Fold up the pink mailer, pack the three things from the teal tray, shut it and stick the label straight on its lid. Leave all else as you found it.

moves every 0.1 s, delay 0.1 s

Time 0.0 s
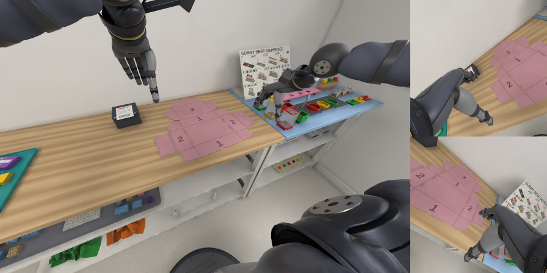C544 R559572362500600500459500591096t515488623i521606624m504606625r487607622l472604602e618514277 L465540340500600500541500409096t515512623i521394624m504394625r487393622l472396602e410512273 E476543

hold
R500498500 L500498500
R500493500e500493500 L500493500e500493500
R500486500e500485500 L500486499e500485500
R500480499e500480500 L500480499e500480500
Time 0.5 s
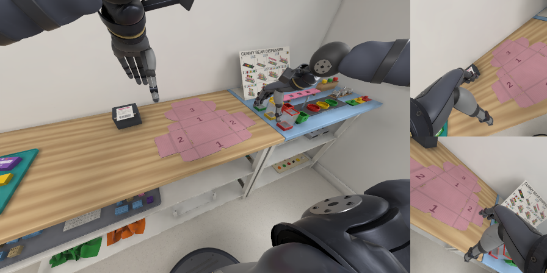C544 R559572362500600500459500591096t515488623i521606624m504606625r487607622l472604602e618514277 L465539340500600500541500409096t515512623i521394624m504394625r487393622l472396602e410512273 E476543

R500475499e500479499 L500476499e501478500
R500474500e500479499 L500474500e502478500
R500477500e500480500 L500477500e501479500
R500480500e500480500 L500480500e500480500
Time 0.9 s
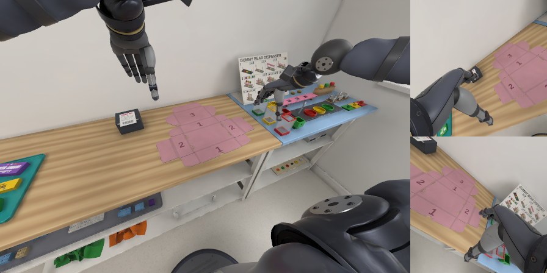C544 R559570362500600500459500591096t515488623i521606624m504606625r487607622l472604602e618514277 L465538340500600500541500409096t515512623i521394624m504394625r487393622l472396602e410512273 E476543

R499481500e500480500 L500481500e500480500
R499481500e500480500 L500481500e500480500
R500480500e500480500 L500481500e499480500
R500480500e500480500 L500480500e499480500
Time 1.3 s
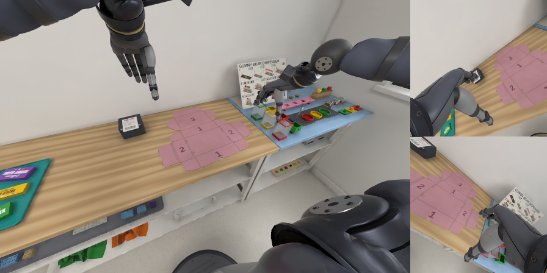C544 R559570362500600500459500591096t515488623i521606624m504606625r487607622l472604602e618514277 L465538340500600500541500409096t515512623i521394624m504394625r487393622l472396602e410512273 E476543

R500480500e500480500 L499480500e499480500
R500480500e500480500 L499479500e500480500
R500480500e500480500 L500480500e500480500
R500483499e500480500 L500484499e499482501
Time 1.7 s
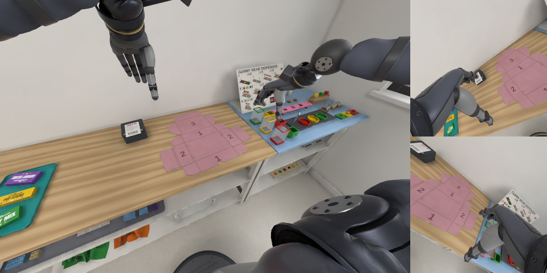C544 R559570362500600500459500591096t515488623i521606624m504606625r487607622l472604602e618514277 L465538340500600500541500409096t515512623i521394624m504394625r487393622l472396602e410512273 E476543

R500490499e500484501 L500490499e498486501
R500496500
hold
hold
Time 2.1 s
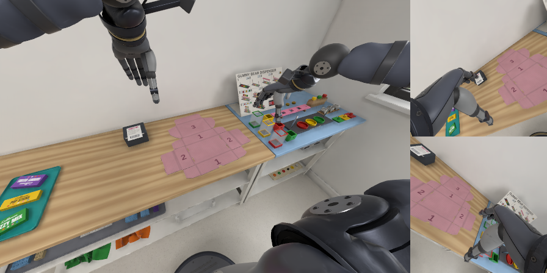C544 R559572362500600500459500591096t515488623i521606624m504606625r487607622l472604602e618514277 L465540340500600500541500409096t515512623i521394624m504394625r487393622l472396602e409513273 E476543

hold
hold
B500500501
B500500508
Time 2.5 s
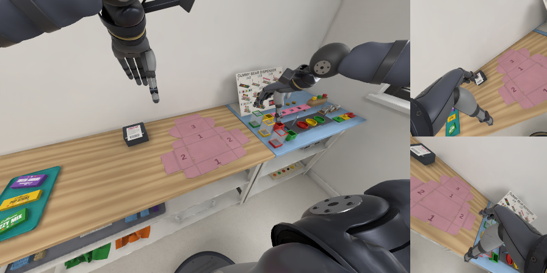C544 R559572362500600500459500591096t515488623i521606624m504606625r487607622l472604602e618514277 L465540340500600500541500409096t515512623i521394624m504394625r487393622l472396602e409512273 E476543

B500500519
R499500500 B500500531
R497500500 B500500542
L497500500 B500500551
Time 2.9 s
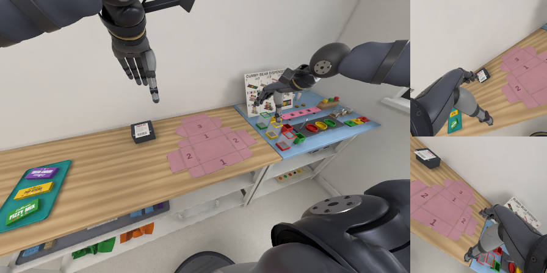C544 R558572362500600500459500591096t515488623i521606624m504606625r487607622l472604602e619514275 L465540340499600500541500409096t515512623i521394624m504394625r487393622l472396602e410512275 E476543

R498499500 B500500559
L499500499 B500500566
B500500571
L499499499 B500500574
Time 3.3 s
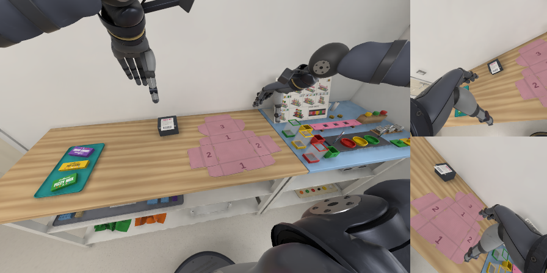C544 R558572362500600500459500591096t515488623i521606624m504606625r487607622l472604602e618514277 L464540340500600500541500409096t515512623i521394624m504394625r487393622l472396602e409512273 E476543

B500500576
R499499500 B500500576
B500500574
R500500499 B500500570
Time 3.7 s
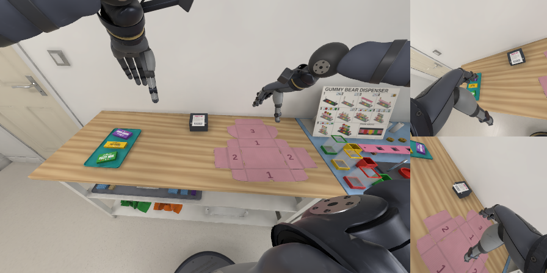C544 R558572362500600500459500591096t515488623i521606624m504606625r487607622l472604602e618514278 L464540339500600500541500409096t515512623i521394624m504394625r487393622l472396602e409512273 E476543

B500500565
B500500557
B500500549
L501500500 B500500539
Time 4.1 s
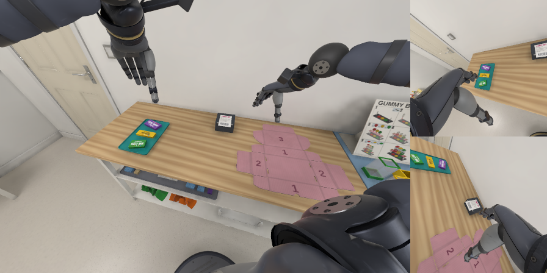C544 R558572362500600500459500591096t515488623i521606624m504606625r487607622l472604602e618514278 L464540340500600500541500409096t515512623i521394624m504394625r487393622l472396602e409512273 E476543

B500500529
R502500499 L502500500 B500500517
R503500499
B493500497
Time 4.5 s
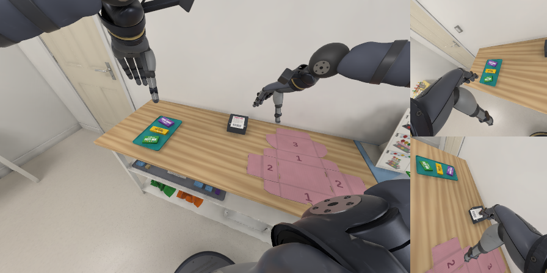C544 R559572362500600500459500591096t515488623i521606624m504606625r487607622l472604602e619514277 L465540340500600500541500409096t515512623i521394624m504394625r487393622l472396602e410512273 E476543

B481500491
B469500486
B459501482
B450501478
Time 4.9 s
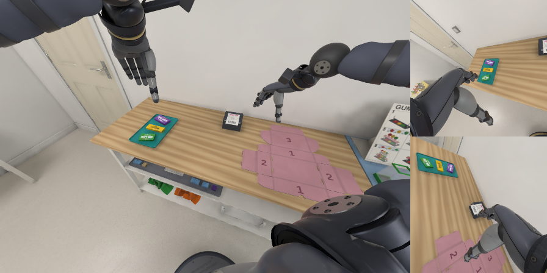C544 R559572361500600500459500591096t515488623i521606624m504606625r487607622l472604602e619514276 L465540340500600500541500409096t515512623i521394624m504394625r487393622l472396602e410512272 E476543

L502498497 B444501476
B439501475
L500500500 B437502473
B438502473
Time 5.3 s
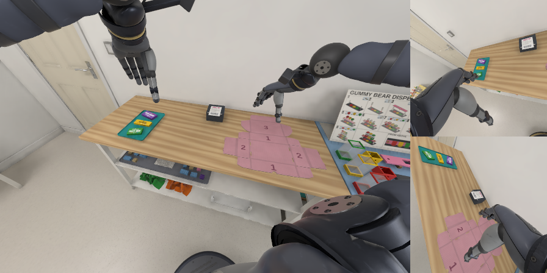C544 R559572362500600500459500591096t515488623i521606624m504606625r487607622l472604602e618514277 L465540340500600500541500409096t515512623i521394624m504394625r487393622l472396602e410512273 E476543

B441501476
B446501479
B453501480
B462501484
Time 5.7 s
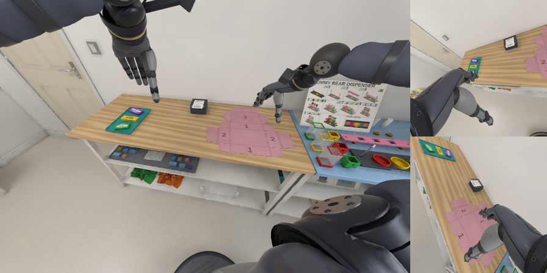C543 R559572362500600500459500591096t515488623i521606624m504606625r487607622l472604602e618515278 L465539340499600500541500409096t515512623i521394624m504394625r487393622l472396602e409512274 E476543

L498501502 B473501490
B486500494
B498500496
B510500488
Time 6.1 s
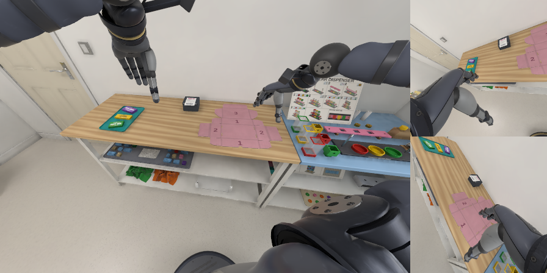C543 R559572362500600500459499591096t515488623i521606624m504606625r487607622l472604602e618515278 L465539340499600500541501409096t515512623i521394624m504394625r487393622l472396602e409512274 E476543

B522500473
B532499457
R502501502 L502501504 B541498445
R503501502 L503501503 B548497437
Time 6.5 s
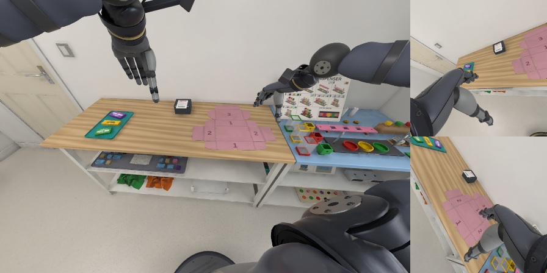C543 R559572362500600500459500591096t515488623i521606624m504606625r487607622l472604602e619514278 L465539340500600500541500409096t515512623i521394624m504394625r487393622l472396602e410512274 E476543

B553497432
R500501501 B555497430
B554497430
B551497433
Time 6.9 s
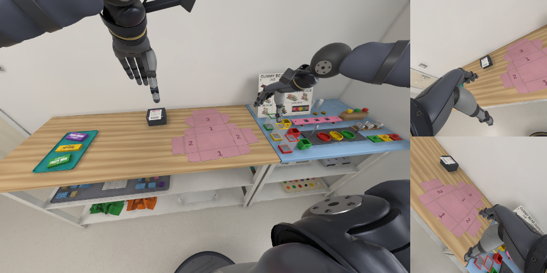C544 R559572361500600500459500591096t515488623i521606624m504606625r487607622l472604602e619515276 L465540340500600500541500409096t515512623i521394624m504394625r487393622l472396602e410512273 E476543

B546497440
B539498450
R500499498 B529498463
B518499477
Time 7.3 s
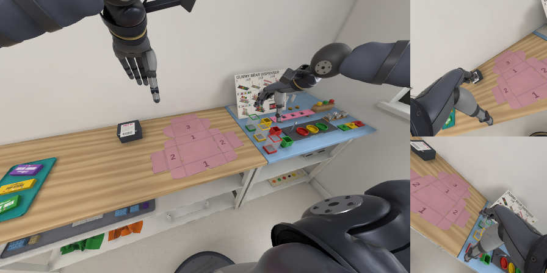C544 R559572361500600500459500591096t515488623i521606624m504606625r487607622l472604602e619514276 L465540340500600500541500409096t515512623i521394624m504394625r487393622l472396602e410512272 E476543

R499498497 B508499491
R499498497 L499498495
hold
hold
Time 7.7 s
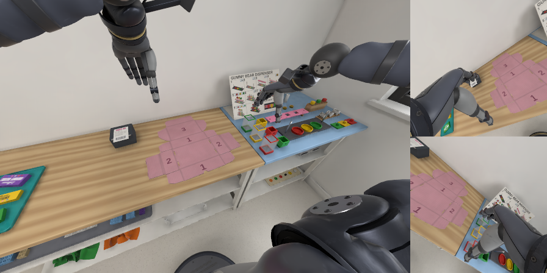C543 R559572362500600500459500591096t515488623i521606624m504606625r487607622l472604602e618515278 L465539340500600500541500409096t515512623i521394624m504394625r487393622l472396602e410512273 E476543

hold
hold
hold
hold
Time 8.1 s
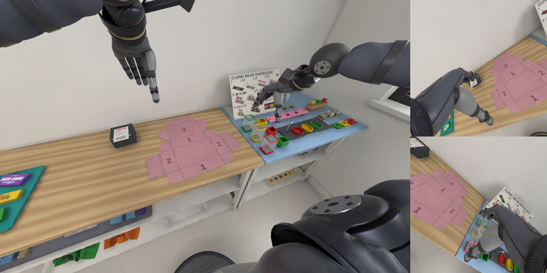C544 R559572362500600500459500591096t515488623i521606624m504606625r487607622l472604602e618514277 L465540340500600500541500409096t515512623i521394624m504394625r487393622l472396602e410512273 E476543

B500500500 E502500
E519504
E547509
E575514
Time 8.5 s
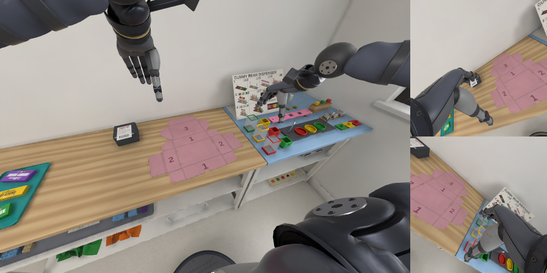C544 R568572357500600500466500594096t515488623i521606624m504606625r487607622l472604602e622514268 L473539342500600500534500406096t515512623i521394624m504394625r487393622l472396602e413512280 E480544

E586516
E574514
E546509
hold
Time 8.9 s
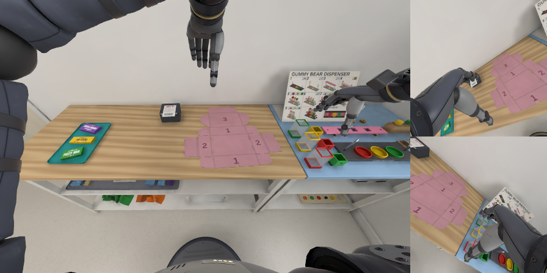C548 R605571329500600500498500600096t515488623i521606624m504606625r487607622l472604602e627513228 L510538345500600500502500400096t515512623i521394624m504394625r487393622l472396602e433511305 E498548

hold
hold
hold
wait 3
R502499501
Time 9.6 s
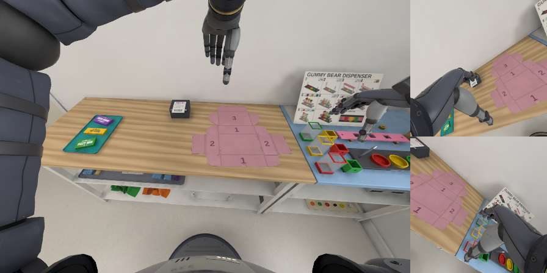C548 R607571327500600500501500600096t515488623i521606624m504606625r487607622l472604602e627513225 L513538345500600500499500400096t515512623i521394624m504394625r487393622l472396602e435511307 E500548

R506498504501499500500
R512497507502498499500e507513502
R517496510503497499500e510520503
R523496513504496499500e512524504
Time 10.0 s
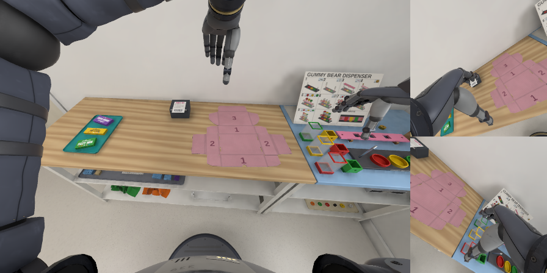C548 R613569330501600503498497600096t515488623i521606624m504606625r487607622l472604602e630518226 L513538345500600500499500400096t515512623i521394624m504394625r487393622l472396602e435511307 E500548

R528498515504496499500e513529506
R531501516504495498500e513534509
R533504517504494498500e512537513
R534508518504493498500e511541516
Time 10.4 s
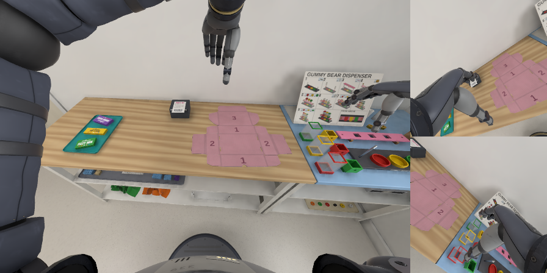C548 R626569337502600509490491599096t515488623i521606624m504606625r487607622l472604602e636533230 L513538345500600500499500400096t515512623i521394624m504394625r487393622l472396602e435511307 E500548

R533515519503492499500e509544521
R530521521502491500500e506546526
R525528522501489499500
R518534523501488499500
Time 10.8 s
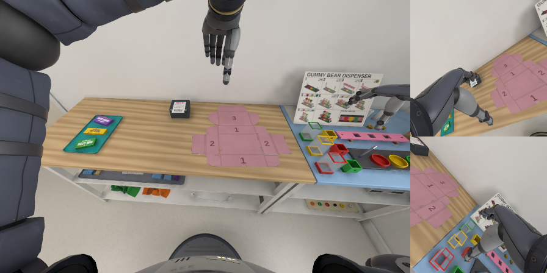C548 R639579346501599513475488596096t515488623i521606624m504606625r487607622l472604602e638554242 L513538345500600500499500400096t515512623i521394624m504394625r487393622l472396602e435511307 E500548

R509538524501486500500e493540535
R500541525500484501500
R491542526500483501500
R483542527500483502500
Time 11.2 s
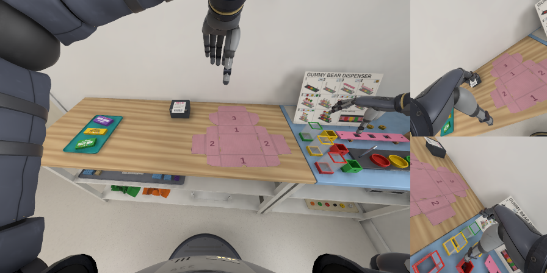C548 R640597357496599513454487588096t515488623i521606624m504606625r487607622l472604602e633571259 L513538345500600500499500400096t515512623i521394624m504394625r487393622l472396602e435511307 E500548

R476539526501482502500
R470535523501482502500
R467531520501482502500e476517534
R466527518502483502500e476515531
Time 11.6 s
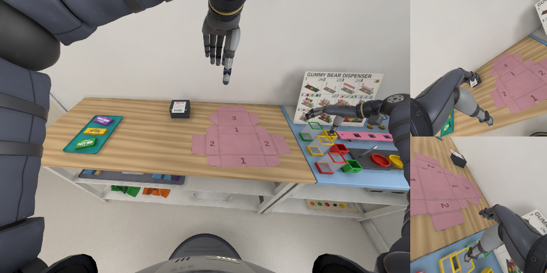C548 R627613368489599511432484571096t515488623i521606624m504606625r487607622l472604602e623580275 L513538345500600500499500400096t515512623i521394624m504394625r487393622l472396602e435511307 E500548

R467522515502485502500e478511526
R471517512502488501500
R476512509501490501500
R482508506501493501500
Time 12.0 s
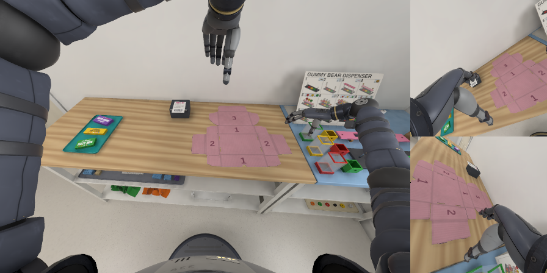C548 R614621373484598511419480556096t515488623i521606624m504606625r487607622l472604602e615583285 L513538345500600500499500400096t515512623i521394624m504394625r487393622l472396602e435511307 E500548

R489504503501496501500
R496502501
hold
R500499500500500500500
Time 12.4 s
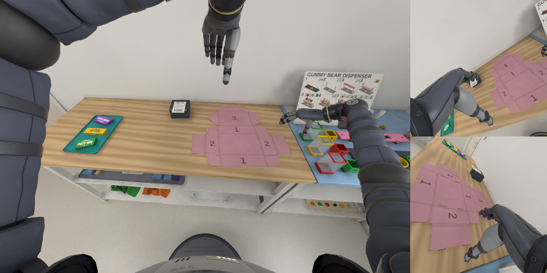C548 R611622375482598511418479553096t515488623i521606624m504606625r487607622l472604602e613583287 L513538345500600500499500400096t515512623i521394624m504394625r487393622l472396602e435511307 E500548

hold
hold
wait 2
L502501499499501499500
L506504497497502496500
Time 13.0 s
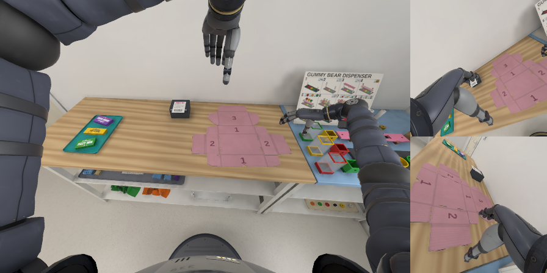C548 R611622375482598511418479553096t515488623i521606624m504606625r487607622l472604602e613583287 L513538345500600500499500400096t515512623i521394624m504394625r487393622l472396602e435511307 E500548

L511507494494503492500
L516509491492504488500e496510505
L520510488489504485500e495512506
L524509484486505482500e495516508
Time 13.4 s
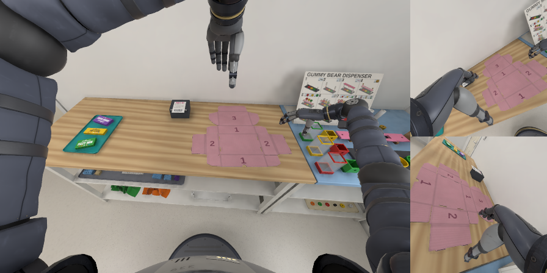C548 R611622375482598511418479553096t515488623i521606624m504606625r487607622l472604602e613583287 L519541341513599489493490401096t515512623i521394624m504394625r487393622l472396602e434516310 E500548

L528507481483505478500e494521509
L530503478480504475500e493524509
L530496475476503472500e492527509
L529487473472502469500e491531509
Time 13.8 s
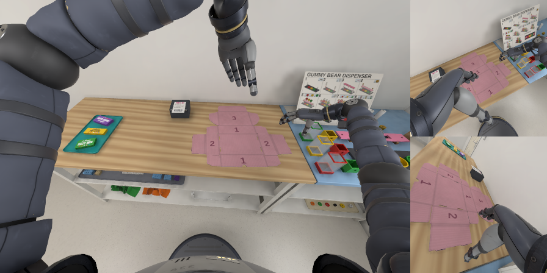C548 R611622375482598511418479553096t515488623i521606624m504606625r487607622l472604602e613583287 L533543331543582462479468408096t515512623i521394624m504394625r487393622l472396602e431526314 E500548

L526478474468500467500e491533508
L521468479463498466500e491535507
L514460487457495466500e492538506
L507455498451494467500e493536504
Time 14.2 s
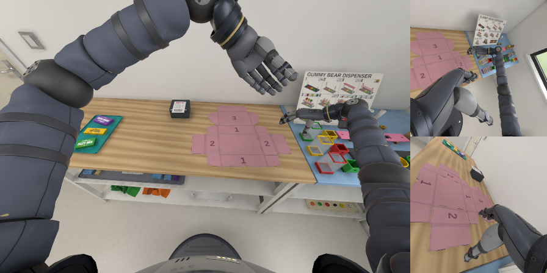C548 R611622375482598511418479553096t515488623i521606624m504606625r487607622l472604602e613583287 L545530320572523434457441432096t515512623i521394624m504394625r487393622l472396602e428541317 E500548

L500455511446493469500e493535502
L493458526442493472500e495535501
L488467538439494475500e498534500
L484479550437495478500e497534498
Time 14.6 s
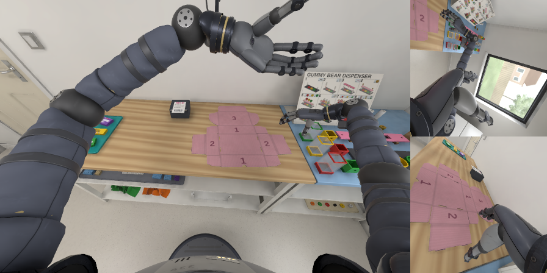C548 R611623375482598511418479553096t515488623i521606624m504606625r487607622l472604602e613583287 L544508328570441459431429484096t515512623i521394624m504394625r487393622l472396602e426556317 E500548

L482494560435496480500e498532497
L480510565433497481500e498530496
L480528566433498481500e499530495
L482545563433499482500
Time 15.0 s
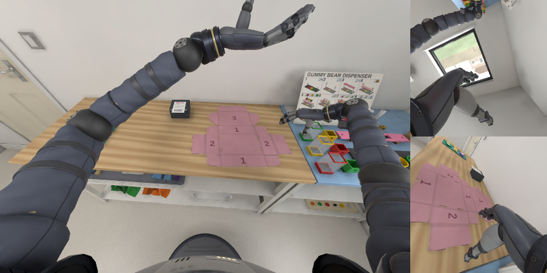C548 R611622375482598511418479553096t515488623i521606624m504606625r487607622l472604602e613583287 L536506357548422539414466537096t515512623i521394624m504394625r487393622l472396602e425568316 E500548

L483560557434499483500
L484571548436498484500
L484580538438497486500e498526491
L482585528440496488500e498526490
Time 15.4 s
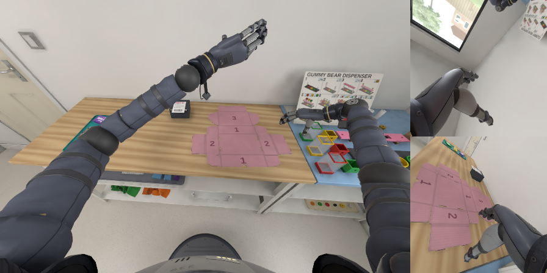C548 R611622375482598511418479553096t515488623i521606624m504606625r487607622l472604602e613583287 L528537384533483593412530537096t515512623i521394624m504394625r487393622l472396602e424580312 E500548

L479587518443494490500
L475586509447493492500e494523488
L470581501452492495500e493522487
L466573495458493499500e492520487
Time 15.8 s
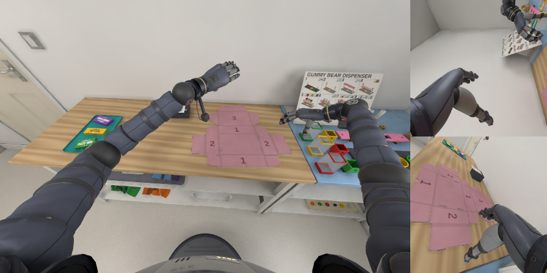C548 R611622375482598511418479553096t515488623i521606624m504606625r487607622l472604602e613583287 L517578390528556578417555489096t515512623i521394624m504394625r487393622l472396602e421591307 E500548

L464563491464494501500e491517487
L463555489469496503500e490514488
L464546487475498503500e491512489
L467537486479499503500e491510489
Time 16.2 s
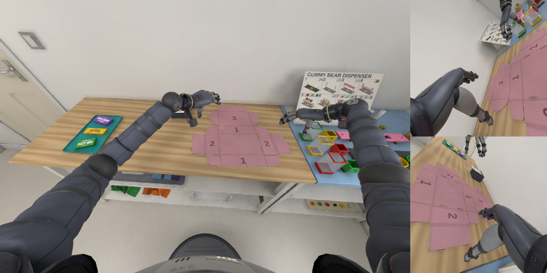C548 R611622375482598511418479553096t515488623i521606624m504606625r487607622l472604602e613583287 L501606385521589541419539457096t515512623i521394624m504394625r487393622l472396602e417598301 E500548

L470529487483500503500e492508491
L475523487486501502500e493507492
L480518489489501501500e495505493
L485512492492501501500e496503495
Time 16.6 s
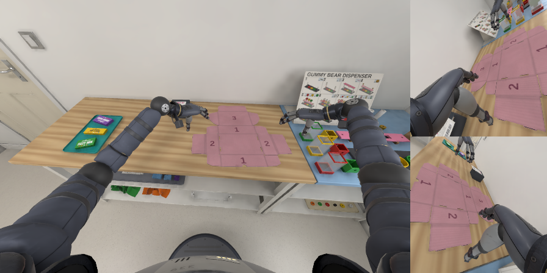C548 R611622375482598511418479553096t515488623i521606624m504606625r487607622l472604602e613583287 L489619378519597517417525450096t515512623i521394624m504394625r487393622l472396602e414601297 E500548

L490508494495501501500e498502498
L495503497
hold
hold
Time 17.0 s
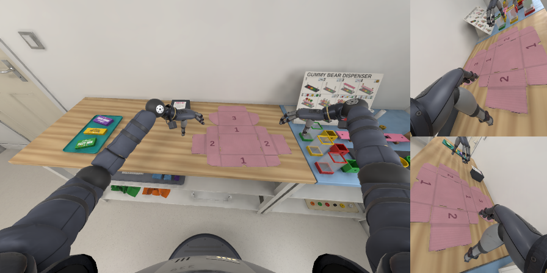C548 R611622375482598511418479553096t515488623i521606624m504606625r487607622l472604602e613583287 L485622376518598511417521449096t515512623i521394624m504394625r487393622l472396602e413602296 E500548

hold
Li499500500m500505500r500501500
Li497500500m500529496r500518501l500505503
Li496500500m501554477r501548490l503533506
Li495500500m502553460r502563461l507560489
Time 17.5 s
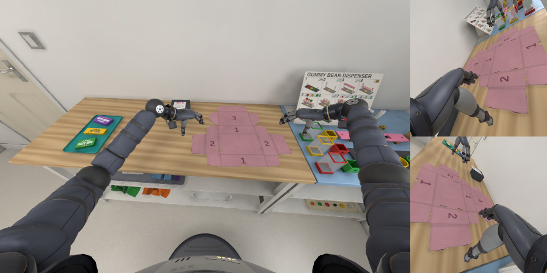C548 R611622375482598511418479553096t515488623i521606624m504606625r487607622l472604602e613583287 L485622376518598511417521449088t515512623i518394624m504424620r488414622l472405607e413602296 E500548

Lm502533455r502546449l507558460
L500500500m501511470r502520459l502531454
Lr501503482l501506468
Ll501500491
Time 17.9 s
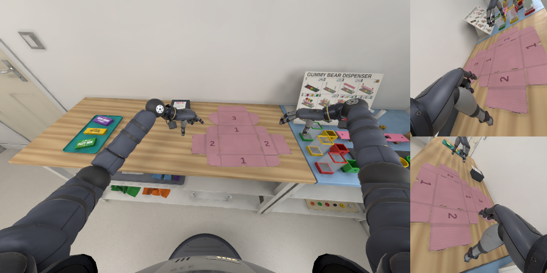C548 R611622375482598511418479553096t515488623i521606624m504606625r487607622l472604602e613583287 L485622376518598511417521449072t515512623i515395624m506456575r490461571l478461564e413602296 E500548

Lr500499495l501500496
Rm500499500
Ri498500500m500488501r500494501l500499500 Ll500500498
Ri496500500m500457488r500467498l502482507 Ll500500499
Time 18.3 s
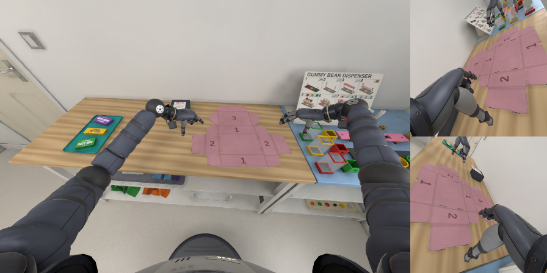C548 R611622375482598511418479553096t515488623i521606624m504604626r487606622l472604602e613583287 L485622376518598511417521449072t515512623i515395624m506456575r490460566l479461560e413602296 E500548

Ri495500500m502442464r502438474l505451500
Rm502455454r502444453l507437475
Ri498500500m502479464r503468451l505454452
Rr502492471l503482460
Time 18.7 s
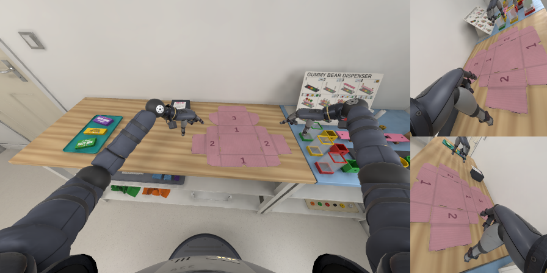C548 R611622375482598511418479553072t515488623i516604624m506545580r490540575l479537572e613583287 L485622376518598511417521449072t515512623i515395624m506456575r490460566l479461560e413602296 E500548

Rm500498493r500499490l501500479
Rm500499496l501500496
Rr500500498l501500498
Rr500500498l500500498 B502500500
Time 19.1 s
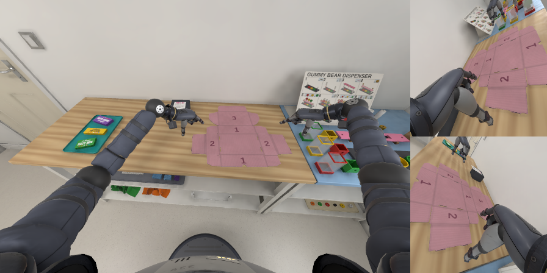C548 R611622375482598511418479553072t515488623i516605624m506543575r490540569l479538561e613583287 L485622376518598511417521449072t515512623i515395624m506456575r490460566l479461560e413602296 E500548

Rr500500498l500500499 B510500500
Rr500500498l500501499 L500500500499500500500 B517500500
L500502503 B517500500
hold
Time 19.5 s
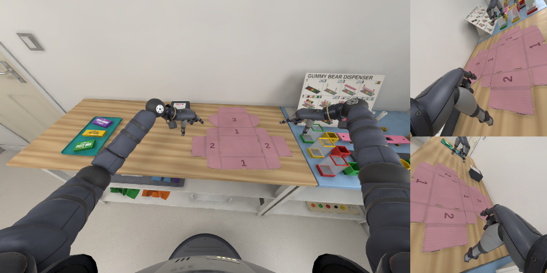C548 R611622374483598511418479553071t515488623i516605624m506543575r490540567l479539560e613583286 L485622375518598511417521449072t515512623i515395624m506456575r490460566l479461560e413601296 E500548

Rr500501499
R500496494
hold
hold
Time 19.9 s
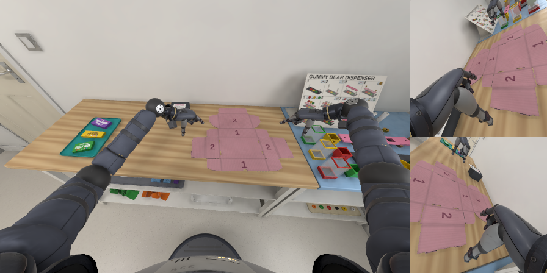C548 R611622375483598512418479553071t515488623i516605624m506543575r490540566l479539560e613583288 L485622376518598511417521449072t515512623i515395624m506456575r490460566l479461560e414601298 E500548

hold
hold
hold
hold
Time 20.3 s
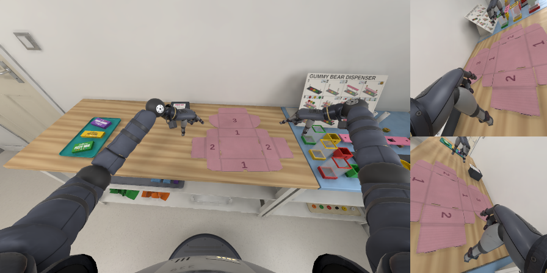C548 R611622375482598511418479553071t515488623i516605624m506543575r490540566l479539560e613583287 L485622376518598511417521449072t515512623i515395624m506456575r490460566l479461560e413601297 E500548

hold
hold
hold
hold
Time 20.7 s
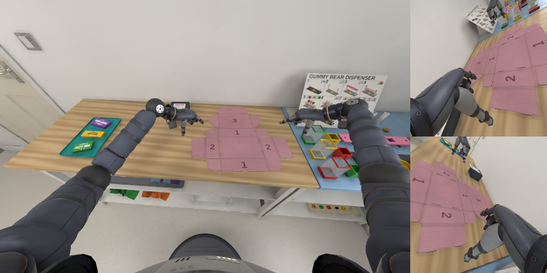C548 R611622374482598511418479553071t515488623i516605624m506543575r490540566l479539560e613583287 L485622376518598511417521449072t515512623i515395624m506456575r490460566l479461560e413601296 E500548

hold
hold
hold
hold
hold
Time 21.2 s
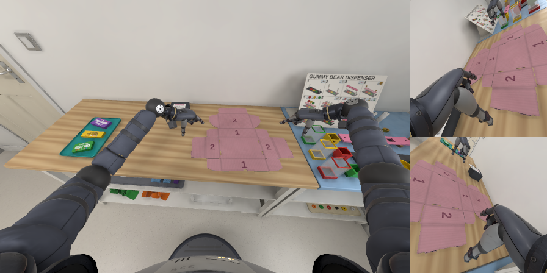C548 R611622374482598511418479553071t515488623i516605624m506543575r490540566l479539560e613583287 L485622376518598511417521449072t515512623i515395624m506456575r490460566l479461560e413601297 E500548

hold
hold
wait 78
R500504499501502499500t500507501i499493501 L500504498t500493502i500513502
R501509497501505498500t500512501i499489501 L500508497t500488501i500517498
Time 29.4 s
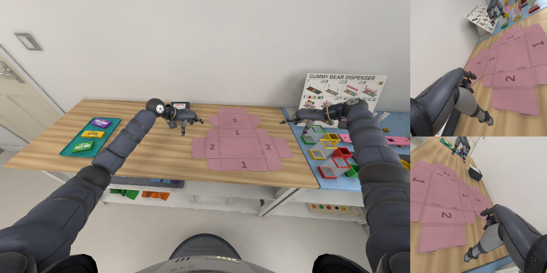C548 R611623374483598512418479553069t515489623i515604624m506543575r490540566l479539560e614584286 L485623375518598511417521449070t515511623i515397624m506456575r490460566l479461560e413602296 E500548

R501510496501506498500t500512501i500488501 L500510496t500489501i500516496
R501509497501506498500t500511498i500487493 L500510496t500490499i500512487
R501510498502505498500t500511492i500487487 L500510496t500491495i501510485
R501510497502505498500t500513484i501487483 L499509496t500489488i500504492
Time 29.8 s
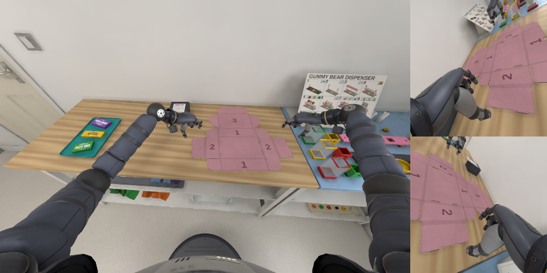C548 R612627373488598515422481560043t515505622i515585619m506543575r490540566l479539560e616589280 L485627374518598511417521449044t515496623i515419613m506456575r490460566l479461560e413604294 E500548

R501510497501506499500t500510485i500496493 L500509496t500488483i500503494
R501510497501506499500t500504491i501497494 L500510496t501491493i500503498m500500499
R501510497502505498500t500501499i500499500 L500509496t500492503i502510495m500500497r500500498l500500498
R500509497502505498500t500504501i501494498m500500498r500500498l500500498 L500509496t500500499i500500499m501500500r500501500l501500500
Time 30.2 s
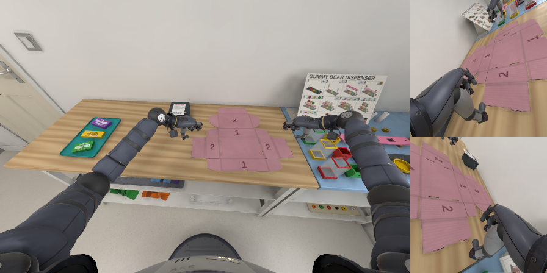C548 R613632372491598518427481566031t516514608i516578609m506543575r490540566l479539560e618592274 L485632372518598511417521449028t516484613i516424607m506456574r490460566l479461559e412606292 E500548

R500509497501505498500t500502499i500499500m500500499r500500499l500500499 L500510496t499497495i500502499m501500500r500500499
R500509497501506498500t500506498i500496499m500500498r500500498l500500498 L500510496t500502493i499495501m500500501r500500501l500500501
R501510498501506498500t500499498i500503499m500500501r500500501l500500501 L500509496t500501496
R501510497502505498500 L500509496
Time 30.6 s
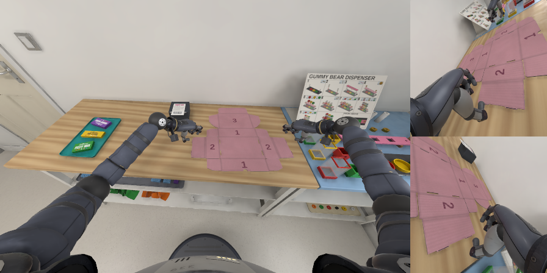C548 R613636371496598520433483572025t516519608i516575608m506543573r490540565l479539558e619594269 L485636370518598511417521449029t516483608i516423607m506456574r490460566l479461559e412608290 E500548

R501509497502505498500 L499510496
R501509497501505498500 L499509497
L500505498501500500500
R500502500500501500500
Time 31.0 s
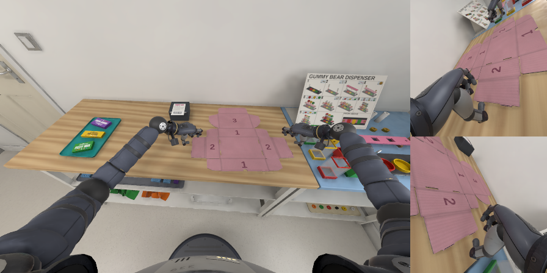C548 R614640370500598522437483576029t516516607i516578608m506543574r490540566l478539560e620596265 L485639369518598511417521449030t516484607i516422607m506456574r490460566l478461559e412609289 E500548

hold
hold
hold
Re497505500
Re492511501 L500500500
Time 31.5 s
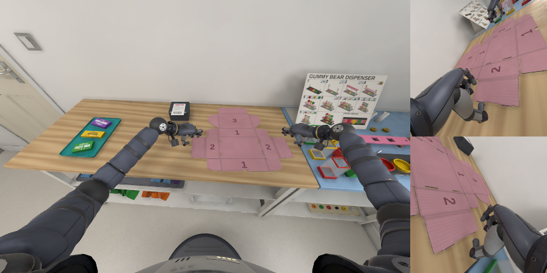C548 R614640370500598522437483576029t516516607i516578608m506543574r490540566l478539560e620597265 L485639369518598511417521449030t516484607i516422607m506456574r490460566l478461559e412609288 E500548

R499500500e488514502
Re486515503
Re489512502
hold
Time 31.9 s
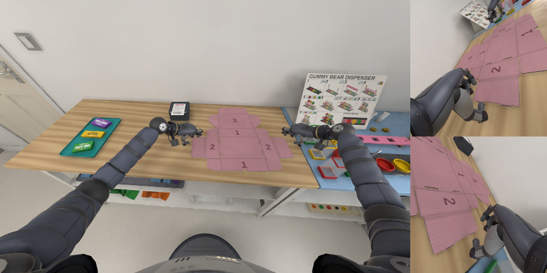C548 R613640370499598522437482576029t516516607i516578608m506543574r490540566l478539560e614603267 L485639369518598511417521449030t516484607i516422607m506456574r490460566l478461559e412609288 E500548

hold
R500505500 L501505500
R499511500 L501512500
R498515500 L501515499
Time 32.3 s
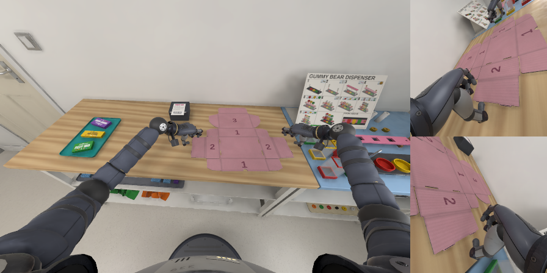C548 R613641370500598522437483576029t516516607i516578608m506543574r490540566l478539560e614603267 L485641369518598511417521449030t516484607i516422607m506456574r490460566l478461559e412610288 E500548

R498515500 L501513500
R499513500501500499500 L502513500
R499512500 L502512499
R497507500 L504507499
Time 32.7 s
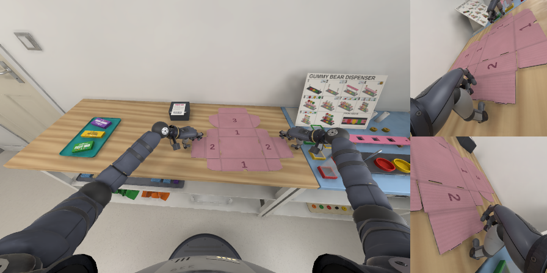C548 R613648370500597523437483576029t516516607i516578608m506543574r490540566l478539560e612605267 L486648369518598511417521449030t516484607i516422607m506456574r490460566l478461559e414612287 E500548

R495502501 L505502500
R494502501 L506502501
R494501500t501500500 L505502500
R494501499 L501502499
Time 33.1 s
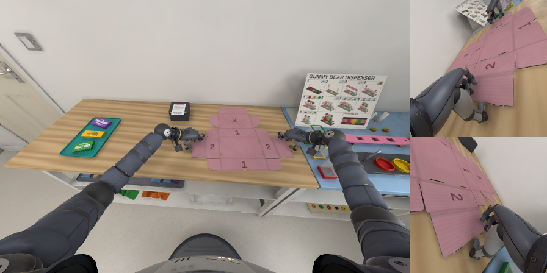C548 R611648371501597523437483576030t515516607i516578608m506543574r490540566l478539560e612606267 L488648369518598512417521449030t516484607i516422607m506456574r490460566l478461559e415612288 E500548

R492501498 L498502497
R488501495499498502500 L492502494
R483501492499496502500t505501500 L487502491t502500500
R478501489499495502500 L483501489
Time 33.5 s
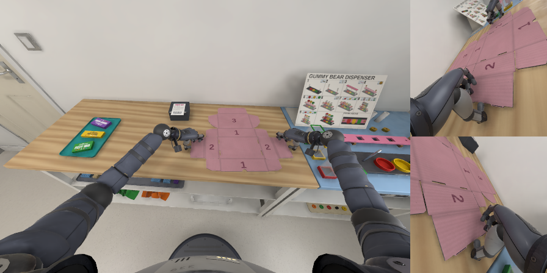C548 R608648369499598522436483575030t513516607i516578608m506543574r490540566l478539560e611607265 L485648368517598512416521449030t514484607i516422607m506456574r490460566l478461559e412612285 E500548

R475501486498493504500t506501499 L480502488t503500500
R473501485498491504500 L478502486
R471501484498490504500t506501499 L477502485
R469501483497490505500 L476502484t504500500
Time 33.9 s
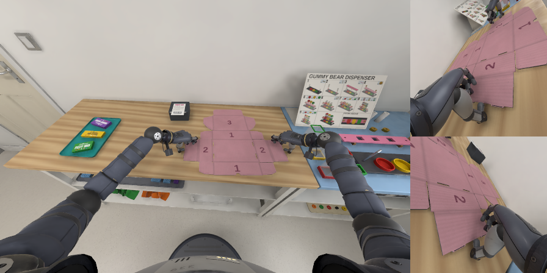C548 R598648363493598520428482567030t515516607i516578608m506543574r490540566l478539560e611608262 L476648362517598512416521449030t514484607i516422607m506456574r490460566l478461559e403612279 E500548

R469501483497490505500 L476502484
R470501484497490504500t505501499 L477502485
R472501486497491503500t505501499 L480502487
R476501488498494503500t505501499 L483502488t504499500
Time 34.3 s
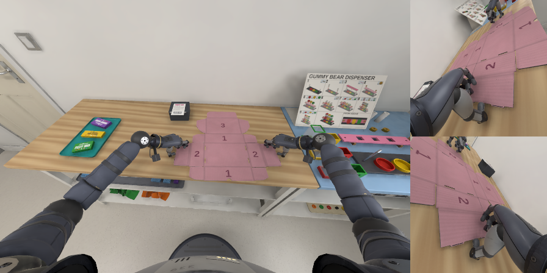C548 R586648356486598514420480556030t516516607i516578608m506543574r490540566l478539560e611610260 L465648356517598512416521449030t515485607i516422607m506456574r490460566l478461559e395610272 E500548

R480501490499496502500 L487502490
R485502492 L492502493
R489502495 L496502495
R491502498
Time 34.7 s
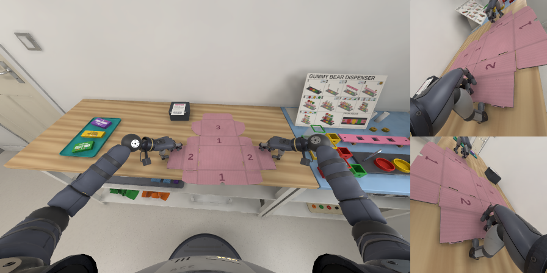C548 R580648352484598512417480552030t516516607i516578608m506543574r490540566l478539560e611611258 L459648353517598512416521449030t516485607i516422607m506456574r490460566l478461559e391609268 E500548

L504502499t504499499
R494500500 L505501499
R494498500 L505499499
R494495500t504502498 L505495499t504498499
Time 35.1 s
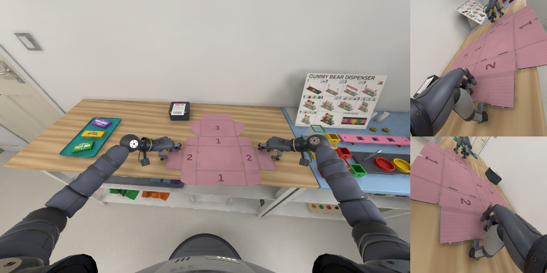C548 R579648352484598512417480552031t516515608i516578608m506543574r490540566l478539560e610611258 L458648353517598511416520449031t516485607i516422607m506456574r490460566l478461559e391609268 E500548

R494490499 L506490499
R493487499t503503498 L508486498
R491486499 L510485498t504496498
R489485500 L512484499
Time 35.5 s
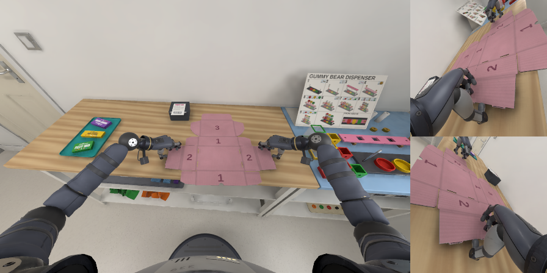C548 R578644352484598512417480552031t516515607i516578608m506543574r490540566l478539560e612610259 L459644353517598512416520449032t515486608i516422607m506456574r490460566l478461559e390607269 E500548

R487485500t504504498 L514485499
R485488500 L516487499t505496498
R483490501t504503498 L518489500t505496498
R482492501 L520492500
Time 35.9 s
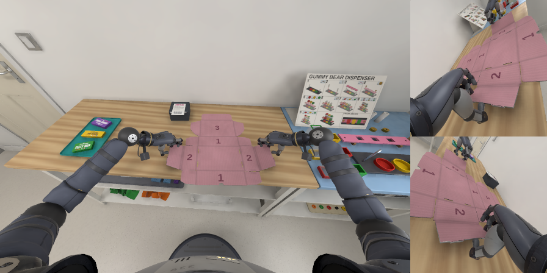C548 R575636352484598513417480552028t516517606i516578608m506543574r490540566l478539560e612608261 L462636353517598512416521449029t516484607i516422607m506456574r490460566l478461559e391606273 E500548

R484495501 L518494500
R498496501499500501500t502499499 L503496500t503500499
R512494500t501498500 L488494500t502502500
R515485500t498497501 L485486500t498503501
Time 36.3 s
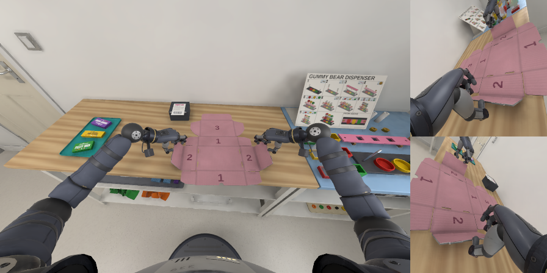C548 R572633352483598511417480552026t519519606i516578608m506543574r490540566l478539560e613607260 L465633352517598511416521449026t520480605i516422607m506456574r490460566l478461559e390605273 E500548

R510480499t497497501 L490481499t496503501
R505487499 L495486499
hold
L500500501t499501500
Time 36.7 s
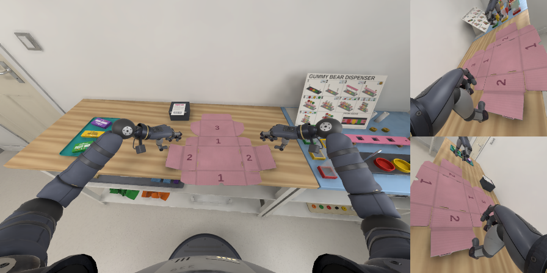C548 R576627352483598512417479552029t517516607i516578608m506543574r490540566l478539560e615605261 L462627352518598511417521449029t516483607i516422607m506456574r490460566l478461559e389603273 E500548

hold
R499501502 L501501502
R492507515 L509507515
R484514529 L516514529
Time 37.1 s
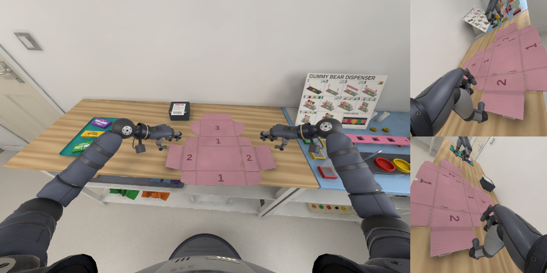C548 R575627353483598512417479552029t516516607i516578608m506543574r490540566l478539560e613606264 L462627354518598511417521449030t516484607i516422607m506456574r490460566l478461559e391604276 E500548

R481518536500501500500 L519518536
R481518536 L520518537
R481517534 L520517535500501500500
R482516532 L519516532
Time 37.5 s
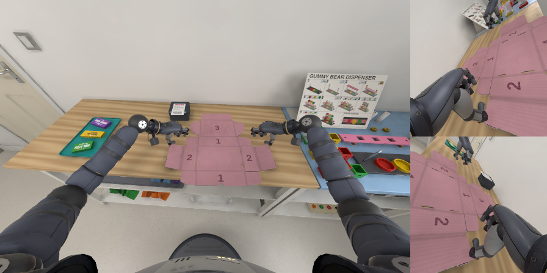C548 R567635368483598511418479553029t516516607i516578608m506543574r490540566l478539560e602607277 L471635369518598510416521449030t516484607i516422607m506456574r490460566l478461559e405606287 E500548

R486516523 L514516524
R491515513 L509516515
R496514505 L505515506
R498514501 L502514500
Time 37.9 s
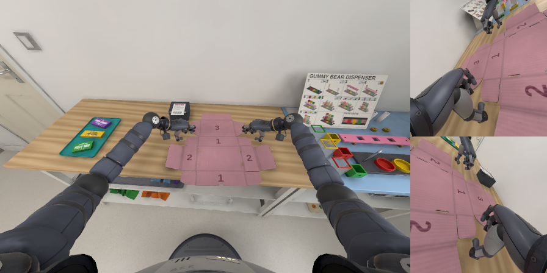C548 R562642377483598511418479553029t516516607i516578608m506543574r490540566l478539560e596607283 L477642378518598510416521450030t516484607i516422607m506456574r490460566l478461559e413606292 E500548

R498515499 L501515499
R498514500 L502515500
R497509500 L504509500
R494503500 L505503499
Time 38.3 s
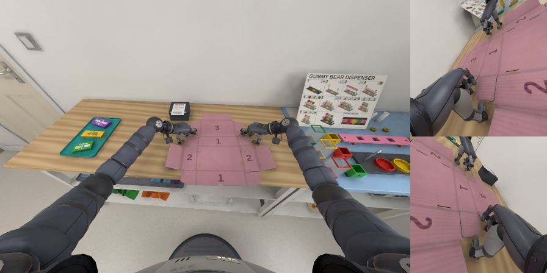C548 R561648377483598512418479553029t516516607i516578608m506543574r490540566l478539560e594609283 L477648378518598511416521450029t516484607i516422607m506456574r490460566l478461559e415608292 E500548

R492502500 L507502499
R493502500 L507502500
R494500500 L506501500t502500500
R495499500 L505499500
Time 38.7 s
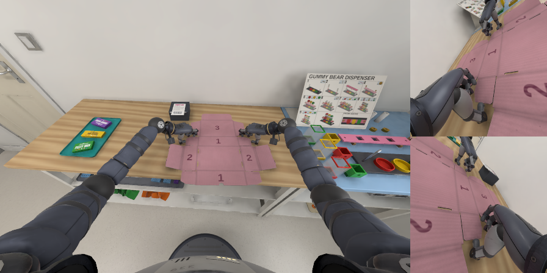C548 R559648378484598512418480553030t514515607i516578608m506543574r490540566l478539560e594609284 L479648379517598511416520450031t514485607i516422607m506456574r490460566l478461559e416608292 E500548

R496495501 L505495500
R495491501 L505491500
R494487500t503502499 L506487500t504498499
R492485499t504503499 L508485499t504497499
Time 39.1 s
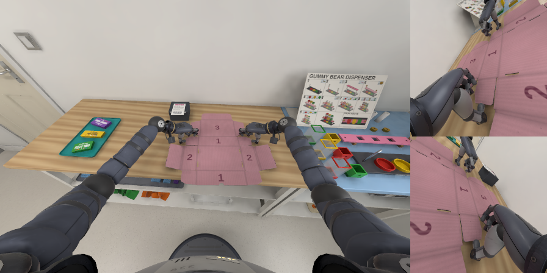C548 R559646377484598512418480553031t514514608i516578608m506543574r490540566l478539560e594608284 L479646378517598511416520450032t514486608i516422607m506456574r490460566l478461559e415607292 E500548

R489483499 L511482499
R485483500 L514482499t505496498
R481484500t506503499 L519483499
R478487500t506503499 L523485499t506496498
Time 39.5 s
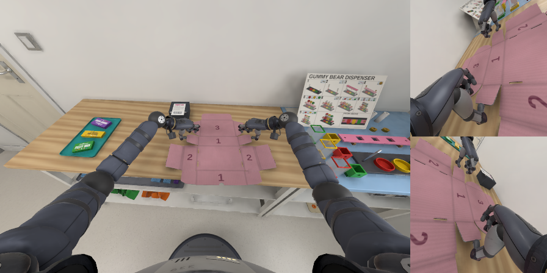C548 R556637378484598512418480553030t514515607i516578608m506543574r490540566l478539560e595607286 L483638379517598511416521450031t514485607i516422607m506456574r490460566l478461559e416605295 E500548

R476492500t506503499 L525491500
R476496500t505501499 L524496500
R476499500 L523500499
R478501500t503498501 L522501499500499500500t502503501
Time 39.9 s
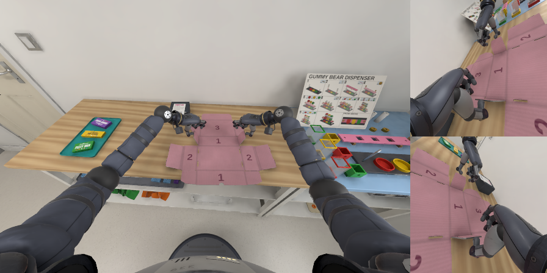C548 R546632378483598512418479553026t517520605i516578608m506543574r490540566l478539560e592607288 L492632379518598511416521450025t518480605i516422607m506456574r490460566l478461559e421604298 E500548

R479505500500503501500t502497501 L520505500500497500500t502504501
R481509501500507501500t502496501 L519509501500493500500t501505502
R484514501499512500500t500494501 L516514501500488500500t500506501
R485514503500516500500t499496501 L515513503500484500500t499504501
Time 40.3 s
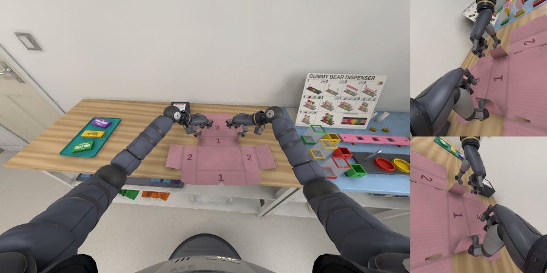C548 R537635378484598513423480561029t519517607i516578608m506543574r490540566l478539560e588610286 L501634379516598512421520442030t519484607i516422607m506456574r490460566l478461559e426606298 E500548

R487513503501517500500t498497501 L513513503500483500500t498503500
R488514502501516500500t498498500 L511513502501484500500t498502500
R491514502500515500500t498499500 L509515502501485500500t498501500
R495512503500513500500 L505513502501487500500t498500499
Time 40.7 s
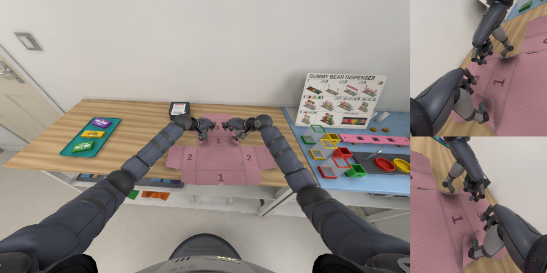C548 R533640380488598516439479576032t517514607i516578608m506543574r490540566l478539560e583616283 L506640380513598516436521426032t517486607i516422607m506456574r490460566l478461559e433611295 E500548

R502500501501503500500t499501499 L497500501500497500500
R511487499501493500500t499501499 L489487499500507500500t499499499
R519484498500487500500t499501499 L482484498500513500500
R523487497499485500500 L477487498500515500500
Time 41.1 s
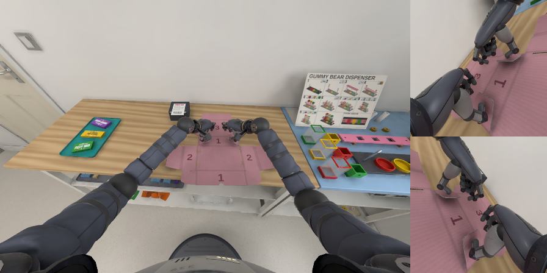C548 R535638380488598517439479576030t516515607i516578608m506543574r490540566l478539560e587613283 L503638380513598516436521426031t515485607i516422607m506456574r490460566l478461559e428609295 E500548

R526493497500485500500 L473492498500515500500t500499500
R528496497500486500500 L472496498500514499500
R523490497500490500500 L477490498500510499500e480489501
R516480499500493501500 L484481498500507500500
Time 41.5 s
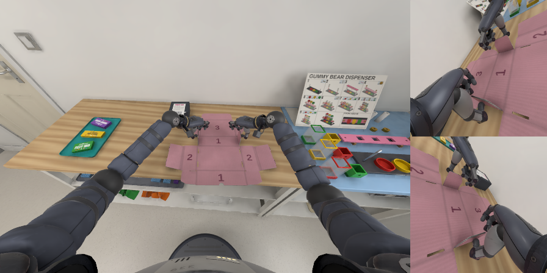C548 R547634378484598514423479560030t515516607i516578608m506543574r490540566l478539560e593608284 L491634379517598513421521442030t515484607i516422607m506456574r490460566l478461559e418605296 E500548

R510474499500493500500 L490473498500507500500
R506472498500493500500 L494472499499507500500
R503482499 L497482500
R501494500499499500500 L499494500500501500500
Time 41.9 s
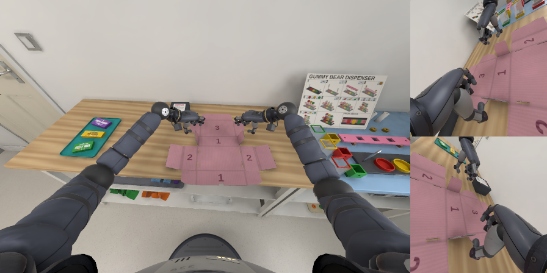C548 R550624378483598513418479553030t515516607i516578608m506543574r490540566l478539560e596604287 L488624378518598511416521449030t515484607i516422607m506456574r490460566l478461559e415600299 E500548

hold
hold
hold
Rt501499504i500503506m500500504r500500501
Rt504492512i500511514m499503520r500498512l501498505
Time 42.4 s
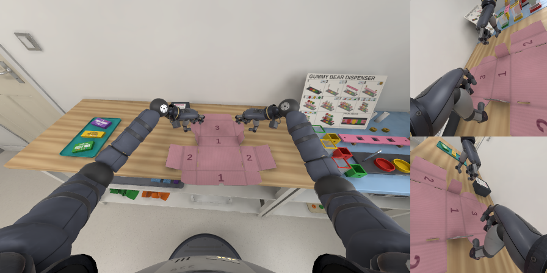C548 R550624378483598512418479553030t516516607i516578608m506543575r490540566l478539560e596603288 L488624378518598511416521450030t515484607i516422607m506456574r490460566l478461559e415600299 E500548

Rt500482517i502522516m498524542r498512541l501500525
Rt499477512i504523509m498555545r497546554l497523546
Rt499480505i505514503m499553530r496564541l492559540
Rt499489499m500537509r499555516l492563518
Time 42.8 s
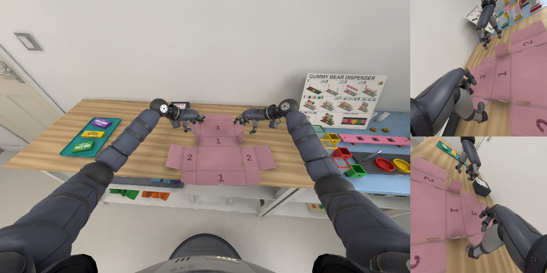C548 R550624378483598512418479553080t516496624i519603624m504577623r488563617l478547597e596603288 L488624378518598511416521449030t515484607i516422607m506456574r490460566l478461559e415600299 E500548

Rt499495499i502501500m500518500l496539499
Rr501510498l500516493
Rl500507496
R496499492500495498500m500502500r500502499l500505497 L504503487500498500500
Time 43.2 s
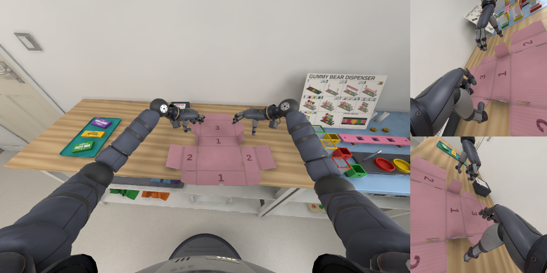C548 R550624378483598512418479553096t515488623i521605624m504605625r487605622l472600605e596603288 L488624378518598511416521449030t515484607i516422607m506456574r490460566l478461559e415600299 E500548

R490497480500488495500 L511508467500494500500
R486496472499485493500 L515512454500491500500
R484496470498484493500 L516512450500490500500
R485496472499483493500 L516511451500490500500
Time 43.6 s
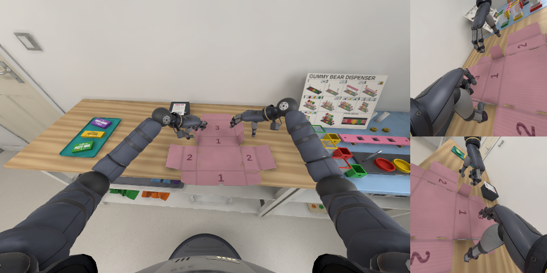C548 R546623369489599508409487538096t515488623i521606624m504606625r487607621l472602604e597603287 L493628363517598513422521441030t515484607i516422607m506456574r490460566l478461559e411609289 E500548

R485497473499483492500 L516512452499490500500
R486499474498484493500 L516513452499490501500
R488503476498486494500 L517512452500490501500
R490511481499490496500 L517511452500491500500
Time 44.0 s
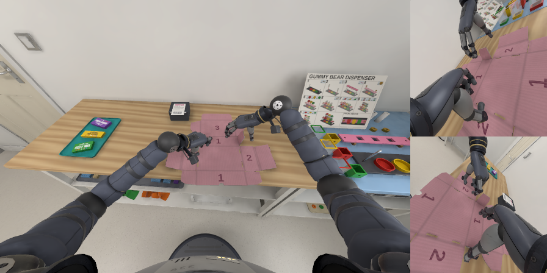C548 R540622356498600505401498514096t515488623i521606624m504606625r487607621l472602604e597602288 L500633342514598515432521430030t515484607i516422607m506456574r490460566l478461559e412619276 E500548

R493520487499493497500 L516511452500491500500
R497528493499496498500 L516512452500490500500
R499533498 L516512453500490500500
R500533500 L512509466500493501500
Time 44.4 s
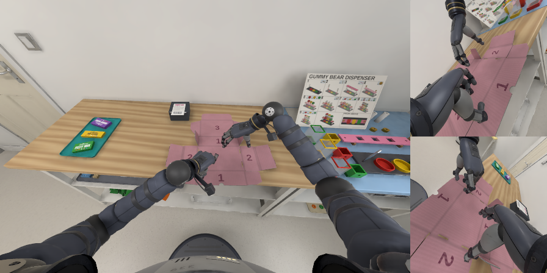C548 R537632352502600504400502505096t515488623i521606624m504606625r487607621l472602604e596606285 L507638320513598517443521421030t515484607i516422607m506456574r490460566l478461559e420629261 E500548

R500529500 L506503485500497501500
R499524500 L501501498
R499518501
R500513500
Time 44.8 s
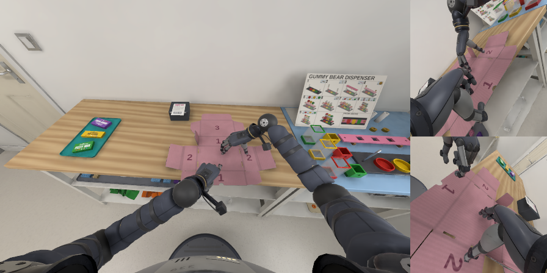C548 R537644352502600503400502505096t515488623i521606624m504606625r487607621l472602604e595609283 L509640314511598518447521418030t515484607i516422607m506456574r490460566l478461559e422630258 E500548

R501514499
R501515499
hold
R501513500
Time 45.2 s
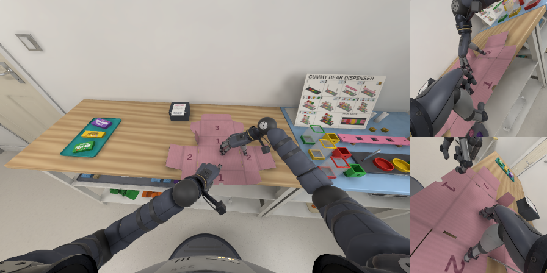C548 R537646353499600505400498505096t515487623i521606624m504606624r487607621l472602604e595610283 L509640314511598518447521418030t515484607i516422607m506456574r490460566l478461559e422630259 E500548

Rm499501502
hold
Rt500501500
hold
Rm499502503 L500501504
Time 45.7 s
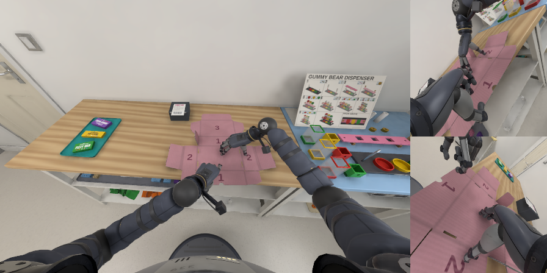C548 R537646353498600506400498505096t515487623i521606624m505606624r487607621l472602604e595610283 L509640314511598518447521418030t515484607i516422607m506456574r490460566l478461559e422630259 E500548

hold
Rt500502501m498502503
hold
Rt499502501
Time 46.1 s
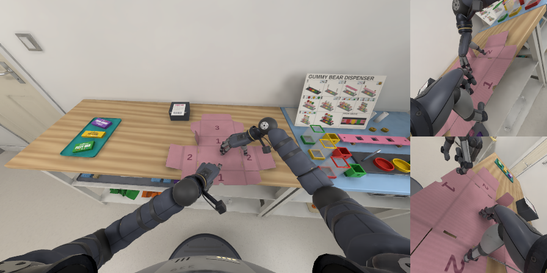C548 R537645353498600506400497505096t515487623i521606624m505606626r487607621l472602604e595610283 L509640315511598518447521418030t515484607i516422607m506456574r490460566l478461559e422630259 E500548

R500514500498500495500
L499503503500500499500
Rm498503501 L499513504503500497500
L499523505506500496500
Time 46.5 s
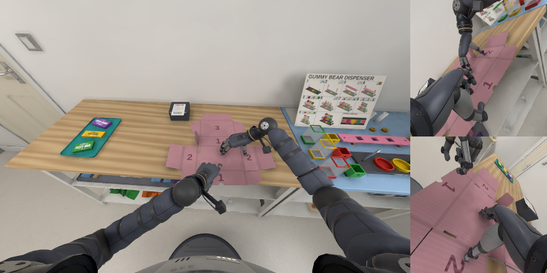C548 R537645353497600506400497505096t515488623i521606624m504606626r487607621l472602603e595610283 L509642315513597520447524419030t515484607i516422607m506456574r490460566l478461559e420630257 E500548

L498527504507500495500
L499524506506500495500
Rm498503500 L499515511503500497500
R500514500 L500504515
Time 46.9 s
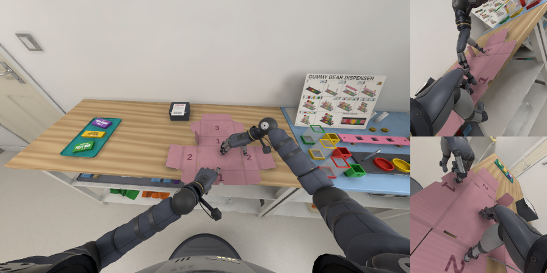C548 R537645353498600506400497505096t515488623i521606624m504606626r487607621l472602603e595610283 L509651317518594528449533421030t515484607i516422607m506456574r490460566l478461559e416630251 E500548

Rm498504500 L500496513
L500491508
L500486506497500501500
L500482507495500503500
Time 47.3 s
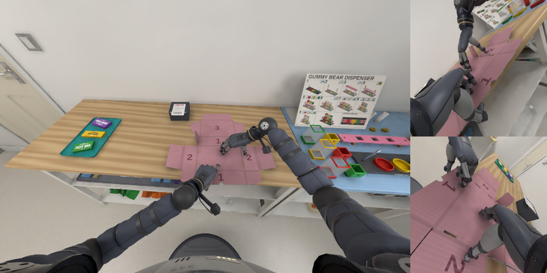C548 R537645353498600506400498505096t515488623i521606624m504606625r487607621l472602603e595610283 L509648321518594528449533421030t516484607i516422607m506456574r490460566l478461559e417630255 E500548

Rt500501500 L500479511494500504500
L501479516494500504500e510494531
L501479521495500503500t500499498
L501482524496500502500t500498498
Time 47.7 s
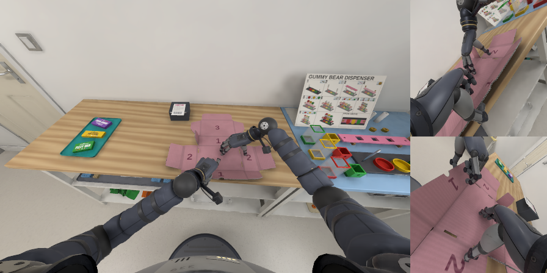C548 R537645353498600506400498505096t515488623i521606624m503607625r487607621l472602603e595610283 L509640325513597520447524419031t516485608i516422607m506456574r490460566l478461559e421627266 E500548

Rm499503502 L501487526497500501500
L501491527
Rt500501500m500503502 L500496527t499498498
L500501528
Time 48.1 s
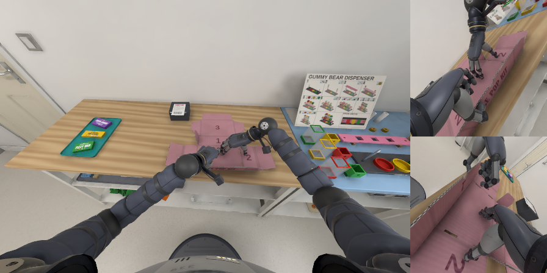C548 R537645353498600506400498505096t515488623i521606624m503607625r487607621l472603603e595610283 L509635335512598517447521418031t517485607i516422607m506456574r490460566l478461559e424625275 E500548

Rt500501500 L500506527
Rm501502501 L500510524
Rt500503500 L500513521t499499499
Rm502501500 L500515518
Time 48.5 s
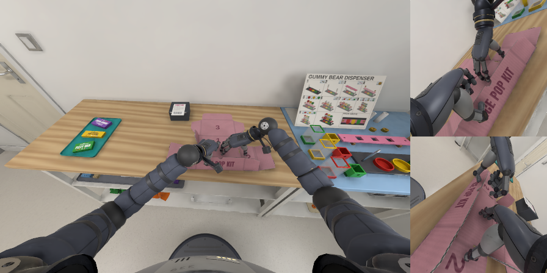C548 R537645353498600506400498505096t515489623i521606624m502608626r487607621l472603603e595610283 L509637344512598517447521418029t516483607i516422607m506456574r490460566l478461559e426623278 E500548

L500515515
Rt500504501m502500501 L499514512t499500499
L499513510500500501500
Rm503499502 L500511507
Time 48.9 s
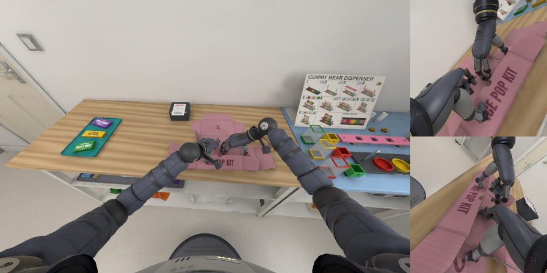C548 R538646354499600506400499506096t515490623i521606624m502608625r487607621l472603603e595610284 L510640349512598517447521418030t517484607i516422607m506456574r490460566l478461559e427623280 E500548

Rt501503501m504499502 L500503498t497499499
L499496488
Rm504499502 L499492480
L499493474t499501500
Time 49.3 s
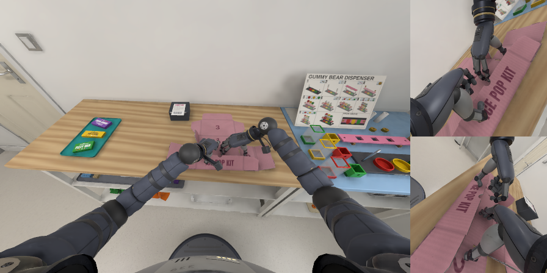C548 R537645353499600506400498506096t517490623i521606624m504608625r487607621l472603603e595610283 L509637342511598517447521418028t515482606i516422607m506456574r490460566l478461559e425624276 E500548

L499498472t499502500
L497501473501501499500t500502500
Rm502498501 L489495477505506496500e472499482
Rt498503500 L479489481508511493500t501501500
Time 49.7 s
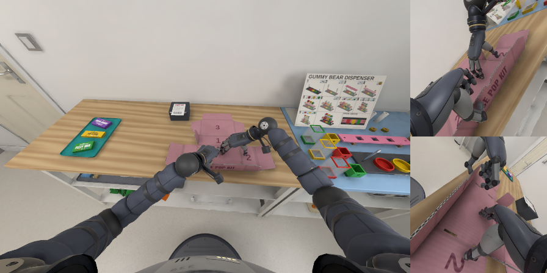C548 R537645353499600506400498506096t517490623i521606624m504608625r487607621l472603603e595610283 L508635331513597519446523419029t514483607i516422607m506456574r490460566l478461559e419626269 E500548

Rm502497501 L469490486509514492500
Rt498503501m502497502 L462494490508514492500t501500500
Rt498503501 L458498493507514492500t501500500
L460500496507513493500
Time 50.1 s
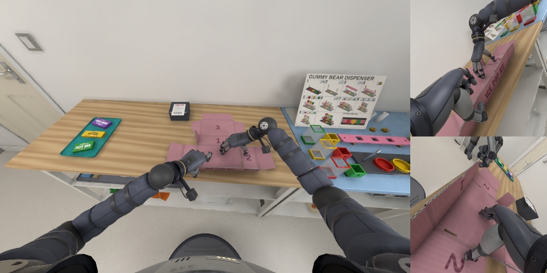C548 R537645353499600506400498506096t516490623i521606624m504607625r487607621l472603603e595610283 L494631325529592528435540436030t515484607i516422607m506456574r490460566l478461559e392614259 E500548

Rt497504501m502497502 L475500499504507495500
Rm502497502
Rt498503500
Rm502497502
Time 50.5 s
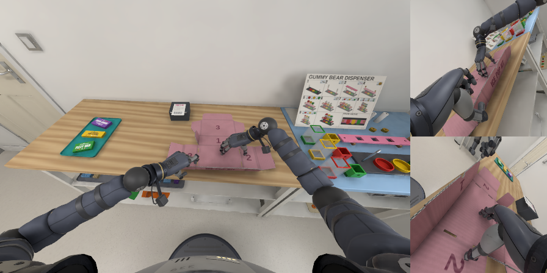C548 R537645353499600506400498506096t516490623i521606624m504607625r487607621l472603603e595610283 L486631324537588530432547444030t516484607i516422607m506456574r490460566l478461559e383606256 E500548

Rt498502500
Rt498503501
hold
Rm502496503
hold
Rt498503500
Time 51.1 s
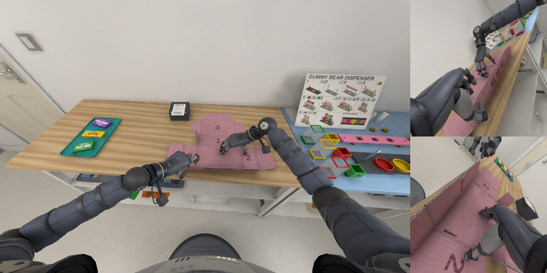C548 R537645353499600506400498506096t515490623i521606624m504607625r487607621l472603603e595610283 L486631324537588529432547444030t516484607i516422607m506456574r490460566l478461559e383607256 E500548

Rt498502500
Rm502496502
hold
Rt498503501
hold
Rm502496501
Rt498502500
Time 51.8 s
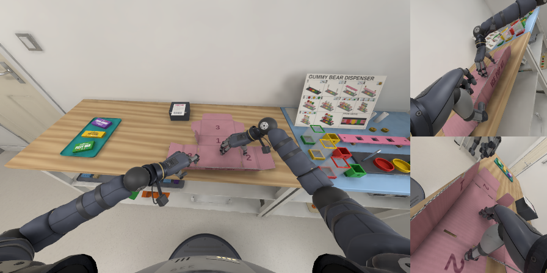C548 R537645353498600506400498506096t515490623i521606624m504607626r487607621l472603603e595610283 L486631324537588529432547444030t516484607i516422607m506456574r490460566l478461559e383607256 E500548

hold
Rt499502500
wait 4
Rt499503501m503495503
hold
hold
hold
Rt499502500
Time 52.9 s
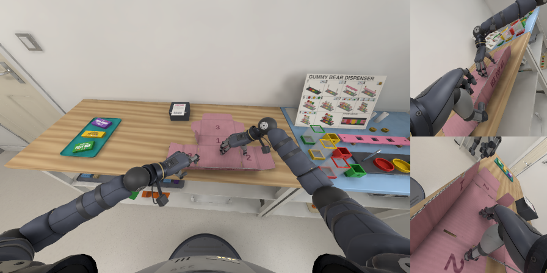C548 R537645353498600506400498506096t515490623i521606624m504607625r487607621l472603603e595610283 L486631324537588529432547444030t516484607i516422607m506456574r490460566l478461559e383607256 E500548

hold
hold
Rm502495502
hold
Rt499503500
Rt499503501
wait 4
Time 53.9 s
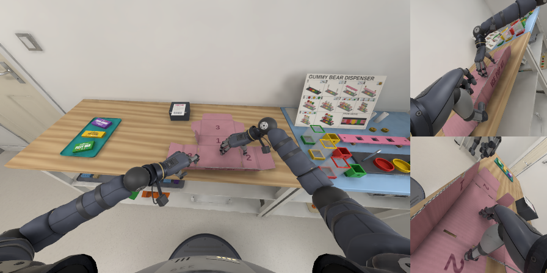C548 R537645353498600506400498506096t515490623i521606624m504606625r487607621l472603603e595610283 L486631324537588529432547444030t516484607i516422607m506456574r490460566l478461559e383607256 E500548

Rt499502500
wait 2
L498509506500501500500
L495516511500502500500
Rt499503500m502495502 L494518514
Rt499503501 L494516514500501500500
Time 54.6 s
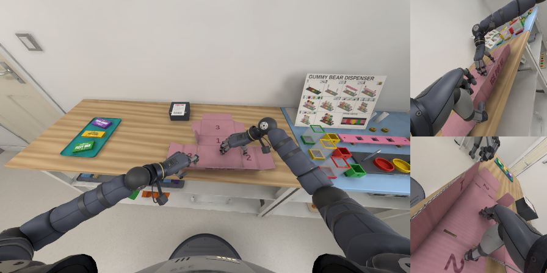C548 R537645353498600506400498506096t515490623i521606624m504607625r487607621l472603603e595610283 L485635326537588529431547445030t516484607i516422607m506456574r490460566l478461559e382605257 E500548

L496507519500501500500
L498497525
Rt500503501 L503492527
L508492526
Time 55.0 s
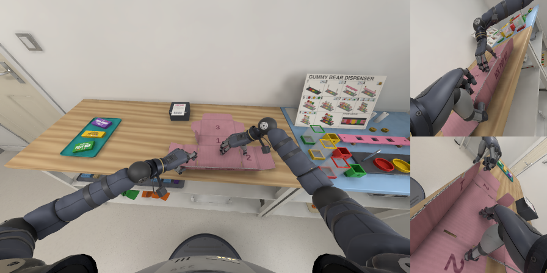C548 R537645353498600506400498506096t515490623i521606624m504606625r487607621l472603603e595610283 L483636335537588529430547446030t516484607i516422607m506456574r490460566l478461559e383603265 E500548

Rt500502500 L514493523500504500500
L520493519500508500500
L525495511499513500500
L528496503499517500500
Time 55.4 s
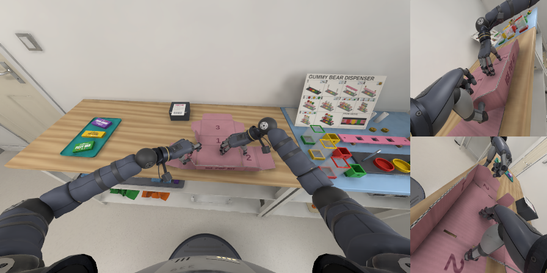C548 R537645353498600506400498506096t515490623i521606624m504606625r487607621l472603603e595610283 L492633343541588524424547455030t516484607i516422607m506456574r490460566l478461559e388598278 E500548

Rt500503501 L527497496500518500500
L526499488500518500500
L522503483500518500500
L519504481499517500500
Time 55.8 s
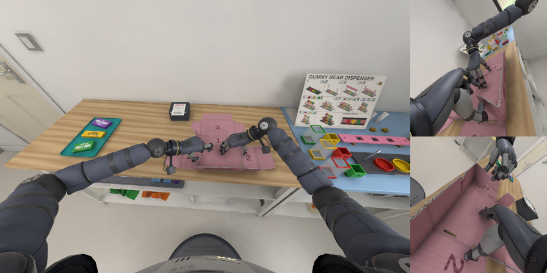C548 R537645353498600506400498505096t515490623i521606624m504606625r487607621l472603603e595610283 L503632338545588512415547477030t516484607i516422607m506456574r490460566l478461559e393594288 E500548

L515505484499512500500
Rt500502500 L508505491500506499500
L496501505500497499500
L485496518499490500500
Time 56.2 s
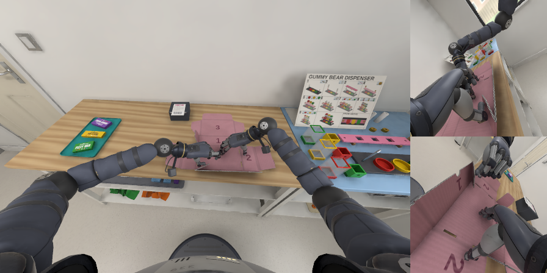C548 R537645353498600506400498505096t515490623i521606624m504606625r487607621l472603603e595610283 L507634333547588507413547487030t516484607i516422607m506456574r490460566l478461559e395596289 E500548

L478495522500486500500
L474498519500484500500
L472501510500484500500
L473502505500485500500
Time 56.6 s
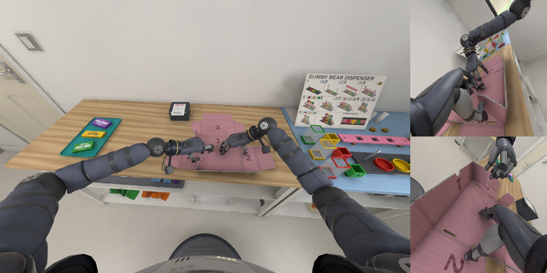C548 R537645353498600506400498505096t515490623i521606624m504607625r487607621l472603603e595610283 L497632341544588517418547468030t516484607i516422607m506456574r490460566l478461559e387592284 E500548

L477496512500489500500
L480490522499494501500
L477492525498497504500
L470499521496499506500
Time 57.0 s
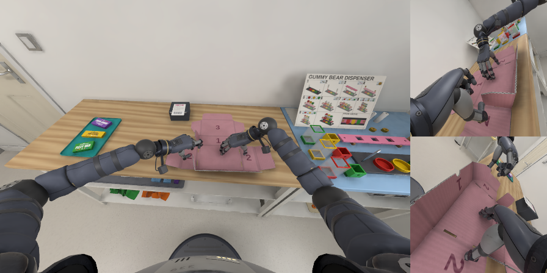C548 R537645353498600506400498506096t515490623i521606624m504607625r487607621l472603603e595610283 L485629348539590522422545456030t516484607i516422607m506456574r490460566l478461559e383588282 E500548

Rm502495503 L464505516494500509500
L460509513494500511500
L459511512494500511500
L460513512494500510500
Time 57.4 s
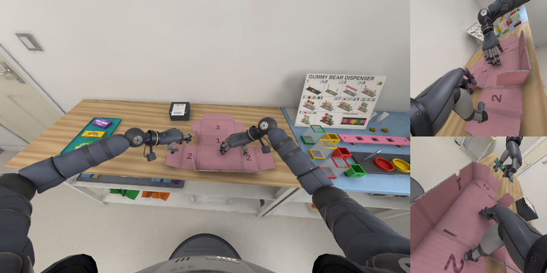C548 R537645353498600506400498505096t515490623i521606624m504606626r487607621l472603603e595610283 L469631353527595515417531453030t516484607i516422607m506456574r490460566l478461559e380582281 E500548

L466519511495500507500
Rm502495502 L474523508e499501498
L486517504499500502500
L495507503
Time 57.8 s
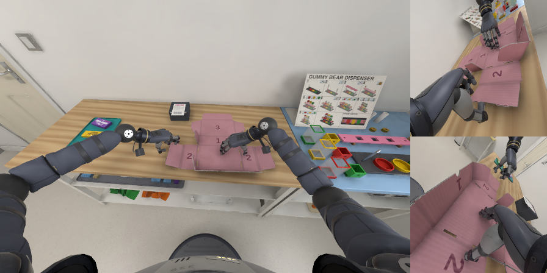C548 R537645353498600506400498505096t515490623i521606624m504606626r487607621l472603603e595610283 L456639356519598510415521451030t516484607i516422607m506456574r490460566l478461559e379582280 E500548

hold
hold
hold
Rm502495501
L501501501
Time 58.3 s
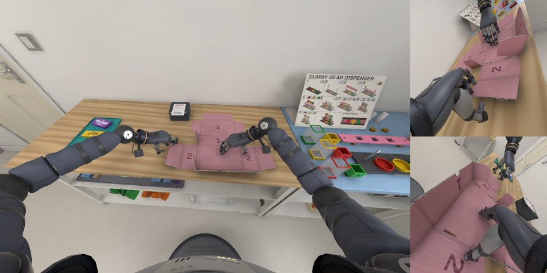C548 R537645353498600506400498505096t515490623i521606624m504606626r487607621l472603603e595610283 L455640357518598510415520451030t516484607i516422607m506456574r490460566l478461559e379582280 E500548

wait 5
Rm501495503
hold
hold
hold
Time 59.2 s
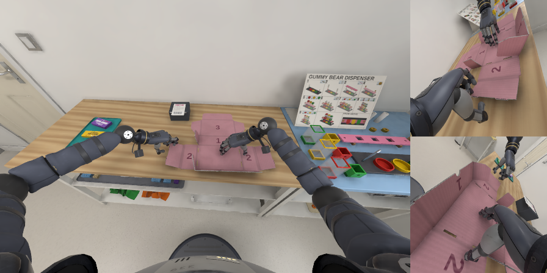C548 R537645353498600506400498505096t515490623i521606624m504606625r487607621l472603603e595610283 L455640356518598510415520451030t516484607i516422607m506456574r490460566l478461559e379582280 E500548

hold
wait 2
Rm502496502 L502515502
L506527502
L515520501
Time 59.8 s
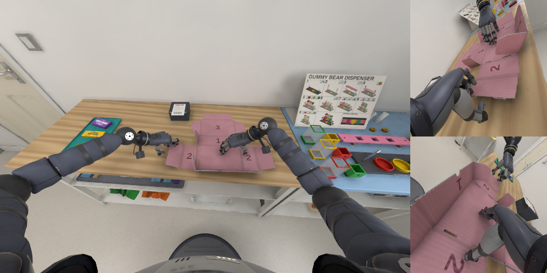C548 R537645353498600506400498505096t515490623i521606624m504606625r487607621l472603603e595610283 L456646357518598510415520451030t516484607i516422607m506456574r490460566l478461559e381585281 E500548

L523505501
L521487501
L515473501
L516465501
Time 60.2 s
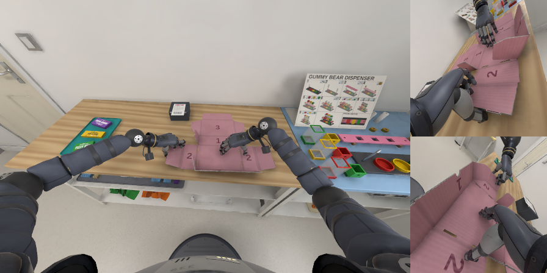C548 R537645353498600506400498505096t515490623i521606624m504606625r487607621l472603603e595610283 L465641356518598510415520451030t516484607i516422607m506456574r490460566l478461559e383584284 E500548

L521462501
L528463501500499500500e506485516
L534467501500498500500
L538473502499496500500
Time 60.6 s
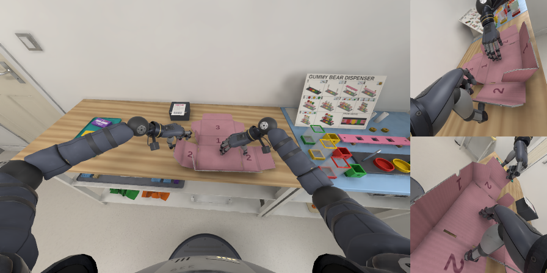C548 R537645353498600506400498505096t515490623i521606624m504606625r487607621l472603603e595610283 L476624356518598511416521450030t516484607i516422607m506456574r490460566l478461559e385578291 E500548

L541480502499493500500
L543487502500491500500
L543495503500490499500
L544503503500489499500
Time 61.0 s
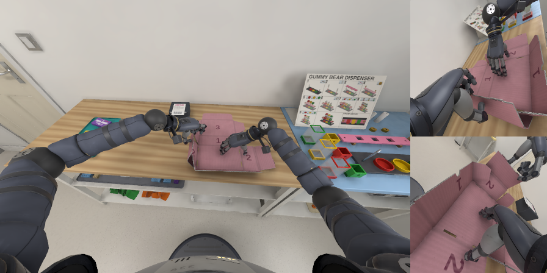C548 R537645353498600506400498505096t515490623i521606624m504606625r487607621l472603603e595610283 L495618356517598512422521440030t516484607i516422607m506456574r490460566l478461559e397580300 E500548

L539508502500489500500
L511500501500497500500
L480489501500507500500
L465483501500512500500
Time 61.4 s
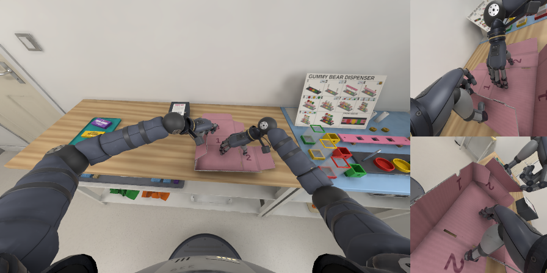C548 R537645353499600506400498505096t515490623i521606624m504607625r487607621l472603603e594610283 L500617356516598513425520437030t516484607i516422607m506456574r490460566l478461559e400581302 E500548

L466482501499513500500
L470481500499515500500
L474482500500515500500
L485489501500509499500
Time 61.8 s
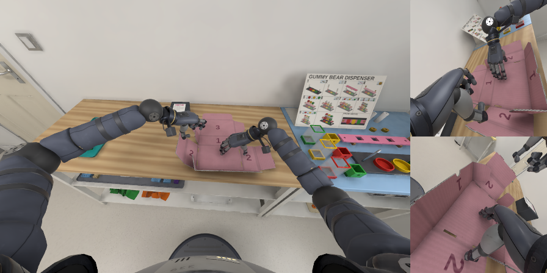C548 R537645353498600506400498505096t515490623i521606624m504606625r487607621l472603603e595610283 L487608355518598510413521455030t516484607i516422607m506456574r490460566l478461559e390574297 E500548

L495497502
Rm502496503
L501501502499500501500
hold
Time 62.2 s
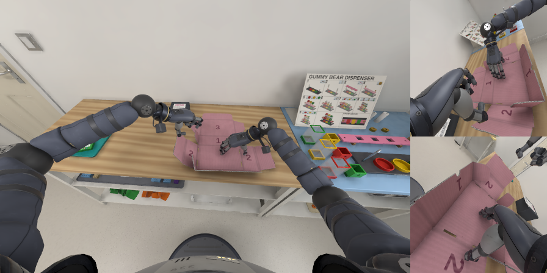C548 R537645353498600506400498505096t515490623i521606624m504606626r487607621l472603603e595610283 L485607355519598509412521457030t516484607i516422607m506456574r490460566l478461559e390573297 E500548

hold
L500502502
Rm502496502
hold
Rm502496501
Rt501502500
hold
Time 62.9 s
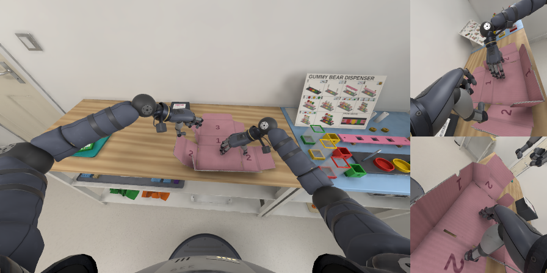C548 R537645353498600506400498505096t515490623i521606624m504606625r487607621l472603603e595610283 L486607355518598509412520457030t516484607i516422607m506456574r490460566l478461559e390573297 E500548

hold
Rt501502501
hold
hold
hold
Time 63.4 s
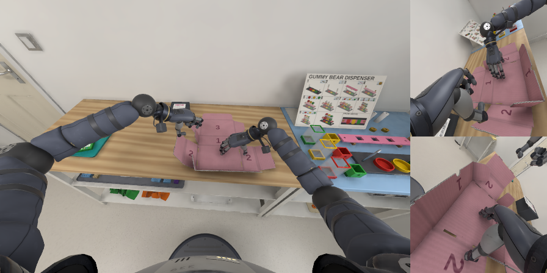C548 R537645353499600506400498505096t515490623i521606624m504606625r487607621l472603603e595610283 L486607355518598509412520457030t516484607i516422607m506456574r490460566l478461559e390573297 E500548

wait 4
Rm501496503
hold
Li500500501
Lt501503505i500496507m500500507r500500502
Lt502510513i501486515m499493527r500502516l501502508
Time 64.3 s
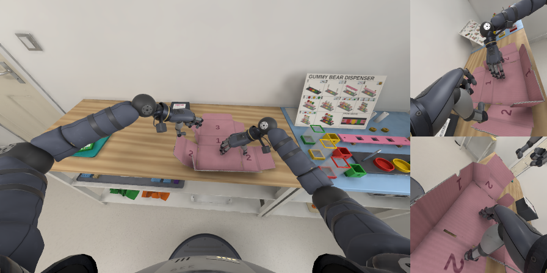C548 R537645353498600506400498505096t515490623i521606624m504606626r487607621l472603603e595610283 L486607355518598509412520457031t516484608i516421609m506456575r490460566l478461559e390573297 E500548

Lt498520516i504476515m498467546r498483545l500496531
Lt497523511i504478509m498445543r496451553l496469547
Rm502496502 Lt499518504i504488502m499450524r497435537l492438535
Lt501508500m500470507r500454513l492443515
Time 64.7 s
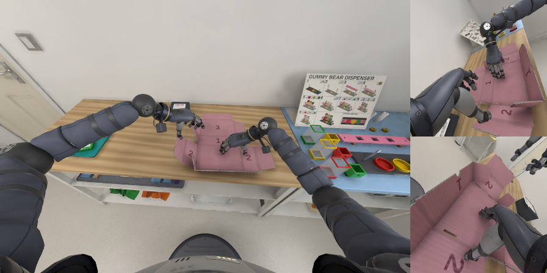C548 R537645353498600506400498505096t515490623i521606624m504606626r487607621l472603603e595610283 L486607355518598509412520457096t515510624i520395624m504404626r487409623l473420609e390573297 E500548

Lt500504499i501499500m500485499r501479500l496462495
Lm500492499r501490499l500486494
Lt499499500i501501500m500499499r500495499l501496498
R501507498m502496501 L503502501500502501500t500486501i500512501m500510500r500508499l502506503
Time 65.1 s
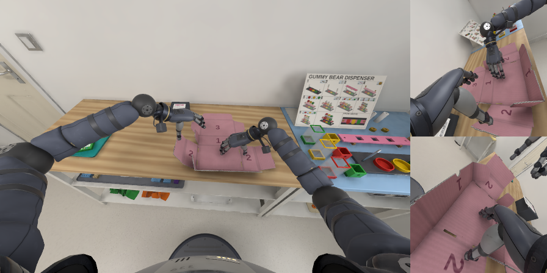C548 R537645353498600506400498505096t515490623i521606624m504606626r487607621l472603603e595610283 L486607355518598509412520457096t515512623i521394624m504395625r488395622l471397603e390573297 E500548

R501497499497501496500 L509505500500506502500t500485501i500513501m500512500r500510499
R500483499498502496500t500500501m502496501 L513506499499508504500t500492501i500512501m500511500r500511500l501507503
R500468500t499497500 L514505497499508504500t500496500m500505500l500502501
R500459500m499502499 L514504496500508504500t500495500i500502500m500501500l500504502e513496511
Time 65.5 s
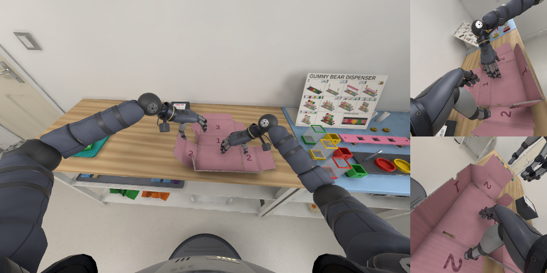C548 R537638352502600504400501507096t516490624i521606624m506603627r487607621l472603603e596607284 L490609353515599506407516467076t515499624i521409626m504408625r488408622l473405607e395573300 E500548

R500456498500501500500t499498499m498503499 L513505496500508504500t500490500i500503500m500501500
R502462494501503502500 L513506498500507504500t500496500i500501500m500502500l500503501
R505473489501506505500t500499500m499502499 L513506498500507504500t500502500m500502500
R509486482502510508500 L514505497500508504500t500505500i500499500m500501500
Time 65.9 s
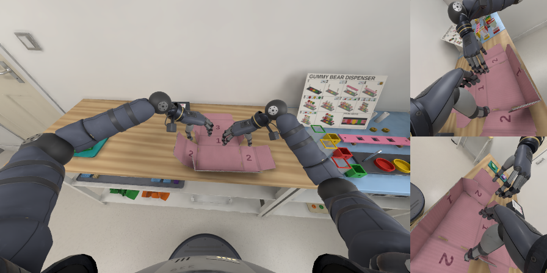C548 R538622349498600505401498512096t515488623i521606624m504606626r487607621l472603603e600604284 L496612352509599505403510478068t515493624i521411626m504410625r488408622l472408608e401573305 E500548

R511496476503513510500 L514505496500508504500
R512501472503514511500 L514505496500508504500l500501500
R512502472504514511500 L513505497499508504500
R511503473504514511500e516512446 L513506497499508504500l500499500
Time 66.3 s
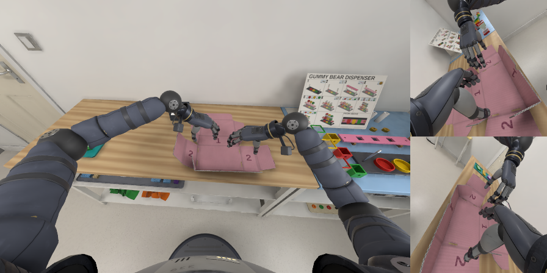C548 R542621339484598513407481532096t515488623i521606624m504606625r487607621l472603603e609609265 L502614351503600503401503490071t515496624i521410626m504410625r488408622l472409608e408573309 E500548

R511503473503515511500 L513507497500507504500l500499500
R511503473503515511500 L510512498500506503500
R511503472504514511500 L507519498500504502500
R510503472504514511500 L504526498500503501500
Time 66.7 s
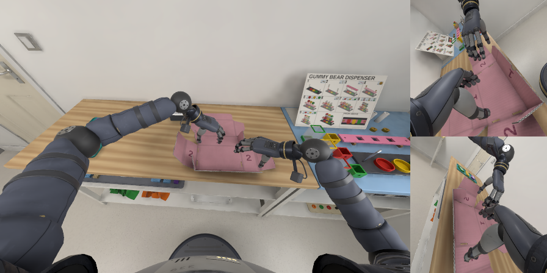C548 R547621327472593524421463550096t515488623i521606624m504606625r487607621l472603603e613612239 L506620350498600503400498499072t515496624i521410626m504410625r488408622l472408608e414574311 E500548

R510504472503514511500e489506437 L501532500
R508503479502511508500 L500536500
L500537500e503514496
R500502499 L500534500
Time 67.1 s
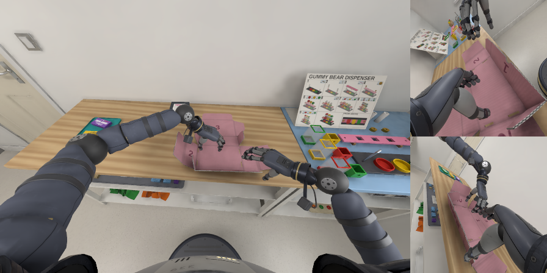C548 R550622319465588533435453559096t515488623i521606624m504606625r487607621l472603603e610614220 L507635350498600503400498501072t515496624i521410626m504410625r488408622l472408608e417581310 E500548

L500529501
L500522500
L500516499
L500513500
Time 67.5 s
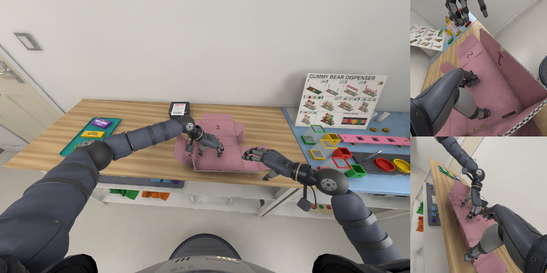C548 R550622319466588532435453559096t515488623i521606624m504606625r487607621l472603603e610614220 L507644350499600503400499501071t515496624i521411626m504410625r488408622l472408608e418586308 E500548

L499516500
L499518500i500498500
Lm500499500
Li500496500
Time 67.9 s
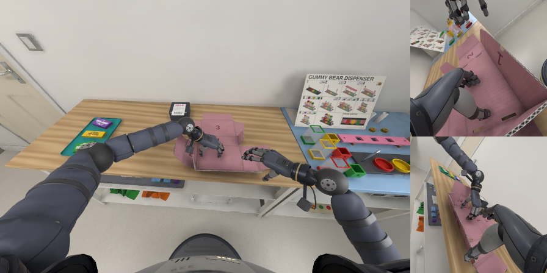C548 R550622319466588532434453559096t515488623i521606624m504606625r487607621l472603603e610614221 L508645351501600503400501501071t515498624i521413625m504411625r488408622l472408608e419587309 E500548

Lm500498500
Lt500498500i500495500
Li500494500
R501501503 Lm500499501
R502501505 Lt500497501i500493500
hold
R501502504 Li500492500
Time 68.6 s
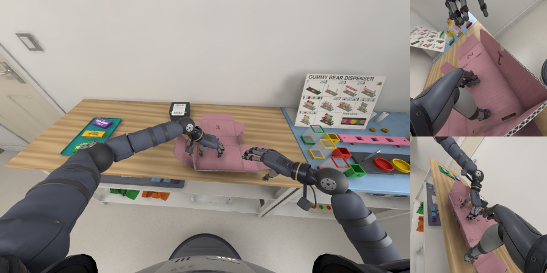C548 R550622320466588532434453559096t515488623i521606624m504606625r487607621l472603603e610614221 L508645351501600504400501501072t515497624i521412625m504409625r488408622l472408608e419587309 E500548

Lm499499501
hold
Li499491499
hold
Ri499500500m500491501r500498501 Lt500497500i500490499
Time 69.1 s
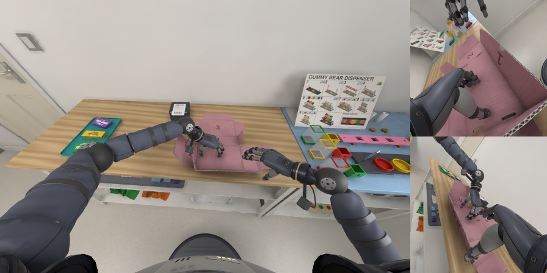C548 R550622320466588532434453559096t515488623i521606624m504606625r487607621l472603603e610614222 L508645351501600504400501501073t515497625i521409625m504409625r488408622l472408608e419587309 E500548

Ri497500500m500470494r500479500l501491504 Li500501500
Ri495500500m501447474r501444483l504462504 Li501505501
Ri495500500m502448453r502438457l507439483 Lt500494501i500507501
Rm502469457r503458446l505448457 Li500507501
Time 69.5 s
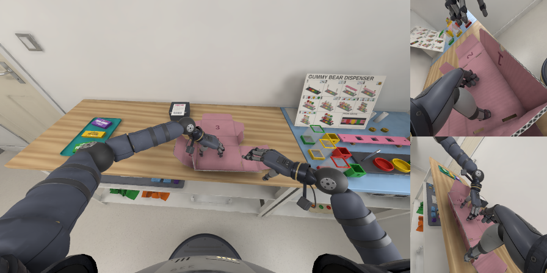C548 R550622320466588532435453559082t515488623i518606624m504563611r488566615l475578610e610614222 L508645351500600504400500501077t515499624i521404625m504411624r488408622l472408608e419587309 E500548

Rr502486465l503474456 Lt500493501i500508501m499497503
Rl501496474 Li500509500m500496502
Rm500499497r500500498l500501490 L495517500t500492500i501510500
R500502503t500504501i500490502r500501496l500501495 Lt500494500i500505500m500497501
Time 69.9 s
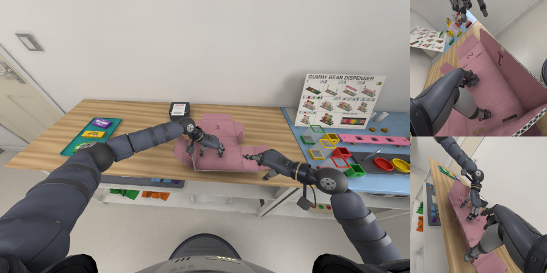C548 R550622320466588532435453559072t515488623i515606624m506544575r490539570l479538563e610614222 L508645351500600504400500500074t515499624i521409625m504411625r488408622l472408608e419587309 E500548

R500506503t500511501i500483499 Lt500491501i500504501m500501501
R500510503t500512501i500484497 Lt500488500i500506501m500502500
R500511503t500512499i500488490r500500499 Lt500490501i500504501
R500511502t500510494i501489484 Lt500493500m500501500
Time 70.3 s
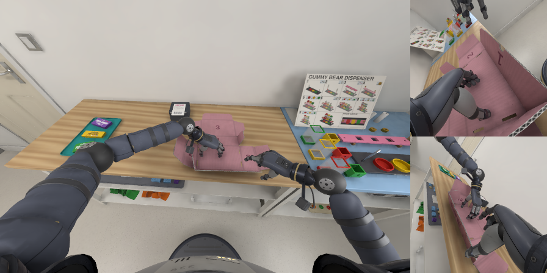C548 R550625320466588532434453559051t515499624i516588622m506543574r490540567l478539560e609614221 L508645351500600504400500500073t515498624i521409625m504410625r488408622l472408608e418587309 E500548

R500512502t500512487i500495492 Lt500494501i500503501
R500512503t500512484i500496493 Lt500496501i500502501m500500501
R500511503t501509494i500497498r500500499
R500511503499500500500t500508502i502489494m500500498r500500497l501500498 Lt500497500
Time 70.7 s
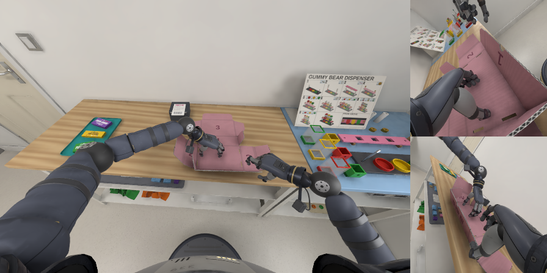C548 R550629320466588532434453559032t516514611i516579610m506543574r490540567l478539560e608615219 L508645351501600504400501500073t515498625i521409625m504411625r488408622l472408608e418587309 E500548

R500512503t500501497i500500498m500501500r500500499l501500500 Lt500492500i500504500m500501500
R500511503t500504494i500497498m500500499l500500499 Lt500488500i500506500m500502500
R500507502t500497494i499505501m500500501r500500501l500500501 Lt500487500
Rr500500501 Lt500490501i500505501m500501501
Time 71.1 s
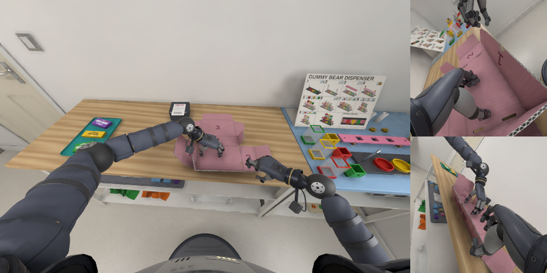C548 R550634320466588532434453559025t516519608i516575607m506544573r490540565l479539559e607616219 L508645351501600504400501500073t515498624i521409625m504411625r488408622l472408608e418587309 E500548

Lt500492501i500504501
Lt500495500i500503500m500500501
R501504505 Lt500497500i500502500m500499500
R503514513 Lt500499500
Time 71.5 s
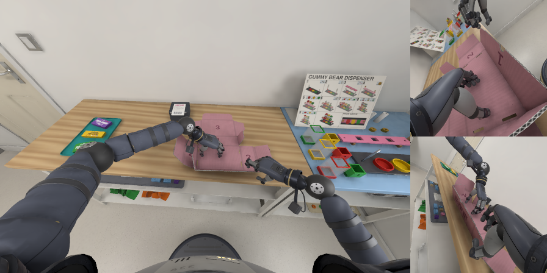C548 R550634320466588532434453559030t516516607i516578608m506543574r490540566l479539560e607616219 L508645351500600504400500500070t515496624i521410625m504412625r488408622l472408608e419587309 E500548

R505521520
R506510524 Li500501500
R504495526 Lt500499500
R499489526
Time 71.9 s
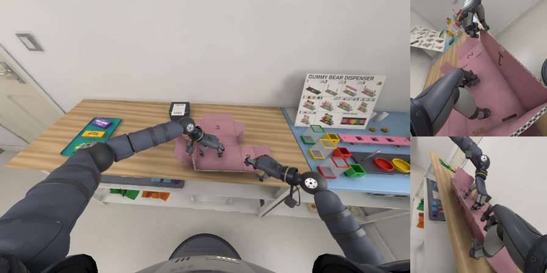C548 R551638328465588531435453559030t516516607i516578608m506543574r490540566l479539560e606618227 L508645351500600504400500500070t515496624i521410625m504412625r488408622l472408608e419587309 E500548

R493488524500499500500 Li500501501
R487488521500496500500t499501500
R481490518500492500500 Lt500500501
R476494513499487500500
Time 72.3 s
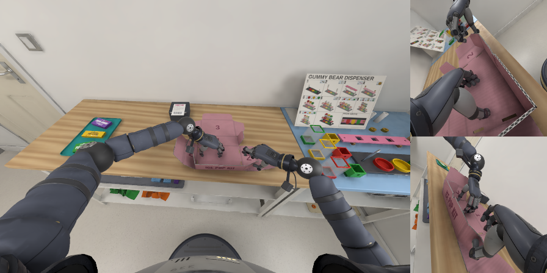C548 R547633337464588530432453556030t516515607i516578608m506543574r490540566l479539560e606619240 L508645351500600504400500500070t515496624i521409625m504411625r488408622l472408608e418587309 E500548

R472496506499483501500e492503531
R472499499500482501500t500501499
R474502493500482500500
R477505489500482500500t501501499
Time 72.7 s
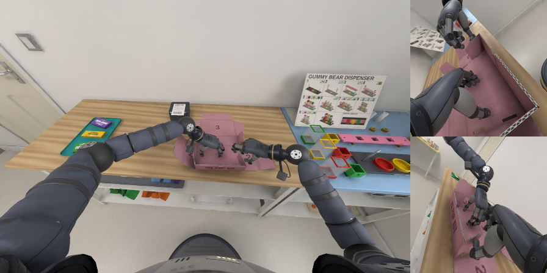C548 R534631337457588518419453535029t515516607i516578608m506543574r490540566l479539560e603619252 L508645351500600504400500500071t515496625i521410625m504411625r488408622l472408608e419587309 E500548

R480507487500483500500
R486508489499488500500 Lt500499499
R493506495
R505500507499504500500 Lt500498500
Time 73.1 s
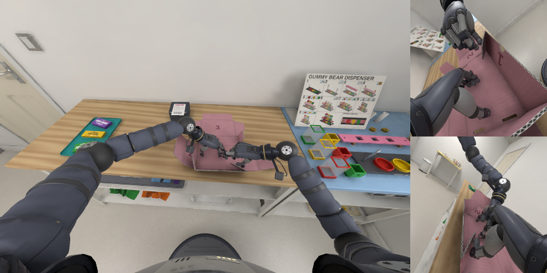C548 R528633331454588511414453520028t516517607i516578608m506543574r490540566l479539560e601620255 L508645351500600504400500501071t515496624i521410625m504411625r488408622l472408608e419587309 E500548

R516495516500511500500t501499500 Lt500499500
R525494517500515500500
R528497513500516500500
R529501507500516500500t500499500
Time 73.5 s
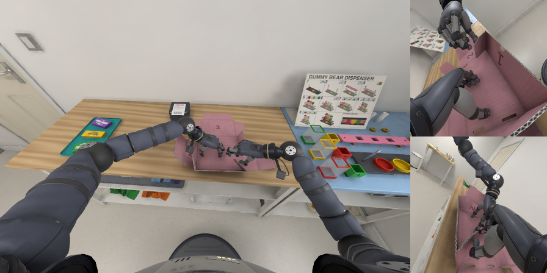C548 R536631336457588518418453534029t516517607i516578608m506543574r490540566l479539560e605619250 L508645351501600504400501501071t515496624i521409625m504410625r488408622l472408608e418587309 E500548

R528502505499514500500
R523497516499510500500
R519493526500505500500
R523495528498503497500
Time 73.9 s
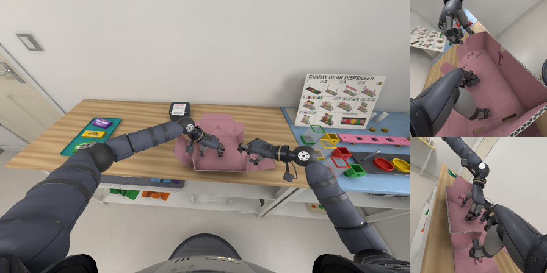C548 R547629341461588525426453548029t516516607i516578608m506543574r490540566l479539560e607617249 L508645351501600504400501500071t515496624i521409625m504410625r488408622l472408608e418587309 E500548

R530500523496502494500
R537505517494501492500 Lt500500501
R543509512493500490500
R544512511493500489500
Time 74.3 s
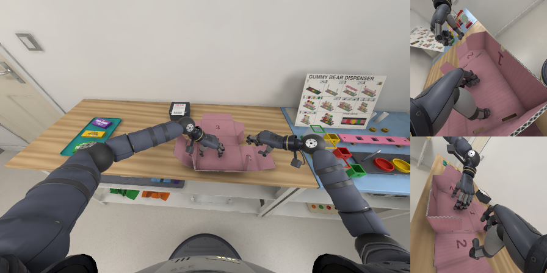C548 R562630349470593520423464553029t516516607i516578608m506543574r490540566l479539560e613610255 L508645351501600504400501500071t515496624i521410625m504410625r488408622l472408608e419587309 E500548

R541515510493500490500
R535521509495500493500
R527524507497500496500
R514516504
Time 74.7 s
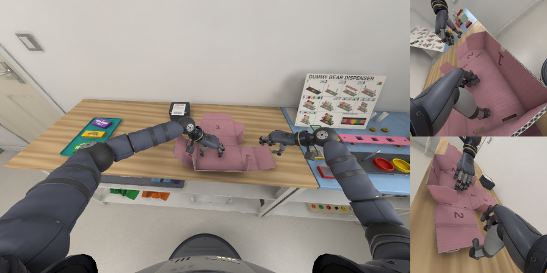C548 R579637352482598512419478555029t516516607i516578608m506543574r490540566l479539560e615606259 L508645351500600504400500500071t515496624i521410625m504411625r488408622l472408608e419587309 E500548

R504506503500500499500
hold
hold
hold
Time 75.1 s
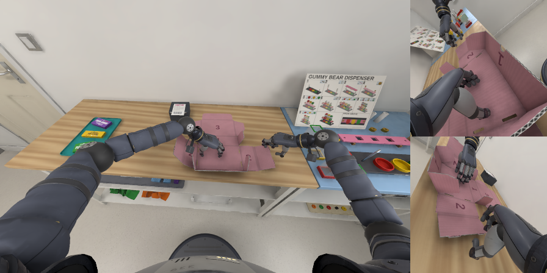C548 R581639352483598512419479555029t516516607i516578608m506543574r490540566l479539560e615606258 L508645351500600504400500500071t515496624i521410625m504411625r488408622l472408608e419587309 E500548

hold
R499502502
hold
hold
R499505503
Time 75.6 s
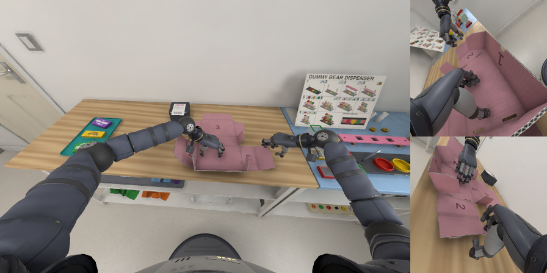C548 R581640352483598512419479555029t516516607i516578608m506543574r490540566l479539560e615607258 L508645351500600504400500500071t515496624i521410625m504411625r488408622l472408608e419587309 E500548

R498517503
R495528503
R485521502
R477506503
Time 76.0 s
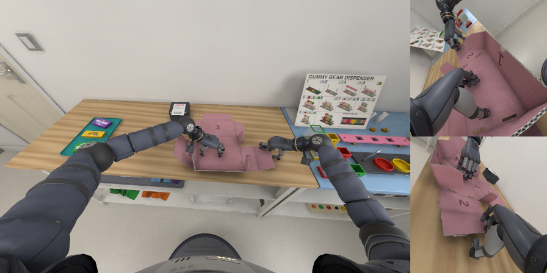C548 R576647352483598512419479555029t516516607i516578608m506543574r490540566l479539560e612610258 L508645351500600504400500500071t515496624i521410625m504411625r488408622l472408608e418587309 E500548

R480487503
R485472502
R484464502
R479462503
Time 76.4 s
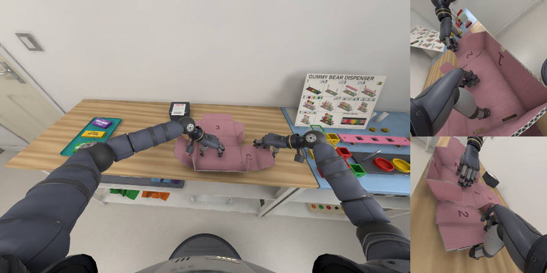C548 R569637352483598512419479555029t516516607i516578608m506543574r490540566l479539560e613608260 L508645351500600504400500500071t515496625i521410625m504411625r488408622l472408608e418587309 E500548

R473464504499501500500
R467467504499502500500
R462473505500504500500
R459480505500506500500e484506517
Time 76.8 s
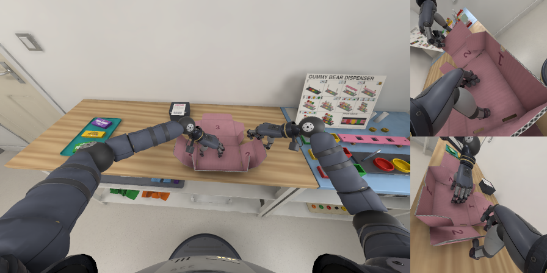C548 R556622353484598512421480558030t516516607i516578608m506543574r490540566l479539560e611607267 L508645351500600504400500500071t515496625i521410625m504411625r488408622l472408608e418587309 E500548

R457488506500509501500t499500500
R457495506500511501500
R456504506499511500500
R461508506499509500500t500501500
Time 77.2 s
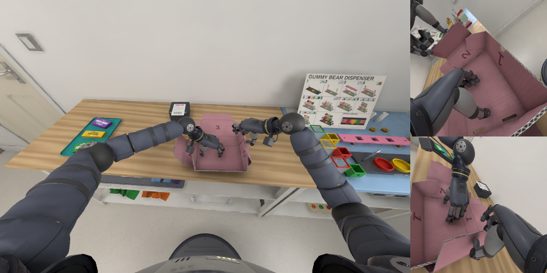C548 R534619355486598514432480570030t515516607i516578608m506543574r490540566l479539560e601611274 L508645351500600504400500500071t515496624i521410625m504411625r488408622l472408608e419587309 E500548

R490500503500502500500t501501500
R521490500500493500500
R534484499500488501500
R534483499500487501500
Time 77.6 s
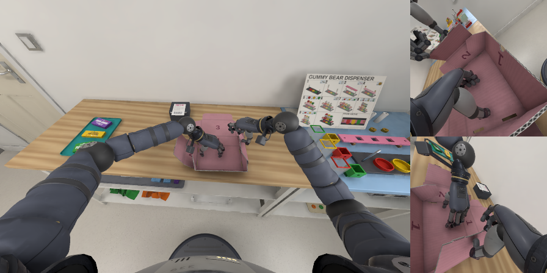C548 R540615354484598514426479564029t516516607i516578608m506543574r490540566l479539560e604609275 L508645351500600504400500500071t515496625i521410625m504411625r488408622l472408608e418587309 E500548

R530482499500486500500
R525482499499485500500
R515489501499490500500
R505498502
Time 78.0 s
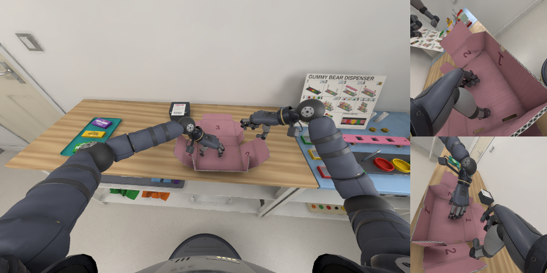C548 R551607353482598511416479549029t516516607i516578608m506543574r490540566l479539560e610602275 L508645351500600504400500500071t515496625i521410625m504411625r488408622l472408608e419587309 E500548

hold
hold
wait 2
R500507514504496496500t501506499i501495500
R499512525507491493500
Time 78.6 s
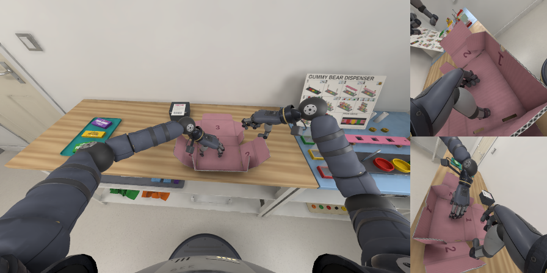C548 R551607353483598511415480548029t516517607i516578608m506543574r490540566l479539560e609602277 L508645351500600504400500500071t515496625i521410625m504411625r488408622l472408608e419587309 E500548

R498513528508489492500i501495500
R498513528509490491500i500495500
R498513528509490491500t500501500i500496500
R499513527509490492500t500499500i500497500
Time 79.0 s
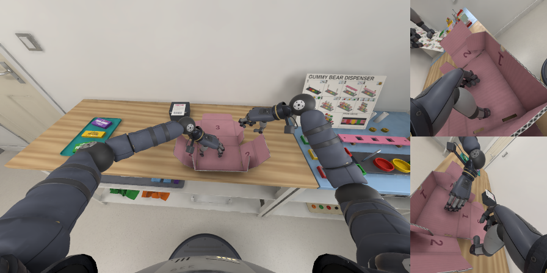C548 R550613365493597522406486532019t517522606i517571608m506543574r490540566l479539560e604600285 L508645351500600504400500500071t515496625i521410625m504411625r488408622l472408608e419587309 E500548

R499514527509489492500t500502500i501495499r500500499l500500499
R499514527509490492500i500499500r499500500l501500500
R498516525508491493500t500504500i500496499r500500499l500500499
R499520521507492494500t501509498i501493497m500500497r500500497l500500498
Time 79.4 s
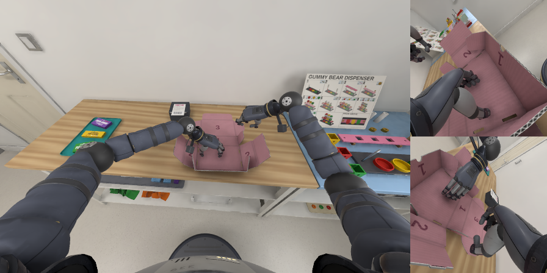C548 R550618376500594534401495515016t517524606i517567607m506543574r490540566l479539559e599599291 L508645351500600504400500500071t515496625i521410625m504411625r488408622l472408608e419587309 E500548

R500525515505495495500t500501500i500501500m500500501r500500501l500500501
R500527509502497497500m500500501r500500501l500500501
R500519505i499505502
R500508503
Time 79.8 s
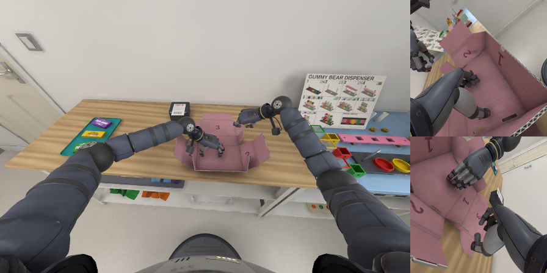C548 R550628381503592540400500507013t517527606i517567607m506543574r490540566l479539560e596600292 L508645351500600504400500500071t515496625i521410625m504411625r488408622l472408608e419587309 E500548

hold
hold
R501511502
R501521502500500500500
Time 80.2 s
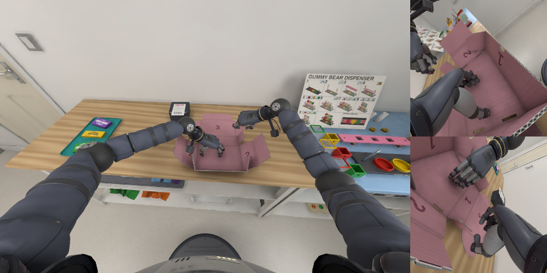C548 R550629381503591540400500507015t517526606i517568608m506543574r490540566l478539560e596601291 L508645351500600504400500500071t515496625i521410625m504411625r488408622l472408608e419587309 E500548

R501526502
R501524502501500500500
R500515502
R500506502
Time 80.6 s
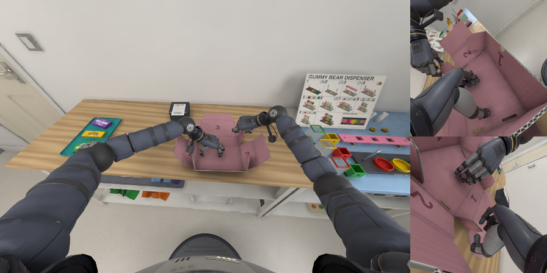C548 R551638381503591541400500507015t517526606i517568608m506543574r490540566l478539560e595604289 L508645351500600504400500500071t515496625i521410625m504411625r488408622l472408608e419587309 E500548

hold
hold
Rt501504500i501496500
Ri501495500
Rt501504500
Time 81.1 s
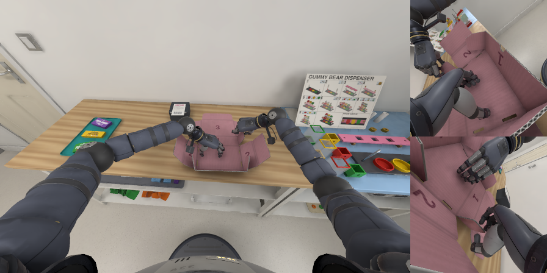C548 R550638381503591541400500507011t517528606i518565608m506543574r490540566l478539560e595604289 L508645351500600504400500500071t515496625i521410625m504411625r488408622l472408608e419587309 E500548

Rt500503500i500495500
Ri500495500
Rt500502500i500495500
Rt500502500i501495500
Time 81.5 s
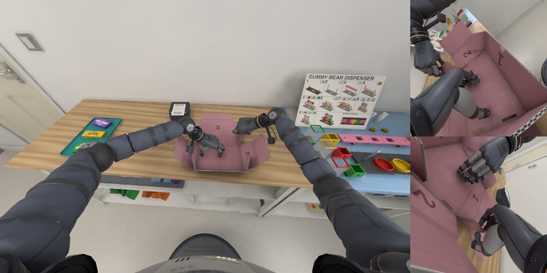C548 R550638381503591541400500507004t517532606i518560608m506543574r490540566l478539560e595604289 L508645351500600504400500500071t515496625i521410625m504411625r488408622l472408608e419587309 E500548

Rt500503500i501495500
Rt500503500i501495500
Rt500503500i500495500
Rt500503500i500495500
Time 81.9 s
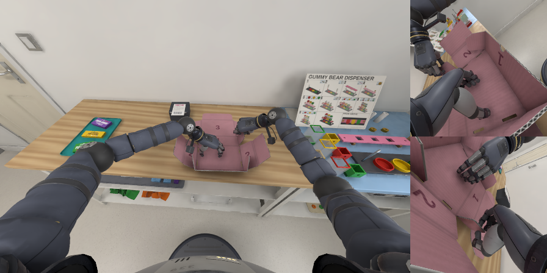C548 R551638381503591541400500507000t517535606i519554608m506543574r490540566l478539560e595604289 L508645351500600504400500500071t515496625i521410625m504411625r488408622l472408608e419587309 E500548

Rt500503500
Rt500499500i500499499
Rt501505497i502494496m500500499r500500499l501500499
Rt502512492i503488491m500500497r500500497l501500497
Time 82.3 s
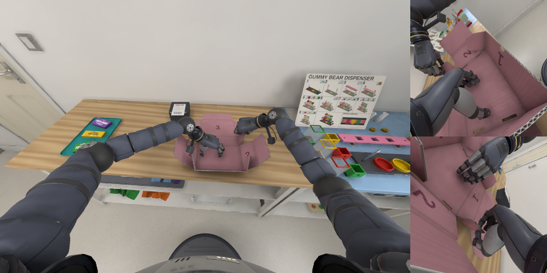C548 R550638381503591541400500507000t518535606i519553608m506543574r490540566l479539559e595604289 L508645351500600504400500500071t515496625i521410625m504411625r488408622l472408608e419587309 E500548

Rt502517489i503484488
Rm500500497r500500497
Rt502516491i504484489m500500497r500500497l501500497
Rm500500497
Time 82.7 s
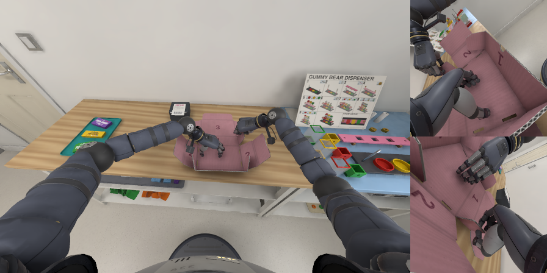C548 R550638381503591541400500507000t518537605i519552608m506543570r490540562l479539556e595604289 L508645351500600504400500500071t515496625i521410625m504410625r488408622l472408608e419587309 E500548

R501499499499500500500m500500497r500500497
R500495495498501500500m500500497r500500497l500500498
R499493489497501500500
R498492483496500500500i504483488m500500497r500501498l500501498
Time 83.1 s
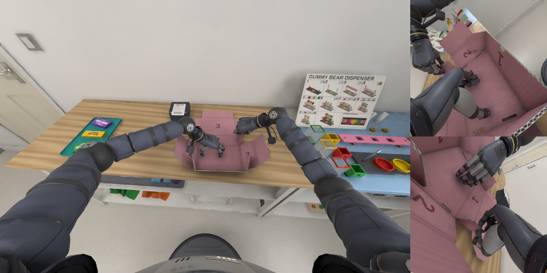C548 R549636378502592539400499508000t518538606i519552608m506543566r490540559l479539553e597604288 L508645350500600503400500501071t515496625i521410625m504410625r488408622l472408608e419587309 E500548

R497493478495500500500
R495495475495500500500
R494500473495500500500m500501498r499501499l500501499
R495507472495500500500
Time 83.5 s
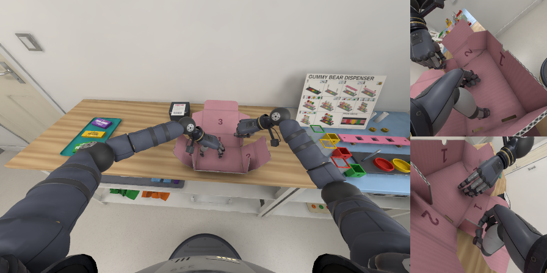C548 R547633367502594534400500508000t517538606i519552608m506544564r490541558l479540552e601605283 L508645350500600503400500501071t514495624i523409625m504410625r488408622l472408608e419587309 E500548

R497512475496500500500
R499516479t503515490m500501499r500501499l500501499
R499519484
R500521489
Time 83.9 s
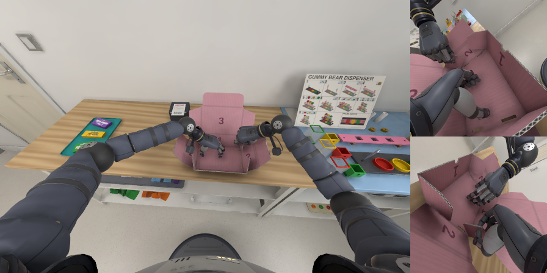C548 R546636358502595532400499508000t518537605i519551608m506545562r490542556l478542551e604607277 L508645351500600503400500501071t514495624i523409625m504410625r488408622l472408608e419587309 E500548

R500520495
R500517500
R501514503
hold
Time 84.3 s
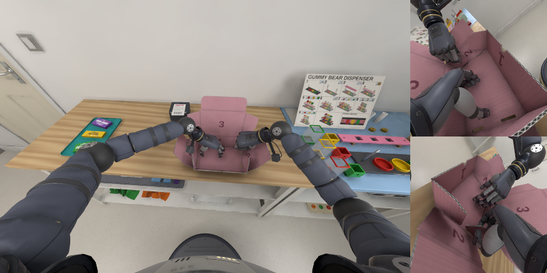C548 R546640356502595533400499508000t518537605i519551607m506546561r490542556l478542551e605609275 L508645351500600504400500501071t514495624i522409625m504410625r488408622l472408608e419587310 E500548

hold
L496508502499501502500
L496499501499502502500
L498487501499502502500
L500473501500502501500t500501500i500501500
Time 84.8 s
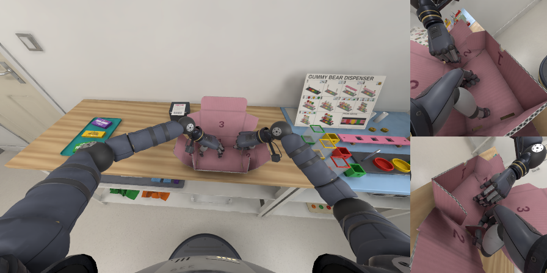C548 R546640356502595532400500508000t518537605i519551607m506546561r490542556l478542551e605608274 L507644349499600503400499503071t515496625i521410626m504410625r488409622l472408608e418585309 E500548

L501463501e495479507
L500458500
L496459500501500501500
L489465498503500501500m500499500
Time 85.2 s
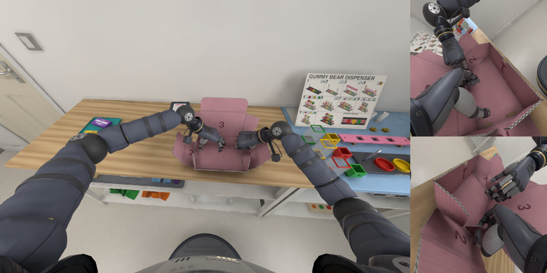C548 R546640356502595533400500508000t518537605i519551607m506546560r490542556l478542551e605608274 L507626349498600504400498504071t515496625i521410625m504410625r488408622l472408608e415576311 E500548

L478475493506501502500
L468485488509502503500
L462490486511502503500
L462493486511501503500e461489478
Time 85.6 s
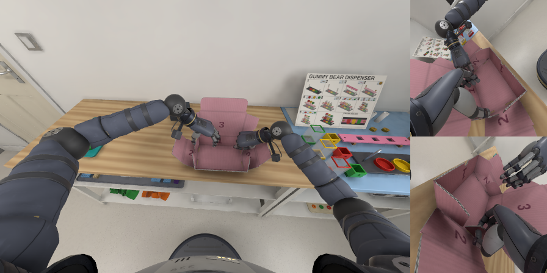C548 R546640356502595533400500508000t518537605i519551607m506546560r490542556l478542551e605608274 L495616345495599516400494506072t515496625i521410625m504409625r488408622l472408608e401571306 E500548

L476497491507501502500
hold
hold
L502501503499500501500
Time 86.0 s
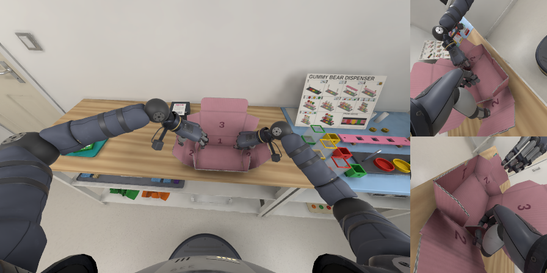C548 R546640356502595532400500508000t518537605i519551607m506546560r490542556l478542551e605608274 L487614342494597525401492506072t515496625i521410625m504409625r488409622l472408608e395569302 E500548

hold
hold
hold
Lt517492501i501491498m500496501
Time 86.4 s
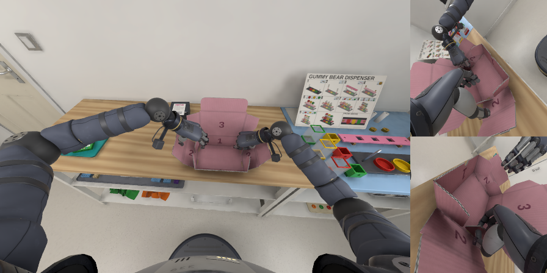C548 R546640356502595533400500508000t518537605i519551607m506546560r490542556l478542551e605608274 L487614342493597524401491506072t515496625i521410625m504409625r488409622l472408608e395569302 E500548

Lt545467494i502475493m500483501r499490499l499497499
Lt556441477i504458481m500461494r498479496l495488494
Lt538424459i505459476m500452485r496459485l491478486
Lt500428455m500461482r496462483l490474480
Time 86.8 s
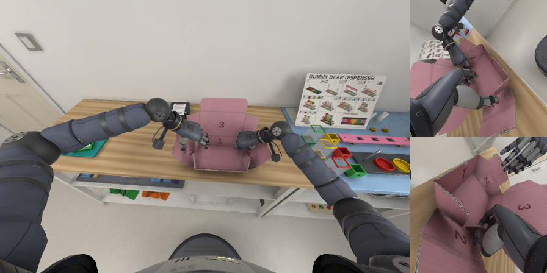C548 R546640356502595533400500508000t518537605i519551607m506546560r490542556l478542551e605608274 L487614342493597524401491506062t567457614i524377614m504382624r487394620l470401605e395569302 E500548

Lt485453468m500479486r497474485l493482485
Lt483477485i501495495m500489490r498487489
Lt492494496i500505504m500498497l498497496
Lt499501501i498528513m501517510r500507504l500502501
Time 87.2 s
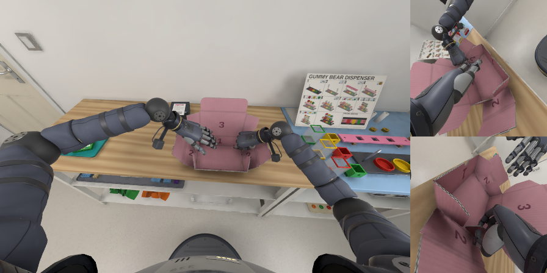C548 R546640356502595533400500508000t518537605i519551607m506546560r490542556l478542551e605608274 L487614342493597524401491506028t560398574i527358599m504350606r483359602l461379588e395569302 E500548

Lt503504504i497549511m501545514r502532514l502517510
Lt505506505i497549502m501557505r504550509l506537509
Lt505505504i498533493m500544495r503550498l507546500
Lm500523492r502531494l504532494
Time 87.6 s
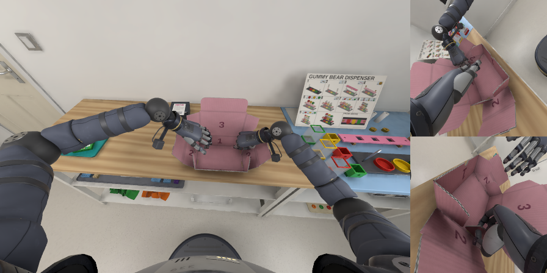C548 R546640356502595533400500508000t518537605i519551607m506546560r490542556l478542551e605608274 L487614342493597524401491506000t562402579i523414608m505408615r486407612l467415598e395569302 E500548

Lm500508496
Lt501501500r500505498l500505497
L499502500501500500500
L493506496507499501500
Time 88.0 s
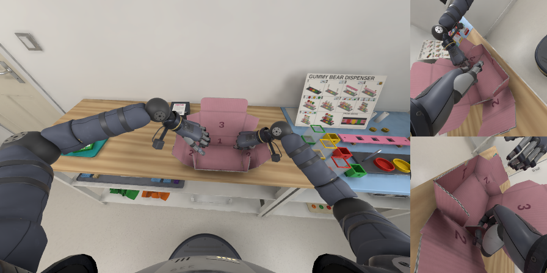C548 R546640356502595533400500508000t518537605i519551607m506546560r490542556l478542551e605608274 L487614342493597525401491506000t564404580i523419605m505415611r487421607l468430592e394569302 E500548

L486510490514499503500
L483511487517500503500
L483511488517500503500
L485512491516499503500
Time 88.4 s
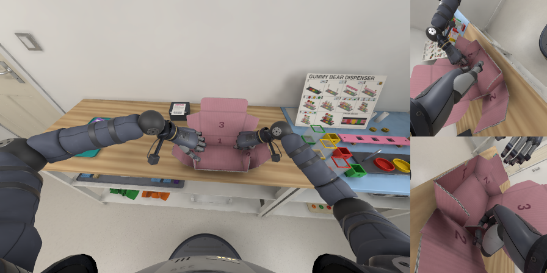C548 R546640356502595533400500508000t518537605i519551607m506546560r490542556l478542551e605608274 L480618338489589544401487503000t564404580i523419605m505416611r486421606l468431591e386571294 E500548

L488515495513499503500
L494518503508500502500
L499520511
L502517513497499500500
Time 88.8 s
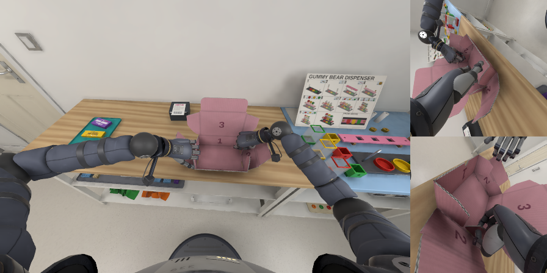C548 R546640356502595533400500508000t518537605i519551607m506546560r490542556l478542551e605608274 L476624337486580558401483500000t564404580i523419605m505416611r486421606l468431591e384575290 E500548

L503512511492497499500
L504507511489496498500
L504506511486495499500i501500500
L504507512485495499500
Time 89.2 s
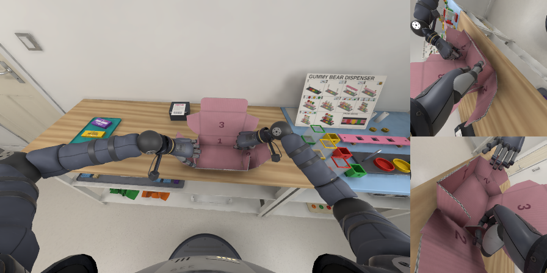C548 R546640356502595533400500508000t518537605i519551607m506546560r490542556l478542551e605609274 L477628342486587547401485497000t564404580i522420605m505416611r486421606l468431591e387575294 E500548

L505508512485496500500e514495515
L504508512484498501500i501498501
L503509511483500501500
L503510511483500501500
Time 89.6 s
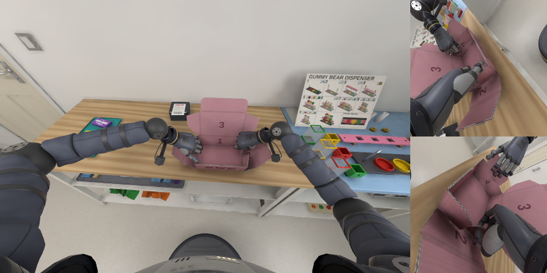C548 R546640356502595533400500508000t518537605i519551607m506546560r490542556l478542551e605609274 L479631346484596525401485496000t564404580i523421604m505416611r486421606l468431591e394574300 E500548

L503511510485500502500
L502513507489501502500
L501514504493501501500i502498502
L499512500
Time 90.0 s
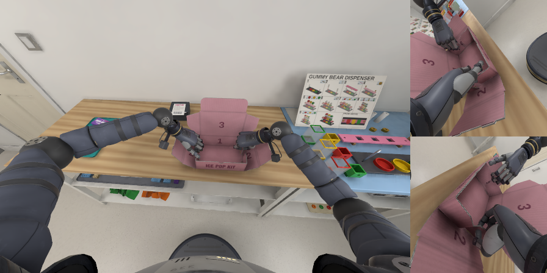C548 R546640356502595533400500508000t518537605i519551607m506546560r490542556l478542551e605609274 L480634349484599507401484499000t564404580i522420604m505416611r487423605l468431591e400575304 E500548

hold
hold
Lr499497502
Rt502513493i503488492r500501500
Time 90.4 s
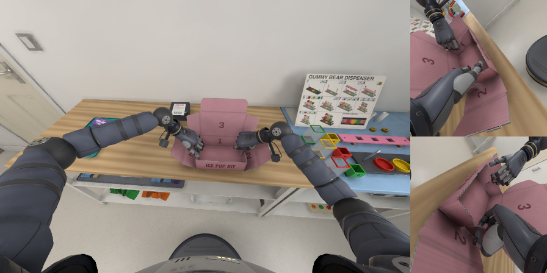C548 R546640356502595533400500508000t518537605i519551608m506546560r490542556l478542551e605609274 L480634349486599506401486499000t564404580i523420604m505416611r487424605l468431591e399576304 E500548

R501507502t501504498i501496498m500500501 Lr499496503
R500505502499500500500t500499500i500501500r500499500 Li502498503
R500503502500500500500t500498500i500502500r500499500 Li503498503r499495503
R500501502t500496500i499504500 L499511499
Rt500495500i499505500
R500499502500500501500t499491500i498513500m500498504r500500503l500498504 Lr498494503
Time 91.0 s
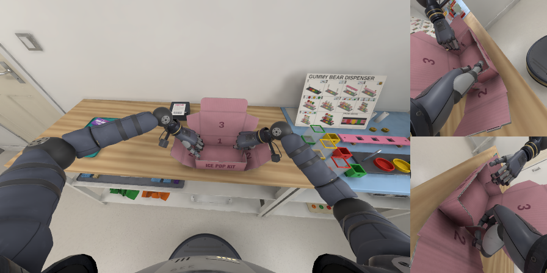C548 R546640356502594533400500508002t518533605i519554608m506546561r490541556l478542551e605608273 L480634349486599507401486499000t564404580i523419606m505416611r488424605l468431591e399575303 E500548

R500487502t499492501m500498509r500499503l500499503
R501473501t499495501m500497509r500499507l501498506 Li502500501r498493504
R504465497497500500500t500500501m500499508
R509462493494501500500t500503500m500500505l500500503 Lr498493504
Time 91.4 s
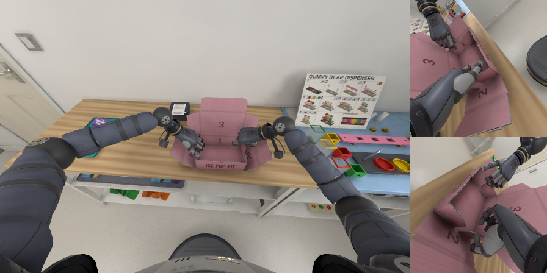C548 R547630355502595532400499508014t517525606i517565608m506543571r490540563l479539556e607605276 L480634349486599507401486499000t564404580i524419606m505416611r487423605l468431591e399575303 E500548

R514459488492501500500r500500502l500500502 Li501500501r498493504
R517461485491500500500r500500502l500500502 Lr498493504
R511476491493500500500m500500501r500500502 Li501500500r498492504
hold
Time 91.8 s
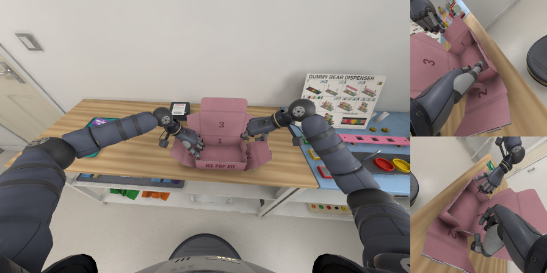C548 R553614349502598522400500509011t517528606i517566608m506543574r490540565l479539559e611598278 L480634349486599507401486499000t564404580i523420605m505416611r487422606l468431591e399576304 E500548

R500501502 Lr498493503
hold
hold
Rt501497504i499504506m500500504r500500501
Rt501487514i498516515m499502519r499498514l501498505
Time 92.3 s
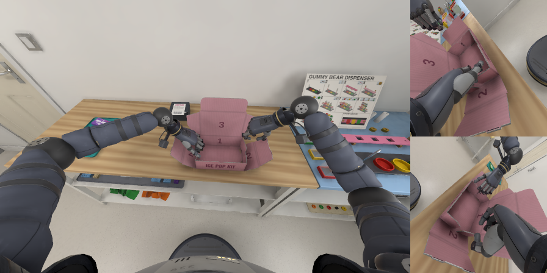C548 R553614349502598521400500509012t517528607i517567609m506543575r490540566l479539559e611598278 L480634349486599507401486499000t564404580i523420604m505416611r487421606l468431591e399576303 E500548

Rt500474518i499529517m498522542r498510540l501499525 Lr498495503
Rt500469513i502534509m498555545r495544554l497523546 Li501499502
Rt499472504i504523502m498554531r498566540l491557540
Rt498483499i503508499m500538510r499550518l492564518
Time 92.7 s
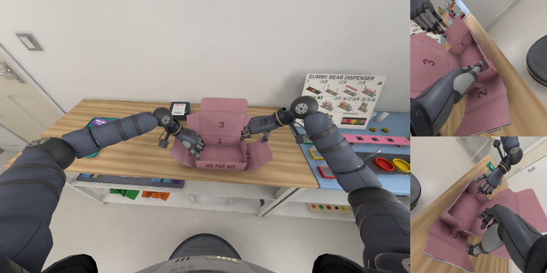C548 R553614349502598521400500509084t518496625i518603625m504587625r486576622l476559605e611598278 L480634349486599507401486499000t564404580i523420605m505416611r487421606l468431591e399576303 E500548

Rt497492498i503502499m500518500r502524501l496541500 Lr498496503
Rm500510499r501511498l501515495
Rm500506500l501506497 Li501498502
Rl500505497
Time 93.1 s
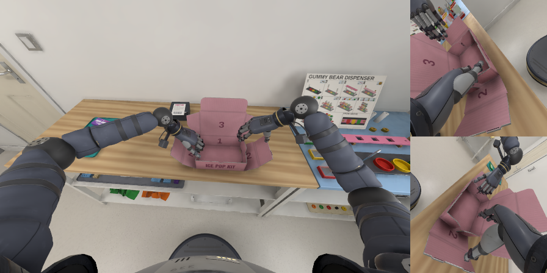C548 R553614349502598521400500509096t515488623i520601626m504606625r488605622l473600605e611598278 L480634349486599507401486499000t564404580i523420605m505416611r487421606l468431591e399576303 E500548

hold
Li501498501r498496503
hold
hold
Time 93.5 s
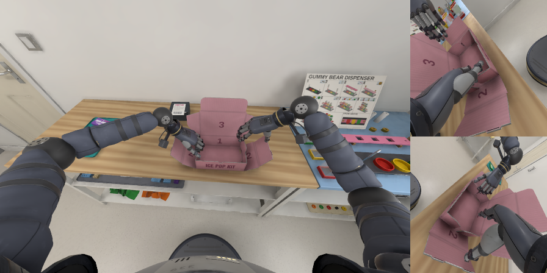C548 R553614349502598521400500509096t515488623i520601626m504606625r488607621l473602603e611598278 L480634349486599507401486499000t564404580i523419605m505416611r487422606l468431591e399576303 E500548

hold
Li501500501
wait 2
R514498501499500503500t500513502i501497500m500493500r500493500l500494503e504501493 Li501500501
R528494499498500505500t500518502i501491500m500488500r500488500l500489505
R533493497497499506500m500488500r500488500l500489505
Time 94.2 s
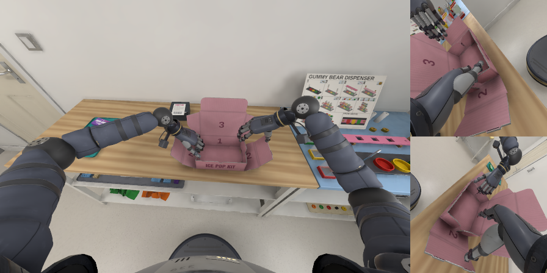C548 R557613348499598520400497509091t515494624i521598627m504603625r488603622l473599605e614598275 L481634349486599507401486499000t564404580i523419605m505416611r487422606l468431591e399576303 E500548

R533493498497499506500t500512500m500488500r500488500l500488503 Li501500501
R532494499497500507500t500510500i500494499m500488500r500488500l500495501 Lr499494503
R530496499498500507500t500506500i500490500m500488500r500488500l500496500
R529501499498500508500t500505500i500490500m500495500r500495500l500498499 L497512500
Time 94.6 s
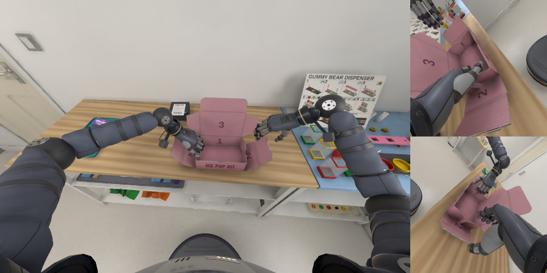C548 R571609346489598517401487508062t515510625i521589626m504587625r488587621l473585610e619595270 L480634349486599507401486499000t564404580i523420605m505416611r487422606l468431591e399576303 E500548

R528505500498499509500t500502500i500497500m500495500r500496500
R527509501499499511500t500499500m500499500
R525511502499500512500t501506499i500498499m500497499
R524513502499500512500t500501500i500497500m500499500
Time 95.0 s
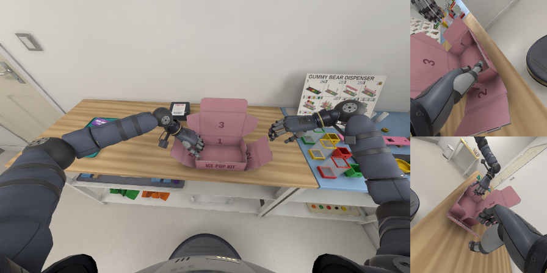C548 R582611345473595515404472508055t515512625i521583626m504581625r488581621l473583609e620596266 L480634349486599507401486499000t564404580i523420605m505416611r487422606l468431591e399576303 E500548

R522514502500500511500t500506500m500498500
R517515503500500510500t500498500m500500501 Li501499501
R512515503499499509500t500498500 Lr498494503
R505516503499499508500m500501500
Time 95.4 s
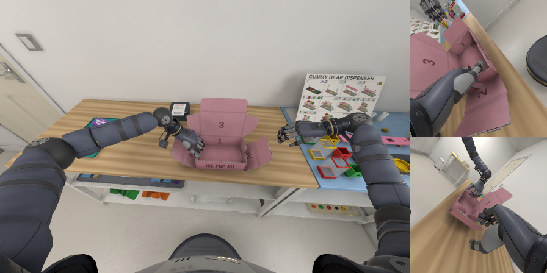C548 R590617345457589515411456507049t515516624i521580626m504580626r488581621l473583609e618599266 L480634349486599507401486499000t564404580i523420605m505416611r487422606l468431591e399576304 E500548

R498516503500500507500 Li502498501
R492518503500500505500
R489519504500500505500
R488519504500500505500
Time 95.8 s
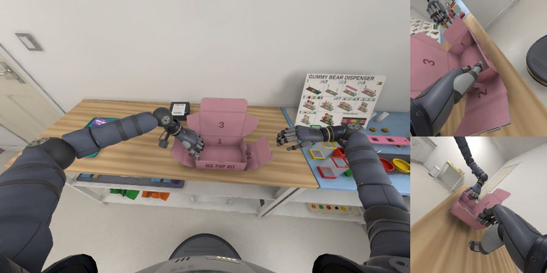C548 R589624346448584515416447507051t515514624i521580626m504581625r488581621l473583609e614603267 L480634349486599507401486499000t564404580i523419605m505416611r487421606l468431591e399576303 E500548

R488517503500500504500
R492511503
R498504502500500501500 Li501500501
R500501502
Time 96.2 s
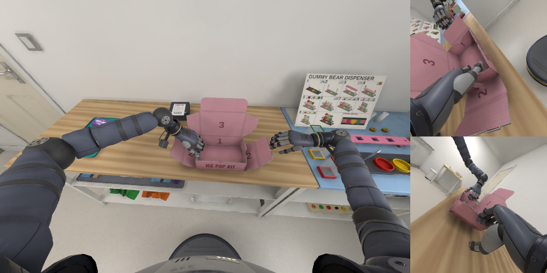C548 R585629347444581515418443506051t515514624i521580626m504581625r488581621l473583609e612606267 L480634349486599507401486499000t564404580i523419605m505416611r487421606l468431591e399576303 E500548

hold
Rt500499500i500501500 Lr498495504
R491500503501502501500t500495500i500505500m500505500r500505500l500502501
R477497506504504502500
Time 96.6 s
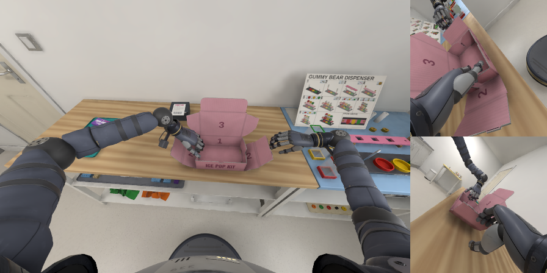C548 R583629347443581517419442507054t515513624i521581626m504581625r488582621l473584609e611607266 L480634349486599507401486499000t564404580i523420605m505416611r487422606l468431591e399576303 E500548

R471497506506505503500 Li501500502
R474498506506505503500t500498500l500503500
R477500506505504503500m500501500
R479500506505504503500e494510491 Lr497494503
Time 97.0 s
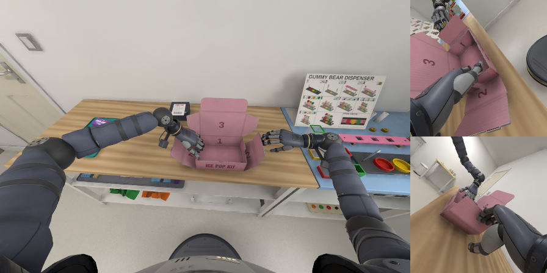C548 R570627350441575529423437507061t515509624i521585626m504585625r488586621l473588610e608612262 L480634349486599507401486499000t564404580i523421605m505416611r487422606l468431591e399576304 E500548

R479500505505504502500l500501499
R478501504505504501500l500500499 Li501498501
R477502505505505500500
R477502505505505499500m500499500 Lr498494502
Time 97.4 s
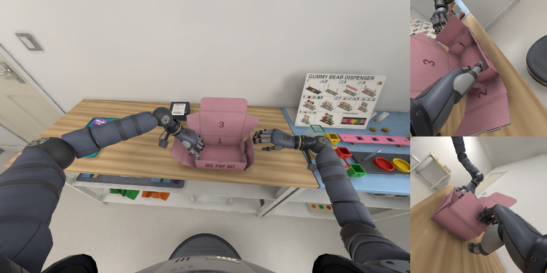C548 R562626351442573538424436507062t515508624i521585626m504586625r488586621l473588609e604617258 L480633349486599507401486499000t564404580i523420605m505416611r486422606l468431591e399575304 E500548

R475503505506505500500i500501499
R470506505508506500500l500500501 Li502499501
R470507505508507496500
R475506504508507491500 Lr499494503
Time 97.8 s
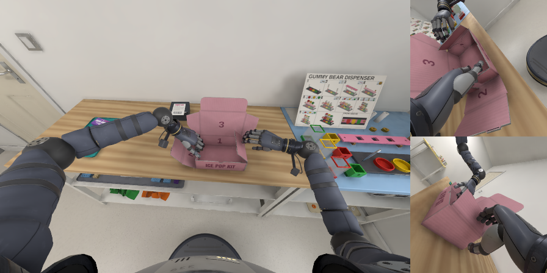C548 R550628353448569551422437507061t515508624i521584625m504585625r488586621l472589609e598622254 L480634349486599507401486499000t564404580i523420605m505416611r486422605l468431591e399575304 E500548

R480505503508506488500i500502500
R484505503507505485500i500502501l500502499
R491503503505504488500
R497502502l500501499
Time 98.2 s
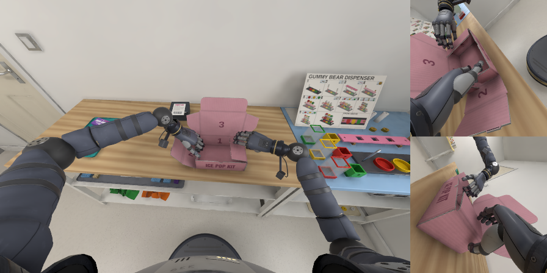C548 R544629354466571562413452507063t515508624i520587625m504585625r488586621l472589609e598623251 L480634349486599507401486499000t564404580i523419605m505416611r487421605l468431591e399575304 E500548

Ri501499500l500499500
hold
Rt500501500i501500500m500499500r500499500l500498501 Li501499500
R499504503501501495500t500505500i501495500m500495500r500495500l500494500 Lr498495504
R497506503504502488500
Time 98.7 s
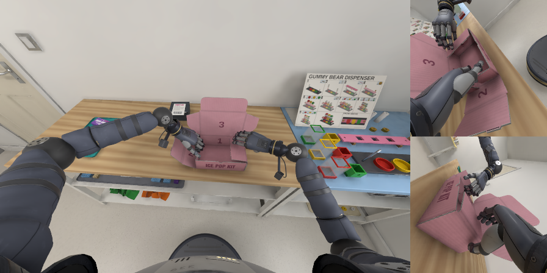C548 R544629354469572563411455508061t515509624i521587625m504584625r488585621l472586610e599622251 L480634349486599507401486499000t564404580i523419604m505416611r487421605l468431591e399575304 E500548

R496507503506503485500t500505500i500495500m500495500r500495500
R497509502507503485500t500504500i500495500m500495500r500495500l500495500
R498510502508503485500t500504500i500495500m500495500r500495500l500494500 Li501500502
R499510502508503486500t500504500i500499500m500495500r500495500l500494500
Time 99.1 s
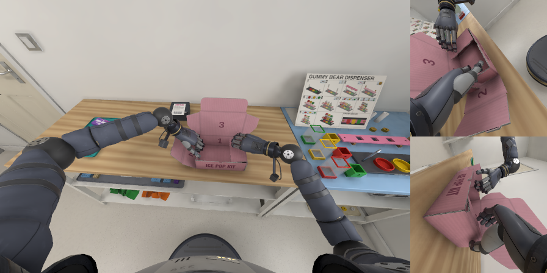C548 R543632354489569571403476508049t515515624i521582625m504577625r488578622l472579609e600622250 L480634349486599507401486499000t564404580i523419604m505416611r487422606l468431591e399575304 E500548

R500509502507502487500t500504500i500501500m500495500r500495500l500495500
R501508503506501487500t500504500m500495500r500495500l500495500
R501508503505500488500t500504500m500495500r500495500l500494500
R502507502504500488500t500504500m500495500r500495500l500495500
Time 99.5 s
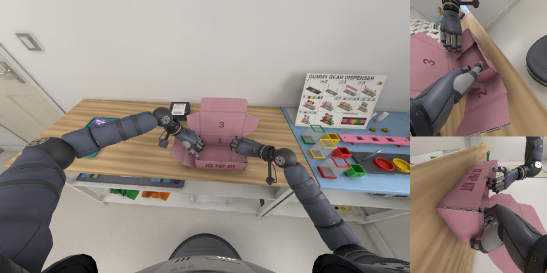C548 R544635355503562578401494508042t515520624i521584625m504571625r488572622l472572609e599623248 L480634349486599507401486499000t564404580i523420605m505416611r487422606l468431591e399575304 E500548

R502507502502500489500t500504500m500495500r499495500l500495500
R501507502500500490500t500504500m500501500r499495500l500495500
R502507502499500491500t500501500i500499500m500499500r500502500l500503500
R505507503499500492500t501507498i500495500m500498499r500503500 Lr498494503
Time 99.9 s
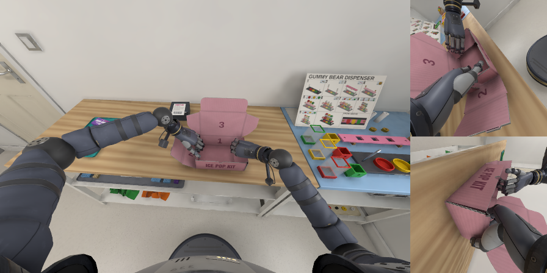C548 R545637355512560579401509508038t515523625i521583625m504570626r487567622l472567609e598623250 L480634349486599507401486499000t564404580i523420605m505416611r487422606l468431591e399575304 E500548

R507507503499501492500t500505499i500496500 Li502498502
R508508503499501492500
R506509503499500496500
R505512503499500502500t500502499i500499500
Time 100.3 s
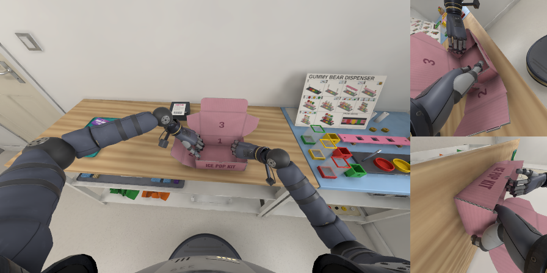C548 R547639355518559579402519508032t515528623i521580625m503570625r487570622l472572609e599622251 L480634349486599507401486499000t564404580i523420605m505416611r487422606l468431591e399575304 E500548

R504514502499500504500t500503499i500498500 Lr498494502
R504512502t501503499m501495499
R504512502t500505499i500495500m501493499r500498500l500498500
R504513502t501506499m501493499 Li502499501
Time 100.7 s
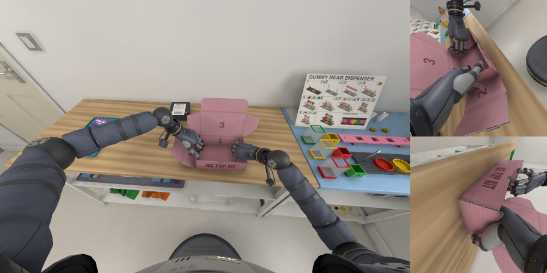C548 R548641355516560578402515509027t516531622i521578625m503569625r487570622l472572609e599623250 L480634349486599507401486499000t564404580i523419605m505416611r487420606l468431591e400576304 E500548

R504514502t500507499i500495500m501493499r500497500l500497500
R504516502t500507498i500495499m501492498r500497500l500497500
R504516503t501508498i500495499m501492498r500497500l500497500 Lr499496502
Rt501509497i500495499m500492498r500497500l500497500 Lr499497502
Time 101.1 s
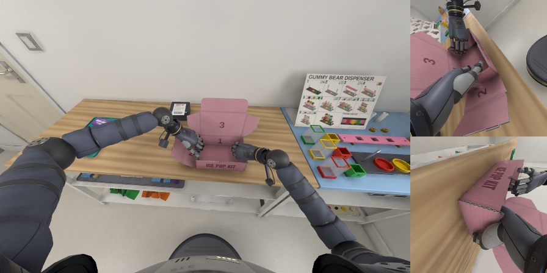C548 R548642355517562577402516509017t515535622i521571624m504565625r487566622l472568609e599623251 L480634350486599507401486499000t564404580i523419605m505416611r487420606l468431591e400576304 E500548

R504515503503499500500t502510497i500496499m500492498
Rt502512497i500496499m500492498r500498500
Rt502513496i500496499l501499500 Lr499497502
R504515502t502514495i500495499m501492497l501498500 Li502500501r499498502
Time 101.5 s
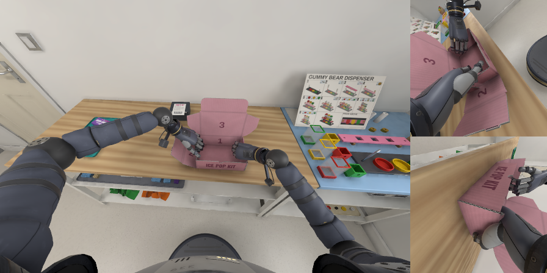C548 R548642355518562576402516510014t514536622i521568624m504563625r487564622l472566609e598623251 L480634350486599507401486499000t564404580i523419605m505416611r487421606l468431591e400576304 E500548

R504516502t503516494i500495499m501491497r500498500
R504518503t503517494i500494499l500498500
R504519503t503518494m500491497
R504520502t503519493i500495499m500491497e501501489 Li501499502
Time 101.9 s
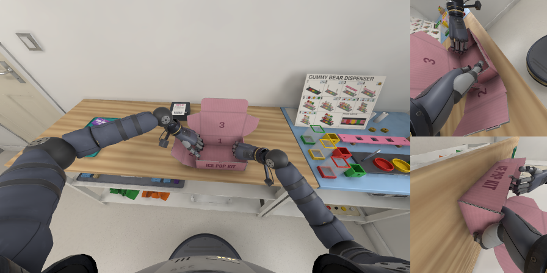C548 R548642355519562576402516511012t514537622i521565624m504562625r487562622l473564609e598623251 L480634350486599507401486498000t564404580i523420604m505416611r487422606l468431591e400576304 E500548

R504522503i500495499
Rt504520492i500495499 Li501498502
Rt504521491i499495498m501491496
Rt505522490i499495498 Lr499497501
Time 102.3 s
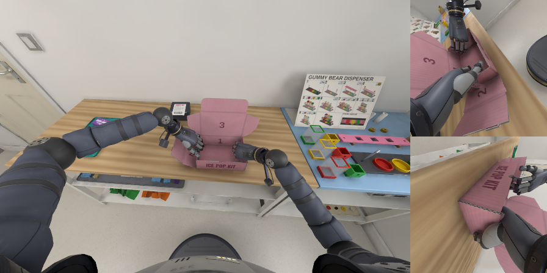C548 R548642356520562576402517512010t513537622i521564623m504561625r487562622l473564609e597624251 L480634350486599507401486498000t564404580i523420605m505416611r486422606l468431591e400576305 E500548

Rt505523490i500494498
Rm500491496
R503520503t503515494i500497499m500494498 Li502498502
R502517503t501503499i499500500m500499500
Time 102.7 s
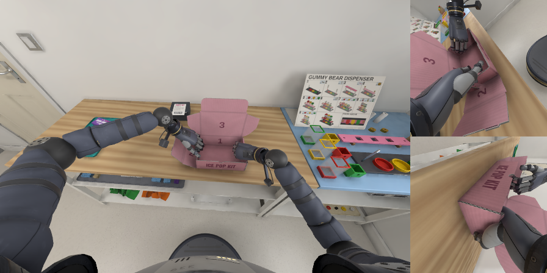C548 R548642355520563575402517512008t513538622i521562623m504560625r487562622l473564609e597624251 L480634350486599507401486498000t564404580i523420605m505416611r486421606l468431591e400576305 E500548

R502512503t500499500i499502500m500502500r500501500l500501500 Li502497502
R502508503505495501500t500498500i500503500m500503500r500503500l500503500
R502505503505496500500t500497500i500504501m500504500r500504500l500504500 Lr499498502
R502501503t500493501i500506501m500507500r500508500l500508500
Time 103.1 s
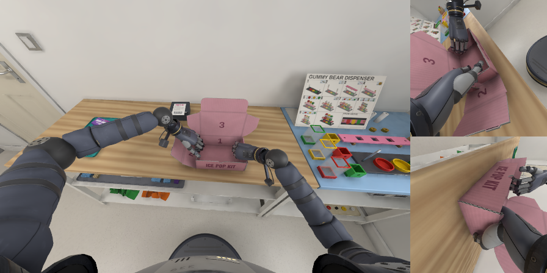C548 R548642355519562576402518510016t513534622i520566623m504564626r487564621l472566609e598623251 L480634349486599507401486499000t564404580i523419605m505416611r487422605l468431591e400576304 E500548

R502497503t501484501i500515501m501510499r500513500l500512500 Lr499497502
R502495503t502481501i501517501m500512499 Li502499502
R501494502501499500500t502486501i501516501m500508500 Lr499495503
R499497502496500500500t501495501i501511500r500502500l500502500 Li502500502
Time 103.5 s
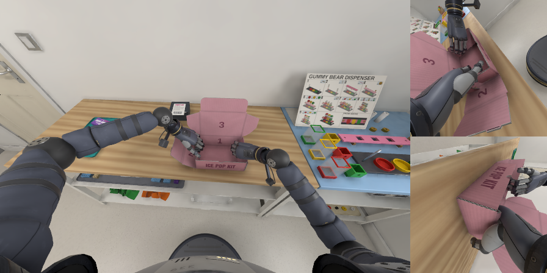C548 R548639355518561577402518509049t515517624i521585625m504576625r487577622l472578609e598623251 L480634349486599507401486499000t564404580i523418605m505416611r487424605l468431591e399575303 E500548

R498501503492501500500t500501501i501506500l500501500 Lr499494503
R498503503490501500500i500499500 Li502500501r499494503
R499504502490502500500i500492501
R499504502490502500500i500488501 Li502500501r499493504
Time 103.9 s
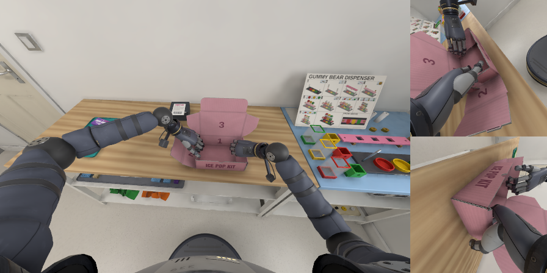C548 R547640355520570568402519509050t515517624i521587625m504577625r487577622l472579609e597622257 L480634349486599507401486499000t564404580i523419606m505416611r487423605l468431591e399575303 E500548

R499504503490502499500i500489500m500499500e492500515
R499503503490502499500i500491500 Li501500501
R499503503491502500500i500493499
R500502502495501500500i500494499 Lr498494503
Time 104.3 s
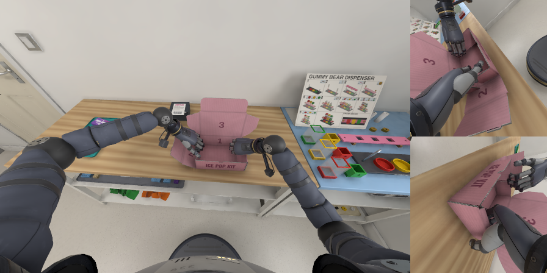C548 R546641355522579557403521509044t515517625i521577626m504576625r487577622l472579609e595621263 L480634349486599507401486499000t564404580i523420605m505416611r487422606l468431591e399575303 E500548

R500502501498500500500 Li501500500
R500502501 Lr498494503
hold
Ri500498500 Li501499501r498494503
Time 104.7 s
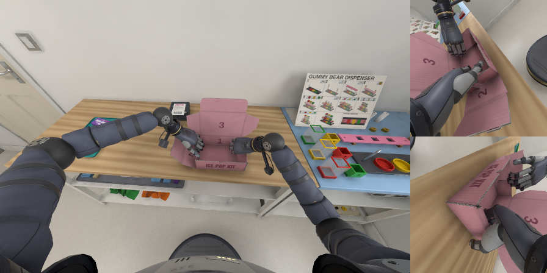C548 R546642355522580556403521508043t515517625i521575625m504576625r487577622l472579609e594621264 L480634349486599507401486499000t564404580i523420605m505416611r487421606l468431591e399575303 E500548

hold
hold
R501501501i500499500 Li501498501r497494503
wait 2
Ri500499500
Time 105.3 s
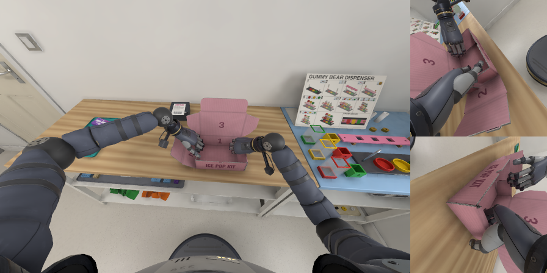C548 R546641355522580556403521508043t515518625i521575625m504576625r487577622l472579609e594621264 L480634349486599507401486499000t564404580i523419604m505416611r486421606l468431591e399575303 E500548

Rt500505500i500500501m500495500r500495500l500495500 Lr498495504
R501503501i500501500 Li502499502
R502503501t500505500m500495500r500495500l500495500
R502503502t500505500m500495500r500495500l500495500
R502503502t500505500m500499500r500495500l500495500
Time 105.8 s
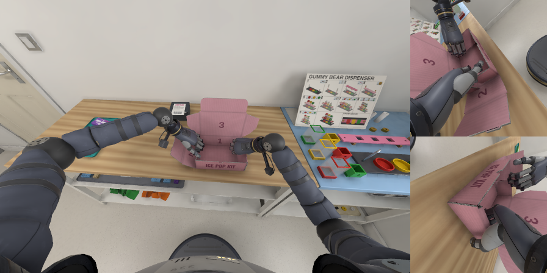C548 R547642355522580556403521508037t515522625i521577625m504572625r487572622l472573609e595621264 L480634349486599507401486499000t564404580i523419605m505416611r487422606l468431591e399575304 E500548

R502503502r500495500l500495500 Lr498494503
R502502502t500505500r500495500l500495500
R502503502t500505500r500495500l500495500
R502503502t500505500r500495500l500495500
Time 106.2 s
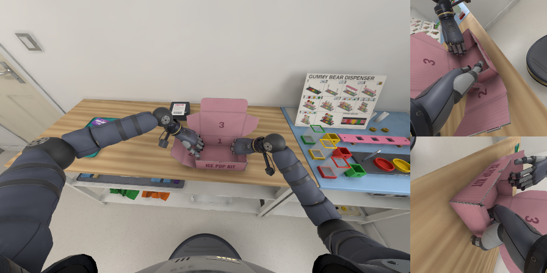C548 R547642355522580556403521508031t515528625i521577625m504571625r487566622l472567609e595621263 L480634349486599507401486499000t564404580i523419605m505416611r487422606l468431591e399575304 E500548

R503503502t500504500r500499500l501495500
Rt500505500r500501500l501495500
R504503502500500501500t500505500l500495500
R504503502500500503500t500505500l500495500 Li501500501r499494503
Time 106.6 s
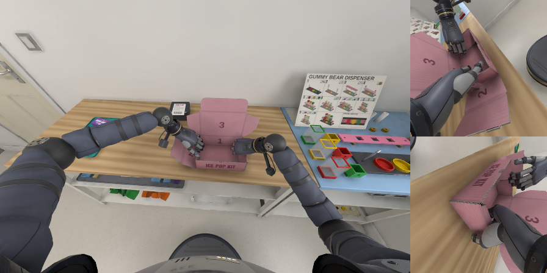C548 R548642355521580556402520508026t515533625i521577625m504571626r487565622l473561609e596621263 L480634349486599507401486499000t564404580i523419605m505416611r487422606l468431591e399575304 E500548

R503502502500501503500t500505500l500495500
R503502502500501503500t500505500
Rt500505500r500498499l501500500
Rt500505500l501500499 Lr498494502
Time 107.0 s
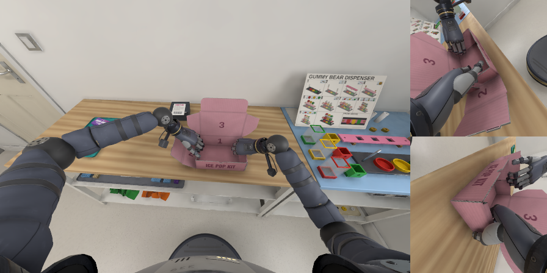C548 R549643354518581556402516509019t515540625i521576625m504572626r487566622l472558610e596621261 L480634349486599507401486499000t564404580i523420605m505416611r487421606l468431591e399575303 E500548

Rt501509497i500495500m500496499r500501499l501511499
Rt502520491i500488498m500493498
Rt504529484i500483497m501489497r501498499
R500500502500500504500r501494499 Li502499501
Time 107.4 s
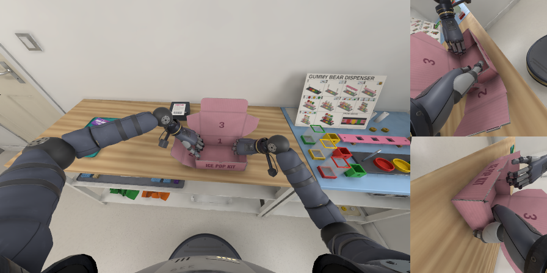C548 R549643355518581556402516509011t515545623i521572625m504570625r487568621l473568609e596621261 L480634349486599507401486499000t564404580i523420605m505416611r487421606l468431591e399575303 E500548

R499500502500500508500i499486497m500489497l500499500 Lr498496503
R499500501500500510500t503524488i499488497r500494498
R499499501501500510500r500493498
R499500502500500502500l500499500
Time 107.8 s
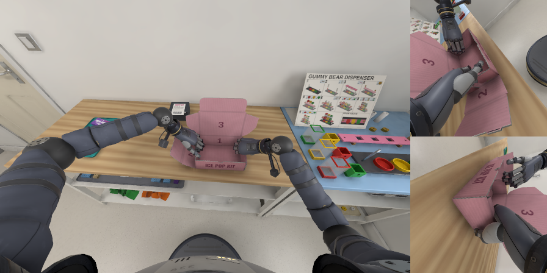C548 R549643354508582557400503509005t514547623i521567624m504567625r487567621l473568609e597621258 L480634349486599507401486499000t564404580i523420605m505416611r487421606l468431591e399575303 E500548

R498501502499500493500t505525487i500492498l500499500 Li502498501
R497501502499500488500t505524487
R497502502500500487500i500491497l500499500
R498502502500500492500
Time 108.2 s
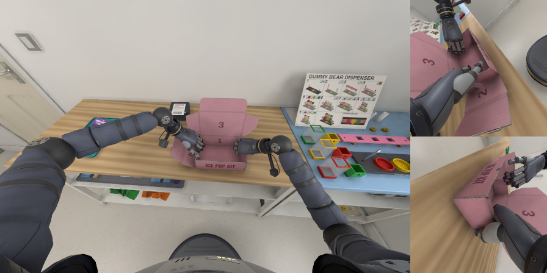C548 R549643355518581556402516509005t515547623i521567625m504566625r487565621l473567609e597620262 L480634349486599507401486499000t564404580i523419605m505416611r487422606l468431591e399575303 E500548

Rr501496499
Li502500502
hold
Rt504522489i500491498r500497499
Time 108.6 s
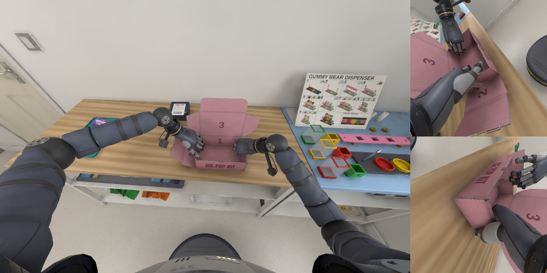C548 R549643355522580556402520509004t515547622i521568624m504566625r488564621l473566609e597620262 L480634349486599507401486499000t564404580i523419605m505416611r487422606l468431591e399575303 E500548

R498500501504499500500t503516493i500494499m501494498l500501500 Li501500502
R497500500510498500500t502512495i500497500m501495498r500498499e500505483 Lr498496503
R497500499513498501500t502510495i500498499m500496498
R497500499514498501500t501510496i500499500m500497499r500499500
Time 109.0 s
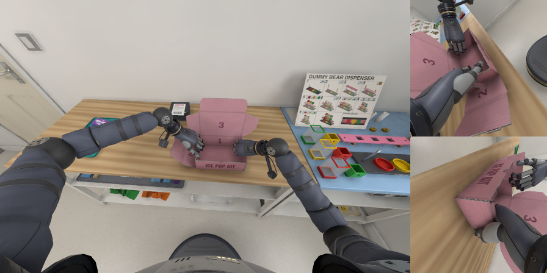C548 R549643355520573565402519509006t516545623i521568625m504566625r488563621l473567609e597622257 L480634349486599507401486499000t564404580i523420605m505416611r487422606l468431591e399576303 E500548

R497499500514497501500t501509496m500498499
R497499500514497501500t499509496i499500500r500501501 Lr498495503
R497501499510498501500t496509497r500502501 Li502499501
Rt495510496i500501500m500500499
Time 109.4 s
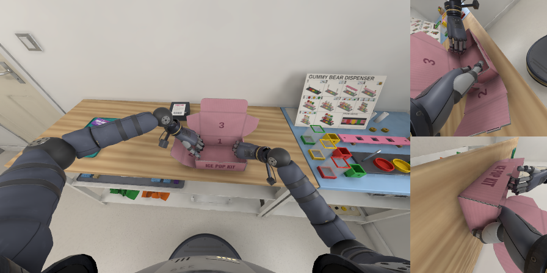C548 R548641355517562577402516509010t519542624i521568625m504565624r488564621l473567609e598623250 L480634349486599507401486499000t564404580i523420605m505416611r487422606l468431591e399576303 E500548

Rm500501500r500502500
hold
Rt495511496m500499500 Lr498494503
R499505500r500499500 Li501498501
R498508500t495510496m500499500
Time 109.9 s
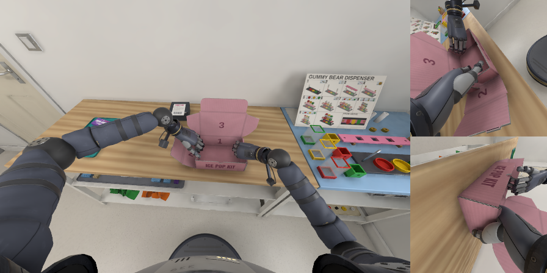C548 R548641355517562577402516510011t518542624i521570625m504566624r488566621l473567609e598623250 L480634349486599507401486499000t564404580i523420605m505416611r487422606l468431591e399576303 E500548

R498510500t495510496
R499512500t495510496
R499514500 Lr499494503
R499516500t500512496i500498500r500501500 Li502500501
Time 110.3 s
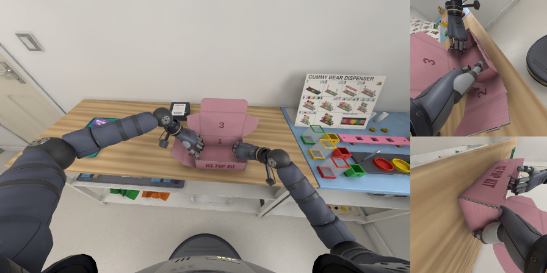C548 R548642355517562576402515510012t516541625i521570625m504566624r488564621l473567609e598623251 L480634349486599507401486499000t564404580i523419605m505416611r486421606l468431591e399576304 E500548

R499518500
R499520501
R500521501t501513495 Lr499496502
Rr500499500
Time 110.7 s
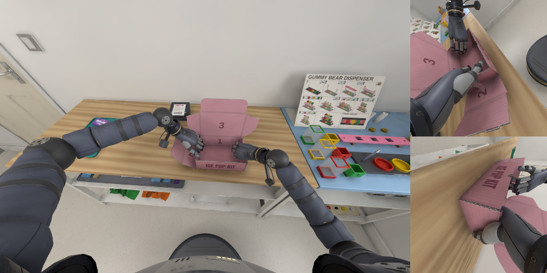C548 R548642356518563576402515510012t515540625i521568625m504566624r488565621l473567609e598623251 L480634350486599507401486499000t564404580i523419605m505416611r487421606l468431591e400576304 E500548

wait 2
Rt502511497
Rt501504499 Lr499497502
Rt500499500i500501500m500501500r500501500l500501500
Rt500498500i500502500m500502500r500503500l500502500
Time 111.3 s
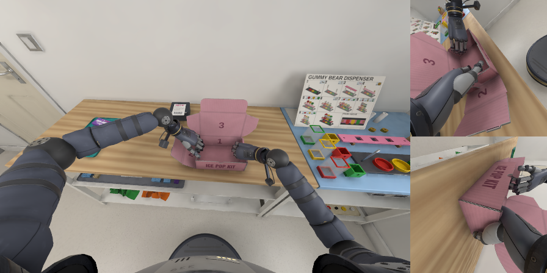C548 R548643355517563575402515510013t514538625i521568625m504566624r488564621l473567609e598623251 L480634350486599507401486499000t564404580i523420605m505416611r487421606l468431591e400576304 E500548

Rt500498499i500504500m500504500r500504500l500504500 Li501500502
Rt501498499i500504500m500504500r500504500l500504500 Lr498497502
Ri500501500m500501500r500501500l500501500
Rt501499500i500497500m500497500r500498500l500498500
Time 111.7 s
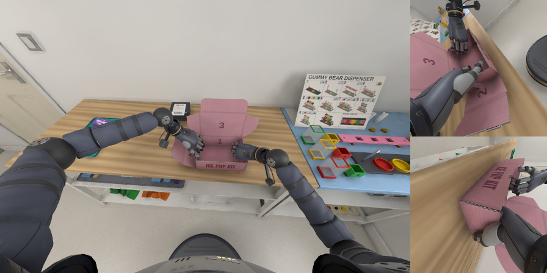C548 R548643355517564575402515509021t514534624i521572625m504570624r488569621l473571609e598623251 L480634350486599507401486499000t564404580i523421605m505416611r487421606l468431591e400576304 E500548

Ri500494500m500495500r500498500l500497500 Li501498502
Ri500493500
hold
R503520502506499499500t500501500 Li501497501
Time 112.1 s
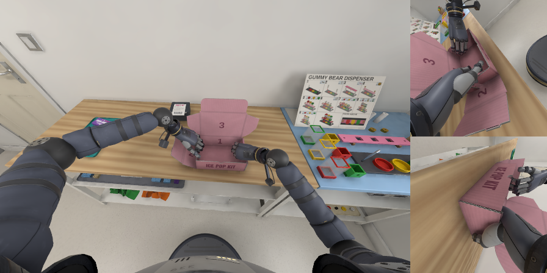C548 R548643355517564575402515509017t514533625i521566625m504565624r488567621l473569609e598623251 L480634350486599507401486499000t564404580i523421605m505416611r486422606l468431591e400576304 E500548

R503522502
R503524502
R503526502t500502500 Lr500497503
hold
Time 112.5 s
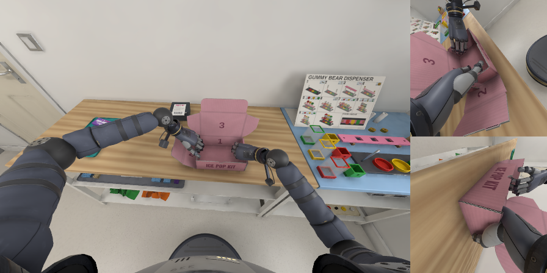C548 R548643355516564575401515509017t514533625i521565625m504565624r488567621l473569609e599623252 L480634350486599507401486499000t564404580i523419605m505416611r486422606l468431591e400576305 E500548

hold
R503521503t501502499e497506484
R503515503i500499499e497505485 Lr499496502
R503510503t501502499e499503486
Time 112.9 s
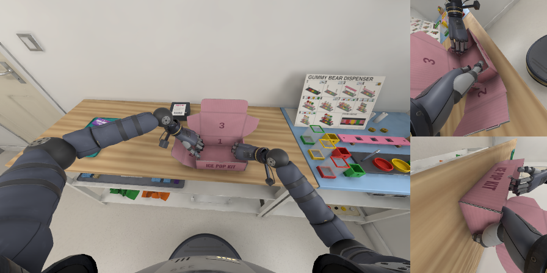C548 R548643355516565574401515508016t514534624i521565625m504565624r488567621l473569609e598623252 L480634349486599507401486499000t564404580i523419605m505416611r487422606l468431591e400576304 E500548

R503505503e501502487 Li502500501
R502505503t500502500i500498500
R502506503
Lr499494503
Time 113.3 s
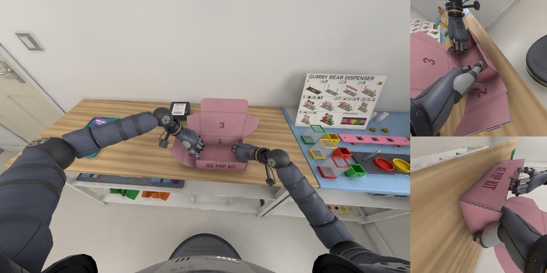C548 R547642355516562577402515509015t515534624i521565625m504565624r488567621l473569609e598623250 L480634349486599507401486499000t564404580i523419605m505416611r487423605l468431591e399575304 E500548

Ri500498500
Lr498494503
hold
Li501500502r498494503
Rt499502499
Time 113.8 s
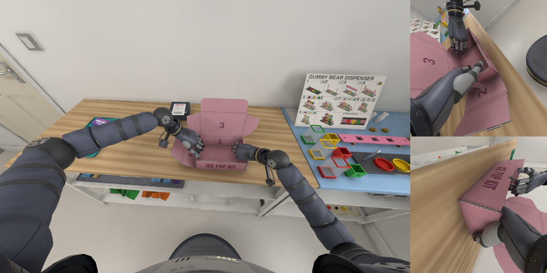C548 R548642355516561577402515509015t515534625i521565625m504565624r488567621l473569609e598623250 L480634349486599507401486499000t564404580i524420605m505416611r487423605l468431591e399576304 E500548

Lr498493503
Li500499501
Li500498501
Ri499498499
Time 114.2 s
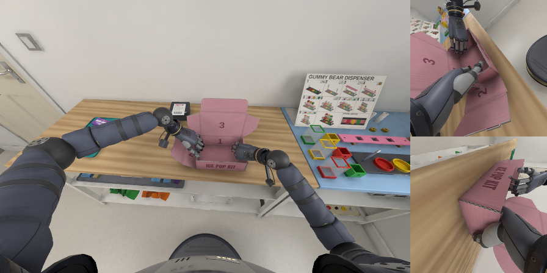C548 R548642355516561577402515509015t514534624i521565625m504565624r488567621l473569609e598623250 L480634349486599507401486499000t564404580i523420605m505416611r487421605l468431591e399576304 E500548

Rt499502500 Li501498501
hold
R502507501t500499500i500501500m500498501r500496500l500496500
R503505501t501499500i501502501m500497501r500495500l500495500
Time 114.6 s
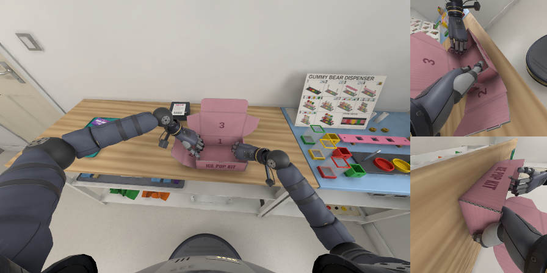C548 R548642355516561577402515509015t514534624i520565625m504564625r488566621l473568609e598623250 L480634349486599507401486499000t564404580i523420605m505416611r487421605l468431591e399576304 E500548

R503503501i501502501m500496501
R503501501m500495500r500495500l500495500
R503500501t501505498i500497499m500499499r500497500l500497500
Rt502518494i499491497m500495497 Lr498495504
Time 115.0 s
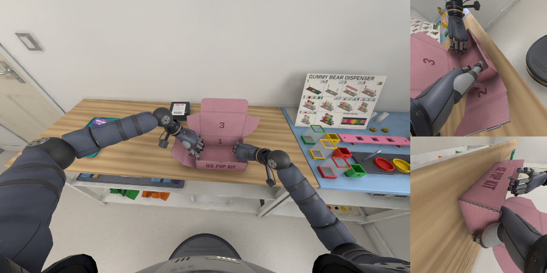C548 R548641354517561578402516509015t515534624i521567625m504562626r488560622l473562609e598623249 L480634349486599507401486499000t564404580i523419605m505416611r487421605l468431591e399575303 E500548

Rt503528488i499485495m500493496
Rt503527487i499485495m500492496 Li501499500
Rt503525488i500490497m500494498
Ri500490497m500494498r500499500
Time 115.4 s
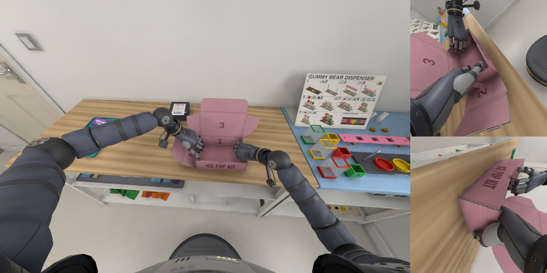C548 R548641354518560578402516510004t516541622i520560624m504559624r488560621l473561609e598623249 L480634349486599507401486499000t564404580i523419605m505416611r487422606l468431591e399576304 E500548

Rt502524488
Rt502525487i500488496m501493497r500498500l500498500
Rm501492497 Lr497493504
Li502500501
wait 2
R501505501
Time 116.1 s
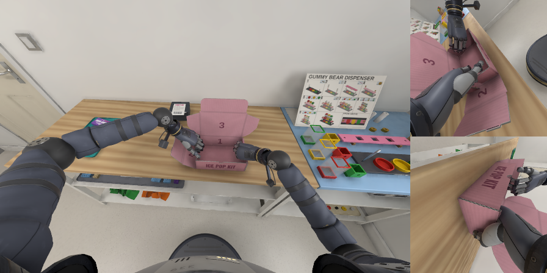C548 R548641354518560578402516510004t516540623i522560624m505559624r488558622l473559609e598623249 L480634349486599508401486499000t564404580i523419605m505416611r487423606l468431591e399576304 E500548

R501508501 Li501500501r498492504
R501510501
R501512501
R501515501
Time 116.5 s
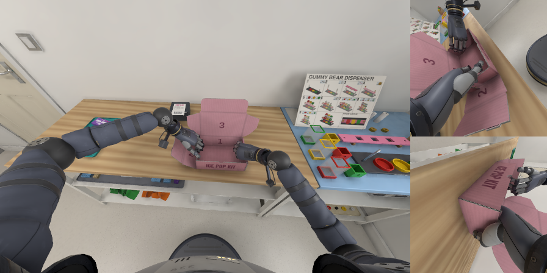C548 R548641355518559578402516510004t516540623i521560624m504558624r488558622l473559609e598623249 L480634349486599508401486499000t564404580i523420605m505416611r487422606l468431591e399576304 E500548

R501517501t503527487m500494497
R501519501
R501521501 Lr498493503
Li501499501
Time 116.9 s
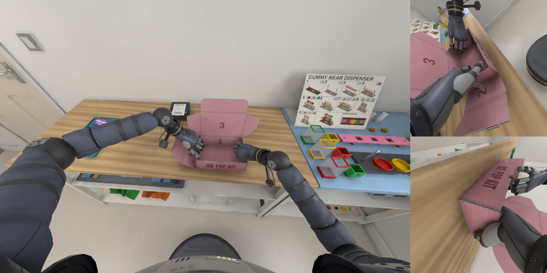C548 R548641355518560578402515511004t514540623i521559624m504558624r488558622l473559609e598624249 L480634350486599508401486499000t564404580i523420605m505416611r487421606l468431591e399576304 E500548

hold
hold
Rt505524489i499491497m500495498 Li502498502r498495502
R501521502t504520492i499493498m500496499
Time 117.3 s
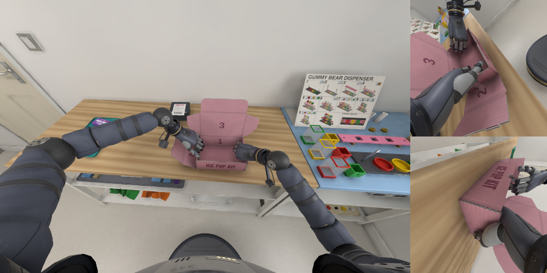C548 R548642355518560578402515511004t513539623i521559624m504558624r488558622l473559609e598624250 L480634350486599507401486499000t564404580i523420605m505416611r487420606l468431591e399576304 E500548

Rt504517493i499495498m500497499
R501522502t503514495i500496499 Lr498496502
R501522502t503513495i500497499m500498499 Lr499497502
R501522502t503512496i500498500m500499500 Lr499498502
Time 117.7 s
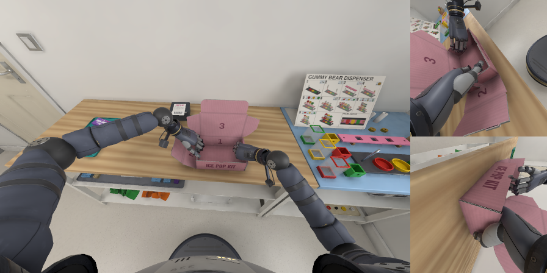C548 R548642355518561577402515511005t512538623i520559624m504558624r488558622l473559609e598624250 L480634350486599507401486499000t564404580i523420605m505416611r486419606l468431591e400576305 E500548

Rt504511497
Ri500499500 Lr499499502
R502520502t504511497
hold
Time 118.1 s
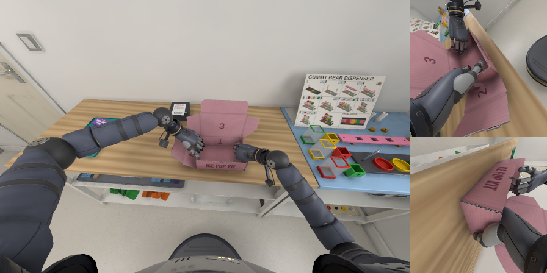C548 R548643355517562576402515510006t512537624i520559624m504558624r488558622l473559609e598623250 L480634350486599507401486499000t564404580i523420605m505416611r486420606l468431591e400576304 E500548

Rt504511497 Lr499499502
hold
Rt503507498 Li501498501r500499501
R502520502t501502499i500499500m501500500
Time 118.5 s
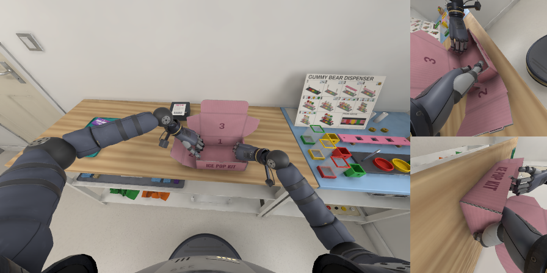C548 R548643355517563576402515510006t513537624i520559624m504558624r488558622l473559609e598623250 L480634350486599507401486499000t564404580i523419605m505416611r486421606l468431591e400576304 E500548

Rt500499500i500501500m500501500r500501500l500501500 Li501499501
R502521502t500498500i500503500m500503500r500503500l500503500
Rt500497500i500504500m499504500r500504500l500504500 Li501500501r499500501
R503521502t500496500i500505500m500505500r500506500l500506500
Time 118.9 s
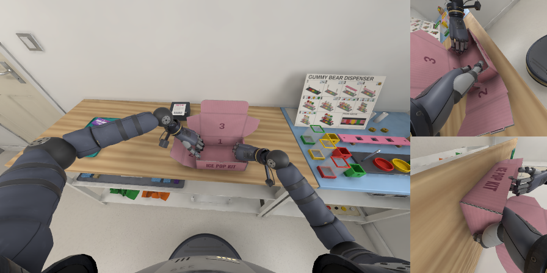C548 R548643355517564575402515509012t512533624i520561624m504560624r488560622l473562609e598623251 L480634350486599507401486499000t564404580i523419605m505416611r487421606l468431591e400576304 E500548

Rt502493500i500504501m500505501r500507500l500507500
R503517503t503493500m500504501
R503512503t503494500
R503508503t503496500i501501500 Lr499500502
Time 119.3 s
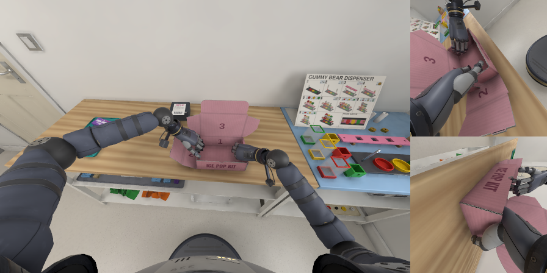C548 R548643354517564575402515509024t515526624i520565625m504565625r488567622l473568609e598623251 L481634349486599507401486499000t564404580i523420605m505416611r487422605l468431591e400576304 E500548

R503505503t502498500m500501500
R503501503
R502499502t500501500
R502500502
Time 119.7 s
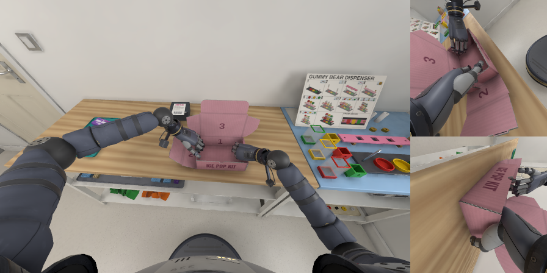C548 R548642354517561577402516509027t516524624i521566625m504566625r488567622l473569609e599623249 L481634349486599507401486499000t564404580i523420605m505416611r487423605l468431591e399576304 E500548

Rt499502500 Li500499501r499497502
Rt499502500
R501502501 Lr499497503
Rm500499500r500498500l500499500 Lr499497503
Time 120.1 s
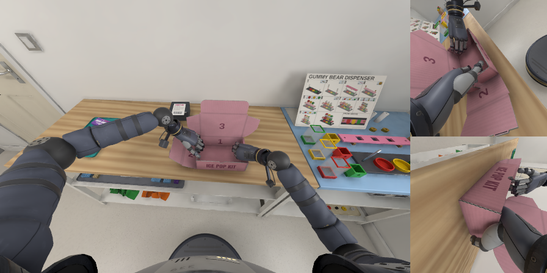C548 R548641354517560578402516509025t516526624i521566625m504566625r488567622l473569609e599623249 L480634349486599507401486500000t564404580i523420605m505416611r487423605l468431591e399576304 E500548

R501504501t499504500i500497500m500495500r500495500l500495500
R501505502e499501498 Lr499496503
R501506502t500504500i500497500m500495500r500495500l500495500e499501498 L498504501
R501507501500498500500t500499500i500496500m500495500r500495500l500495500e501500497 L499494501499500502500
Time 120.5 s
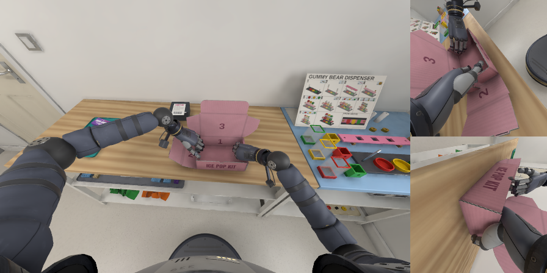C548 R548642354517560578402515509017t515530624i521563625m504561625r488562622l473564609e598623248 L480634349485599507401485500000t564404580i523419605m505416611r487422606l468431591e399575304 E500548

R502507501m500495500r500495500l500495500 L501483502500500499500r499497502
Ri500496500m500495500r500495500l500495500 L503471502502501496500i500501499r500500499
R502506501i500496500m500495500r500495500l500495500 L503462501504503492500r501502498
Ri500496500m500499500r500495500l500495500 L503457501505504489500e486488493
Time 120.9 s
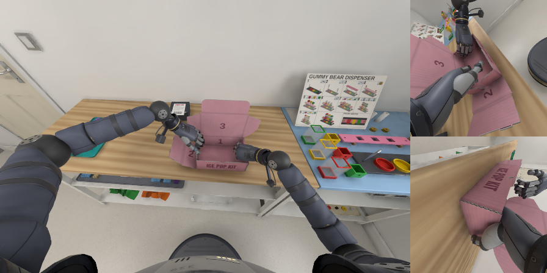C548 R548642354516561578402515508015t515528624i521559625m504556626r488556622l473558609e598623248 L481622349492599510400492501000t564404580i523419605m505416611r486420607l468431591e396572302 E500548

Ri500496500r500495500l500495500 L503468502504503491500
Ri500495500 L502487502r500501499
Rt500503500i500499500m500498500
Rt501510498i499497498m501496499r500498499
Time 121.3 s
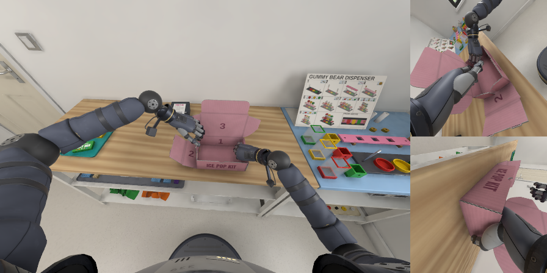C548 R548642354516561578401515508011t515529624i521556626m504555626r487552622l473553609e598623248 L482613349501599514400500504000t564404580i523420605m505416611r487422606l468431591e394570301 E500548

Rt502516496i499495497m501495498r500498499
Rt501515496i499493497r500497499
R502506501t501514496i500492497m500495498r501497499l500499500
L501501500
Rr501496498
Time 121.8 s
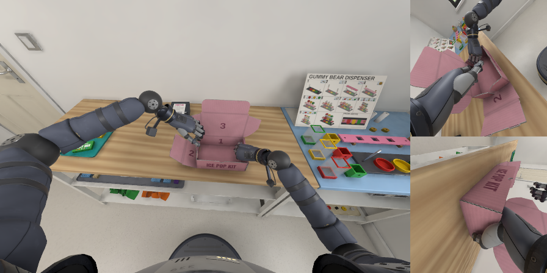C548 R548642354516561578402516508005t515534624i521555624m504553625r488551622l473552609e599623248 L482613349500599514400500504000t564404580i523420605m505416611r487422605l468431591e394570301 E500548

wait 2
Rr500497499 L500501501t501501501i500500501
Lt509514509i499496508m500499502r500499501
Lt510544528i499488517m500493507r500495506l501498504
Lt489574541i498479518m499487511r500485513l502488512
Lt449590535i499477509m499481511r501480514l503473513
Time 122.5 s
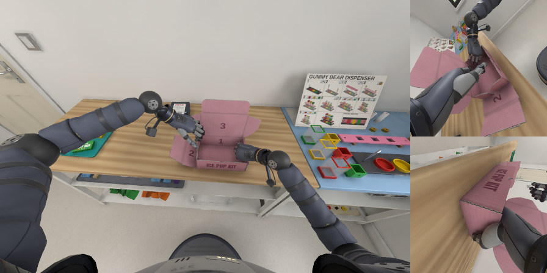C548 R548642354516561578402516508005t515534624i521555624m504553625r487550622l473552609e599623248 L482614349500599514400500504003t575429597i522410618m505411616r487418609l468429594e394570301 E500548

Lt443569518i499491503r501478509l503469506
Rt500513496r501496498 Lt458538503i499498500l502478498
Lt483516497i499501501m500498501l501491497
Lt494506498i500499500
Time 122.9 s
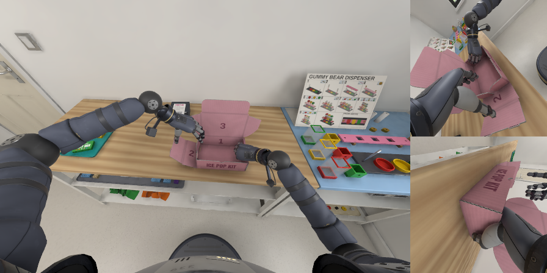C548 R548642354516561578402516508005t515534624i521555624m504553625r487550622l473552609e599623248 L482614349500599514400500504096t519508624i521395624m504394625r488394621l471397602e394570301 E500548

hold
L497499501500500499500t498492501i500506501m500507500r500507500l501505503
L486496504500501497500t499487501i500511501m500512500r500513500l501509505
L477493506500501495500t500486501i500514501m500512500r500512500
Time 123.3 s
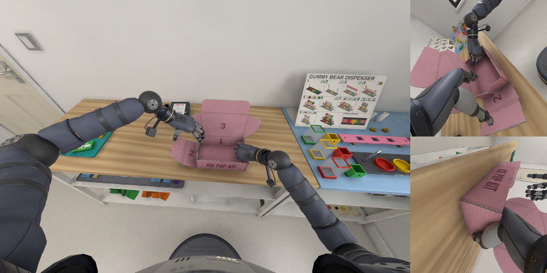C548 R548642354516561578401515508005t515534624i521555624m504553625r487550622l473552609e598623248 L481613349502599514400501504096t515509624i521398625m504398625r488397621l472398603e392570299 E500548

L475492506499501494500i500511500m500512500r500512500l500508504
L475493506499501494500i500511500m500512500r500512500l500510503
L475496506499501493500i500511500m500512500r500512500l500511502
L475498506499501493500t500497498i500504500m500505500r500505500
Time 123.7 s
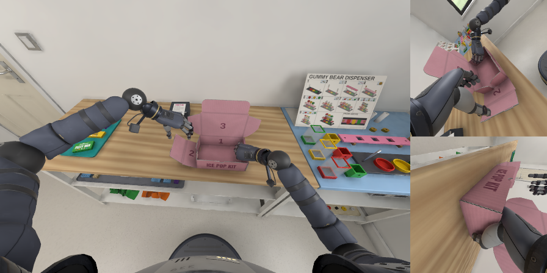C548 R548642354516561578402515508005t515534624i521555624m504553625r487550621l473552609e599623248 L470610352511598513401510506067t515496625i521414626m504413625r488413621l472410609e385571293 E500548

L475501506499500492500t500491500i500504500m500504500r500504500l500505500
L476505505499500490500t500498500l500502500
L476509504499501489500t500499500i500501500e491508486
L476511504498501489500t500497500i500501500e493507488
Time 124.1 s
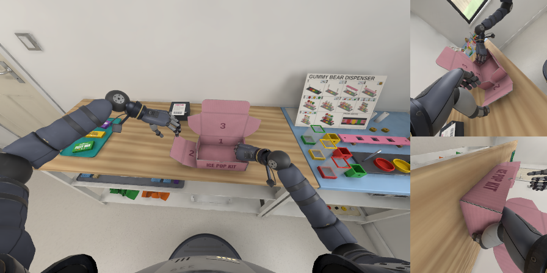C548 R548642354516561578402516508005t515534624i521555624m504553625r487550621l473552609e599623248 L459611353525596512403525506057t515491625i521419626m504419625r488419621l472417609e381574286 E500548

L477512504498500488500
L479514504498500489500t500495500
L483516503498500490500t500495500i500504500m500502500
L489518503498500491500t499499500i500500499m500501500
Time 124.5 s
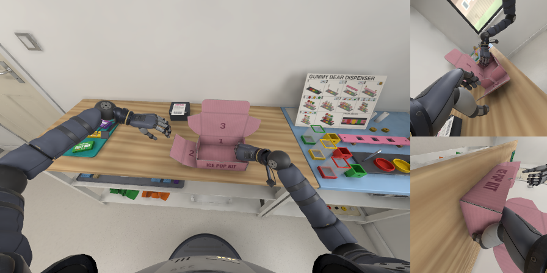C548 R548642354516561578402516508005t515534624i521554624m504553625r487550621l473552609e599623248 L449616355542590509409541506053t516487625i521420626m504419625r488419621l472417609e380580282 E500548

L495522502499500492500i500499500
L500524502499500494500i500498500m500499500
L505526501499501495500
Rt499513495i499494498 L507527501500500495500
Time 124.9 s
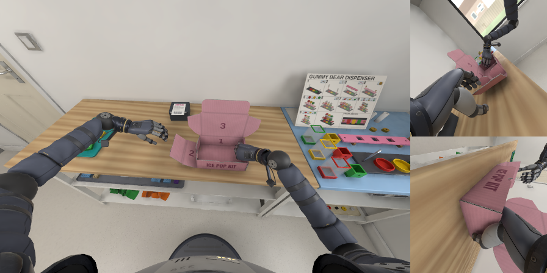C548 R548642354516561578402516508005t515534624i521555624m504553625r487550621l473552609e599623248 L448626355553585507415553505052t515487625i521420625m504420625r488419621l472417609e383587282 E500548

L508528501500500495500
L506523501500500496500e510511504
L504512501
hold
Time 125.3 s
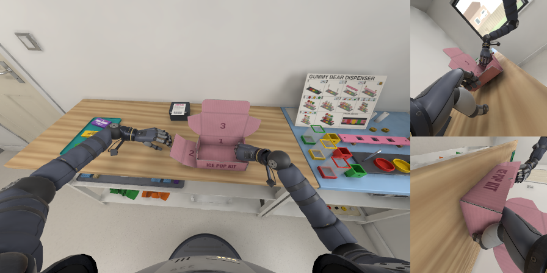C548 R548642354516561578402516508005t515534623i521555625m504553625r487550621l473552609e599623248 L450636355558581507418558505052t515487625i521420625m504420625r488419621l472417609e387592283 E500548

hold
hold
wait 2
L500499501
hold
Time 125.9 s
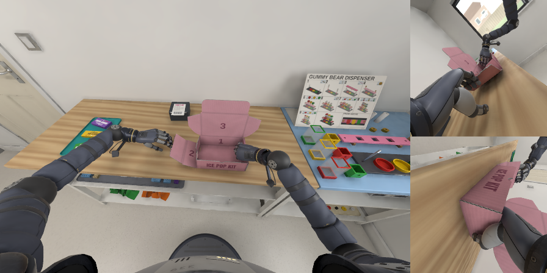C548 R548642354516561578402516508005t515534623i521555625m504553625r487550621l473552609e599623248 L451636355558581507418557505052t515487625i521420625m504419625r488419621l472417609e387592283 E500548

hold
hold
L514495502500499500500t500505500i500495500m500495500r500495500l500495500
L526489503501498499500
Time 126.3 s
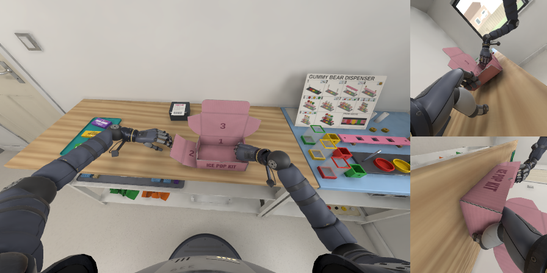C548 R548642354516561578402516508005t515534623i521554625m504553625r487550621l473552609e599623248 L453634356558581508418558505054t515488625i521419625m504419625r488418621l472416609e387592283 E500548

L529484503503498498500
L526483502504497497500m500497500
L524488501505496496500
L522495501505496496500e500504497
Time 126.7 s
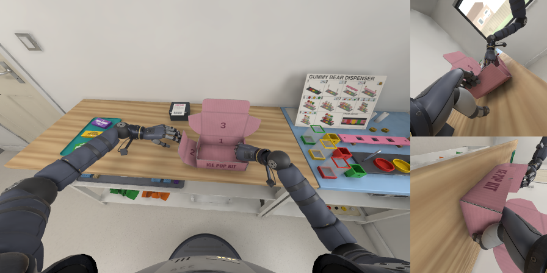C548 R548642354516561578402516508005t515533623i521554624m504553625r487550621l473552609e598623248 L464628356561578515421561505062t515492625i521415625m504414625r488414621l472412609e387593282 E500548

L522498501505496496500
L522499502505496497500
L523500501505496498500m499500500
L523501501505495499500m500501500
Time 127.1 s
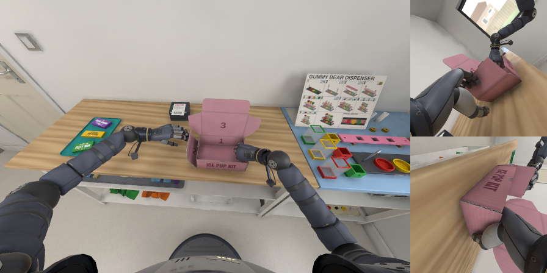C548 R548642354516561578402516508005t515533623i521554624m504553625r487550621l473552609e598623248 L474627357563573525424564505062t515492625i521415625m504414625r488414621l472412609e388596281 E500548

L523501501505495500500
L524501500506496500500
L528504500507495500500e507509500
L532506500508493500500e508509501
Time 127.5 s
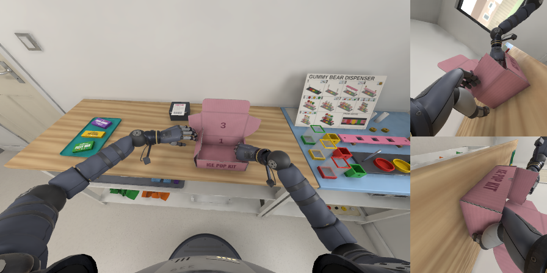C548 R548642354516561578402516508005t515533623i521554624m504553625r487550621l473552609e598623249 L485627357561570536423564505062t515492625i521415625m504415625r488414621l472412609e391600281 E500548

L529506500509493504500
L524505499509493509500
L519504500509494513500
L513503501508495514500i501499500
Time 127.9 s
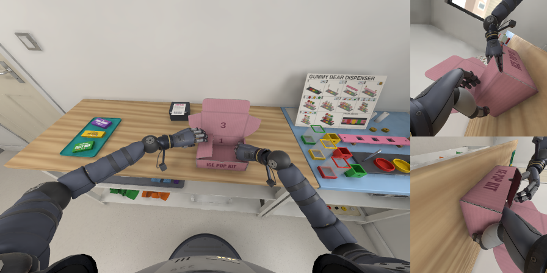C548 R548642354516561578402516508005t515533623i521554624m504552625r487550621l473552609e599623249 L495629357549570552416554505062t515492625i520415625m504415625r488414621l472412609e392596285 E500548

L506502501505497509500
hold
hold
Li501501500
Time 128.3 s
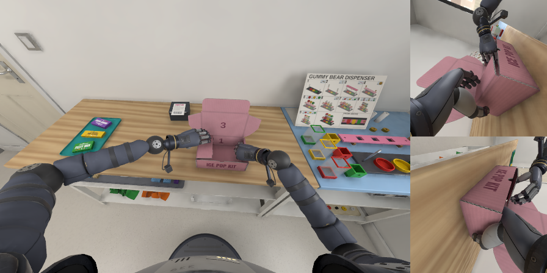C548 R548642354516561578402516508005t515533623i521554624m504552625r487550621l473552609e598623249 L496629357542571556412548505063t515492625i521413625m504415625r488414621l472412609e390587290 E500548

L502501501t500498500i501504500m500503500r500503500l500504500
L506502501501500504500t500496500i500505500m500505500r500505500l500506500
L506504501504500507500i500505500m500505500r500505500
L507503501505500507500t500496500i500505500m500505500r500505500l500505500
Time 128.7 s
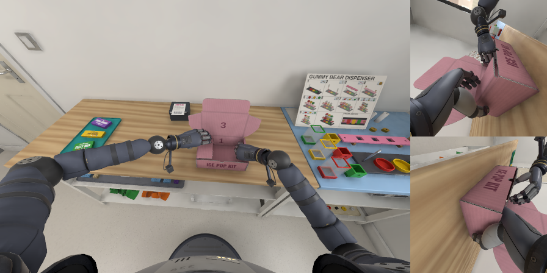C548 R548642354516561578402516508005t515533623i521554624m504552625r487550621l473552609e599623249 L498629357538572558410543506056t515489625i521417625m504419625r488418621l472418609e392578296 E500548

L503505502505499508500t500501500i500505500m500505500r500505500l500506500
L500507503506497511500t501501500i500505500m500505500r500505500e530440531
L500509503508497514500m500505500r500505500l500505500
L499510503509497515500i500499500m500505500r500505500l500505500
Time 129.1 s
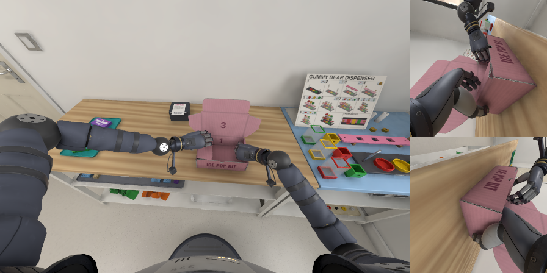C548 R548642354516561578402516508005t515533623i521554624m504552625r487550621l473552609e598623248 L498631358526570567404528507052t515490625i521421625m504425625r488424622l472424609e403554309 E500548

L499510501509497514500m500505500r500505500l500506500e532475515
L499509501509498513500m500505500r500505500l500505500e524484510
L499508500507499512500m500505500r500505500l500505500e523488508
L499507501506500511500m500505500r500505500l500505500e523487507
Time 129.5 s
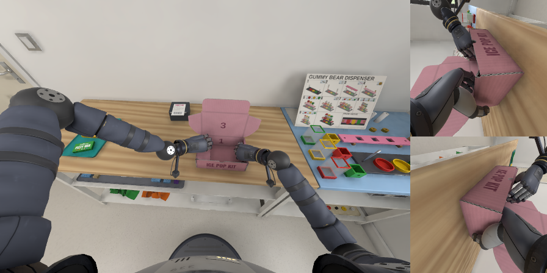C548 R548642354516561578402516508005t515533623i521554624m504552625r487550621l473552609e598623249 L497634359511564576401509507051t515491625i520419625m504431625r488430621l472430609e415545314 E500548

L500507502505500511500t500498500m499500500r499500500l500499500e521489506
L500507501503500511500t500491499i500504500m500501499r500498500l501496500e520490505
L499506501501500510500
L497506501500500509500t500491499i500506500m500503499r500501500l501500500e514490502
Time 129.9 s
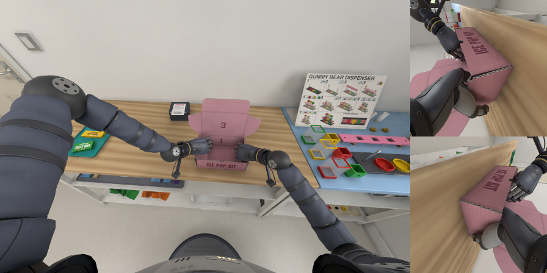C548 R548642354516561578402516508005t515533623i521554624m504552625r487550621l473552609e598623249 L496637359501560580401492507043t515484624i520420625m504432625r488430622l473429609e424540316 E500548

Rt499513496i500495498m500495497r501496498 L494507502500500508500t500494500i501506500m500504500r500503500l500503500e507495501
L492508503500500507500i500506500m500505500r500504500l500504500e503501501
L493507503501501505500t500496500i500506500m500506500r500504500l500504500e498502500
L495505502t500496499i500506499m500506499r500503500l500503500
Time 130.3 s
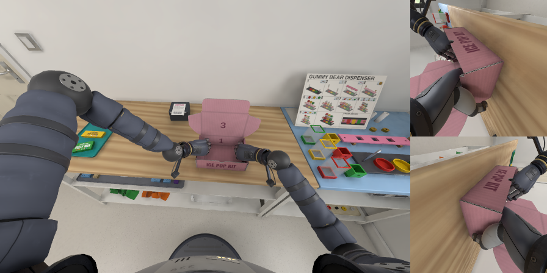C548 R548642354516561578402516508005t515533623i521554624m503552625r488550621l473552609e598623249 L493639359496559581402482508035t515478624i521424625m503433626r488434622l473432609e425540317 E500548

L497505502499499500500t500495499m501506499
Lt500495499i500506499m501507498
Lt500496499
R500501501500500500500 L500501501500500500500t500496499i500505499
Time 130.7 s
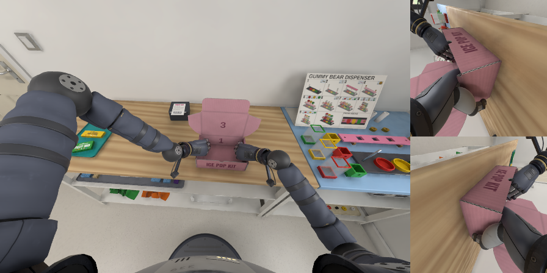C548 R548642354516562577402516508005t515533623i521554624m503552625r488550621l473552609e598623249 L493639359496559581402482508026t516472623i521427625m503434626r488436621l473434609e425540317 E500548

Lt500496499i500506499
Lt500493499i500509499m501509498r500504500l500503500
Lt501493499i500508499l500504500
Lt501492499i500509499m500509499r500504500l500504500
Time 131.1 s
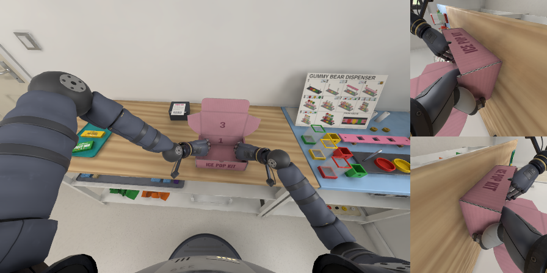C548 R547642354516562577402515508005t515534623i521555625m503553625r488550621l473552609e598623249 L493639359496559581402482508019t516468622i521431625m504438625r488439622l472436609e425540316 E500548

Lt501490498i500509499m500510498r500503500l500504500
Rt500517494i499492497m501494497 L498501501t501489497i500510498m500510497r500503500
R503504500503499500500t501526490i499488495m501492496r501494497 L496503501499499499500t501486496i500511497m501511496r500504500l500504500
R504505499504499499500t501527489i499487495m501491496 L495505501499498498500t501485495i500512497m501512496
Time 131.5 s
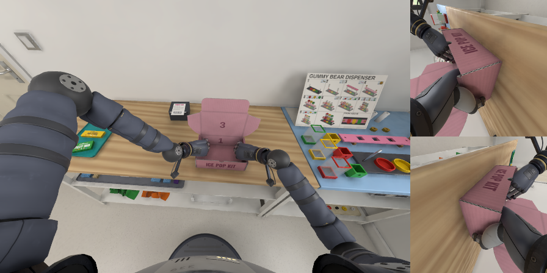C548 R547642354515561578401515508004t515534623i521554624m504553625r488550621l473552609e598623249 L493639359496559580402483508015t515467622i521433625m503439626r488443622l472441609e425540316 E500548

R504506499t501528488i499486494m501490495l500498500 L495505501t502485495m501513496
Ri499485494r501493496 Lt503486495i499512497m501514495
Rm501489494 Lt504486495i499512496r500504498
R503506499503499500500 Lt505484494m501514494
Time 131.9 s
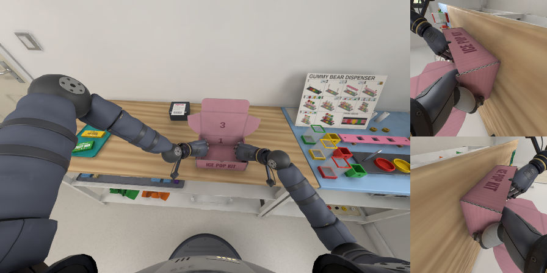C548 R548642354516561578402516508004t515535623i522555625m503553625r487550621l473550609e598623249 L493640359496559580402484507012t514465622i521435625m504440627r487444622l472443609e424541316 E500548

Lt505483494i500512496
Lt505482493r501502499
hold
L497505502t506480492i499513496m501515493
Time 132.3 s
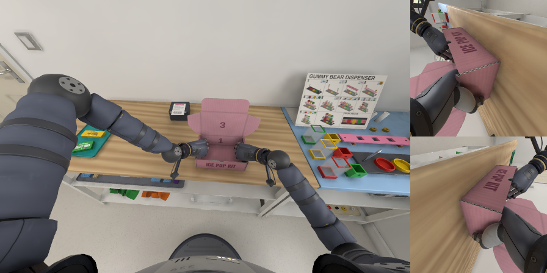C548 R548642354516561578402516508004t515535623i522554625m503552625r487550621l473550609e598623249 L493640359496559580402484507011t514464622i521436625m504441627r488445621l472443609e424541316 E500548

L497507501
L497508501t506479491i499514495m501515493
L497509501
L497510501i500511496
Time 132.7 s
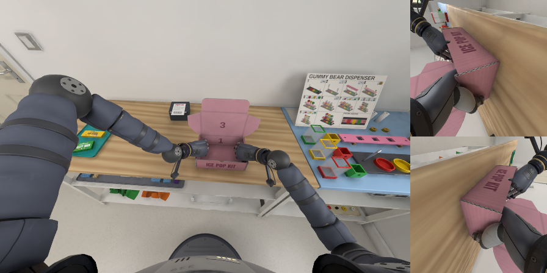C548 R548642354516561578402516508004t515535623i522554625m503552625r487550621l473550609e598623249 L493640359496559580402484507008t514464622i521438624m503442626r488445621l472443609e425542317 E500548

R504506500 L497511501
Lt504477490i500514495m501515495l500503500
hold
hold
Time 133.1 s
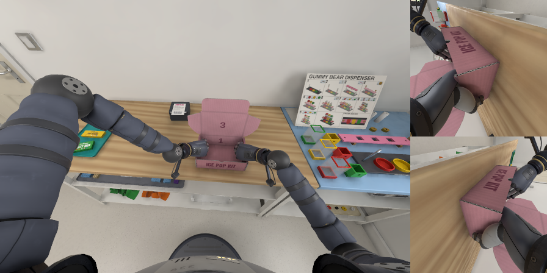C548 R548642354516561578402516508004t515535623i522554625m503552625r487550621l473550609e598623249 L493641360495560580402484506006t513464622i521441624m503444626r488446621l472445609e425542317 E500548

hold
hold
L497512501
L497514501501501499500
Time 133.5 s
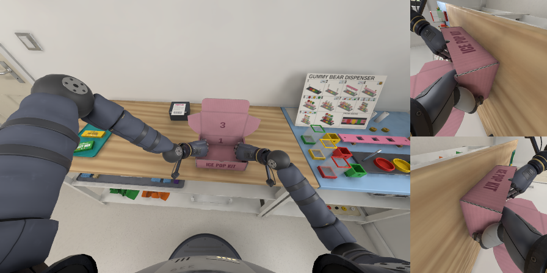C548 R548642354516561578402516508004t515535623i522554625m503552625r487550621l473550609e598623249 L493641360495560580402484506004t512464622i521443623m502445626r488446620l472445609e425542317 E500548

L497516501
L497518501
hold
hold
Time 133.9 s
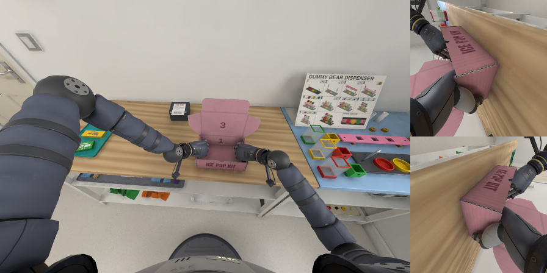C548 R548642355516561578402516508004t515535623i522554625m503552625r487550621l473550609e598623250 L493641360495561579401484506004t512464622i521444623m502446626r488446620l472445609e426542318 E500548

L497518502t506479492i499508497m502511495l500501500
L497519502t505483494i499506498m502510496
L497520501t505486496i499504499m502509496r500499500
Lt505489497i500502500m502508497
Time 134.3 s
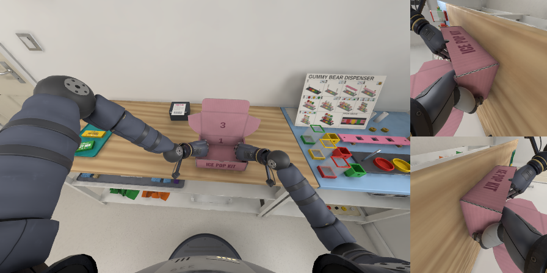C548 R548642355516561578402516508004t515535623i522554625m503552625r487550621l473550609e598623250 L493642360495561579401484506005t512465622i521444623m503446626r488446620l472446609e426542318 E500548

L497520502t505490497m501507497
L497520502t504491498i500501500r500499501
Lt504492498
hold
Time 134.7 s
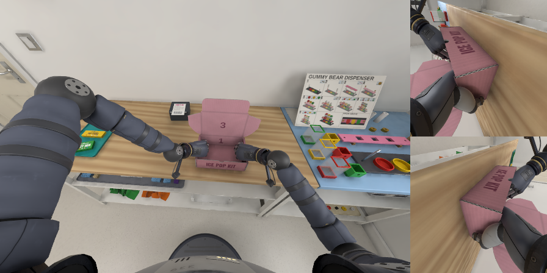C548 R548642355516561578402516508004t515534623i522554625m503552625r487550621l473550609e598623250 L493642360495563577401484507006t513466623i521444624m503446626r488445621l472446609e426543318 E500548

Ri498484493r502494497 Lt503492498i500500499
Lt503493498m501506498
Lt502494499i501500500m501504498
Rt500528488r501495498 Lt501498500i500500501m500502500
Lt500501500m500499500r500499500l500499500
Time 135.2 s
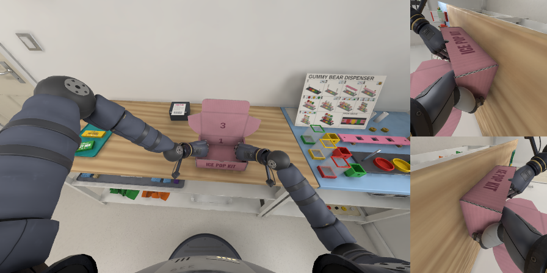C548 R548642355516560578402516508003t515534624i524554625m503552625r488550621l473550609e598623250 L493643360495564577401484507007t513466623i521443623m503446626r488445621l472446609e426543318 E500548

Lt500502500i499498500m500498500r500497500l500497500
Lt500503500i500497500m500497499r500496500l500496500
Lt500504500i500495500m500496499r500495500l500495500
Lt502506500i500494501m500489499r500491500l500491500
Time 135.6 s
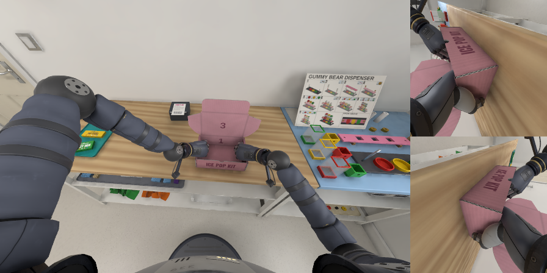C548 R548642355516560578402515508003t515534624i524554625m503552625r488550621l473550609e598623249 L493643360495564576401484507012t512470623i521441624m503443626r488442621l472443609e426542318 E500548

Lt503506501i500495501l500492500
Lt503506501l500492500
Lt502504501i501497501m501498500l500494500
Li501496501
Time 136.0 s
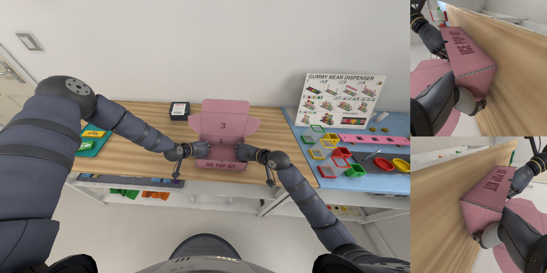C548 R548642355516560578402515509003t515534624i524554625m503552625r488550621l473550609e598623249 L493643360494564576401484506027t515477624i521437625m503433625r488433621l472433609e426543318 E500548

Lt501498500i501497501r499502500l500501500
L497517503t500491499i500499500m500502499r499506500l500505500
Ri496483492m502489494 L497518503t500485497i500503499m500503499
L497519503t501482496i500506499m500504499
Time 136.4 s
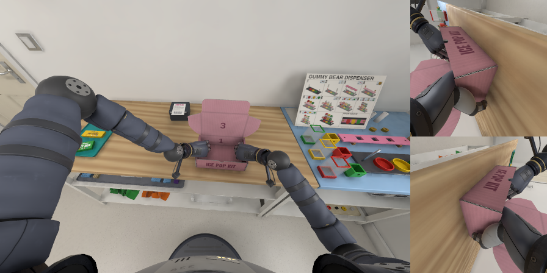C548 R548642355516560578402515509003t516534624i524554625m503552625r488550621l473550609e598623249 L493643360495564577401484506023t516474624i521437624m504434625r487437621l472435609e426543318 E500548

L496520503t501488497i500505499
Lt500495499i500501500m500501500
Ri493483491r500496498 L497517503t499509503i500492502m500497501r500494500l501495500
L497512503t500511503
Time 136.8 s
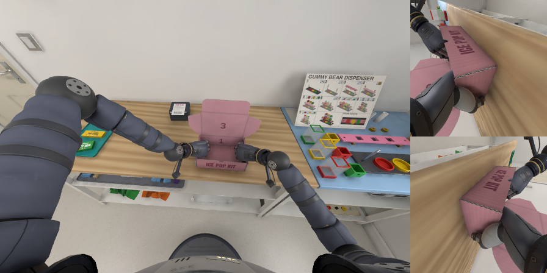C548 R548642355516560579402515508003t517534624i527553625m503551624r489549621l473550609e598623249 L493643360494565576401484506011t515465622i521441624m504437624r487439621l472436609e426542318 E500548

L497507503t500511503m500497501
Ri497484492 L497503503i501494501l500498500
L498499503i501495501
Ri500485494r501495498 L498497502i500499500
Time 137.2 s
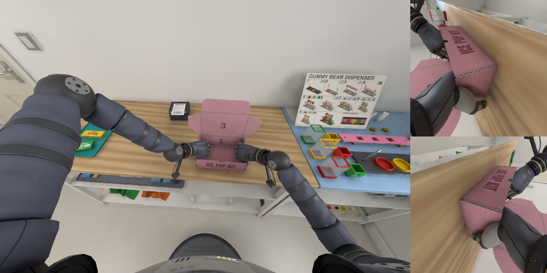C548 R548642354516561578402516508003t515534624i518553624m502551624r488549621l473550609e598623248 L493642359494563578402483506029t515477626i521433625m504434625r487433621l473431609e426541317 E500548

Ri503488495 L499498502t501498499
L500500501t501497499i500502500
Rt499529487i500486493 Lt500496499i500501500
hold
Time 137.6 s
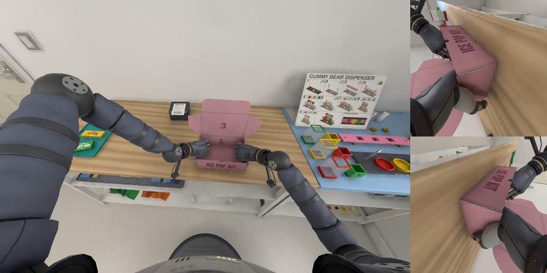C548 R548642354516560578402516508003t516534624i519553624m502551624r488549621l473550609e599623248 L492641359495560580402483506027t515475625i521433626m504434625r487433621l473431609e425541317 E500548

Rt498522492i501489496m502491496r500497498 Lt500502500i500496500m500495500r500495500l500496500
R504505502t499508498i501496499m501497499r500499499 Lt500512500i500487500m500487500r501489500l500487500
R504503502502500500500t500499500i501501500m500501500r500501500l500501500 L500501501t500520500i500480500m500479500r501485501l500480500
R505502502502501500500t500498500i500502500m500502500r500502500l500503500 L499497501500502497500t500522500i500479500r500480501l500481499
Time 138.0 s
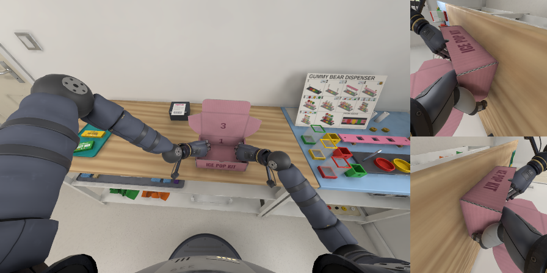C548 R548641353517560578402516509005t516533624i519554625m503552625r488550621l473550609e598623248 L492641359495560580402484506047t515484625i521422626m504422626r488423622l472419610e425541317 E500548

R505500501502502500500t500497500i500503500m499503500r500503500l500504500 L499491501500502495500m500486500r500485500
R504494499501502501500t500496500i500504500m499504500r500504500l500505500 L498483499497501491500r500490499l500495498
R502487497499502502500t499492500i501510500m500512499r501511500l500516500 L498475496495501488500r500496499
R500473494496503504500m501511500 L498470495493501486500e457502483
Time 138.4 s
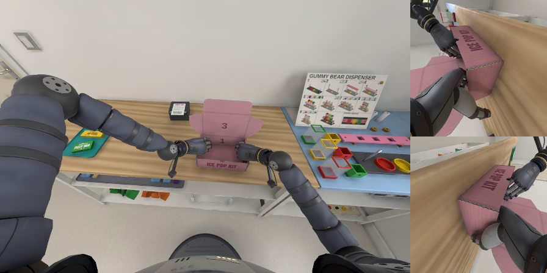C548 R549638353519561577402515512015t516528624i519560625m502558625r488555621l473557609e598623247 L491634358503564577400496508075t515499625i521408626m504408626r488408621l473409608e414540313 E500548

R500461491493505506500t499498500r500507500 L497468495492501485500
R503459489492506506500t500502501i501502501m502503501r499507500l500504500e501496513 L494470495491501485500
R509464485492507506500t500503500e503495508 L489472495491501485500
R520475477493508506500i501500500e511494492 L475476494489502487500
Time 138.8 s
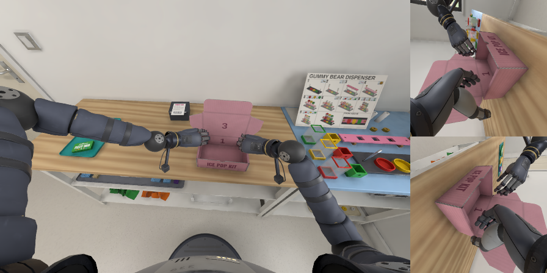C548 R551622347519571568402507519024t515526625i521566626m504566625r487566621l473568609e600621252 L489621355520571568402519508076t515499625i521408626m504408626r488407621l473409609e395544303 E500548

R530486470494509505500e518493475 L460481492488504489500
R534490467494510505500e518492467 L451484491488504490500
R534490467494510505500e516492467 L447485491487504490500e461541446
R530486470493511505500e513492474 L447486493488503491500e472533452
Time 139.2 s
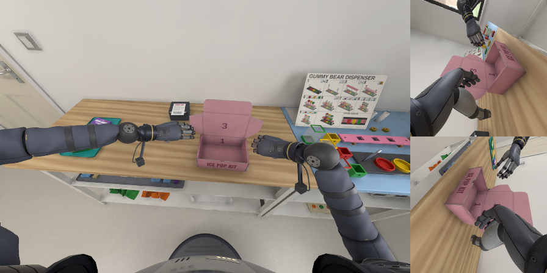C548 R565616333521578558406501533023t515527624i521566625m504566625r487567621l473568609e607618239 L470612352535578552407536508076t515499625i521408626m504408626r488407621l473409609e374559281 E500548

R526481475493512506500e510492485 L448489495489501493500e481518462
R522475481493513506500e510492498 L451491498490497495500e486505470
R518470486492513506500e511490512 L452494501491493497500
R514465491492514506500 L452497504493489500500
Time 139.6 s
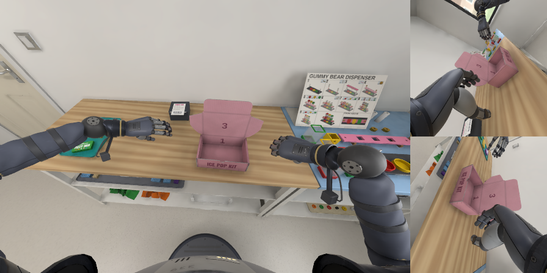C548 R576604322523587543415497552023t515527624i521566625m504566625r487567621l473568609e612614238 L445608350538583541410544496076t515499625i521408626m504408626r488407621l473409609e367562266 E500548

R512462493492514506500 L452500506494486503500
R510461491492514507500 L453500508495485504500
R509461488492514507500e528462519 L453500508496484505500
R507461484492514507500e534450508 L453501508496484505500
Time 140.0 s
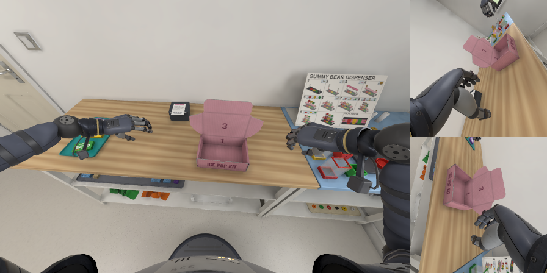C548 R579589318522593530426496568023t515527624i521566625m504566625r487567621l473568609e621602248 L425609353525587542411538475076t515499625i521408626m504408626r488407621l473409609e364559257 E500548

R505462482492514507500e532447501 L452500507495484505500
R505463484492514507500e528444496 L452500508495484505500
R507463488492514507500e523446494 L452501509496484505500
R507466490493512507500e515455495 L453502508496484505500
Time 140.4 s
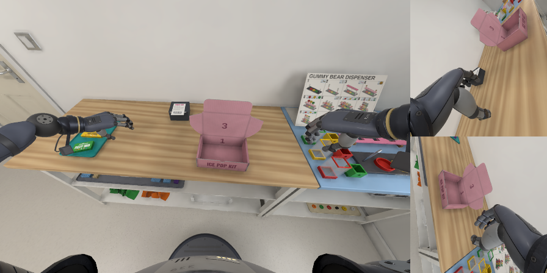C548 R582572310517598514443498582023t515527624i521566625m504566625r487567621l473568609e634577247 L403609357509591540418529451076t515499625i521408626m504408626r488407621l473409609e362556252 E500548

R506472492494510506500e510467495 L452501508495484505500
R504484495 L452500509495484505500
L453500509496484505500
L453501509496484505500
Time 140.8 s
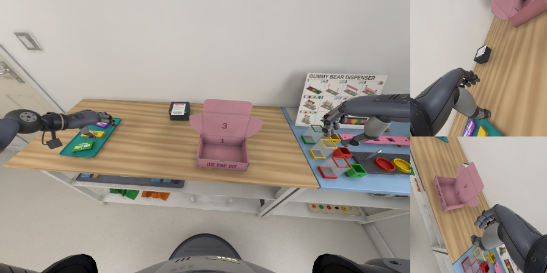C548 R583564308513599508451500587023t515527624i521566625m504566625r487567621l473568609e636568246 L381609360493594534431520430076t515499625i521408626m504408626r488407621l473409609e362556252 E500548

L452501509496484505500
L452501509495484505500
R500500500500501500500 L452500509495484505500
L452500509496484505500e502497515
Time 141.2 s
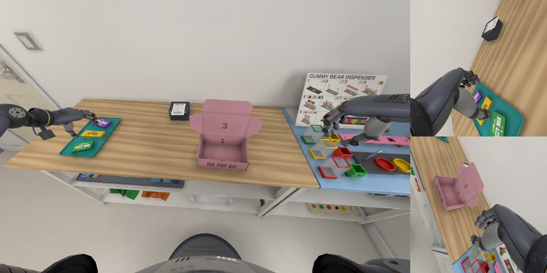C548 R583564308513599507451500587023t515527624i521566625m504566625r487567621l473568609e636568246 L359610364479595523449510414076t515499625i521408626m504408626r488407621l473409609e363556256 E500548

L452501509496484505500
L452501509496484505500
L456501509496485505500
L473500506497491504500
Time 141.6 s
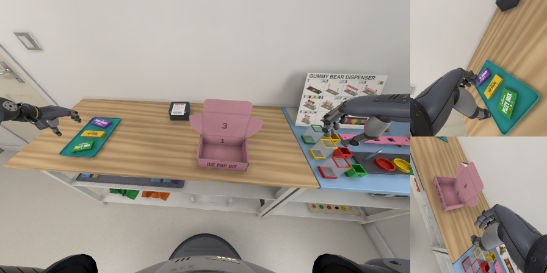C548 R583564308513599507451500587023t515527624i521566625m504566625r487567621l473568609e636568246 L338610368469595511471501404076t515499625i521408626m504408626r488407621l473409609e366555265 E500548

L492500502
hold
hold
L500500500
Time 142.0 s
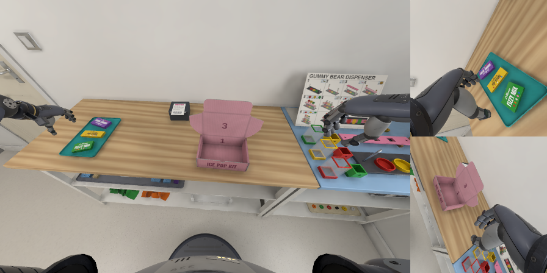C548 R583564308513599507451500587023t515527624i521566625m504566625r487567621l473568609e636568246 L336610368467594509473500404076t515499625i521408626m504408626r488407621l473409609e366555266 E500548

hold
R500500500
R500499499
hold
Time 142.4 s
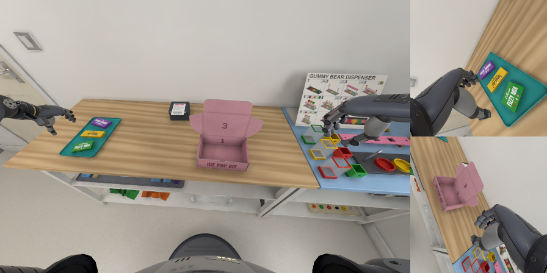C548 R583564308513599507451500587023t515527624i521566625m504566625r487567621l473568609e636568246 L336610368467594509473500404076t515499625i521408626m504408626r488407621l473409609e366555266 E500548

hold
hold
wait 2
Le501507499
Le500510500
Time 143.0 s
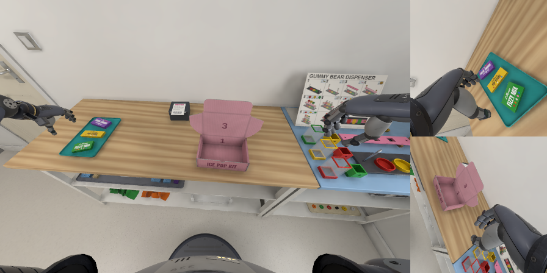C548 R583564308513599507451500587023t515527624i521566625m504566625r487567621l473568609e636568246 L336610368467594509473500404076t515499625i521408626m504408626r488407621l473409609e366557266 E500548

Le501511498
Le501512499
Le501511500
Le501510501
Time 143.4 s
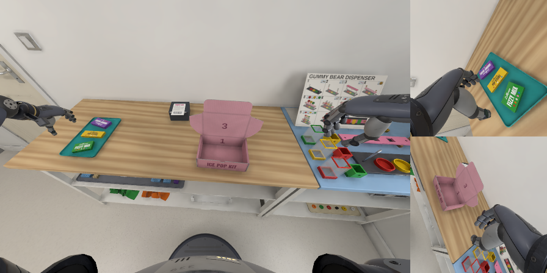C548 R583564308513599507451500587023t515527624i521566625m504566625r487567621l473568609e636568246 L336610368467594509473500404076t515499625i521408626m504408626r488407621l473409609e367561266 E500548

Le502512500
Le502512501
Le502510501
Le503512502
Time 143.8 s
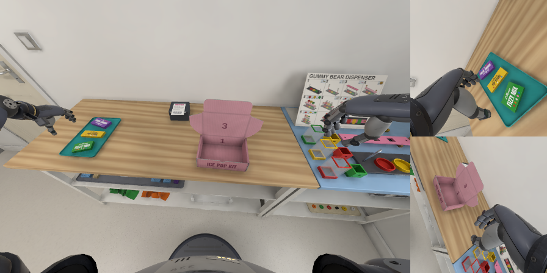C548 R583564308513599507451500587023t515527624i521566625m504566625r487567621l473568609e636568246 L336610368467594509473500404076t515499625i521408626m504408626r488407621l473409609e367566266 E500548

Le504515503
Le504514503
Le505515504
Le506515503
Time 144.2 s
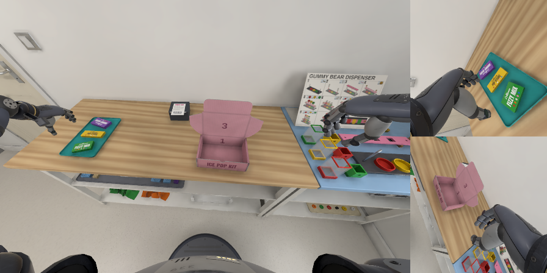C548 R583564308513599507451500587023t515527624i521566625m504566625r487567621l473568609e636568246 L336610368467594509473500404076t515499625i521408626m504408626r488407621l473409609e369573268 E500548

Le506514505
Le507514507
Le508514507
L500500500
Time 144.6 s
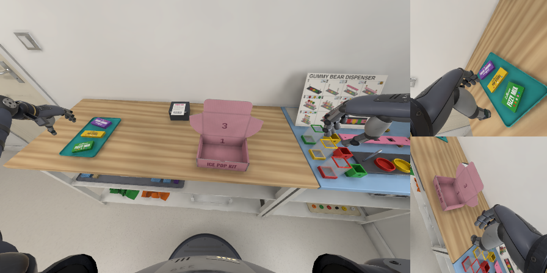C548 R583564308513599507451500587023t515527624i521566625m504566625r487567621l473568609e636568246 L336610368467594509473500404076t515499625i521408626m504408626r488407621l473409609e372579270 E500548

hold
hold
hold
B500500504
B500500515
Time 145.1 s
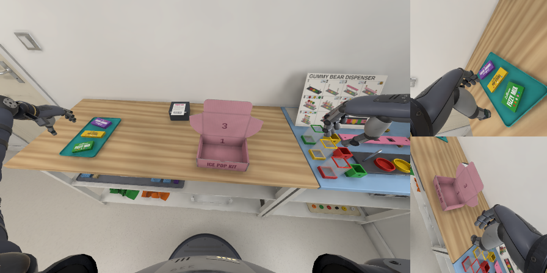C548 R583564308513599507451500587023t515527624i521566625m504566625r487567621l473568609e636568246 L336610368467594509473500404076t515499625i521408626m504408626r488407621l473409609e373580270 E500548

B500500530
L498500499 B500500544
R498499500 L497501498 B500500555
R498500500500499500500 B500500564
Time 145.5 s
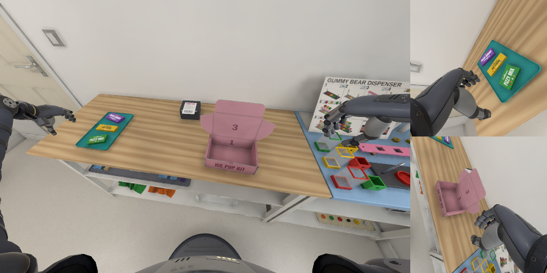C548 R583564308513599507451500587023t515527624i521566625m504566625r487567621l473568609e636568246 L335610368467594509473500404076t515499625i521408626m504408626r488407621l473409609e372579270 E500548

R499500500 L499500499 B500500569
B500500571
L500499499500499500500 B500500569
B500500565
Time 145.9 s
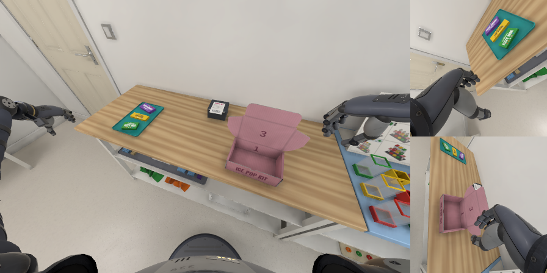C548 R583564308513599507451500587023t515527624i521566625m504566625r487567621l473568609e636568246 L335610368467594509474500403076t515499625i521408626m504408626r488407621l473409609e372579270 E500548

B500500558
B500500548
L501500501 B500500535
L502500501 B500500520
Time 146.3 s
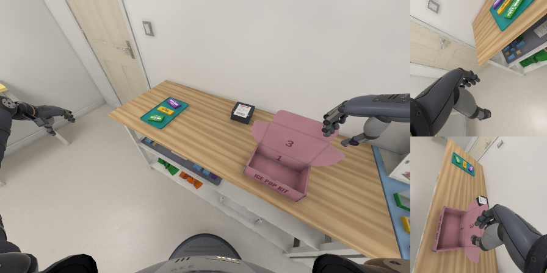C548 R583564308513599507451500587023t515527624i521566625m504566625r487567621l473568609e637568245 L335611368467594509474500403076t515499625i521408626m504408626r488407621l473409609e373579271 E500548

R502500499 L502499501 B502500507
L502499502500501500500 B512500500
B527500499
R500502505499501500500 B540500499
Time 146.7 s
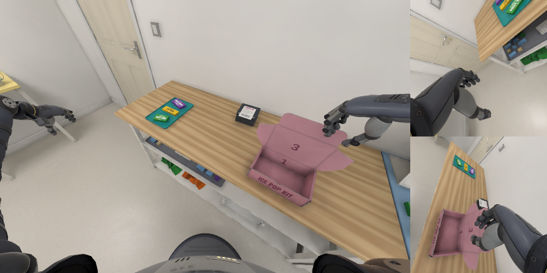C548 R583564308513599508451499587023t515527624i521566625m504566625r487567621l473568609e636569248 L336609369467594510473501404076t515499625i521408626m504408626r488407621l473409609e372580273 E500548

B548500499
L500503503 B550500500
B544500500
B532500500
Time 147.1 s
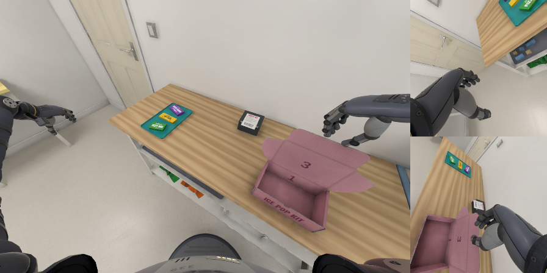C548 R583564307513599507451500587023t515527624i521566625m504566625r487567621l473568609e637568244 L336611368467594509473499404076t515499625i521408626m504408626r488407621l473409609e373579269 E500548

B516500500
B503500496
B499500485
B499500471
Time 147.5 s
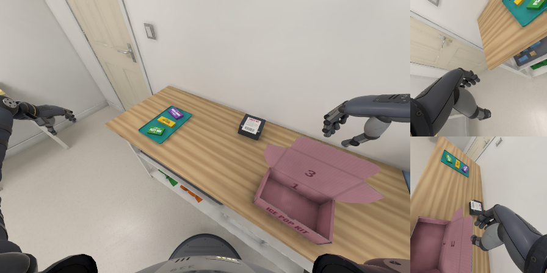C548 R583564308513599507451500587023t515527624i521566625m504566625r487567621l473568609e637568246 L336610368468594509473500404076t515499625i521408626m504408626r488407621l473409609e373580271 E500548

R502501501 L502500502 B500500459
L503501504 B500500449
R502500500 L502500502 B500500440
L501499500 B500500432
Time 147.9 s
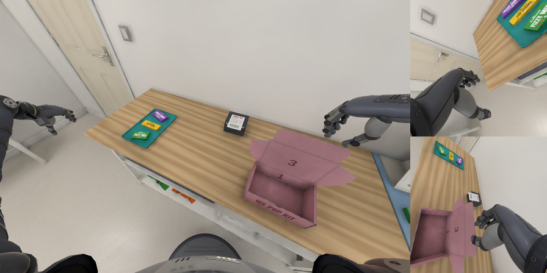C548 R584564307513599507451500587023t515527624i521566625m504566625r487567621l473568609e636569245 L336611368468594509473500404076t515499625i521408626m504408626r488407621l473409609e373579270 E500548

L501498499 B500500428
B500500426
B500500427
B500500430
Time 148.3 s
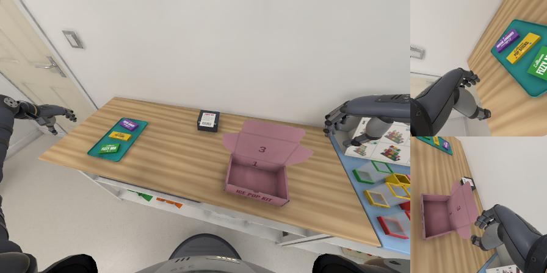C548 R584564307513599507451500587023t515527624i521566625m504566625r487567621l473568609e636569246 L336610369467594509473500404076t515499625i521408626m504408626r488407621l473409609e373579271 E500548

B500500435
B500500442
B500500451
B500500463
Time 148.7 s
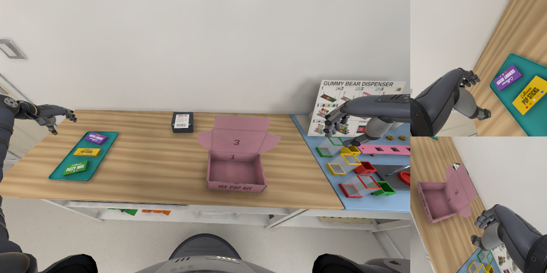C548 R584564307513599507451500587023t515527624i521566625m504566625r487567621l473568609e636569246 L336610369467594509473500404076t515499625i521408626m504408626r488407621l473409609e373580271 E500548

L498501499 B500500476
R498500500 B500500489
R498500501 L498500498
hold
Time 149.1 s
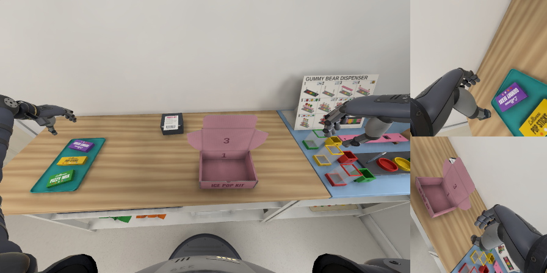C548 R583564308513599507451500587023t515527624i521566625m504566625r487567621l473568609e636568246 L336610368467594509473500404076t515499625i521408626m504408626r488407621l473409609e373579271 E500548

hold
L500500500
hold
hold
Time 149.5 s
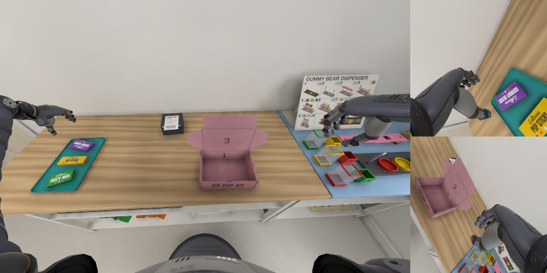C548 R583564308513599507451500587023t515527624i521566625m504566625r487567621l473568609e636568246 L336610368467594509473500404076t515499625i521408626m504408626r488407621l473409609e373579270 E500548

L500504497499499494500m500501500r500501500l499498499
L500510495497499489500t500498500
L500516496497499490500t500490500i500505500m500503499
L501521498498499492500t500498500i500501500m500501500
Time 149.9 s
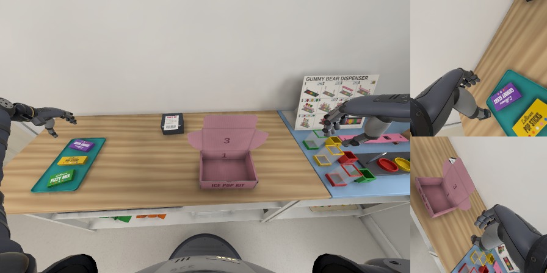C548 R583564308513599507451500587023t515527624i521566625m504566625r487567621l473568609e636568246 L336615367479598506474500403072t515497625i521409626m504409625r488408621l473411609e374580273 E500548

L500528498499499495500t500490500i500506500m500503500
L500530499t500504499i500498499m500499500
L500520499i500498500
L500506499500500500500t500506500
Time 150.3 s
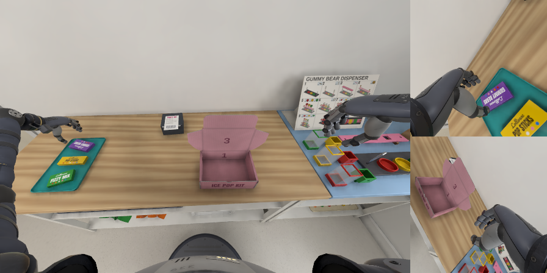C548 R583564308513599507451500587023t515527624i521566625m504566625r487567621l473568609e637568246 L336626366483598504475500403069t515494624i521410625m504410625r488408621l473411609e376583273 E500548

L500500500
hold
hold
hold
hold
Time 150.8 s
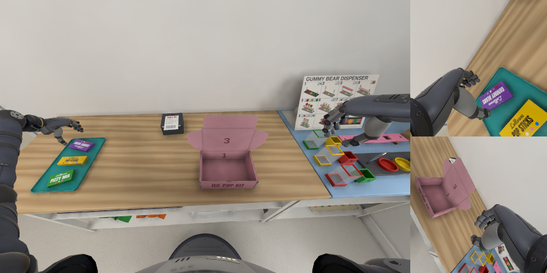C548 R583564308513599507451500587023t515527624i521566625m504566625r487567621l473568609e636568246 L336626366483598504475500403073t515497625i521409626m504409625r488408621l473411609e376583274 E500548

L500500499
hold
L500499499
hold
hold
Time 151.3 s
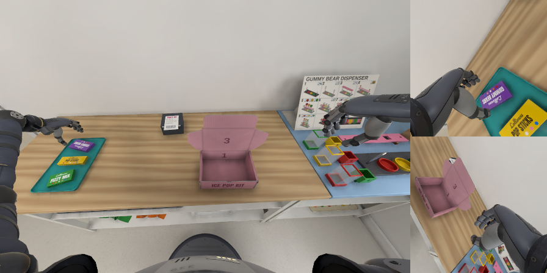C548 R583564308513599507451500587023t515527624i521566625m504566625r487567621l473568609e636568246 L336626366483598504475500403073t515497625i521409626m504409625r488408621l473411609e376583273 E500548

hold
L500514501t500499500m500501500r500501500l500497499
L500528501t500492500i500503500m500503500
L500531501t500498500i499500500m500501500
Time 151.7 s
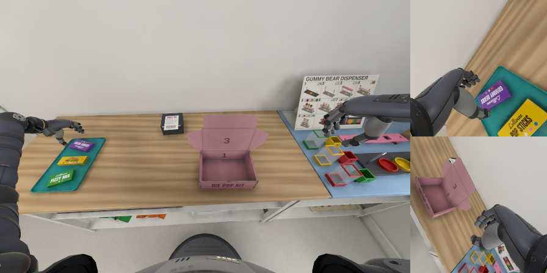C548 R583564308513599507451500587023t515527624i521566625m504566625r487567621l473568609e636568246 L336632366483598504475500403071t515496625i521409626m504410625r488409621l473409609e377585275 E500548

L500527501t500491500i500504500m500503500r500501500
L501523500t500504500i500500499m500499500
L500519499
L500512500i500498500
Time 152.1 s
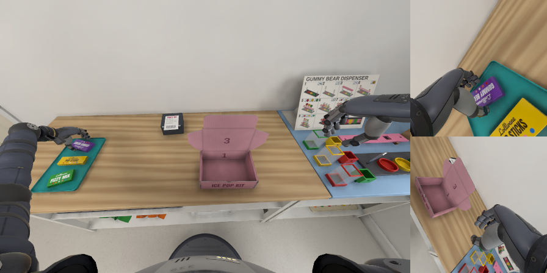C548 R583564308513599507451500587023t515527624i521566625m504566625r487567621l473568609e636568246 L336642366483599504475500403068t515494625i521411625m504411625r488410621l473409608e380587277 E500548

hold
hold
hold
L500499499t500498500i500504500m500504500r500505500l500504501
Lt500497500m500505500l500505501
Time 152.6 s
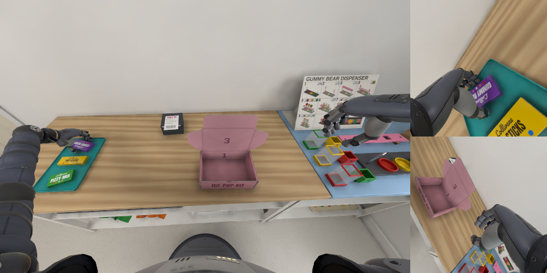C548 R583564308513599507451500587023t515527624i521566625m504566625r487567621l473568609e636568246 L336643366483598504475500403070t515496625i521411626m504411625r488411621l473410609e380588277 E500548

Li500504500m500505500r500505500l500505500
Lt500497500i500505500m500505500r500505500l499500499
Lt500497500m500505500r500505500l499498499
Li500505500m500505500r500505500l499497498
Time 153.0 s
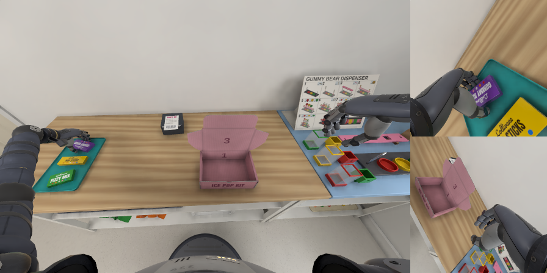C548 R583564308513599507451500587023t515527624i521566625m504566625r487567621l473568609e636568246 L336643366483598504475500403059t515492625i521417625m504418625r488418621l474418611e380588277 E500548

L500500500t500497500i500505500m500505500r500505500l499497498
Lt500497500i500505500m500505500r500505500l499496498
Lt500496500i500505500m500505500r500505500l499492498
Lt500501500i500505500m499500500r500505500
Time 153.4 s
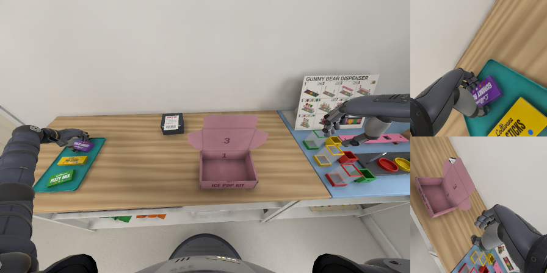C548 R583564308513599507451500587023t515527624i521566625m504566625r487567621l473568609e636568246 L336643366483598504475500403053t515490625i521422626m504423625r488423621l473416611e380588277 E500548

Li500505500m500499500r499500500
Lt500496500i500501500m500501500
Lt500489499i500502499m500503499r500501500
Lt501485499i500503499m500504499
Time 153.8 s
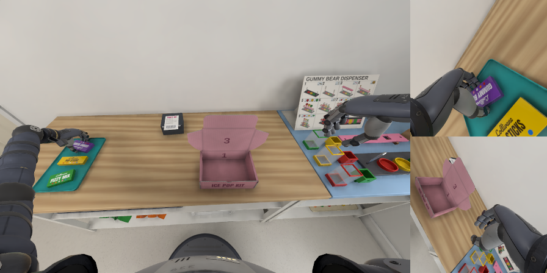C548 R583564308513599507451500587023t515527624i521566625m504566625r487567621l473568609e636568246 L336643366483598504475500403051t515490625i521423625m504423625r487424622l472410609e380588277 E500548

Lt500488499i500505499r501501500
Lt500488499i500507499m500505499r500502500
L500498500
L500491500
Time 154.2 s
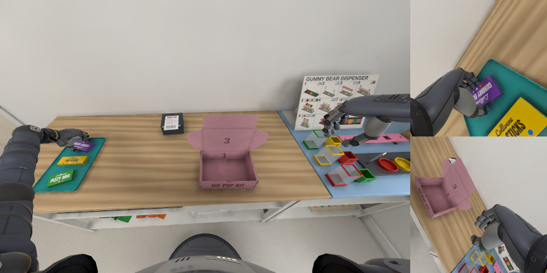C548 R583564308513599507451500587023t515527624i521566625m504566625r487567621l473568609e636568246 L336643366483598504475500403050t516489625i521424625m504424625r487424622l472410609e380588277 E500548

L500481500
L500474499
L500473499
L500483500
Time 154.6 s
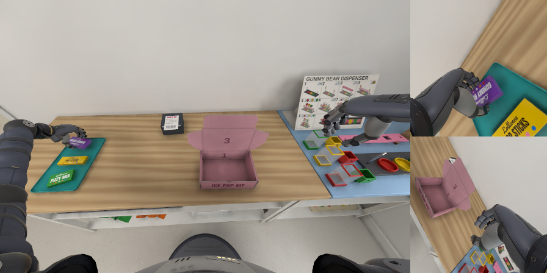C548 R583564308513599507451500587023t515527624i521566625m504566625r487567621l473568609e636568246 L336633366483598504475500403050t516489625i521424625m504424625r487424622l472410609e377585275 E500548

hold
hold
L500500500
L500495500
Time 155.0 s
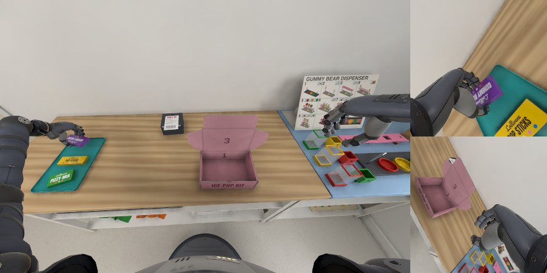C548 R583564308513599507451500587023t515527624i521566625m504566625r487567621l473568609e637568246 L336632366483598504475500403050t516489625i521424625m504424625r487424622l472410609e377585274 E500548

L501479499
L504462499
L511460497
L519468494
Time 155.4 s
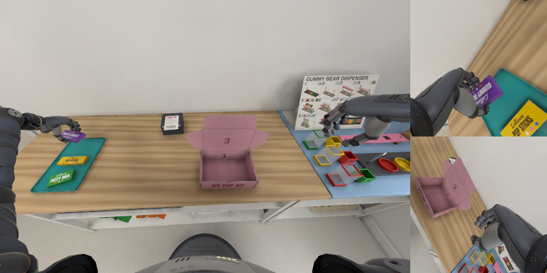C548 R583564308513599507451500587023t515527624i521566625m504566625r487567621l473568609e636568246 L339619365483598504475500403050t516489625i521424625m504424625r487424622l472410609e374582272 E500548

L529478491500499500500e489499476
L539487489500498499500e489501472
L547495487500498499500e491503472
L551498486500498500500e492501475
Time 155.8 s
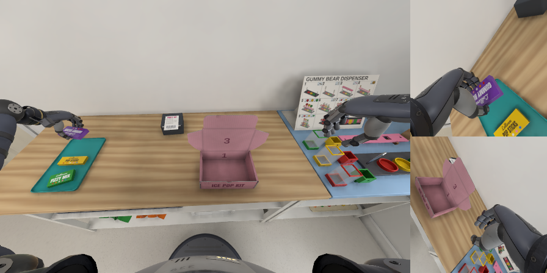C548 R583564308513599507451500587023t515527624i521566625m504566625r487567621l473568609e636568246 L358613360483598504478500402050t516489625i521424625m504424625r487424622l472410609e370583260 E500548

L553499486500498500500
L554500486500498499500
L553500485499498499500
L553500485499498499500
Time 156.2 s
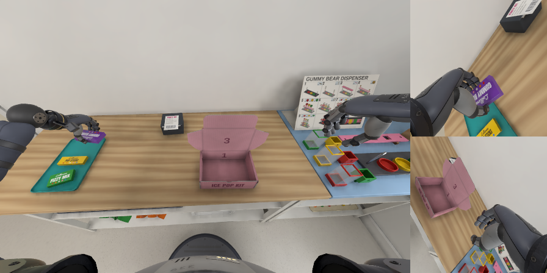C548 R583564308513599507451500587023t515527624i521566625m504566625r487567621l473568609e636568246 L378613354483598503481500402050t516489625i521424625m504424625r487424622l472410609e368583253 E500548

L553500486500498499500
L553500486500498500500t498488499m501504500r500503499
L553499485500498500500
L552499486500498499500
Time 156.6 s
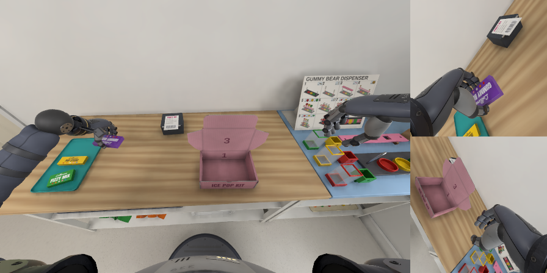C548 R583564308513599507451500587023t515527624i521566625m504566625r487567621l473568609e636568246 L402613347482598503484500401050t515489625i521424625m504424626r487424621l472410609e370587254 E500548

L552500486499498499500
L552500486499498500500
L553499485500498500500
L553499485500498500500
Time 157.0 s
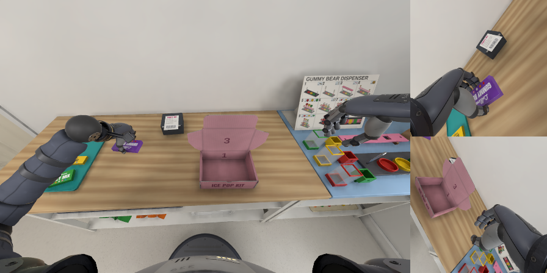C548 R583564308513599507451500587023t515527624i521566625m504566625r487567621l473568609e636568246 L425613341483598502487500401050t515489625i521424625m504424626r487424621l472410609e377595262 E500548

L553500486500498500500
L552500486
L552500485499498500500t500488499r501502500
L552500486
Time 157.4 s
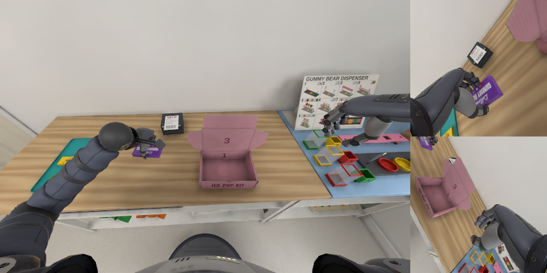C548 R583564308513599507451500587023t515527624i521566625m504566625r487567621l473568609e636568246 L448613334483598502490500400050t515489625i521424625m504424626r487424621l472410609e392605276 E500548

L551500487500498500500
L550499489500498499500e529492535
L550499491e515463547
L549501494499499500500e517450552
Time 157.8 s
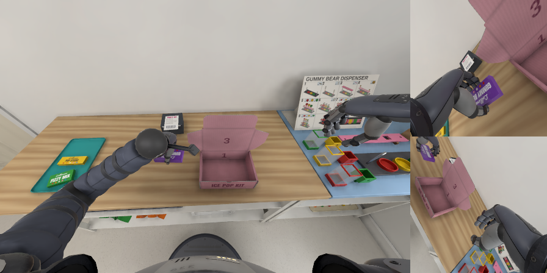C548 R583564308513599507451500587023t515527624i521566625m504566625r487567621l473568609e636568246 L471613329483599502493500400050t515489625i521424625m504424626r488424621l472410609e406601293 E500548

L549502496499498500500e529455547
L551501498500498499500e539465538
L551500500500498499500e547474529
L551500501499498500500t501488499m500505499r500502500e548478523
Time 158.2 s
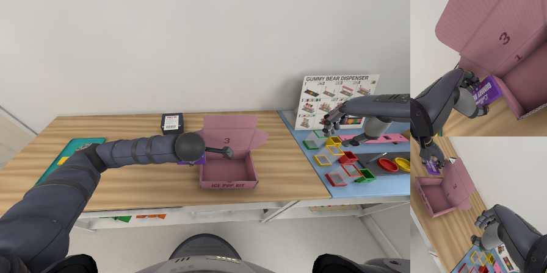C548 R583564308513599507451500587023t515527624i521566625m504566625r487567621l473568609e636568246 L493614328482598501496500400050t515489625i521424625m504424626r488424621l472410609e422585310 E500548

L551501501e548473520
L550501501500499499500e547470516
L546503501500498499500e543471511
L541506501e539475506
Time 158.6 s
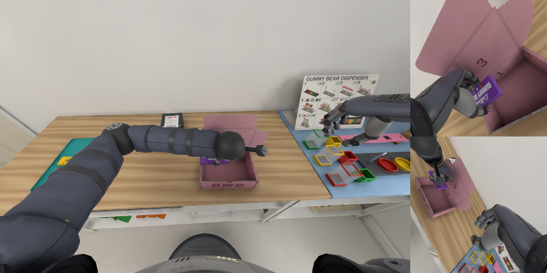C548 R583564308513599507451500587023t515527624i521566625m504566625r487567621l473568609e636568246 L515615328482598500498500400050t516489625i521424625m504424626r488425622l472410609e444572317 E500548

L530513501500499499500e529490501
L518520501
L508527501e507518495
L502531500e502522494
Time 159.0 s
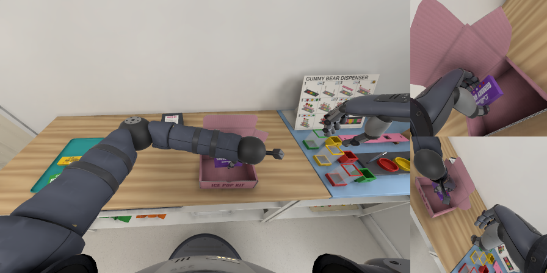C548 R583564308513599507451500587023t515527624i521566625m504566625r487567621l473568609e636568246 L525623328483598500499499400050t516489625i521424625m504424626r488425622l472410609e453573316 E500548

L499532499e500523493
L499532499e499528491
L499529500e499526491
L499523500e499522491
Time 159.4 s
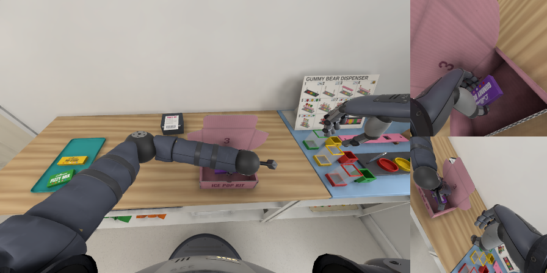C548 R583564308513599507451500587023t515527624i521566625m504566625r487567621l473568609e636568246 L525637328483599499499499400050t516489625i521424625m504424626r488425622l472410609e452584313 E500548

L500517500e500517492
L500513499e500514493
L500508499e500509496
L499502500
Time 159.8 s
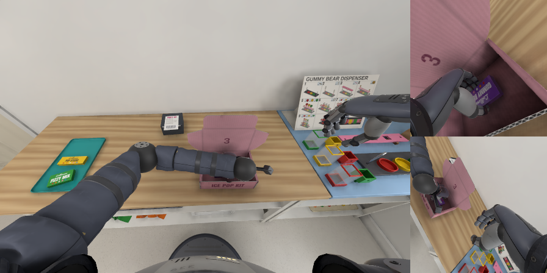C548 R583564308513599507451500587023t515527624i521566625m504566625r487567621l473568609e636568246 L525643328483599500499500400050t516489625i521424625m504424626r488425622l472410609e452590310 E500548

hold
hold
L500500500t499490499i500505500m500504499
Lt500496500i500502500m500502500r500501500
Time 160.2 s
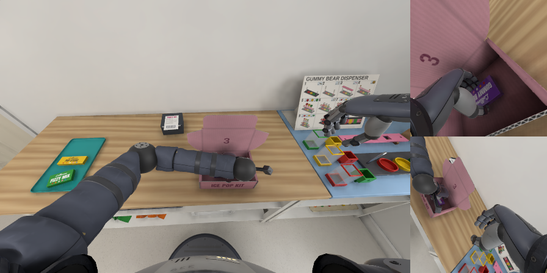C548 R583564308513599507451500587023t515527624i521566625m504566625r487567621l473568609e636568246 L525643328483599500499500400050t516489625i521424625m504424626r488425622l472410609e452590310 E500548

Lt500501500i500499500m500499500r500499500
Lt500502500i500498500m500498500r500498500l500498499
Lt500503500i500497500m500496500r500496500l500497499
Lt500503500i500496500m500496500r500495500l500495498
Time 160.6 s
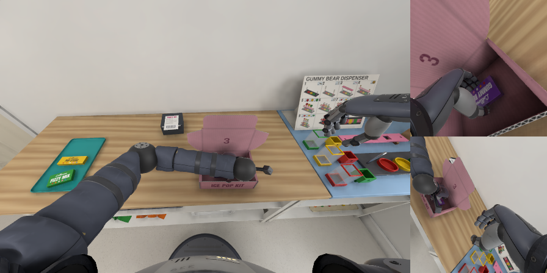C548 R583564308513599507451500587023t515527624i521566625m504566625r487567621l473568609e636568246 L525643328483599500499500400055t516492625i521422625m504422626r488423622l473410609e452590310 E500548

Lt500508500i500489500m500488500r500487500l500493497
Lt499505500l500494497
Lt499502500l499497499
Ll499499500
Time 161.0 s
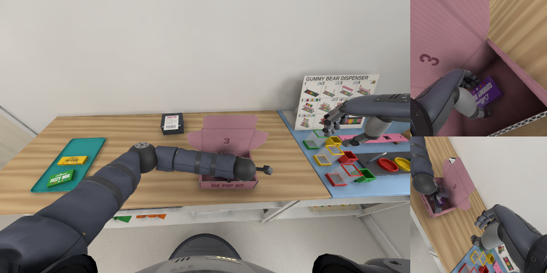C548 R583564308513599507451500587023t515527624i521566625m504566625r487567621l473568609e636568246 L525643328483599500499500400071t516498625i521411626m504411626r488410622l473406607e452590310 E500548

L499499500l499501501
L500487500m500499499l500503501
L500472501
L500462500
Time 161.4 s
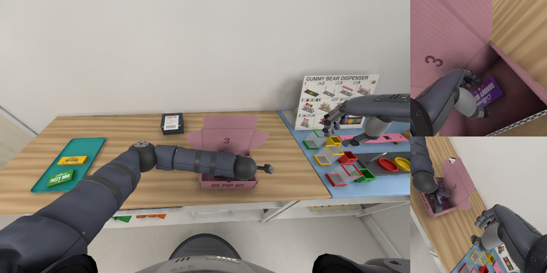C548 R583564308513599507451500587023t515527624i521566625m504566625r487567621l473568609e636568246 L525635328483599500499500400071t515497625i521411625m504410625r487410622l473411609e452588311 E500548

L500459500e503475510
L499459500e502464513
L495460500e499459513
L483469500500499500500e487462511
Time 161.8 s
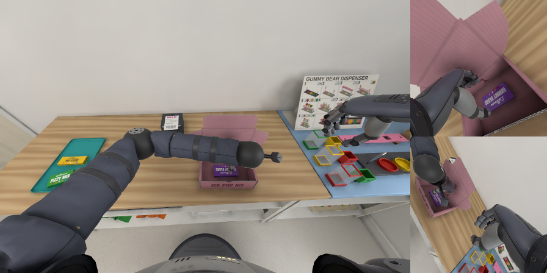C548 R583564308513599507451500587023t515527624i521566625m504566625r487567621l473568609e636568246 L524619328483599500499500400071t515497625i521411625m504410625r487410622l473411609e452574316 E500548

L469480499500498500500e473465509
L456490499500497499500e460465506
L448496499500496498500e453468501
L445498498500496498500e450470496
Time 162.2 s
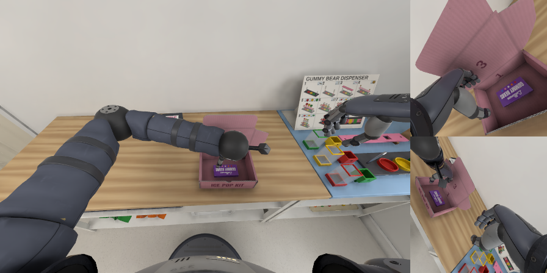C548 R583564308513599507451500587023t515527624i521566625m504566625r487567621l473568609e636569246 L506614328485599500504501400071t515497625i521411625m504410625r488410622l473411609e435559319 E500548

L445499498500497499500e448476492
L446498498500497499500e446488486
L446498498500497499500e444497481
L445499498500496499500e444498475
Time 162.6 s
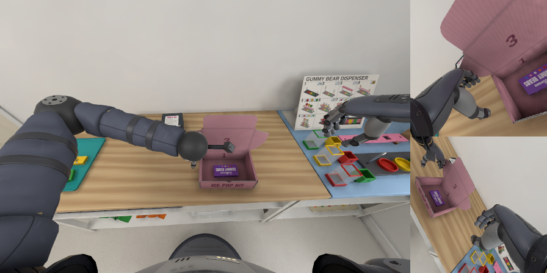C548 R583564308513599507451500587023t515527624i521566625m504566625r487567621l473568609e636569246 L482613327487599500509501400071t515497625i521411625m504410625r488410622l473411609e411553313 E500548

L445500498500496499500e446496470
L445499498500497499500e446495463
L446499497500497499500e447498457
L446500497500497499500e448507450
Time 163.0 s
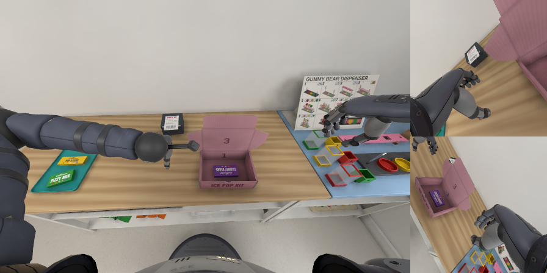C548 R583564308513599507451500587023t515527624i521566625m504566625r487567621l473568609e636569246 L458613326490599499514501401071t515497625i521411625m504410625r488410622l473411609e386551296 E500548

L445500498500497499500e453506444
L444500498500496499500e459501440
L445500498500496499500e466500438
L446500497501497499500e473501436
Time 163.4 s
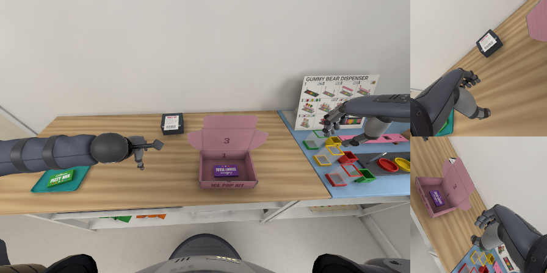C548 R583564308513599507451500587023t515527624i521566625m504566625r487567621l473568609e636569246 L434613326492600499519500402071t515497625i521411625m504410625r488410622l473411609e368553270 E500548

L445499496501497499500
L445499495500497499500
L445500496500497499500
L445500497500496499500
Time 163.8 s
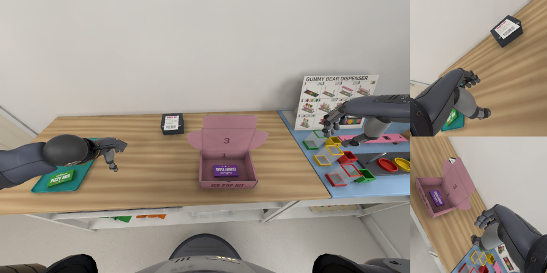C548 R583564308513599507451500587023t515527624i521566625m504566625r487567621l473568609e636569246 L409613324494600499523501403071t515497625i521411625m504410625r488410622l473411609e361554243 E500548

L446500497500496498500
L446499497501497498500e503503461
L445499497501497499500e504505467
L445500497500497499500e503503475
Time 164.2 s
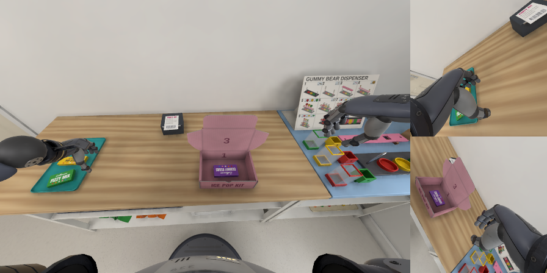C548 R583564308513599507451500587023t515527624i521566625m504566625r487567621l473568609e636568246 L385613323496600499528500404071t515497625i521411625m504410625r488410622l473411609e361555225 E500548

L446500497500497499500e503501480
L446500497500497499500e503502485
L446499497501496499500
L447501497501496499500
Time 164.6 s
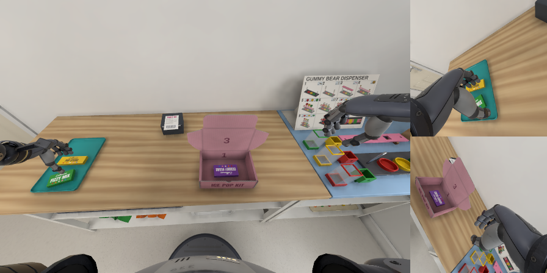C548 R583564308513599507451500587023t515527624i521566625m504566625r487567621l473568609e636568246 L358613322499600500534500406071t515497625i521411625m504410625r488410622l473411609e363555219 E500548

L449503497500497499500
L458509498500498499500
L470516499
L483526499500499501500
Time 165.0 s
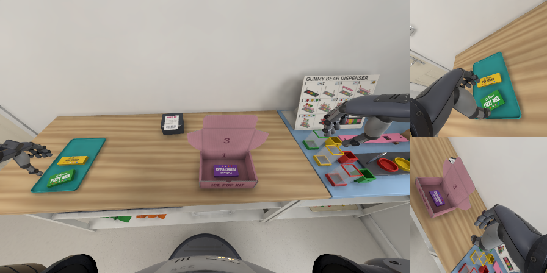C548 R583564308513599507451500587023t515527624i521566625m504566625r487567621l473568609e636568246 L342617321501600500536500407071t515497625i521411625m504410625r488410622l473411609e362555220 E500548

L493533499e499501508
L499524499e499502506
Le500502501
hold
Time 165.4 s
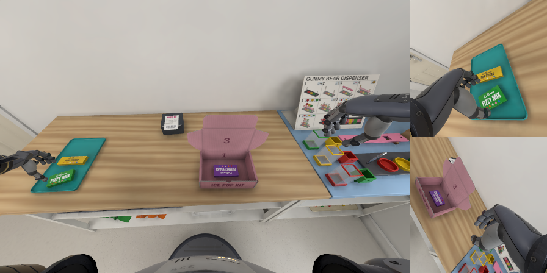C548 R583564308513599507451500587023t515527624i521566625m504566625r487567621l473568609e637568246 L340626321500600500536500407071t515497625i521411625m504410625r488410622l473411609e362555222 E500548

hold
L500515500t500499500m500501501
L500529500t500497500i500502500m500501500
L500530501t500499500i499500500m500501500
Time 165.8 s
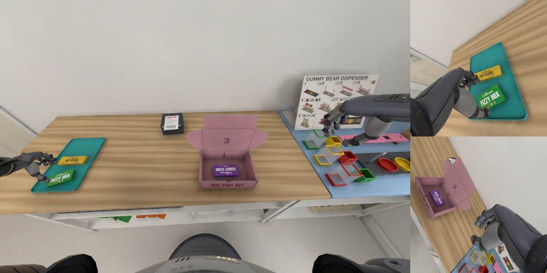C548 R583564308513599507451500587023t515527624i521566625m504566625r487567621l473568609e636568246 L340632321500600500536500407070t516496625i521411625m504410625r488410622l473411609e361555224 E500548

L500526501501499499500
L500523500i500499500
L500519499500500500500
L500511499
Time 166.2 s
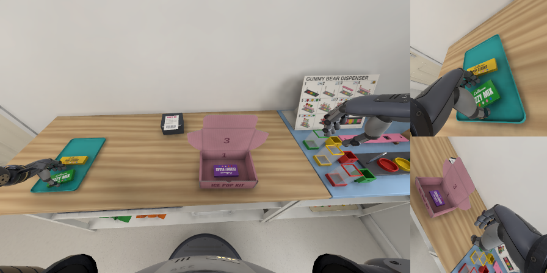C548 R583564308513599507451500587023t515527624i521566625m504566625r487567621l473568609e636568246 L340643321501600500537500407069t516495625i521411625m504411625r488410622l473411609e361555229 E500548

L500504500
L500500500
hold
Lt499497500i500504500m500504501r500504500l499502500
Lt499496500i500505500m500505500r500505500l499503500
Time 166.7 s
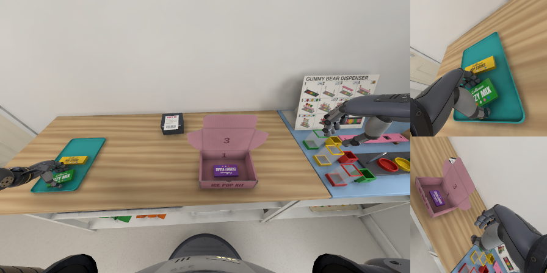C548 R583564308513599507451500587023t515527624i521566625m504566625r487567621l473568609e636568246 L340644321501600500537500407068t515495625i521412625m504412625r488410622l473412609e361555230 E500548

Lm500505500r500505500l499502500
Lt500497500i500505500m500505500r500505500l500499499
Lt500497500i500505500m500505500r500505500l499497498
Lt500497500i500505500m500505500r500505500l499497498
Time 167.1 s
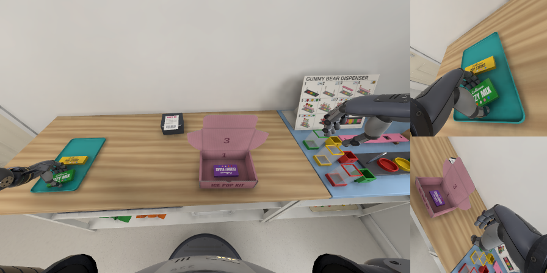C548 R583564308513599507451500587023t515527624i521566625m504566625r487567621l473568609e636568246 L340644321501600500537500407057t515491625i521418625m504418625r488417622l473418611e361555230 E500548

Lt500496500i500505500m500505500r500505500l499492498
Lt500496500i500505500m500505500r500505500
Lt500501500i500505500m499500500r500505500
Lt500497500i500501500m499500500r500505500
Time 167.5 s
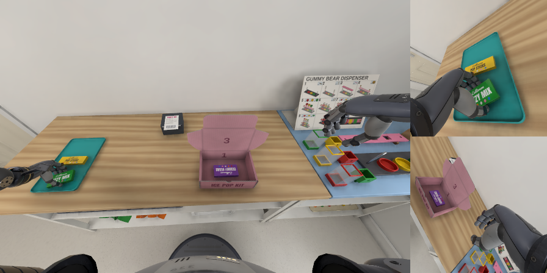C548 R583564308513599507451500587023t515527624i521566625m504566625r487567621l473568609e636568246 L340644321501600500537500407052t515490625i521423626m504422625r488423622l472410609e361555230 E500548

Lt500491499i500502499m500501499r500501500
Lt501485498i500503499m500503499r500501500
Li500504499
Lt500488499i500507500m500504500
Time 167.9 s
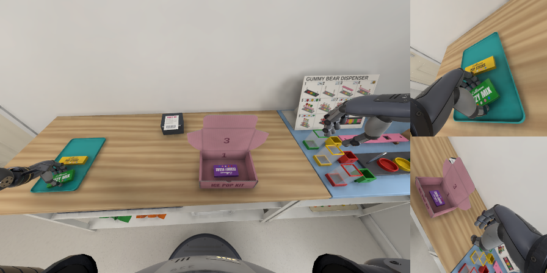C548 R583564308513599507451500587023t515527624i521566625m504566625r487567621l473568609e636568246 L340644321501600500537500407050t516487624i521422625m504422625r487423622l472410609e361555230 E500548

L500498500
L500491500t499489499
L500482500
L500475500
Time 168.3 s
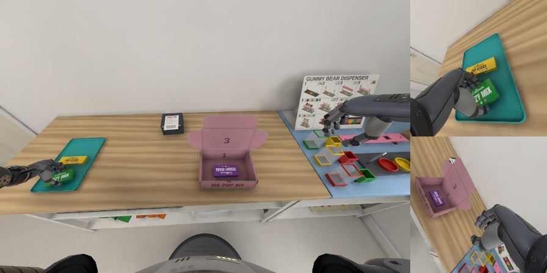C548 R583564308513599507451500587023t515527624i521566625m504566625r487567621l473568609e637568246 L340640321500600500537500407050t515488624i521423626m504423626r487423622l472410609e361555228 E500548

L501473500
L500483499
L501495500
hold
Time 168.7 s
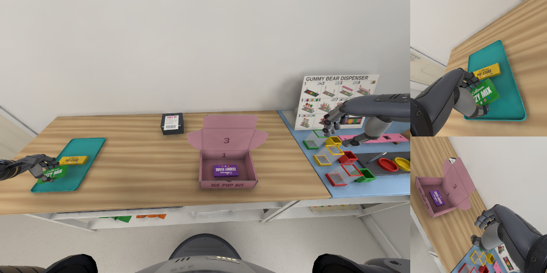C548 R583564308513599507451500587023t515527624i521566625m504566625r487567621l473568609e636568246 L340632321500600500537500407050t515488624i521423626m504423626r487423622l472410609e361554224 E500548

hold
L501480500e502504492
L503460500
L510459500
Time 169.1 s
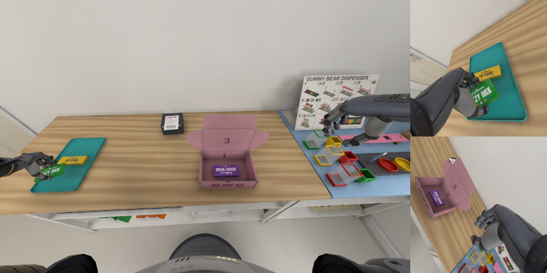C548 R583564308513599507451500587023t515527624i521566625m504566625r487567621l473568609e637568246 L341624321501600500537500407050t515488624i521423626m504423626r487423622l472410609e362555221 E500548

L518468500500501500500
L529478503500502500500
L539486503500503500500
L547493503500503500500e501503500
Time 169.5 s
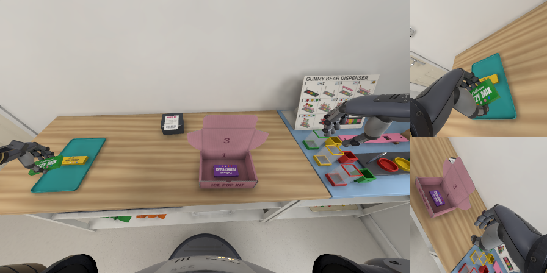C548 R583564308513599507451500587023t515527624i521566625m504566625r487567621l473568609e637568246 L353613321500600501535500406050t515488624i521423626m504423626r487423622l472410609e363555218 E500548

L552498503500503500500
L554500504500504500500
L554501503499504500500
L554500503499503499500t498488499
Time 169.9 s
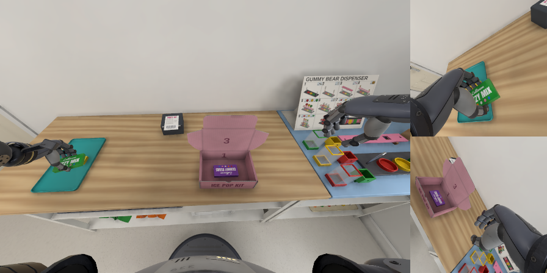C548 R583564308513599507451500587023t515527624i521566625m504566625r487567621l473568609e636569246 L377613323500600500530500404050t515488624i521423626m504423626r487423622l472410609e362555222 E500548

L554500503500503499500
L554500504500504500500
L554500504500504500500
L554500504500504499500
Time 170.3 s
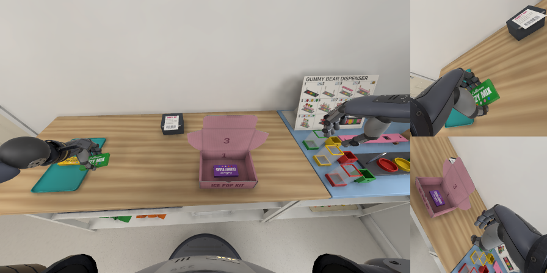C548 R583564308513599507451500587023t515527624i521566625m504566625r487567621l473568609e636569246 L401613324500600500525500403050t514488624i521423626m504423626r487423622l472410609e361554234 E500548

L554500503500504499500
L553500503500503500500
L553500503500503500500e508498556
L554500504500504500500t501488499r501503499e513497559
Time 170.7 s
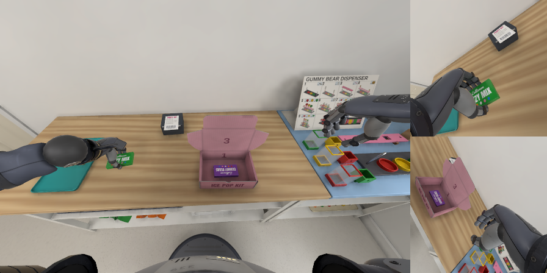C548 R583564308513599507451500587023t515527624i521566625m504566625r487567621l473568609e636569246 L425613325500600500520500402050t514488624i521423626m504423626r487423622l472410609e363554255 E500548

L554500505500504500500e520496560
L554500504499503499500
L554499502499503500500
L554500502500503500500
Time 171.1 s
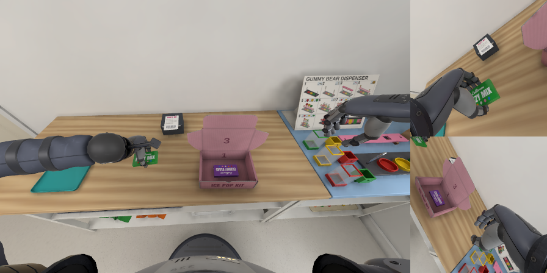C548 R583564308513599507451500587023t515527624i521566625m504566625r487567621l473568609e636568246 L449613326500600500514500401050t515488624i521423626m504423626r488423622l472410609e374553282 E500548

L554500503500504500500e542501553
L553500502500504500500e545498546
L552500502500503499500e548500542
L552500502500503499500e549502536
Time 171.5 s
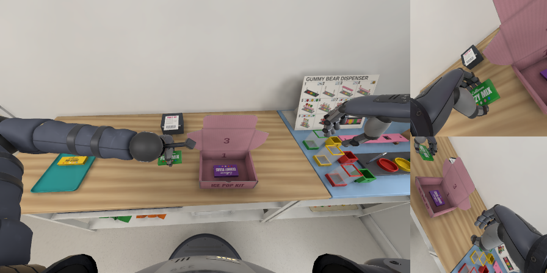C548 R583564308513599507451500587023t515527624i521566625m504566625r487567621l473568609e636568246 L472613327500600500509500400050t515488624i521423626m504423626r488423622l472410609e394553303 E500548

L551500502500503500500
L550501501500503500500
L550501501501503499500
L550501501501503500500r500501500e551502517
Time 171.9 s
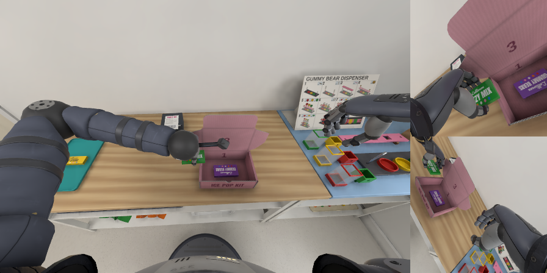C548 R583564308513599507451500587023t515527624i521566625m504566625r487567621l473568609e636568246 L495614328500600500505500400050t515488624i521423626m504423626r488423622l472410609e416555315 E500548

L550501501500503500500e551501513
L548501501500503499500e546502509
L545504501500502499500
L536508501500502500500
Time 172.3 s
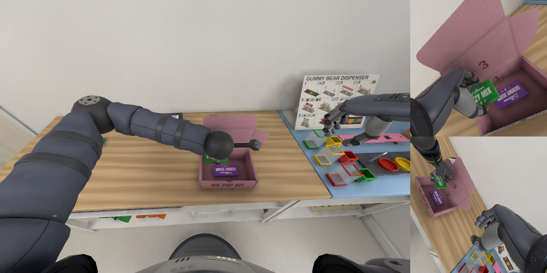C548 R583563308513599507451500587023t515527624i521566625m504566625r487567621l473568609e637566246 L516614328500600500501500400050t515488624i521423626m504423626r488423622l472410609e437555319 E500548

L526514500
L515523500
L506528500
L501532500e503514498
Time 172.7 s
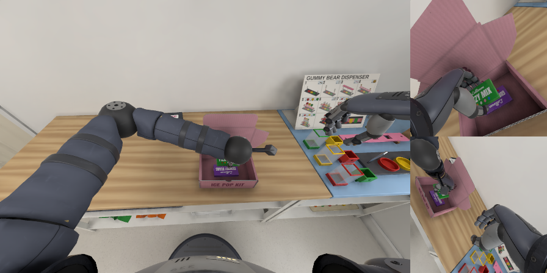C548 R583563308513599507451500587023t515527624i521566625m504566625r487567621l473568609e637566246 L524623328500600500500500400050t515488624i521423626m504423626r488423622l472410609e446562319 E500548

L500532500
L499527500
L499522499
L500516500
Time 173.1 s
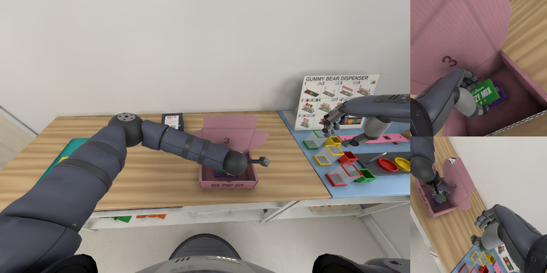C548 R583564308513599507451500587023t515527624i521566625m504566625r487567621l473568609e636568246 L524637328500600500500500400050t515488624i521423626m504423626r488423622l472410609e447569318 E500548

L500511500
L499506500
hold
hold
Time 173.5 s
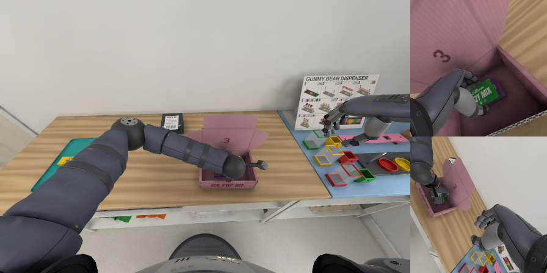C548 R583564308513599507451500587023t515527624i521566625m504566625r487567621l473568609e636568246 L524640329500600500500500400050t515488624i521423626m504423626r488423622l472410609e447571317 E500548

hold
Lt500494500i500503500m500502500r500501500
Lt500499500i500500501m500501500r500500501
Lt500501500i500498500m500498500r500498500l500499499
Lt500502500i500497500m500497500r500497500l500497499
Lt500504500i500496499m500496500r500496499l500496498
L500500500t500505500i500493500m500494500r500493500l499494498
Lt500502500i500495500r500495500l500498499
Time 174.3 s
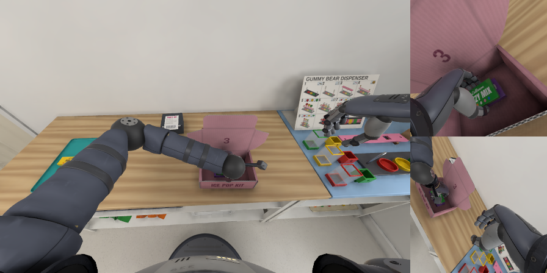C548 R583564308513599507451500587023t515527624i521566625m504566625r487567621l473568609e636568246 L524640329500600500500500400060t515493624i521418626m504418626r488418622l473408608e447571317 E500548

Lt500499500i500497500l499500500
L500492500l500504501
L500477500l500505502e498485503
L500465500e497479504
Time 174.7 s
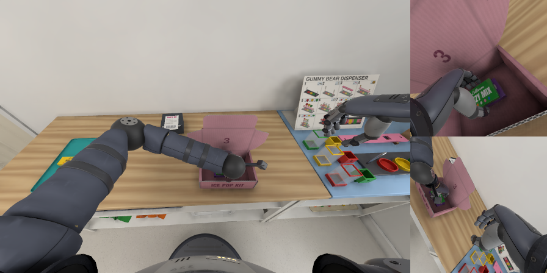C548 R583564308513599507451500587023t515527624i521566625m504566625r487567621l473568609e636568246 L524635329500600500500500400062t515492624i521415626m504415626r488415622l472410609e446568318 E500548

L500460499e496476504
L497461499l500499500
L491464500
L479473499
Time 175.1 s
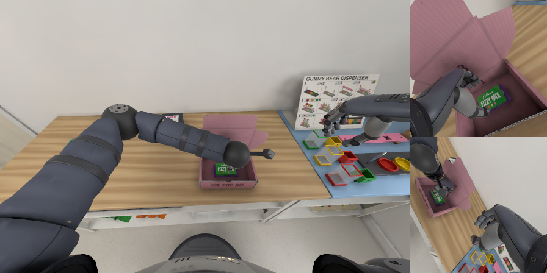C548 R583564308513599507451500587023t515527624i521566625m504566625r487567621l473568609e636568246 L523620328500600500500500400062t515492624i521415626m504415626r488415622l472411609e443559319 E500548

L463485499
L452494499e453491495
L447497499
L447498499
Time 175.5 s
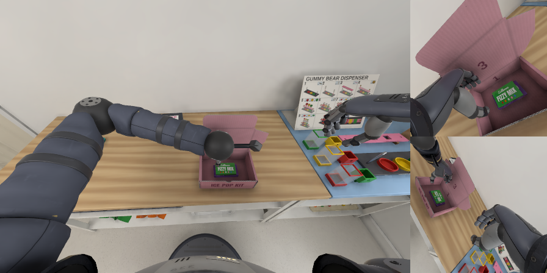C548 R583564308513599507451500587023t515527624i521566625m504566625r487567621l473568609e636568246 L506614328500600500500500400062t515492624i521415626m504415626r488415622l472411609e424555317 E500548

L447499499
L446499499500499500500e445494476
L446499499e446493471
L446499500e446495464
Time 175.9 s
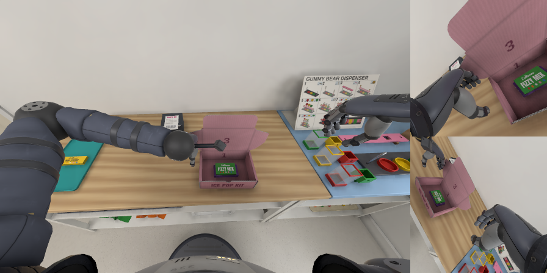C548 R583564308513599507451500587023t515527624i521566625m504566625r487567621l473568609e636568246 L482613328501600500501500400062t515492624i521415626m504415626r488415622l472411609e399553306 E500548

L446500502e450496459
L446499504
L446500504500499501500
L447500505
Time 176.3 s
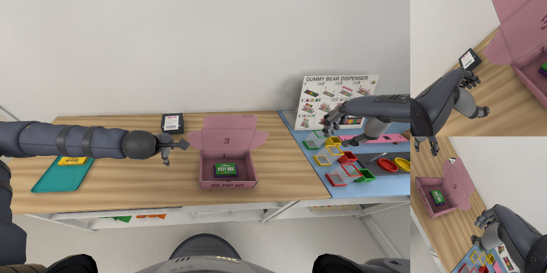C548 R583564308513599507451500587023t515527624i521566625m504566625r487567621l473568609e636569246 L458613329501600500501500400062t515492624i521415626m504415626r488415622l472411609e377552286 E500548

L447500506
L446500506
L446500506500499500500
L446499506
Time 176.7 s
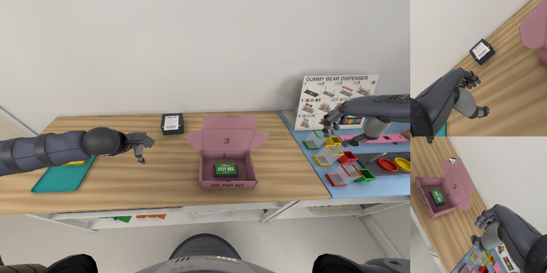C548 R583564308513599507451500587023t515527624i521566625m504566625r487567621l473568609e636569246 L435613332500600500502500400062t515492624i521415626m504415626r488415622l472411609e365553263 E500548

L447499506
L447500506
L446500506
L446500506500499500500
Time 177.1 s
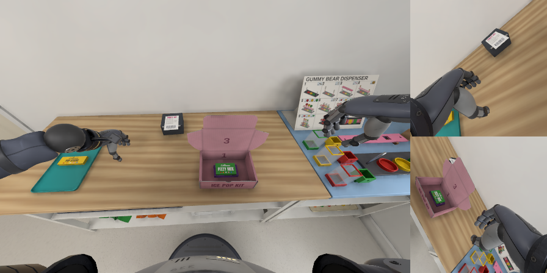C548 R583564308513599507451500587023t515527624i521566625m504566625r487567621l473568609e636569246 L411613335500600500502500400062t515492624i521415626m504415626r488415622l472411609e361554245 E500548

L447500506
L447499506
L446499506
L447500505
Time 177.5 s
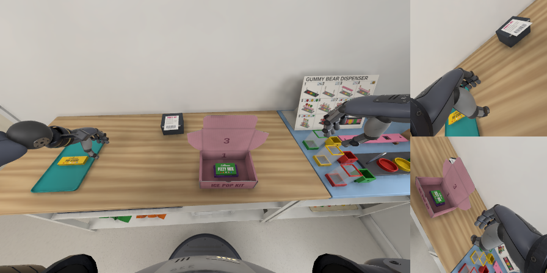C548 R583564308513599507451500587023t515527624i521566625m504566625r487567621l473568609e636569246 L387613338501600500503500400062t515492624i521415626m504415626r488415622l472411609e361554237 E500548

L447500506
L447500506
L447500506500499501500
L448500506
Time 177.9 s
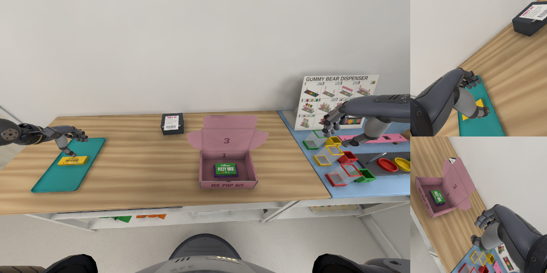C548 R583564308513599507451500587023t515527624i521566625m504566625r487567621l473568609e636569246 L363613340501600500503500400062t515492624i521415626m504415626r488415622l472411609e361554238 E500548

L449501506
L456507505500500500500
L467515503
L479524502
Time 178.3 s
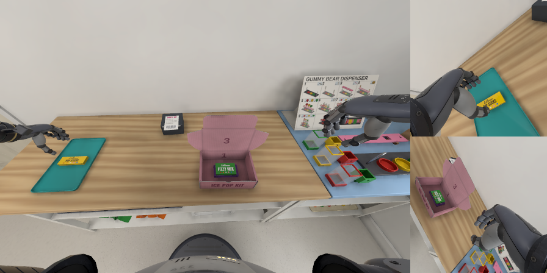C548 R583564308513599507451500587023t515527624i521566625m504566625r487567621l473568609e636569246 L342615343501600500504500400062t515492624i521415626m504415626r488415622l472411609e361554244 E500548

L491532501
L498527500
L500513499
hold
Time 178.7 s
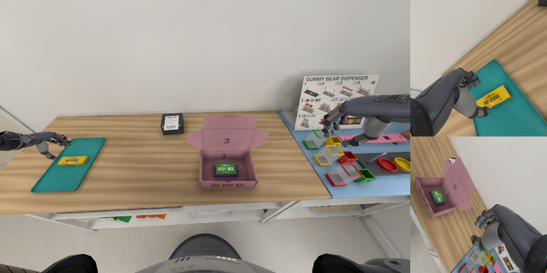C548 R583564308513599507451500587023t515527624i521566625m504566625r487567621l473568609e636569246 L338627343501600500504500400062t515492624i521415626m504415626r488415622l472411609e361556247 E500548

hold
hold
hold
L500514500t500497500i500502500m500502500r500502500l500502500
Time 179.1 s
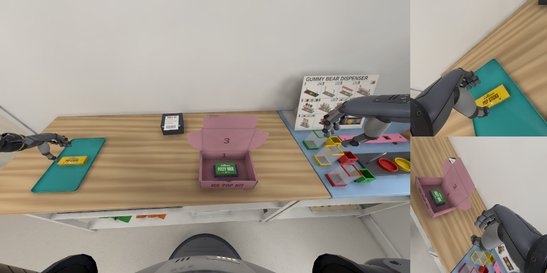C548 R583564308513599507451500587023t515527624i521566625m504566625r487567621l473568609e636569246 L339627343500600500504500400062t515492624i521415626m504415626r488415622l472411609e361556247 E500548

L501527500t500494500l500503500
L501530499t500498500l500501500
L500526499t500493500i499503500m500503500l500500499
L500522500t500501500i500501500m500500499l499497499
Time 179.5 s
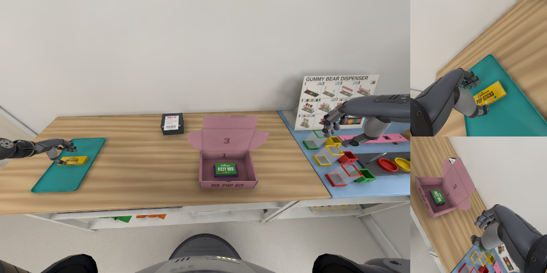C548 R583564308513599507451500587023t515527624i521566625m504566625r487567621l473568609e636569246 L339638343500600500504500400055t515488624i521417626m504417626r488417622l473417611e362558251 E500548

L500518500
L500511500m500499500
Lt500502500
hold
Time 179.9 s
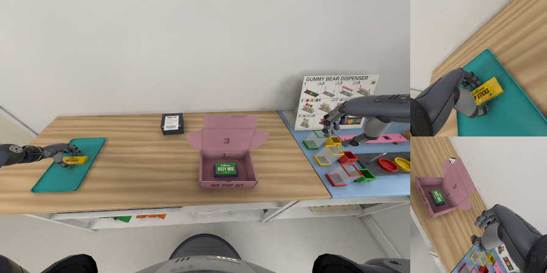C548 R583564308513599507451500587023t515527624i521566625m504566625r487567621l473568609e636569246 L339644343500600500504500400056t515489624i521418626m504417625r488417622l473418611e363560253 E500548

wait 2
Lt500496500i500504500m500504500r500504500l499496498
Lt500495500m500505500r500505500l499497498
Lt500495500i500505500m500505500r500505500l499497498
Lt500496500i500506500m500505500r500505500l499497498
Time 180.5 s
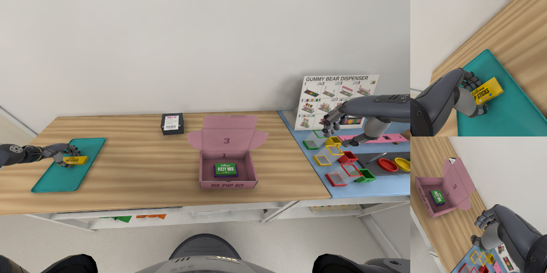C548 R583564308513599507451500587023t515527624i521566625m504566625r487567621l473568609e636569246 L339644343500600500504500400048t515485624i521422626m504422625r488421622l473418611e363560253 E500548

Lt500496500i500506500m500505500r500505500l499496498
Lt500496500i500507500m500505500r500505500l499496498
Lt500496500i500507500m500505500r500506500l499492498
Lt500501500i500502500m500505500r500506500
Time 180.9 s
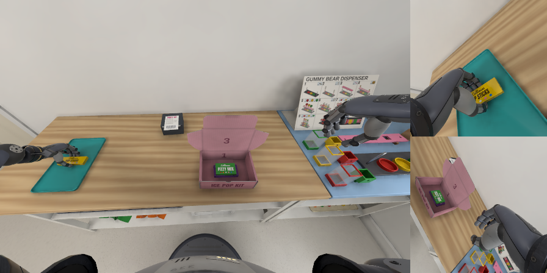C548 R583564308513599507451500587023t515527624i521566625m504566625r487567621l473568609e636569246 L339643343500600500504500400040t515482625i521428626m504427626r488427622l473416611e362560253 E500548

Lm500506500r500506500
Lt500495499i499504499m500500499r500501499
Lt500488498i499507498m500500499r500501499
Lt500484497i500508498
Lm500502500r500501500
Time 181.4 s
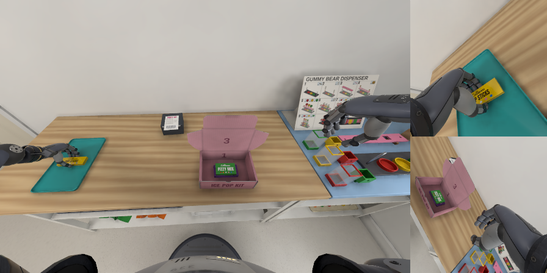C548 R583564308513599507451500587023t515527624i521566625m504566625r487567621l473568609e636569246 L339644343500600500504500400038t515482624i521430625m504429625r488430622l472410609e363560253 E500548

Lt501487498
L500498500r500501500
L500491500
L500482500
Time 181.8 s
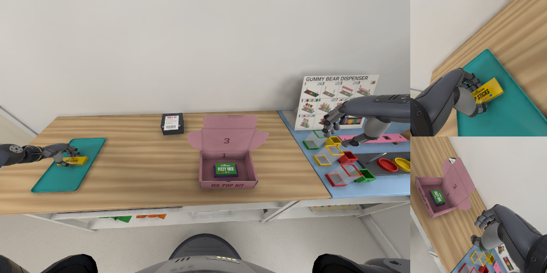C548 R583564308513599507451500587023t515527624i521566625m504566625r487567621l473568609e636569246 L339643343500600500504500400037t515482624i521430626m504429626r488429622l472410609e362559252 E500548

L500475500
L500473499
L501483500
L500494500
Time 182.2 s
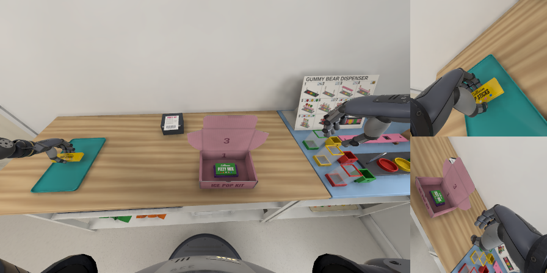C548 R583564308513599507451500587023t515527624i521566625m504566625r487567621l473568609e636569246 L339632343500600500504500400037t515482624i522430626m504429626r488429622l472410609e361557249 E500548

hold
hold
L502480500
L504460500
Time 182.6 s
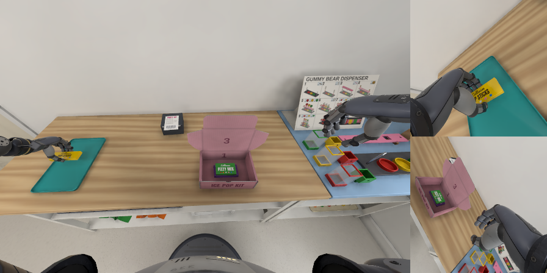C548 R583564308513599507451500587023t515527624i521566625m504566625r487567621l473568609e636569246 L339632343500600500504500400037t515482624i522430626m504429626r488429622l472410609e362556247 E500548

L511459498
L521468497
L532479496
L542488496
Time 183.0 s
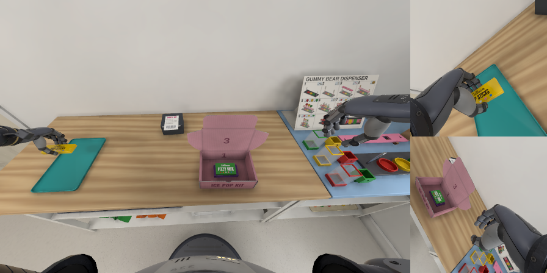C548 R583564308513599507451500587023t515527624i521566625m504566625r487567621l473568609e636569246 L346615342500600500504500400037t515482624i522430626m504429626r488429622l472410609e361554240 E500548

L550495495
L554499494500501500500
L555499494
L555500494
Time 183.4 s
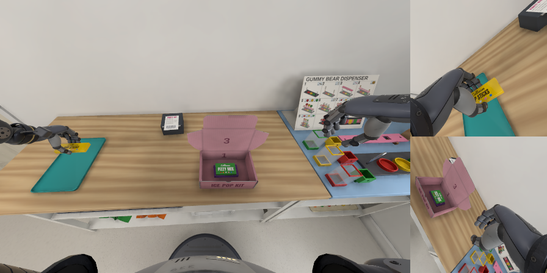C548 R583564308513599507451500587023t515527624i521566625m504566625r487567621l473568609e636569246 L368613340500600501503501400037t515482624i522430626m504429626r488429622l472410609e361553236 E500548

L555501494
L556500494
L556499494
L555500494499501500500
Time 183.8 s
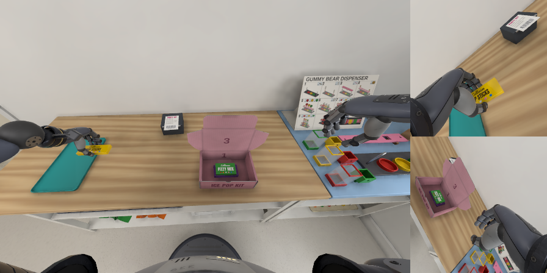C548 R583564308513599507451500587023t515527624i521566625m504566625r487567621l473568609e636569246 L393613337500600501503501400037t515482624i522430626m504429626r488429622l472410609e361553240 E500548

L555500494
Re500499500 L555500495e503502530
L555500495500501499500t500488499m501503499r500502499
L555499495
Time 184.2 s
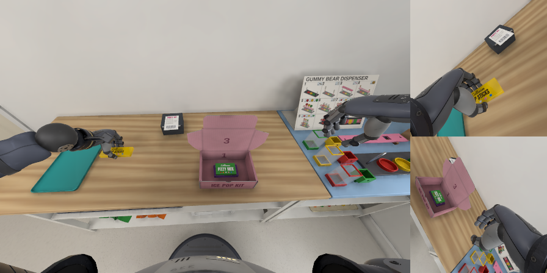C548 R583564308513599507451500587023t515527624i521566625m504566625r487567621l473568609e636568246 L417613334500600500502500400037t515482624i522430626m504429626r488429622l472410609e362555253 E500548

L556501493
L555500494
L555500494e523504553
L555500494
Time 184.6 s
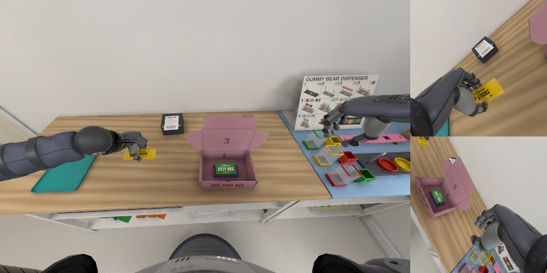C548 R583564308513599507451500587023t515527624i521566625m504566625r487567621l473568609e636568246 L442613331500600500502500400037t515482625i522430626m504429625r488429621l472410609e370557275 E500548

L555500494500501500500
L555500495
L554500496e547506549
L554500497e551503545
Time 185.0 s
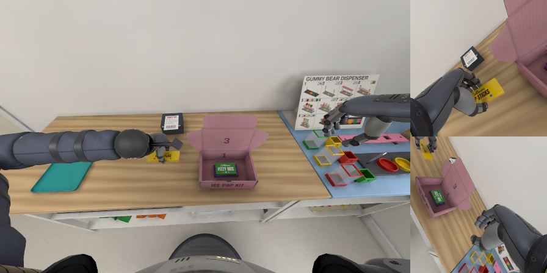C548 R583564308513599507451500587023t515527624i521566625m504566625r487567621l473568609e636568246 L469613328500600500501500400037t515482625i522430626m504429625r488429621l472410609e388560298 E500548

L553501498
L553501500500501500500
L552501501
L551501501e554504521
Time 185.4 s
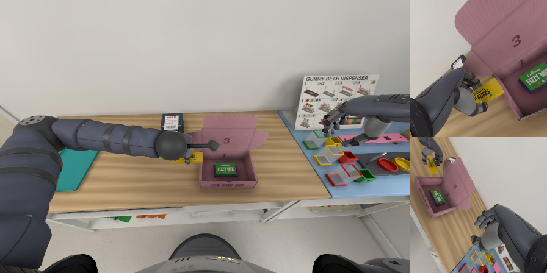C548 R583564308513599507451500587023t515527624i521566625m504566625r487567621l473568609e636568246 L493614328500600500500500400037t515482625i522430626m504429625r488429621l472410609e412563312 E500548

L551501501e553501517
L551501501e553503512
L547503500e548503508
L541507500t500487498r500501500
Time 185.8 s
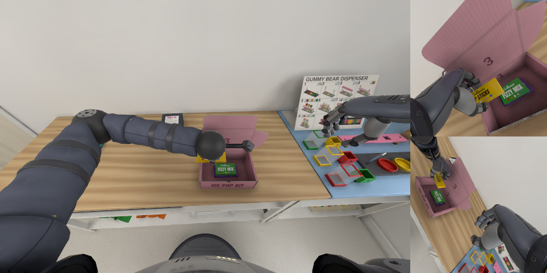C548 R583565308513599507451500587023t515527624i521566625m504566625r487567621l473568609e636569246 L515615328500600500500500400037t515482625i522430626m504429625r488429621l472410609e435565318 E500548

L530514501
L518521501
L507528500
L502531500500501499500
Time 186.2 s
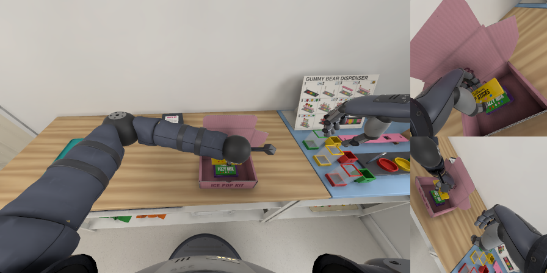C548 R583564308513599507451500587023t515527624i521566625m504566625r487567621l473568609e636568246 L524622329500600500500500400037t515482625i522430626m504429625r488429622l472410609e444570317 E500548

L500529500
L499523500e500508498
L499517499e500504499
L500512499e501506498
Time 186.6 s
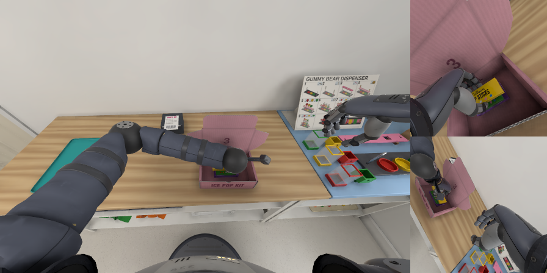C548 R583564308513599507451500587023t515527624i521566625m504566625r487567621l473568609e636568246 L524634329500600500499500400037t515482625i522430626m504429625r488429622l472410609e445575316 E500548

L500506500
hold
L499501500
hold
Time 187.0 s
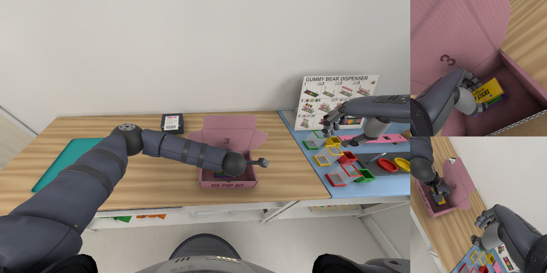C548 R583565308513599507451500587023t515527624i521566625m504566625r487567621l473568609e636569246 L524636329500600500499500400037t515482625i521430626m504429625r488429622l472410609e444576316 E500548

Lt501491498i499506499m499502499
Lt500497500i500502500m500501500r500501500
Lt500501500i500499500m500499500r500499500l500499500
Lt500502500i500498500m501498500r500497500l500498499
Lt500503500i500496500m500496500r500496500l500496499
Lt500504500i500496500m500495500r500495500l500495498
Lt500507500i500490500m500491500r500491500l500493497
Lt500504500
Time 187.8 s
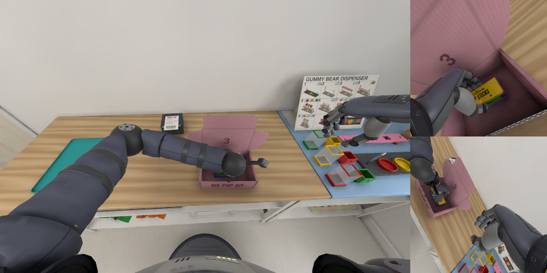C548 R583565308513599507451500587023t515527624i521566625m504566625r487567621l473568609e636569246 L524636328500600500499500400047t515486625i521425626m504424625r488424622l472406608e444576316 E500548

Lm500495500l500499500
Ll500503501
L500497500t500499500l500505502
L500480500l500506502
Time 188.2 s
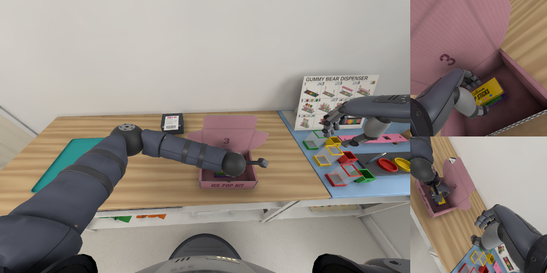C548 R583565308513599507451500587023t515527624i521566625m504566625r487567621l473568609e636569246 L524636328500600500499500400057t515490625i521418626m504418625r488418622l472406607e444576316 E500548

L499463500l500506502
L497457500l500506501e497478505
L492460500500500499500l500505501e491479504
L477471499500499496500l500502500e472487501
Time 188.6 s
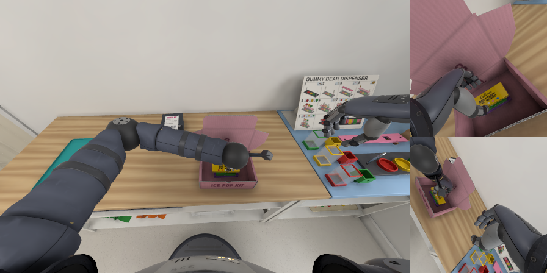C548 R583565308513599507451500587023t515527624i521566625m504566625r487567621l473568609e636569246 L523621328501600500499500400056t515489625i521418626m504418625r488418622l472413609e442568318 E500548

L461484499500499493500l500501500e452496496
L450493499499500490500e434499489
L444498499499500489500
L443500500499499489500
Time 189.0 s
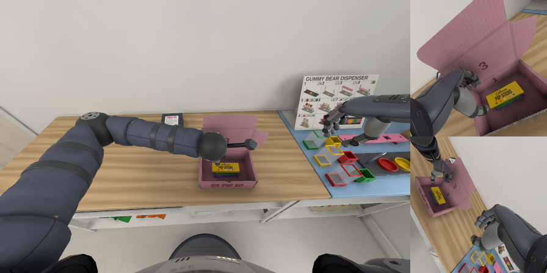C548 R583564308513599507451500587023t515527624i521566625m504566625r487567621l473568609e636568246 L506614328513599499500499400056t515489625i521418626m504418625r488418622l472415609e415566313 E500548

L445501503499499489500
L448501510499499488500e432498453
L452501517499499487500e439496449
L457501526499499486500e453497452
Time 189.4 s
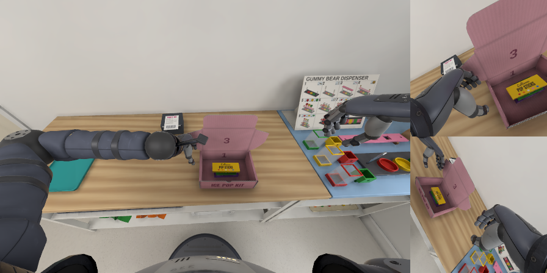C548 R583564308513599507451500587023t515527624i521566625m504566625r487567621l473568609e636569246 L483614331531595498501498400056t515489625i521418626m504418625r488418622l472415609e385567293 E500548

L461502534499499484500e466495459
L465501542500499483500
L469501543500499484500
L481500527500499490500
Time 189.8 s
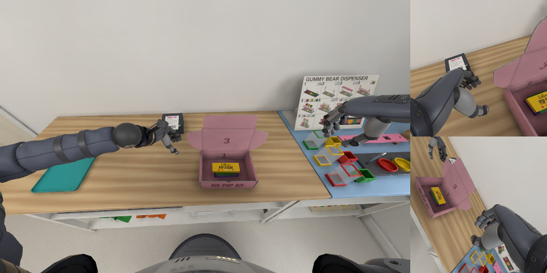C548 R583564308513599507451500587023t515527624i521566625m504566625r487567621l473568609e636569246 L467615347552585498501496400056t515489625i521418626m504418625r488418622l472415609e374566280 E500548

L494499509
hold
hold
hold
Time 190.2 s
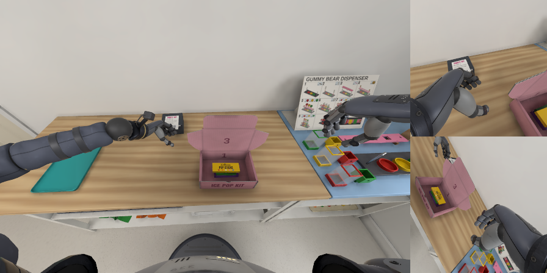C548 R583564308513599507451500587023t515527624i521566625m504566625r487567621l473568609e636569246 L464614352557582498502496400056t515489625i521418626m504418625r488418622l472415609e373565279 E500548

hold
B496500501
L500500500 B484500504
B468500508
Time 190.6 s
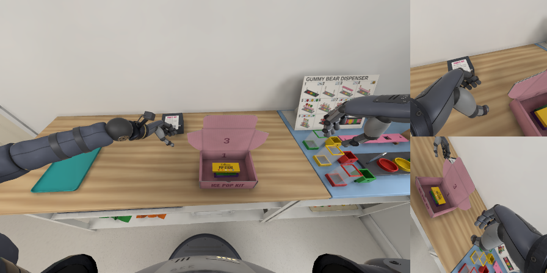C548 R583565307513599507451500587023t515527624i521566625m504566625r487567621l473568609e636569244 L464615351557582498502496400056t515489625i521418626m504418625r488418622l472415609e373565276 E500548

B456500512
B450499514
B452499514
B462500509
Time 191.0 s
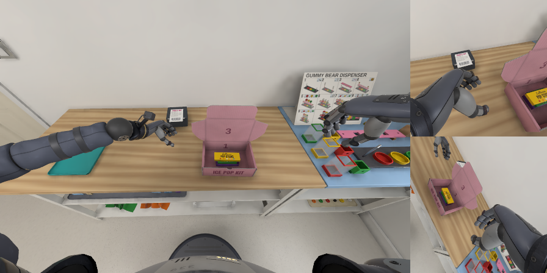C548 R583564308513599507451500587023t515527624i521566625m504566625r487567621l473568609e636569245 L464614352557582498502497400056t515489625i521418626m504418625r488418622l472415609e373566277 E500548

B477500504
hold
hold
hold
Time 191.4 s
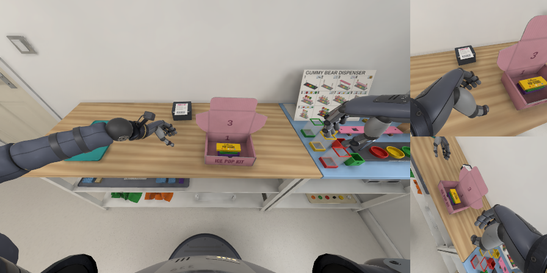C548 R583564308513599507451500587023t515527624i521566625m504566625r487567621l473568609e636569247 L464614352557582498502497400056t515489625i521418626m504418625r488418622l472415609e373566280 E500548

hold
hold
hold
hold
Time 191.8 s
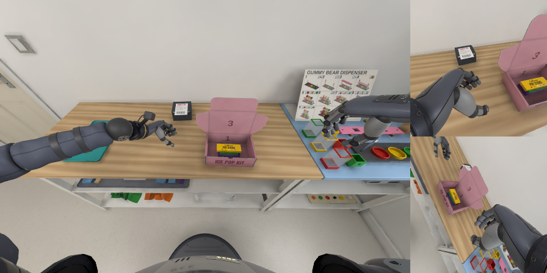C548 R583564308513599507451500587023t515527624i521566625m504566625r487567621l473568609e636569247 L464614352557582498502496400056t515489625i521418626m504418625r488418622l472415609e373566279 E500548

hold
hold
hold
R503510516500504501500t500504500i500496500m500495500r500496500l500495500 L517503499
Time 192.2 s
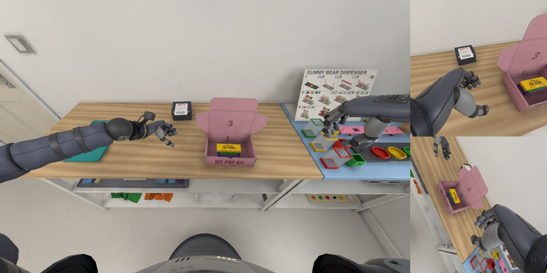C548 R583564308513599507451500587023t515527624i521566625m504566625r487567621l473568609e636569246 L464614352557582498502496400056t515489625i521418626m504418625r488418622l472415609e373565279 E500548

R505520533500508502500 L532507499
R503518532499508502500t500504500m500495500r500496500l500495500 L531507500
R499511523500505501500t500504500i500496500m500495500r500496500l500495500 L522505501
R496506517501504501500i500496500m500495500r500496500l500495500e502481501 L516503499
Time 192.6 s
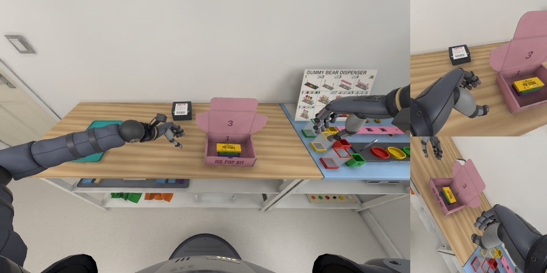C548 R584571318511599504460500592015t515531624i521562625m504561625r487563621l473563609e637560243 L475617351557582498502496400056t515489625i521418626m504418625r488418622l472415609e379570286 E500548

R495504515501505502500t500503500i500496500m500495500r500496500l500495500e498500513 L515503498
R493505520500506502500t500504500i500496500m500495500r500496500l500495500 L520504499
R487507530500507502500i500496500m500495500r500496500l500495500 L530507500
R479505537500508502500t500504500i500496500m500495499r500496500l500495500 L537509500e525512521
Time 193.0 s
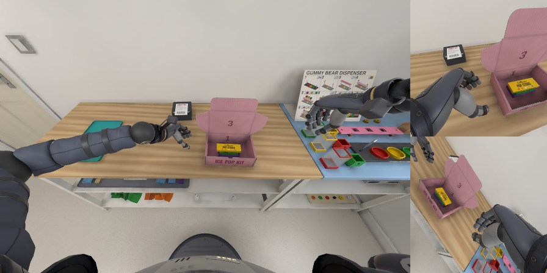C548 R582574327509600504467499594005t515535624i521557625m504555626r487558621l473557609e634568258 L484619351557582498502496400056t515489625i521418626m504418625r488418622l472415609e386574293 E500548

R471500537500509502500t500504500i500495500r500496500 L537509500e527512521
R466495535500509502500t500504500i500495500m500498500r500496500 L530510499e524512516
R464494535500509501500t500504500r500496500 L518513498
R464495535500509502500i500499500m500501500e468496545 L507514499
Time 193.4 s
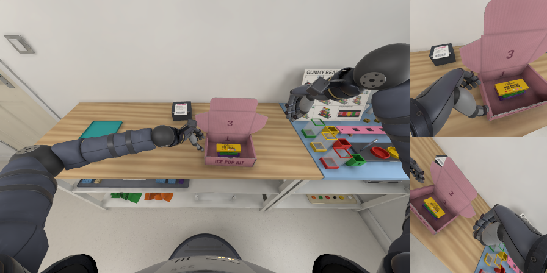C548 R569573343506600502480499598000t515540624i521552626m504551625r487553621l473553609e620574283 L499623351557582498502496400056t515489625i521418626m504418625r488418622l472415609e396579299 E500548

R465496535500509502500t500507498i499496498m500498499e470490538 L502513499
R466495535500509502500t502517493i499490496m500495498e472484533 L501511500
R466495535500509503500t503524489i499486494m500493497e469486531 L500510500
R466496536500509503500t502514495i499491497m500496499 L500511499
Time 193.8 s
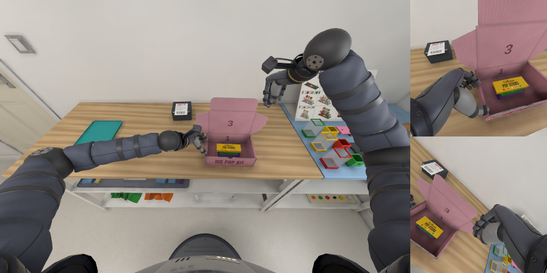C548 R553571359503600500494500600000t515543623i521551625m504549625r487551621l473553609e606568300 L500628351558582498502496400057t517490625i521418626m504418625r488418622l472415609e397582299 E500548

R466497537500508502500t501504499i499496499m500499500
R472498532500507502500t500499500i498498499m500501500 Lt496499500i499501500
R486500518 Lt495498500i498501500
Lt494498499
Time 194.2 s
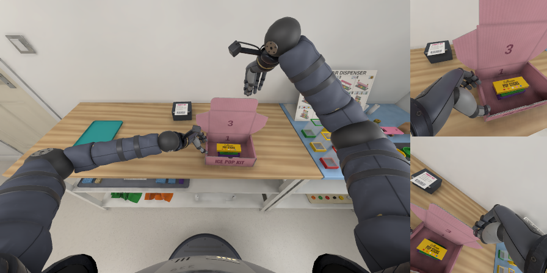C548 R540569373501600499506500600000t515542624i522552626m504549625r487551621l473553609e593565309 L500628351558581498502497400057t519490625i522418625m504418625r488418622l472415609e397582299 E500548

Lt493497499
Lt493497499
R500501502
Lt493497500
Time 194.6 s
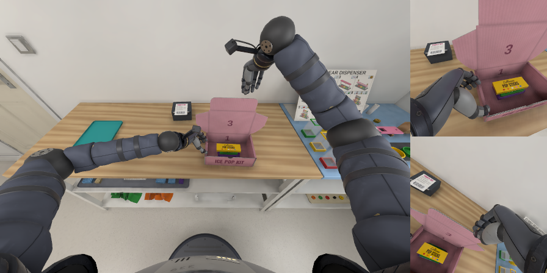C548 R540569374500600500506500600000t515542624i521552625m504550625r487551621l473553609e593565309 L500627351558581499502497400057t517490624i521417625m504418625r488418622l472415609e397582299 E500548

R500501503 Lt492496500
R500502504 Li498501500
hold
Lt491496500i499502500
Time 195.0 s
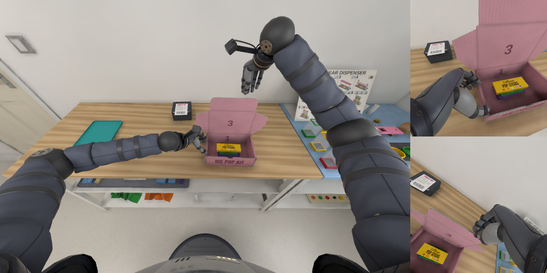C548 R540570374500600500506500600000t515542624i521552625m504550625r487551621l473553609e593565310 L500627351558581499502497400057t517490624i521417625m504418625r488418622l472415609e397582299 E500548

hold
hold
R501505502 Lt491496499
R501512502 Lt490495499
R501516501500501500500 Li499503500
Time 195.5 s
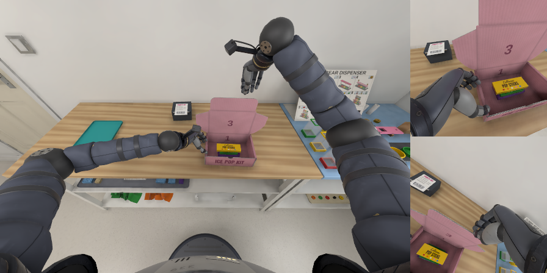C548 R540571374500600500506500600000t515542624i521552625m504550625r487551621l473553609e593567309 L500627351558581498502497400057t517489625i521417625m504418625r488418622l472415609e397582299 E500548

R501515499
R500512491 Lt490495499
R499509480 Lt489495499
R499512475 Li500503500
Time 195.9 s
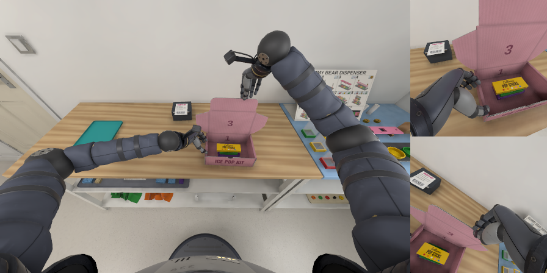C548 R540575371500600501507499600000t515541624i521551625m504549624r487551621l473553609e596570307 L500627351558581498502497400057t516489625i521417625m504418625r488418622l472415609e397582299 E500548

R499517477 L499511500
R500522483501500500500m500501501 Li500503500
R500526488505500499500
R500531493506500499500t501508497i500501501 Lt489498499
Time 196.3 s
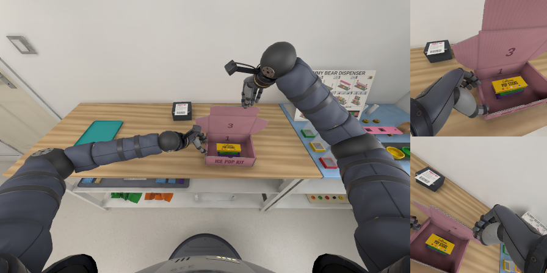C548 R539578362499600506507494600000t514539624i521547623m504546622r487551621l473553609e601575304 L500627352558581498502496400053t516486624i521419625m504418625r488418622l472415609e397582300 E500548

R500533497506500499500i500500501m500501502r500496500l500497500e513516485 Lt488499499
R500529498508500499500t501508498l500496500
R500528497511500499500m500502501r500501500l500498500 Li500499500
R500529499513500499500t501509498i499496498l500502500 Li500497500
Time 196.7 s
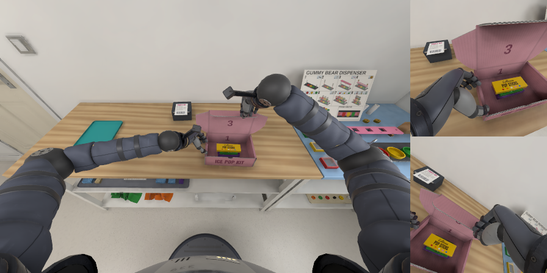C548 R539590358501598518507482598000t515541624i521550625m504546624r487548621l472550610e605582296 L500627351558581498502496400054t516488624i521421625m504418625r488418622l472415609e397582299 E500548

R501529503513500499500t501510497i499495498m500501500r500503500
R501515503t502511497 Lt488498498i500497500
R500494500499500500500t501506498i500497499m500499500 Lt487498498i500497500
R500480499495500500500t501502499i500498499m500501500 Li500497500
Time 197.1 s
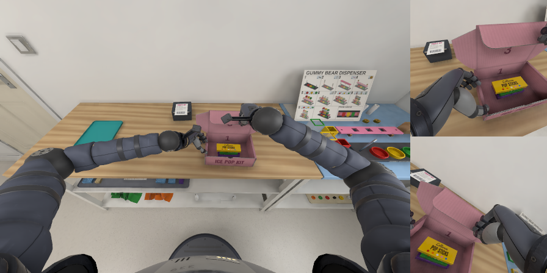C548 R539597358502595532506468595000t514542624i521551626m504549624r487551621l472552610e607586292 L500628351558581497502496400054t516488624i521420625m504418625r488418622l472415609e397582299 E500548

R499475498493500500500i500499499 Lt487498499i500496500
R499474501493500500500i500498499
R500472507493500501500e493480515
R501471510493500501500
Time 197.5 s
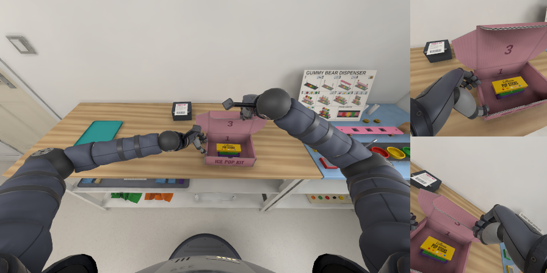C548 R539584357501598521506479597000t515542624i522551626m504550624r487551621l472553610e604579298 L500628351558581497502496400056t515489624i521417625m504418625r488418622l472415609e397582299 E500548

R501470511493500500500 Lm500499500
R500478508495499500500 Lt487498499
hold
R500500502499500500500 Li499498501
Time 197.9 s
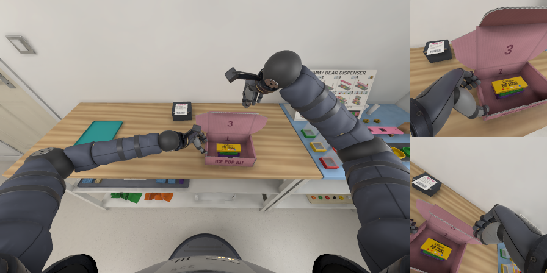C548 R539574360501599514506486599000t515542624i522551626m504550624r487551621l472553610e601572303 L500627351558581497502495400056t515489624i521417625m504418625r488418622l472415609e397582299 E500548

Lt486498499
hold
R503501503500500501500i499498499l500501500 L497509500t494494500i500504500m500505500r500505500l500505500
R516503507498498507500t500495500i500506501m500508501r500508501l499507501 L494499500500500501500t498495500
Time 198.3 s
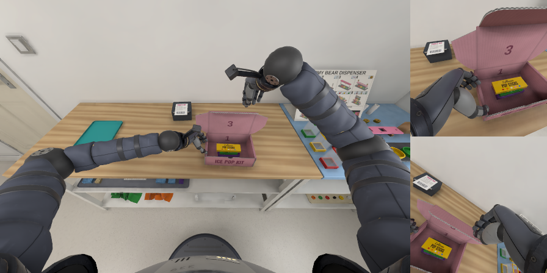C548 R539574360501599514506486599000t515542624i522551626m504550624r487551621l472553610e601573303 L500627351558581498502496400056t515488624i521417626m504417625r488418622l472415609e397582299 E500548

R529505510496496512500t500482501i500517502m500521503r500518501l498517501 L491487501t499496500i500503500
R535506509495495514500t501477501i501525501m500524502r500521501l500524500 L488475501501503499500t501500500m500501500
R535506507496495514500t500479500i500519499m500516499r501514499 L483472501500506498500t503488498i500507499m500504499
R534509507496496514500i499511498m500510498r501509499 L475474504499509498500t501500500i500501500m500501500
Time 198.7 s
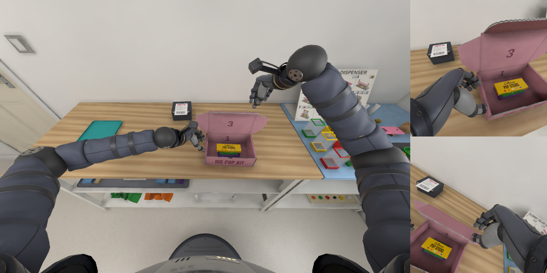C548 R551576362482598507502493600031t515524625i522570627m504570627r487569622l471572610e612577291 L496620351558581496499495400048t514485624i521420626m504422625r488422622l472420609e391576296 E500548

R533514509496496514500i499504499m500505499r500507499l501505499 L471476512499512497500t501491499i500505499m500503500e479469490
R532521510496495514500 L474481527499511497500t500505501i500498500m500498501
R533526509495495514500 L479484539500509497500m500499500
R533531509495496514500 L483486543500508497500
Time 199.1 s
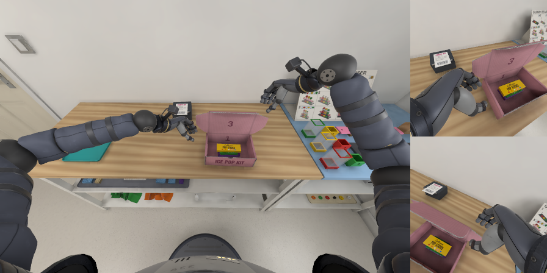C548 R565583366462592499495499600046t515516624i521577626m504577625r487577621l473580609e619582281 L485611359560579486484494402041t515480624i521424625m504424625r488422622l472420609e387565295 E500548

R532534509496496513500 L487488543500507498500
R531537508496496513500 L495492538500505499500
R529537509496496512500 L504496532500503499500
R519531512497497510500 L513499526500502499500
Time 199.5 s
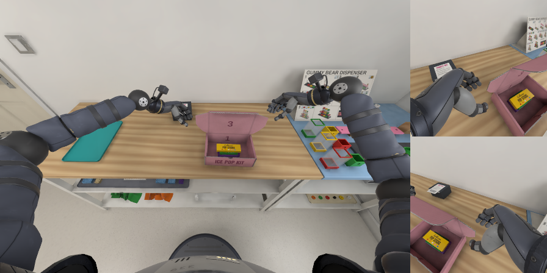C548 R578598369444582490488504599046t515516624i521577626m504577625r487578621l473580609e619588277 L481606377561577480475495403045t515483625i521423625m504423625r488422622l472420609e395567302 E500548

R507522515498498507500 L517501519
R493512519 L510501509
R484504520 L502500502
R488500512
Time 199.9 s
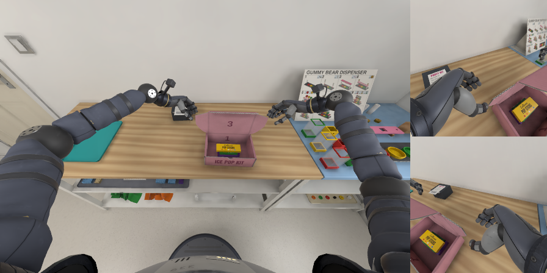C548 R579606377437576486485505599046t515516624i521577626m504577625r487578621l473580609e612589283 L485606383561576479473495404045t515483625i521423625m504423625r488422622l472420609e400568306 E500548

R496499503
R501500500500500500500
hold
hold
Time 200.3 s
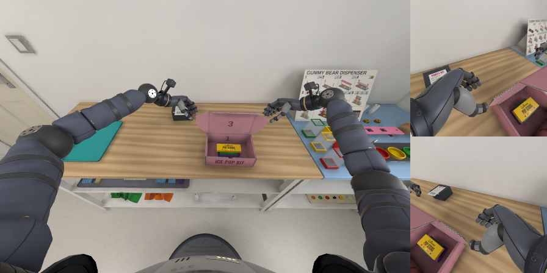C548 R577606379437576486485505599046t515516624i521577626m504577625r487578621l473580609e611589285 L486606383561576479473495404045t515483625i521423625m504423625r488422622l472420609e401568306 E500548

hold
hold
R500499498
R501499497 L499500500
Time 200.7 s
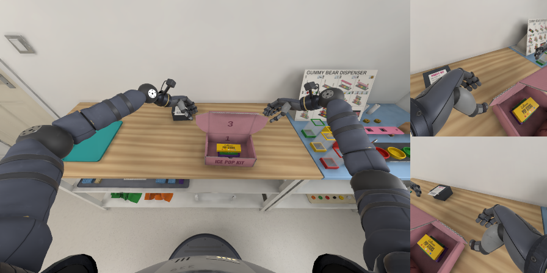C548 R577606379437576486485505599046t515516624i521577626m504577625r487578621l473580609e612589285 L486606383561576479473495404045t515483625i521423625m504423625r488422622l472420609e401568306 E500548

hold
hold
hold
Le501504500
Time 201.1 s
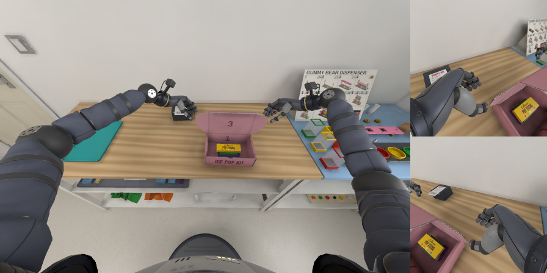C548 R577606378437576486485505599046t515516624i521577626m504577625r487578621l473580609e612589284 L485606383561576479473495404045t515483625i521423625m504423625r488422622l472420609e401568306 E500548

L501500500e503514499
Le505521498
Le506524496
Le508523497
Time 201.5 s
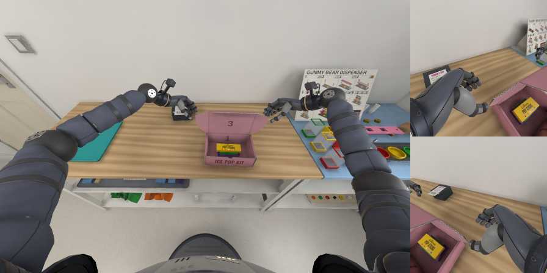C548 R577606378437576486485505599046t515516624i521577626m504577625r487578621l473580609e612589284 L486606383561576479473495404045t515483625i521423625m504423625r488422622l472420609e402575305 E500548

Le510524497
Le512524497
Le513523497
Le515522497
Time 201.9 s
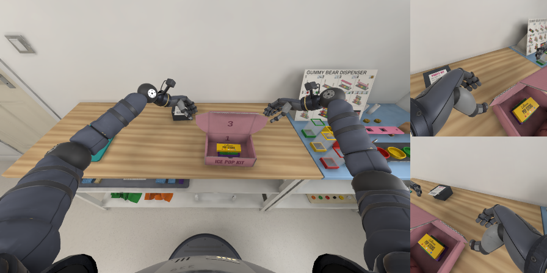C548 R577606378437576486485505599046t515516624i521577626m504577625r487578621l473580609e612589284 L486606383561576479473495404045t515483625i521423625m504423625r488422622l472420609e407586303 E500548

Le517522497
Le519521497
Le520519497
L500500500
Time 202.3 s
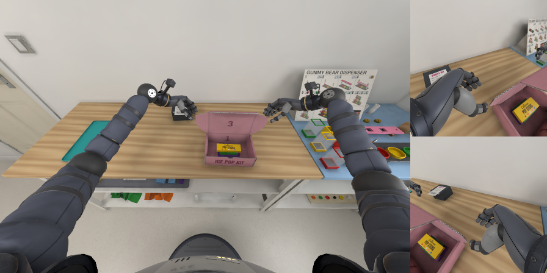C548 R577606378437576486485505599046t515516624i521577626m504577625r487578621l473580609e612589284 L485606383561576479474495404045t515483625i521423625m504423625r488422622l472420609e416595302 E500548

Le505505499
hold
hold
hold
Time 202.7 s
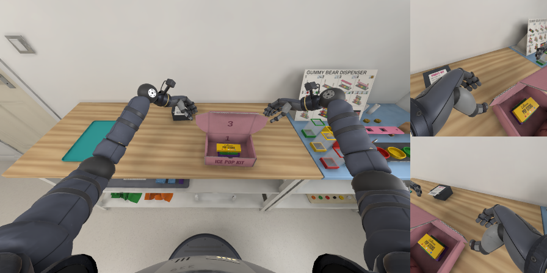C548 R577606378437576486485505599046t515516624i521577626m504577625r487578621l473580609e612589284 L485606383561576479473495404045t515483625i521423625m504423625r488422622l472420609e417596302 E500548

hold
Re497504501
Re491509503
R499500500e487512504
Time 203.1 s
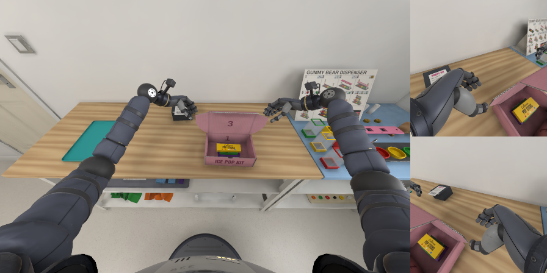C548 R577606378437576486485505599046t515516624i521577626m504577625r487578621l473580609e610591285 L485606383561576479473495404045t515483625i521423625m504423625r488422622l472420609e417596302 E500548

Re485513505
Re488510504
hold
hold
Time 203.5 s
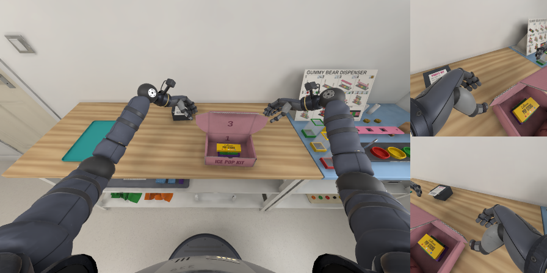C548 R577606378437576486485505599046t515516624i521577626m504577625r487578621l473580609e606595286 L485606383561576479473495404045t515483625i521423625m504423625r488422622l472420609e417596302 E500548

R494500500 L506500499
R488500501 L512500499500500501500
R488500499 L512500497
R493500495 L507499495
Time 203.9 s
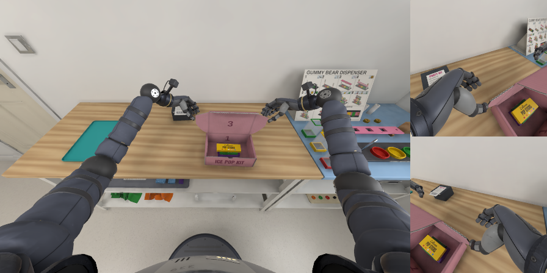C548 R574606378437576486485505599046t514516624i521577626m504577625r487578621l473580609e605596286 L489606383560577479474495404045t515483625i521423625m504423625r488422622l472420609e419596302 E500548

R496500492 L503500492
R497500489t502501501 L502500489
R496500487t503501501 L503501486
R494501485t504501501 L505501484t503500500
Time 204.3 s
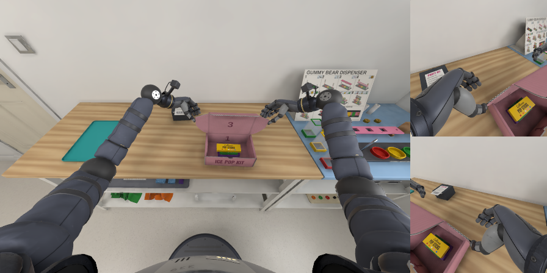C548 R573606374437577486485505599046t512516624i521577626m504577625r487578621l473580609e607598283 L490606379560577479473495404046t512484624i521423625m504423625r488422622l472420609e417598300 E500548

R490501484t505501501 L508501483t505500500
R486501485t507501500 L512501483
R482500488t508502500 L517500486t508499500
R482500493t503502500 L518501490t503499500
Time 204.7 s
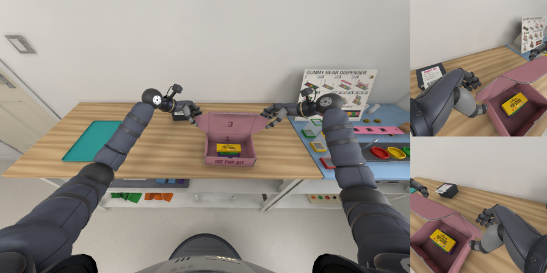C548 R567606368437577486485505599046t517516625i521577626m504577625r487578621l473580609e608601278 L494606372560577479473495404046t516484624i521423625m504423625r488422622l472420609e416601298 E500548

R483500497t499500500 L517501495t499499500
R483500500t498500500 L516500498
R484500502 L516500501t498500500
R485500503 L515500502
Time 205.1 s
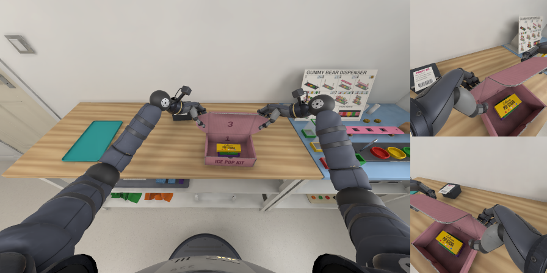C548 R560606367437577486485505599045t516517625i521577626m504577625r487578621l473580609e606603279 L502606371560577479473495404046t516483624i521423625m504423625r488422622l472420609e421602299 E500548

R487500504 L512500503
R490499505 L510499503
R495499504 L506499502
L502500501
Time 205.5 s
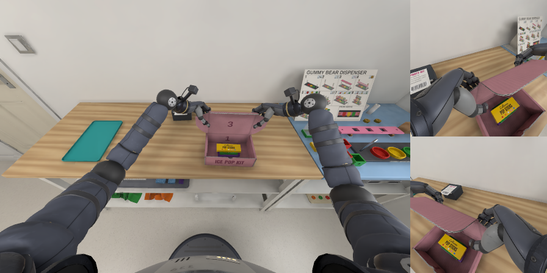C548 R555606369437576486485506599045t516517625i521577626m504577625r487578621l473580609e603603281 L506606372560577479473495404046t515484624i521423625m504423625r488422622l472420609e424601301 E500548

hold
R500500499
hold
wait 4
R519500499 L481500501
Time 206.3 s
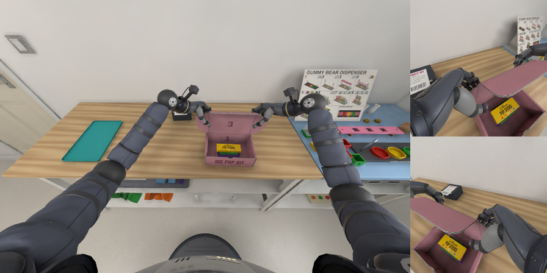C548 R555606369437576486485505599045t516517625i521577626m504577625r487578621l473580609e603603281 L506606372560577479473495404046t515484624i521423625m504423625r488422622l472420609e424601301 E500548

R539501499 L461500503500499500500
R545500503 L455500507
R540499508 L460499512
R528499516 L474500519
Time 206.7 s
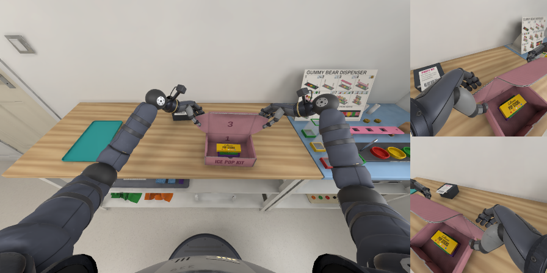C548 R571606370437576486485505599045t516517625i521577626m504577625r487578621l473580609e608599280 L491606375561577480474495403046t515484624i521423625m504423625r488422622l472420609e415600299 E500548

R513499521 L490499522
R499500515 L503499515
R491500505 L510500505
R491499499 L509500499
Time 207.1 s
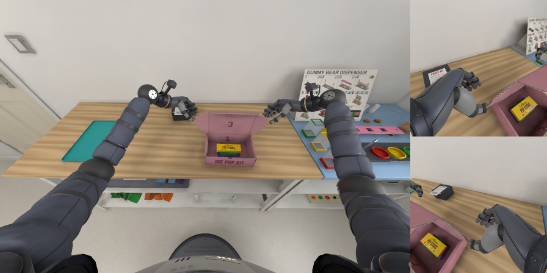C548 R575606376437576486485506599045t516517625i521577626m504577625r487578621l473580609e606596285 L488606381561577479474495404046t515484624i521423625m504423625r488422622l472420609e418597301 E500548

R494499498 L505499497
R496500497 L503500496
R497501495t501500500 L502501494
R497501493 L502500492t503500500
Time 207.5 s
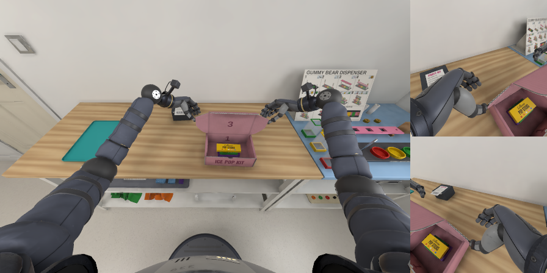C548 R573606376437577486485505599046t514516624i521577626m504577625r487578621l473580609e606597284 L490606381561577480474495404046t513484624i521423625m504423625r488422622l472420609e418598301 E500548

R496500491 L503500490
R495500490 L504501489
R494501490t504501500 L504501489t505499501
R496501493 L504500493t505498501
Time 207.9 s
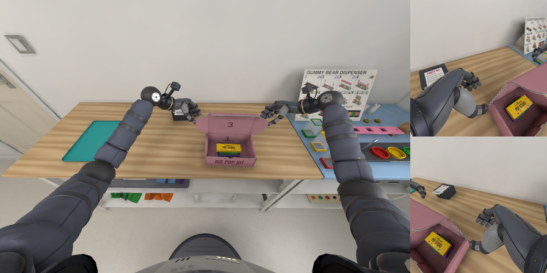C548 R572606372437577486485505599046t512516624i521577626m504577625r487578621l473580609e607599281 L490606377560577480474495404047t512485624i521423625m504423625r488422622l472420609e416600299 E500548

Rt506501500 L503500497t506498501
hold
Rt507501500 Lt507497500
R497500499 L502500498t507497500
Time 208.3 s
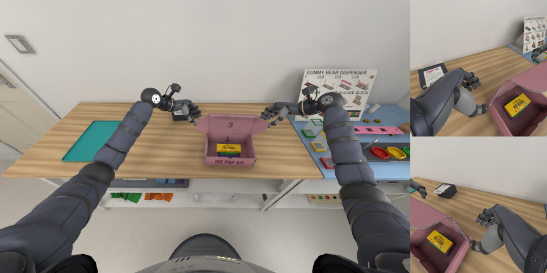C548 R572606371437577486485505599046t512515624i521577626m504577625r487578621l473580609e608600280 L491606375560577479474495404047t513485625i521423625m504423625r488422622l472420609e416600299 E500548

R495500496t507502501 L504500495t507497500
R494500493t507502501 L506500493t507497500
R493500492 L507500492
R492501493t506503500 L507500492t506497500
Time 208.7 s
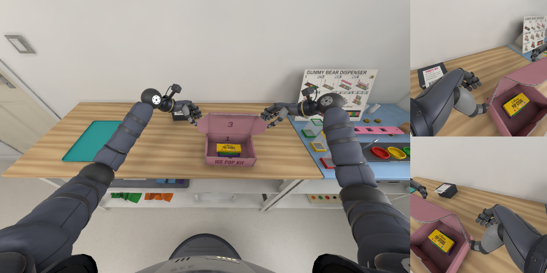C548 R570606369437577486485505599046t515516625i521577626m504577625r487578621l473580609e608601279 L492606374560577479474495404046t515484625i521423625m504423625r488422622l472420609e416601298 E500548

R488501493 L511500492
R483500494t503502500 L516500492
R481500497 L519500494t503498500
R482500500t501502500 L519500498t501498499
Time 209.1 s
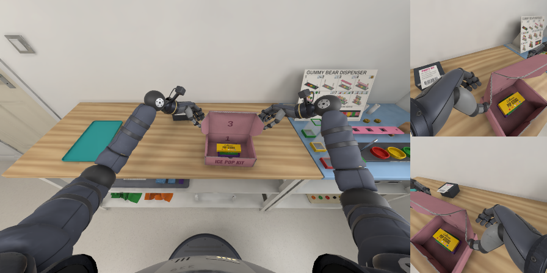C548 R564606366437577486485505599046t518516625i521577626m504577625r487578621l473580609e607603278 L498606370560577479474495404045t519483625i521423625m504423625r488422622l472420609e418602298 E500548

R483501502 L518500501
R485501504t500503499 L516501502t499498499
R485501505t499505499 L515500503t499495500i501502500
R489500505t498506499m500499500r500495500l500494500 L511500504
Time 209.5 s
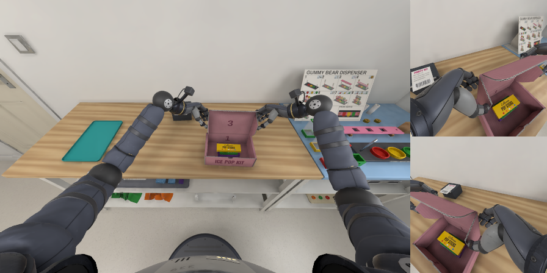C548 R558606367437577486485506599049t518513625i521579626m504577625r487578621l473580609e605603280 L504606370561577479474495404050t518486624i521420625m504423625r488422622l472420609e423602300 E500548

R494500503t498509499i500495499m500498499 L506501503t499494500i501503500
Rt499512499i500494499m500497500 Li500503500
R499500500t500508499i500496499l500499500 L501500500t499496500
Rt501505500m500498500r500497500l500498500 Lt500496500i500502500
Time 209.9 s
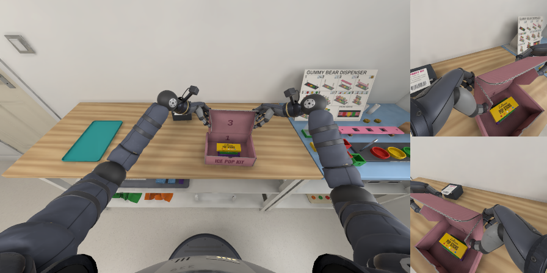C548 R556606368437577486485506599040t514521624i521576625m504575625r487573621l473574609e604603280 L506606371561577479474495404046t515484624i521423625m504423625r488422622l472420609e424602300 E500548

Rt501502500i500496500m500498500r500496500l500497500
R500500501t501503500m500498500 Lt501494500i500501500m500504500r500504500l500504500
R499499504500501500500t502510498i500493499m500496499 L502499504m500505500r500505500l500505500
R497499506500502500500t502518496i500489498m500495499 L504499507500499500500i499500500r500505500
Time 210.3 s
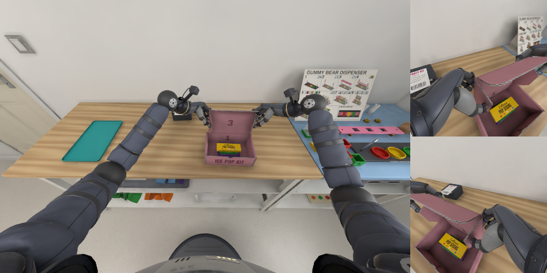C548 R556606369437576486485506599038t514521624i521575625m504573625r487569621l473572609e603603281 L506606372561577480474495404043t515482625i521423625m504425625r488424622l472422609e425601301 E500548

R495499504500504500500t502516496i500491498 L506499505500497500500t501495500m500502500r500505500l500505500
R493499500500505500500t502514497i500491499 L508499500500496500500t501494500m500499500r500505500l500505500
R492499499501504500500t502508498i500492499 L508499498500495500500t501496499i500502500m500501500r500502500l500503500
R492499500501504500500t502510498i500488498m500494499r500496500l500496500 L506500499500495499500t502493499i501504500m500502500
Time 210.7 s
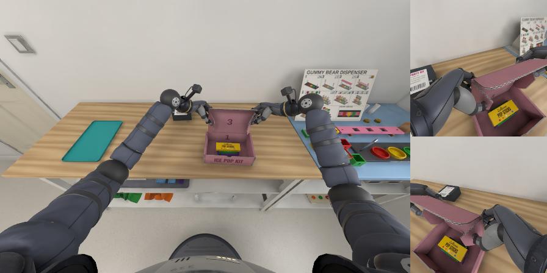C548 R553606370436577490491506599021t514533622i521569625m504569624r487569621l473572609e602604281 L509606373561577482478494403038t514478625i520423625m504426625r488430622l472428609e427602301 E500548

R494500501500505500500i500488497r500495500l500494500 L505500501500495499500t502494498i501505499m500504499r500501500l500501500
R495500501500505500500t502510497m500494499r500495500 L505500501500495500500t502494499i500504500r500502500l500502500
R495500501500504500500t502511497i500490498m500496500r500496500l500496500 L504500501500496500500t502493499i500504500m500503500r500503500e501499501
R496500501500504500500r500497500l500497500 L504500501500496500500t502494499i500504500m500502500
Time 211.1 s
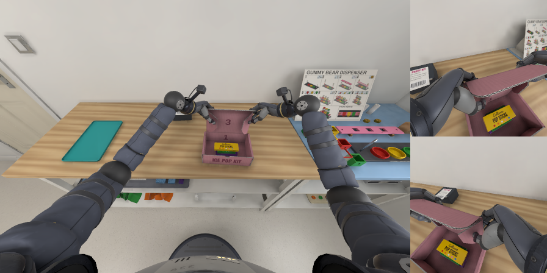C548 R551606371436577495498505600013t515536622i521564624m504564623r487564621l473566609e602605280 L511606373563576487486494401028t514473623i521428625m504430624r488432622l472430609e428602301 E500548

R496499501500504500500m500497500r500497500 L503500501501495501500t502493499i500504499m500503500r500502500l500502500
R496499501500504500500t501510497i500491498m500496499r500497500l500497500 L503500501500495501500t501492498i500505499m500504499l500503500
R497500501500504500500m500496499r500497500l500497500 L502500501500496500500t501492498i500504499r500502499
R498500501t501509497i500492498m500496499 L502500502t501492498i500504499m500504499r500503499l500502500
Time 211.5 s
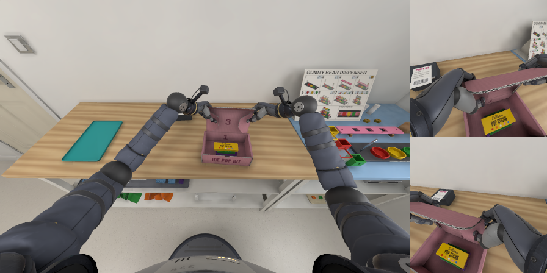C548 R550606372436577499505505600005t515540621i521559624m504560623r487560621l473562609e601606280 L512606375564576492493495400017t515466622i521434624m504434624r488433622l472433609e429603301 E500548

R499500501500501500500t501509497m500496500r500498500l500497500 Lt501492498i500504499l501502500
R499500501t501509497i500493498r500498500 L500500501t501492498i500504499m500504499
Rt501509497m501497500r500498500l500498500 L500500501t501492498i500505500m500504500r500502500l500502500
Rt500508497r500498500 Lt501492498i500505499m500505500r500502500l500502500
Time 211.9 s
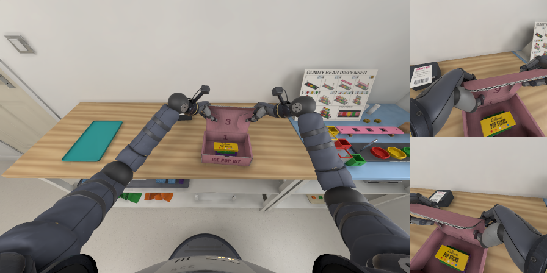C548 R550606373436577500506505600002t515541621i521558624m504558624r487558621l473559609e601606280 L513606375564576492494495400010t516461621i521437624m504436624r488435621l473435609e429603301 E500548

R499501497502500500500t500506498i499495499l500499500 L500501498502499500500t501492497i500506498m500505499l500502500
R499503494505500500500t500508497 L500503494505499500500t501491497i500507498m500506498r500502500l500503500
R499503488510500500500t500510497i499493498m500497499 L500503488509500500500
R499503483513500499500r500498499 L499503483513500500500
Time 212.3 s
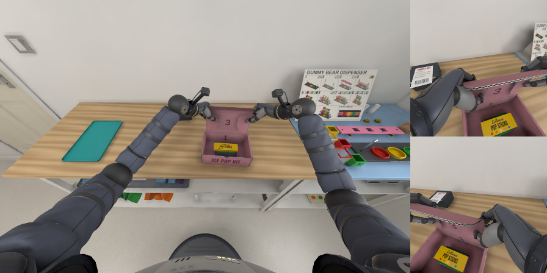C548 R550607372436576505507500600002t515541622i520557624m505558624r487557622l473558609e602609275 L513607374564577497494501400005t516459621i521439624m504438624r488437621l472437609e427606298 E500548

R499505481515500498500t500511496i500492497m500496498l500498500 L499504481515500500500t500490497i499507499m501506499r500502500l501502500
R499506481515500498500i500491497m500495498r501497499 L500505481515500500500i499507498
R499508482515500498500t500511496 L500507481515500500500
R499509482515500499500 L500508482515500500500t500488496i500508498m500507498r500503499l500502499
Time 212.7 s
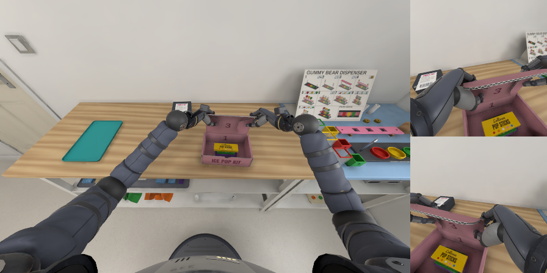C548 R550608365438575522506477597001t515541622i521557624m505558624r488557621l473557609e604615261 L512608367565575515495524403005t516459622i521440624m504439625r487438622l473438610e422614288 E500548

R499511482515500499500r500498499 L500510482515500500500
R498513483515500498500 L500512483514500500500
R499514484515500498500 L501514484514500500500
R499516485515500499500 L501515485515500500500
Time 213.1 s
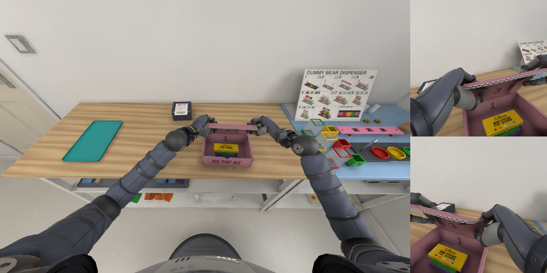C548 R549611358439569540506454588001t515541622i521557624m504558624r487557621l473556609e604620246 L512611360565568532495546412005t515459622i521440625m504439625r487438622l472438609e420622276 E500548

R499517486515500499500m500494498l500499500 L501516486514499500500
R499518487514500499500 L501517487514499500500
R499520489514500498500 L501518489514499500500
R499520491514501498500 L501518490513499501500
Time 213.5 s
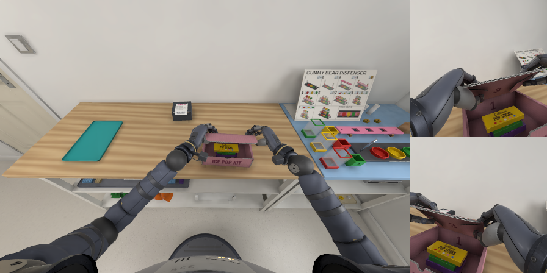C548 R549615352441558555505434575001t515541622i521556624m504558624r487558621l473556609e606618235 L511616355566558548496566425005t515460623i521441624m504439625r487438622l472438609e423630260 E500548

R500515495508501499500 L501514494507499501500
R500509499 Lt502486495m500508497l500501500
hold
L501504502498500501500
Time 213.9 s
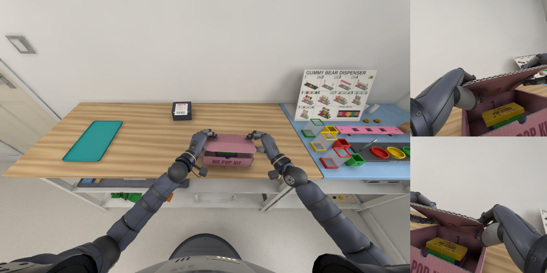C548 R549618351442553562504426567001t515541623i521556624m504558625r487558622l473555609e609617233 L511619353566552555496574433005t514460623i521441624m504439625r487437622l472437609e425632254 E500548

hold
Rt500509497i500495499m500494498 Lt501490496i500505498m501506497r501502499
R500503502497499499500t500503499i500498499m500498499r500499500 L501501503497499501500t500496498i500502499m500502499r500501500l500501500
R501500503496499499500t500499500i500501500m500501500r500501500l500501500 L500498504495500502500t500501500i500499500m500499500r500499500l500499500
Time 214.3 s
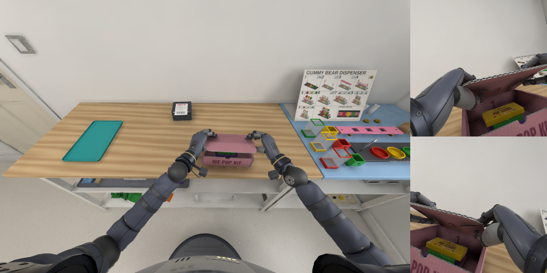C548 R549618351442554561504426568002t515540623i521556624m504558625r487558622l473555609e609616233 L511618353565553554496574433006t514461623i521441624m504439625r488437622l472438609e425632255 E500548

R503498504493498499500t500498500i500502500m500502500r500502500l500503500 L499496505493502502500t500502500i500498500m500498500r500498500l500497500e481489524
R504496505491497499500t500497500i500503500m500503500r500504500l500504500 L497495506491503502500t500503500i500497500m500497500r500496500e475483530
R506495506490496499500t500497500i500503500m500503500r500504500l500505500e512489514 L495494507489504503500t500504500i500496500m500496500r500495500l500495500e473478533
R508495507489495498500t501486501i500512500m500512500r500509500l498516500e517484517 L493493507488505504500t500515501i500487501m500490500r500490500l500490500e472474534
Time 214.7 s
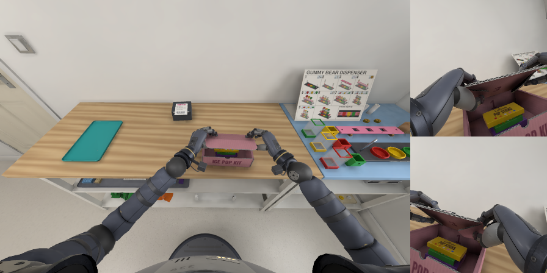C548 R550616352440561552500435576012t514535623i521562625m504563625r487562622l473559609e612614237 L510616354566561545491565425015t514466623i521436625m504435625r487433622l472434609e416625266 E500548

R509494507488494497500t501474500i499519500m500520499r501514500l500522500e520479519 L492493507488506504500t501527500i499476500m500482499r500486500l499483500
R510493505488494497500t501473500i499524499m500519499r500519500l500516501e520476519 L491493506489506504500t501529500i499478500l500484500
R510492505489495496500t500485500i499522498m500511500l501511500e518476518 L490493506490505505500t501521499i500490500m500491500r500491500
R511492505489496495500t500497500i500509499m500503500l500506499e515478518 L489492506490505506500t500503500i500501500
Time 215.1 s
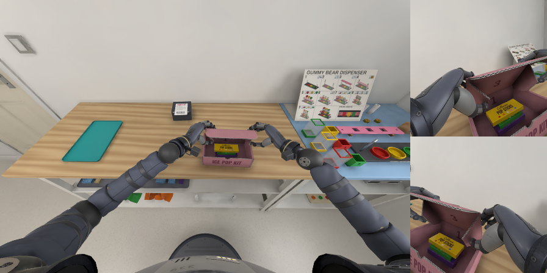C548 R554614353439570537491448585057t515511624i520584625m504582625r488578622l472579610e620604245 L507614356565570530481552417061t515492624i521414625m504418625r487420622l472417610e405612279 E500548

R514492505488496494500i501497501m500499501 L487492506489504507500t500495500i500505500
R515492504488497494500i501492501m500499500 L485492506488503508500t500493501i500503500
R516491504487498492500i500493501 L484491506487503509500t500496501m500501500r500502500l500502500
R516489503486498491500 L484489505487503510500t500489500i500507500m500503499r500505500l500505500
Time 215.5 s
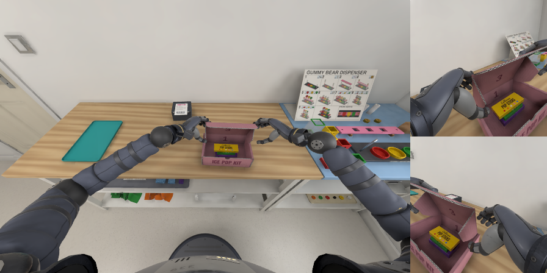C548 R560611354444581520483466592057t515511624i521584625m504583625r487583622l472584609e625595253 L501611358557581513472535411062t515493624i521415625m504417625r487417622l473415609e398598290 E500548

R514485502486498490500 L486485503487502511500t501480499i500512500m500506499
R510483500487498491500 L490482501488501511500t501476497i500514499
R505488499492499494500 L495486500493501507500
Li500515499m501506499
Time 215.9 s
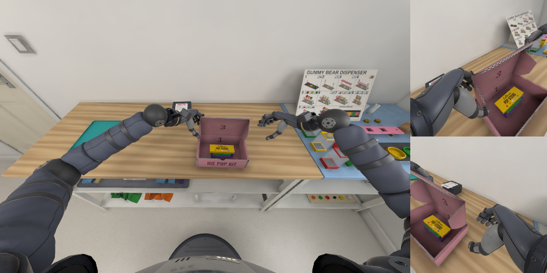C548 R566605354455589501477487596056t515511624i521582625m504583625r487583622l472584609e626588261 L495605359544590497466514407060t516491625i521414625m503418625r487422622l473420609e398587297 E500548

L500499498t500481498i500513499
Lt500484498i500511499
Lt499488499i499509499m500505499
R500500500 Lt499490500i499507500m500504500
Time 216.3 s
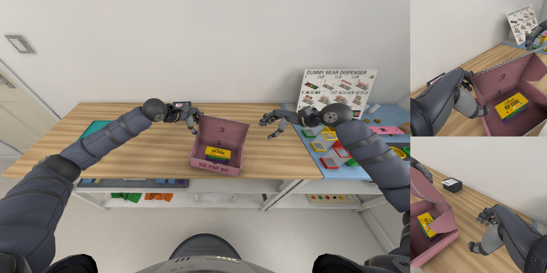C548 R566605354456590500477488597056t515511624i521582625m504583625r487583622l472584609e626588262 L495605359544590496466513407058t516490624i521416625m504417625r487422622l473420609e398587297 E500548

L500500500499501501500t499493500i500505500m500503500
Lt499496500i500503500m500502500
L500499500500500500500m501503499
L498501500500500499500t500494499i500504500m501504499
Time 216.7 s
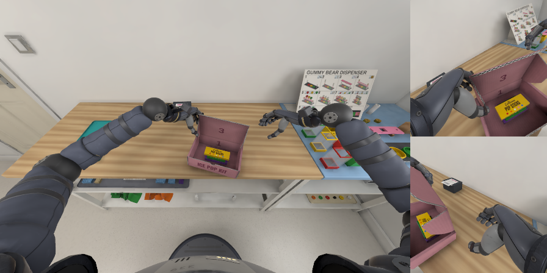C548 R566605354456590500477488597056t515511624i521582625m504583625r487583622l472584609e626588262 L495605359543590495465512407059t515491625i521417625m504417625r487422622l473420609e399587297 E500548

L497504500499500498500t500492499
L496505501499500497500t500491500i500505500
L496505501499500497500t500490500i500506500m500505500r500502500l500502500
L495505501499500498500t500491500i500505500
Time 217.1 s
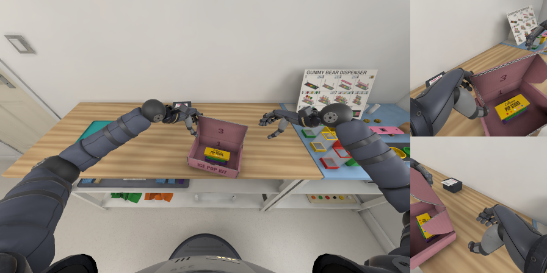C548 R566605354456590501477488597056t515511624i521582625m504583625r487583622l472584609e626588262 L493606359546589495466512407059t515491624i521417625m504418625r487422622l473420609e397588295 E500548

L496505501499500498500t500492500
hold
Lt500493500m500504500
Lt500491500
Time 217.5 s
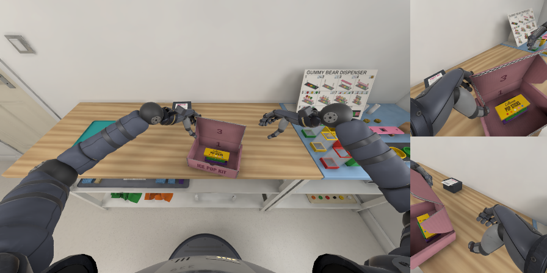C548 R566605354456590501477488597056t515511624i521582625m504583625r487583622l472584609e626588262 L492608360548587494466513407059t515491625i521418625m504418626r487424622l473422609e396589294 E500548

Lt500489499i499505500
L500501500500500500500t500492500i499504500
Lt500497500i500501500m500501500
Lt500501500i500499500m500499500r500499500l500499500
Lt500502500i500498500m500498500r500497500l500497500
L500500500t500504500i500496500m500496500r500496500l500496500
Lt500504500i500495500m500495500r500495500l500496500
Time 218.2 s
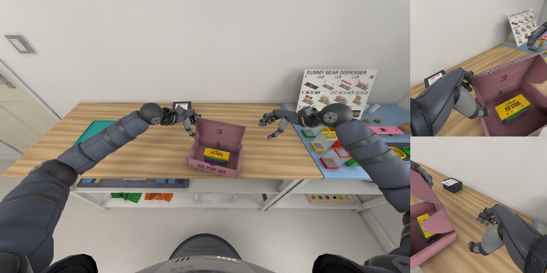C548 R566605354456590501477488597056t515511624i521582625m504583625r487583622l472584609e626588262 L492608360548587494466513407062t515494625i521416625m504417626r487422622l473420609e396589294 E500548

Lt500512500i500488500m500487500r500483500l500483497
Lt500517498i500487501m500483500r500479500l499480494
Lt500516497r500481499
Lt500506499i500495500m500493499r500490499
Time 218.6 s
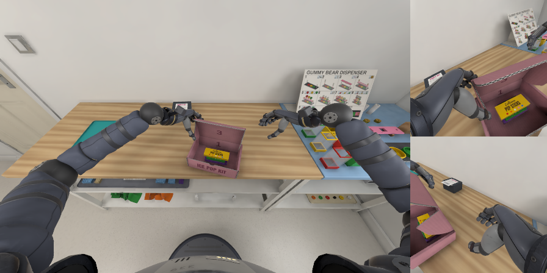C548 R566605354456590501477488597056t515511624i521582625m504583625r487583622l472584609e626588262 L492608360548587494466512407092t515509624i521402626m504401626r487403622l472403606e396589294 E500548

Lt500499500i500497499
L499500498
L499500497
L499501496t501497501
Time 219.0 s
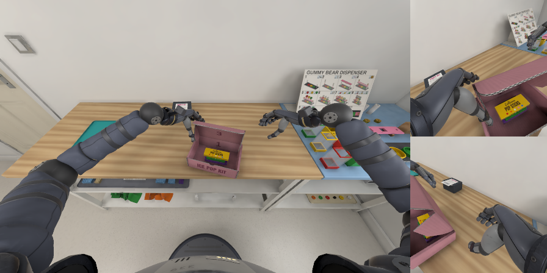C548 R566605354456590501477488597056t515511624i521582625m504583625r487583622l472584609e626588262 L492608359548587494466512407096t515511623i521400626m504398625r487397621l473401605e396589294 E500548

L499501496
L498500497t500499501
L498500497t500501500
L499501496t500499500
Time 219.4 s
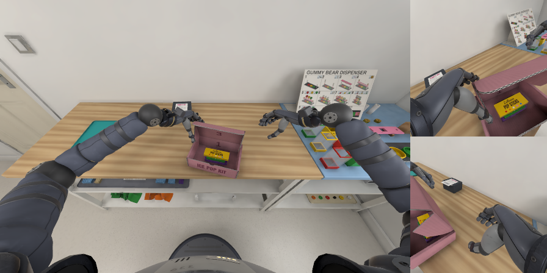C548 R566605354456590501477488597056t515511624i521582625m504583625r487583622l472584609e626588262 L491608358548587494466513407095t515509624i521400626m504398625r487397621l473401605e395589293 E500548

L499501496
L499500498
Lt500501500
hold
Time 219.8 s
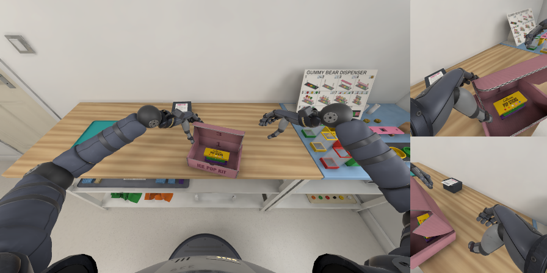C548 R566605354456590501477488597056t515511624i521582625m504583625r487583622l472584609e626588262 L491609357548587494466513407094t515508624i521400626m504398625r487397621l472401605e394589292 E500548

hold
R497503489504495496500t500504500i500496500m500496500r500496500l500494500 L491498500
R494507478508490492500t500512500i500488500m500488500r500488500l500487500 L480497500
R493508474509488490500i500488500r500488500 L472496501
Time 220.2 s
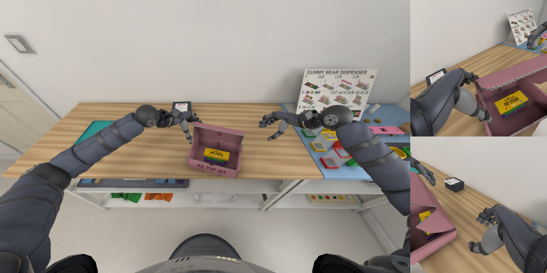C548 R565607350462592503469484594048t515515624i521578625m504578625r487579622l472578609e627587258 L487608357548588494466512407095t515509624i521400626m504398625r487397621l472401605e391588290 E500548

R493508474509487490500t500503500i500496500m500496500r500495500l500497500 L467495503
R494508475508487491500t500507499i500497499m500499499r500496500l501497500 L463496505e479486485
R494509475508488491500t500500501i500497500m500497500 L464497506
R494509475509488490500t500503500 L477497504
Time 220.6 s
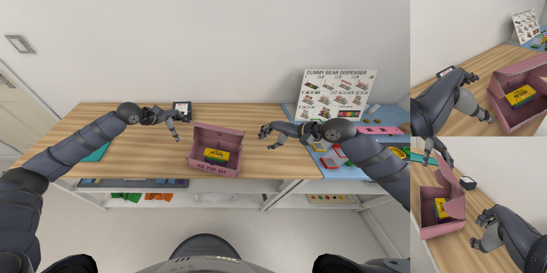C548 R562610339475596509449479583033t515524624i521570625m504572625r487570622l473572609e632582249 L472606359548587494466513407095t515509624i521400626m504398625r487397621l472401605e383583284 E500548

R494509474508487490500t500502501m500496501l500499500
R494509474508487491500t501512497i500495499m500498499 L500500500
R494509475508488491500t500502500i501500500m500499500
R492509477508488491500i500501500
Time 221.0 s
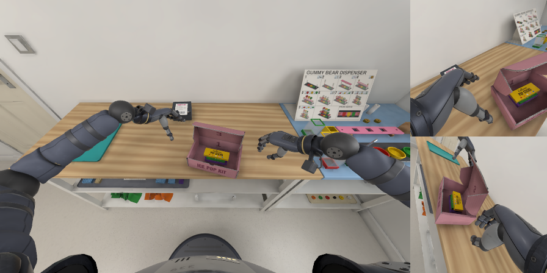C548 R560615327488597520429478567023t516529623i521567625m504568625r487569622l473571609e635573243 L470606359548587494466512407095t515509624i521400626m504398625r487397621l472401605e382583283 E500548

R489509479508488491500
R483509482508487491500
R478509487509487490500
R473509493509488490500
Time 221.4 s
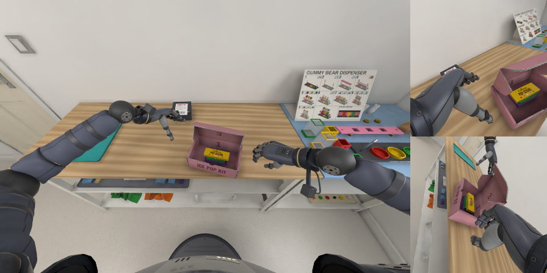C548 R553619321497595530416481551027t515526624i521568625m504568625r487569622l473571609e635576242 L470606359548587494466512407095t515509624i521400626m504398625r487397621l472401605e382583283 E500548

R467509498508488491500
R461510502508488491500
R460508505508489491500
R474504504505493495500
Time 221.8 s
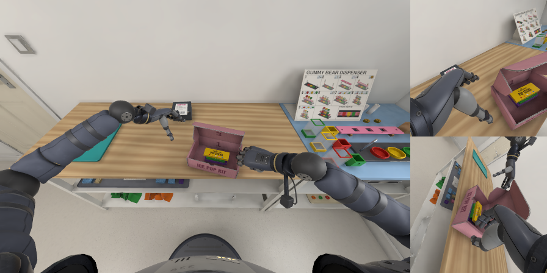C548 R537622322504591542406489533027t515526624i521568625m504568625r487569622l473571609e624597253 L470606359548588494466512407095t515509624i521400626m504398625r487397621l472401605e382583283 E500548

R491501501
hold
R502500499500500500500
R501500500
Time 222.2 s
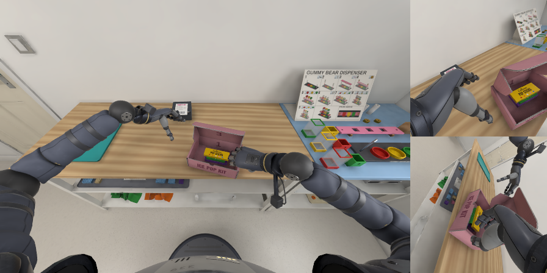C548 R535623322504590543405490531027t515526624i521568625m504568625r487569622l473571609e622599255 L470606359548588494466513407095t515509624i521400626m504398625r487397621l472401605e382583284 E500548

hold
hold
L500501500
hold
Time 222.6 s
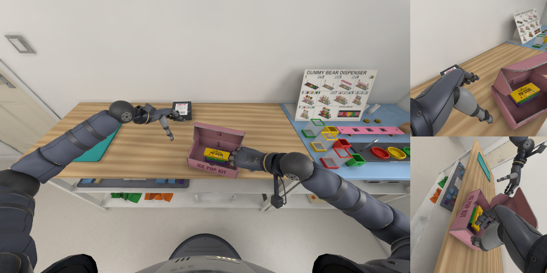C548 R535623322504590543405490531027t515526624i521568625m504568625r487569622l473571609e622599254 L470606359548587494466512407095t515509624i521400626m504398625r487397621l472401605e382583283 E500548

L500500500
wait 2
R501510505
R502521510
R502525509
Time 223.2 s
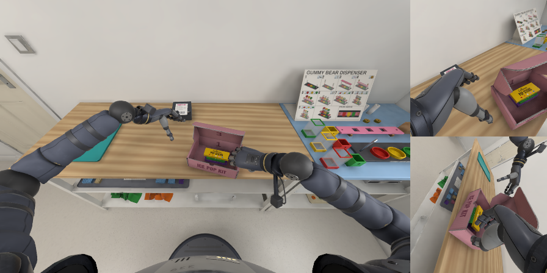C548 R536626324504590543405490531027t515526624i521568625m504568625r487569622l473571609e621600254 L470606359548587494466513407095t515509624i521400626m504398625r487397621l472401605e382583283 E500548

R502523506
R501514503
hold
hold
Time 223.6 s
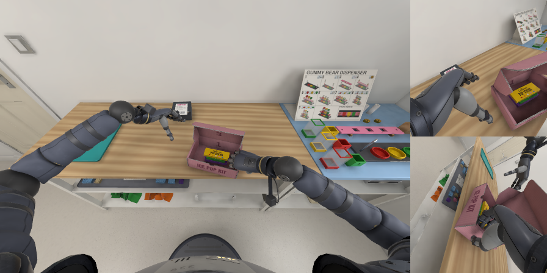C548 R536634326504590543405490531027t515526624i521568625m504568625r487569622l473571609e620602252 L470606359548587494466512407095t515509624i521400626m504398625r487397621l472401605e382583283 E500548

hold
Rt500504500i500496500m500495500r500494500l500495500 Lt500491500i500504499m500509500r500509500l500508504
Lt500487500i500507499m500512500r500512500l500512504
Rt500504500m500495500r500494500l500495500 Lt500488500i500508499m500512500r500512500l500512503
Rt500504500i500496500m500495500r500494500l500495500 Lt500489500i500509499m500512500r500512500l500505501
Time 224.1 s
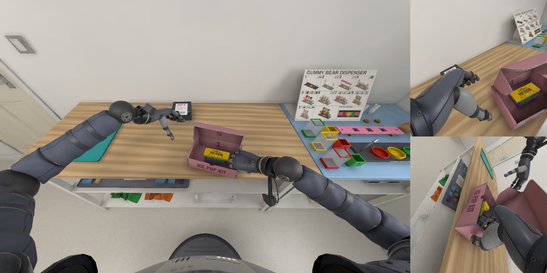C548 R536634326504590543405490531020t515529624i521565625m504564625r487564622l473566609e621602252 L470606359548587494466512407077t515499624i521406626m504407625r487407621l473412610e382583283 E500548

Rt500504500i500496500m500495500r500494500l500496500 Lt500494500i500510500m500505500r500505500l499500499
Ri500496500m500495500r500494500l500496500 Lt500494500i500506500m500505500r500505500l499497498
Rt500504500i500496500m500495500r500494500l500496500 Lt500499500i500501500m500501500r500503500l499498498
Rt500504500i500496500m500495500r500499499l500496500 Lt500495500i500502500m500502500
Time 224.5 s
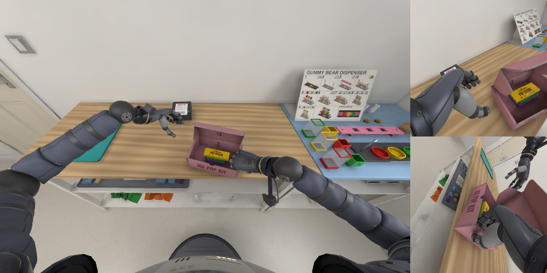C548 R536634326504590543405490531012t515533624i521561625m504558625r487558622l473562609e621602252 L470606359548587494466512407060t515491624i521416625m504415625r487415621l474417611e382583283 E500548

Rt500499500i500496500m500495500l500496500 Lt500498500m500502500l499496498
Ri500496500m500500499l500496500 Lt500494500i500504500l499498499
Ri500496500m500500499l500496500 Lt499500500i500501500
Ri500495500l500496500 Lt500501500m500501500l500501500
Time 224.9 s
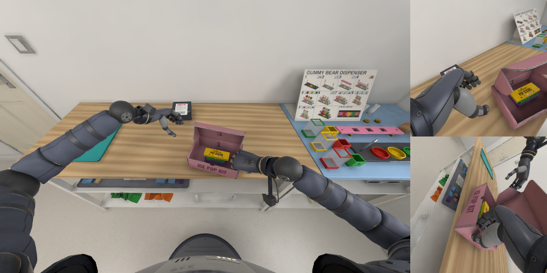C548 R536633326504590543405490531009t515532625i521556625m504556626r487558621l473557609e621602252 L470606359548587494466512407054t515487624i521418625m504417625r487417622l472414609e382583283 E500548

Ri500495500
Rt500507498i500498498m500498499l500498500 Lt500501500
Rt501514496i500495497m500497498r501499500
Rt502519494i500492496m500496498
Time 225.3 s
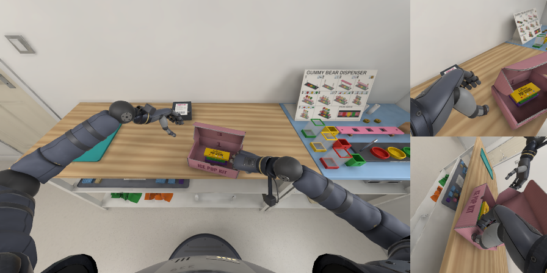C548 R536634326504590543405490531007t515534624i521555625m504556625r487558621l472553609e621602252 L470606359548587494466512407056t515488624i521418625m504418625r487417622l472415609e382583283 E500548

Rt502516495
Rm500495498r500498499
hold
Rt501515495
R501500501
R503500503500499500500
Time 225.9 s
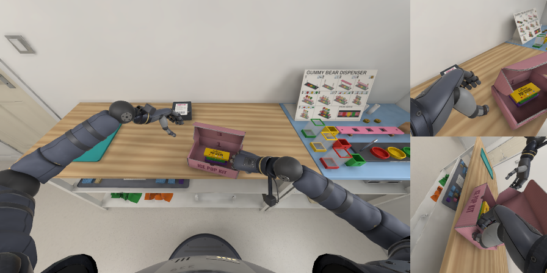C548 R536634326504590543405490531005t515535624i522554625m504556625r488557621l472553609e621602252 L470606359548587494466512407056t515488624i521418625m504418625r487417622l472415609e382583283 E500548

R507499506500497500500
R512500510500496500500
R516500514500496500500
R518500516500494500500
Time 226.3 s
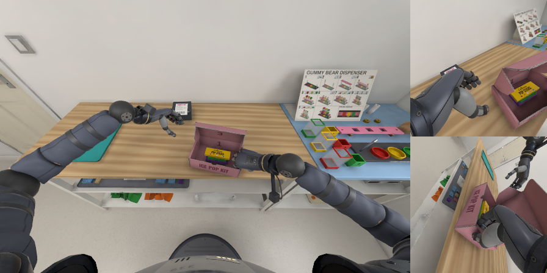C548 R540634329502590543404490526005t515535624i522554625m504556625r488558621l472553609e624597254 L470606359548587494466512407056t515488624i521418625m504418625r487417622l472415609e382583283 E500548

R521500519500493500500
R523499521500494500500
R522500521500494500500
R521500520500493500500
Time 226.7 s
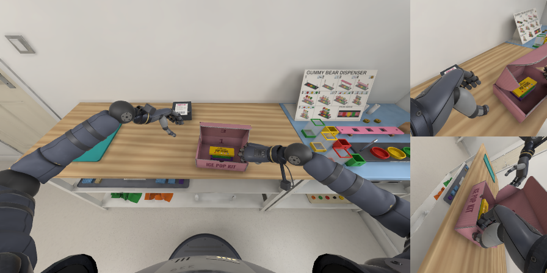C548 R549634338498590543402490516005t515535624i522554625m504556625r487558621l473553609e626591256 L470606359548587494466512407056t515488624i521418625m504418625r487417622l472415609e382583283 E500548

R519500518500494500500
R516500516500495501500
R511499511500496501500
R508499507500498500500
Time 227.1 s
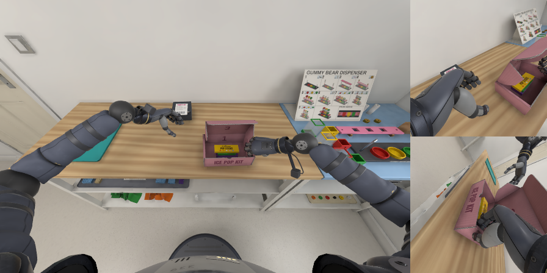C548 R557634345493590543401489507005t514535624i522553625m504556625r487559621l473553609e626590259 L470606359548587494466512407056t515488624i521418625m504418625r487417622l472415609e382583283 E500548

R504500504t503516495i499493497
R501500501500500500500
hold
hold
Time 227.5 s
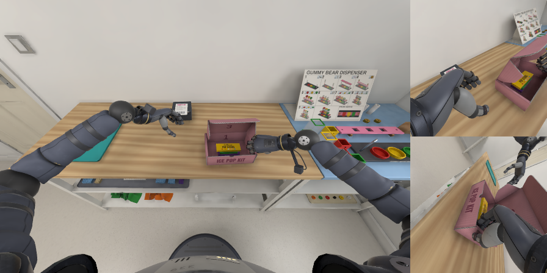C548 R558634346493590543401489505005t515535624i521554625m504556625r487559621l473553609e625590260 L470606359548587494466512407056t515488624i521418625m504418625r487417622l472415609e382583283 E500548

hold
hold
hold
L500499499
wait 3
Rt502508498i499497499m500497499r500498499
Rt500501500i500500501m500499500r500499500
Rt500499500i500502500m500502500r500502500l500502500
Rt500498500i500503500m500503500r500503500l500503500
Rt500497500i500505500m500504500r500505500l500505500
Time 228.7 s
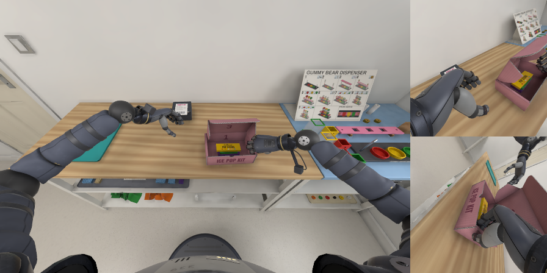C548 R558633346493590543401489506009t514533625i521555625m504558625r487560621l473554609e626590260 L470606359548587494466513407056t515488624i521418625m504418625r487417622l472415609e382583283 E500548

Rt500492500i500510500m500508500r500508500l499511500 L501500500
R500500500t501485500i500515500m500512500r500513500l500516501
Rt501479500i500522500m500516500r500518500l500522501
Rt500478500i500523501m500519501r500522500l499526500
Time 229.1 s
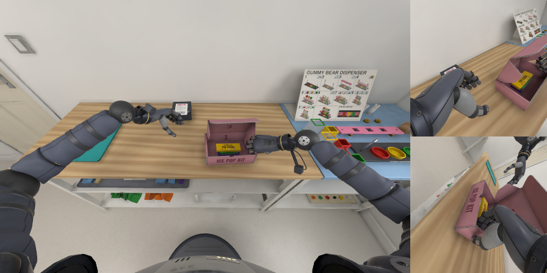C548 R558634346493590543401489506030t515522625i521568625m504568625r487571621l472567610e626590260 L470606359548587494466512407056t515488624i521418625m504418625r487417622l472415609e382583283 E500548

Rt500485500i500518500m500516501l500520499
Rm500513500
Rl501504499
hold
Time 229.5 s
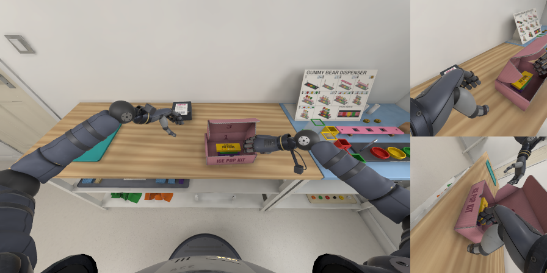C548 R558634346493590543401489506069t515504625i521589626m504587626r487589621l472590609e626590260 L470606359548587494466512407056t515488624i521418625m504418625r487417622l472415609e382583283 E500548

hold
hold
hold
R500496499
R500489496
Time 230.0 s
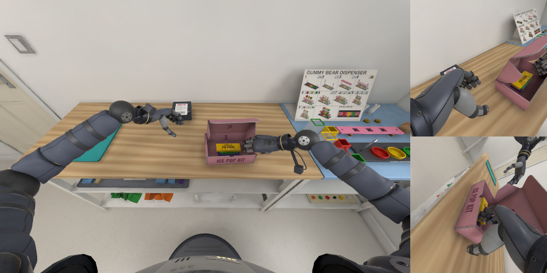C548 R558633346493590542401489506070t515504625i521589626m504589626r487590621l473591609e626590260 L470606359548587494466512407056t515488624i521418625m504418625r487417622l472415609e382583283 E500548

R501483492
R503481490
R507481490499501500500
R513480492497504501500
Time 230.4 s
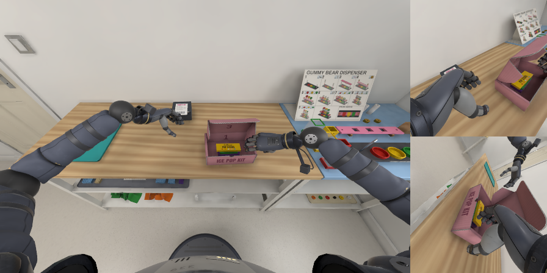C548 R560625342493590542401490506070t515504625i521589626m504589626r487590621l473591609e629585257 L470606359548587494466512407056t515488624i521418625m504418625r487417622l472415609e382583283 E500548

R518479498495508503500 L508505497499496499500
R520479506492511505500 L523513492496489498500
R521479512490513506500 L534518488494484497500
R520479515489514505500 L537520488493483496500
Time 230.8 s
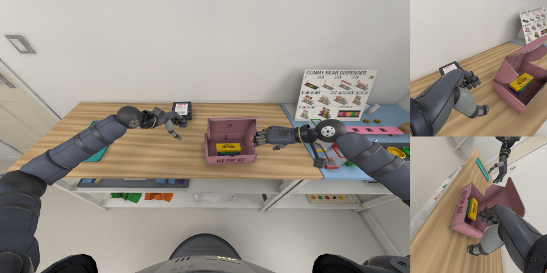C548 R568616344493594533404485523070t515504625i521589626m504589626r487590621l473591609e632579256 L479611356551586497480508402056t515488624i521418625m504418625r487417622l472415609e386588285 E500548

R518479515489514505500 L536520488493482496500
R513480514490515505500 L535520487493482496500
R507481513490515504500 L533519488494485497500
R502482513490515504500 L528519492496489498500
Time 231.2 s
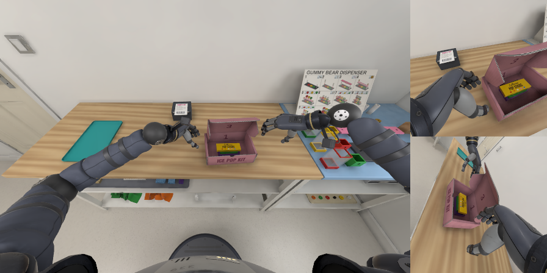C548 R574607349491598519413483547070t515504625i521589626m504589626r487590621l473590609e631578260 L494620351556583502506498400056t515488624i521418625m504418625r487417622l472415609e399600288 E500548

R497482514490515504500 L520519496498493498500
R492483514490515503500 L511518498499497499500
R489483514490515503500 L504516500
R489484513491515503500 L501514500
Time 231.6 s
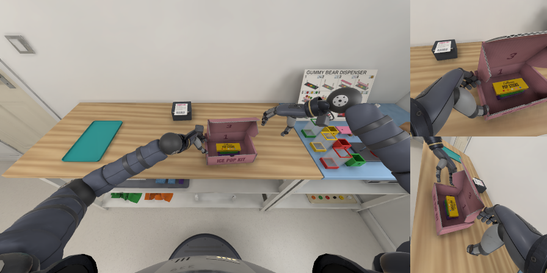C548 R571599355489599506427488568070t515504625i521589626m504589626r487590621l473590609e627578269 L500627350557582504512496401056t516489624i521418625m504418625r487417622l472415609e405606287 E500548

R489484513491515503500 L500511499
R490485514490515503500 L501511499
R490486516490515503500 Lt497500500
R490485516490515503500 Lt496500500i499501500
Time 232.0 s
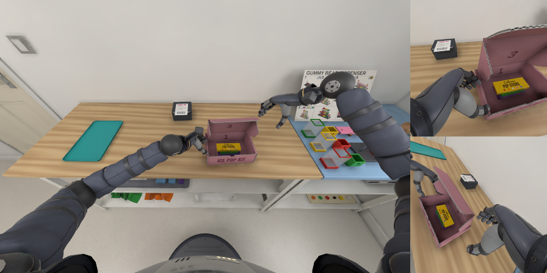C548 R566592361484599494445496584070t515504625i521589626m504589626r487590621l473590609e622577280 L500628350558581504512496401056t518489624i522417625m504418625r487417622l472415609e405607287 E500548

R488485514490514503500 Lt495500500
R486486513491514502500
R478490510494513500500 Lt494499500
R466495505498510496500 Li499500500
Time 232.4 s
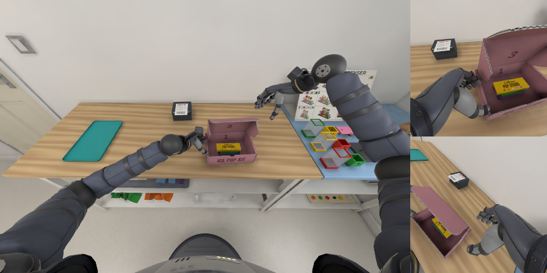C548 R557586366480597486466507594070t515504625i521589626m504589626r487590621l473590609e616574290 L500628350558581504512496401056t517489624i521418625m504418625r487417622l472415609e405607287 E500548

R457499501501508493500 Lt494499500
R453499500502507492500 Lt493499500
R452500499503506492500 Li499501501
R452501499503506492500 Lt492499500
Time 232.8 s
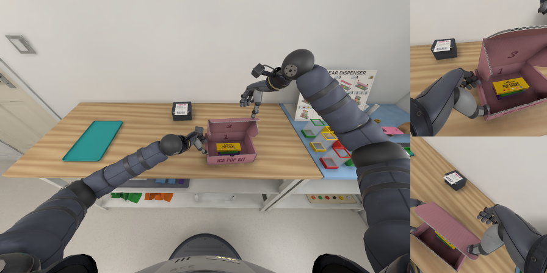C548 R539585365489599490476507597070t515504625i521589626m504589626r487590621l473590609e605573300 L500628350558581504512496401056t517489624i521418625m504418625r487417622l472415609e405607287 E500548

R463501500502505494500
R483501501501503497500 Li499500500
Lt492499500
Lt491499500
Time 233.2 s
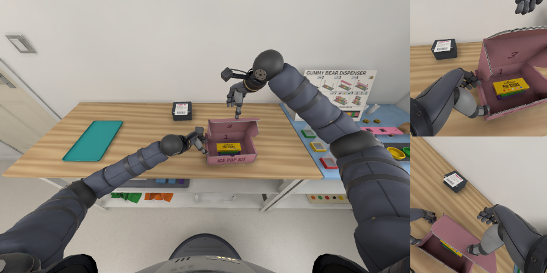C548 R529585365495600492482506598070t515504625i521589626m504589626r487590621l473590609e598572305 L501627350558581504512496401056t517489625i521418626m504418625r487417622l472415609e405607287 E500548

Lt491499500
R500501502
Lt491499499
R501502503 Li500501500
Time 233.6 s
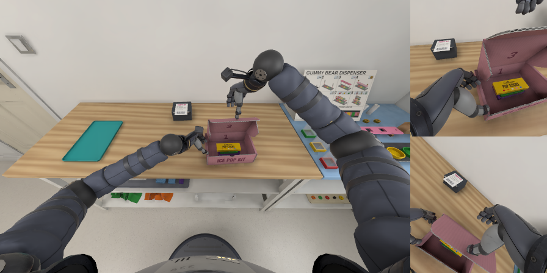C548 R529586365494600492481506598070t515504625i521589626m504589626r487590621l473590609e598572305 L501627350559581504512496401056t516489625i520418626m504418625r487417622l472415609e405607287 E500548

R501502504
hold
Lt490499499
hold
hold
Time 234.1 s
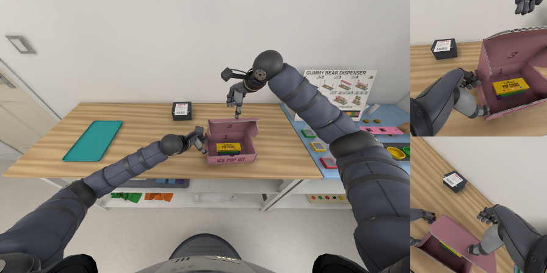C548 R529586366494600492481506598070t515504625i521589626m504589626r487590621l473590609e597572306 L501627350558581504512496401056t516489624i521418625m504418625r487417622l472415609e405607287 E500548

R501504501499499500500 Li500501500
R501509499 Lt490498499
R502514492499499500500
R503516483e512508490 Lt489498499i501501500
R503518480e513507489
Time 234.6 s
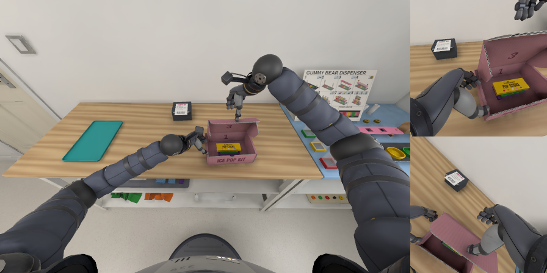C548 R530590362494599491480507598070t515504625i521589626m504589626r487590621l473590609e600575303 L501627350558581504512496401056t514489624i521418625m504418625r487417622l472415609e405607287 E500548

R502519480 Lt491498500
R501515487
R501507496
Lt492499500
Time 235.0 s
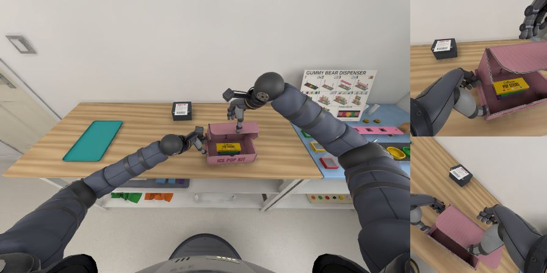C548 R530596355494599491480507598070t515504625i521589626m504589626r487590621l473590609e604577300 L501627350558581504512496401055t514488624i522418625m504418625r487417622l472415609e405607287 E500548

Rt500500499
Li499501500
hold
Lt493500499
R501501501
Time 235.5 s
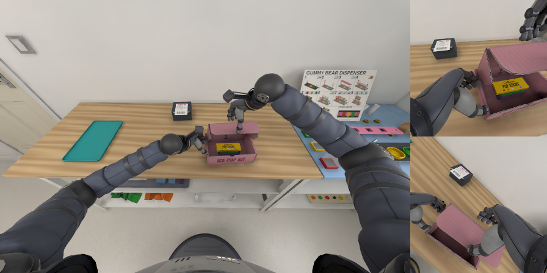C548 R530596355494599491480508598070t515504624i521589626m504589626r487590621l473590609e604577299 L501627350558581503512496401056t514489624i521418625m504418625r487417622l472415609e405606287 E500548

Rt500501500
hold
Lt494499500
Rt500500501 Li499500501
R503497505t500506501i500496500m500495500r500495500l500495500
R508487516l500495500 Lt494500500
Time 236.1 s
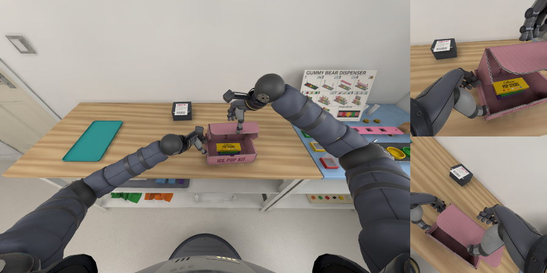C548 R531596355495599491480508598068t515505624i521589626m504588626r487589621l473589609e604577300 L501627350558581504512496401055t514488624i521418626m504418625r487417622l472415609e405607287 E500548

R513479525t499500500i500496500m500495500r500495500l500497500
R517477528500499501500t499500500i499500500m501500500r500495500l499499499 Lt495500500
R523481524499499503500t500509500i500496500m500499500l499501498 Lt495500499
R536490515498497507500t501523498i500490500m500496499l499501498 Lt495500499i499499499
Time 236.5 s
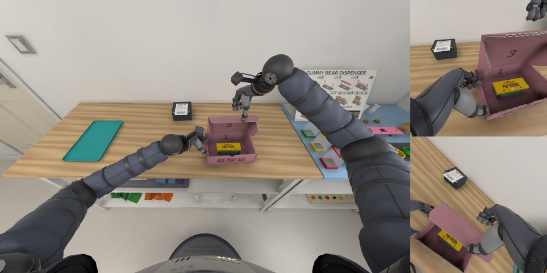C548 R538586365493599490479508597062t515508625i521585626m504585626r487582621l473582611e604572301 L501627350558581504512496401055t514489625i521419626m504418625r487417622l472415609e405607287 E500548

R546498508497496511500t502534494i500483498m500491498r500501500l499503498
R551502505497496513500t499496500i500501500m500499500r500501500l499502499 Lt495500500
R548504504498495513500r500502500l500502500
R539510503500496513500l500501500 Lt496500500
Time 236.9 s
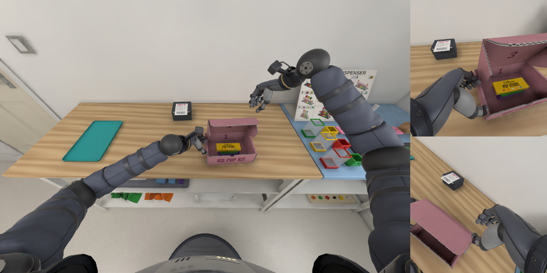C548 R558586367476596485471507595045t515520624i521579625m504581625r487582621l473585609e615574291 L500627350558581504512496401056t514488624i521418625m504418625r487417622l472415609e405607287 E500548

R528516502502497513500t500491500
R516523501505498514500m500501500
R506529501508499514500
R501532501510500514500e510520472 Lt496500500
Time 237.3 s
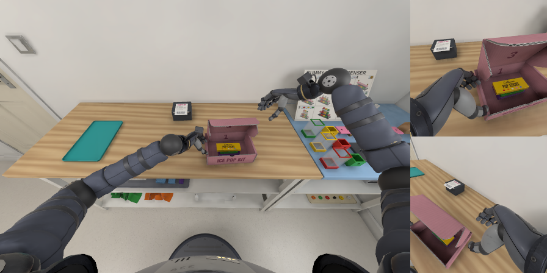C548 R565594367456590492467493594056t515511624i521583626m504583625r487583621l473585609e620582279 L500627350558581504512496401056t514488624i521418625m504418625r487417622l472415609e405607287 E500548

R500532500510500514500e507521473 Le500500500
R501532500509500514500 Lt497501501i499500501
R501529501508500512500
R501517501505500507500
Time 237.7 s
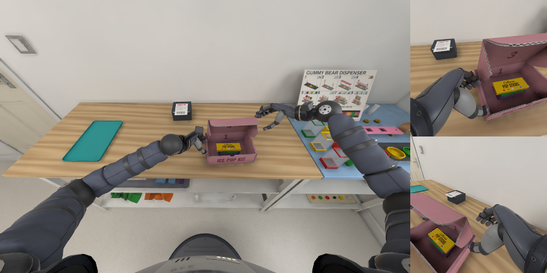C548 R565607367439579504470473592057t515511624i521583626m504583625r487583621l473585609e621592269 L500627350558581504512496401056t514489625i521418626m504418625r487417622l472415609e405606288 E500548

R500506501
hold
hold
R489501501t500505500i500495500m500495500r500495500l500495500
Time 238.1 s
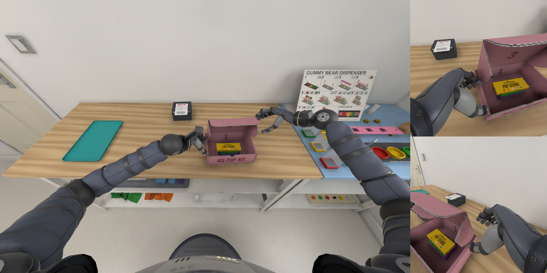C548 R565608367438578505471471591057t515511624i521583626m504583625r487583621l473585609e621593268 L501627350558581504512496401055t514489625i521418626m504418625r487417622l472415609e405606288 E500548

R479501501499501500500 Lt498501500i499498500
R479501501499502500500t500505500i500495500m500495500r500495500l500495500
R484501501500502500500t500504500i500495500m500495500r500495500l500495500
R488502500500502501500t500504500i500495500m500495500r500495500l500495500 Lt498501499i499498499
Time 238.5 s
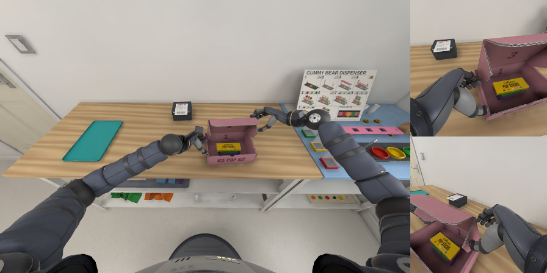C548 R556608367438578506473471592046t515516624i521577626m504577625r487578622l473579609e620594269 L501627350558581504511496401056t515489625i521418626m504418625r487417622l472415609e405606288 E500548

R491502500500502502500t500504500i500494500m500495500r500495500l500495500
R493503500500503502500t500504500i500494500m500495500r500495500l500495500
R493502500500504501500t501500500i500494500m500495500r500495500l500495500
R493501500499505501500t500498500i500494500m500495500r500495500l500495500
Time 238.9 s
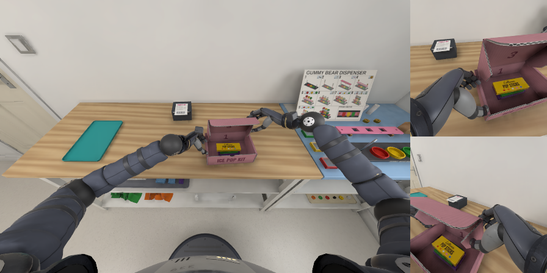C548 R552609367437577509478471593036t515519624i521569626m504571625r487571622l473573609e620595268 L500627350558581504512496401056t515489624i521418625m504418625r487417622l472415609e404606288 E500548

R494501501499504502500i500494500m500495500r500495500l500495500
R495501502500504502500i500494500m500495500r500495500l500495500 Lt498500501
R495501502500504502500t501500500i500494500m500495500r500495500l500495500 Li499499501
R496501502500504502500i500494500m500495500r500495500l500495500
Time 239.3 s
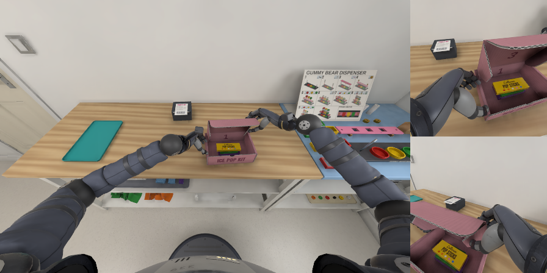C548 R550608367436575513485470594032t514517624i521563626m504565625r487565622l473567609e620595268 L500627350558581504512496401056t515489624i521417625m504418625r487417622l472415609e405606288 E500548

R497501502500504502500i500499500m500495500r500495500l500495500
R498501503500505501500m500495500r500495500l500495500
R498500504500505501500m500495500r500495500l500495500
R499501503499503502500m500495500r500495500l500495500
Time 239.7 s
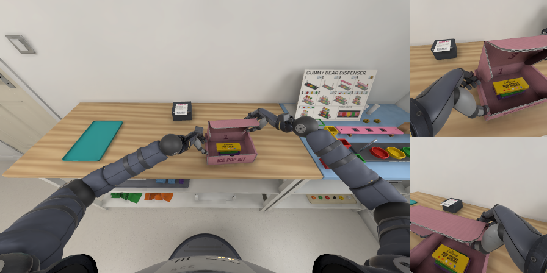C548 R549608368435574518492470595028t514517624i521561626m504559626r487559622l473560609e619596267 L500627350558581504512496401056t515489624i521418626m504418625r487417622l472415609e405606288 E500548

R500501503499502501500m500494500r500495500l500495500
R500501503t501507499i500497499m500499499r500497500
R500501503t502517498i500492498m500499499 Li500498500
R501501503t502524495i499489496m500498497r500497499
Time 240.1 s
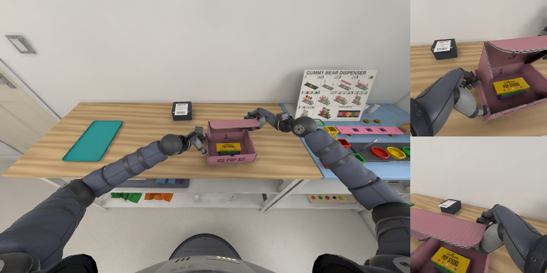C548 R548608368435574519494470595022t515520624i521559625m504556625r487556622l473556609e619597268 L500627350558581504512496401056t515489625i521418626m504418625r487417622l472415609e405606288 E500548

R501501503t502523495i499490497m500495498
Rt501517496i499491497m501491497r501495498l500498500
Rt500510498i500491498m501491498r501494498l500496500
Rt500510497i500490497m501491497l500495500
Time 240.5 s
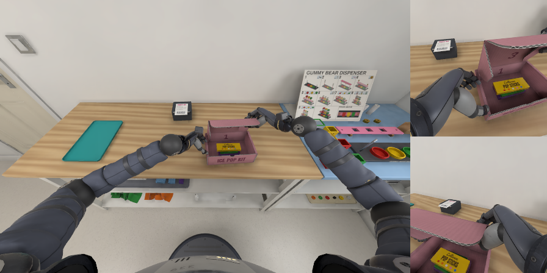C548 R548608369435573519494470595004t516533622i520552624m504553625r488554621l473554609e619597268 L500627350558581504512496401056t515489625i521418625m504418625r487417622l472415609e405606288 E500548

Rt501512497i500490497m500491497l500495500 Li500499500
Rt501515496m500491497
Ri499491497
R501502500501500500500t500508498i499496499m500496498r500498499l500501500
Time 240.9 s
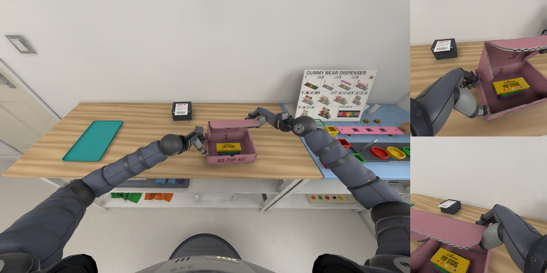C548 R549608369435573519494470595003t515532623i521549624m504551626r488552621l473549609e619597268 L500628350558581504512496401056t516489625i521418625m504418625r487417622l472415609e405606288 E500548

R502504497503499500500t500500499i500501500m500501500r500501500 Lt496501500
R503504496503498500500t500499499i500502499m500502499r500502500l500503500
R505503498501497499500t500498499i501504500m500503499r500504500l500504500 Li499499500
R507502501500495498500t500497500i500504500m500504500r500504500l500505500
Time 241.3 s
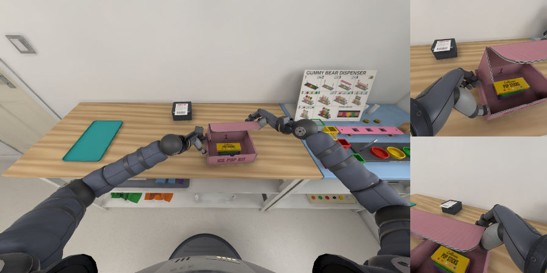C548 R550609367435574519489467594011t515528623i521553624m504554625r487555621l473553609e620596266 L500628350558581504512496401056t516489625i521418625m504418625r487417622l472415609e405606288 E500548

R508502501500494497500t500494500i500512500m500507498r500511500l499511500e504492502
R510502501500494497500t500484500i500520500m500521500r500521500l500522500e504492502
R512501501500494498500t500474500i500534499m501534498r500525500l499526501e503494502
R513500502500494498500t500470499i500527500m501526500r500520501l500525500
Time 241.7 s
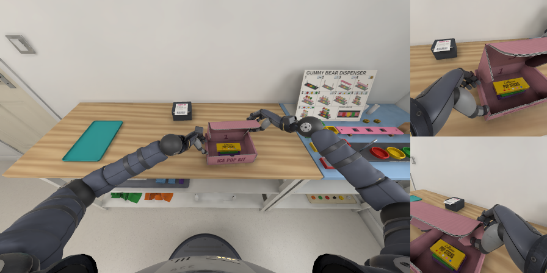C548 R553609366436576513480467592045t515513624i521574625m504574625r487574621l472573610e622594266 L500628350558581504512496401056t515489625i521417625m504418625r487417622l472415609e405606288 E500548

R514500502500494498500t500485500i500516500m500516500r500514500l500518499
R516501502500494498500t500499500i500504501r500509500 Lt496500499
R518502502500495498500t501508501l500504499
R520501502500496498500t500506501
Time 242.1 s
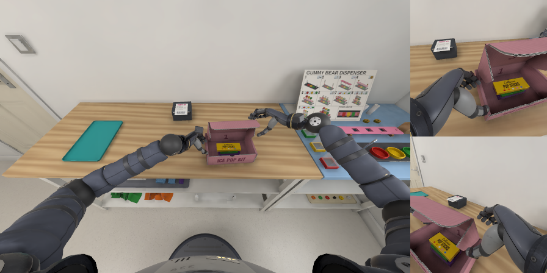C548 R560609367438578508471467590074t515501624i521590625m504590625r487589622l473590609e622593267 L500628350558581504512496401057t515489624i521418625m504418625r487417622l472415609e405606288 E500548

R521501502500496498500
R522495502499497498500 Li500499501
R522484503499499498500
R515477503497500495500 Lt496499501
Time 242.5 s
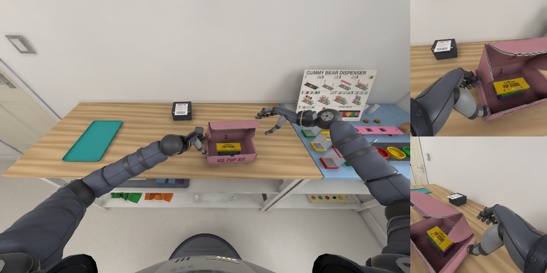C548 R570605367440580506467469589071t515504625i521589625m504590625r487589622l472591609e623590267 L500628350558581505512497401057t515489624i521418626m504418625r487417622l472415609e405606287 E500548

R501478502493501490500
R492480502490502487500 Lt495499501
R489481502490503487500
R489481502490503487500
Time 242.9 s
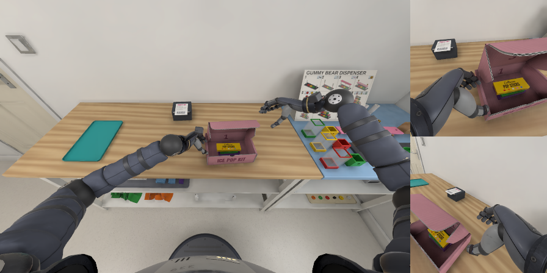C548 R568596366454589496465486593070t515504625i521589625m504590625r487589622l472591609e624581275 L500627350558581504512496401056t515489625i521418626m504418625r487417622l472415609e405606288 E500548

R490481502490502486500
R486483502491502486500 Li500499499
R479487501494503488500
R470492500497504489500
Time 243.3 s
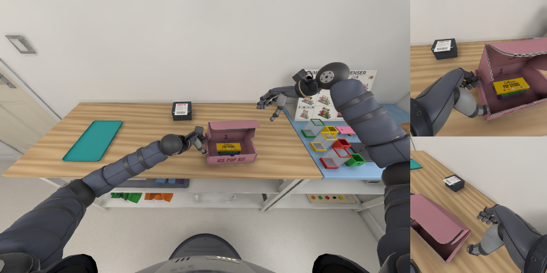C548 R562588366473595486469505595070t515504625i521589625m504590625r487589622l472591609e618574286 L500627350558581504512496401056t515489625i521417625m504418625r487417622l472415609e405606288 E500548

R462496499500504490500 Lt495500499
R457499498502503491500
R455501498502503492500e478494523 Li500501500
R454501498502504492500
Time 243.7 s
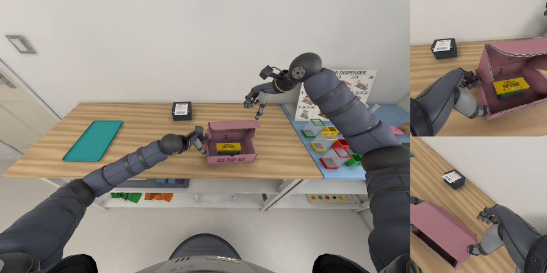C548 R544587365486598488475508597070t515504625i521589625m504590625r487589622l472591609e610572297 L500628350558581504512496401056t515489624i521417625m504418625r487417622l472415609e405606288 E500548

R455501498503504491500 Li500501501
R466501498502503493500
R484501500
hold
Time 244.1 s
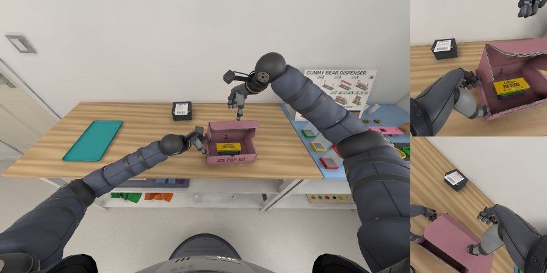C548 R530587364495600492481507598070t515504625i521589625m504590625r487589622l472591609e600570305 L501627350558581504512497401057t516489624i521418625m504418625r487417622l472415609e405606288 E500548

hold
hold
Lt495499500
R501503500
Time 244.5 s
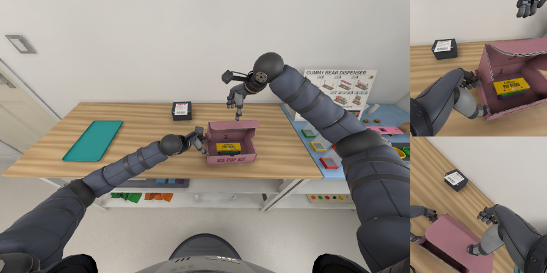C548 R530587364495600491480507598070t515504625i521589625m504590625r487589622l472591609e600570305 L500627350558581505512497401057t515489624i521418626m504418625r487417622l472415609e405606288 E500548

R501511494 L502510499499500501500t494498500
R502519487500499500500 L503510499
R503521482 L504509499499499501500
R502521481
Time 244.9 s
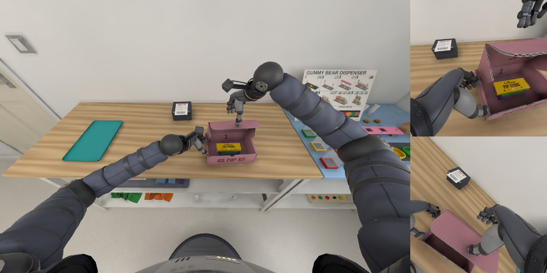C548 R530593358495600492479507598070t515504625i521589625m504590625r487589622l472591609e603574301 L501627350558581505514496401056t514489624i521418626m504418625r487417622l472415609e405606288 E500548

R502522482
R502522483 Lt496498501i501500500
R503523484
R502525486501500501500t500501499
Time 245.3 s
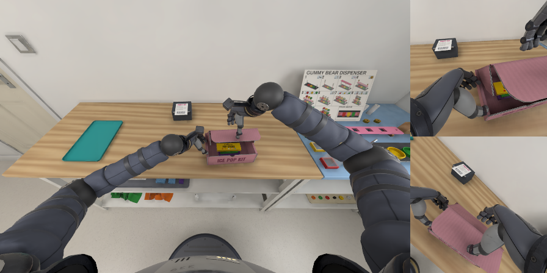C548 R531603350495600492479507598070t515504625i521589625m504590625r487589622l472591609e607579296 L501627350558581504514495401056t514488625i521418626m504418625r487417622l472415609e405606288 E500548

R502525488504500501500 Lt497499500
R502522489506500501500
R502514494504500501500 Li499500500
R501506499501500501500 Lt498499500
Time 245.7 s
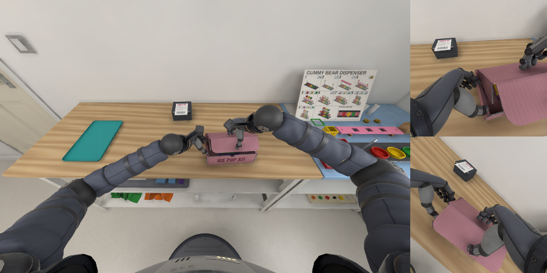C548 R531611345494600498479500598069t515505624i521589625m504590625r487589622l472591609e611584290 L501627350558581504513495401056t514488625i521418626m504418625r487417622l472415609e405606288 E500548

Rt500499501
hold
R501501501501500500500t500507501i500496500m500496500r500496500l500496501
R502502499505500501500t500512500i500488500m500488500r500488500l500489501 Lt499499499
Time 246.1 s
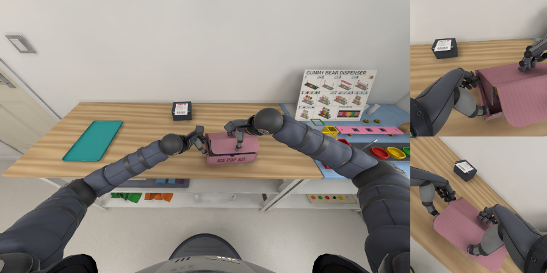C548 R531611345493600499479499598069t515505625i521589625m504589625r487589622l472590609e611584290 L501627350558581504513495401056t513488625i521418626m504418625r487417622l472415609e405606288 E500548

R503503498510500502500r500489500 Li500500499
R502504498515500503500t500503500i500498500m500501500r500498500l500499499 Lt500499499
R502505498518500504500t500501500m500505500 Lt500499500
R502506499518500505500t500507500i500497500m500499500r500499500l500499500e513509476 Li499501500
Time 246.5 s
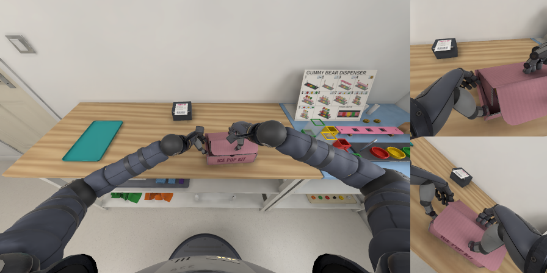C548 R531612345489597520480478596056t515512625i521582625m504584625r487582622l472584609e616588282 L501627350558581504513496401056t514489623i522417625m504418625r487417622l472415609e405606288 E500548

R502506500518500505500t500509499i500494500r500496500l500496500e511509477 Lt500499501
R502505501517500504500t500510499i500493500m500494500
R502504501516500503500t501510498i500494499m500495499 Li499501501
R501504501515500503500t501508499m500496499r500494500l500494500 Li500501501
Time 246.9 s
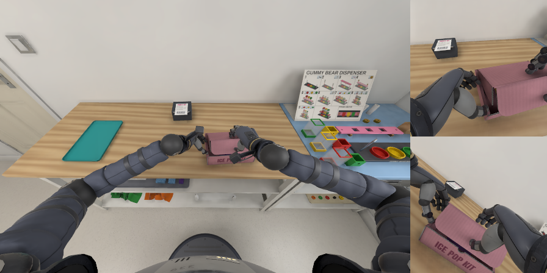C548 R532613345484587546482451585043t515519624i521576625m504578625r487578622l473580609e619592273 L501627350558581504513496401056t515489624i520418625m504418625r487417622l472415609e405606288 E500548

R501504501513500503500t501505500m500497500r500494500l500494500
R502505503511500503500t501504500i500496500m500498500r500494500l500494500
R501507507507500502500t501504500m500498500
R500509512499500500500t501505500i500496500m500498500r500497500l500498500
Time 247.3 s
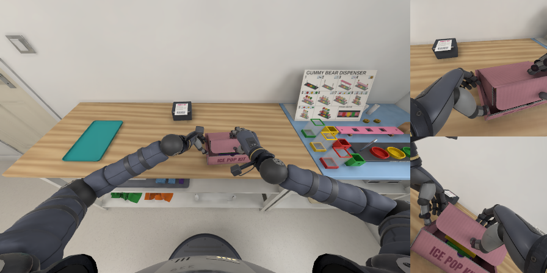C548 R532615346481580557483440578039t515520624i521574625m504575625r487571622l473573609e620596267 L501627350558581505514496401055t515488624i521418626m504418625r487417622l472415609e405606288 E500548

R499510515491500498500t501504500i500498500
R499510517486500497500t501502500i500499500r500499500
R499509516486500497500t501501500i500501500m500501500
R499508510493500499500t501501500 Lt498500500i500501500
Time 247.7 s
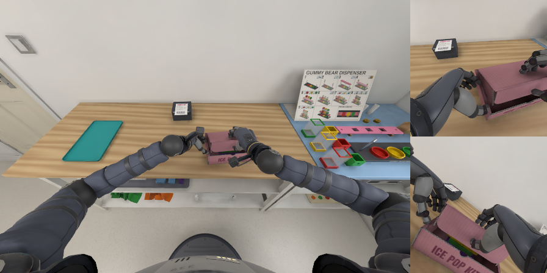C548 R531618350484589543481455587041t513517624i521573625m504574625r487570622l473572609e617594274 L501628350558581506514497401055t515488624i521418626m504418625r487417622l472415609e405607288 E500548

R500508503501500501500t502502500 Lt500501500
R500508500505500501500t503503500
R500508500507500502500 Lt501501500
R500509499508500502500t502503500e501508487
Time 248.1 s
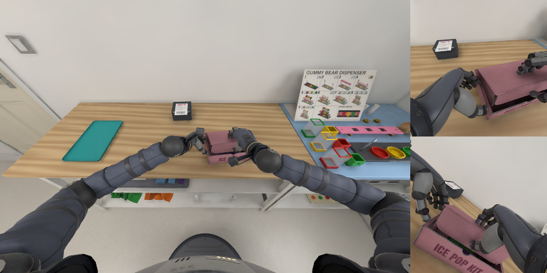C548 R531621350483586548482450585044t513515624i521574625m504575625r487570622l473572609e617596271 L501628350558581507514498401055t514488624i522417625m504418625r487417622l472415609e405607287 E500548

R501509497510500502500e501509485 Lt501501500i499501500
R501508496510501503500e501511484
R501507496509500503500
hold
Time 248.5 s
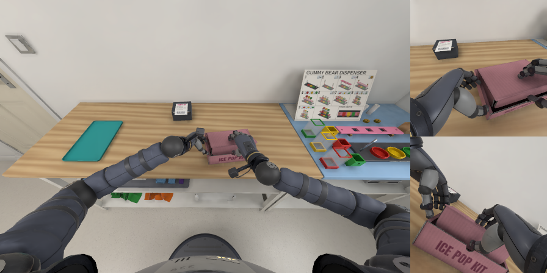C548 R532623348480578559483438577044t514515625i521574625m504575625r487571622l473572609e618600265 L501628350558581506514498401056t515488624i522417625m504418625r487417622l472415609e405607287 E500548

Li498501500
R500501503501501500500
hold
Rt501503500 Lt501501500
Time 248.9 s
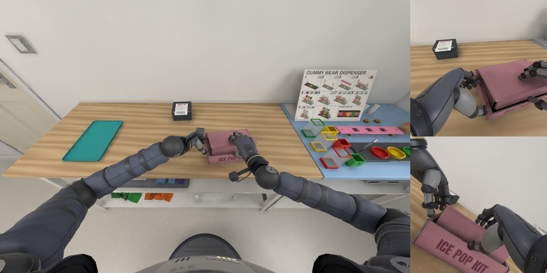C548 R532623347481577561484436575044t514515625i521574625m504575625r487571622l473572609e618600264 L501628350558581506514498401056t515488624i521417625m504418625r487417622l472415609e405607287 E500548

R500501503499500500500 Li498502501
R501500506494499499500
R503499508489498497500
R504499509487497496500 L501502499
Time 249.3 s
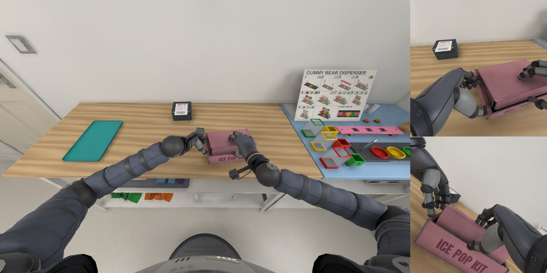C548 R532623348481582554481443580045t514514625i521574625m504575625r487571622l473572609e619597267 L501628350558581507514498401057t516489624i521417626m504418625r487417622l472415609e405607287 E500548

R504499508486497496500 L500496499498500501500t499500500
R503499501486499496500r500499500 L496488500499500500500
R503498493486500496500 L491480500500499499500i501500500
R502500489487500496500 L483477498499497500500
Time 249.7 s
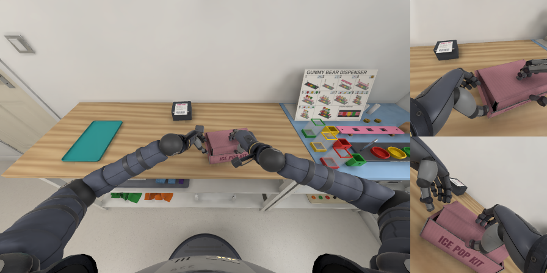C548 R533622347485592535476462589042t515518625i521575625m504576625r487572622l473572609e620590273 L499623349558581506515497401056t515489624i520419626m504418625r487417622l472415609e404605287 E500548

R501502488489500497500t500499500i500503501m500502501r500506500l500508500 L479477497499495501500i501499499
R500505489490500498500i500503500r500507499 L485486498
R501507491492500498500 L495496500
R501509494495500499500
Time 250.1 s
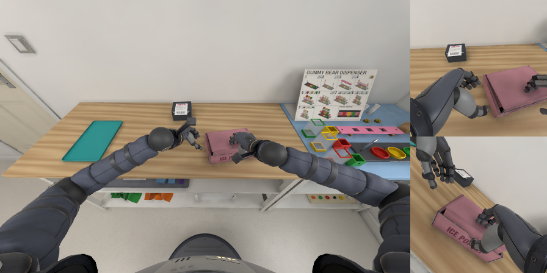C548 R534624342489597521475477594046t515517625i521577625m504580626r487578621l473580609e620588275 L493617349557582508519496402056t515489624i520418625m504418625r487417622l472415609e400602287 E500548

R501510496497500499500m500498499
R501510497m500497499
R500509498
R500506499m500497500
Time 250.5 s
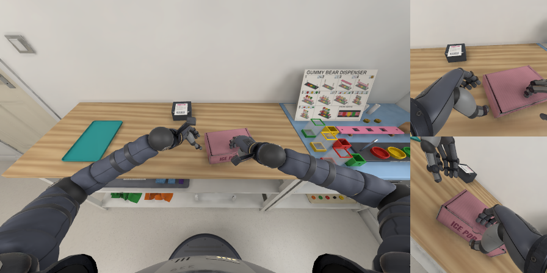C548 R534628341490598519475479594046t515517625i521577625m504579625r487578621l473580609e619589274 L493617349557582508519496402056t515489624i520418625m504418625r487417622l472415609e400602287 E500548

R500500500m500497500e501496502
R500486500
R500475500
R500480500m500501500
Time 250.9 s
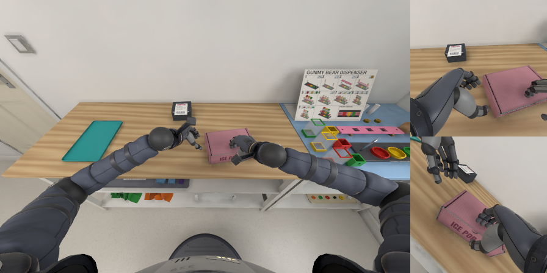C548 R534623340490598519475479595045t515516625i521577625m504576625r487578621l473580609e620586276 L493617349557582508519496402056t515489624i520418625m504418625r487417622l472415609e400602287 E500548

hold
hold
hold
hold
R499500500
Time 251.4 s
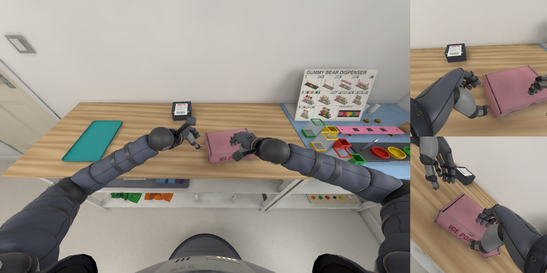C548 R534621340490598519475479595046t515516625i521577625m504577625r487578621l473580609e620586276 L493617349557582508519496402056t515489624i520418625m504418625r487417622l472415609e400602287 E500548

R499499499
R499499499
hold
hold
hold
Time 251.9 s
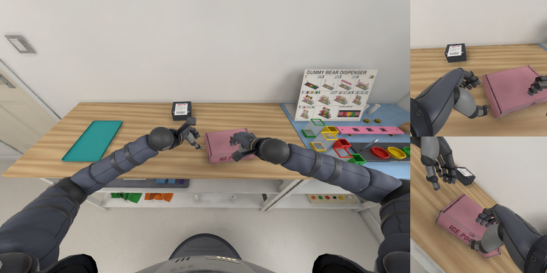C548 R534621340490598519475479595046t515516625i521577625m504577625r487578621l473580609e620586276 L493617349557582508519496402056t515489624i520418625m504418625r487417622l472415609e400602287 E500548

Lt500502500i500497501m500504499r500501500
Lt500508501i498491501m500520490r500513497l501506501
Lt500516500i496483500m501534471r501534481l503526496
Lt500519499i495484499m502533456r502539460l506543477
Lt501515498i497486497m502519464r503528450l506539456
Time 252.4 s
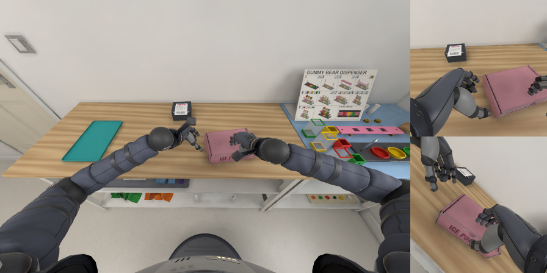C548 R534621340490598519475479595046t515516625i521577625m504577625r487578621l473580609e620586276 L493617349557582508519496402062t515503625i517402626m505451598r488450603l476441604e400602287 E500548

Lm501506481l502519459
Li499496499m501502493l500504474
Lm500500495r500500495l500500493
Lt500501500l501500498
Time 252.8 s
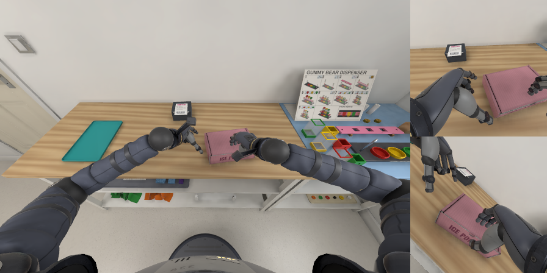C548 R534621340490598519475479595046t515517625i521577625m504577625r487578621l473580609e620586276 L493617349557582508519496402071t516511623i515394623m506457577r490460567l478462562e400602287 E500548

R502499502500496499500t500505500i500495500m500495500r500496501l500495500 L497500505503499502500t500487501i500512502l501499497
R507498508499488498500 L492501514508498506500t499484501
R511497512498484498500t500505500m500495500r500495500l500495500 L489503520512498509500t500487501i500512501
R512496513498483498500t500501500i499500500m500499500r500495500l500497500 L488503521514498510500t500493500i500511500e498497501
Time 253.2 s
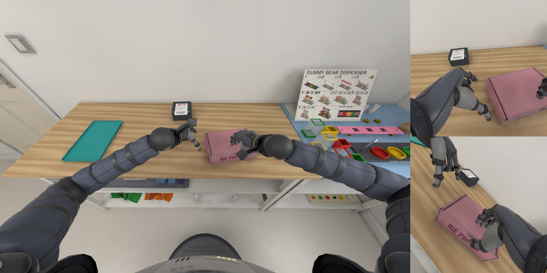C548 R536620343490598515460482590037t515521625i521573625m504572625r487574622l473575609e623581275 L490617355550585518521508403052t515498626i515406626m506457574r490460566l479461560e400602288 E500548

R511496513499482497500t501508498i499496499m500498499 L487503521514497510500i500511500
R511496513499482497500t500502500i500498500m500498500 L486503521514497510500t500499498i500511500
R511496513499483497500t500507499i500497500m500498500l500499500 L487504522514497510500t500491500i500511500
R511496512499483497500t500498501i500500501 L488504522514497510500t500488500i500512500
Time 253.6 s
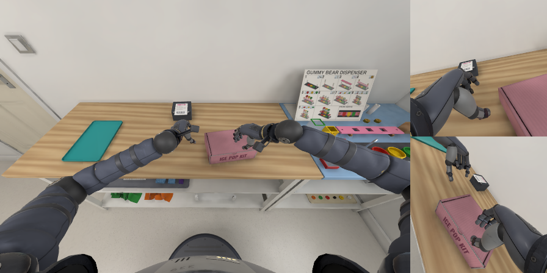C548 R541619349491599511437486576030t515525624i521570625m504570625r487571622l473573609e625575276 L483619365536585538522532408041t515494625i515420626m506457574r490460566l479461560e400602288 E500548

R511497512498482497500 L488504522514497510500t500489500i500512500
R510496513498482497500 L487504521514498510500t500491500i500506500
R510496513499483498500 L487504521514498510500t500491500i500504500e502502499
R510496512499483497500 L487504522514497510500t500494500e503502500
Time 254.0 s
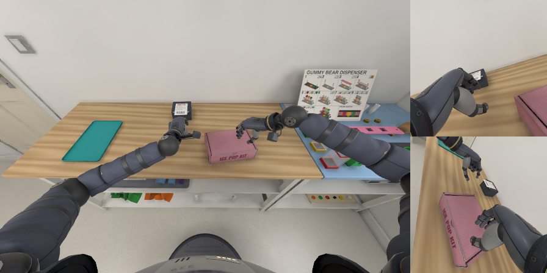C548 R547617355493600506417491555031t515524625i521571626m504570625r487571622l473573609e623572280 L476621377519578559518557420021t515480625i515430626m506457574r490460566l479461560e401604287 E500548

R510496512499482497500 L488504522515497510500t500494499i501510498m500500499r500500499l500500499e505504500
R510497512498482497500 L487505522514497510500t500498500i500501500m500499500r500500501l500501500e506505500
R510497513498482497500 L487505522514497509500t500493499i500507499r500499500l500500499e507505501
R510496513499482497500 L487504522514498509500t500498500i499496500m500500501r500500501l500500501
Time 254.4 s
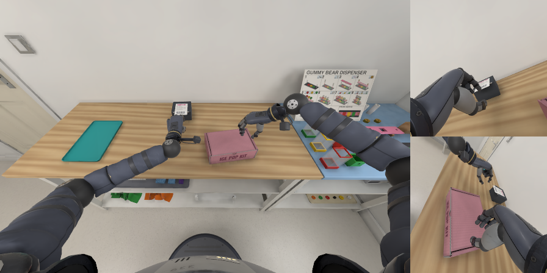C548 R551616360496600502406495533031t515524625i521571626m504570625r487571622l473573609e618572287 L471622386507567574512573433015t515476624i516434625m506456574r490460566l479461559e404605287 E500548

R511496512499483497500 L487505522514498510500
R511496512499483497500 L487505522514497510500
R510497513499482497500 L491504516511498508500
R510497513499482497500e479491522 L496501507
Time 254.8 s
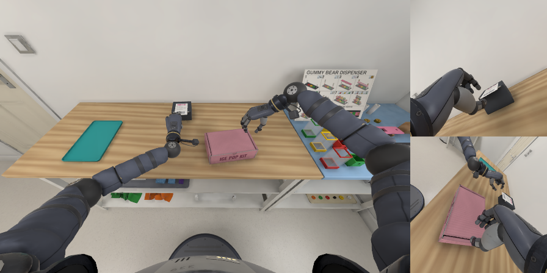C548 R556614365499600499400499507031t515524625i521571626m504570625r487571622l473573609e610571295 L466624396496552586503586448015t515474624i515432625m506457575r490460566l479461560e408607288 E500548

R508497509499487497500
R503498504500494498500
hold
R501500499500500500500
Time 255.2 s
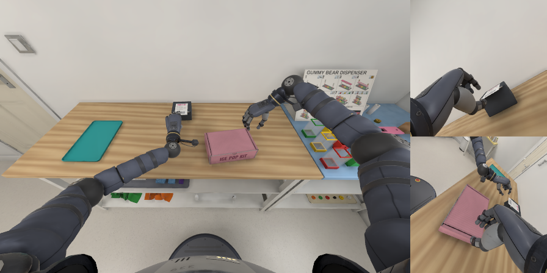C548 R558613368502600499400502494031t515524625i521571626m504570625r487571622l473573609e606569300 L466624396496551586502586449015t515474624i515432625m506457575r490460566l479461560e408607289 E500548

hold
L499504507501500500500
L497511520
L497514527
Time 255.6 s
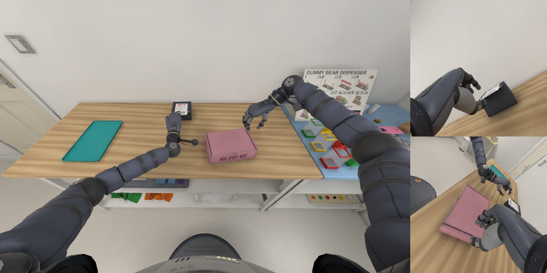C548 R558613367502600499400502495031t515524625i521571626m504570625r487571622l473573609e606569299 L465626400496550586502587450015t515474624i515432625m506457575r490460566l479461560e411607290 E500548

L498512527501499500500
L499508524
L499502520500500500500e513492513
L499500514
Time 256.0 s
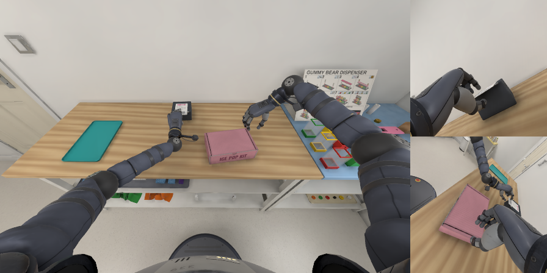C548 R558614367502600499400502495031t515524625i521571626m504570625r487571622l473573609e606569299 L464629411495550587503587451015t515474624i515432625m506457575r490460566l479461560e419605296 E500548

hold
hold
hold
Lt500496500i500503500
hold
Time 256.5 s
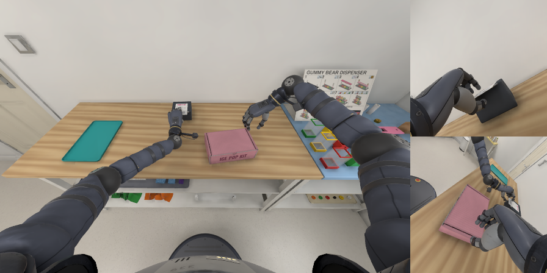C548 R558613367502600499400502495031t515524625i521571626m504570625r487571622l473573609e606569299 L464629413495550587503587450014t515474624i515432625m506457575r490460566l479461560e420605297 E500548

Lt500496500
Lt500496500i500503500
hold
Lt500497500i500503500
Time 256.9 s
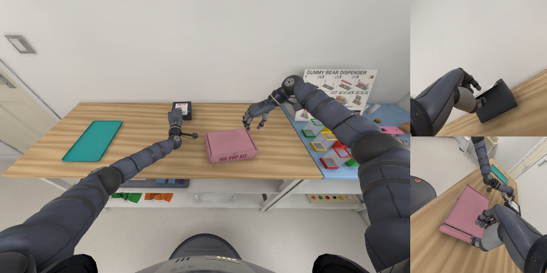C548 R558613367502600499400502495031t515524625i521571626m504570625r487571622l473573609e606569299 L464629413495550587503587450007t515469624i515436625m506457575r490460566l479461560e420605297 E500548

Lt500496500i500503500
Li500503500
Lt499496500i500503500
Lt499496500i500503500
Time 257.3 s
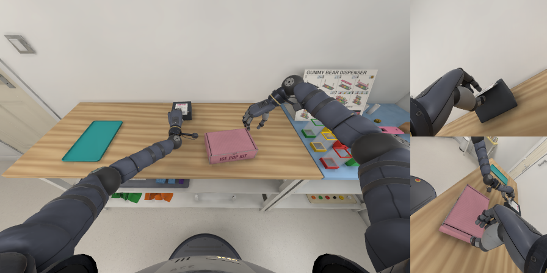C548 R558613367502600499400502495031t515524625i521571626m504570625r487571622l473573609e606569299 L464629413495550587503587450002t515465624i516439625m506457575r490460566l479461560e420605297 E500548

Li500504500
Lt500496500
Lt500496500i500504500
Lt500496500i500504500
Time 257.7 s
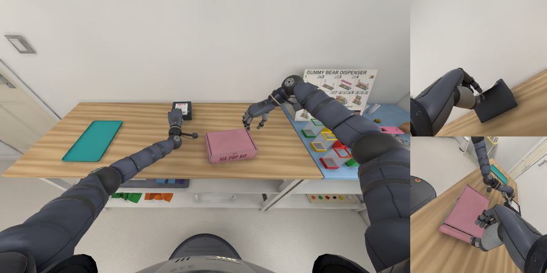C548 R558613367502600499400502495031t515524625i521571626m504570625r487571622l473573609e606569299 L464629413495550587503587450000t515460624i516443625m506457575r490460566l479461560e420605297 E500548

Lt500496500i500503500
Lt501495498i501504498m500500499r500500499l500500499
Lt502490496i502510496m500500497r500500497l501500497
Lt502487494i503514494
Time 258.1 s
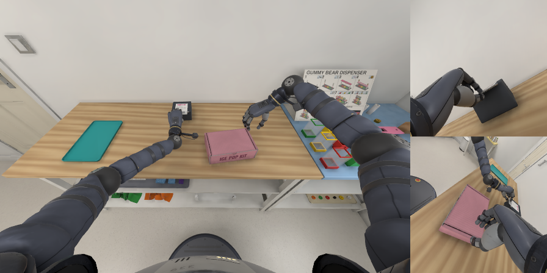C548 R558613367502600499400502495031t515524625i521571626m504570625r487571622l473573609e606569299 L464629413495550587503587451000t515458624i516444625m506457574r490460565l479461559e420605297 E500548

Lm500500497r500500497
Lt501489496m500500497r500500497l501500497
L501497499501500500500m500500497r500500497
L501491496502500500500m500500497r500500497
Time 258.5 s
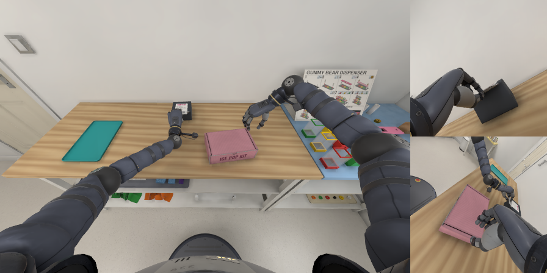C548 R558613367502600499400502495031t515524625i521571626m504570625r487571622l473573609e606569299 L464628413495549587503587452000t516456623i517445625m506457569r490460561l479461555e420604297 E500548

L501484493503500500500m500500497r500500497l500500498
L501478491505500500500m500500497l500500498
L500473491506500501500m500500497r500499497l500500498
L500469491506500501500
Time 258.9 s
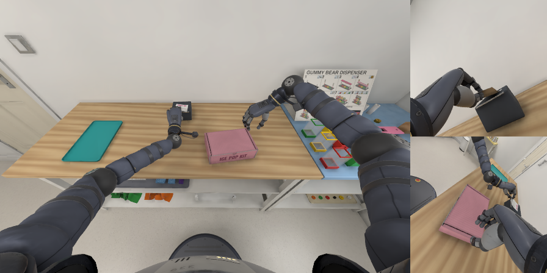C548 R558613367502600499400502495031t515524625i521571626m504570625r487571622l473573609e606569299 L464619410495543590502590457000t515456623i518446625m506456566r491460559l479461553e416604296 E500548

L500466492507500500500m500500497l500499499
L500465492507500500500e489493500
L500473494505500500500m500499498r499499499l500499499e491493501
L500487497503500500500
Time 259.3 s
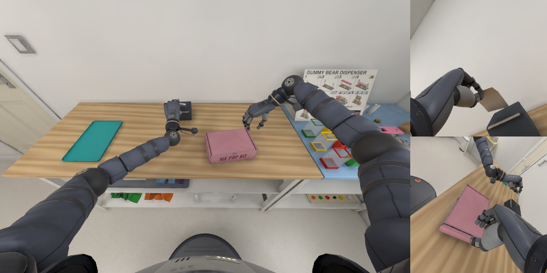C548 R558613367502600499400502495031t515524625i521571626m504570625r487571622l473573609e606569299 L464605406495535594502594465000t515456623i518446625m506456563r490459557l479460552e411602295 E500548

hold
Lm500499500r500498499l500499499
hold
hold
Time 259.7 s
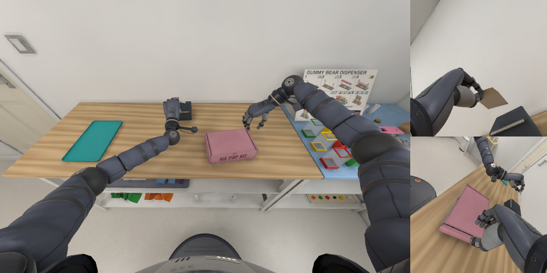C548 R558613367502600499400502495031t515524625i521571626m504570625r487571622l473573609e606569299 L464605406495534594502594466000t515456623i518446625m506455563r490457556l478459551e411602295 E500548

L519500486
L538500473500499500500
L545499468500498500500
L545499468500498501500e523513499
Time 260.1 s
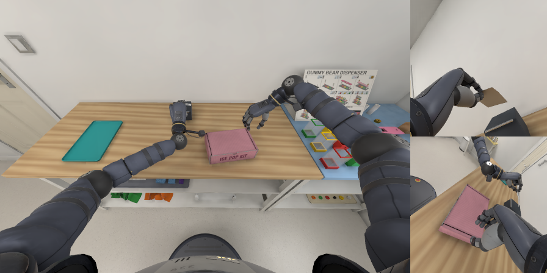C548 R558613367502600499400502495031t515524625i521571626m504570625r487571622l473573609e606569299 L477604397494534594503594466000t515456623i518446625m506455563r490457556l478458551e417607294 E500548

L544499468500498501500e525511500
L543499468500498500500e528512498
L544499468500498500500t503490496e531512497
L544500468500498500500e534512497
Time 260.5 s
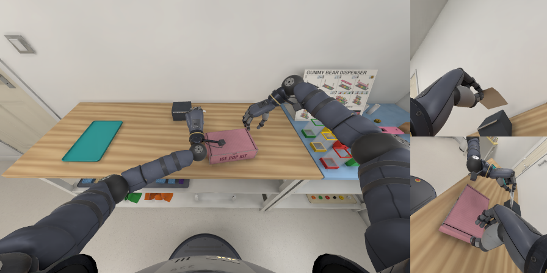C548 R558613367502600499400502495031t515524625i521571626m504570625r487571622l473573609e606569299 L497604382490534594503594466000t515456623i518446625m506455563r490457556l478458551e429612293 E500548

L544499469500498500500e535510496
L544499469e537509494
L544499468500498500500e538507493
L543500468e538501498
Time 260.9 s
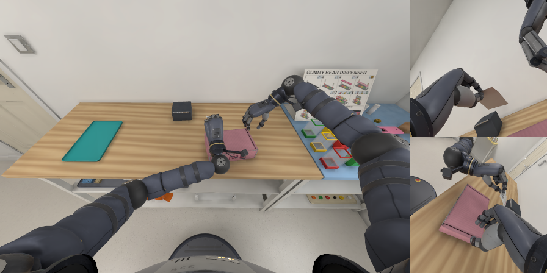C548 R558613367502600499400502495031t515524625i521571626m504570625r487571622l473573609e606569299 L516604368488534593504594466000t516456623i518446625m506455563r490457556l478458551e445616290 E500548

L544500469500498500500e537491506
L540499472e536488507
L524499482e522493502
L507500494
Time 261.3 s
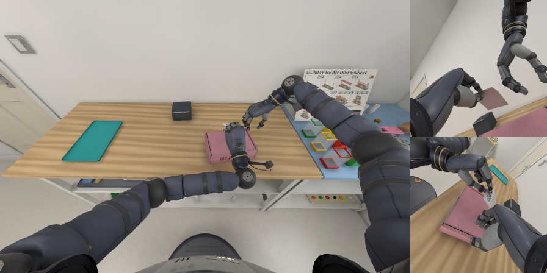C548 R558613367502600499400502495031t515524625i521571626m504570625r487571622l473573609e606569299 L532604356486534593505594467000t516456623i518446625m506455563r490457556l478458551e459613292 E500548

hold
hold
hold
hold
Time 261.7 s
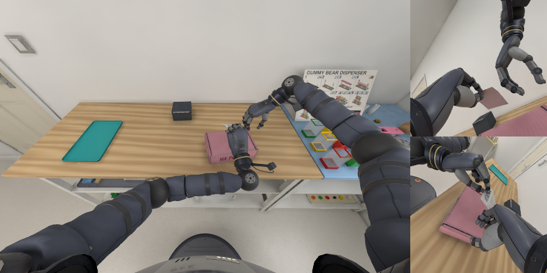C548 R558614367502600499400502495031t515524625i521571626m504570625r487571622l473573609e606569299 L532604356486534593505594466000t516456623i518446625m506455563r490457556l478458551e459613292 E500548

Le501497503
L500500500e500492508
Le500489512
L500504499500499498500
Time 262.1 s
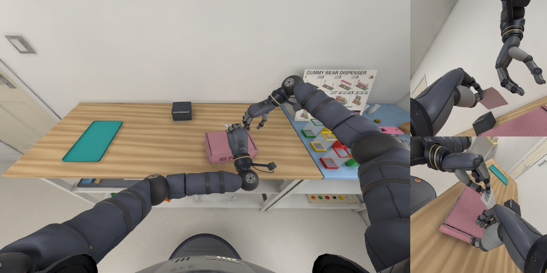C548 R558614367502600499400502495031t515524625i521571626m504570625r487571622l473573609e606569299 L532604356486534593505594467000t516456623i518446625m506455563r490457556l478458551e459610295 E500548

L500511496500498494500
L501517493501497491500
L501519493502496490500
L501518495502497492500
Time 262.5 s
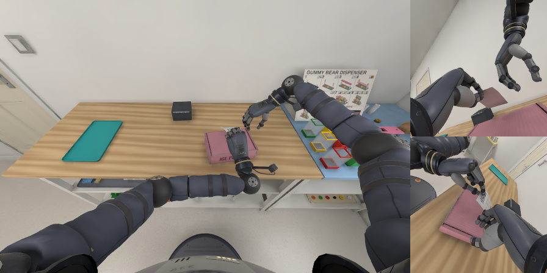C548 R558613367502600499400502495031t515524625i521571626m504570625r487571622l473573609e606569299 L532610354486534593517593469000t516456623i518446625m506455563r490457556l478458551e463612291 E500548

L500515498
L500512498500500499500
L500510497
R495500500 L500509495
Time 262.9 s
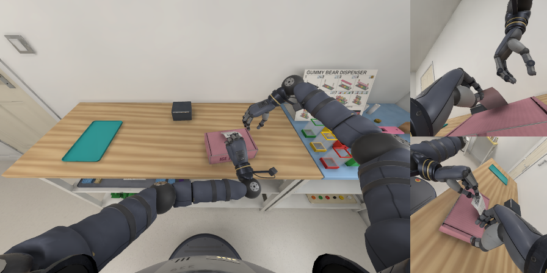C548 R558613367502600499400502495031t515524625i521571626m504570625r487571622l473573609e606569299 L532617353486534593521593470000t516456623i518446625m506455563r490457556l478458551e465614288 E500548

R485502500 L501509495
R476503500 L501510496
R469504500 L500510496e502499500
R466504500 L499509496e502497503
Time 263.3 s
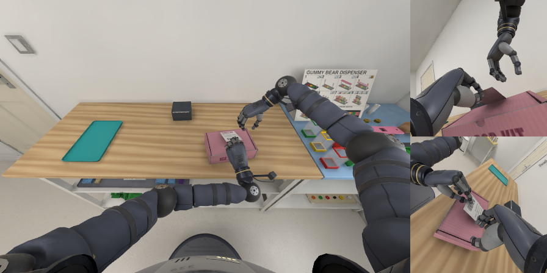C548 R549615368502600498400502495031t515524625i521571626m504570625r487571622l473573609e603570302 L533620351486534593521593470000t516456623i518446625m506455563r490457556l478458551e465615286 E500548

R466504500 L500509497e502498502
R468505500500501500500 L500508498e502499501
R469506500
R475509499
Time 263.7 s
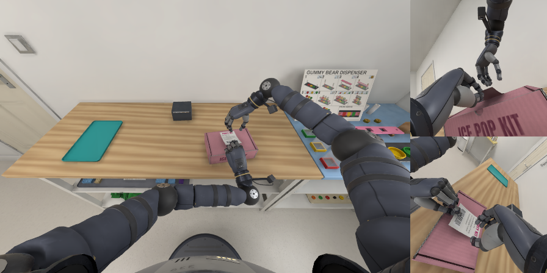C548 R534617368502600498400502495031t515524625i521571626m504570625r487571622l473573609e596572305 L533624350486534593521593470000t516456623i518446625m506455563r490457556l478458551e466614287 E500548

R486516500
R495520500 Lt504491496
R499519500 L501500500
R500515500
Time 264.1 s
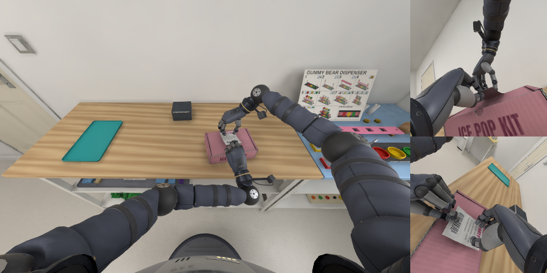C548 R530625368502600498400502495031t515524625i521571626m504570625r487571622l473573609e593576306 L533623350486534593521593469000t516456623i518446624m506455563r490457556l478458551e466614287 E500548

R500512500
R500509499
hold
Ri501501500m500501501
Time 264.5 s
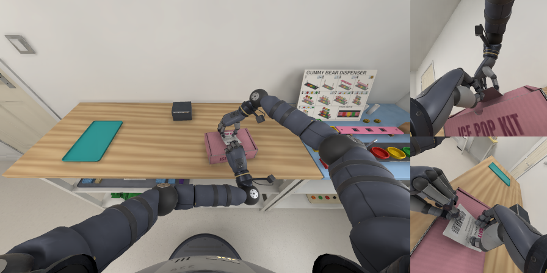C548 R530627368501600499400501496031t515523625i520569625m504569625r487571622l473573609e593577306 L533624350486534593521593469000t516457623i518446624m506455563r490457556l478458551e466614287 E500548

Rm500502501
Ri501502500
Rt500500499 Lt501494498i500506498
Rm500503501 L500499501t500499500i500501500
Rt499500500i501502501 L500498501t500501500i500499500
Rm500503502 Lt500503500i500497500
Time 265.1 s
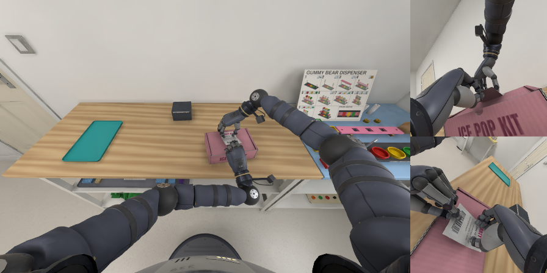C548 R530627368501600499400501496031t515523624i521570625m504569624r487571622l473573609e593577306 L533623350486534593521593469000t516458623i517445625m506455563r490457556l478458551e466614287 E500548

Ri501502501 L500499501t501504500i500496500
Ri501503501m499503502 L500498501t500510500i499492500m500500502r500501502l500501501
Rm499504502 L500498501t500520501i499485501m500502504r500502504l500501504
L500499501t500522500i498488501m500502508r500501503l500501503
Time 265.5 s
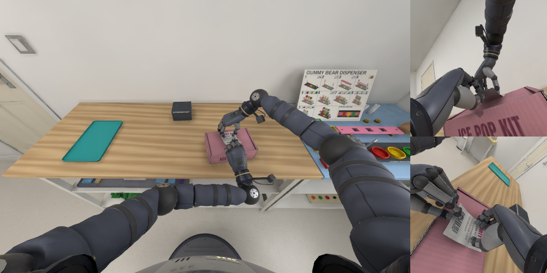C548 R530627368501600499400501496031t514523624i521570625m504569625r487571622l473573609e593577306 L533622351486534593521593469006t515468624i517437625m506455565r490458558l478459552e466614288 E500548

Rt501500500 L500499502t500519499i498492500m500500506r500501506l501501505e500503497
L500498502t501512499i499497500m500500506r500501505
Ri500503501m500505502 Lt502507500m500500502r500500504l500500503
L501500501t502505500m500500502r500500502l500500502
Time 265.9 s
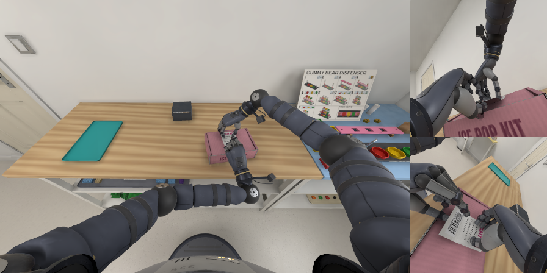C548 R530627368501600499400501496031t515523624i521570625m504569625r487571622l473573609e593577306 L533621351486534593521593470026t514483623i515429625m506456572r490459563l479460557e466615287 E500548

L501500501t503503501m500500502r500500502l500500502
R501506500 L501500501t503502501l501501502
Ri500503500m500505502 L500499501t503500501e500503496
Lt504498501
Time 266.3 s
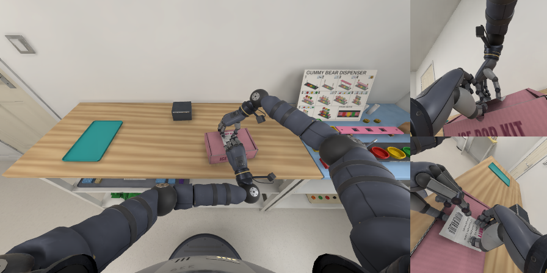C548 R530627368501600499400501496032t515523624i521570626m504570625r487571622l473573609e593577306 L533621351486534593521593469028t514485624i515428625m506457574r490459565l479461559e465615287 E500548

L501499499t504497501
L502499492t503496501e501499502
Re500498501 L503499486t503496500e501498503
Ri499501500m500506502 L504497482t502494500e502498501
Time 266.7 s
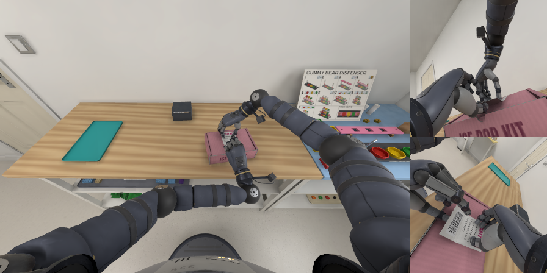C548 R530627368501600499400501495032t515523624i521571625m504569625r487571622l473573609e594577306 L533621349486534593521593470026t516484625i515428625m506457574r490459566l479461559e465615287 E500548

L499495482t500496500e497503497
Rm500506502 L489492484t498498500e486511492
Ri500499500 L478487483e476517487
L472483482e471519483
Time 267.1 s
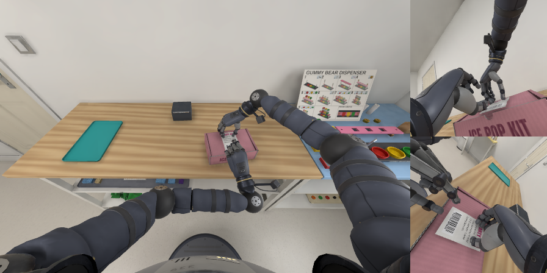C548 R530627368501600499400501495033t515523624i521572625m504570625r487571622l473573609e593577306 L529616340486534593521593469021t516478625i515428625m506457574r490459566l479461559e459619284 E500548

Ri500498500 L468483485e469517484
L464486489e466515482
Rm500506503 L459488494e462510486
Ri500498500 L455490498e458503494
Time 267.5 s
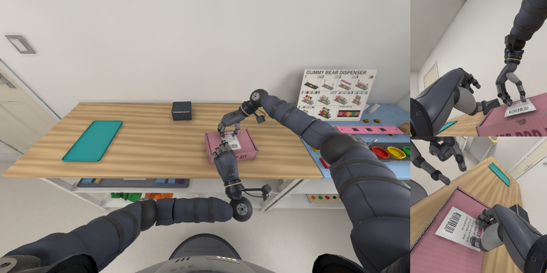C548 R530627368501600499400501495033t515523624i521572626m504570625r487571622l473573609e593577306 L515610334487534593521593469021t515478625i515428625m506457574r490459566l479461559e444626277 E500548

Ri500497500 L453492500
L453493500e456501486
Rm499506503 L462494500e466502483
L481497500
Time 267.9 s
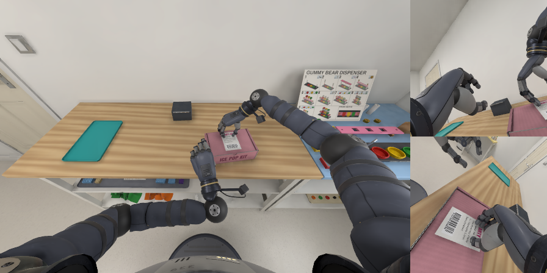C548 R530627368501600499400501495031t515523624i521570626m504570625r487571622l473573609e594577306 L495606334487534593521593469021t515478625i515428625m506457574r490459566l479461559e425626272 E500548

Rm499507503
hold
hold
Ri500501500m500507503
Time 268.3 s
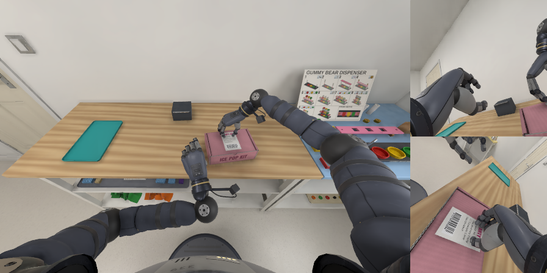C548 R530627368501600499400501495031t515523624i521569626m504570625r487571622l473573609e593577306 L492606334486534593521593469021t515478625i515428625m506457574r490459566l479461559e424626272 E500548

hold
L500501503
L500502503
Rm499508503
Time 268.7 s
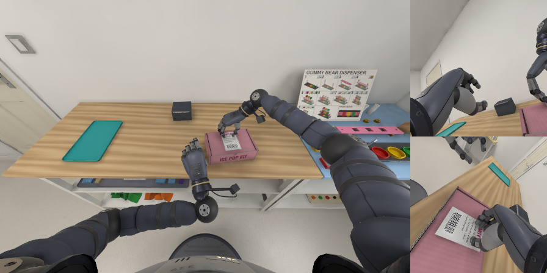C548 R530627368501600499400501495032t515523624i521570626m504570625r487571622l473573609e594577306 L492606334486534593521593470021t515478625i515428625m506457574r490459566l479461559e424626272 E500548

hold
hold
R502498497
R503490491
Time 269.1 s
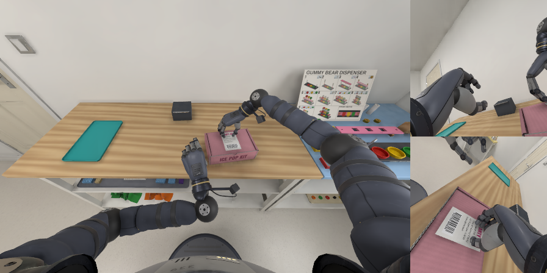C548 R531626367501600499400501496033t515523624i521570626m503573627r487571622l473573609e594576305 L492606334486534593521593470021t515478625i515428625m506457574r490459566l479461559e424626272 E500548

R503491478
R505496467m501495498
R504506476m501493497
R502511492
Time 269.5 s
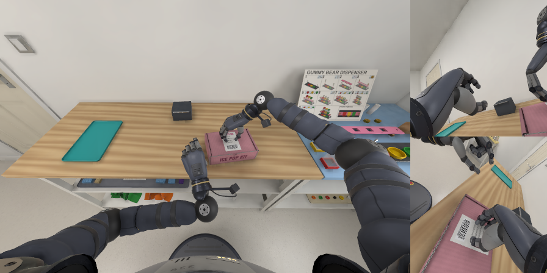C548 R532625357502600499400502496033t515523624i521570626m504573626r487571622l473573609e602577300 L492606334486534593521593470021t515478625i515428625m506457574r490459566l479461559e424626272 E500548

R500504500
R500491499
R502489485e512493493
R504497473e519496486
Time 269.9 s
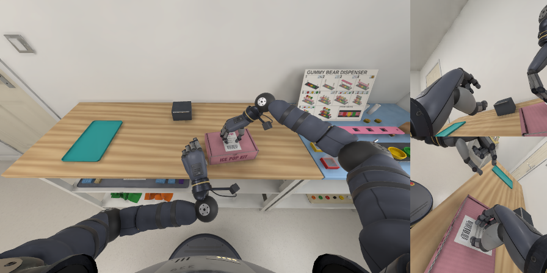C548 R533624354502600499400502495032t515523624i521570626m504571625r487571622l473573609e605576298 L492606334486534593521593469021t515478625i515428625m506457574r490459566l479461559e424626271 E500548

R504508480500501500500
R501514494
R499501501
R501484501
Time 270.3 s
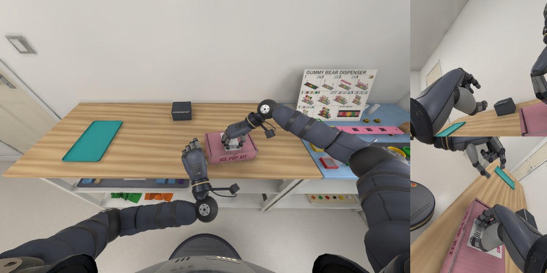C548 R533627349502600498400502496032t515523624i521570626m504571625r487571622l473573609e608577295 L492606334486534593521593469021t515478625i515428625m506457574r490459566l479461559e424626271 E500548

R510475500
R520476499
R532479500
R541482501
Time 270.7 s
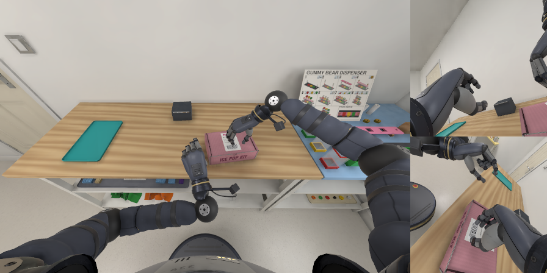C548 R542616349502600499400502496032t515523624i521570626m504571625r487571622l473573609e613573292 L492606334486534593521593469021t515478625i515428625m506457574r490459566l479461559e424626271 E500548

R545483501e519487484
R546483500
R546482499
R545482500
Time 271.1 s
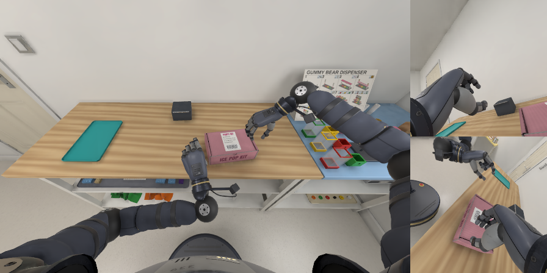C548 R562608349502600499400502496032t515523624i521570626m504571625r487571622l473573609e621568285 L492606334486534593521593469021t515478625i515428625m506457574r490459566l479461559e424626271 E500548

R545483501
R542484500
R526490500
R508497500
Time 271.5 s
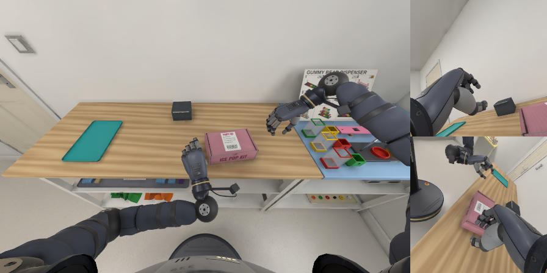C548 R579602349501600499400501496032t515523624i521570626m504571625r487571622l473573609e624565280 L492606334486534593521593469021t515478625i515428625m506457574r490459566l479461559e424626272 E500548

hold
hold
hold
hold
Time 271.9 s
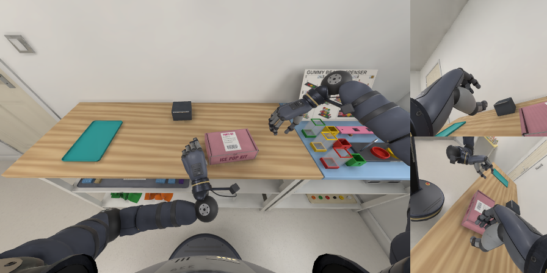C548 R579602349502600498400502496032t515523624i521570626m504571625r487571622l473573609e624565280 L492606334486534593521593469021t515478625i515428625m506457574r490459566l479461559e424626271 E500548

hold
hold
hold
hold
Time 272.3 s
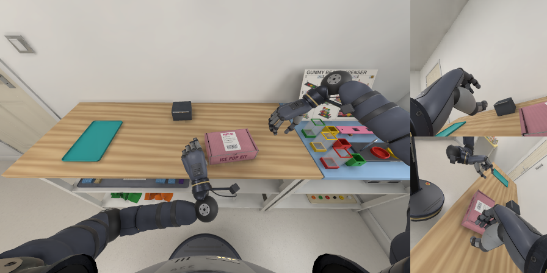C548 R579602349502600498400502496032t515523624i521570626m504571625r487571622l473573609e624565281 L492606334486534593521593469021t515478625i515428625m506457574r490459566l479461559e424626271 E500548

hold
hold
hold
hold
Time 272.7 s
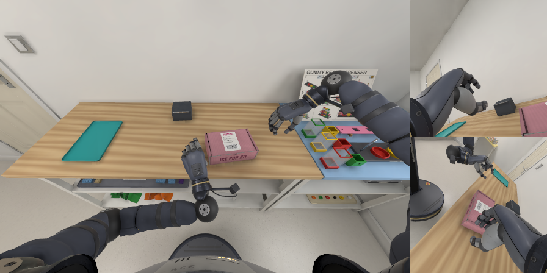C548 R579602349502600498400502496032t515523624i521570626m504571625r487571622l473573609e624565281 L492606334486534593521593469021t515478625i515428625m506457574r490459566l479461559e424626271 E500548

done
